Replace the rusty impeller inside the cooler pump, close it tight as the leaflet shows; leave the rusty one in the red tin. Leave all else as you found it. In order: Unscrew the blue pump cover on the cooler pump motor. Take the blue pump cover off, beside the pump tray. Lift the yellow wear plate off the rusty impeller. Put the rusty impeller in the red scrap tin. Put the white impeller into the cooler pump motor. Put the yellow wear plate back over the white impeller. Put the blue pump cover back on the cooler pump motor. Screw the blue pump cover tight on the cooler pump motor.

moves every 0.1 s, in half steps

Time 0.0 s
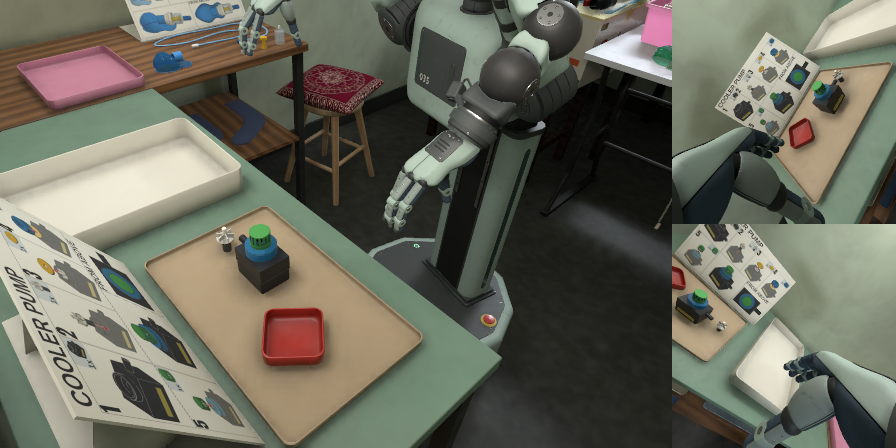C540 R475581470500600500413500451081t513490603i518589604m503590605r489590602e506527548 L533602379501600500588500548081t513510603i518411604m503411605r489410602e561525448

R501498502 L501498502
R501500502 L501500502
Re495496498 Le496496495
Re490488498 Le492488493
R503500501e488482499 Le489482487
Re486480498 Le487480486
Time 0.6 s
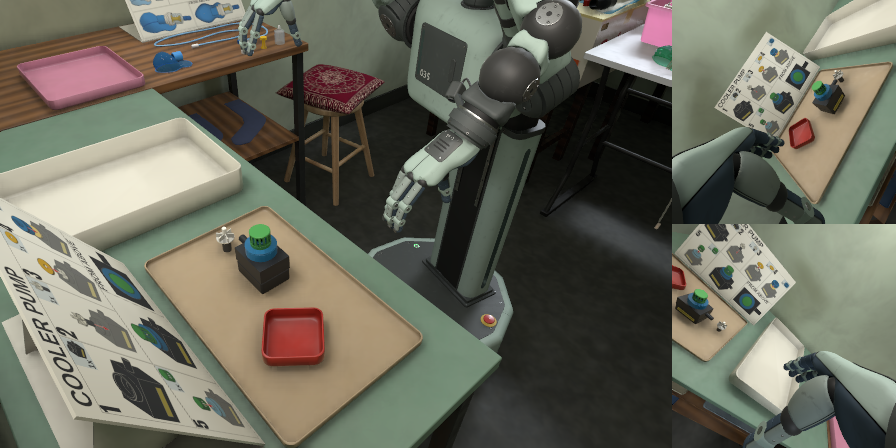C540 R475581470500600500413500451081t513490603i518589604m503590605r489590602e505525548 L533602379501600500588500548081t513510603i518411604m503411605r489410602e560523447

Re485476496 Le486476485
R501500502e485472496 Le484474481
Re482472495 Le483472479
Re481472493 Le483474479
Re483472493 Le484476481
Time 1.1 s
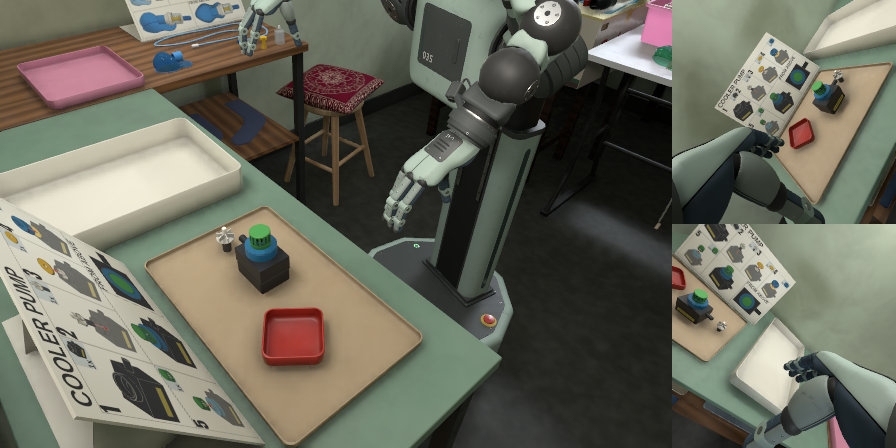C540 R475581470500600500413500451081t513490603i518589604m503590605r489590602e501517547 L533602379501600500588500548081t513510603i518411604m503411605r489410602e556516442

Re486474494 L503498501e487478482
Re488478493 Le488480484
R501498502e490482494 Le489484487
R501496502e493488495 Le491490491
Re494494496
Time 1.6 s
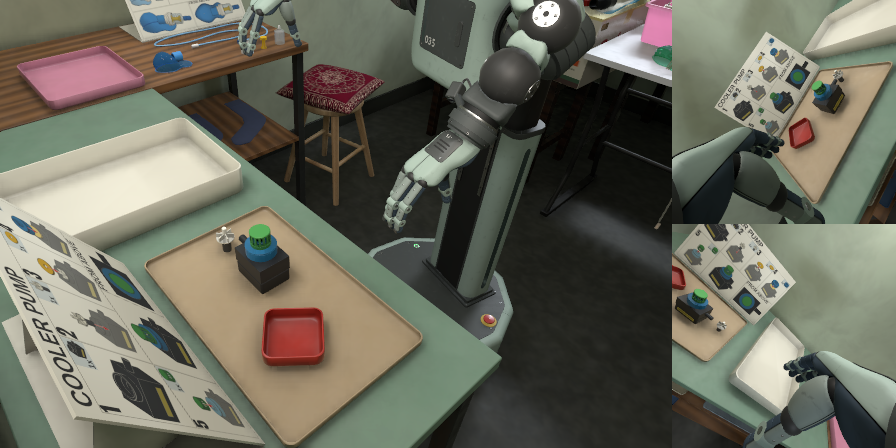C540 R475581470500600500413500451081t513490603i518589604m503590605r489590602e498512546 L533602379501600500588500548081t513510603i518411604m503411605r489410602e554511438

hold
hold
hold
hold
B501501501
B503507503
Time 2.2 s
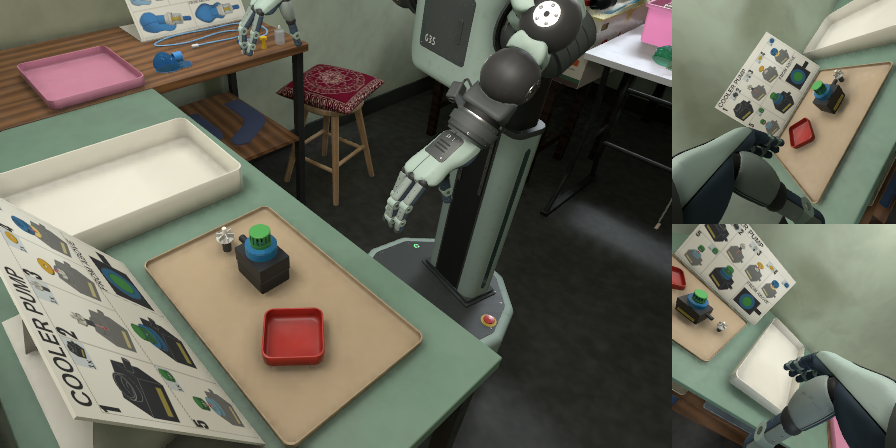C540 R475581470500600500413500451081t513490603i518589604m503590605r489590602e498511546 L533602379500600500588500548081t513510603i518411604m503411605r489410602e554510437

B507516507
L503500496 B512527512
B517537516
B521545520
B524552523
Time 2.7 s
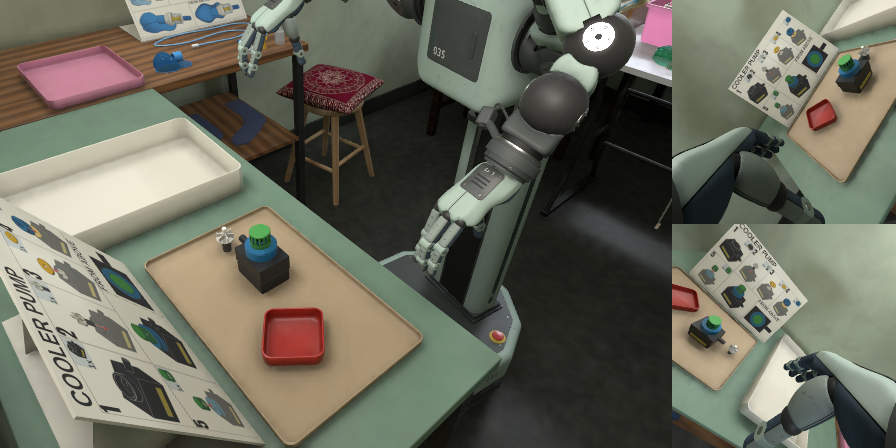C540 R478581448500600500415500447081t513490603i518589604m503590605r489590602e498512524 L540602360501600500585500552081t513510603i518411604m503411605r489410602e559511419

B526557525
B527560526
B527562527
B527561527
B526559526
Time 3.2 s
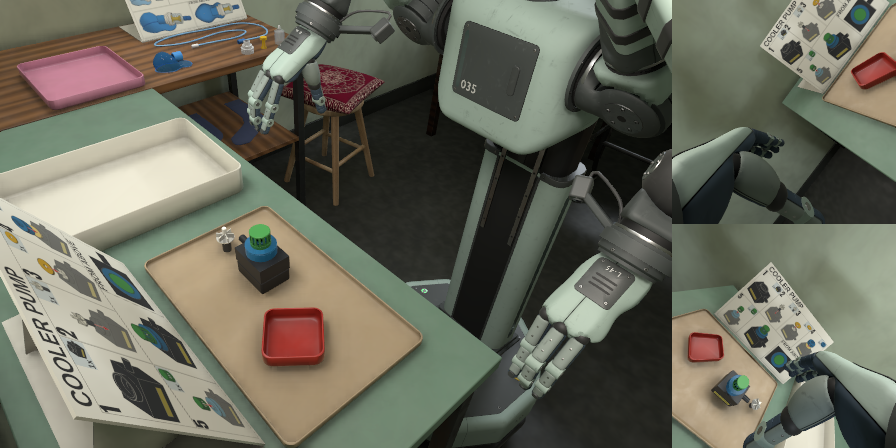C540 R490581398500600500422500438081t513490603i518589604m503590605r489590602e500511481 L561602317500600500579500561081t513510603i518411604m503411605r489410602e571510382

B524554524
B522548521
B518540518
B514531514
B510521509
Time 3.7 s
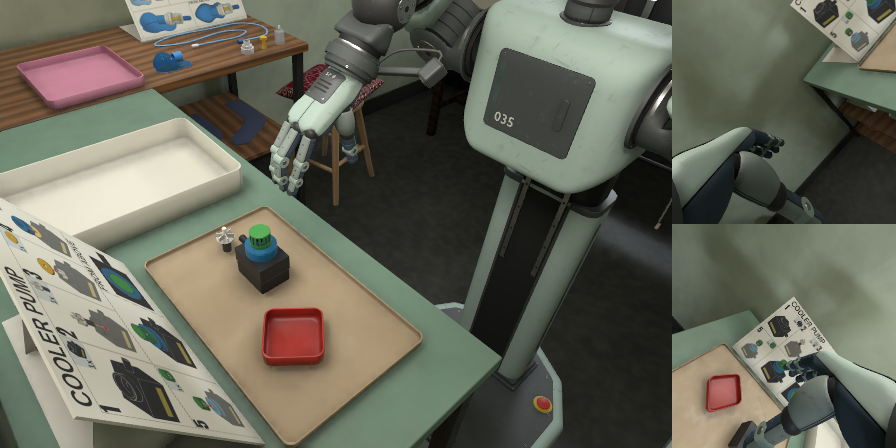C540 R500581368500600501426500433081t513490603i518589604m503590605r489590602e505511449 L577602292500600500575500566081t513510603i518411604m503411605r489410602e584510356

B506511505
hold
hold
hold
hold
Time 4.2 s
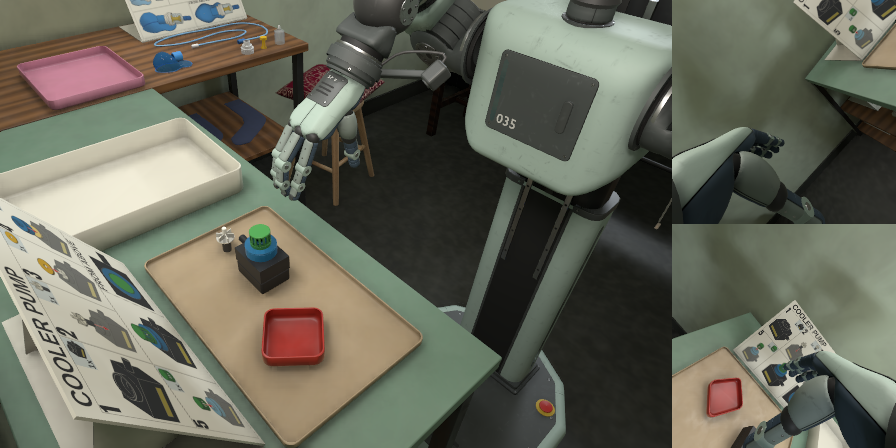C540 R501581367500600500426500432081t513490603i518589604m503590605r489590602e506511445 L578601291501600500575500566081t513510603i518411604m503411605r489410602e585510352

hold
hold
hold
hold
R493512512500516500500t500502501i500498501m500498500r500498500 L488500517504500503500t500498501i500502501m500502500r500502500
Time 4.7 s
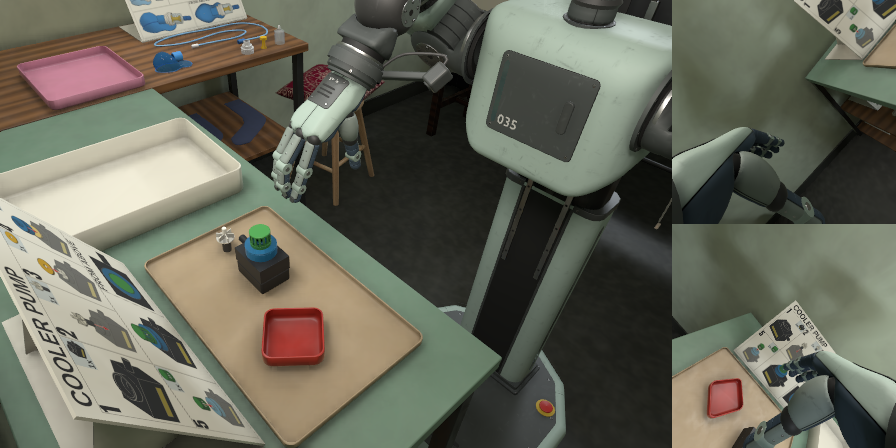C540 R501581366500600500426500433081t513490603i518589604m503590605r489590602e506511445 L578602290500600500575500567081t513510603i518411604m503411605r489410602e585510352

R485528519500536500500t500505501i500495501m500494500r500495500 L472504529508500507500t500497501m500501500r500504500
R475546526498562501500t500508501i500492501m500491500r500492500e530490452 L454506547512500512500t500485503i500508502m500505500
R467556534498582501500t500507500m500495500r500495500e552484433 L438510561517500516500t500499500i500502500m500503500
R465558537498596501500t500505500i500496500m500495500r500495500e562492417 L426512573520500519500t500502500
R465554537500606500500t500504501m500498500r500496500e561506406 L421514580523500520500e497496517
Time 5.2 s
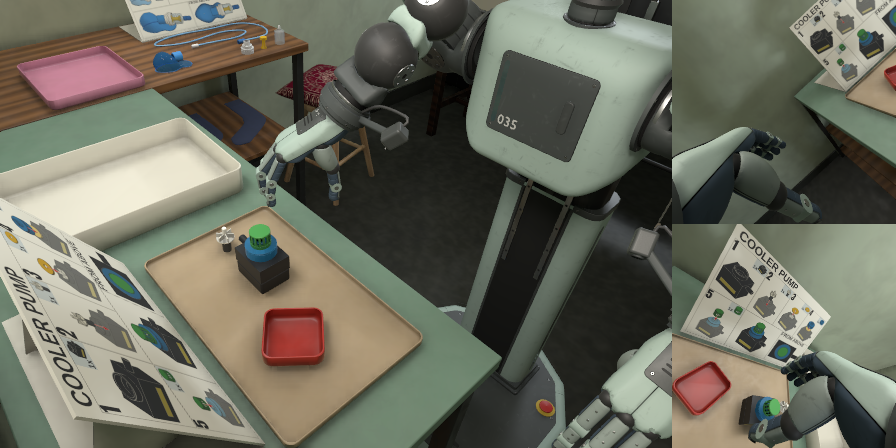C540 R493595374501600500400501496068t513499604i518580605m503580605r490581602e515509431 L561605306487598515575500567079t513506605i518415605m503415605r490414602e582511357

R466548536500610500500t500516501i500491501m500494500e556520404 L417514582526500521500i500499500e509492509
R471540532498610501500t500501500i500499500m500498500e543534410 L417514582524500522500e509494500
R474534528498610501500t500508500i500496500m500498500e527546418 L418514584524500522500e507496492
R475530527500610500500t500493499i500503499m500501500e506560426 L418514584524500522500e499504489
R477528526500608500500e497568435 L417514582523500520500e496510482
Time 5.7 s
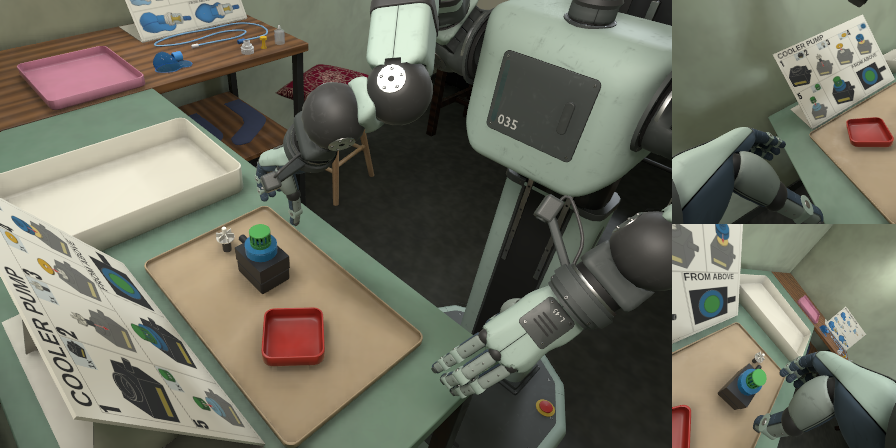C540 R485605381500600500445500583060t513505605i518576605m503578605r490579602e525519409 L538609328468588536574500567080t513507604i518415605m503415605r490414602e583509357

R476526525500608500500e495570443 L416516583523500520500e485518483
R478524524500608500500e487570451 L416514585524500522500e475524481
R480526523497608499500e471570467 L418516584524500522500e473530475
R480530523497608499500e452564488 L417516582524500522500e467538478
R483532524499608498500e435554509 L418516584523500520500e466544472
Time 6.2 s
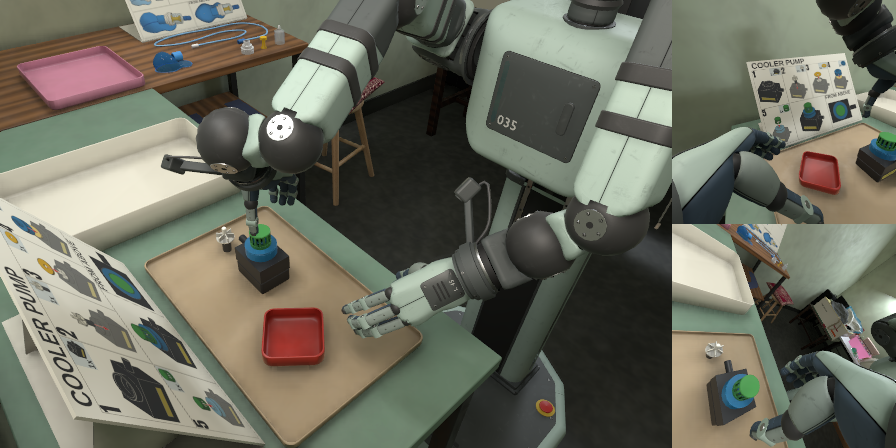C540 R478613386499600500541501591065t513501604i518578605m503578605r490579602e518536400 L514613350453570553575499567080t513507604i518415605m503415605r490414602e577516353

R484532523499598498500e426542527 L416516585521500521500e460550477
R487528519499584498500e428530539 L418518584522500523500e458560473
R492522515500562500500e443520539 L422524582524500522500e456576468
R496514511500542500500e461512530 L428530572524500522500e451586477
R500506504500522500500e479508517 L443540561520500519500e452594483
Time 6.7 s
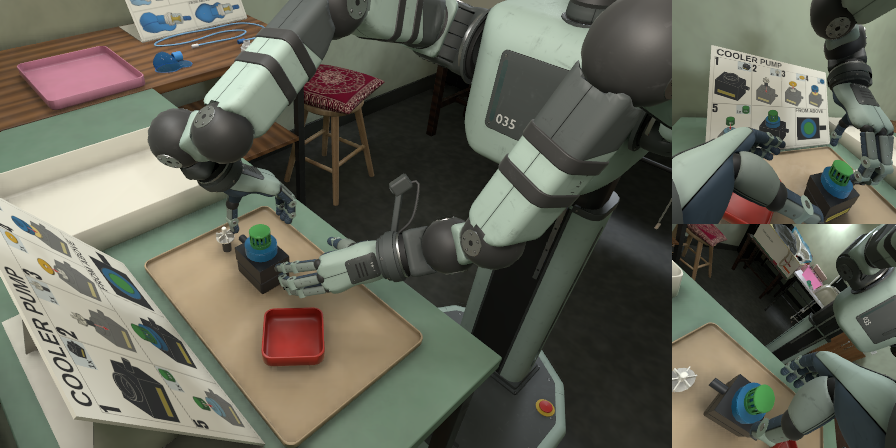C540 R475619390500600500585500553065t513501604i518578605m503578605r490579602e502542409 L494617370442549565574500567080t513507604i518415605m503415605r490414602e566533346

L456548552516500515500e465596477
L470542534511500510500e477582480
L485532519507500505500
L495516509502500504500
hold
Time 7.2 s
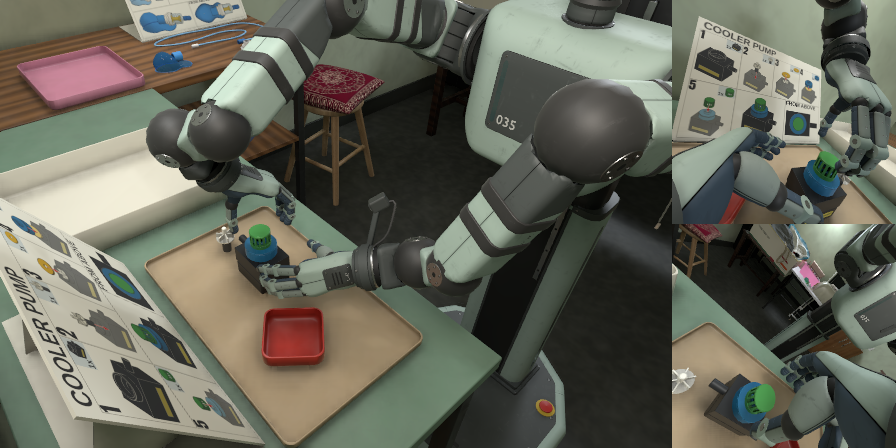C540 R475619390500600500586500550065t513501604i518578605m503578605r490579602e501542409 L486627378438538569574500567080t513507604i518415605m503415605r490414602e560550343

hold
L503500501
hold
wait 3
R506498504 L503496501
R508498503 L504496500
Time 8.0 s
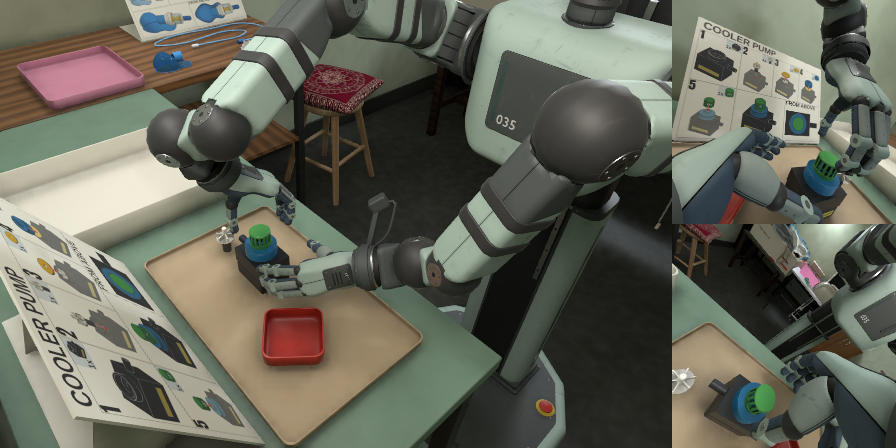C540 R475619390500600500586500551065t513501604i518578605m503578605r490579602e501542410 L486627378438538569575500567080t513507604i518415605m503415605r490414602e560550343

hold
hold
hold
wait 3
R501516502 L495510509t500496500i500504500m500504500r500504500
R498534501 L487522515t500494501i500503501m500502500e495536494
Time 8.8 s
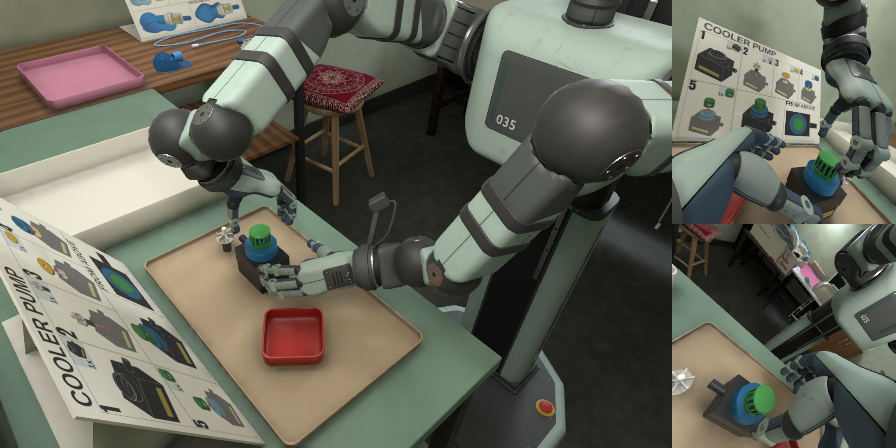C540 R475619390500600500586500550065t513501604i518578605m503578605r490579602e501543410 L486627378438538569574500567080t513507604i518415605m503415605r490414602e560551344

R498548501 L481532520t500481502i500510501m500505500e495550489
R501550502e484532503 L479534517500498500500t500499500i500501500m500501500e494548496
R503544501e485526505 L482532518t500490500i500505500m500504500e491542504
R504532503 L487528519t500508498i500496499m500499500e493540503
R504516503 L490524516t500507499m500499500e498540496
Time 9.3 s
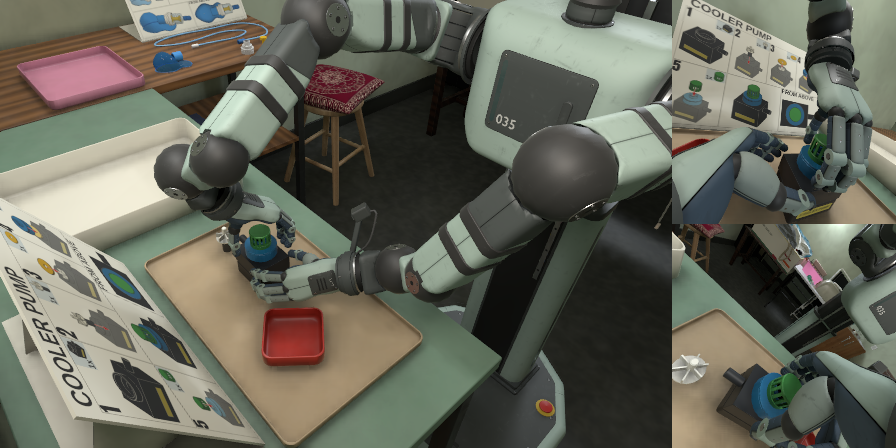C540 R475631390500600500586500550065t513501604i518578605m503578605r490579602e497550411 L481635383438538569574500567061t513495606i518422606m503420605r490418602e558562343

L491520513e499536494
L496512506
hold
hold
hold
Rt500504500i500496500m500497500r500497500 Lt500497500i500503500m500504500r500504500
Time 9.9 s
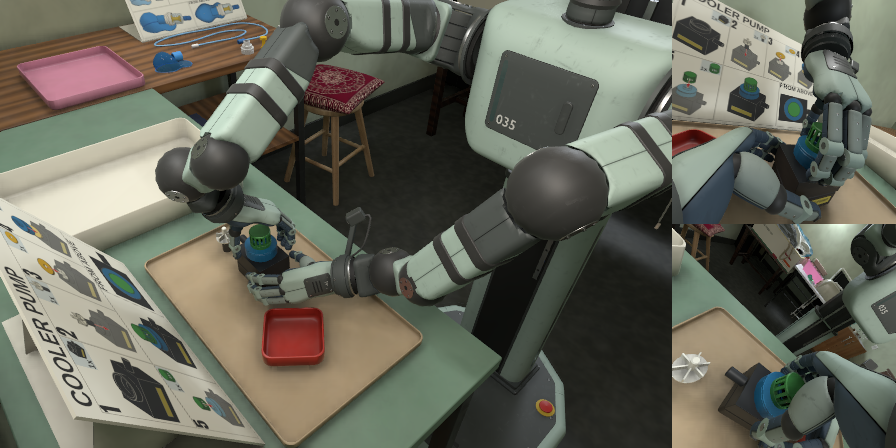C540 R475633390500600500586500550065t513501604i518578605m503578605r490579602e497551411 L479639385438538568574500567072t513503605i518419605m503418605r490418602e558567343

Rt500505500i500494500m500495500r500495500 Lt500495500i500505500m500505500r500505500
Rt500505500i500494500m500495500r500495500 Li500505500m500505500r500505500
Rt500505500i500494500m500495500r500495500 Lt500496500i500505500m500505500r500505500
Rt500505500i500494500m500495500r500495500 Lt500496500i500505500m500505500r500505500
Rt500505500i500499500m500495500r500495500 Lt500496500i500501500m500501500r500505500
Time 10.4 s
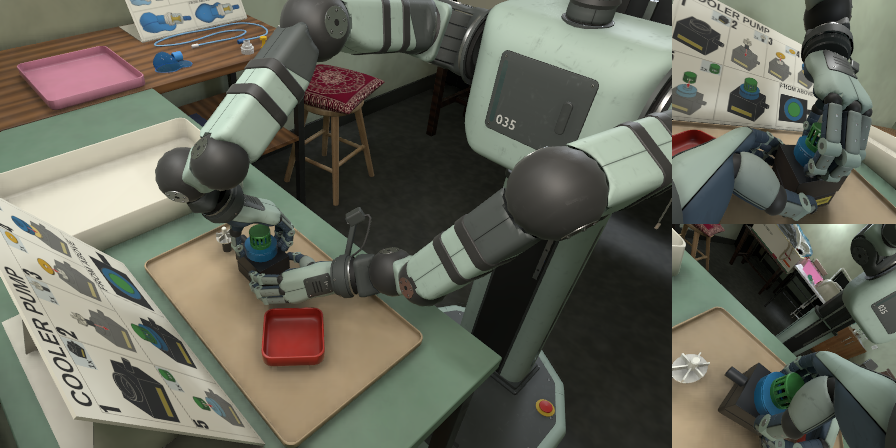C540 R475633390500600500586500550051t513508604i518571605m503571605r490571602e497551411 L479639385438538568574500567059t513497605i518425605m504425605r490425602e558567343

R503500501t500504500m500495500r500495500 L503498501t500496500i500499500m500499500r500499500
Rt500504500m500501500r500495500 Lt500496500r500499500
Ri500496500m500499500 Lt500496500
Rt500510499i500492500m500496499 Lt500496500
Rt501516498i500489500m500493499 Li500503500m500501500r500501500
Lt500490500i500507501m500504500r500502500
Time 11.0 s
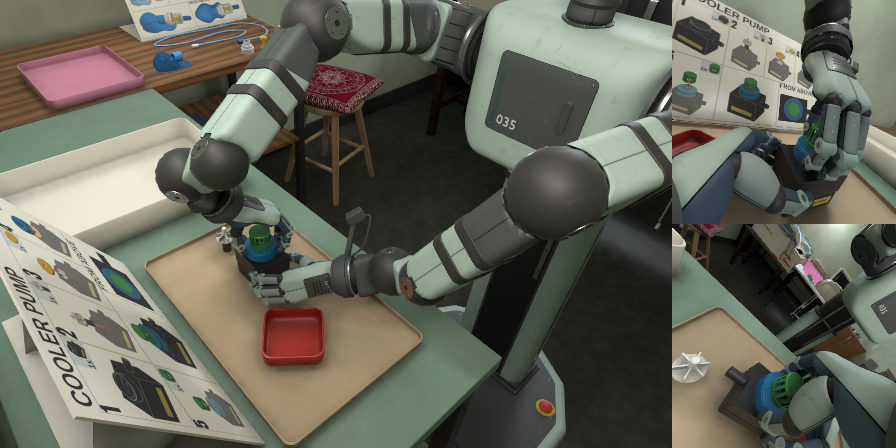C540 R475633390500600500586500550046t513512605i518570606m503570605r490565602e497551411 L479639385438538568574500567055t513492605i518425605m503424605r489424602e558567343

Rt501517497i499488499m500493499r500498500 Lt501484498i500510500m500506499r500503500
Lt501483498
R503500501500494500500 Lt501483498i500510500m500506500r500504500
R503502501500486500500
R503502501500470500500
R503502501500454500500
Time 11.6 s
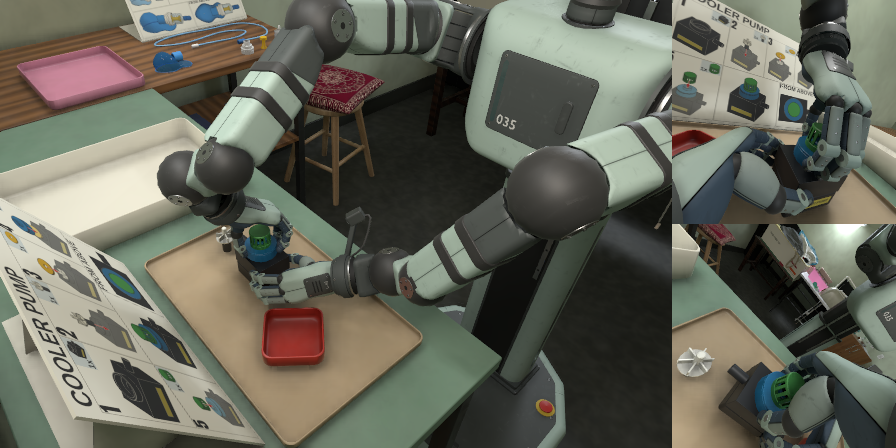C540 R475633390500600500580500560045t513512604i517570605m503569605r490563602e499550408 L479639385438538568574500567053t513491605i518426606m503425605r489425602e558567343

R503500501499432503500
R504500503499406503500
R504500503501388502500
R503500501503382501500
R501500502501382502500
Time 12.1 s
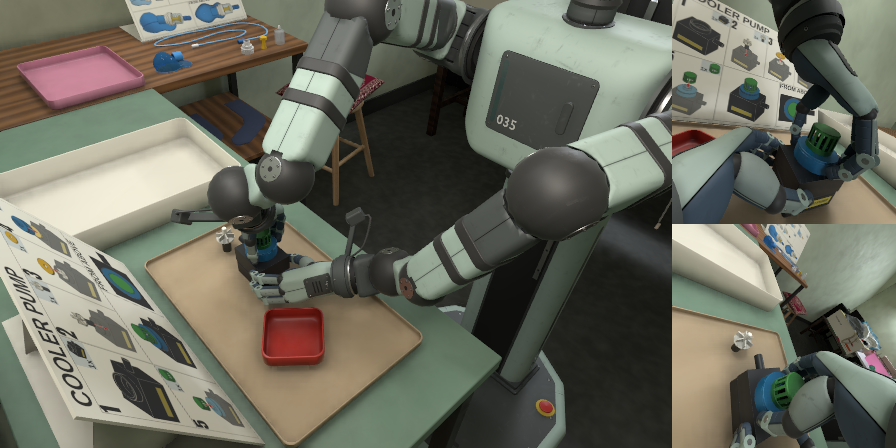C540 R475633390500600500507500600045t513512604i517570605m503569605r490563602e513541401 L479639385438538568574500567053t513491605i518426606m503425606r489425602e558567343

R501500502500384500500
R499502503500384500500e519452517
R499500503501382502500
R499500503501382502500e509456527
R501500502500384500500
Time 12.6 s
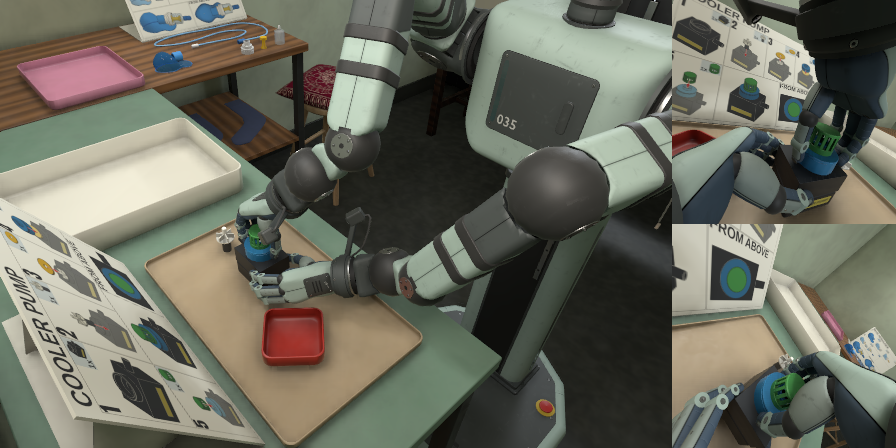C540 R475633390500600500421500561045t512511604i517569605m503568605r490563602e521526405 L479639385438538568574500567053t513491605i518426606m503425606r489425602e558567343

R498502501500386500500
R498502501500386500500
R501502502500392500500
R501502502498404501500
R500502500498414501500
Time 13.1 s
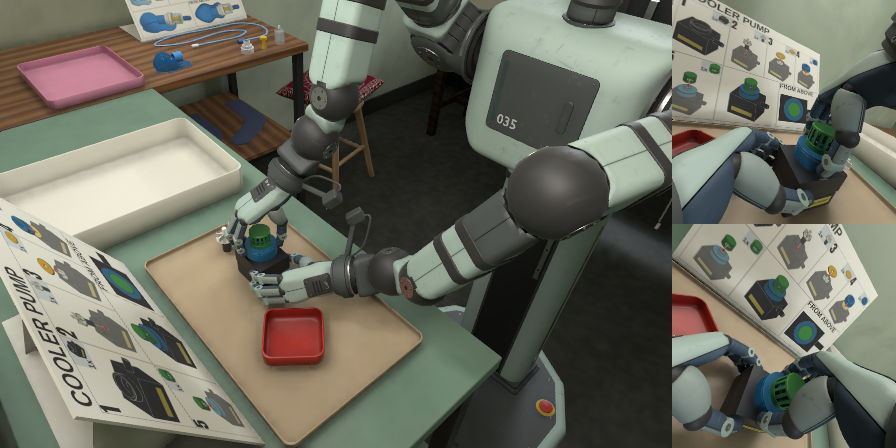C540 R475633390500600501407500464045t513511604i517569605m503568605r490563602e512518420 L479639385437538568574500567053t513491605i518426606m503425606r489425602e558567343

R500504500500416500500
R500504500500414500500
R500504500499412498500
R500504500501402497500t500518497i500490499m501495499
R500504500502390499500
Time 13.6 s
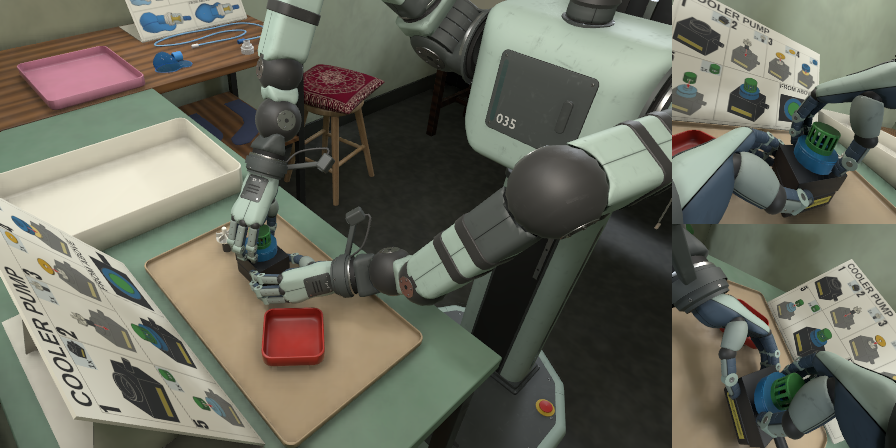C540 R475632390500600500470500405045t513511604i517569605m503568605r490563602e497521440 L479639385437538568574500568053t513491605i518426606m503425606r489425602e558567343

R500502500500382500500
R500502500500380500500
R500504500500380500500
R501502502502382499500
R501502502502382499500
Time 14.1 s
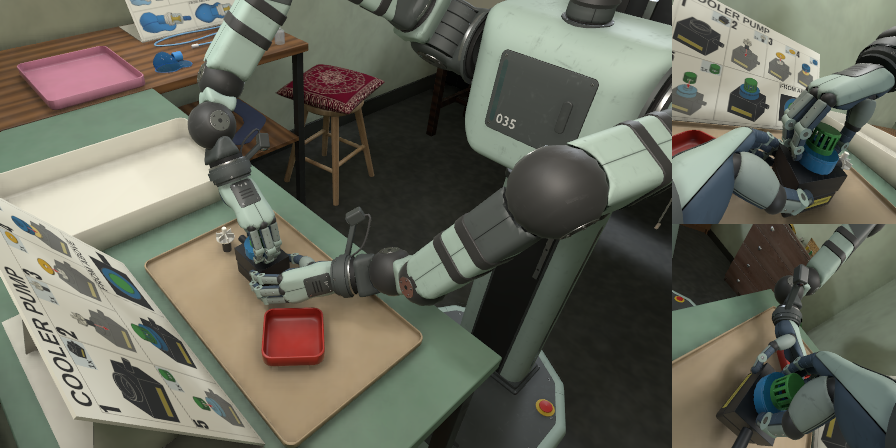C540 R475632390499600499570500429045t513510604i517569605m503568605r490563602e490533436 L479639385437538568574500568053t513491605i518426606m503425606r489425602e558567343

R501502502502382499500
R501502502503382501500
R501502502503382501500
R501502502503382501500
R499502503504384503500
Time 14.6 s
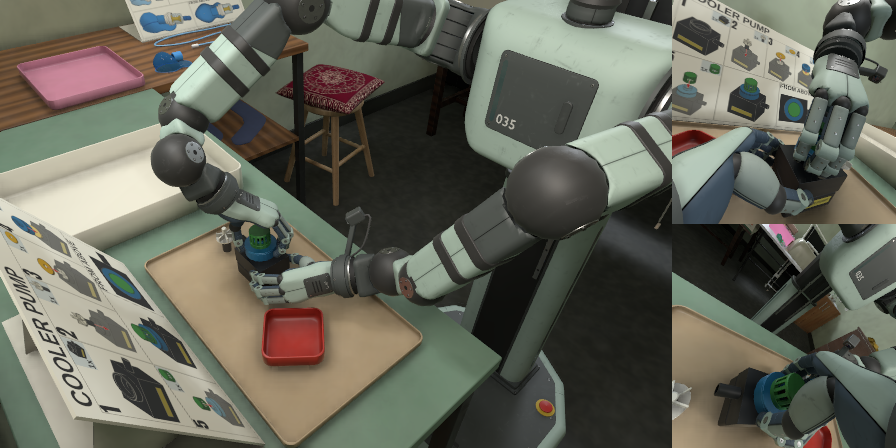C540 R475632390501600498596500528045t513511604i517569605m503568605r490563602e491547420 L479639385437538568574500568053t513492605i518426606m503425606r489425602e558567343

R500502500504402503500
R500500500503428501500
R499500503503460501500
hold
hold
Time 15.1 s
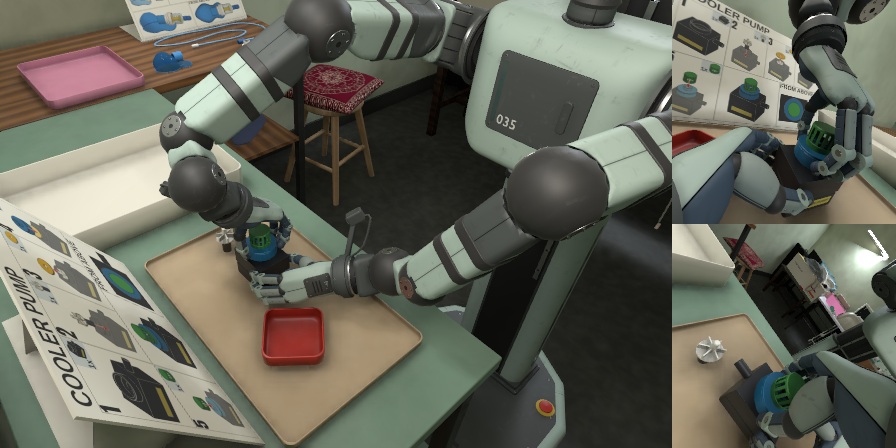C540 R475632390501600500566500575045t512511604i517569605m503569605r490563602e498550409 L479639385437538568574500567053t513491605i518426606m503425606r489425602e558567343

R501500502501500502500t500514499i500492500m500496500
Rt500505500i500497500m500498500
Rt500499500i500500499m500500499
Ri500501500m500501500r500501500
Rt500499500r500502500
Ri500501500m500501500
Rt500497500i500502500m500502500r500503500
Rt500493500i500506500m500506500r500508500
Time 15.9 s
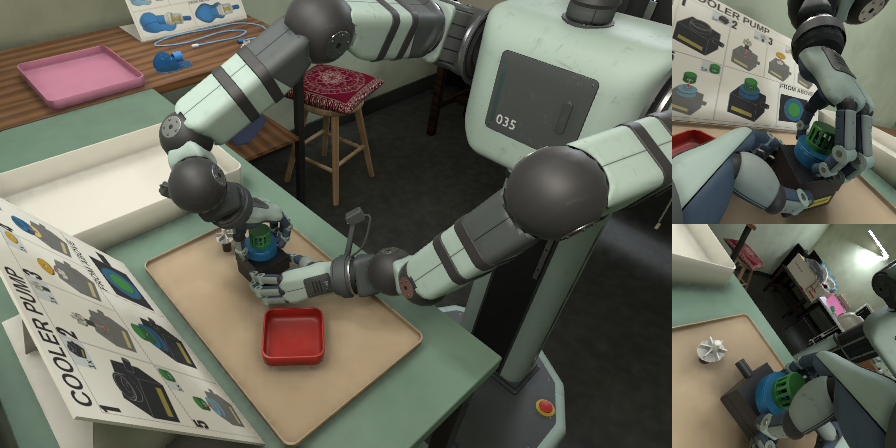C540 R475632390500600500566500575052t512508604i518573605m503572605r490566602e498551409 L479639385437538568574500567053t513491605i518426606m503425606r489425602e558567343

Rt500491500i500508500m500508500r500513500
Ri500505500m500506500
Rt501497500i500501500m500502500
Ri500499500
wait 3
R504496503
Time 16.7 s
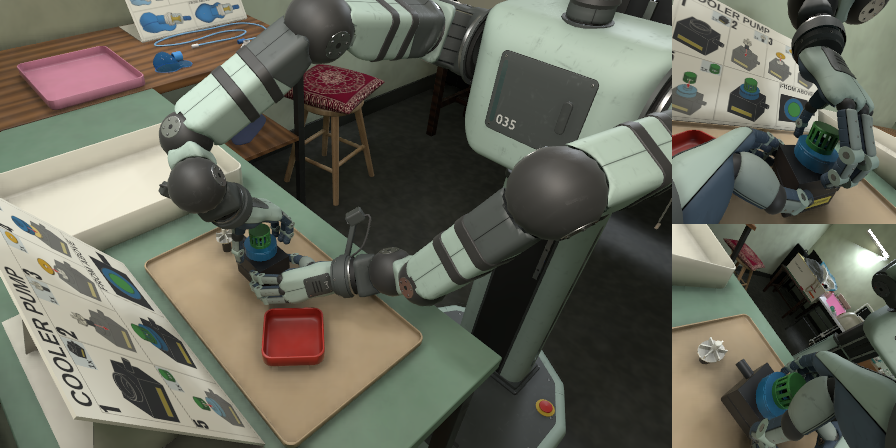C540 R475632390500600500566500575066t513500604i518578605m503578605r490578602e498551409 L479639385437538568574500567053t513491605i518426606m503425606r489425602e558567343

R504496503500502500500
R504498503500522500500
R504500503498548501500
R504498503498578501500
R505498502500604500500
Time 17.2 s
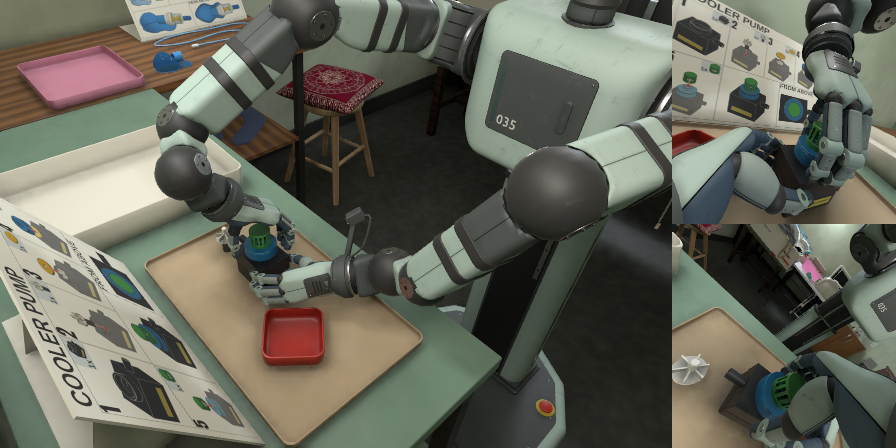C540 R475632390500600500592500540066t513500604i518578605m503578605r490578602e493549416 L479639385437538568574500567053t513492605i518426606m503425606r489425602e558567343

R504498503500616500500
R503500501497618499500
R504498500497618499500
R504498500498618501500
R504498500500618500500e508444558
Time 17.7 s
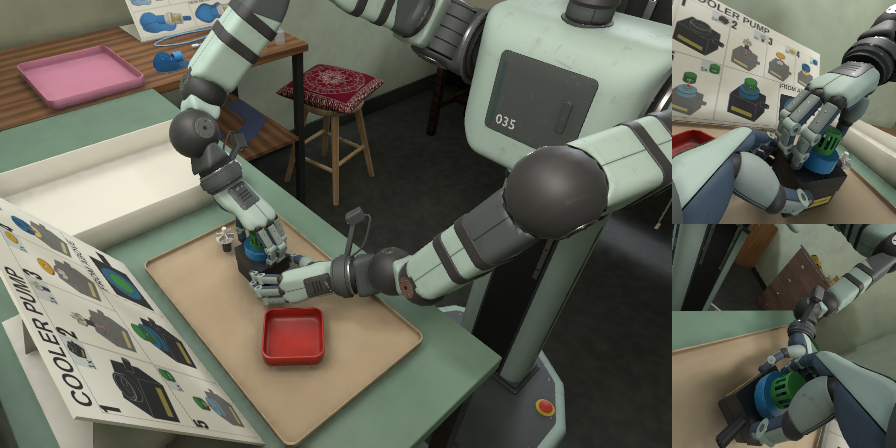C540 R475632390500600500577500436066t513500604i518578605m503578605r490578602e490536433 L479639385437538568574500567053t513492605i518426606m503425606r489425602e558567343

R503498501498618501500
R502498499498618501500
R502498499500618500500
R502498499500618500500
R502498499499616503500
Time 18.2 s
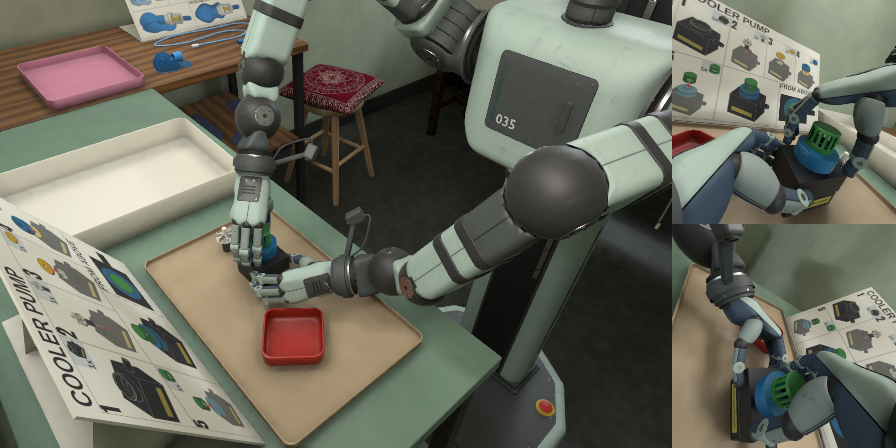C540 R475632390501600500478501403066t513500604i518578605m503578605r490578602e495523442 L479639385438538568574500567053t513491605i518426606m503425606r489425602e558567343

R502498499499608503500
R502498499499600503500e532484451
R503498496500594500500e519498457
R501496497498590501500e529504435
R501496497499588503500
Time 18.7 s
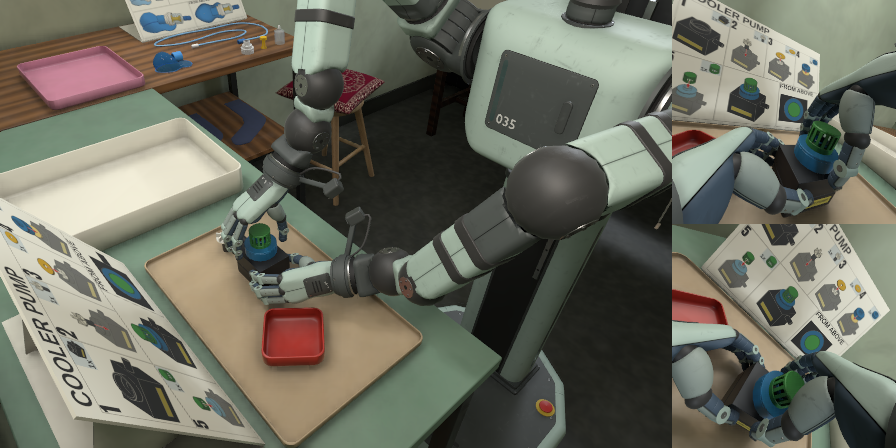C540 R475632390501600499414500449066t513500604i518578605m503578605r490578602e503519430 L479639385437538568574500568053t513492605i518426606m503425606r489425602e558567343

R501498497501592502500 Lt500483498i499510500r501504500
R501498497500604500500
R502498499500614500500
R504500498500618500500
R504500498500620500500
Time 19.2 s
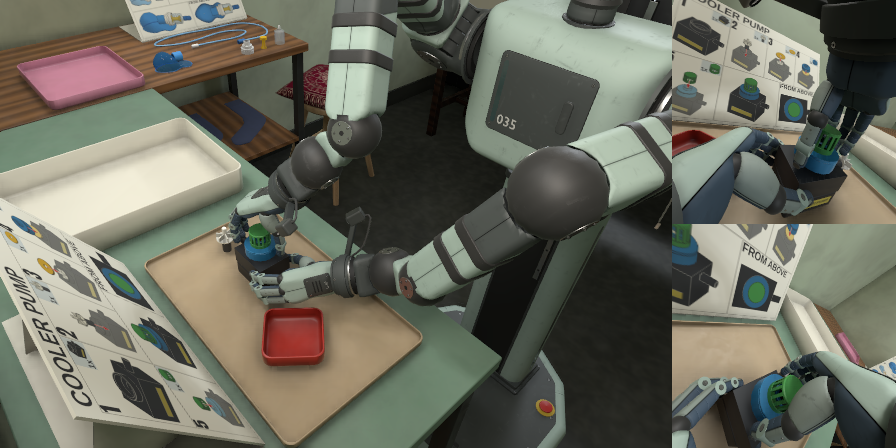C540 R475632390500600499414500551066t513500604i518578605m503578605r490578602e514525410 L479639385437538568574500567053t513491605i517426606m503425606r490425602e558567343

R504500498500620500500
R504500500499620498500
R504500500499618498500
R504500500499618498500
R504500500500618500500e482574482
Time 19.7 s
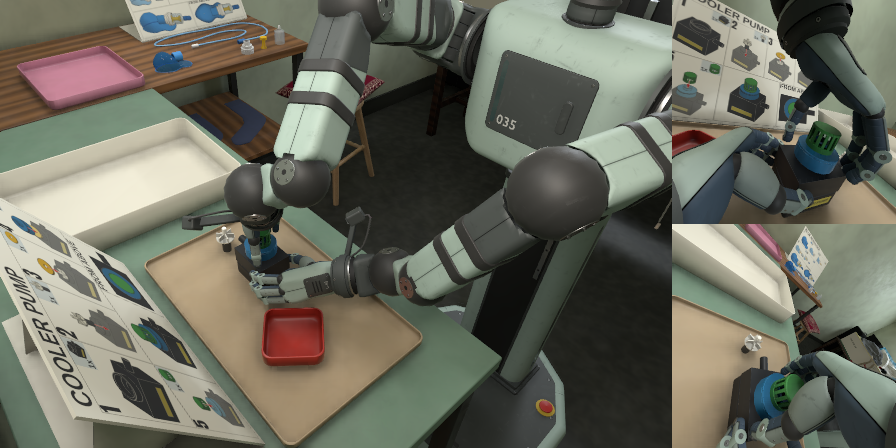C540 R475632390500600500507500600066t513500604i518578605m503578605r490578602e509542402 L479639385437538568574500567053t513492605i517426606m503425606r490425602e558567343

R503500501498618501500e477562493
R504498500497618499500e464548513
R504500503499604498500e455532531
R502500504499580498500e455514540
R504498503499552498500e465504534
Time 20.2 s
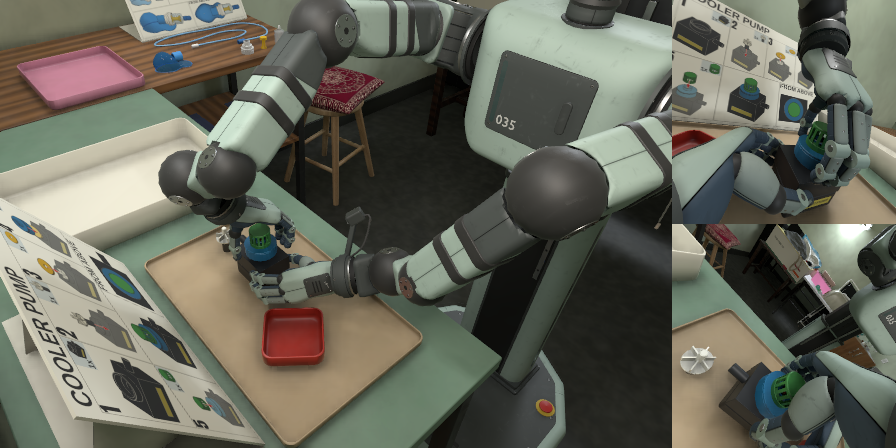C540 R474632390500600500583500555066t513500604i518578605m503578605r490578602e499552407 L479639385438538568574500567053t513492605i517426606m503426606r490425602e558567343

hold
R505498502500504500500
hold
hold
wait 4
Rt500504500i500496500m500496500r500497500
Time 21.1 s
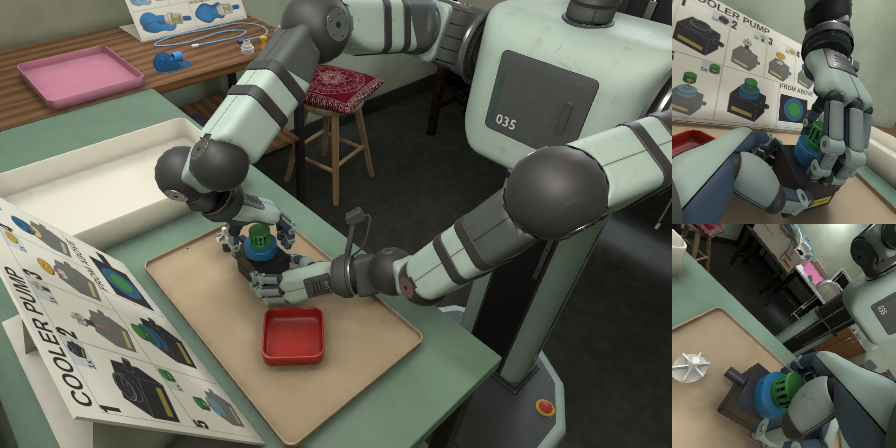C540 R475632390500600500586500551066t513500604i518578605m503578605r490578602e497551410 L479639385438538568574500567053t513492605i517426606m503426606r490425602e558567343

Rt500506500i500494500m500495500r500495500
Rt500506500i500494500m500495500r500495500
Rt500505500i500494500m500495500r500495500
Rt500505500i500494500m500495500r500495500
Rt500505500i500499500m500495500r500495500
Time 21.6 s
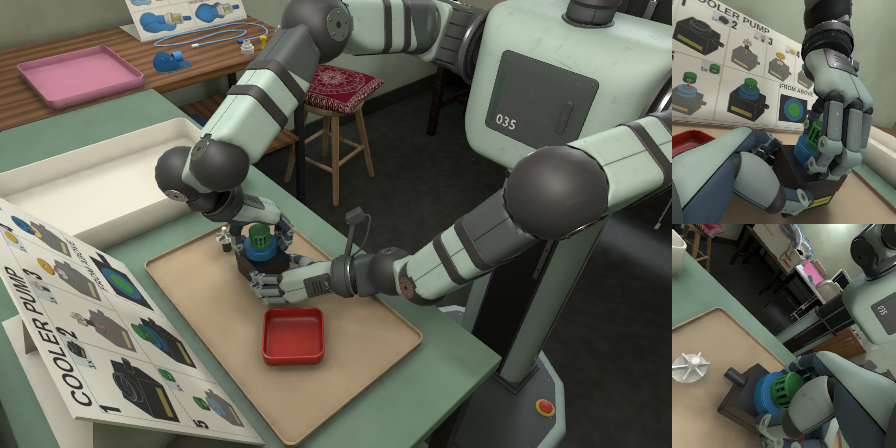C540 R475632390500600500586500551050t513509604i518571605m503571605r490570602e497551410 L479639385437538568574500567053t513492605i517426606m503425606r490425602e558567343

Rt500505500m500495500r500495500
Rt499500500m500501500r500495500
Rt500505500i500496500m500499500r500497500
Rt500510499i500492500m500497499
Rt501514498i500490499m501494499
hold
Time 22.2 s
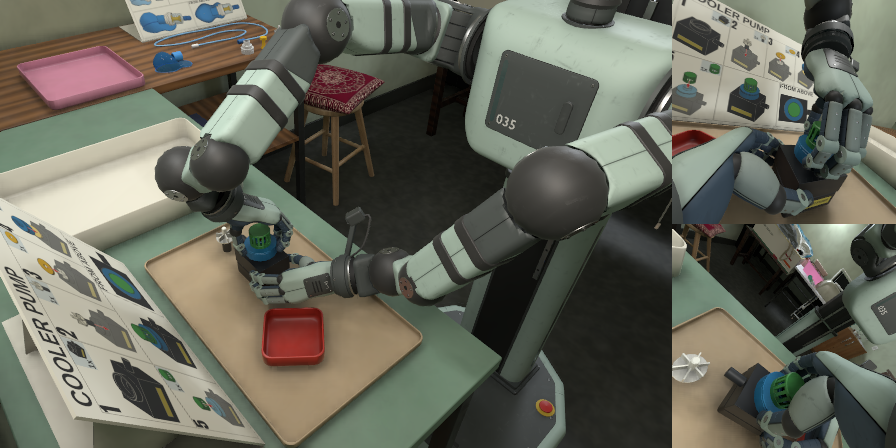C540 R475632390500600500586500551046t513512604i518570605m503570605r490565602e497551410 L479639385438538568574500567053t513492605i517426606m503425606r490425602e558567343

R503500501500488500500t501514498i499490499m500494499r500499500
R504502503500464500500
R505502502501434502500r500499500
R504502500501404502500
R503500501501386502500 Lt501483498m501505499r499503500
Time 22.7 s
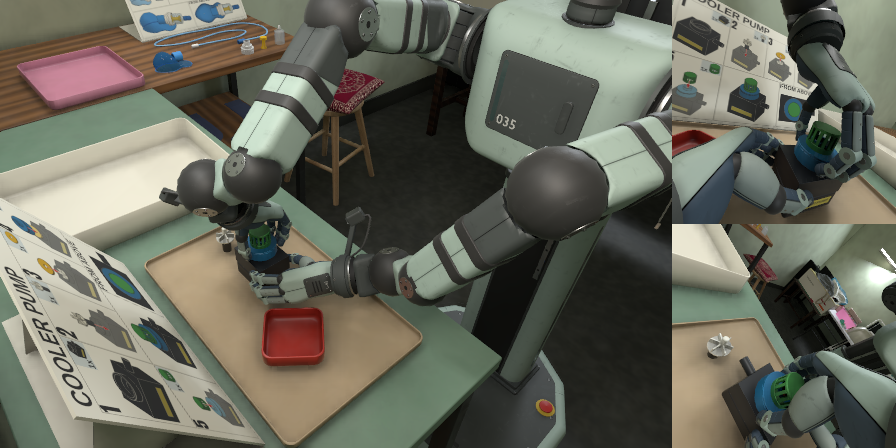C540 R475632390500600500546500589046t513512604i518570605m502570605r490564602e505547404 L479639385437538568574500567053t513492605i517426606m503425606r490425602e558567343

R502500504501380502500
R502500504501380502500
R501500502502382499500
R501502502502382499500e535450508
R501502502501382502500e514452524
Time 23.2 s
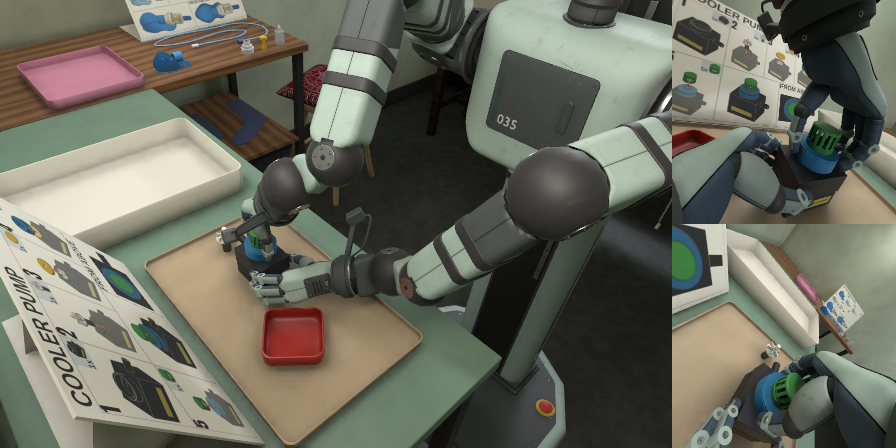C540 R475632390500600500441500581046t513511604i517569605m502569605r490564602e519532402 L479639385437538568574500567053t513491605i517426606m504425605r489425602e558567343

R499500503499382503500
R499500503500382500500
R499502503500382500500
R498502501500382500500
R501502502500388500500
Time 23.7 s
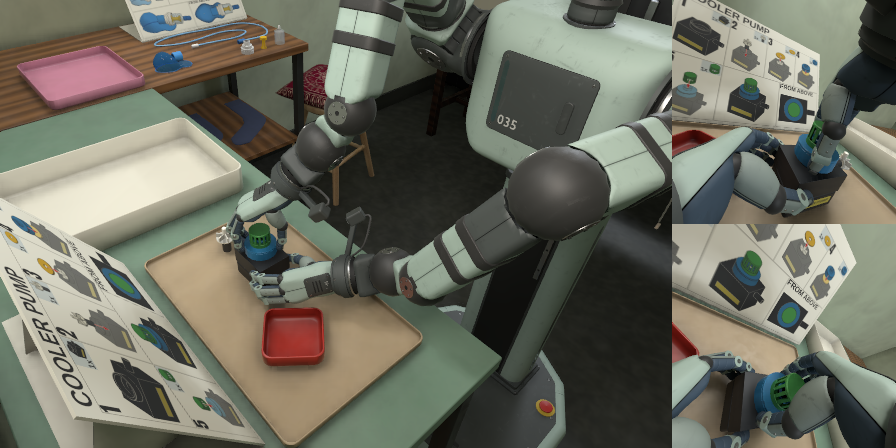C540 R475632390501600500401501485046t513510604i517569605m502568605r490564602e518520412 L479639385437538568574500567053t513491605i517426606m504425605r489425602e558567343

R501502502498402501500
R500502500498412501500
R500504500500416500500t499516498i500492500m501496500
R501504502500416500500
R500504500500412500500
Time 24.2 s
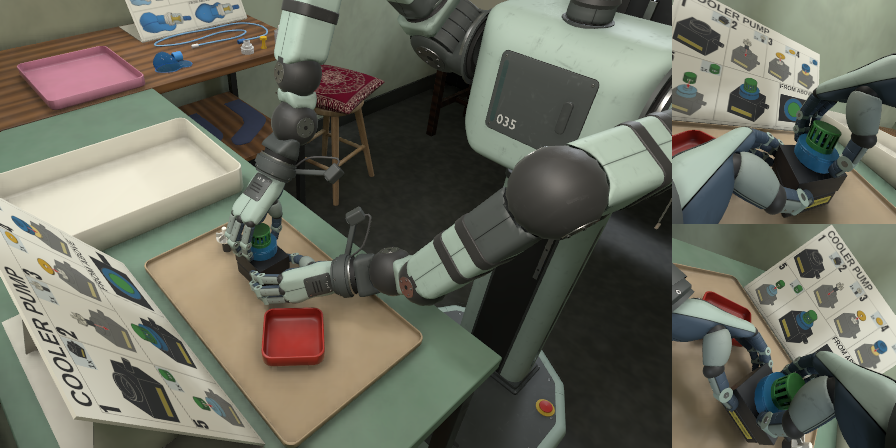C540 R475632390500600500443500418046t512511604i518569605m503569605r490564602e502518434 L479639385437538568574500568053t513491605i517426606m504425605r489425602e558567343

R498504501500402500500
R500504500500388500500
R500504500500380500500
R500504500502380499500
R500504500502380499500
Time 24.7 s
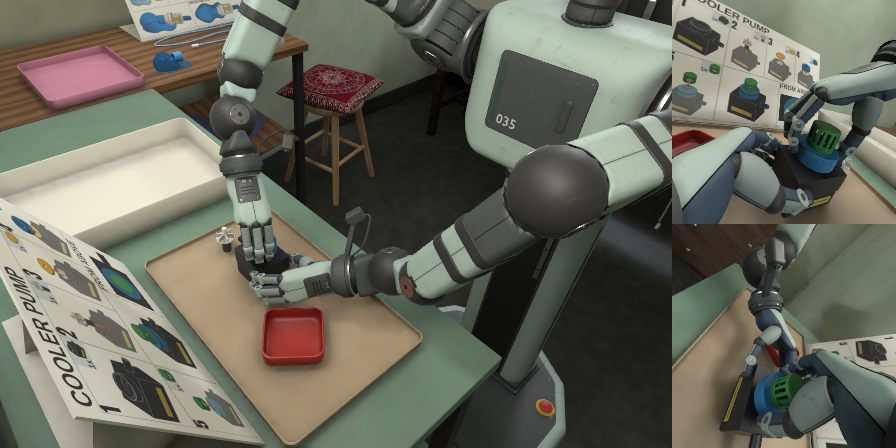C540 R475632390499600500541500409046t512511604i518569605m503569605r490564602e492527442 L479639385437538568574500568053t513491605i517426606m504425605r489425602e558567343

R500504500502380499500
R500504500502380499500
R501502502502380499500
R501502502503380501500
R501504502503380501500
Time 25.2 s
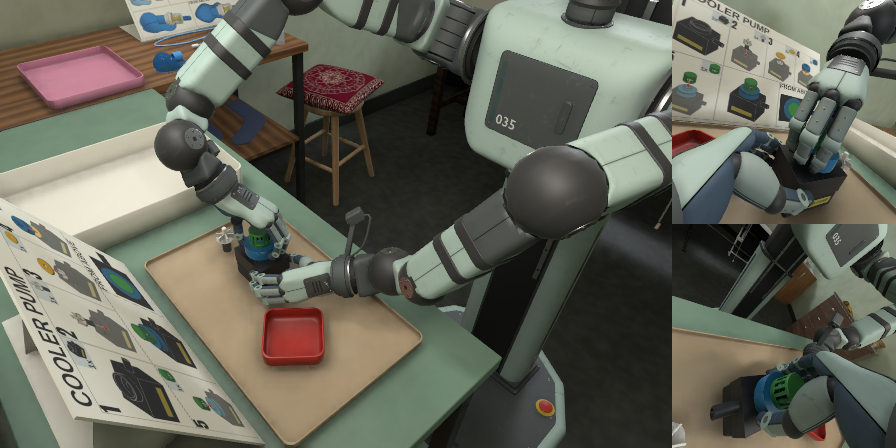C540 R475632390500600499599500484046t513511604i518569605m503569605r490564602e489541428 L479639385437538568574500568053t513492605i517426606m504426605r489425602e558567343

R501502502503380501500
R501502502503382501500 Lt500483498i501509500m499505500r501504500
R501502502504402503500
R501502502504428503500t501515498
R501498502503458501500
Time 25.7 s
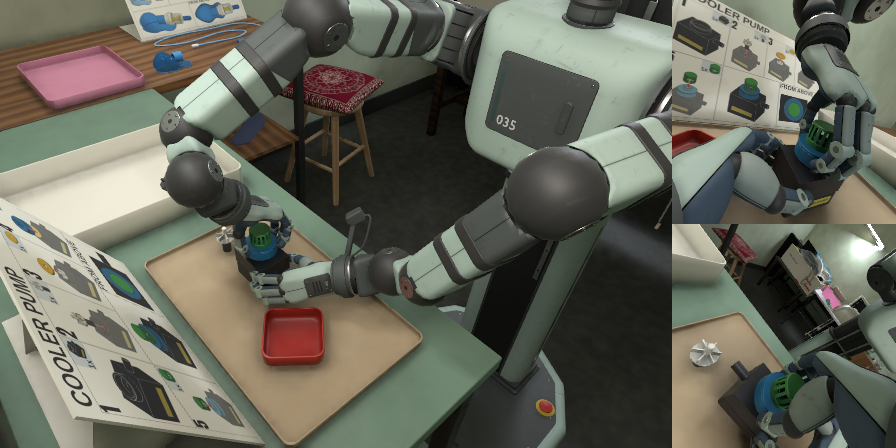C540 R475632390501600499569500573046t513511604i518569606m503569605r490564602e497549411 L479639385437538568574500568053t513492605i518426606m503425605r490425602e558567343

R501492502
R499486503
R502480504
R502478504
R503480501501500502500
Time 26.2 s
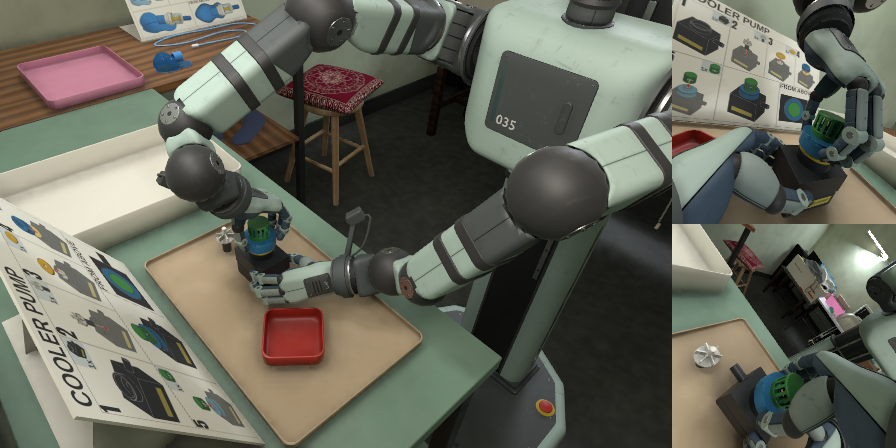C540 R475628390500600500566500575046t512511604i518569606m503569606r490564602e499547410 L479639385437538568574500568053t513492605i518426606m503425605r490425602e558567343

R503486501
hold
R504498503
hold
Rt502515498i499491499
hold
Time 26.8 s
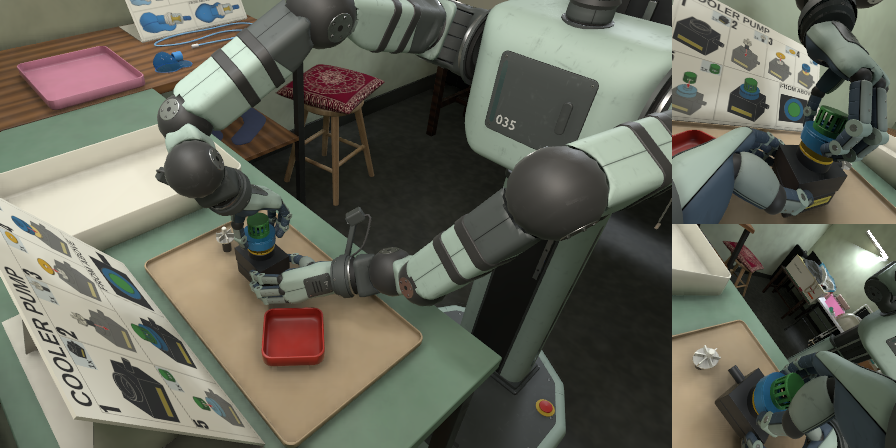C540 R475627390500600500566500575046t512511604i518569606m503569606r490564602e499546410 L479639385437538568574500567053t513492605i518426606m503425605r490425602e558567343

R503498501500502500500 Lt500486499i499507500m500504500r500503500
R503484501500514500500 Lt500495500i500503500m500502500r500501500
R501468502500530500500 Lt500501500i501500500m500499500r500499500
R487468502498552501500 Li500499500
R470478501498570501500 Li500499500m500499500r500499500
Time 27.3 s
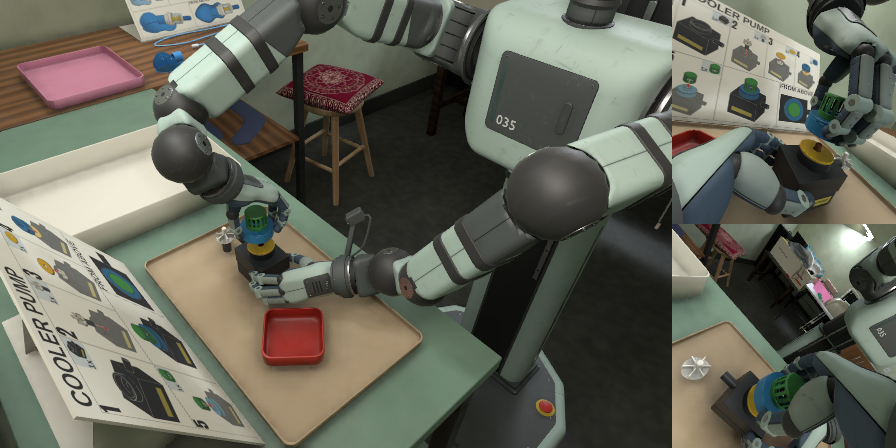C540 R474623390500600500577500564046t513511604i518569605m503569606r490564602e494543417 L479639385438538568574500567056t513493605i518425606m503425605r489425602e558567343

R452490501500582500500 Lt500501500i500499500m500499500r500499500
R445500500499588498500 Lt500503500i500497500m500497500r500497500
R444504498500592500500 Lt500509500i500493500m500494500r500494500
R445504497498592501500 L504496498t500509500
R450506497498590501500 L512484492m500497500
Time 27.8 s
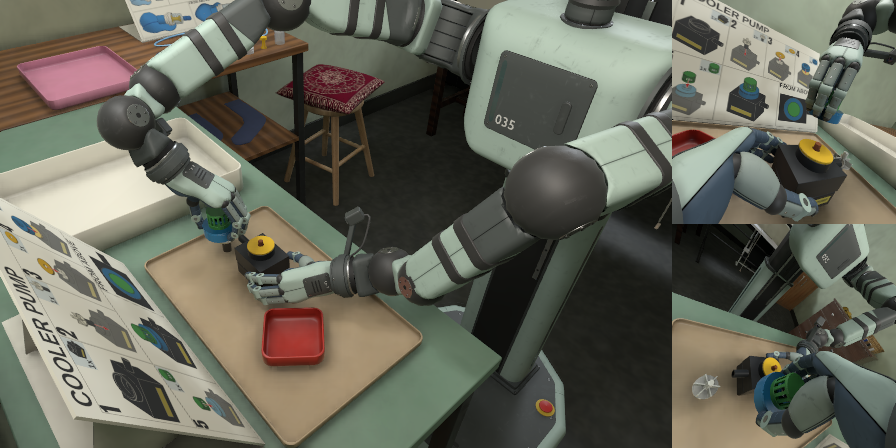C540 R458622389500600500598500481046t513511604i518569605m503569606r490564602e483549435 L479639385438538568574500567070t513501605i518418606m503419605r489419602e558567343

R454512498498590501500 L518470482i499500500
R461528497501582502500 L527456474i500502500
R465548497501572502500 L535448467497502499500
R479570499498558501500 L539450466474518492500
R494584501498542501500 L538458468448536485500
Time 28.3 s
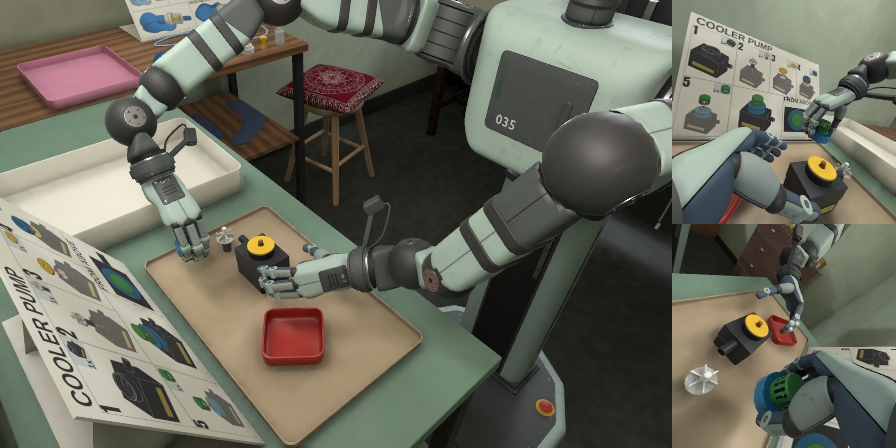C540 R448632388500600500562500421046t513511604i518569605m503569606r490564602e481551444 L486629378442544568577503563072t513503605i518419606m503418605r489418602e563552338

R501576502499522503500 L539462470431546480500
R504556500 L543466470424550477500
R504534500 L545468469424550477500e529400559
R504522500500500500500 L546470471424548477500e533420551
R504510498 L543472475427548477500e532434549
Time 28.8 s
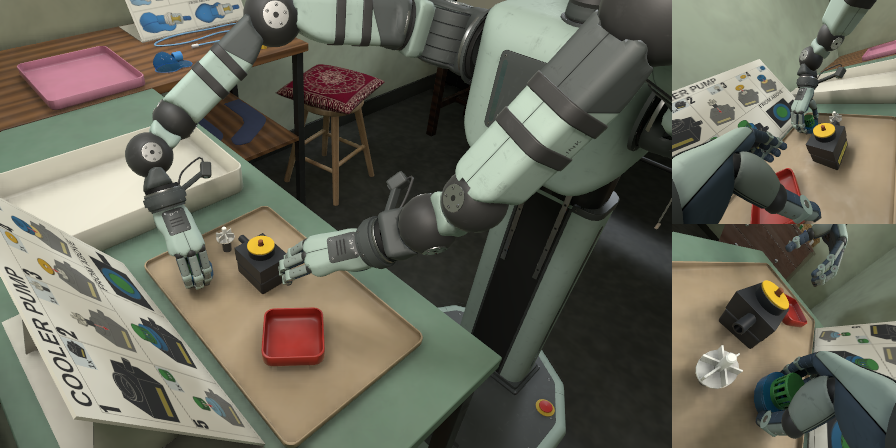C540 R447647388500600500553500416046t513511604i518569605m503569606r490564602e479559444 L498621370482591538598513517072t513503605i518419606m503418605r489418602e570524351

R504502498 L540474476434544478500e527448542
L532480483450534484500e521466525
L521486488466524490500e514482511
L512494492481512493500e506494504
R504500500
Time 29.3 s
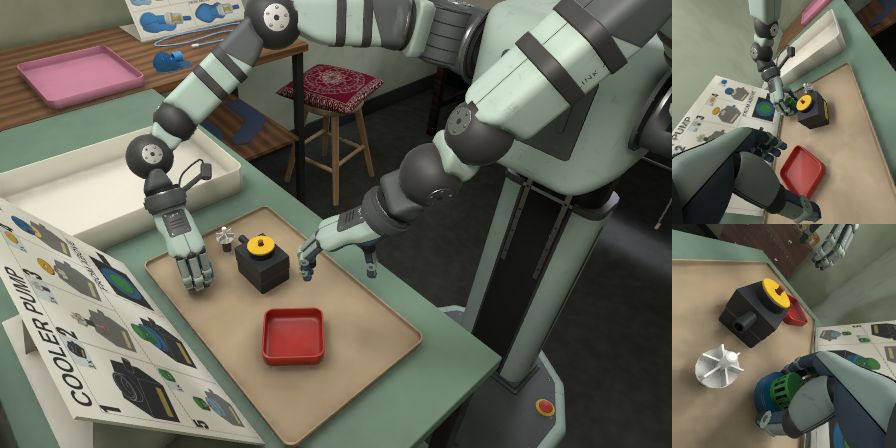C540 R447647388500600500553500415046t514511604i518569605m503569605r490564602e479560443 L505617364500600500599500487072t513503605i518419606m503418605r489418602e576515358

L503498501
hold
Li500499500
Li499498500m500504499r500501500
Lt500503500i498496500m500520495r500514499
Lt500505499i496495499m501538479r501536488
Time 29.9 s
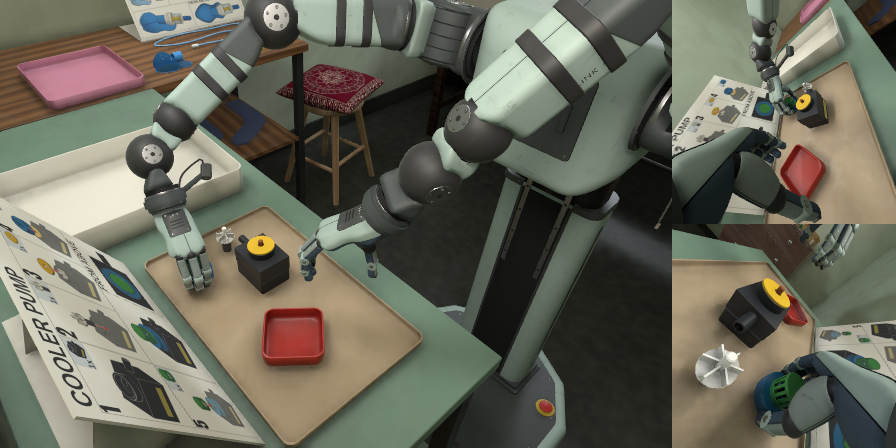C540 R447647388500600500553500415046t514511604i518569605m503569605r490564602e479560443 L505617364501600500599499487071t513504605i517416606m503426604r489422602e576515358

Lt500506498i496495498m502537465r502544467
Rt500515498m501495499 Lm502523465r502531457
Lt500503499m501508479
hold
Lm500500497r500500496
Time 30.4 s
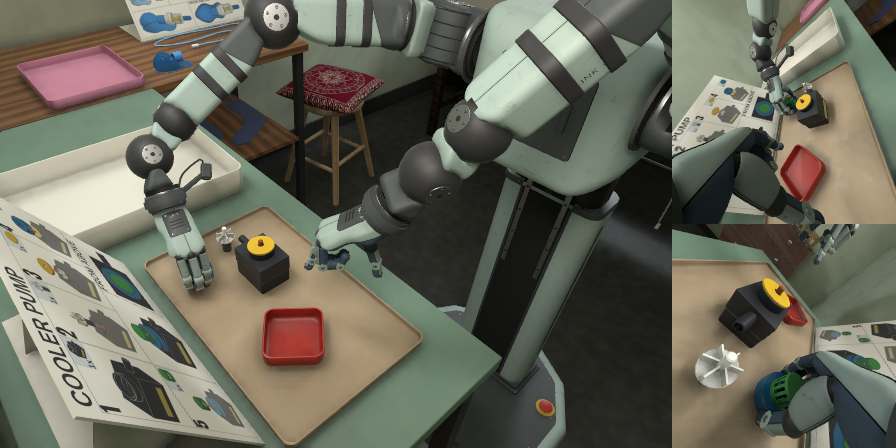C540 R447647388500600500553500415046t513511604i518569605m503569605r490564602e479560443 L505617364501600500599499487059t512511603i513414605m505464564r492467557e576515358

hold
hold
Lr500500499
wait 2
Rt499510499i499494500m500497500 Lt500492501i499502500
R504498500t500502500i500499500m500499500 Lt500489498i499506498
Rt500499500i500501500m500501500 Lt500487493i500508494
Rr500501500 Lt500494494i500509489
Ri500501500m500501500r500502500 Lt500496495i500503494
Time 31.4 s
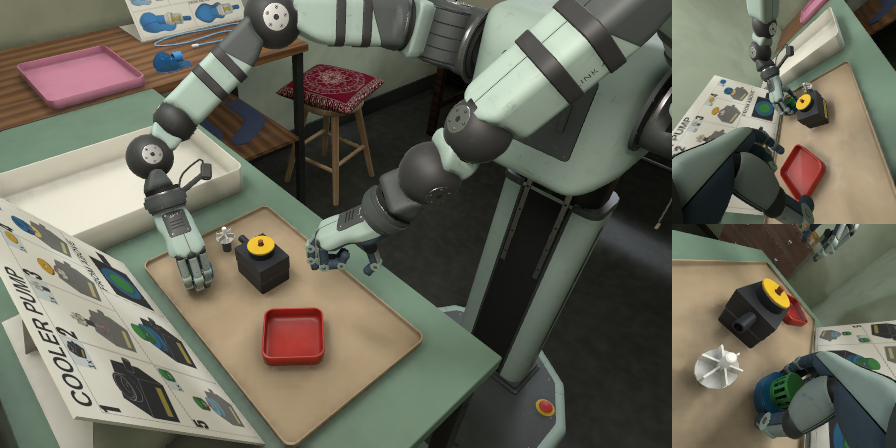C540 R447647388500600500553500415049t513509604i518571605m503570605r490564602e479559443 L505617364501600500599499487040t513497598i513426600m505463562r492467555e576515358

Rt500499500i500501500m500501500 Lt500497497i500501497
Rt500497500i500504500m500504500r500504500 Lt500494497i500502501m500500499
Rt500491500i500507500m500507500r500510500 Lt500499498i500501499m501500500
Rt500490500i500509500m500509500r500514500 L503500501t500499500i500502500e503512465
Rt499493500i500505500m500506500 Lt500495501i501507499m500500498r500499498e510522433
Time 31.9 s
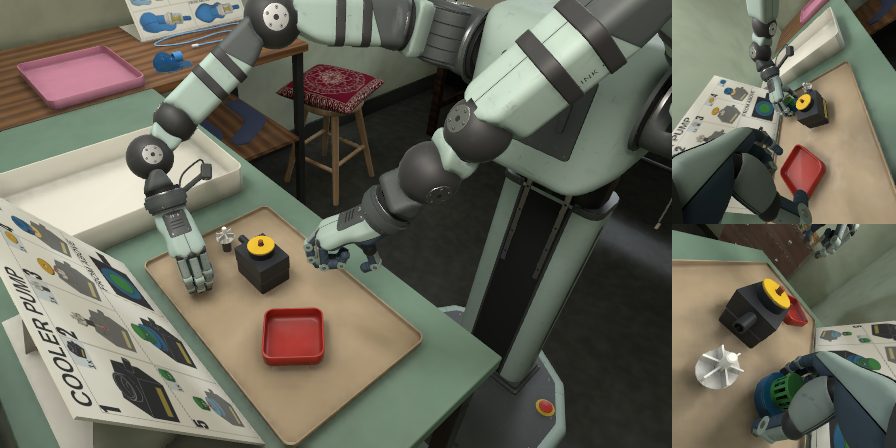C540 R447647388500600500554500416064t513501605i518578606m503577605r490575603e479559443 L505617365501600500599499487035t513493595i512428597m506463562r492467555e576515356

L502500499501502502500t500489499i501511498m500500497r500500497e513530421
L502498499i501510498e513536425
Rt500501500 Lt500506499i499493499m500500502r500500502e510542429
Rt500501500 Le508548434
L504498503498500501500e506554439
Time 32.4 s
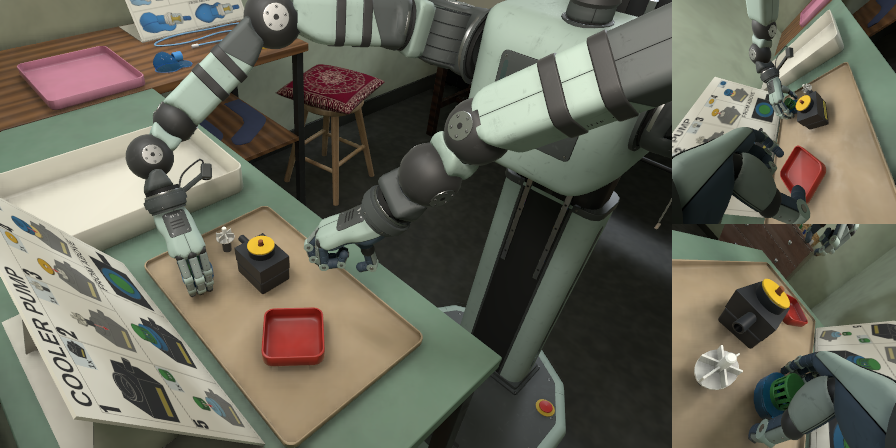C540 R447647388500600500553500416068t513499605i518580606m503580605r490580602e479559443 L505617364500600500599500487031t513490594i513431595m505463562r492466555e580525336

L503498501e504560445
Le503564450
L503498501e501566455
L501498502e499568461
Le498568468
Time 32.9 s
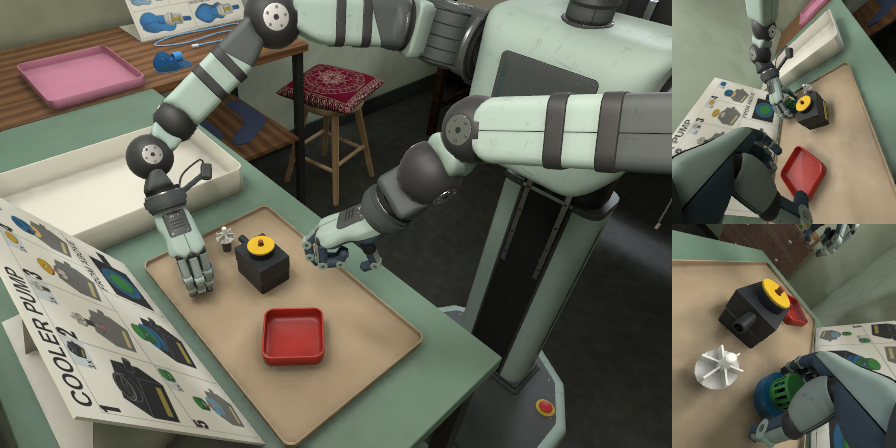C540 R447647388500600500553500415068t513499605i518580606m503580605r490580602e479559443 L505617364500600500599500487036t513494594i512428595m505463562r492466556e581541323

R503486501 L495498507e490558483
R503466501 L480500518e475532508
R504438503 L459502540e454514533
R505414511 L439502558
R508408531500510500500 L427504566
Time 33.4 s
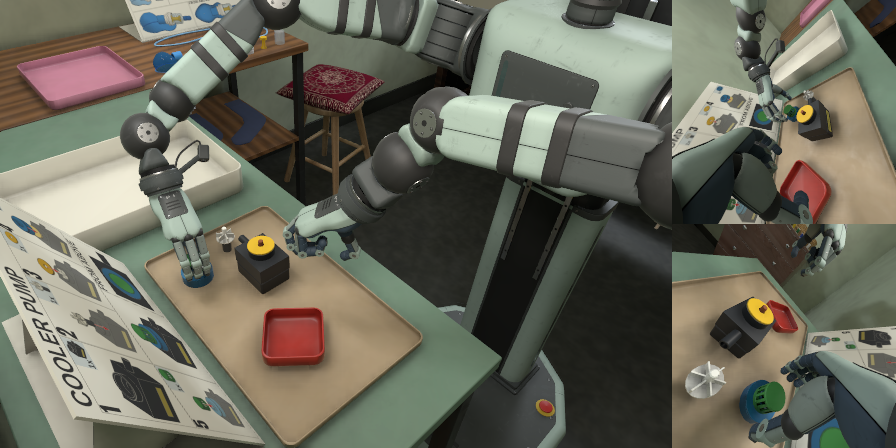C540 R447635389500600500554500416068t513499605i518580606m503580605r490580602e481550446 L497618372501600500599499487036t513494594i512428595m505463562r492466556e572549328

R515424564500526500500e521418572 L422506569
R518442589500538500500e529422593 L423506570
R522454601500542500500 L427508569
R524462600500542500500 L441514553
R524464595499540498500 L466522530
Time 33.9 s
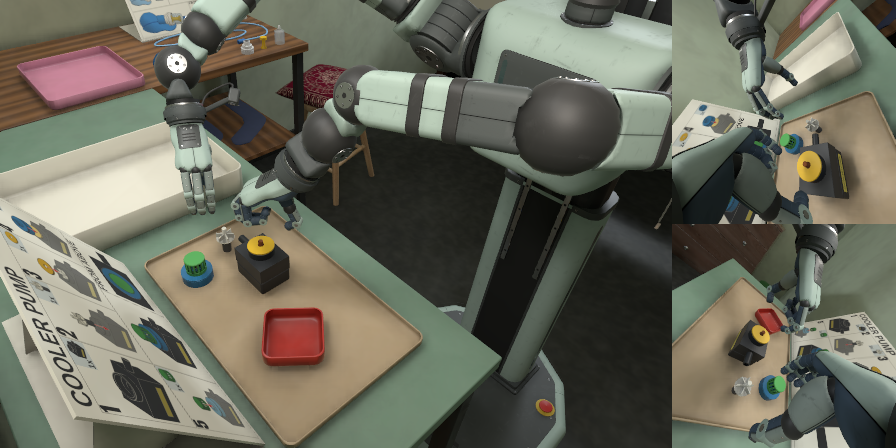C540 R450621409499600499527500404068t513499605i518580606m503580605r490580602e490530469 L478620388501600500599499487036t513494594i512428595m505463562r492466556e556552350

R520470579501534497500 L486520511
R515478555502524499500
R509486533502514499500
hold
hold
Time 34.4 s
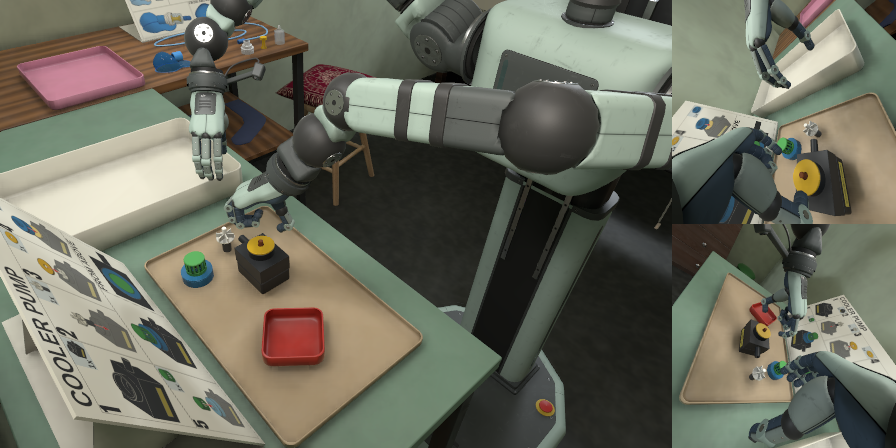C540 R454615425500600500504500400068t513499605i518580606m503580605r490580602e497524481 L474623390500600500599500487036t513494594i512428595m505463562r492466556e555554352

hold
hold
hold
hold
R502496499
hold
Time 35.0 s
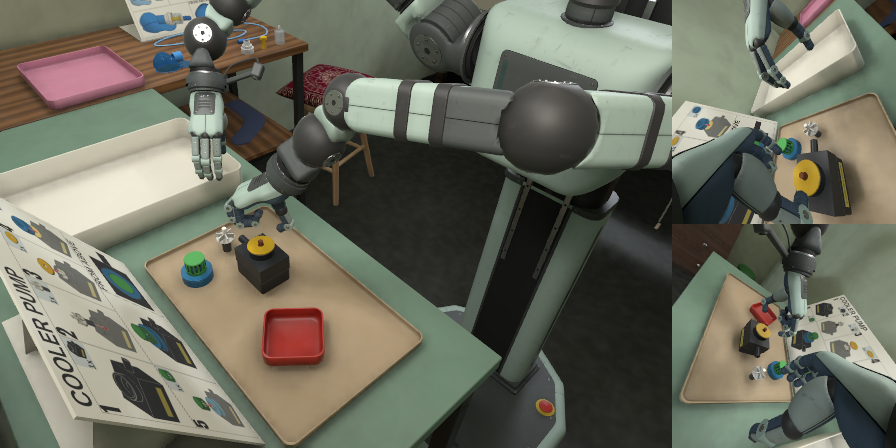C540 R453615425500600500504500400068t513499605i518580606m503580605r490580602e497524481 L474624390500600500599500487036t513494594i512428595m505463562r492466556e555554352

R503496501
L504498500
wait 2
Rt500499500i500501500r500499500
Rt500496500i501505500m501503500r500485498
Rt500493499i501507499m502507500r501462484
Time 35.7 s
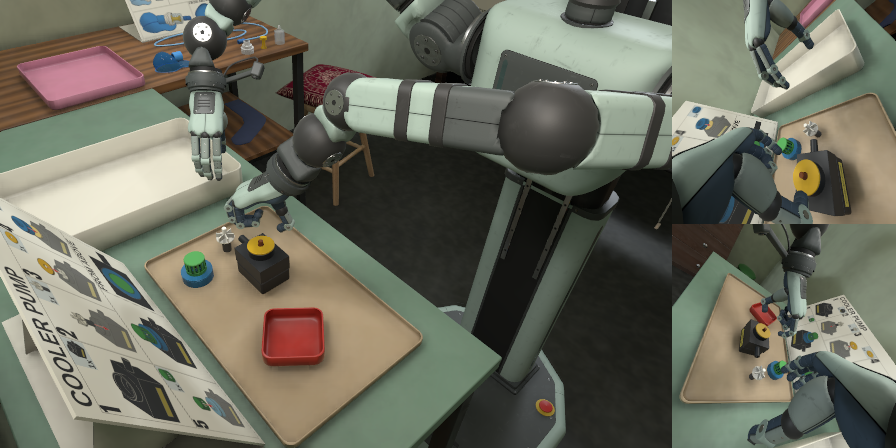C540 R453615425500600500504500400071t513498605i518582606m503580605r490576602e497524481 L474623390500600500599500487036t513494594i512428595m505463562r492466556e555554352

Rt500492499i502507499m502509500r502457463
Rr501473459
Rr501491474
hold
Rr500500495
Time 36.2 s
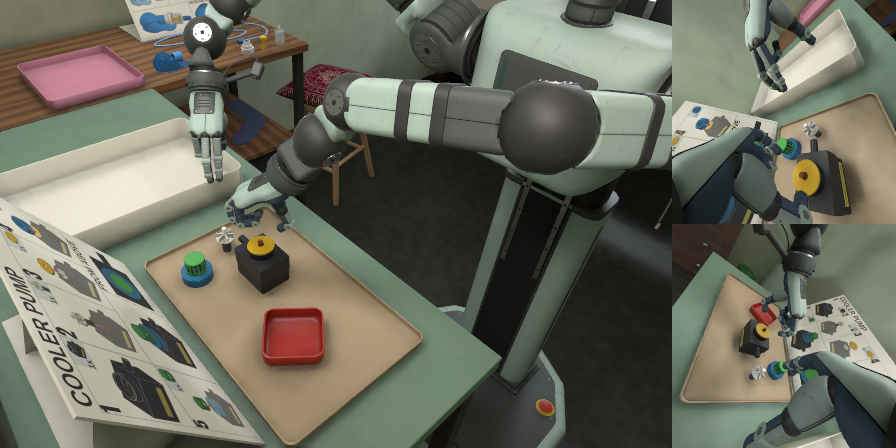C540 R453615425500600500504500400081t512490603i520589604m505589606r491533559e497524481 L474623390500600500599500487036t513494594i512428595m505463562r492466556e555554352

Rt500505501i500499501m500499500 L504502498
Rt500509501i500495501m500495500 L504514498
Rt500511501i500492501m500492500 L504526500
Rt500511500i500491500m500490500 L504532500
Rt500511500i500490500m500489500 L504530498
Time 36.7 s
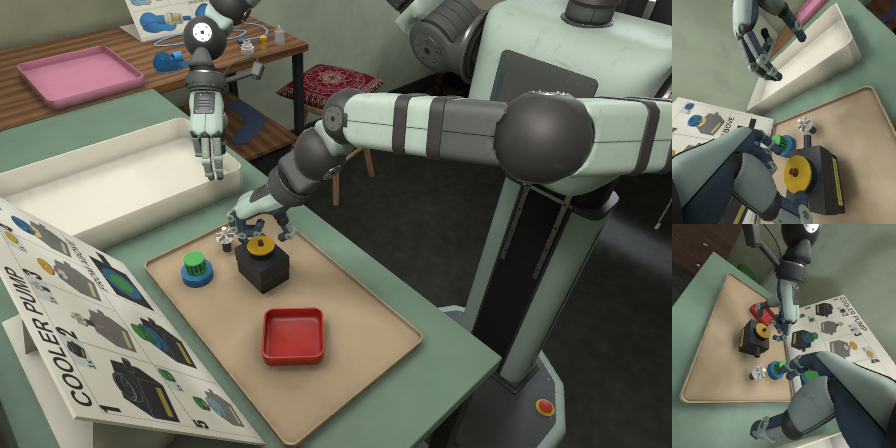C540 R453615425500600500504500400063t513503605i520578605m505580605r491534556e497524481 L475629390501600500599499487036t513494594i512428595m505463562r492466556e555557352

Rt500511500i500490500m500489500 L504526498
Rt500511500i500490500m500489500 L504520500
Rt500511500i500489500m500489500 L504512500
Rt500511500i500489500m500489500
Rt500508500i500489500m500489500 L503498501
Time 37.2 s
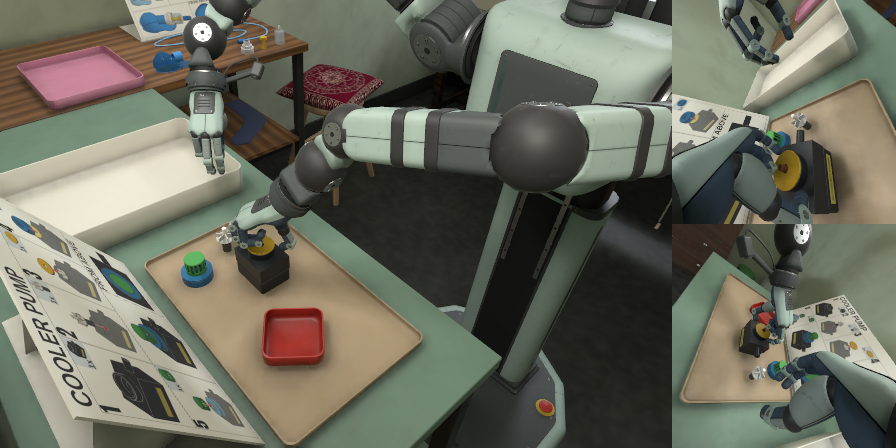C540 R453615425500600500504500400030t513520605i520562606m505562606r491534556e497524481 L475633390500600500599500487036t513494594i512428595m505463562r492466556e554560352

Rt500503500i500495500m500494500
Ri500497500
Rt500505499i500497499m500498499
Rt500500499i500499500m500499500 Lt500498497i501503496
Rt500505499i500497500m500497499r500500499 Lt500496496i501505496
Rt500499500i500499500m500499500r501500500 Lt500496497
Rt500502500m500499500 Lt500495499i500504500
Rt500498500 Lt500496499i500505500
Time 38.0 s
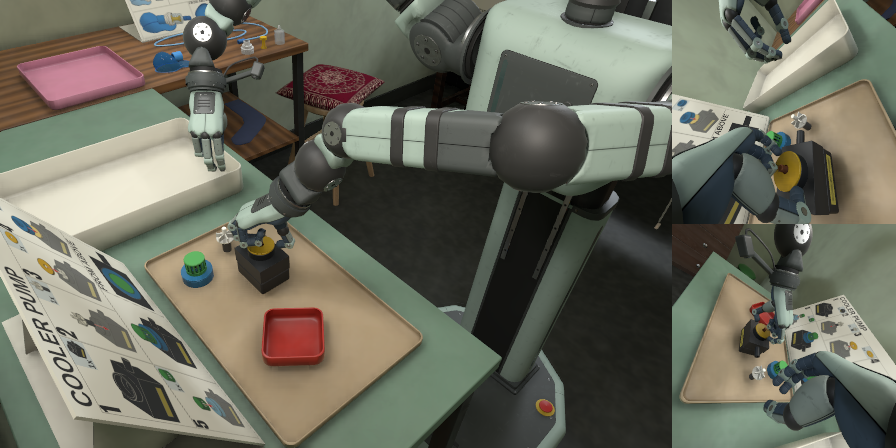C540 R453615425500600500504500400018t513525604i520555605m505556605r492534555e497524481 L475633390500600500599500487029t513489591i513433591m505463562r492466556e554560352

Lt501495500i501505500
Lt501496500i500501500
Li500499500
Lt500500499i500503499r500500499
Li501505499m500500497r500500498
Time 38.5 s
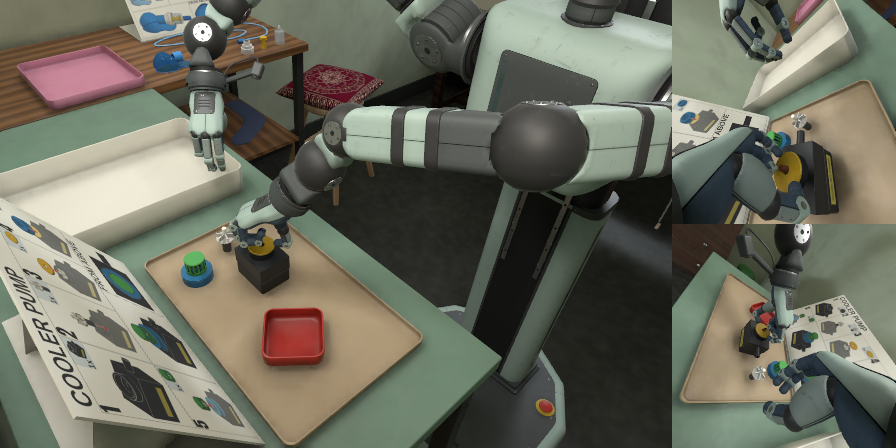C540 R453615425500600500504500400020t513523604i520555605m505555605r492534555e497524481 L475633390500600500599500487024t514485590i513435592m505463562r492466555e554560352

Lt499500500r500500497
Li500503499
Lm500500497r500500498
Lr500500498
Lm500500498r500499498
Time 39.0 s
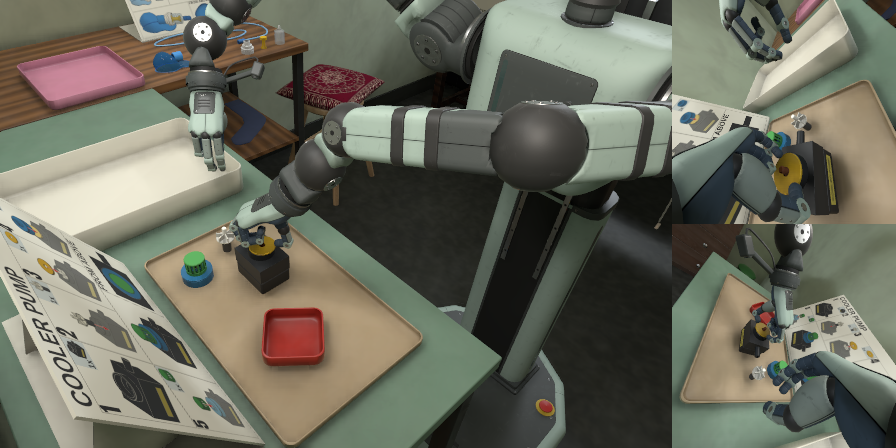C540 R453615425500600500504500400020t513523604i520555605m505555605r492534555e497524481 L475633390500600500599500487024t513486591i513436591m505463558r492466552e554560352

L504496498
L504488498e501504497
L502480499
L503474501t500497499i500503500
L505462497i500502500
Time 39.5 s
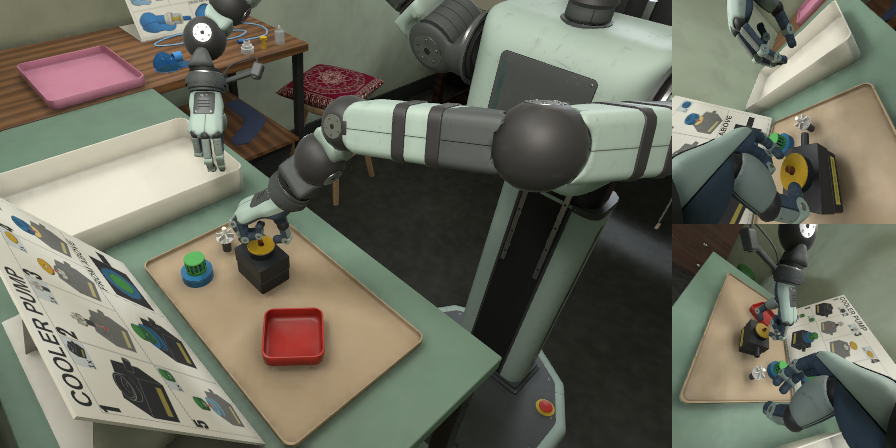C540 R453615425500600500504500400020t513523604i520555605m505555605r492534555e498524481 L475630390500600500599500487022t513485591i514439590m505463557r492465550e554559351

L508450494t501499500i500500501m500500505r500501505
L521452479t501497501i500503501
R504498498 L542468458t501496501i500504501m500500504
L549484450t501495500i501505500
L531494467i501505500
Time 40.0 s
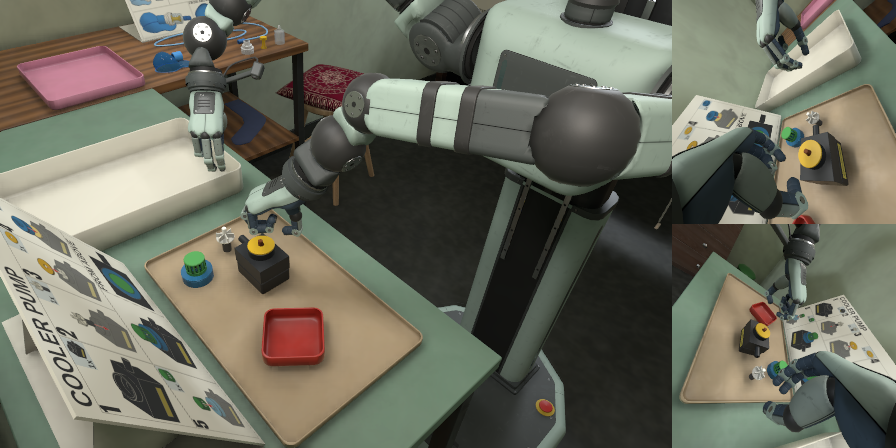C540 R453615425500600500504500400020t513523604i520555605m505555605r492534555e498524481 L480621384500600500599500487015t514481591i514443592m505463562r492466555e560551342

Lt501497500i501505500
Lt500498500i500505500
Lt500497500i500505500
Lt500497500i501505500
Lt500496500i501505500
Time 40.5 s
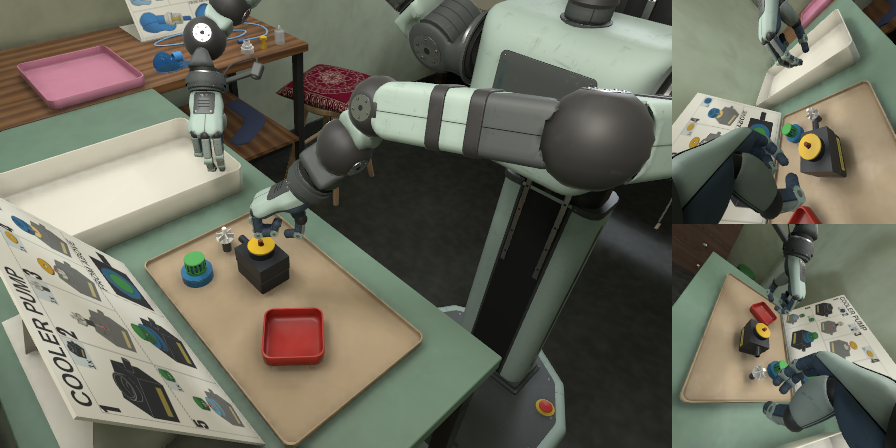C540 R453615425501600500504500400020t513523604i520555605m505555605r492534555e497524481 L482621382500600500599500487006t515475591i515451592m505463562r492466555e561551341

Lt500496500i501505500
Lt500496500i500505500
Lt500496500
L500500504t500500499i499494500
L491502513t500504500i499489500
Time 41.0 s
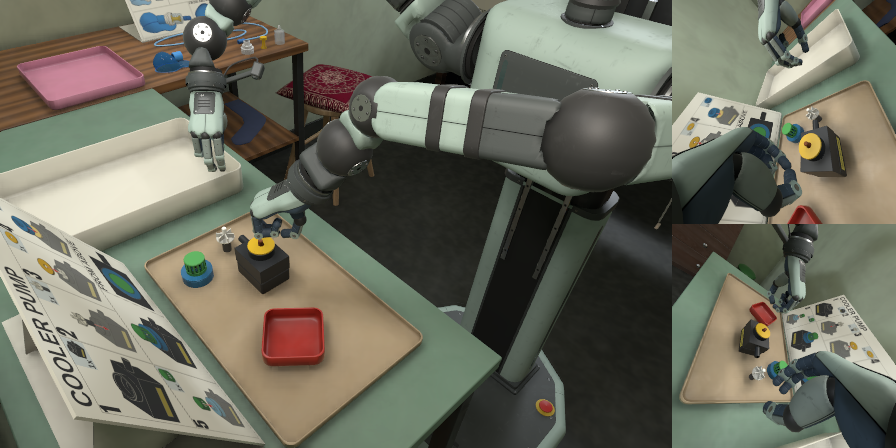C540 R453615425500600500504500400020t513523604i520555605m505555605r492534555e497524481 L482621382500600500599500487000t515470591i516456592m506463562r492466555e561551341

L480504523t499508500i498487500
L472506529t499510501i498488500
L473508531t499511501i499489500
L481512525t499511500i499489499
L489514514t499511501i499489501
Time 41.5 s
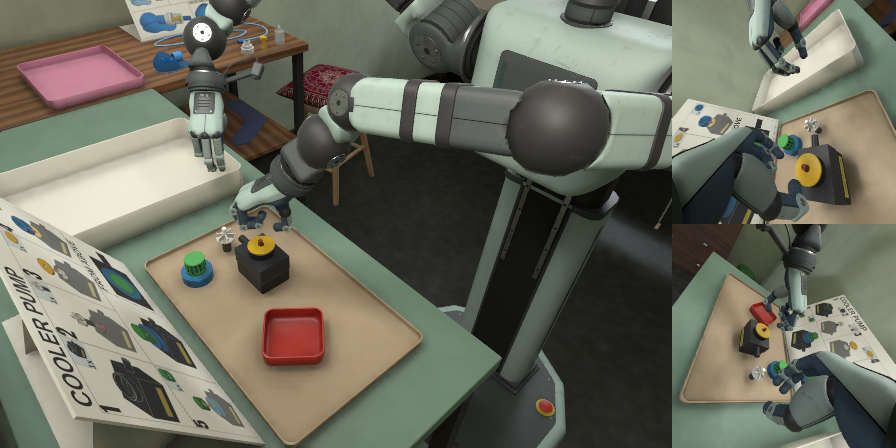C540 R453615425500600500504500400020t513523604i520555605m505555605r492534555e498524481 L475623389501600500599499487022t514485591i514436592m505463562r492466555e556554350

L495508504t499509503i499491503
hold
hold
hold
Lt500501500
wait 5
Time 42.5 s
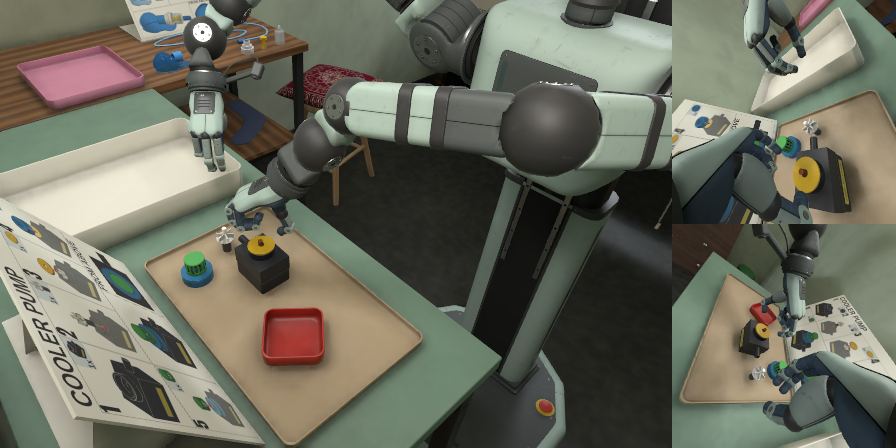C540 R453615425500600500504500400020t513523604i520555605m505555605r492534555e498524481 L474624389500600500599500487036t513494594i513427595m505463562r492466555e555555351

L503512501
L503526501
L503532501
L503530501
L504526500
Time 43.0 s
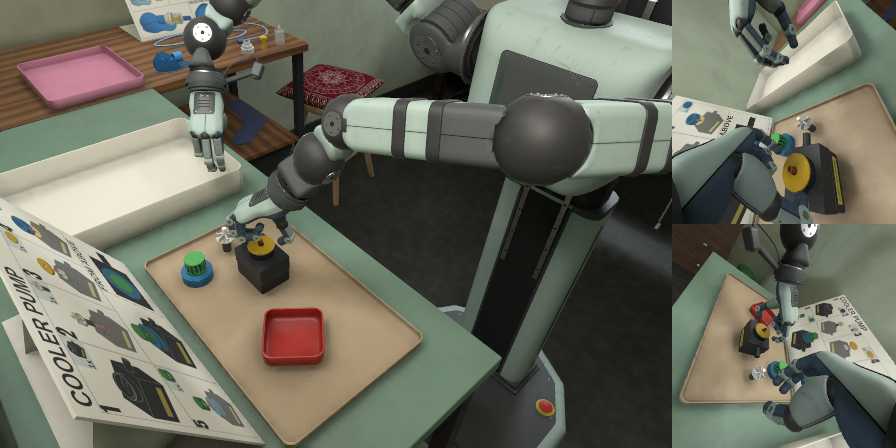C540 R453615425500600500504500400020t513523604i520555605m505555605r492534555e498524481 L474631390500600500599500487036t513494594i513427595m505463562r492466555e554558352

L504520500
hold
L503502501
R503498501
hold
Lt500499498i500502498
Lt500495496i500505496
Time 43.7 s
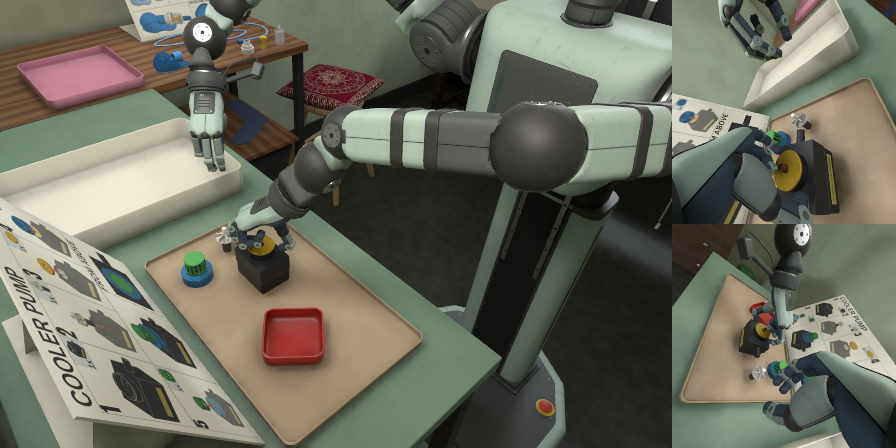C540 R453615425500600500504500400020t513523604i520555605m505555605r492534555e498524481 L474634390500600500599500487036t513494594i513428594m505463562r492466555e554560352

Li500505497
Lt501495498i501504499
Lt501496499i501505500
Lt501495500i501505500
Lt500496500i499500500
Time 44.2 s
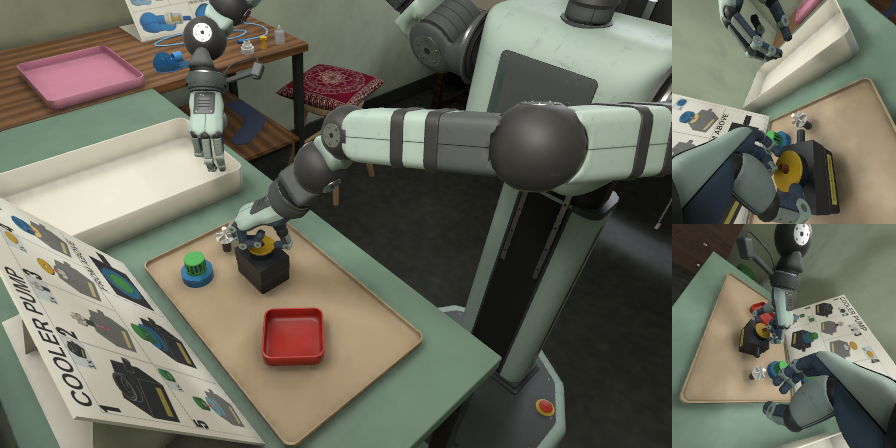C540 R453615425500600500504500400020t513523604i520555605m505555605r492534555e498524481 L474634390500600500599500487026t513487590i513434592m505463562r492466555e554560352

Lt500497500i500499500
Lt500501500i500502499
Lt500500499i501505499m500500498r500500498
Lm500500497
Lt500499500r500500497
Lm500500497
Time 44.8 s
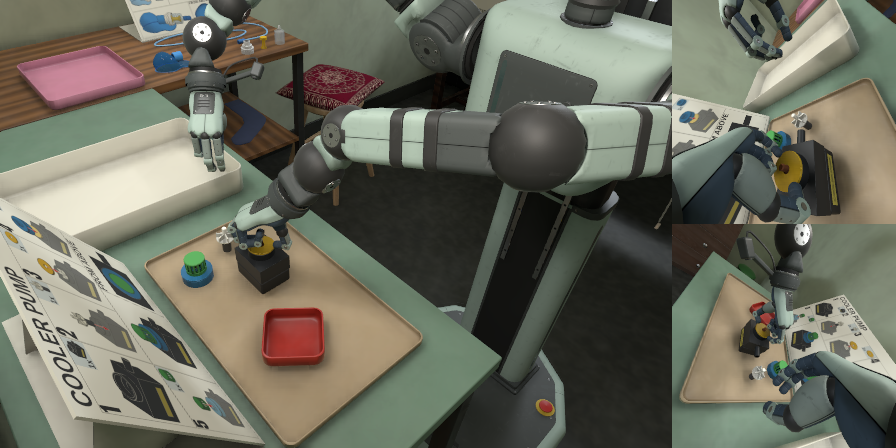C540 R453615425500600500504500400020t513523604i520555605m505555605r492534555e498524481 L474634390500600500599500487024t513486590i514435591m505463559r492466553e554560352

Li500503499r500500498
Lm500500498r500499498
hold
L504496500
L504494500
L504492498
L504492498t500498500i500504500
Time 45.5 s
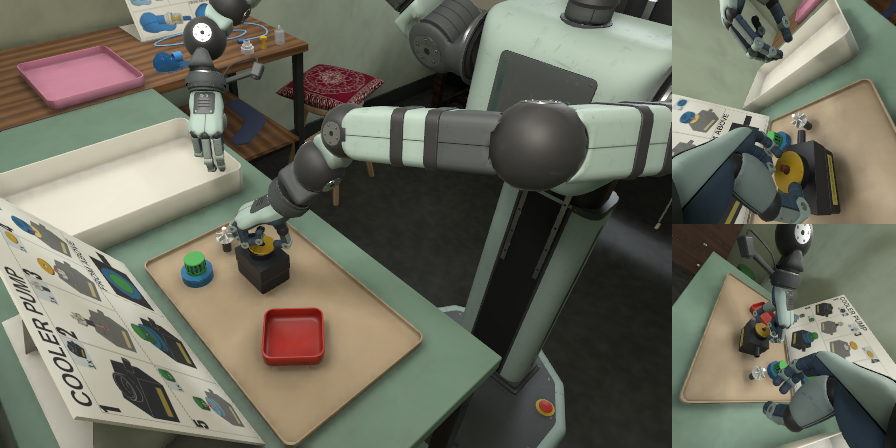C540 R453615425500600500504500400020t513523604i520555605m505555605r492534555e498524481 L474633390501600500599499487023t513486590i514437591m506463557r492465550e554559352

L502492499
L503490501i500503500
L503492501t500498500i500502500
L504494498t500501500i500501500m500500506r500501505
L504494498t500498500i500504501
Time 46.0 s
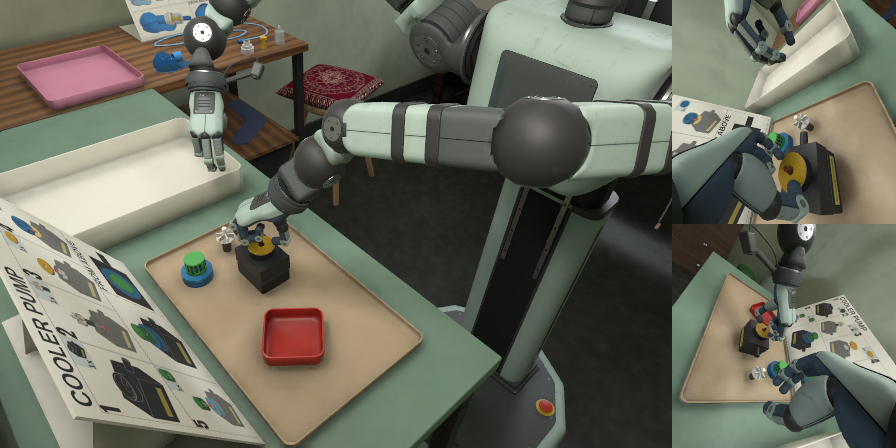C540 R453615425500600500504500400020t513523604i520555605m505555605r492534555e498524481 L474631390500600500599500487019t513483590i514440591m506463558r492465552e554558352

Lt501496500i501504501
L503498501i501505500
Lt501496500i501505500
Lt500497500i500505500
Lt500497500i500505500
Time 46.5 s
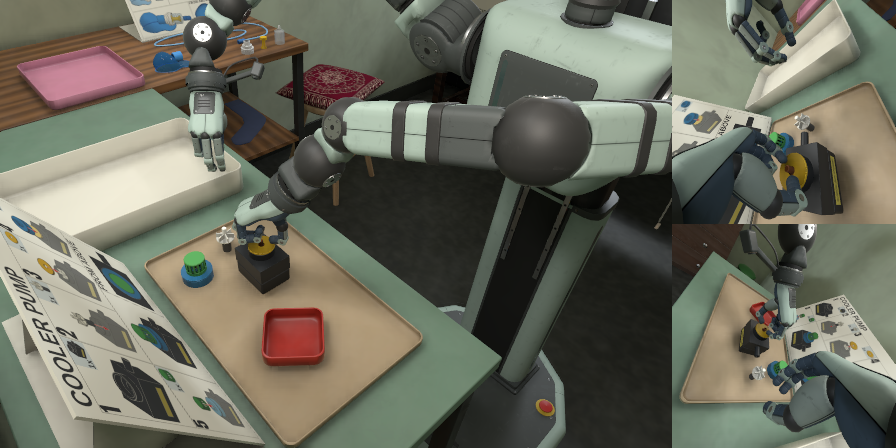C540 R453615425500600500504500400020t513523604i520555605m505555605r492534555e498524481 L474631390500600500599500487012t514479591i515446592m506463563r492466555e554558352

Lt500497500i500505500
Lt501496500i501505500
Lt500496500i500505500
Lt500496500i501505500
Lt500497500i501503500
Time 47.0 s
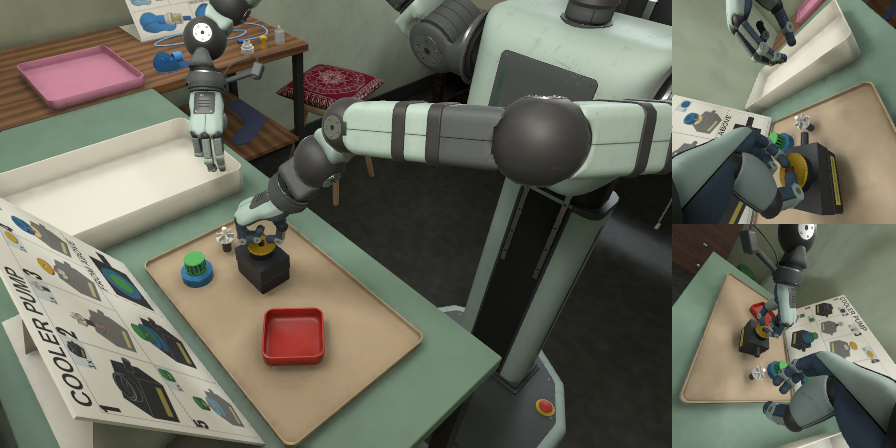C540 R453615425500600500504500400020t513523604i520555605m505555605r492534555e498524481 L474631390500600500599500487002t515473591i515454592m506463563r492466555e554558352

Lt500496500i500500499
Lt500496500
L504494500t500500499i499496499
L504482500t500505499i499492499
L503472501t500509501i499489500
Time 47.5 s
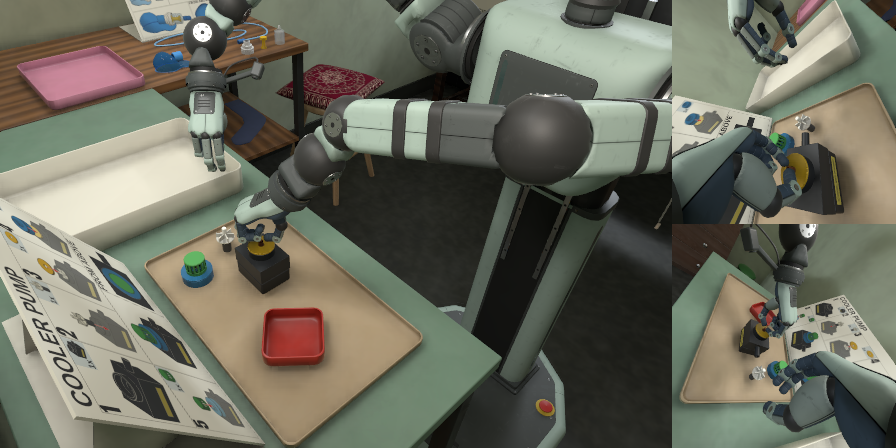C540 R453615425500600500504500400020t513523604i520555605m505555605r492534555e498524481 L474630390500600500599500487002t515471590i515450591m506463563r492466555e555557352

L503470501t499510501i498489500
L503472501t499510501i499490500
L504482498t499510500i499490500
Lt499509500i499492500
Lt499506499
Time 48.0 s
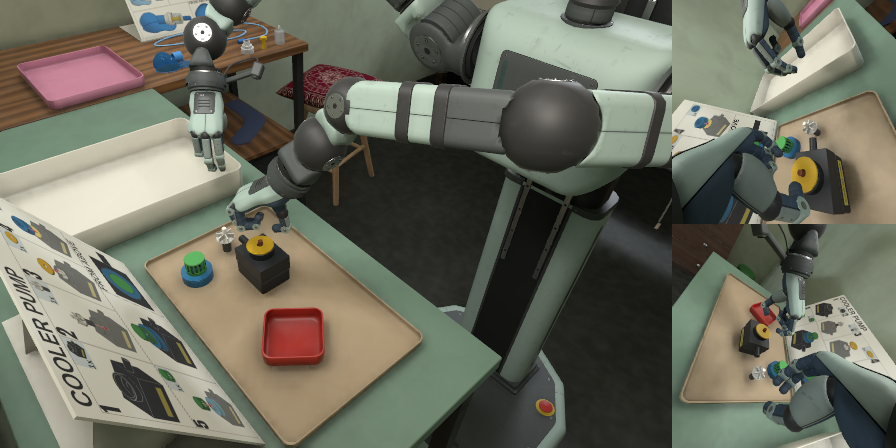C540 R453615425500600500504500400020t513523604i520555605m505555605r492534555e497524481 L474624390500600500599500487026t513487591i513434592m506463563r492466555e555554352

L503498501
L503498501
hold
hold
L502498499
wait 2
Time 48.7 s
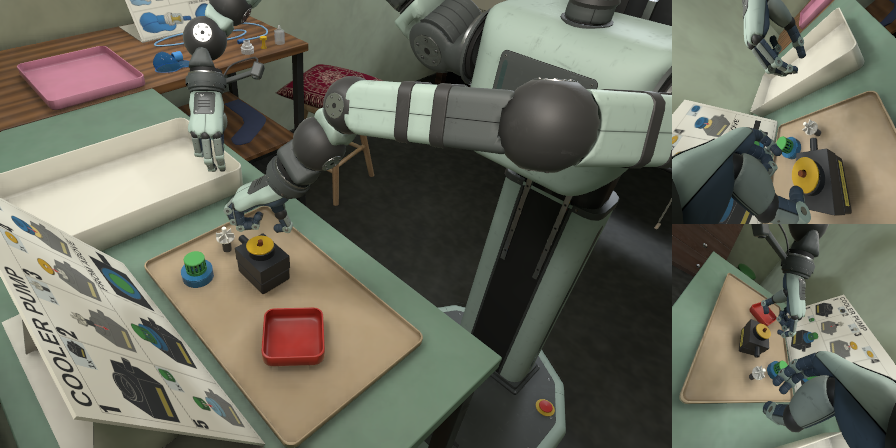C540 R453615425500600500504500400020t513523604i520555605m505555605r492534555e498524481 L474624390500600500599500487029t513489591i513432591m506463563r492466555e555554352

hold
Lt500501501i500499502
Lt501504507i501494508m499499511
Lt502511512i503486513m498486531
Lt500517511i504483509m499466539
Lt499516506i505488504m501454528
Lt499510501i505495501
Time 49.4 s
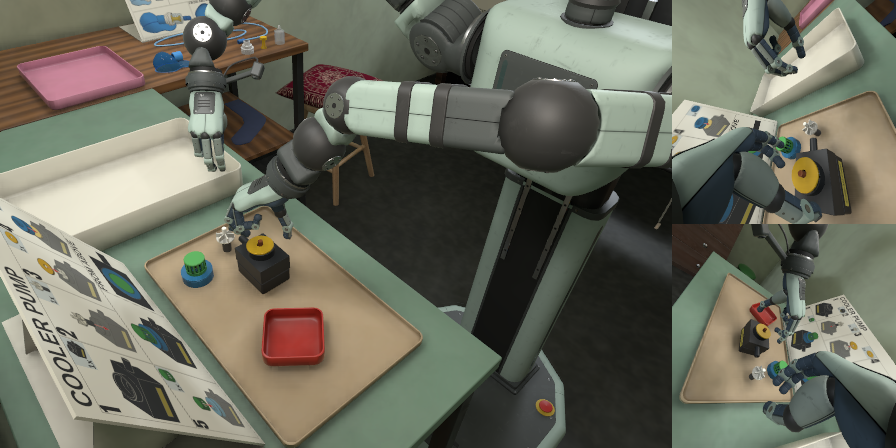C540 R453615425500600500504500400020t513523604i520555605m505555605r492534555e498524481 L474624390500600500599500487071t513507604i517412604m504433604r492466555e555554352

Li503498500m501478501
hold
Lt500499500i500501500m500499500
L503506501t500496501i500504501m500507500
L503516501t500493501i500507501m500511500
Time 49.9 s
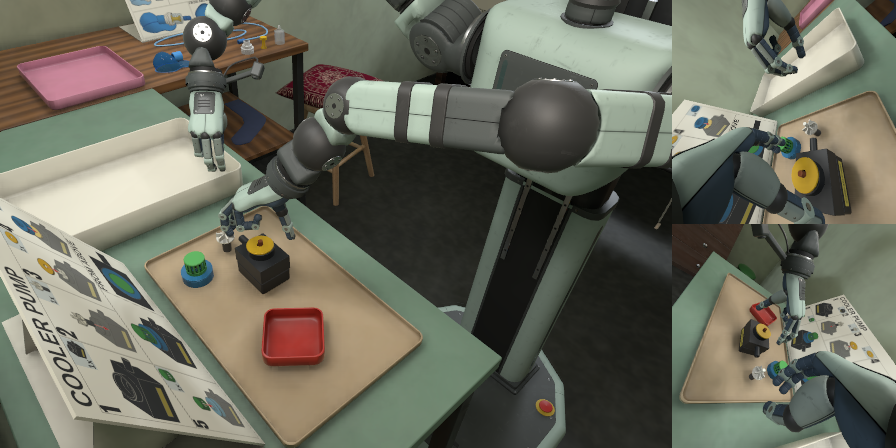C540 R453615425500600500504500400020t513523604i520555605m505555605r492534555e498524481 L474625390500600500599500487081t513509604i520413605m505415605r492466555e555554352

L505522502t499491501i500509501m500511500
L505520502t499489500i500510500m500505500
L504518500t500496500i500505500m500505500
L502516499t500496500i500503500
L503510501t500499500i500499500m500501500
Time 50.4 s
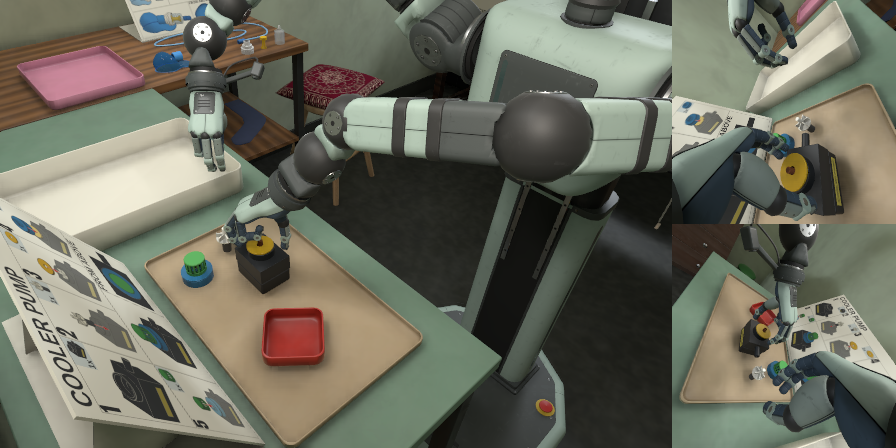C540 R453615425500600500504500400020t513523604i520555605m505555605r492534555e497524481 L474630390500600500599500487060t513498605i520424606m505426605r492466555e554557352

L503504501t500494500i500502500m500501500r500500499
Lt500499500i501500500r500501500
Li500499500r500500501
Lt500496500i500501500m500503500r500500499
Lt500497500i500503500m500503500r500499500
Lt500496500m500505500
Lt500496500i500504500m500505500r500500501
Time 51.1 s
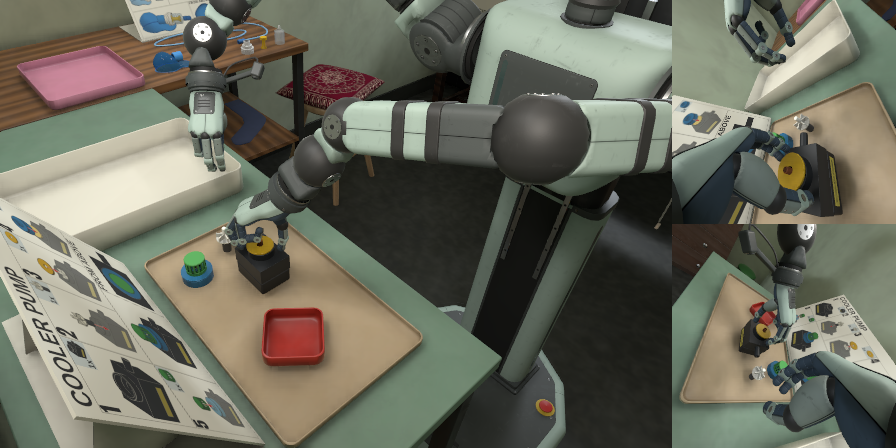C540 R453615425500600500504500400020t513523604i520555605m505555605r492534555e498524481 L474631390500600500599500487052t513492605i520426606m505430605r492466555e554558352

Li500504500m500505500
Lt500496500i500504500m500505500
Lt500496500i500504500m501500500
L504498500t500496500i500504500m500499500
Lt500501500i500505500
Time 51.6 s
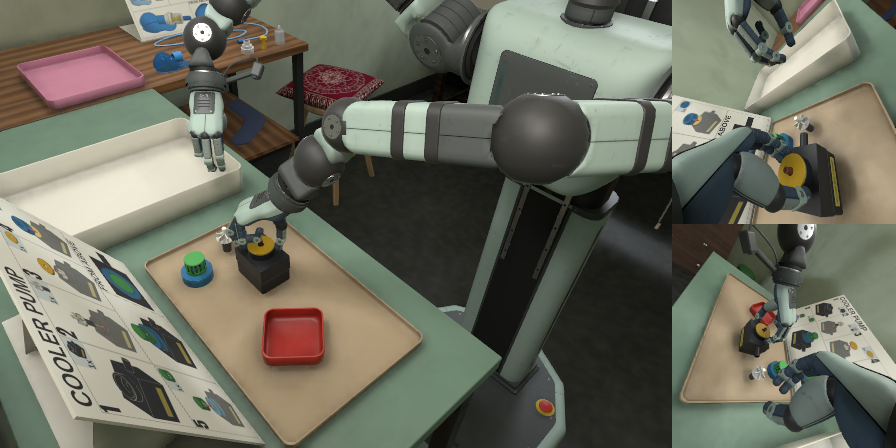C540 R453615425500600500504500400020t513523604i520555605m505555605r492534555e498524481 L474631390500600500599500487042t513487605i520433606m505433605r492466556e554558352

Li500505500
Lt500498500i500501500m500501500
Lt500493499i500502499m500503499r500500498
Lt500491499i500503499m500504499
Li499504499m500504499r500500497
Lm500504499
Lr500500498
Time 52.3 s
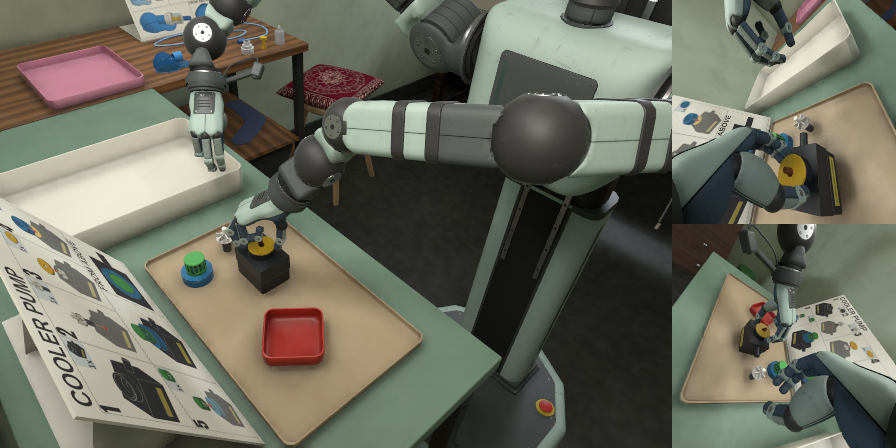C540 R453615425500600500504500400020t513523604i520555605m505555605r492534555e498524481 L474631390500600500599500487039t512486605i520435605m505434605r492466552e554558352

Lt501493499i500504500r500500498
Lr500500498
hold
L502494499r500499498
L502492499
L504490500
L504492500
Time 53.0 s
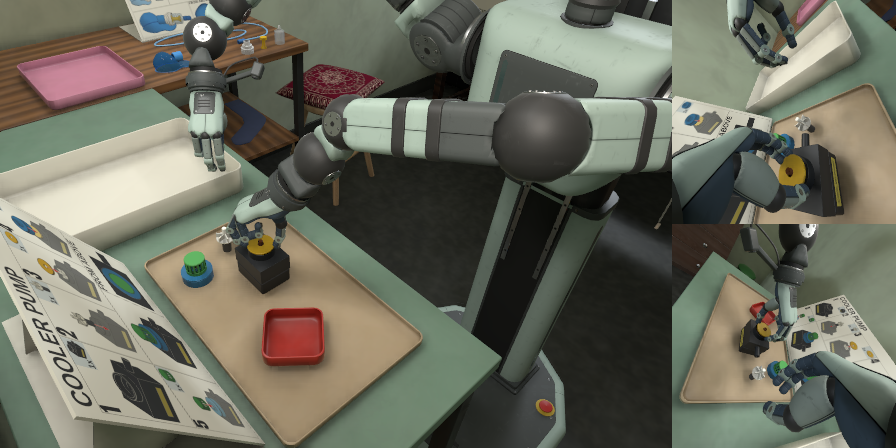C540 R453615425500600500504500400020t513523604i520555605m505555605r492534555e498524481 L474630390500600500599500487037t513485604i520436605m505435605r492465549e554557352

L503490501t500493499i499504499m500504500r500499499
hold
hold
L504498498
hold
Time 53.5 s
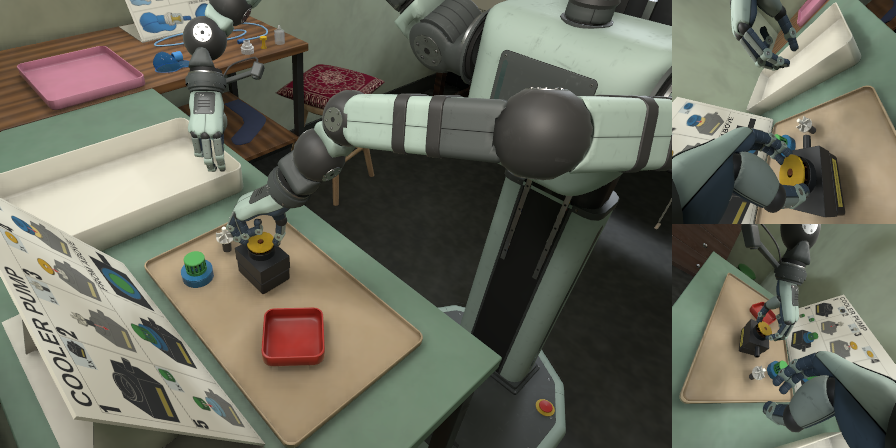C540 R453615425500600500504500400020t513523604i520555605m505555605r492534555e497524481 L474629390500600500599500487036t513485604i520437605m505436605r492464548e554556352

hold
L504496500
L504490500
L504482498
L505466497
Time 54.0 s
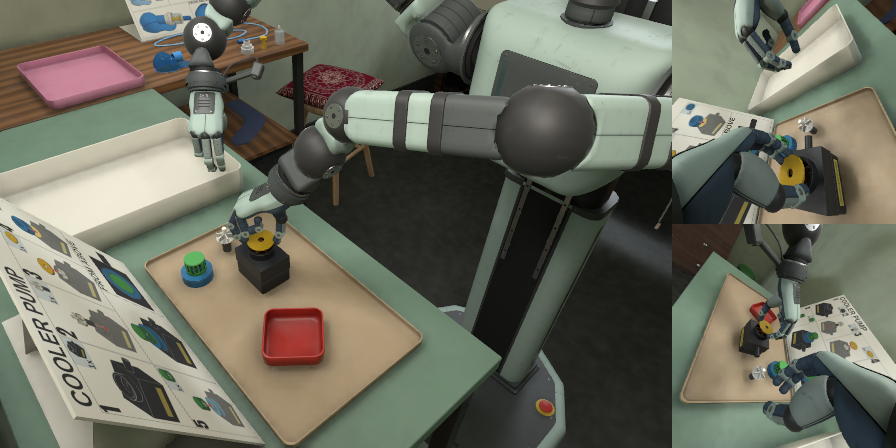C540 R453615425500600500504500400020t513523604i520555605m505555605r492534555e498524481 L474627390500600500599500487036t513485604i520437605m505436605r492464548e555555352

L510458493
L527466474e518486464
L547484451e531494436
L562498430e544492421
R505498496 L570506424e552492419
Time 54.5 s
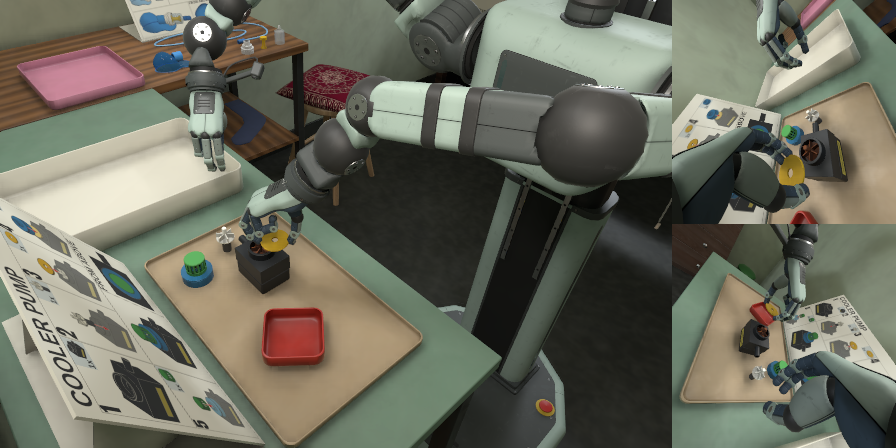C540 R453615425501600500504500400020t513523604i520555605m505555605r492534555e497524481 L481621383500600500599500487036t513485604i520437605m505436605r492464548e562551340

R511498486 L572510423e559498420
R520500473 L572510423e564504425
R533500453 L572510423
R542500435 L572508423
R548500424 L572508423
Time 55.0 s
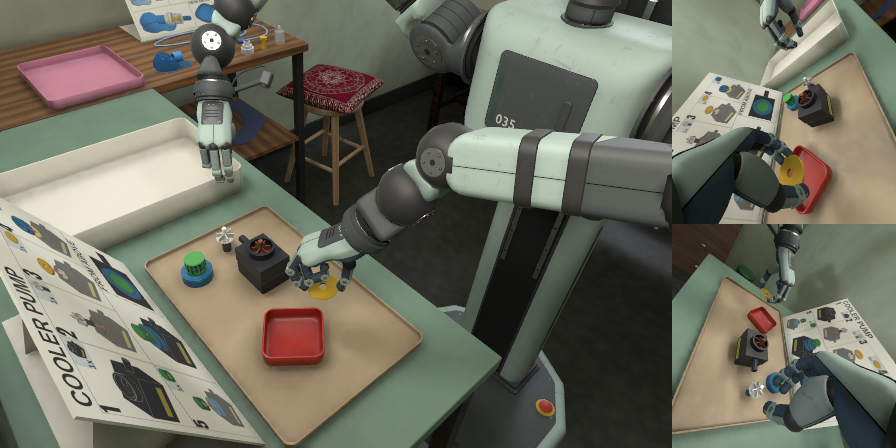C540 R459615415500600500504500400020t513523604i520555605m505555605r492534555e497522476 L502624360500600500599500487036t513485604i520437605m505436605r492464548e580550320

R550502420 L572510423
R550500420 L572510423t499493499i500503500
R551502422 L570510424e589520455
R546510429 L567508428e587518465
R539520439 L561508433e583512474
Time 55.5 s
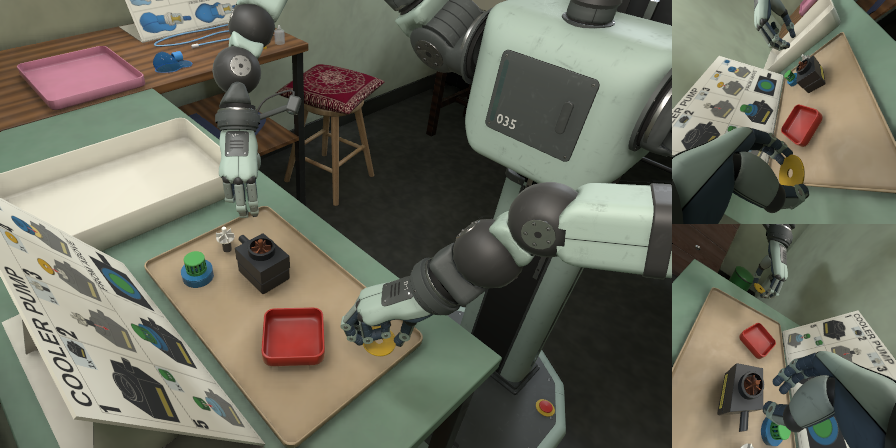C540 R471616396501600500504500400020t513523604i520555605m505555605r492534555e496520463 L519627342500600500599500487036t512485604i520437605m505436605r492464548e603553308

R525526464 L547506451
R511524486 L531504467500500500500
R502516499 L515502486
hold
hold
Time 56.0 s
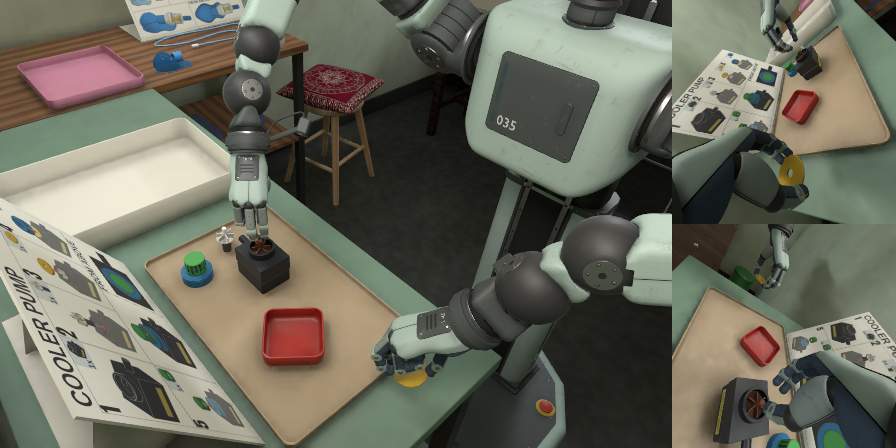C540 R475622389501600500504500400020t513523604i520555605m505555605r492534555e494522458 L528628332500600500599500487036t512485604i520437605m505436605r492464548e613554306

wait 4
R501500502
hold
R501500502
hold
hold
Lt501493500m500504499
hold
hold
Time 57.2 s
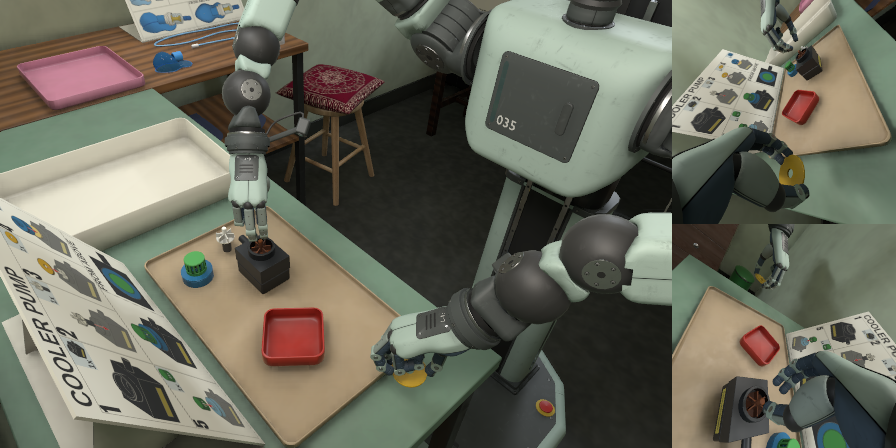C540 R475622389501600500504500400020t513523604i520555605m505555605r492534555e494523458 L528628332500600500599500487036t512485605i520437605m505436605r492464548e613554306

hold
R500510504
R499520507
R499524507
R501524506
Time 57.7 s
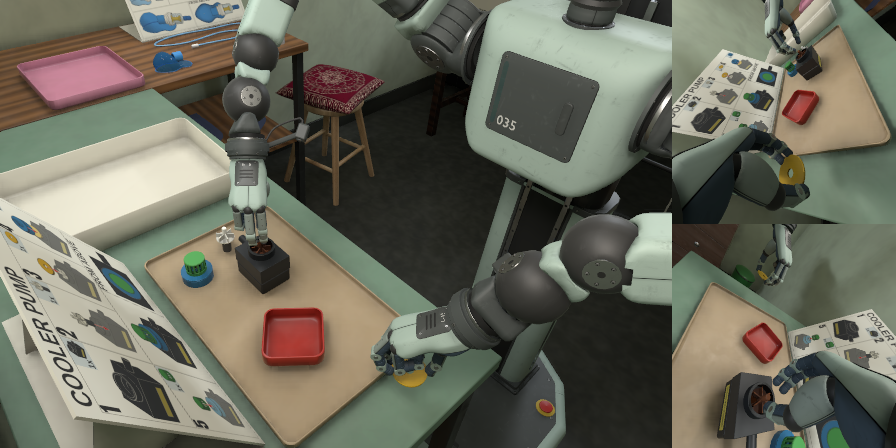C540 R475626390501600500504500400020t513523604i520555605m505555605r492534555e492525458 L528628332500600500599500487036t513485605i520437605m505436605r492464548e613554306

R502520504
R503516501
R503510501
hold
hold
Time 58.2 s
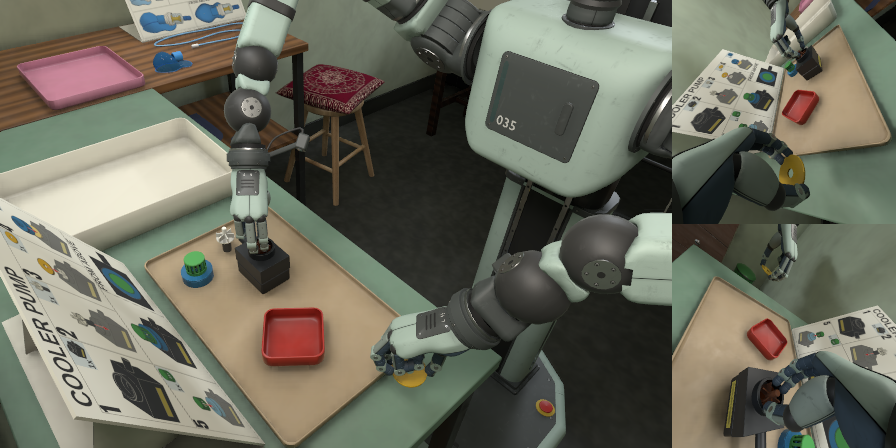C540 R475630391501600500504500400020t513523604i520555605m505555605r492534555e490527457 L528628332500600500599500487036t513485605i520437605m505436605r492464548e613554306

hold
Rt500502500i500497500m500497500
Rt500503500i500496500m500495500
Rt500503501i500496500m500495500
Rt500503501i500496500m500495500
Rt500503500i500496500m500495500
Rt500505500i500495500m500495500
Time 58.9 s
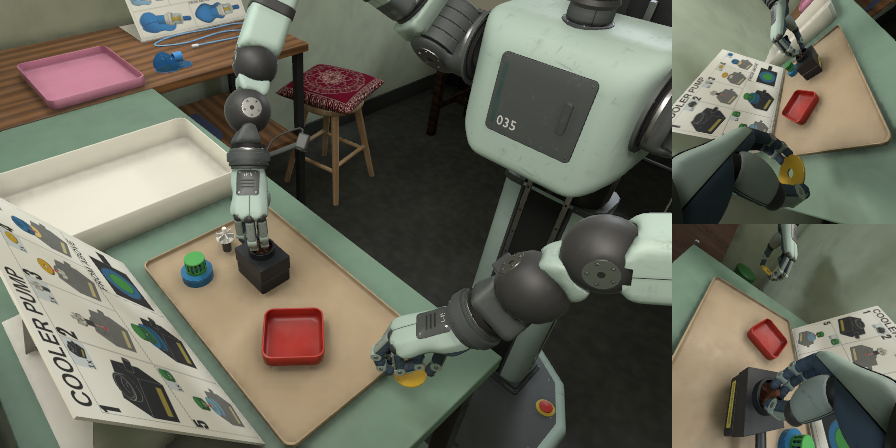C540 R475629391501600500504500400010t513527605i520550605m505549605r492534555e490527457 L528628332500600500599500487036t513485605i520437605m505436605r492464548e613554306

Rt500505500i500495500m500495500
Rt500505500i500495500m500495500
Rt500505500
Rt500503499i499498499m500499499
Rt500505498i499498499m500498498r499500498
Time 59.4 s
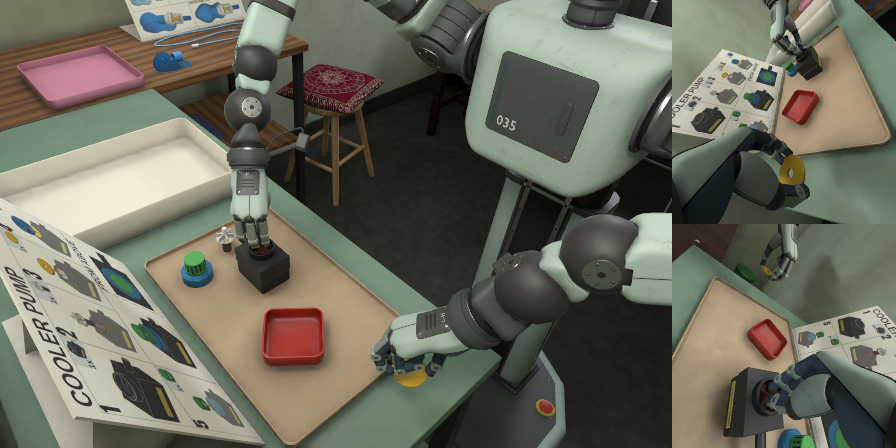C540 R475629391501600500504500400000t513531605i521545606m505543606r492534555e490527457 L528628332500600500599500487036t513485605i520437605m505436605r492464548e613554306

hold
Rt500506498i499496499m500496499r500500497
hold
hold
Rr500501499
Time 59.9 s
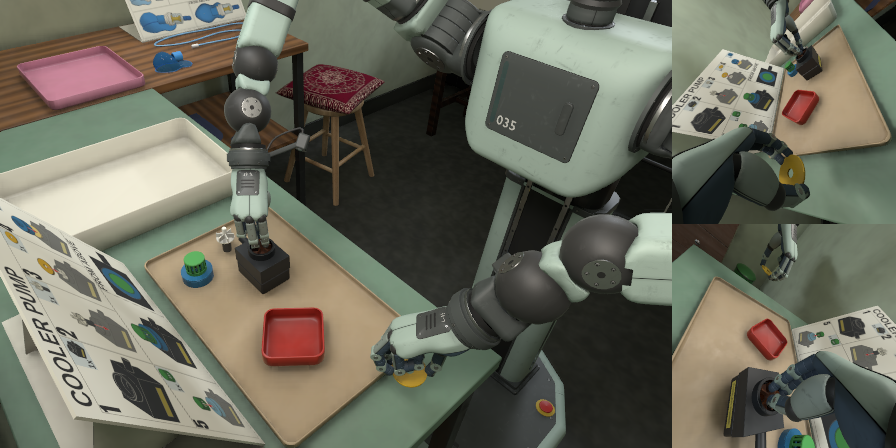C540 R475629391501600500504500400000t513532604i520545606m505543606r492534552e490527457 L528628332500600500599500487036t513485605i520437605m505436605r492464548e613554306

hold
R503490501
R503476501
R501464502
R501458502
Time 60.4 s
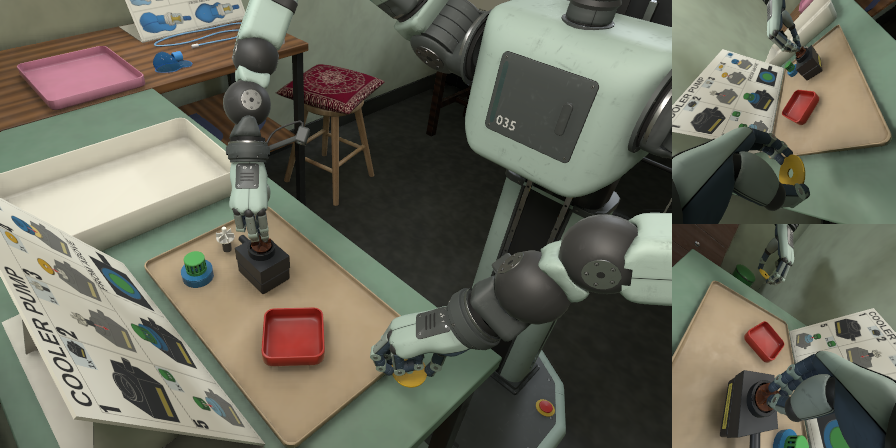C540 R475625391501600500505500400000t513532604i520545606m505542605r492535551e492524458 L528628332500600500599500487036t513485605i520437605m505436605r492464548e613554306

R504452498
R506444490
R516452468
R528474438
R535496416
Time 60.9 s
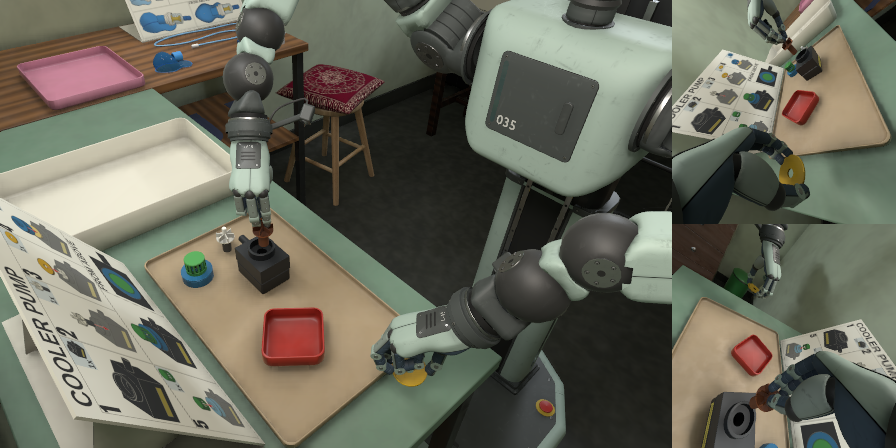C540 R478614384501600500505500400000t512532604i520545606m505542605r492535551e497518456 L528628332500600500599500487036t513485605i520437605m505436605r492464548e613554306

R538504408
R540506408
R539506410
R534520424
R527542440e492536437
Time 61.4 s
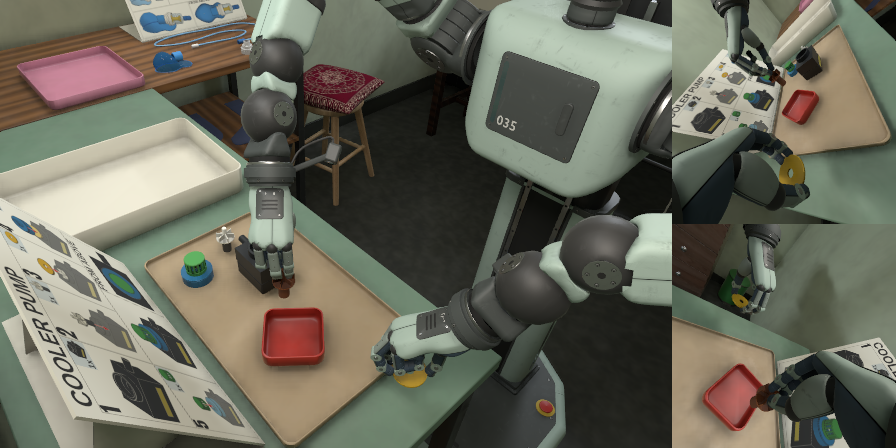C540 R488617360501600500505500400000t512532604i520545606m505542605r492535551e499521435 L528628332500600500599500487036t513485605i520437605m505436605r492464548e613554306

R516552464e486540451
R506544486e488534470
R502526499499500503500e491522486
R501510502e495512494
hold
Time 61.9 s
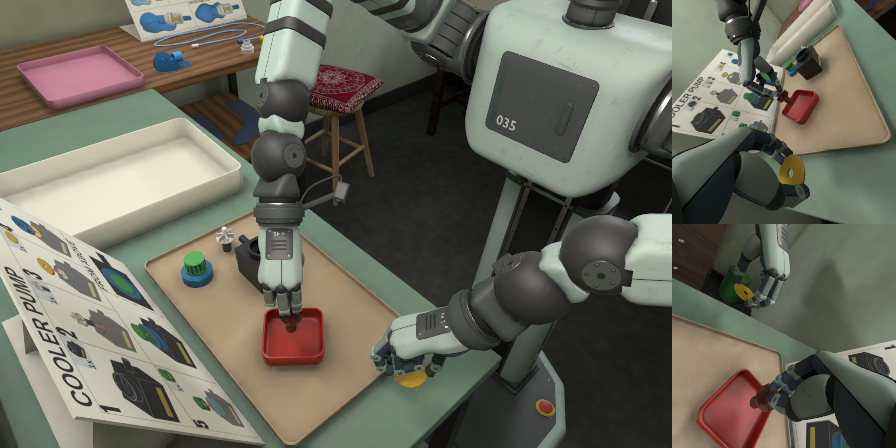C540 R490627355500600500504500400000t512532604i520545606m505542605r492535551e497528428 L528628332500600500599500487036t513485605i520437605m505436605r492464548e613554306

hold
hold
hold
hold
R500498504
hold
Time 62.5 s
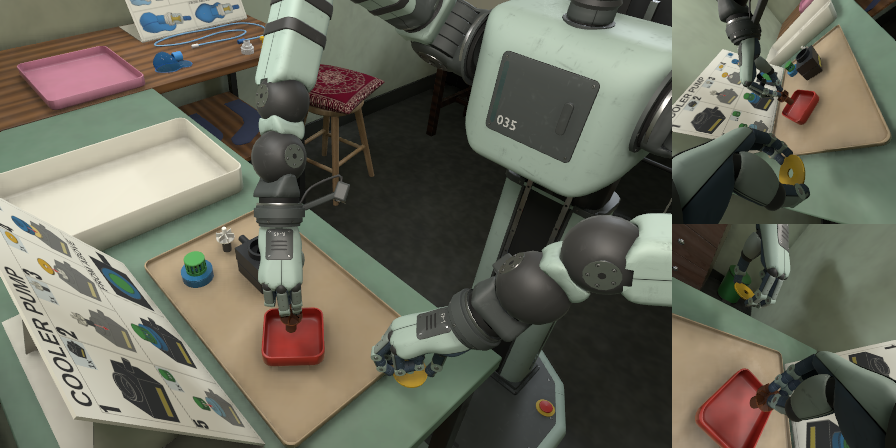C540 R490627355500600500504500400000t512532604i520545606m505542605r492535551e497528428 L528628332500600500599500487036t513485605i520437605m505436605r492464548e613554306

hold
L501498502
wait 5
R501512502
R501526502
R501532502
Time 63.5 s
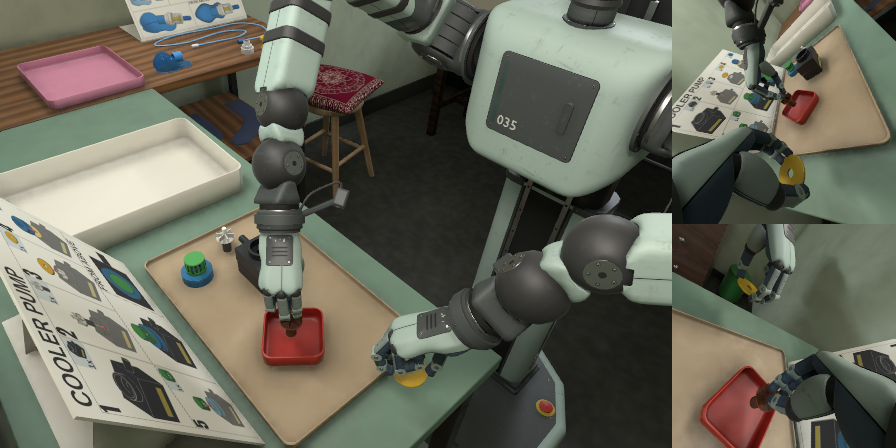C540 R490631355500600500504500400000t512532604i520545606m505542605r492535551e496529427 L528628332500600500599500487036t513485605i520437605m505436605r492464548e613554306

R501530502
R502524504
R502518504
R501508502
hold
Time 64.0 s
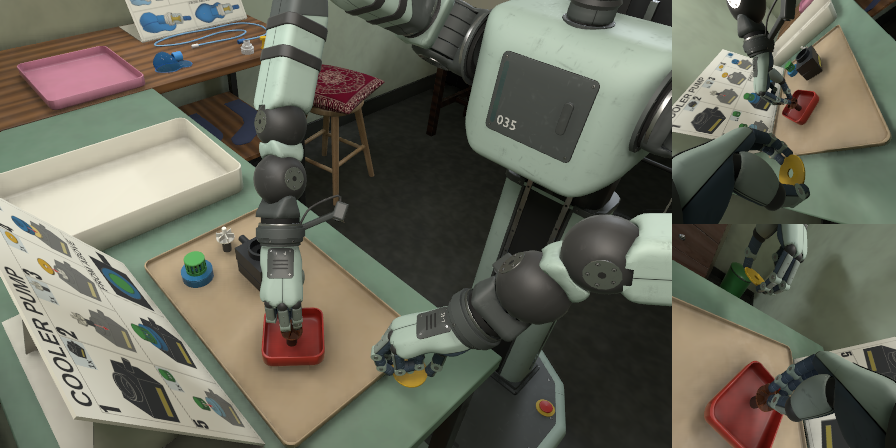C540 R490636355500600500504500400000t512532604i520545606m505541605r492535551e495533425 L528628332500600500599500487036t513485605i520437605m505436605r492464548e613554306

hold
Rm500499499r500500499 L500482504
R501496502t500502499i499500499m500502499r500500501 L498464505
R501478502t500496500i501506500m500509500r500499503 L499458507
R500456504t500492500i501509499m500512500r500499504 L502464508
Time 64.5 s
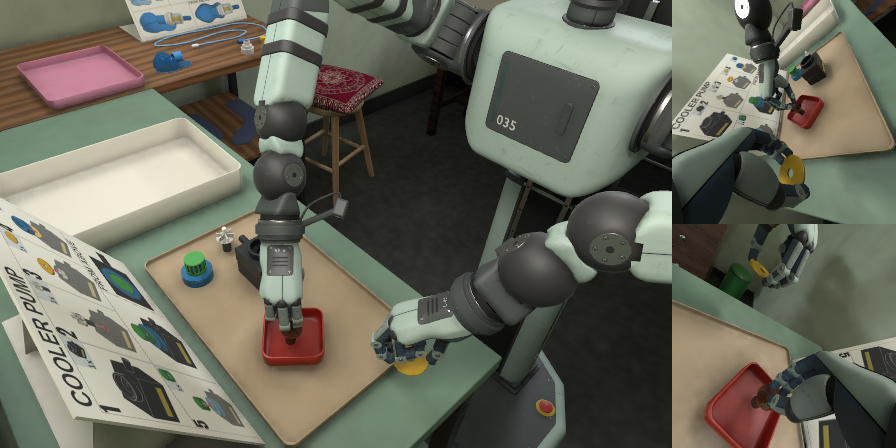C540 R490633355500600500504500400004t512531604i521549606m505546604r492534553e495532426 L527622332500600500599500487036t513485605i520437605m505436605r492464548e614551307

R494432514t500491501i500509500m500512501 L503478505
R484422532t500494500i500506499m500509500
R466444559i499504500m500506500
R449476582i499501500m500502500
R441494595i499499500m500499500
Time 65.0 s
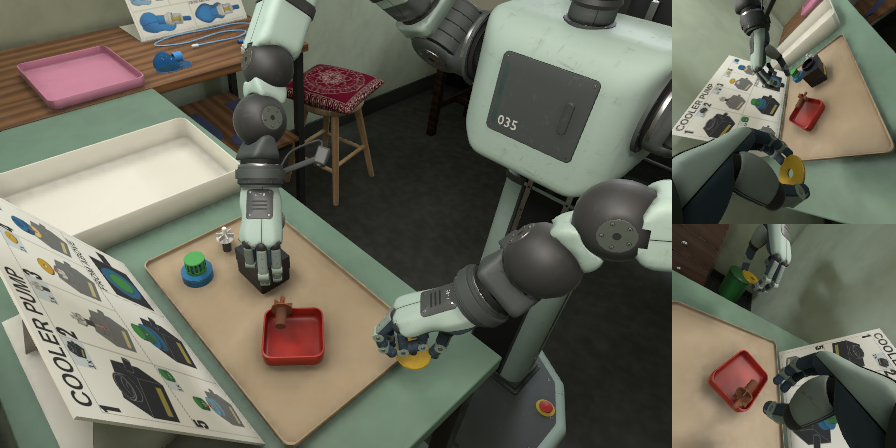C540 R483620366500600500504500400022t512523604i520557605m505558605r492534555e496523440 L528620333500600500599500487036t513485605i520437605m505436605r492464548e614549307

R440496596m500498500
R441496595m500498500
R443496594
R443496594
R442500592
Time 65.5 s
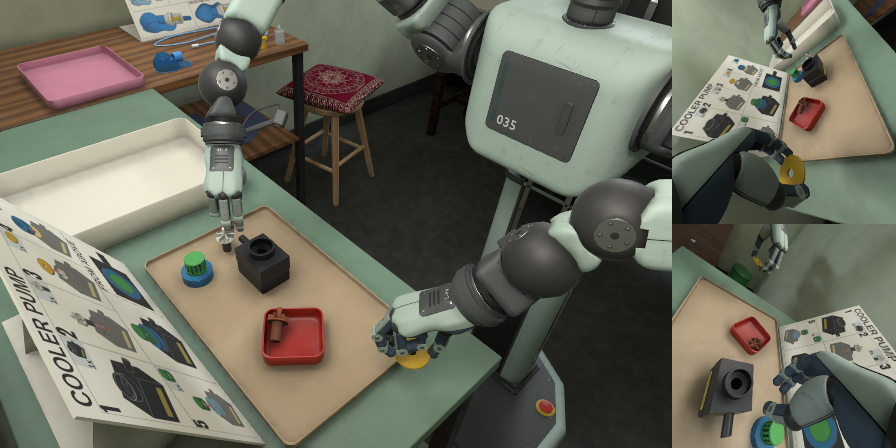C540 R465619393500600500504500400020t512523604i520556605m505555605r492534555e493523459 L527620333500600500599500487036t513485605i520437605m505436605r492464548e614549307

R449518582e485526547
R460540568e478536533
R475548541
R490540516
R501522502
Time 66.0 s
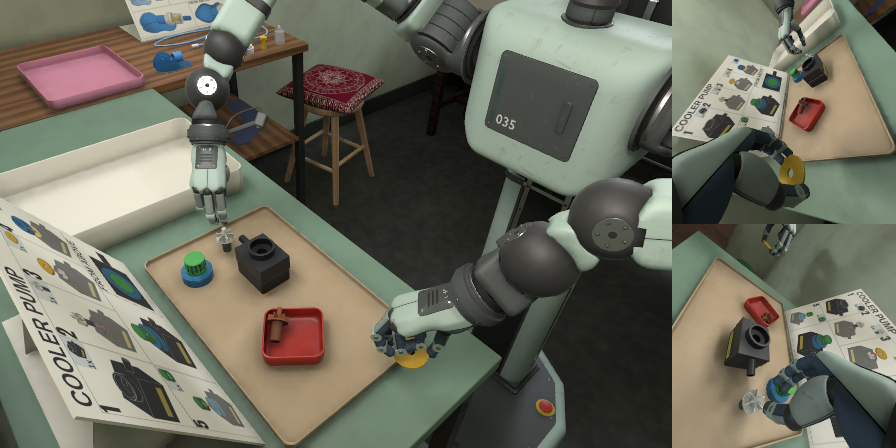C540 R456628405500600500504500400020t512523604i520556605m505555605r492534555e489530466 L527620333500600500599500487036t513485605i520437605m505436605r492464548e614549307

hold
L503498501
hold
hold
hold
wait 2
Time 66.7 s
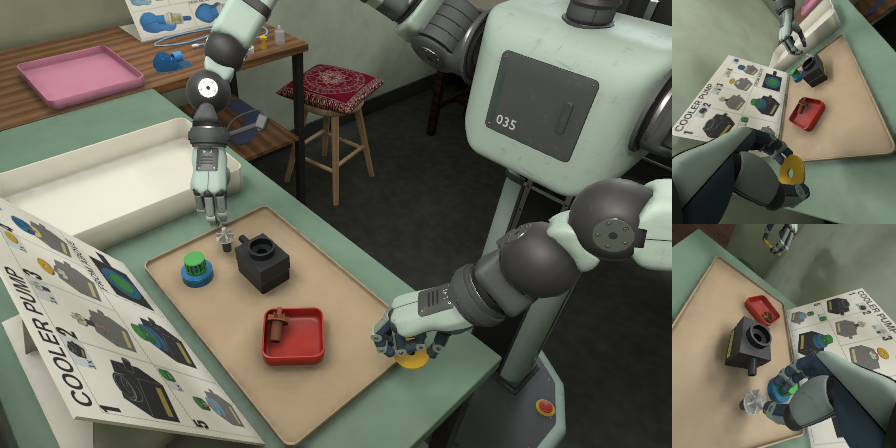C540 R456629405500600500504500400020t512523604i520556605m505555605r492534555e488531466 L527620333500600500599500487036t513485605i520437605m505436605r492464548e614549307

R504498498
hold
hold
R503498501
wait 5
R502510504
R502520504
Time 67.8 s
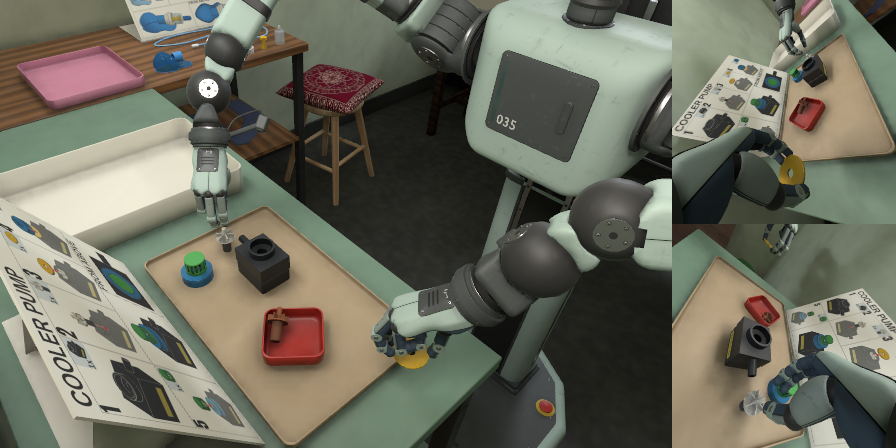C540 R457630405500600500504500400020t512523604i520556605m505555605r492534555e488531465 L527620333500600500599500487036t513485605i520437605m505436605r492464548e614549307

R502524504
R501524502
R501522502
R503516501
R503508501
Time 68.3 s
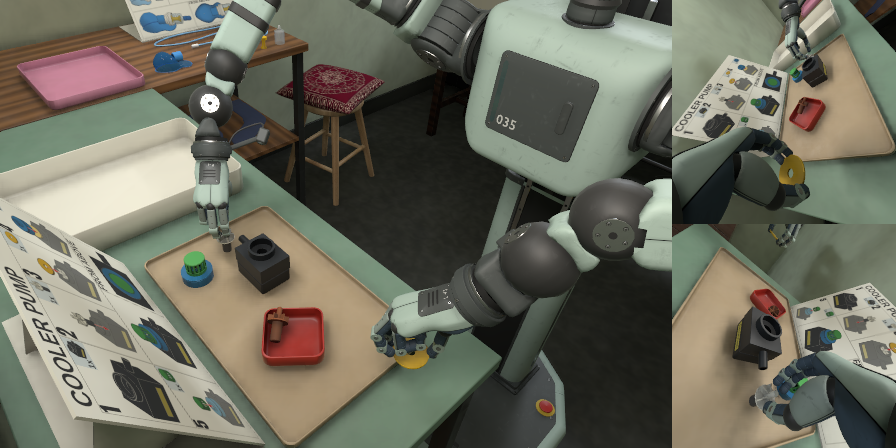C540 R456636406500600500504500400020t512523604i520556605m505555605r492534555e486535464 L527620333500600500599500487036t513485605i520437605m505436605r492464548e614549307

hold
R503498501
hold
Rt500501500m500499500
Rt500504500i500496500m500496500
hold
Rt500504500i500496500m500496500
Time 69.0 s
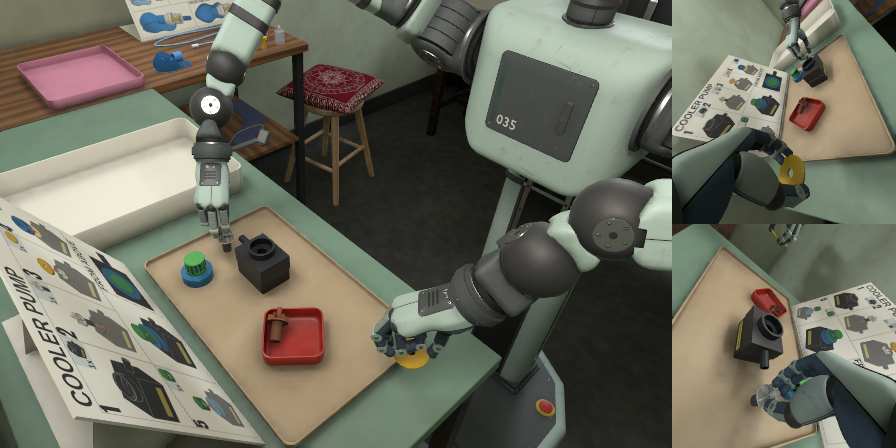C540 R457637406500600500504500400013t513527604i520552605m505552605r492534555e486535464 L527620333500600500599500487036t513485605i520437605m505436605r492464548e614549307

Rt500504500i500496500m500496500
Ri500496500m500496500
Rt500504500i500496500m500496500
Rt500504500i500496500m500496500
Rt500504500i500496500m500495500
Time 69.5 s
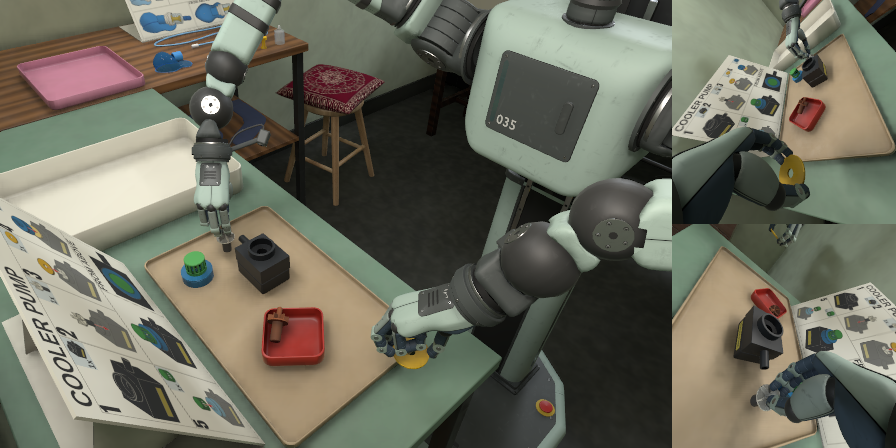C540 R457637406500600500504500400003t513531604i520547605m505546605r492534555e486535464 L527620333500600500599500487036t513485605i520437605m505436605r492464548e614549307

Rt500501500i500495500m500495500
Rt500502499i500499499m500499499
Rt500505498i499499499r500500499
Rt501507498i499499499m500499499r500500498
Rr500500497
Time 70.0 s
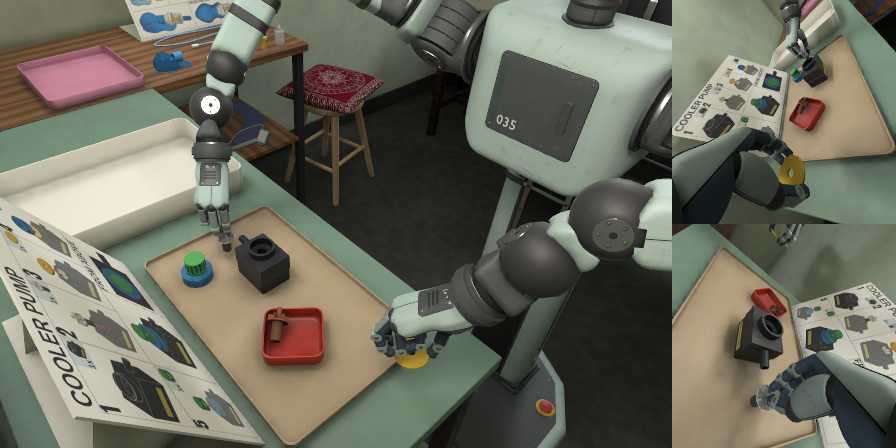C540 R457637406500600500504500400001t513532604i520546605m505545605r492534554e486535464 L527620333500600500599500487036t513485605i520437605m505436605r492464548e614549307

Rt500505499i500497499m500497499
hold
Rr500501499
R503496501
R503480501
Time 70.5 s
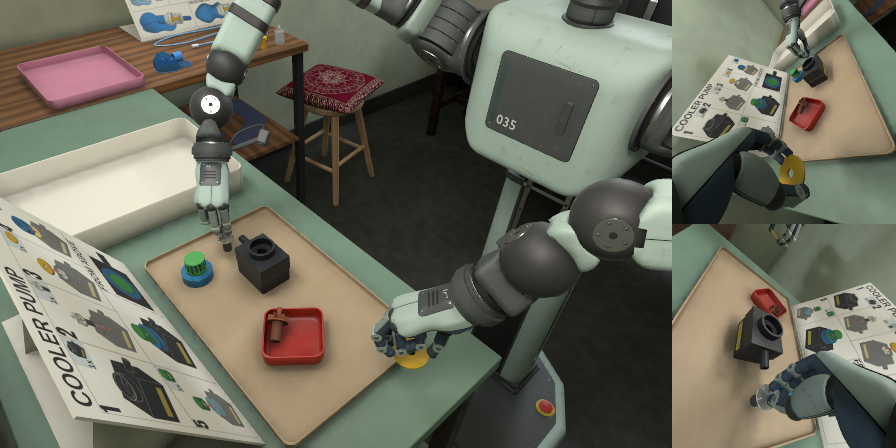C540 R457636406500600500504500400000t513533604i521546605m505545605r492535551e486535464 L527620333500600500599500487036t513485605i520437605m505436605r492464548e614549307

R503460501 L502498504
R503438501 L493496519
R505424497 L483494539
R515420490 L470494563e443494514
R528430480 L459492582e423490524
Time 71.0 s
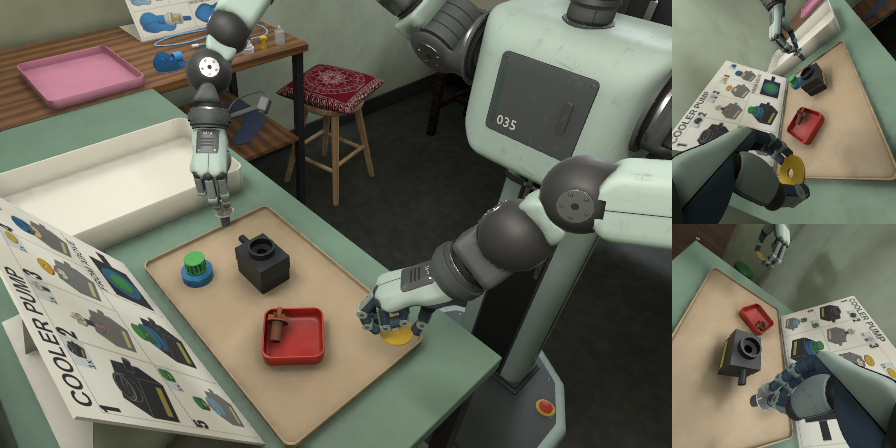C540 R458619404499600500504500400000t513533604i521546605m505545605r492535551e492525467 L522619343500600500599500487036t513485605i520437605m505436605r492464548e607548309

R548454461 L456492588e415488532
R566478444 L458492583
R570494442 L469494564
R559502452 L481494543
R541512469 L493496521
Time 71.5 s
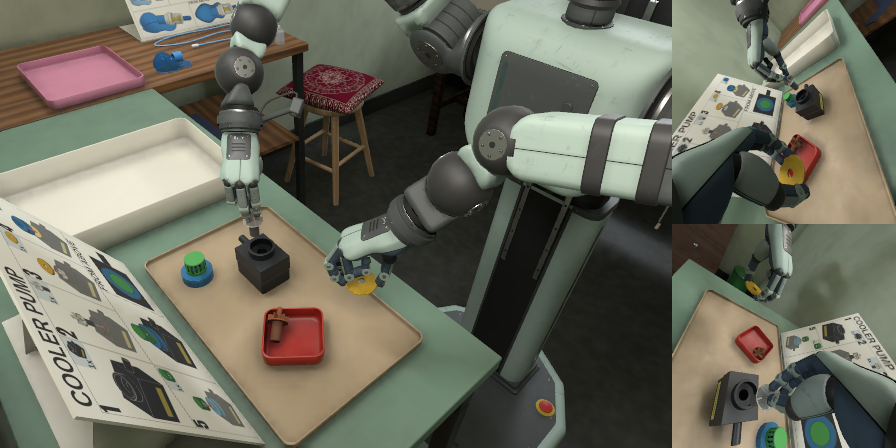C540 R473615392500600500504500400000t513533604i521546605m505545605r492535551e497518461 L512617360500600500599500487036t513485605i520437605m505436605r492464548e589544317

R523518484
R508514494
R504504498
hold
hold
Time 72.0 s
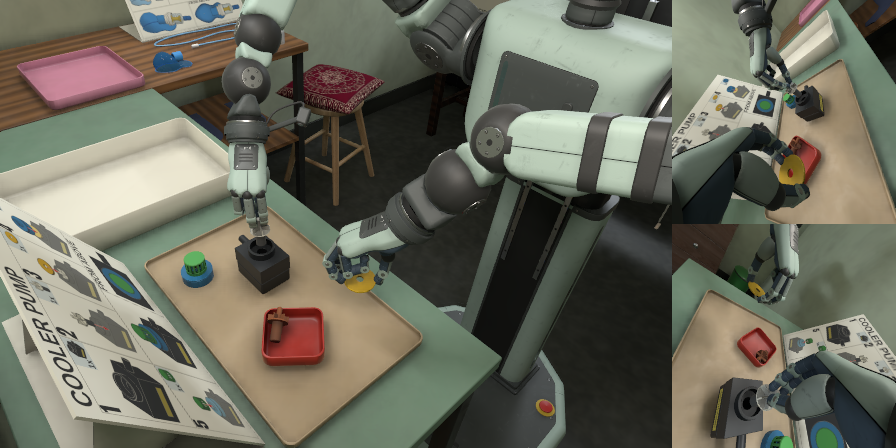C540 R475618390500600500504500400000t513533604i521546605m505545605r492535551e496519459 L512617360500600500599500487036t513485605i520437605m505436605r492464548e588544317

hold
hold
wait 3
R502508499 L503498501
R500516500
R500520500
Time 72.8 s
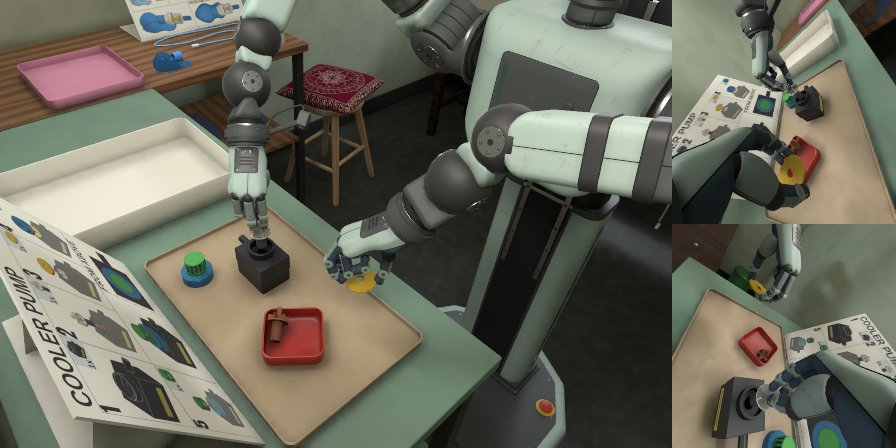C540 R475619390500600500504500400000t513533604i521546605m505545605r492535551e495520458 L512617360500600500599500487036t513485605i520437605m505436605r492464548e588544317

R500518500
R502516499
R503518501
R503522501
R503524501
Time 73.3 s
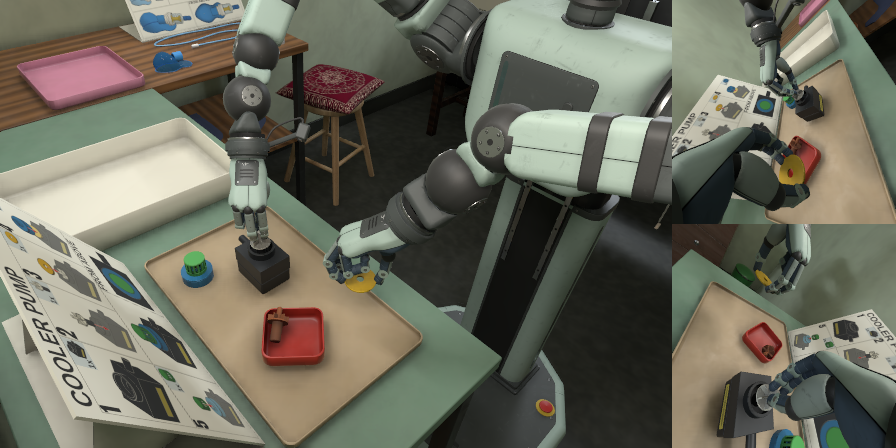C540 R475625390500600500504500400000t513533604i521546605m505545605r492535551e493524456 L512617360500600500599500487036t513485605i520437605m505436605r492464548e588544317

R503524501e485520496
R504522503
R504512503
hold
hold
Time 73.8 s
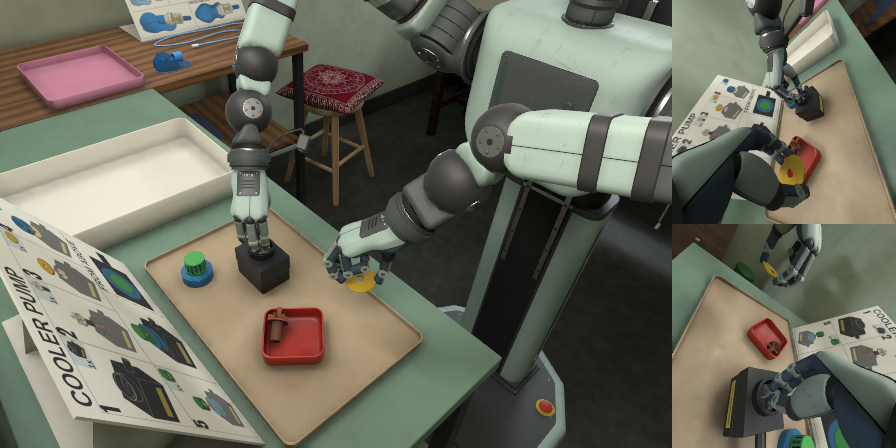C540 R475630390500600500504500400000t513533604i521545605m505545605r492535551e490527456 L512617360500600500599500487036t513485605i520437605m505436605r492464548e588544317

hold
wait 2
Rt500503499i499499500m500499499
Rt500498500i500503500m500503500r500500502
Rt500493500i501508500m500508500r500499503
Rt500491500i500509500m500509500r500499504
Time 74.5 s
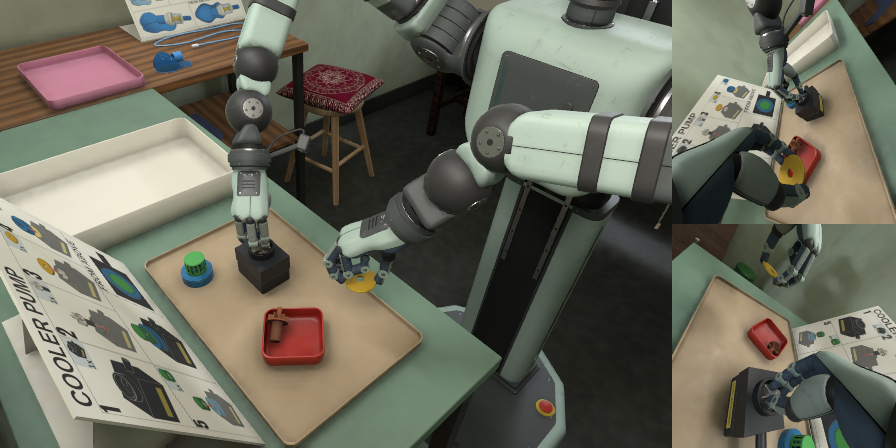C540 R475630390500600500504500400005t513531604i521548605m505548605r492534553e490527456 L512617360500600500599500487036t513485605i520437605m505436605r492464548e588544317

Ri499507500m500507500
Ri499503500
hold
Rt500497500
R503490501
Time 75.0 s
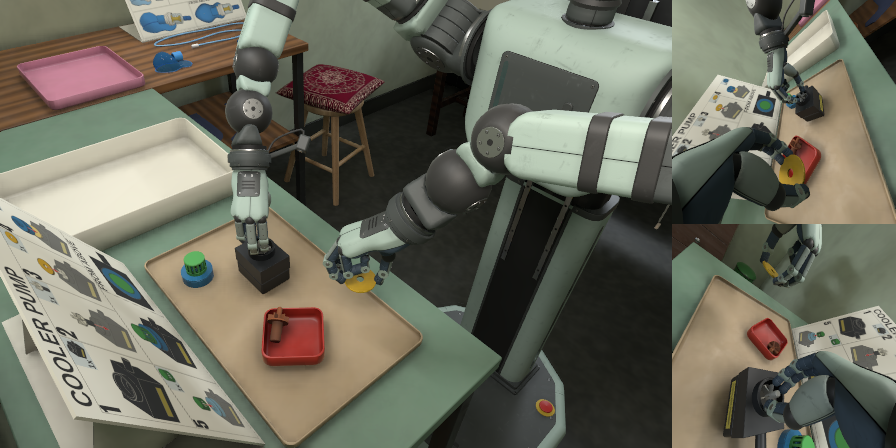C540 R475630390500600500504500400018t513525604i520555605m505555605r492534556e490527456 L512617360500600500599500487036t513485605i520437605m505436605r492464548e588544317

R503472501t500496501
R496452511t500499500
R488440526
R474448548t500501500 L495498507
R460468570 L480500518498500501500
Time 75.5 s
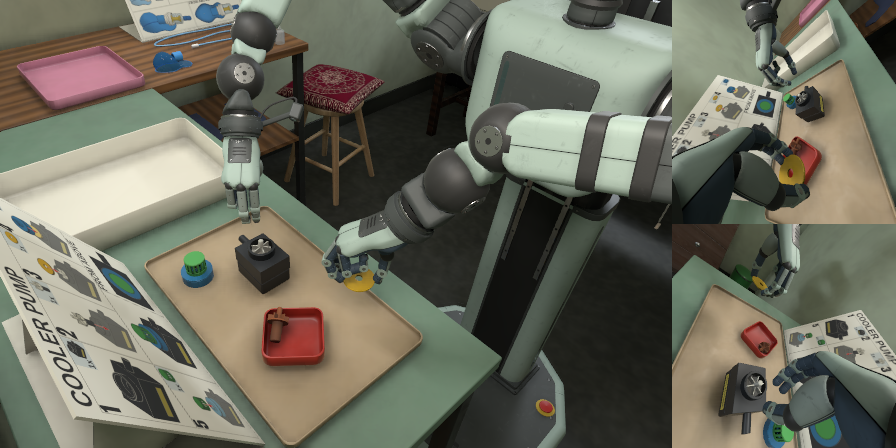C540 R471618398499600500504500400020t513523604i520555605m505555605r492534556e495521463 L511617361500600500599500487036t513485605i520437605m505436605r492464548e588544318

R450484584 L459502535
R447490588 L438504550496500502500e432506548
R450490586 L425504561495500503500e423510561
R454490580 L423502566495500503500e422510573
R465492566 L423502566496500502500e427510579
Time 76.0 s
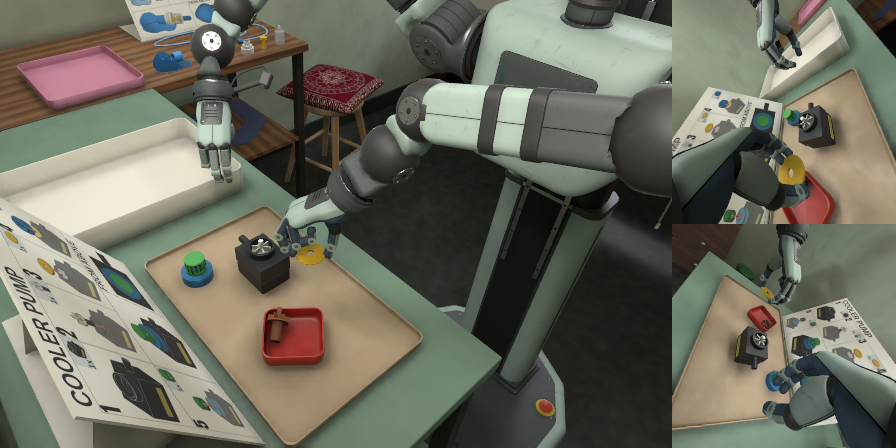C540 R456615420500600500504500400019t513523604i520555605m505555605r492534556e497522477 L493618376499600496599500487036t513485605i520437605m505436605r492464548e570545331

R478494546 L422502564496500502500e433514586
R488494526 L423504561495500503500e441518589
R496496511 L428506559495500504500
L445514547497500504500
L469528528
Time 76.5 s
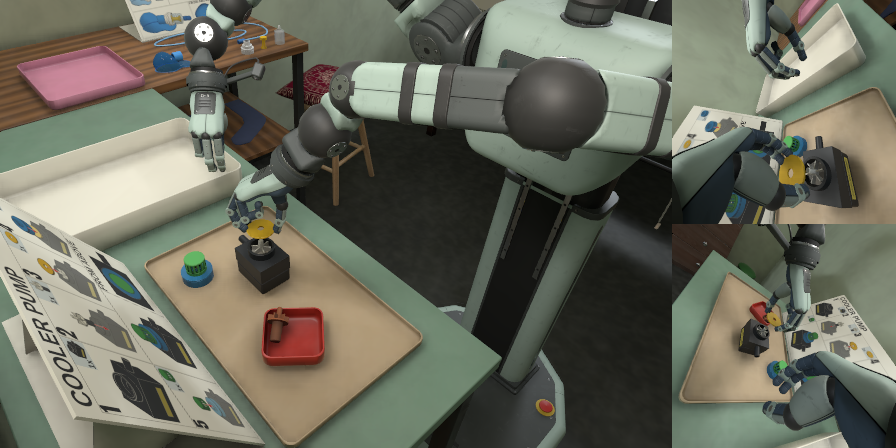C540 R453615425500600500504500400019t513523604i520555605m505555605r492534556e498523480 L474621390498600493599501487036t513485605i520437605m505436605r492464548e556550353

R504498498 L488532512
L499524503
L502514499
hold
hold
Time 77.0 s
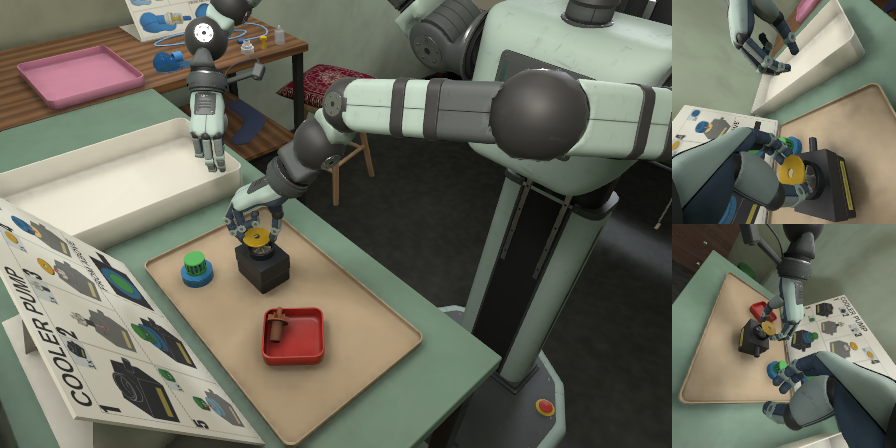C540 R453615425500600500504500400019t513523604i520555605m505555605r492534556e498523480 L473626391498600493599501487036t513485605i520437605m505436605r492464548e554553356

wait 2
Rt500499500i500502500
Rt500492501i500510502m500506501r500499504
Rt500480502i499522502m499517502r499501520
Rt500472500i498526500m499525502r498523542
Rt500475497i498522497m498526499r498546541
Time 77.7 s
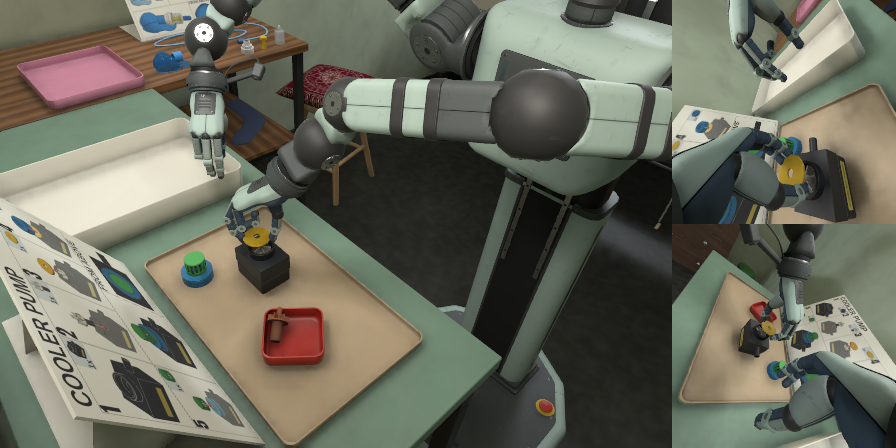C540 R453615425500600500504500400057t512505606i519576607m505571607r491535580e498523480 L473626391498600493599501487036t513485605i520437605m505436605r492464548e554553356

Ri499513497m498518498r499553523
Rt500493498m499510498r500531505
Rr500515498
Rr500507498
L506500499
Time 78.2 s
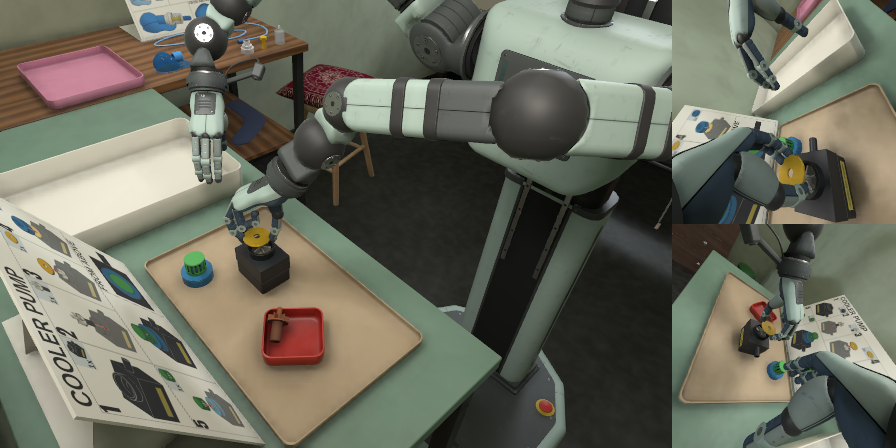C540 R453615425500600500504500400081t513489603i518589604m503590605r490588602e498523480 L473626391498600493599501487036t513485605i520437605m505436605r492464548e554553356

L510502502
L512504501
L510506502
L507508501
L504510500
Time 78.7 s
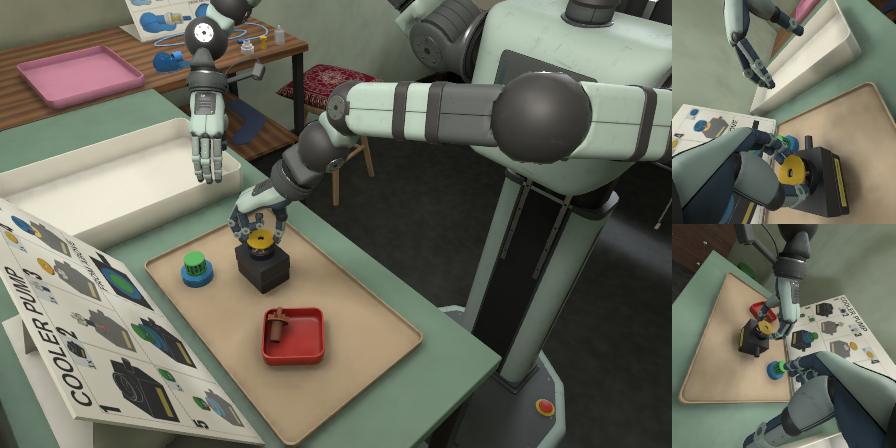C540 R453615425500600500504500400081t513489603i518589604m503590605r490590602e498523480 L474628391498600493599502487036t513485605i520437605m505436605r492464548e554554355

L502512499
L502514499
L504512500
hold
hold
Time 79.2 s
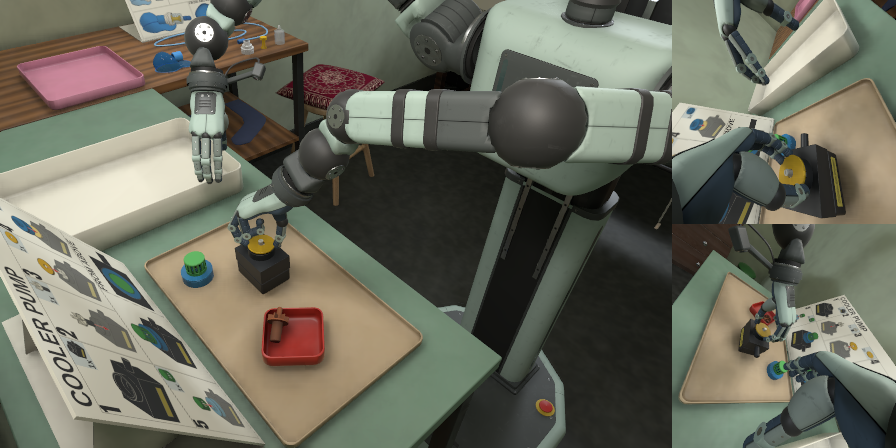C540 R454615425499600500504500400081t513489603i518589604m503590605r490590602e498523480 L474630391497600493599502487036t513485605i520437605m505436605r492464548e554555355

hold
Rt500502501i499498501m500498500r500497500 Lt500494499i499502500m501502500
Rt500505501i499495501m500495500r500494500 Lt500498500i500501500m500501500
Rm500495500r500494500 Lt500501500i500499500m500499500
Rt500505501i500495500m500495500r500494500
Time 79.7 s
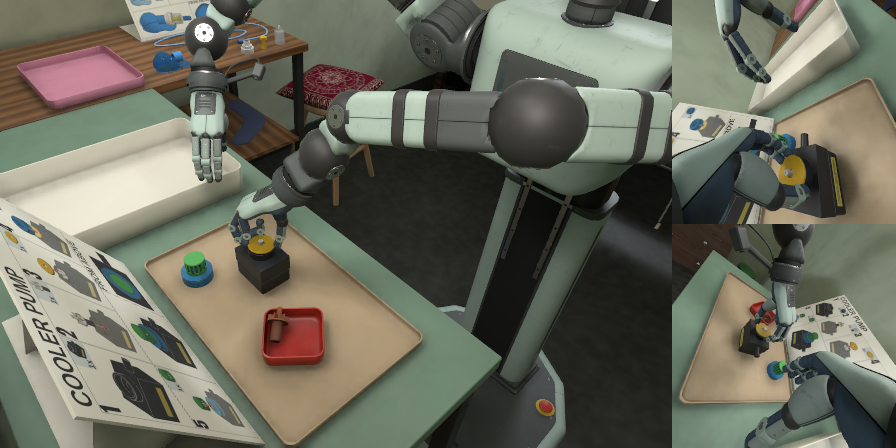C540 R454615425499600500504500400081t512492604i517585605m503586605r490586602e498523480 L474630391497600493599502487037t513485605i520437605m505435605r492464548e554555355

Ri500495500m500495500r500495500 Lt500501500i500499500m500499500
Rm500495500 Lt500501500i500499500m500498500
Rm500497500 Lt500503500i500497500m500496500
Rt500502499 Lt500507500i500494500m500492501r500501502
Rt500502499 Lt500509499i500491500m500488500r500501504
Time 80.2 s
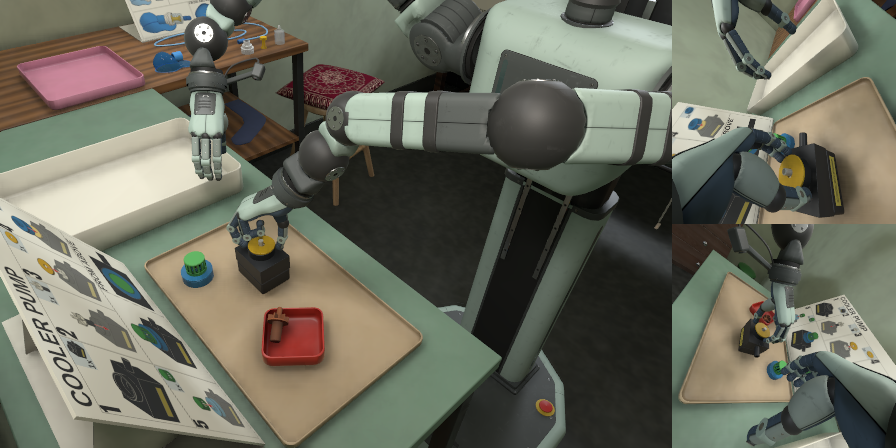C540 R453615425500600500504500400070t513497605i517580605m503580605r490580602e498523480 L474631391498600493599501487046t513490605i520433605m505430605r492464549e554556355

Rt500502500i500498500m500499500 Lm500493500r500501505
Rt500501500i501500500m500499500 Lt500503500m500499500r500501504
Rm500500501 Lt500501500r500501503
Ri500501500m500501500
Lr500500501
Lr500500501
hold
L502496499
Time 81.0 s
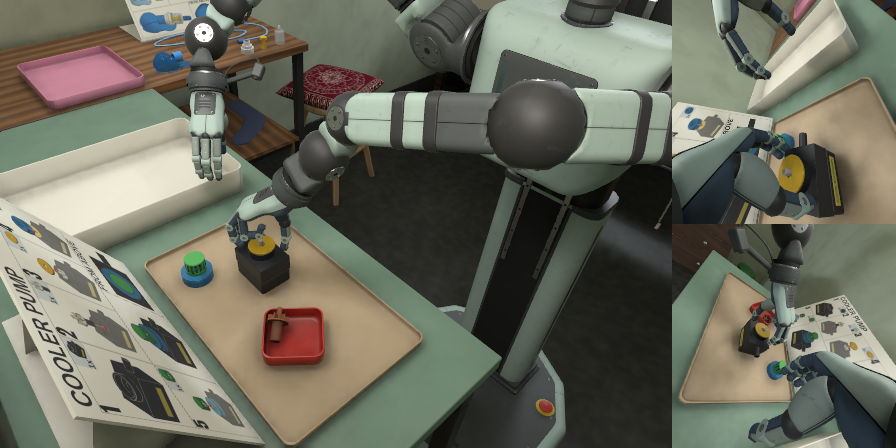C540 R453615425500600500504500400068t513499605i518580605m503580605r490580602e498523480 L474631391498600493599501487058t512496604i520426605m505425605r492466555e554556355

L502478499
Rm500499500 L505460497503498501500
L518458482526484508500
R503498496 L532470465552470515500e546526387
R502502481500494500500 L540486450570458522500e566560361
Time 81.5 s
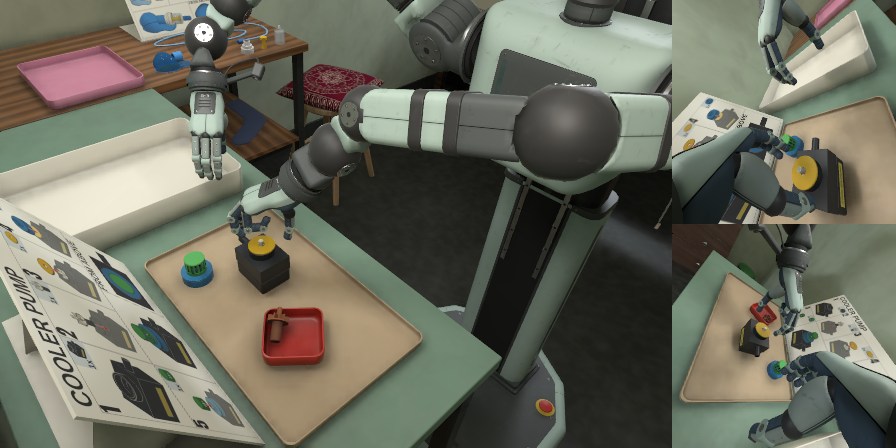C540 R453615425500600500504500400068t513499605i518580605m503580605r490580602e498523479 L476624389494600505600506495058t512496604i520426605m505425605r492466555e559555343

R497506466500486500500 L544500448580452524500e587588367
R491512449500478500500 L536510460585450524500
R488518433500472500500 L525518474585452524500
R486520420500466500500 L519520484583452524500
R485522414500464500500 L518522487577456523500
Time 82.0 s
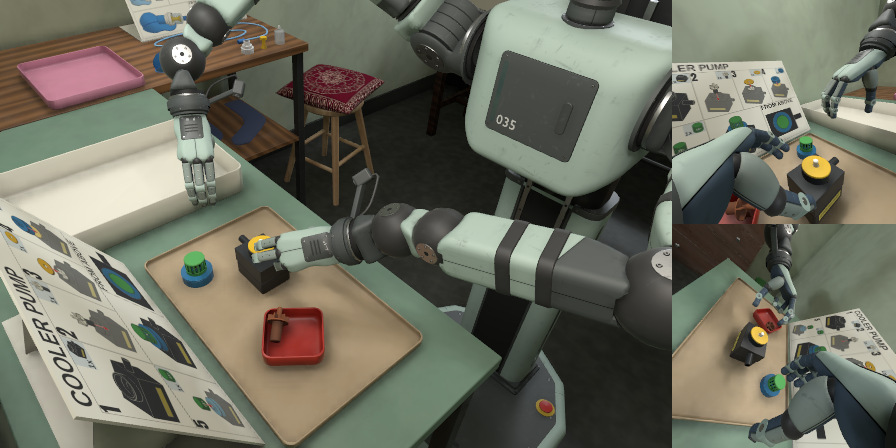C540 R451619409500600500526500403068t513499605i518580605m503579605r490580602e489530467 L484626380454564562585511551058t512496604i520426605m505425605r492466555e581581319

R487522413501464502500 L514518489560466518500
R488524415501464502500 L510514493539476512500e527568509
R489536430498470501500 L506506499519488507500e513540509
R492546451498478501500 L503502501506496504500
R497542475
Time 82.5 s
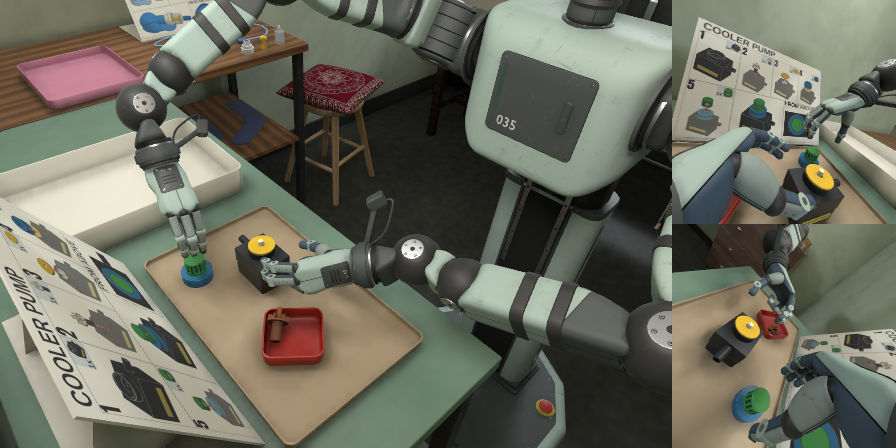C540 R447627390500600500551500414068t513499605i518580605m503579605r490580602e482546448 L485628378437538568573500568058t513496604i520426605m505425605r492466555e588596319

R502532490
R504516498
hold
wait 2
Li500499500
Lt500503500i499495500m500498500r500501504
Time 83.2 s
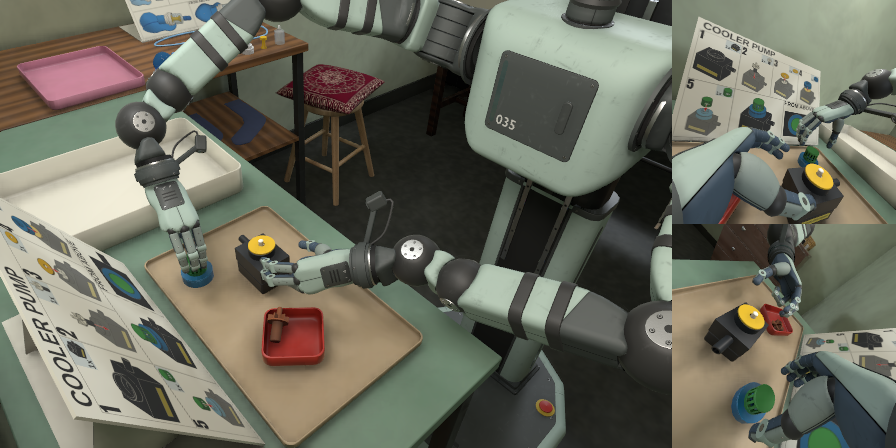C540 R447633388500600500553500415068t513499605i518580605m503579605r490580602e481549446 L485628379437537568573500568058t513496604i520425605m505425605r492466555e588597319

Lt500508500i498490500m500493500r499499521
Lt500512499i498489499m499488500r498477542
Lt500511499m498488500r498454541
Li499495499r499447522
Lr500469505
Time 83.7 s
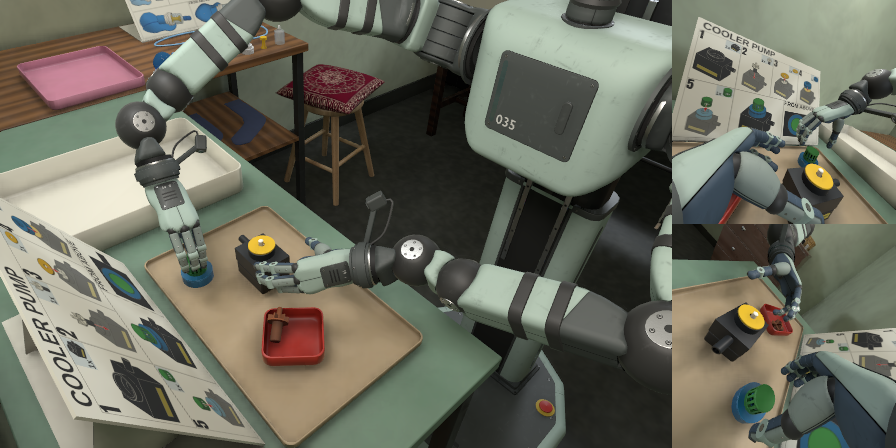C540 R447633388500600500553500415068t513499605i518580605m503579605r490580602e481549446 L485628379437537568573500568081t512510603i518412604m503412605r490426604e588597319

Lm500499500r500486498
Lr500493499
hold
R503508501 L501504502t500493501i500503501m500503500r500504500
R503524501 L496516506i500505501m500505500r500505500
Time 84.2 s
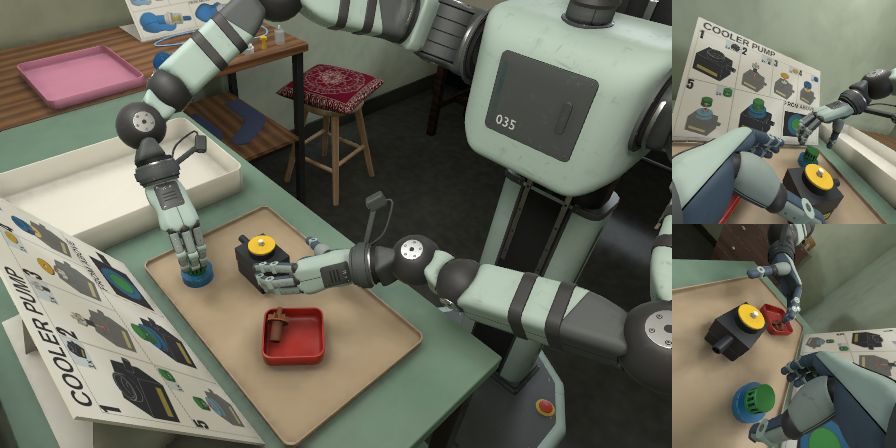C540 R447633388500600500553500415068t513499605i518580605m503579605r490580602e481550446 L485628379437537568573500568081t513510603i518411604m503411605r490410602e587597320

R503540501 L490528511t500494501r500504500
R503546501 L486534513i500505500m500504500r500503500
R504544500 L486532513t500496501i500502501m500501500
R504538500 L487528515t500492501i500503501m500501500
R503526501 L490526516t500501500i500501500m500502500
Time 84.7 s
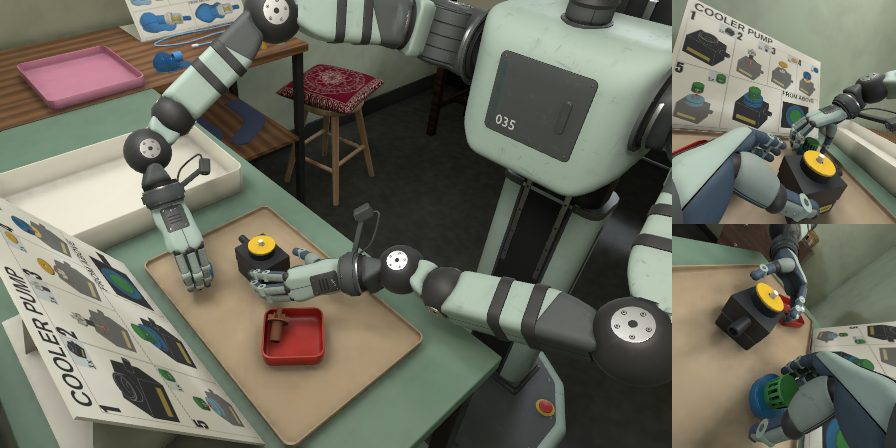C540 R447645388500600500553500415068t513499605i518580605m503579605r490580602e479558444 L481637382437537568573500568070t513500605i517418606m503416605r490417602e583601325

L491524513t500499500i500501500m500501500
L495514509t500496500i500502500m500502500
R504498500 L500506504
Lt500504499i500499499m500501500
hold
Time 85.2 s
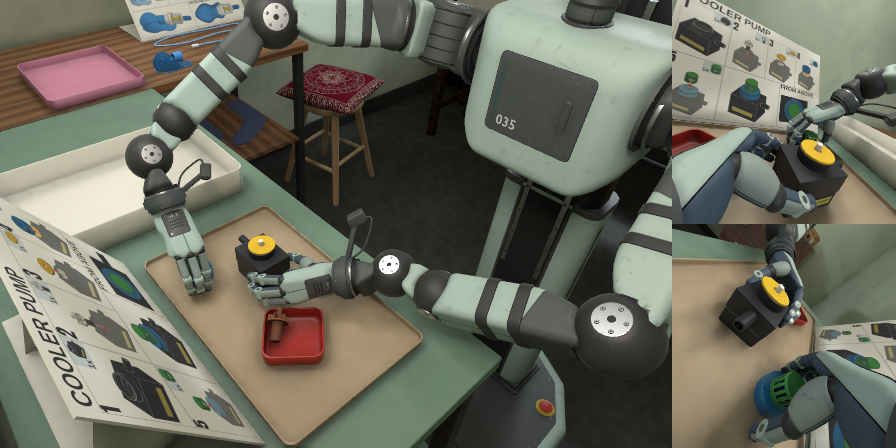C540 R447647388500600500553500415068t513499605i518580605m503579605r490580602e479559444 L480640384437537568573500568064t513496605i517421606m503419605r490417602e582603328

hold
Rt500503500i500496500m500496500r500495500 Lt500497500i500502500m500503500r500503500
Rt500505500i500495500m500495500r500494500 Lt500495500i500506500m500505500r500504500
Rt500505500i500495500m500495500r500494500 Lt500495500r500504500
Rt500505500i500495500m500495500r500494500 Lt500495500i500505500m500505500r500504500
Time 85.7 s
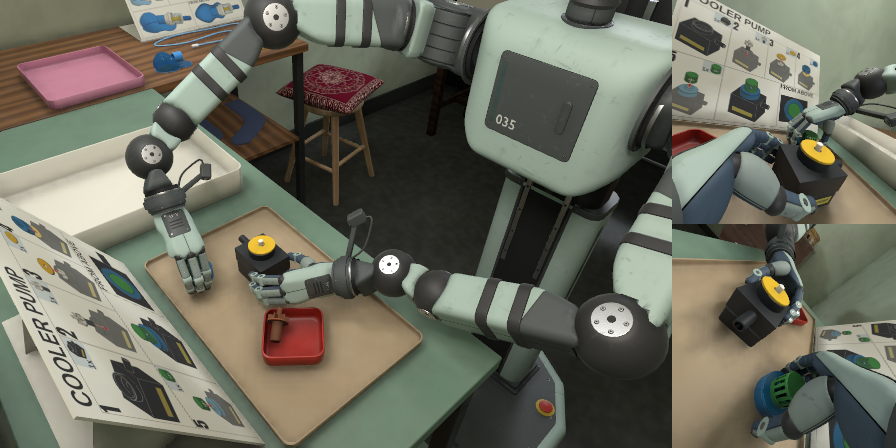C540 R447647388500600500553500415059t513503605i517575605m503575605r490574602e479559444 L480640384437537568573500568061t513497604i517424605m503423605r490421602e582603328

Rt500505500i500495500m500495500r500495500 Lt500495500i500506500m500505500r500504500
Rt500504500i500495500m500495500r500495500 Lt500495500i500501500m500505500r500504500
Rt500504500i500495500m500495500r500495500 Lt500496500m500499500r500504500
Rt500504500i500495500m500495500r500495500 Lt500495500i500504500m500501499r500506500
Rt500499500i500501500m500495500r500495500 Lt501487499i500510500m500504499r500501500
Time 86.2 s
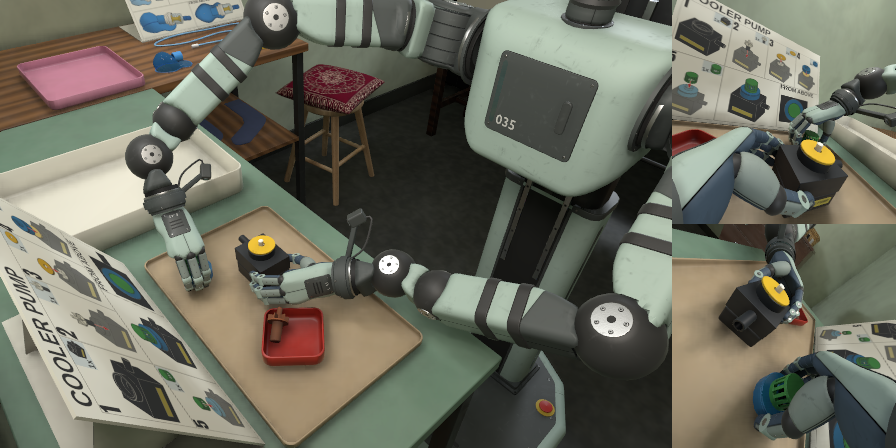C540 R447647388500600500553500415049t513508605i517569605m504568605r490567602e479559444 L479640384437537568573500568056t513493604i517425605m503425605r490426602e582603328

Rt500504500i500498500m500499500 Lt501478497i500515499m500508499r500502500
Rt500514498i500493499m500498499 Lt501477497r500503500
Rt501524497i500488499m500496499 Lt501476496i500516499m500509499
Rt501524496i500487498m500494498
Rt502524496i499485498m500491498
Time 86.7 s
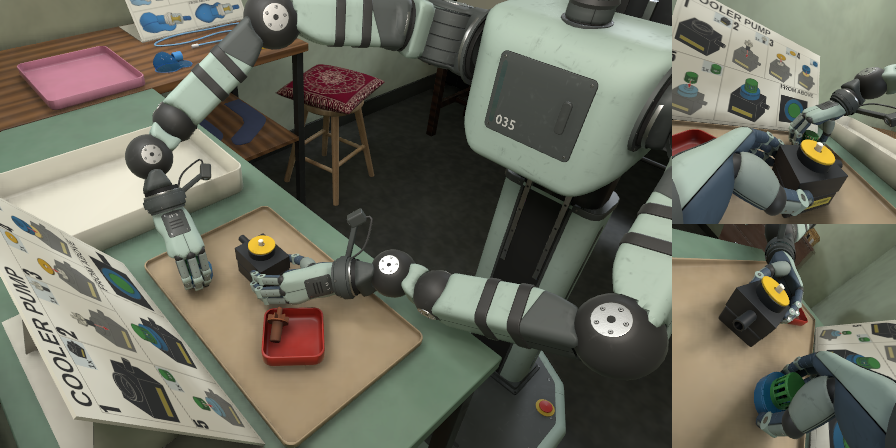C540 R447647388500600500553500415045t513510604i518569605m503568605r490563602e479559444 L479640384437537568573500568053t513492604i518427605m503426605r490426602e581603328

Ri499484498m500490498r500498500
hold
hold
R504478500
R504456500500498500500
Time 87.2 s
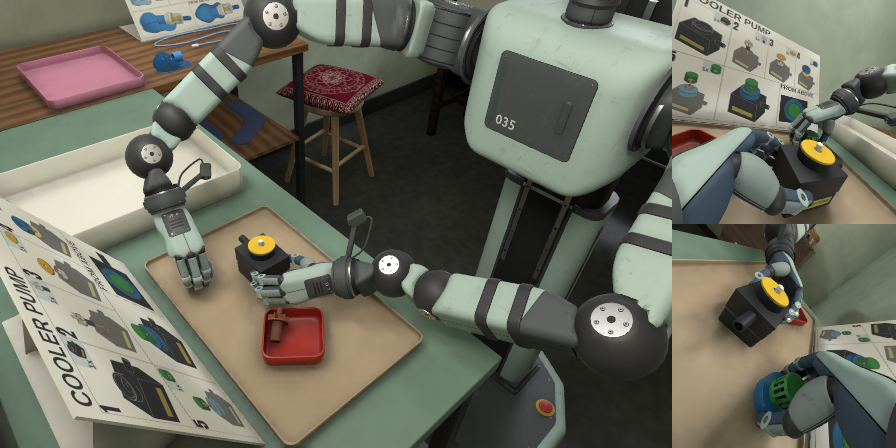C540 R447646388500600500553500415045t513510605i518568605m503567605r490561602e479558444 L479640384437537568573500568053t513492604i518427605m503426605r490426602e582603328

R504430500500488500500
R507412501500476500500
R515408499500456500500
R529420501502438499500
R543446502502422499500
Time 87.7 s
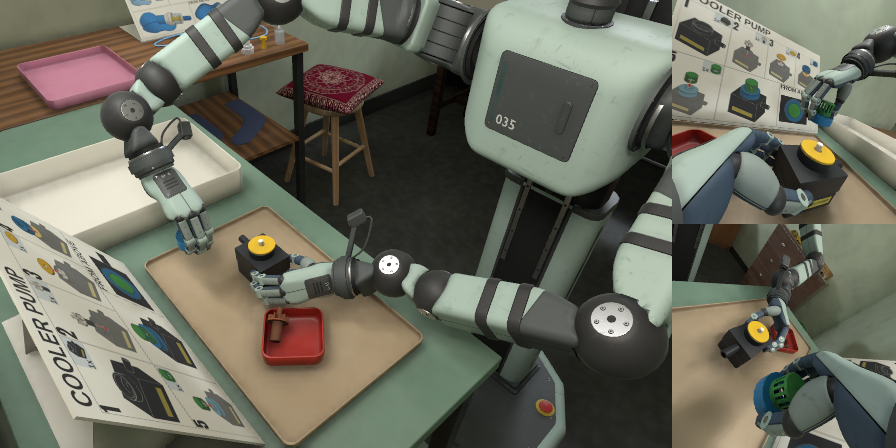C540 R450625388500600500577500436045t513510605i518568605m503567605r490561602e481549443 L479640384437537568573500568053t513492604i518427605m503426605r490426602e582603328

R554472501500410500500
R563492503500404500500
R571496504500404500500
R574498502502406499500e532478433
R570500502503406501500e542472426
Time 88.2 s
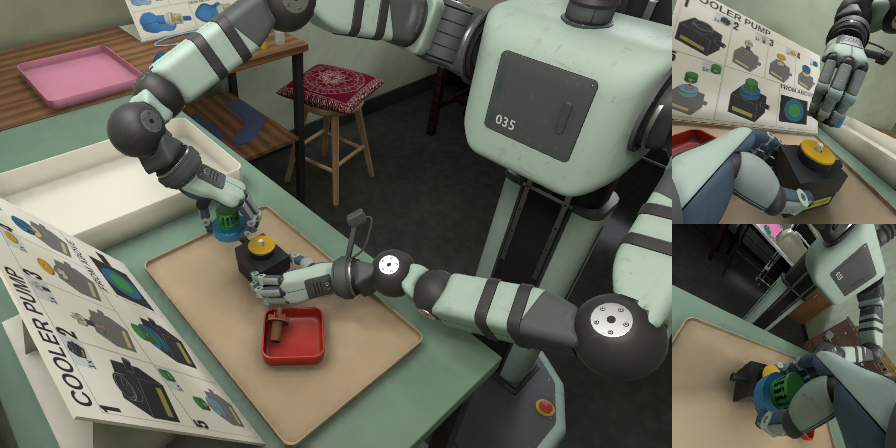C540 R466622389500600500599500516045t513510605i518568605m503567605r490561602e487547429 L479640384437537568573500568053t513492604i518427605m503426605r490426602e582603328

R561506502501410502500
R548514503500418500500
R528520502502438499500
R512522503502460499500
R504514503500480500500
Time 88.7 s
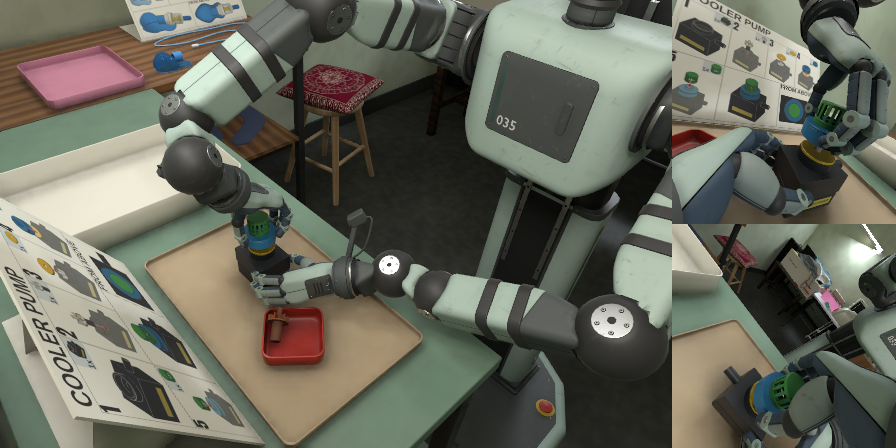C540 R475626389500600500568500573045t513510605i518568605m503567605r490561602e499545411 L480640384437537568573500568053t513492604i518427605m503426605r490426602e581603328

R503504501
hold
hold
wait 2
R504498503
R504500505
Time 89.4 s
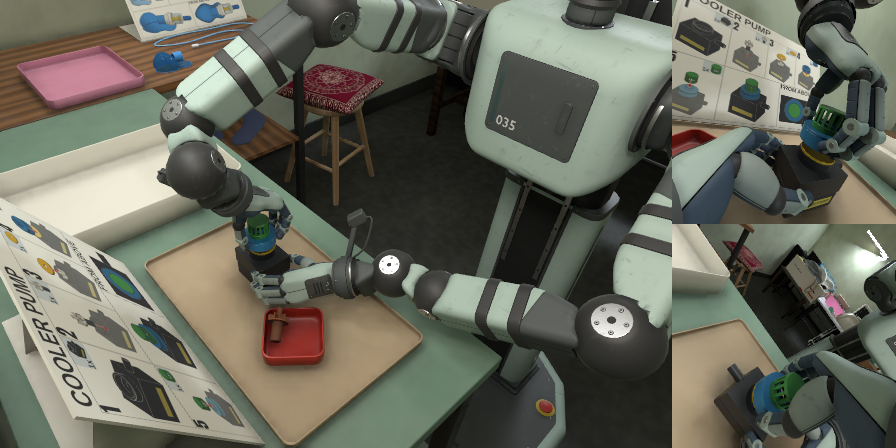C540 R475627389500600500566500575045t513510605i518568605m503567605r490561602e499546410 L480640384437537568573500568053t513492604i518427605m503426605r490426602e581603328

hold
hold
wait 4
R504504505
R505508506m502492499
R506506504
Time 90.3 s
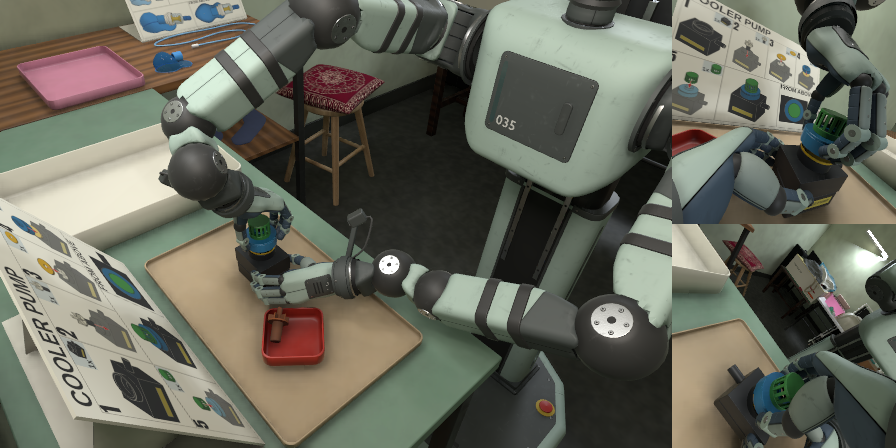C540 R476628390500600500566500575045t513510605i518568605m503567605r490561602e500546409 L480640384437537568573500568053t513492604i518427605m503426605r490426602e581603328

R505502502
hold
hold
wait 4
R503502501
R503506501
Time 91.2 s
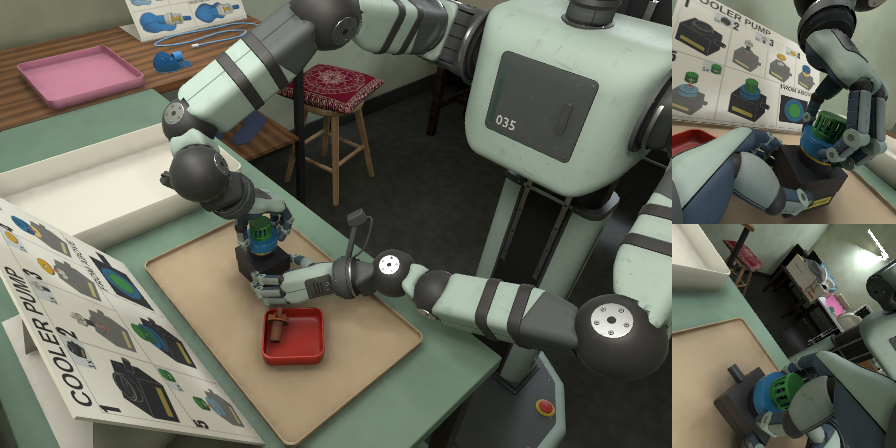C540 R476629390500600500566500575045t513510605i518568605m504567606r490561602e500546409 L480640384437537568573500568053t513492604i518427605m503426605r490426602e581603328

R503510501
R503508501
R503504501
hold
hold
hold
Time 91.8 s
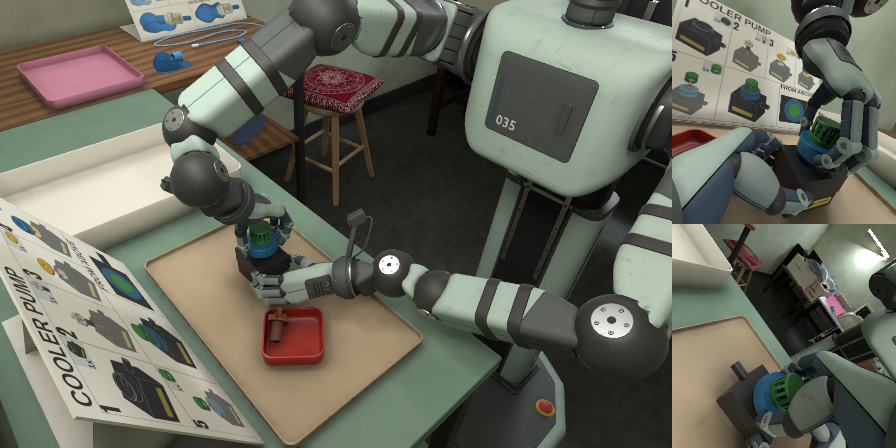C540 R476630390500600500566500575045t513510605i518568605m504567606r490561602e500548408 L480640384437537568573500568053t513492604i518427605m503427605r490426602e581603328

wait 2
R504502503
R504506503
R505508502
R504506500500504500500 Li498516499m501508500r501503500
R503504501500524500500
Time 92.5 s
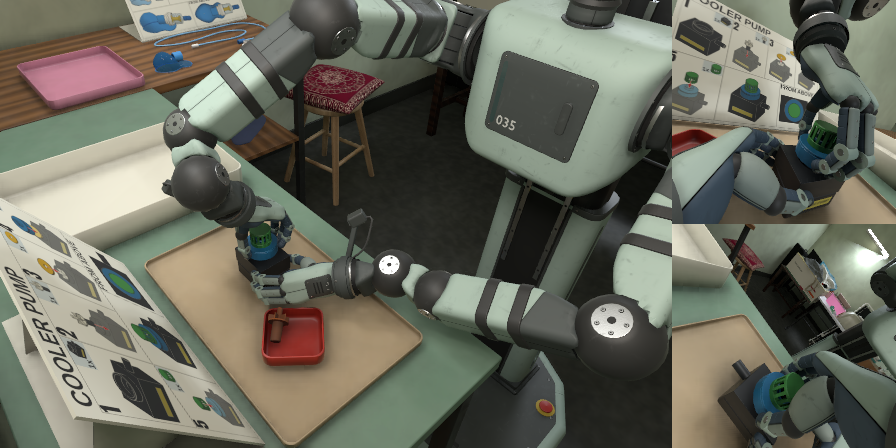C540 R476632390500600500567500574045t513510605i518568605m504567606r490561602e500549408 L480640384437537568573500568053t513492604i517427605m503427605r490426602e581603328

R503502501500550500500t503524495i498485497m500491498
R503502501498582501500
R504502500498606501500
R504502500498618501500
R504502498497620499500
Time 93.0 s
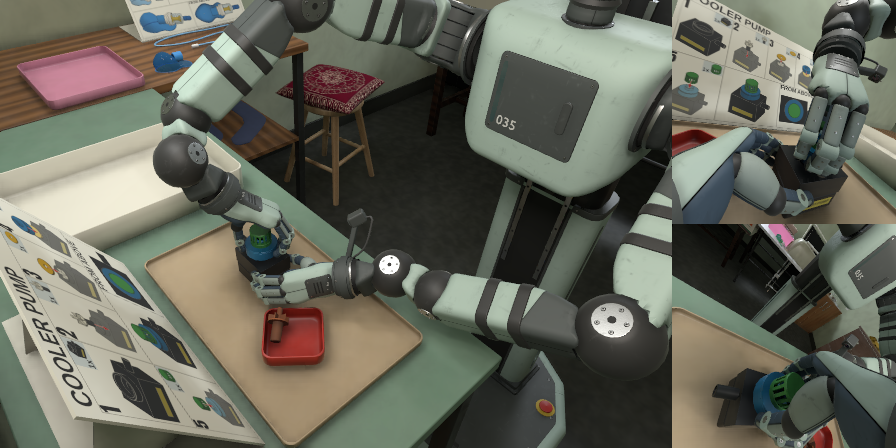C540 R476632390499600500600501507045t514510604i517568605m504566605r490561602e491544423 L480640384437537568573501568053t513492604i517427605m504427606r490426602e582603328

R504502498499622498500
R502502499500622500500
R502502499500620500500
R502502499498620501500
R502502499498620501500
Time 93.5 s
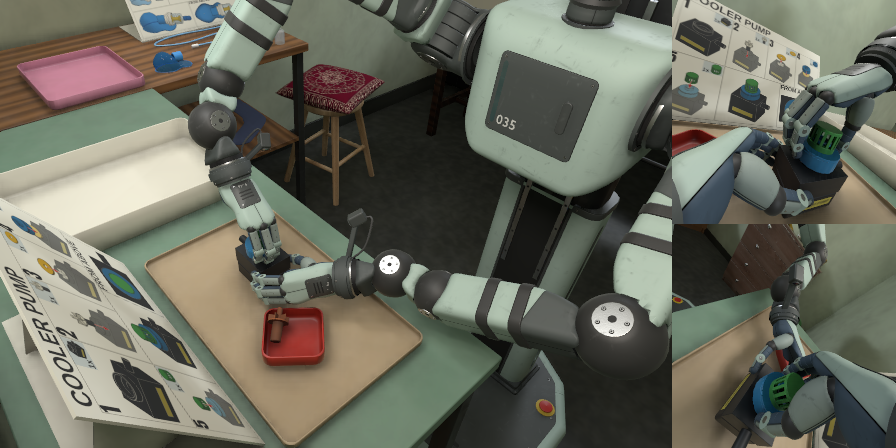C540 R475632389500600500551500414045t514509604i517567605m504566605r490561602e491530438 L480640384437537568573501568053t513492604i516427605m504427606r490426602e582603327

R502502499500620500500
R502502499500622500500
R502502499500620500500
R500502500498610501500t501525496i500487499m500494499
R501502502499602503500e534486446
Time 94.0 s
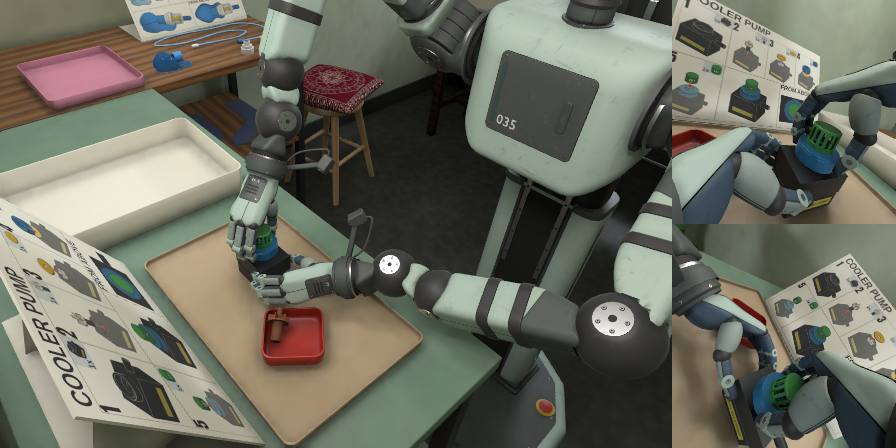C540 R475632390501600500449501414045t513509604i517567605m504566605r490561602e500520436 L480640384437537568573501568053t512492604i516427605m504426606r490426602e581603328

R503502501499596503500e519502456
R501502502499592503500e522510440
R499502503500590500500
R500500500500598500500
R501500502501608502500 Lt502476496i501515499m500508499r500503500
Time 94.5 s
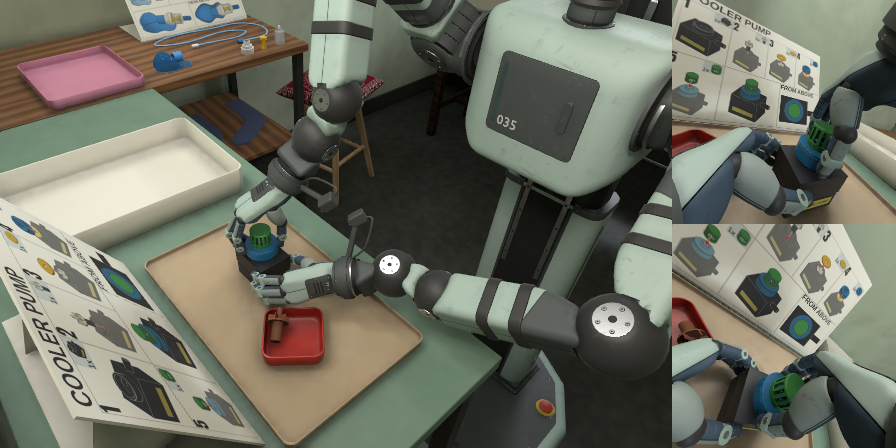C540 R475632390501600500402501482045t512509604i517567605m504566605r490561602e509521420 L480640384437537568573501568053t513492604i516427605m504426606r490426602e581603328

R501500502499616503500
R502500504499620503500
R502500504501622502500
R502500504501622502500
R504500503498622501500
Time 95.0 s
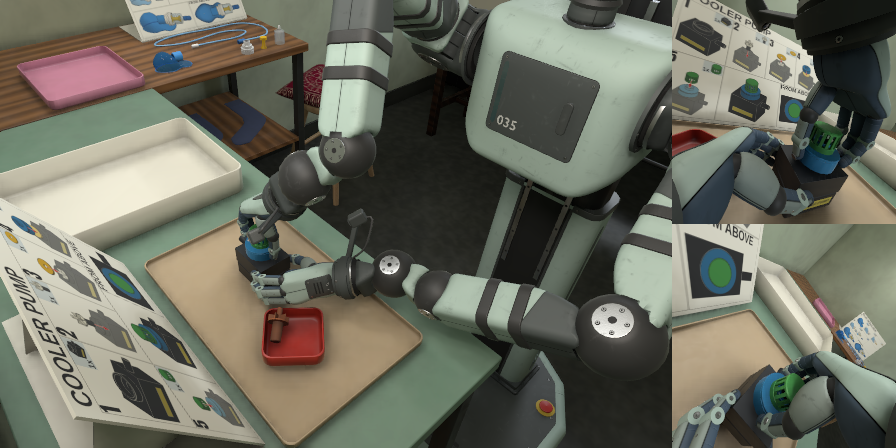C540 R475632390500600500438500578045t512509604i517567606m503566605r490561602e513532406 L480640384437537568573500568053t513492604i518427605m504426606r490426602e581603328

R504500503498620501500
R505502502500620500500
R504502500500622500500e482570482
R504500500498622501500
R504500500497618499500e459544520
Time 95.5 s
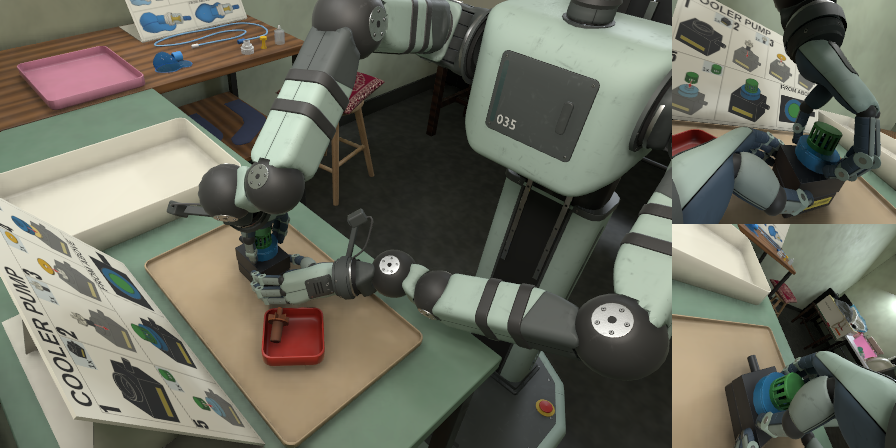C540 R476632390499600500542500591045t512510605i517568606m504567605r490561602e506548402 L480640384437537568573500568053t513492604i518427605m504427606r490426602e581603328

R504502500499602498500e451526537
R504502500499578498500
R504500500500546500500e470506530
R505500502500518500500
hold
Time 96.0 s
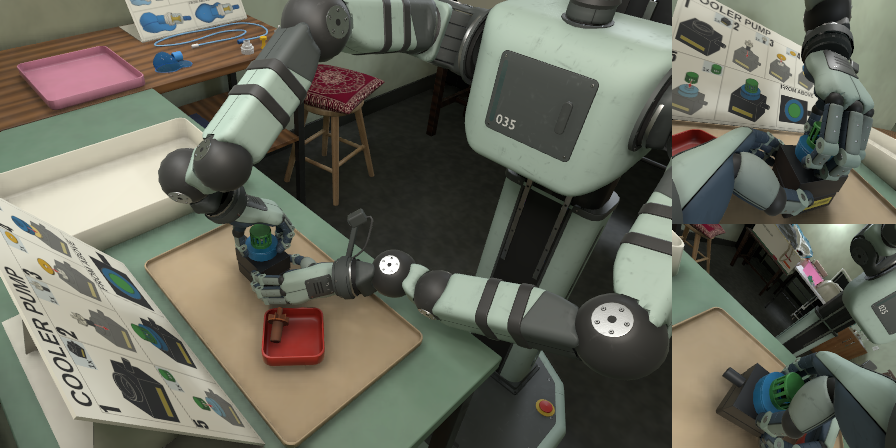C540 R476632390500600500586500551045t513510605i517568606m504567605r490561602e497551410 L480640384437537568573500568053t513492604i518427605m504427606r490426602e582603328

hold
Rt502516498i500490499m500495499
R503500501t500504500i500498500m500499500
Rt500499500i500501500m500501500
Rr500501500
Rt500499500i500501500m500501500r500502500
Rm500501500
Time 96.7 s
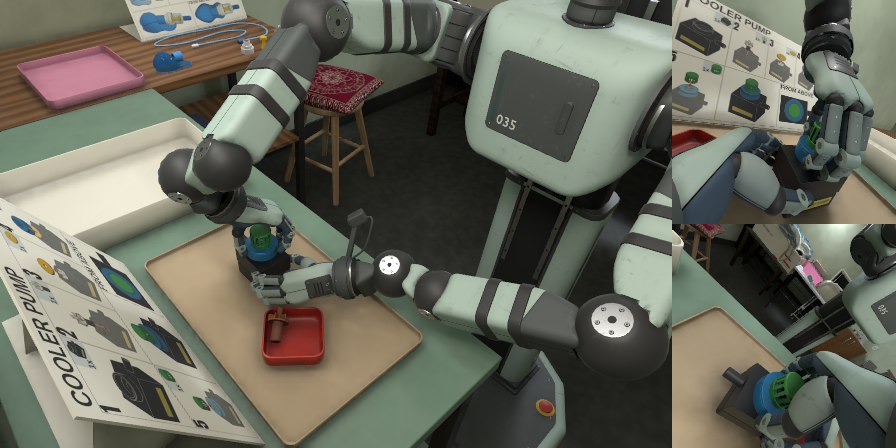C540 R476633390500600500586500551050t513508605i518570606m504569606r490562602e497551410 L480640384437537568573500568053t513492604i518427605m504427606r490426602e582603328

Rt500497500i500503500m500504500r500504500
Rt500494500i500508500m500507500r500510500
Rt500493500i500509500m500508500r500515500
Ri500505500
Ri500501500
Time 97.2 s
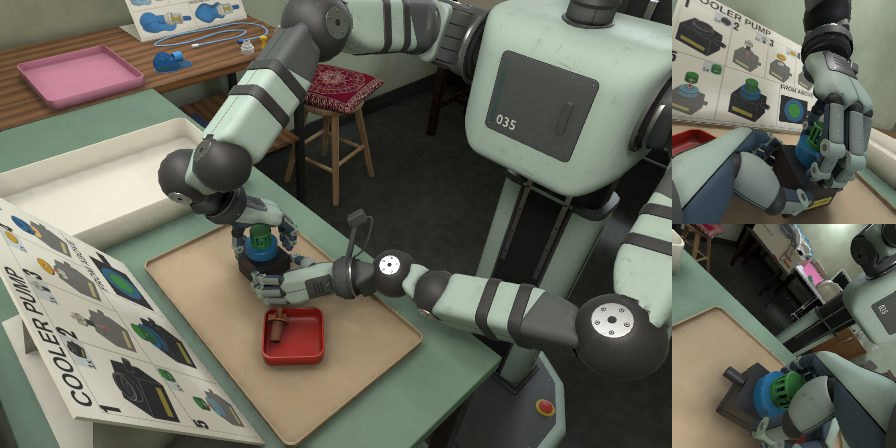C540 R476633390500600500586500551065t513501605i518579606m504577606r490577602e497551410 L480640384437537568573500568053t513492604i518427605m504427606r490426602e582603328

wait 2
R503498501
R503496501
hold
R501498502500494500500t500501500
R501498502500472500500
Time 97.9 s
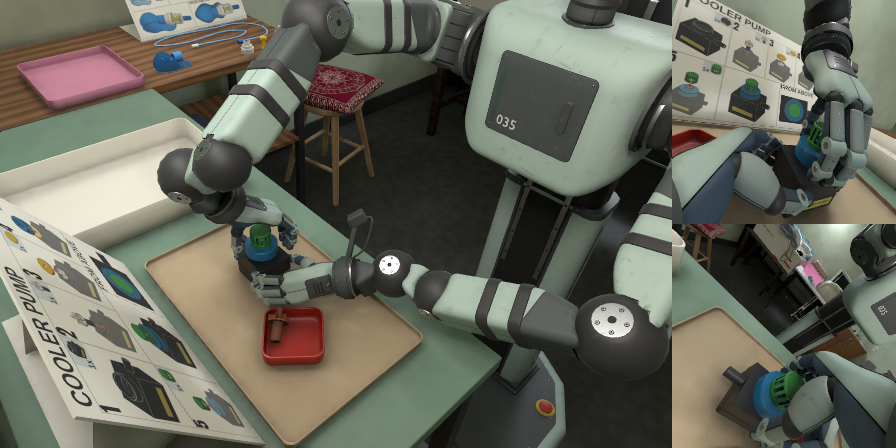C540 R475632390500600500585500552066t513500605i518579606m504578606r490578602e498551410 L480640384437537568573500568053t513492604i518427605m504427606r490426602e582603328

R503498501501444502500
R505498502501412502500
R504498503500392500500
R502496504500384500500
R501498502501382502500
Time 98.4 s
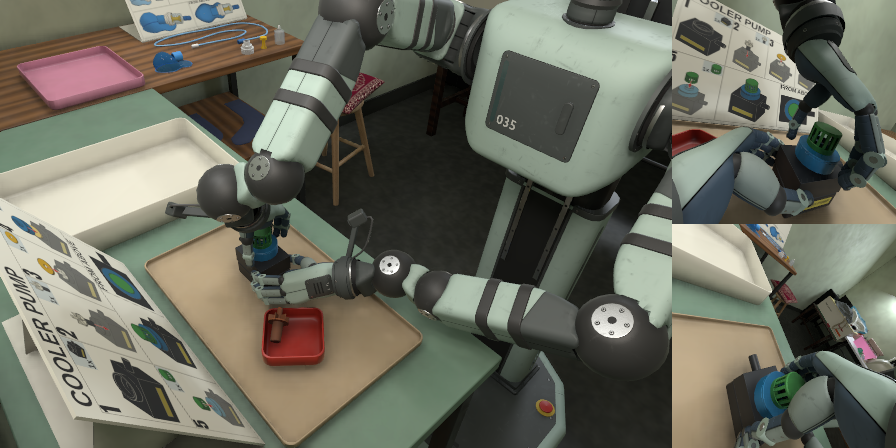C540 R475632390500600500531500595065t513501605i518579606m504578606r490578602e511542401 L480640384437537568573500568053t513492604i518427605m504427606r490426602e581603328

R503498501501382502500
R504498503500382500500e537448507
R501498502500382500500e516450523
R501498502501382502500
R500498500501382502500 Lt503476496r499503500
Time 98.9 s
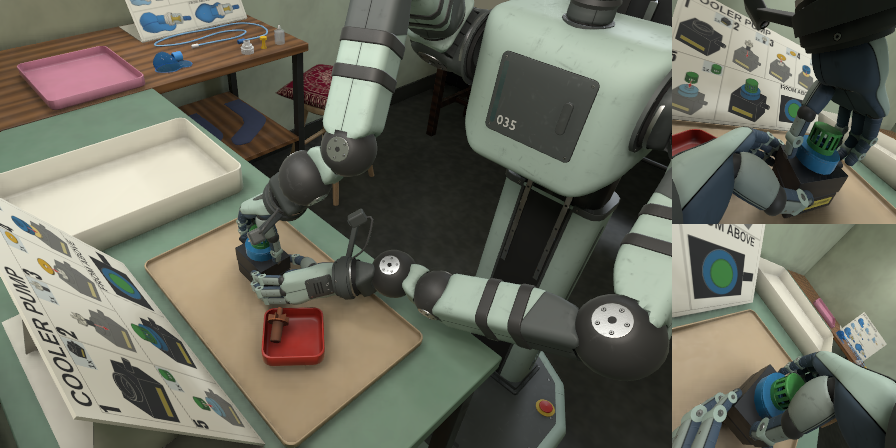C540 R475632390500600500429500571065t513501605i518579606m504578606r490578602e520527404 L480640384437537568573500568053t513492604i518427605m504427606r490426602e581603328

R500498500500382500500
R501500502500382500500
R501500502500386500500
R503498501500398500500
R501498502498410501500
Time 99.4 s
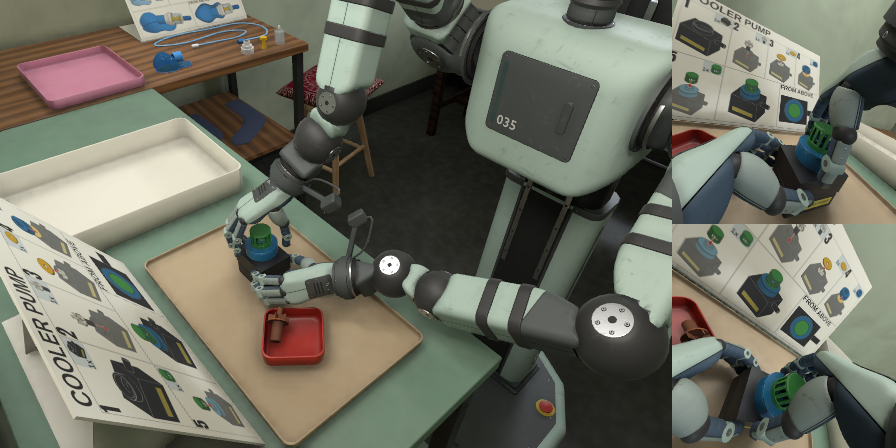C540 R476632390500600501404501472065t513501605i518579606m504578606r490578602e515518417 L480640384437537568573501568053t513492604i518427605m504427606r489426602e581603328

R500500500498414501500
R498500501500414500500
R498498501500414500500
R501500502499406498500
R500500500499392498500
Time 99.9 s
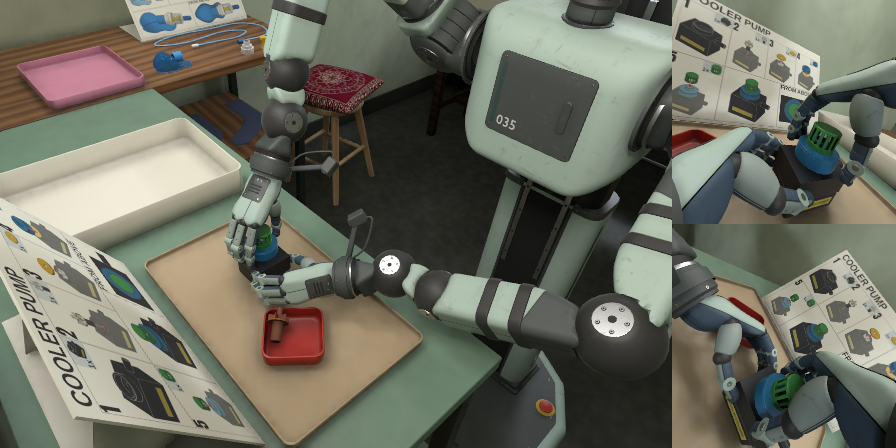C540 R476632390500600500461500408065t513501605i518579606m504578606r490578602e498520439 L480640384437537568573501568053t513492604i518427605m504427606r489426602e582603328

R500500500500382500500
R501498502501380502500
R501498502500380500500
R501498502502380499500
R501500502503382501500
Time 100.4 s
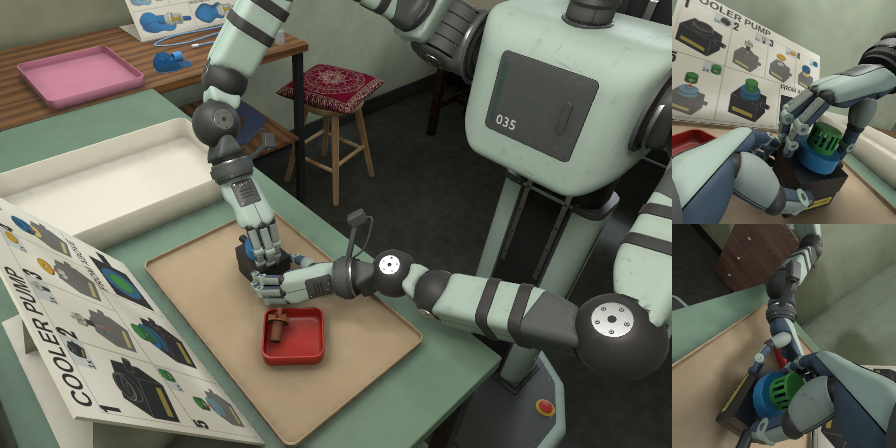C540 R475632390500600500564500423065t513501605i518579606m504578606r490578602e490532437 L480640384437538568573501568053t513492604i518427605m504427606r489426602e582603328

R503500501503382501500
R504498500502382499500 Lt502476496i499515498r501503500
R504498503502382499500
R504498503502382499500
R503498501503382501500
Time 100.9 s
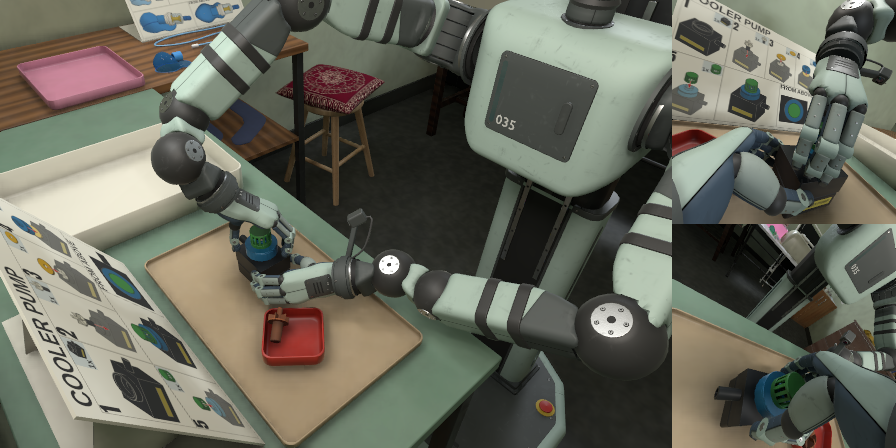C540 R475632390500600500597500523065t513501605i518579606m504578606r490578602e491546421 L480640384437537568573501568053t513492604i517427605m504427605r490426602e581603328

R504498500501398502500
R504498500500422500500
R503498501502452499500e527506465
R504498503503480501500
R504498503
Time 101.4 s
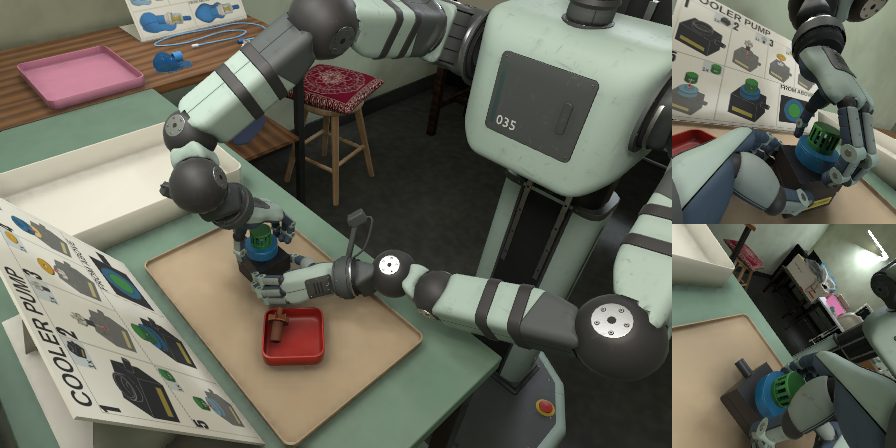C540 R475632390500600500566500575065t513501605i518579606m504578606r490578602e500549408 L480640384437537568573501568053t513492604i517427605m504427605r490426602e581603328

hold
hold
hold
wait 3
Rt500503500i500498500m500497500r500496500
Rt500504500i500497500m500495500r500494500
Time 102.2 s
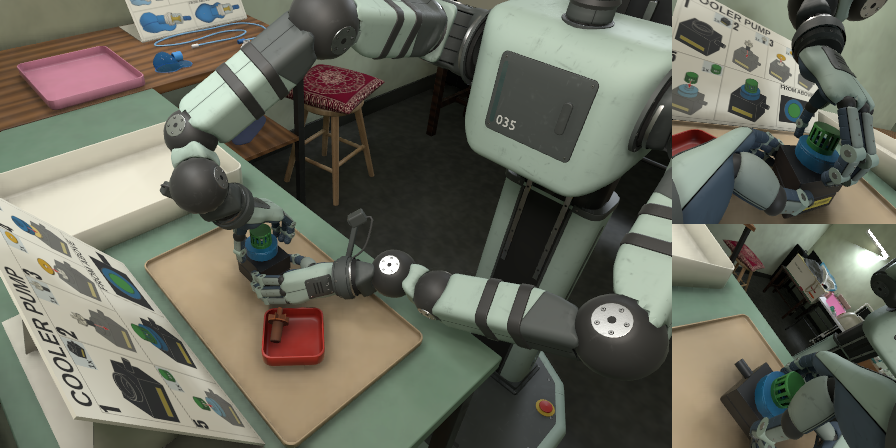C540 R475632390500600501566500575064t513501605i518578606m504577606r490577602e500549408 L480640384437537568573501568053t513492604i517427605m504427605r490426602e581603328

Rt500504500r500494500
Rt500504500i500497500m500495500r500494500
Rt500504500i500497500m500495500r500495500
Rt500504500m500495500r500495500
Rt500504500i500497500m500500499r500495500
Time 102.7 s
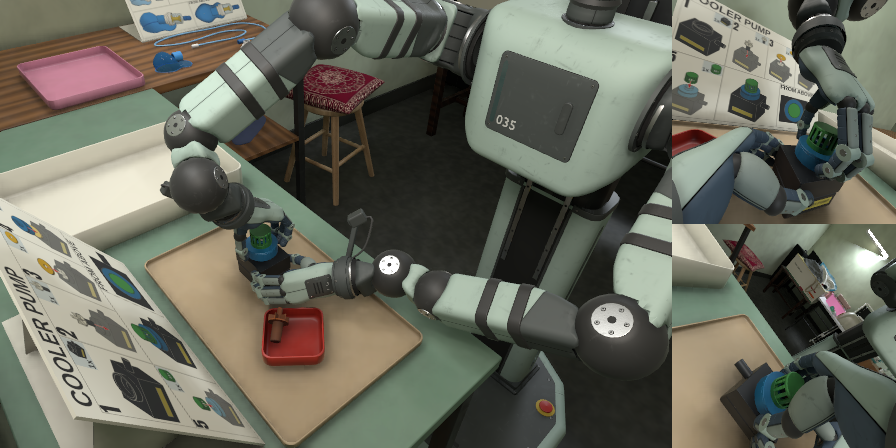C540 R475632390500600501566500575052t513508605i518573606m504571606r490567602e500549408 L480640384437537568573501568053t513492604i517427605m504427605r490426602e581603328

Rt500504500r500495500
Rt500504500i500497500r500495500
Rt500504500i500497500r500496500
Rt499500500i500501500r500504500
Rt500508499i500497500m500497500
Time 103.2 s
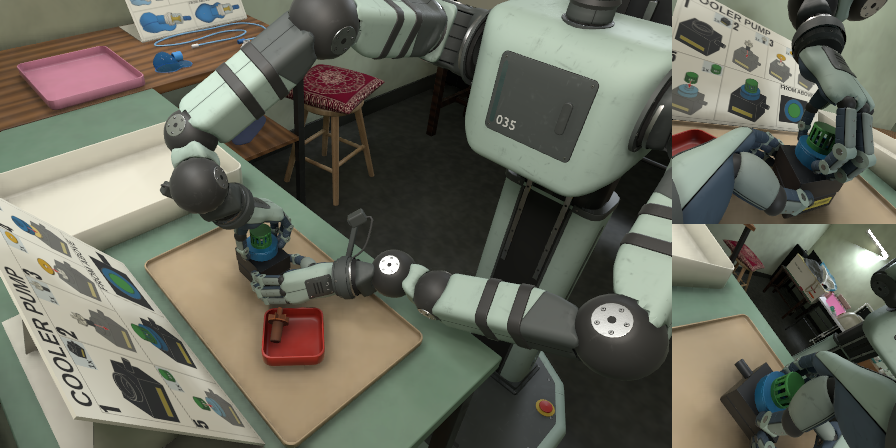C540 R475632390500600501566500575049t513511605i518572606m504572605r490565602e500549408 L480640384437537568573501568053t513492604i517427605m504427605r490426602e581603328

Rt501515498i500492500m500495500
Rt501520496i500489499m500494499r499500500
R504500503500512500500r500498500
R504502503498534501500t501520496i499488499m500492499
R504502505498562501500i499488499r500497500
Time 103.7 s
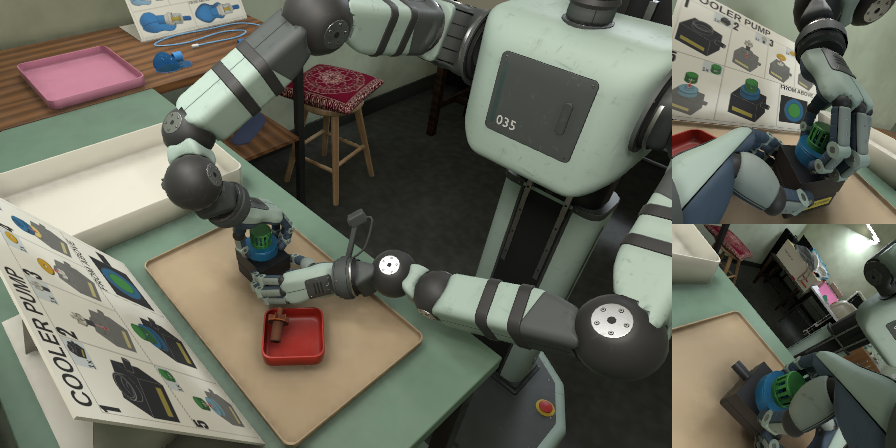C540 R475632390499600500578500563045t513513604i518571605m503570605r490565602e498548411 L480640384437537568573501568053t513492604i517427605m504427605r490426602e581603328

R504502505498590501500
R505502502497608499500t502520496r500498500
R505502502499612498500
R504502500499612498500r500501500
R506504499500614500500
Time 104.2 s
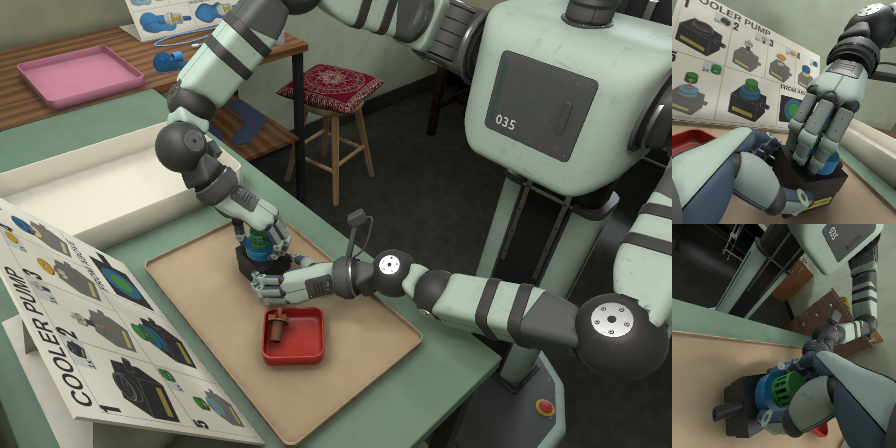C540 R475632390500600500598500480045t513513604i518571605m503570605r490563602e489541428 L480640384437538568573501568053t513492604i517427605m504427605r490426602e582603327

R506504499498614501500 Lt501476496i500515499
R504502498498614501500
R504502498500614500500
R504504498500612500500
R504504498498612501500
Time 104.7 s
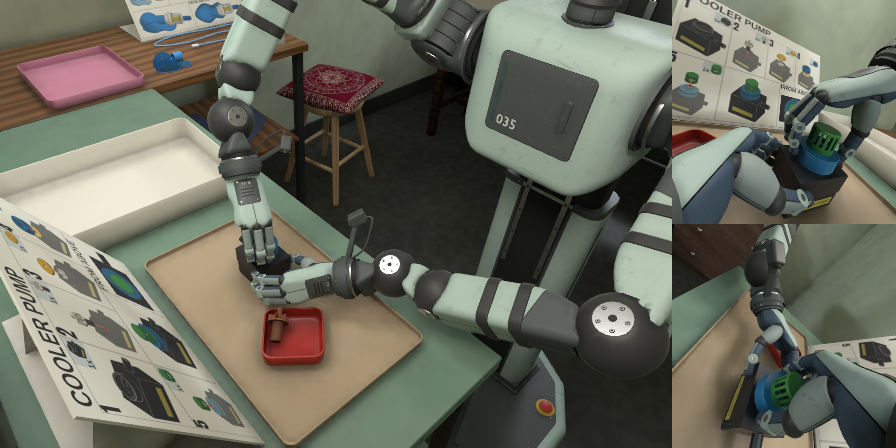C540 R475632390500600500523500403045t513512604i518570605m503569605r490564602e492528442 L480640384437538568573500568053t513492604i517427605m504427605r490426602e582603327

R504504498498614501500
R502504499500612500500
R501504497501610502500e536474454
R501504497501604502500e527486454
R500502500499594503500e518500454
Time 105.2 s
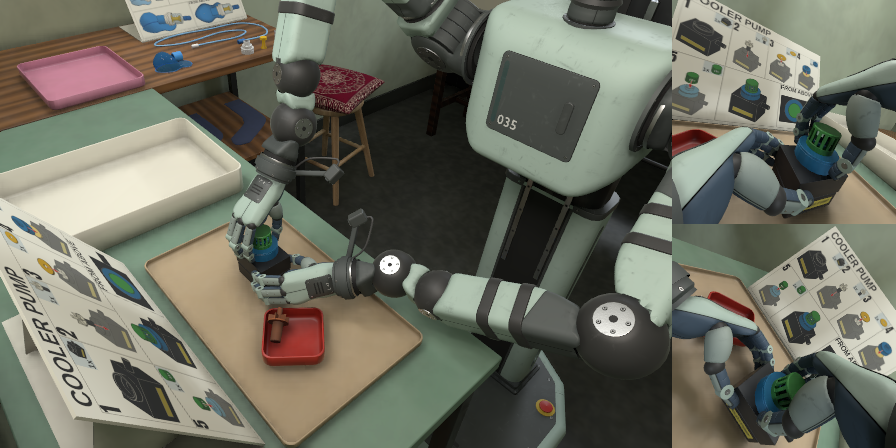C540 R476633390501600500432501427045t512512604i517569605m503569605r490564602e499520438 L480640384437537568573500568053t513492604i517427605m504427605r490426602e581603328

R500502500499588503500
R500502500501588502500e546508402
R499502498501592502500
R497502499499598503500
R498500501499604503500
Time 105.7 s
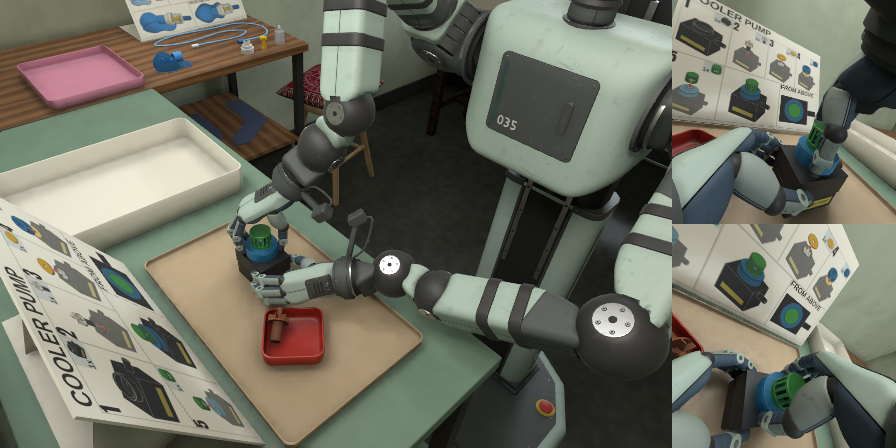C540 R476633390501600500400501502045t512511604i517569605m503569605r490564602e510522417 L480640384437537568573500568053t513492604i517427605m504427605r490426602e581603328

R498500501499610503500
R498502501501614502500
R499500503501614502500
R499500503500614500500
R501502502498614501500
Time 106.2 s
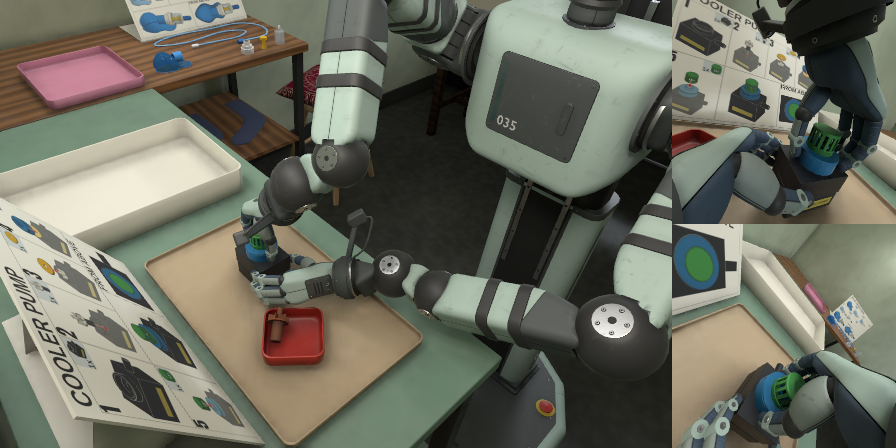C540 R475633390500600500442500581045t512512604i517570605m503569605r490564602e512533406 L480640384437537568573500568053t513492604i517427605m504427605r490426602e581603328

R502502504501614502500
R502502504500614500500e487572473
R503502501498614501500e487562482
R503500501498606501500
R503502501500588500500e476544505
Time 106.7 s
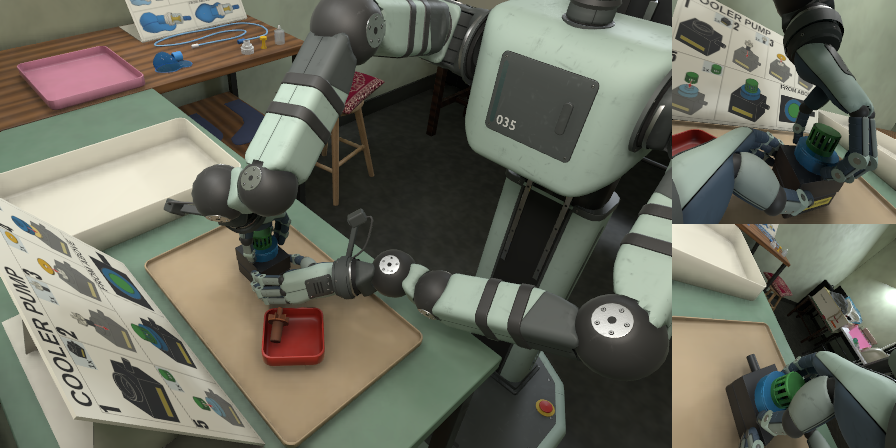C540 R475633390499600500547500588045t513512604i518570605m503569605r490564602e507549402 L480640384437537568573500568053t513492604i517427605m504427605r490426602e581603328

R504502503500570500500
R504500503500556500500e472518520
R504502503499548498500
R505502502499542498500e474508524
R504500500500538500500t505521496r500499500
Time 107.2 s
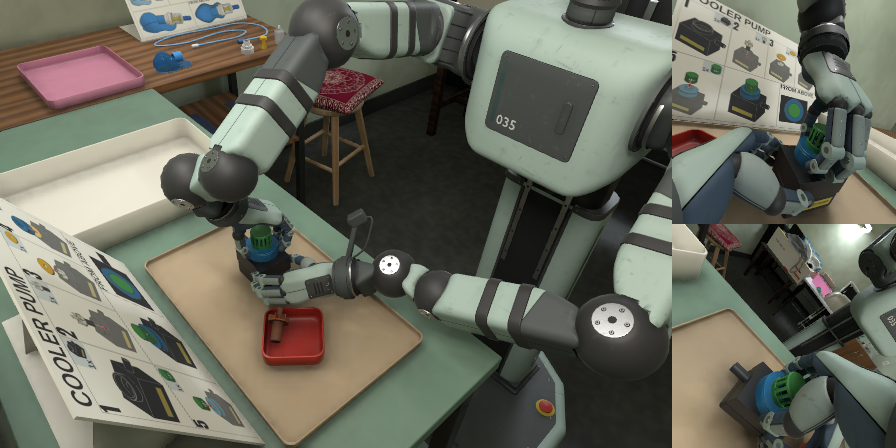C540 R475633390500600500582500558045t510513604i519570605m504570605r490564602e500552407 L480640384437537568573500568053t512492604i518427605m504427605r490426602e582603328

R504500500500534500500e475506526
R504500500500526500500
R504500500498514501500t508520496
hold
Rt510521496i497489499
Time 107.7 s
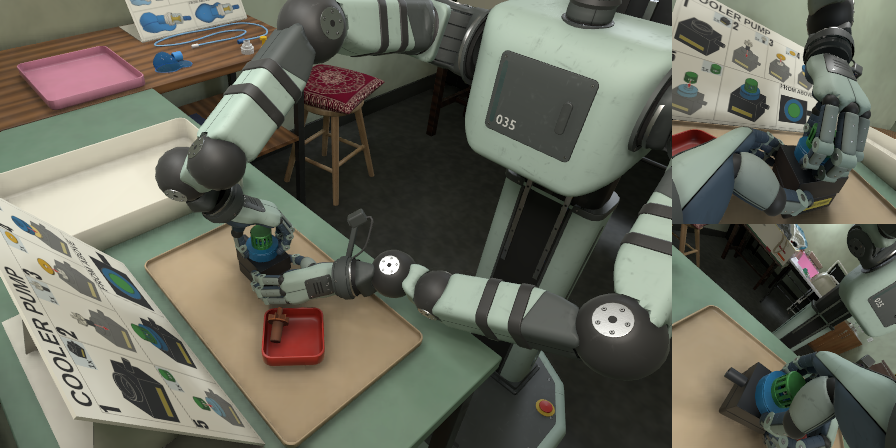C540 R475633390500600500589500545045t509513604i519570605m504570605r490564602e496552412 L480640384437537568574500568053t512492604i518427605m504427605r490426602e582603327

R504500500500502500500
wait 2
Rt510521496r500501500
hold
Lt503476496
hold
Rt511521496r500499500
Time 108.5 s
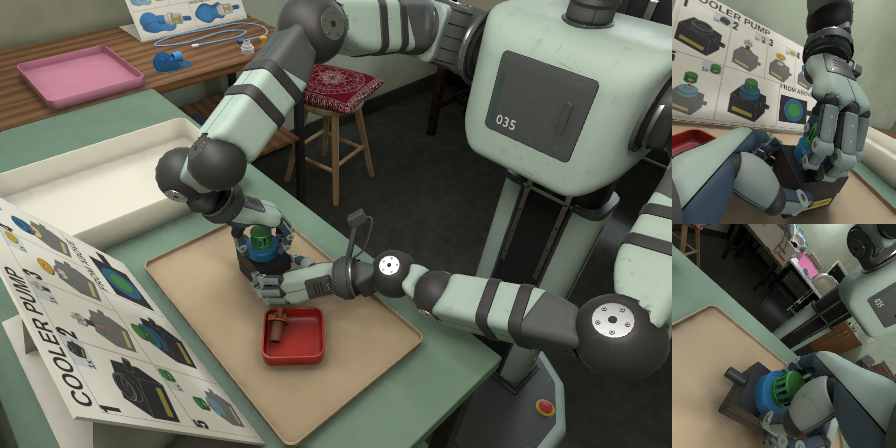C540 R475633390500600500589500545045t511513604i518570605m504570605r490564602e496552411 L480640384437537568574500568053t513492604i518427605m504427605r490426602e582603327

hold
Rt508516497i498492499m499494499 Lt502482498i500511500m500506500r500502500
Rt502505500i499497500m500498500r500501500 Lt501494500i500504500m500502500r500501500
R504498503t499500500i500501500m500501500 Lt500501500i500499500m500499500r500499500
Rt499499500r500502500
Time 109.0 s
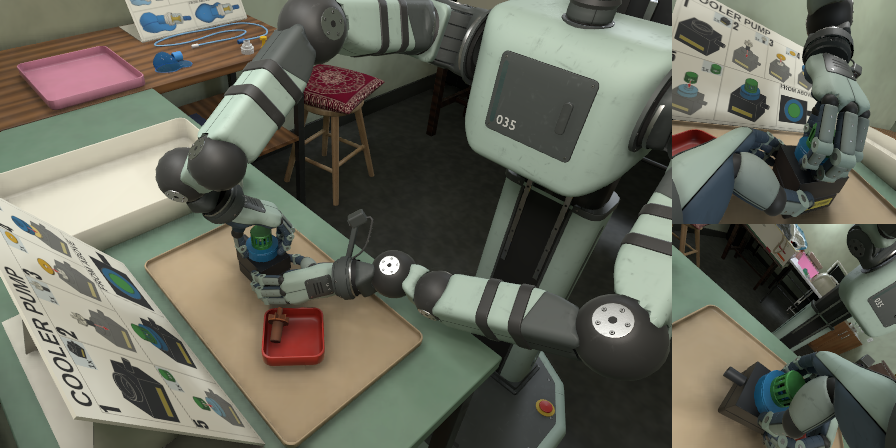C540 R475633390500600500589500545047t511512604i518571605m504570605r490564602e496552411 L480640384437537568574500568054t513493604i518427605m504426606r490426602e582603327

Ri500501500m500501500r500502500 Li500499500m500499500r500499500
R503498501t501499500i500501500m500501500r500502500 Lt500501500i500499500m500499500r500499500
R503494501500498500500t501497500i500503500m500503500r500504500 Lt500502500i500497500m500497500r500497500
R504476503500484500500t502492500i500506500m500506500r500509500 Lt500508500i500494500m500494500r500493500
R504454503500466500500t501489500i499509500m500509500r500513500 L504496498t500510500i500492500m500491500r500491500
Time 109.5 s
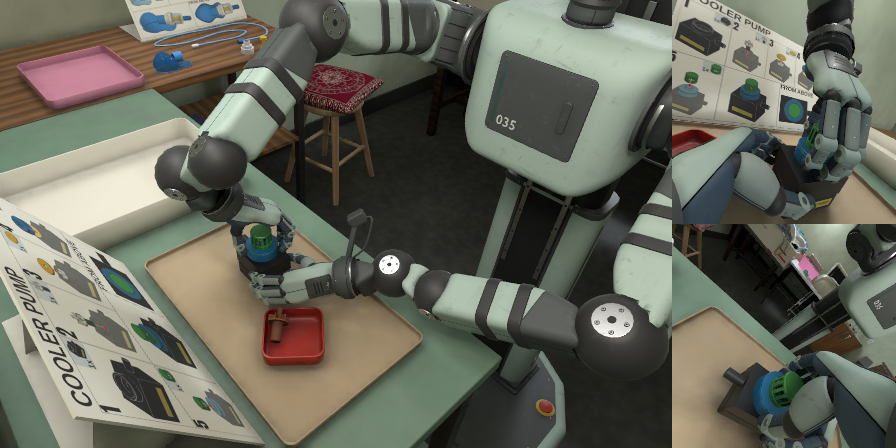C540 R475631390500600500587500549055t511507604i519575606m504575605r490570602e497550411 L480640384437537568573500568063t512497605i518422605m504422606r490422603e581603328

R502430508500444500500t501488500i499510500m500511500r500512500 L513488489t500510500i500492500m500490500r500491500
R499416516501424502500t501489500i499508500m500511500r500510500 L523478478t500509499i500492499m500491500r500493500
R491428531501408502500t501490499i500506499m500508500r500509500 L533468466r500495499
R481452544501400502500 L537460462m500498499e538474459
R473468555500398500500i500503499m500502500r500506500 L539460461e544476461
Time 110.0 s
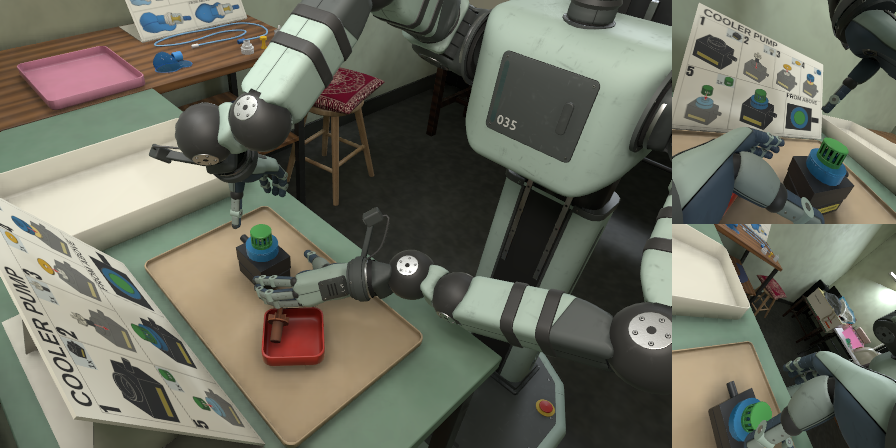C540 R472614395500600500533500594081t513491604i518588605m504589605r489587602e514531406 L486634378437537568573500568081t512510603i518411604m503410606r490411602e588599321

R471474560500398500500r500503500 L540460463496502497500e544468461
R471476560501398502500 L546458467475514490500
R473476560501400502500 L552454470451528481500
R473474560501402502500 L559452471435536476500
R475478554500408500500e532450549 L566452471426540471500
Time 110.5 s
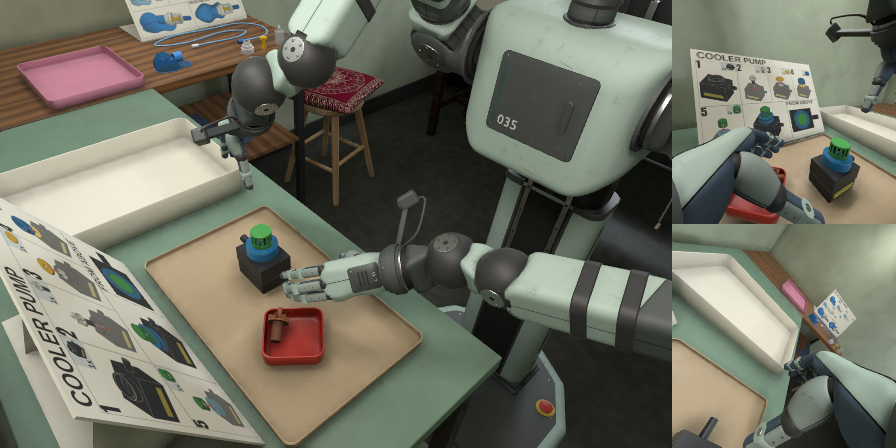C540 R464608411500600500444500583081t513490603i518589604m504589605r489590602e525512417 L499623368453563562584509554081t512510603i518411604m503411605r490410602e596578310

R481482543500430500500e520466541 L568454472423542468500
R487488528501454502500 L568454470422542467500
R492494515501476502500 L566458471424540468500e488376530
L559462474431536471500e486398536
L547470482448526479500
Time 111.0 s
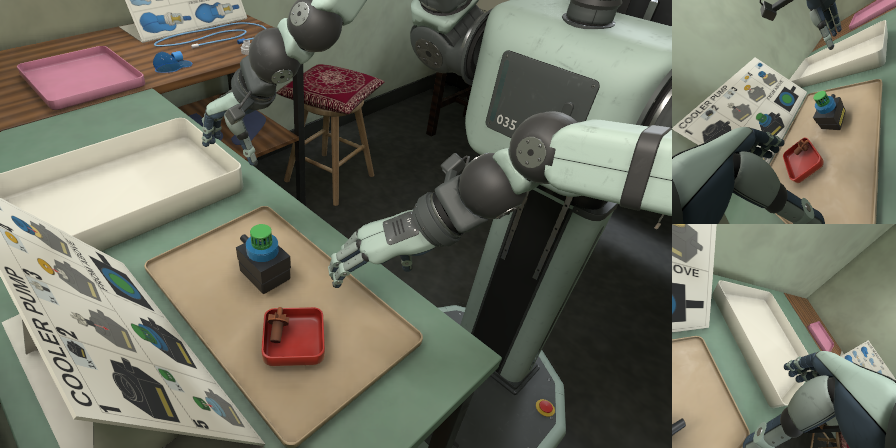C540 R461605417500600500417500555081t513490603i518589604m504589605r489590602e528506425 L517613360492598515599506513081t512510603i518411604m503411605r490410602e596545314

L530478488466518485500
L515490495482510491500
L506496499
hold
hold
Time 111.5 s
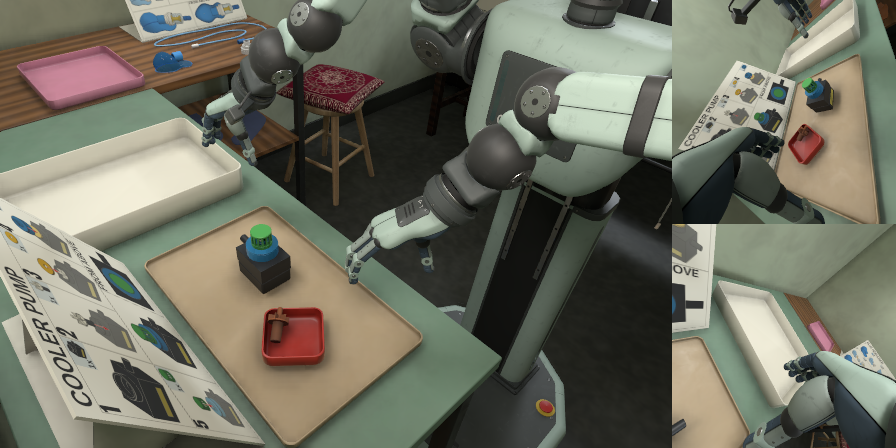C540 R461605417500600500417500555081t513490603i518589604m504589605r489590602e528506424 L522610357500600500600500504081t512510603i518411604m503411605r490410602e595538317

hold
hold
L499500503
L500500504
hold
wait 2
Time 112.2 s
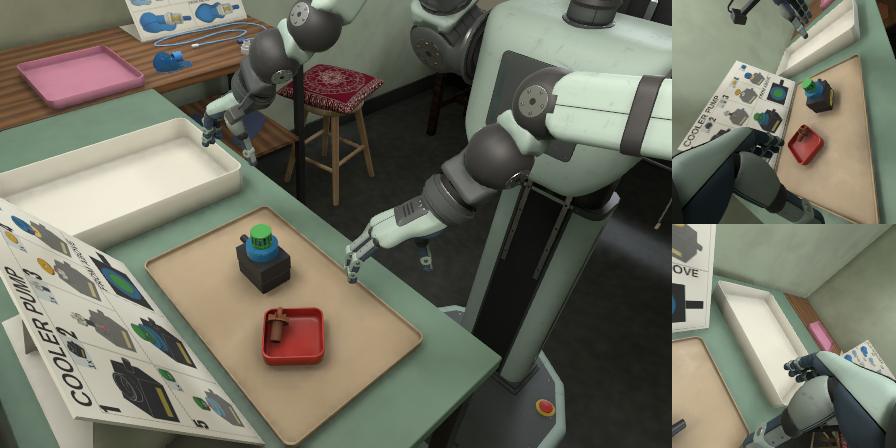C540 R461605417500600500417500555081t513490603i518589604m504589605r489590602e528506424 L521610358500600500600500504081t512510603i518411604m503411605r490410602e594538317

hold
hold
hold
hold
hold
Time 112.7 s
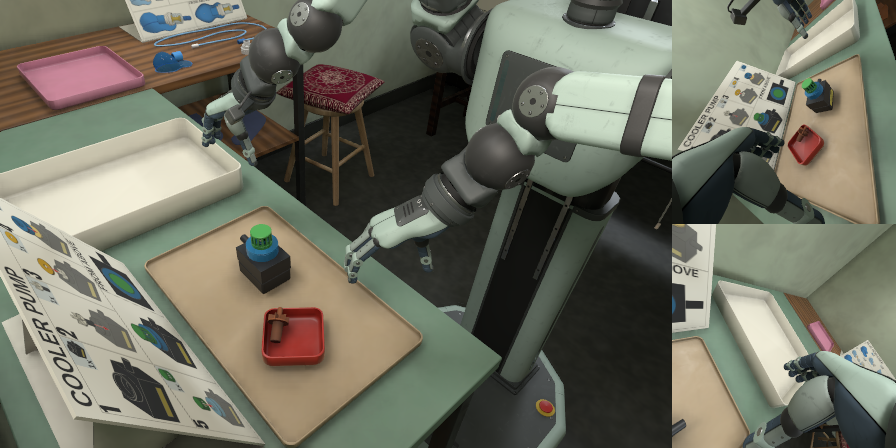C540 R461605417500600500417500555081t513490603i518589604m504589605r489590602e528506424 L521610358500600500600500504081t512510603i518411604m503411605r490410602e594538317

hold
hold
hold
hold
hold
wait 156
done
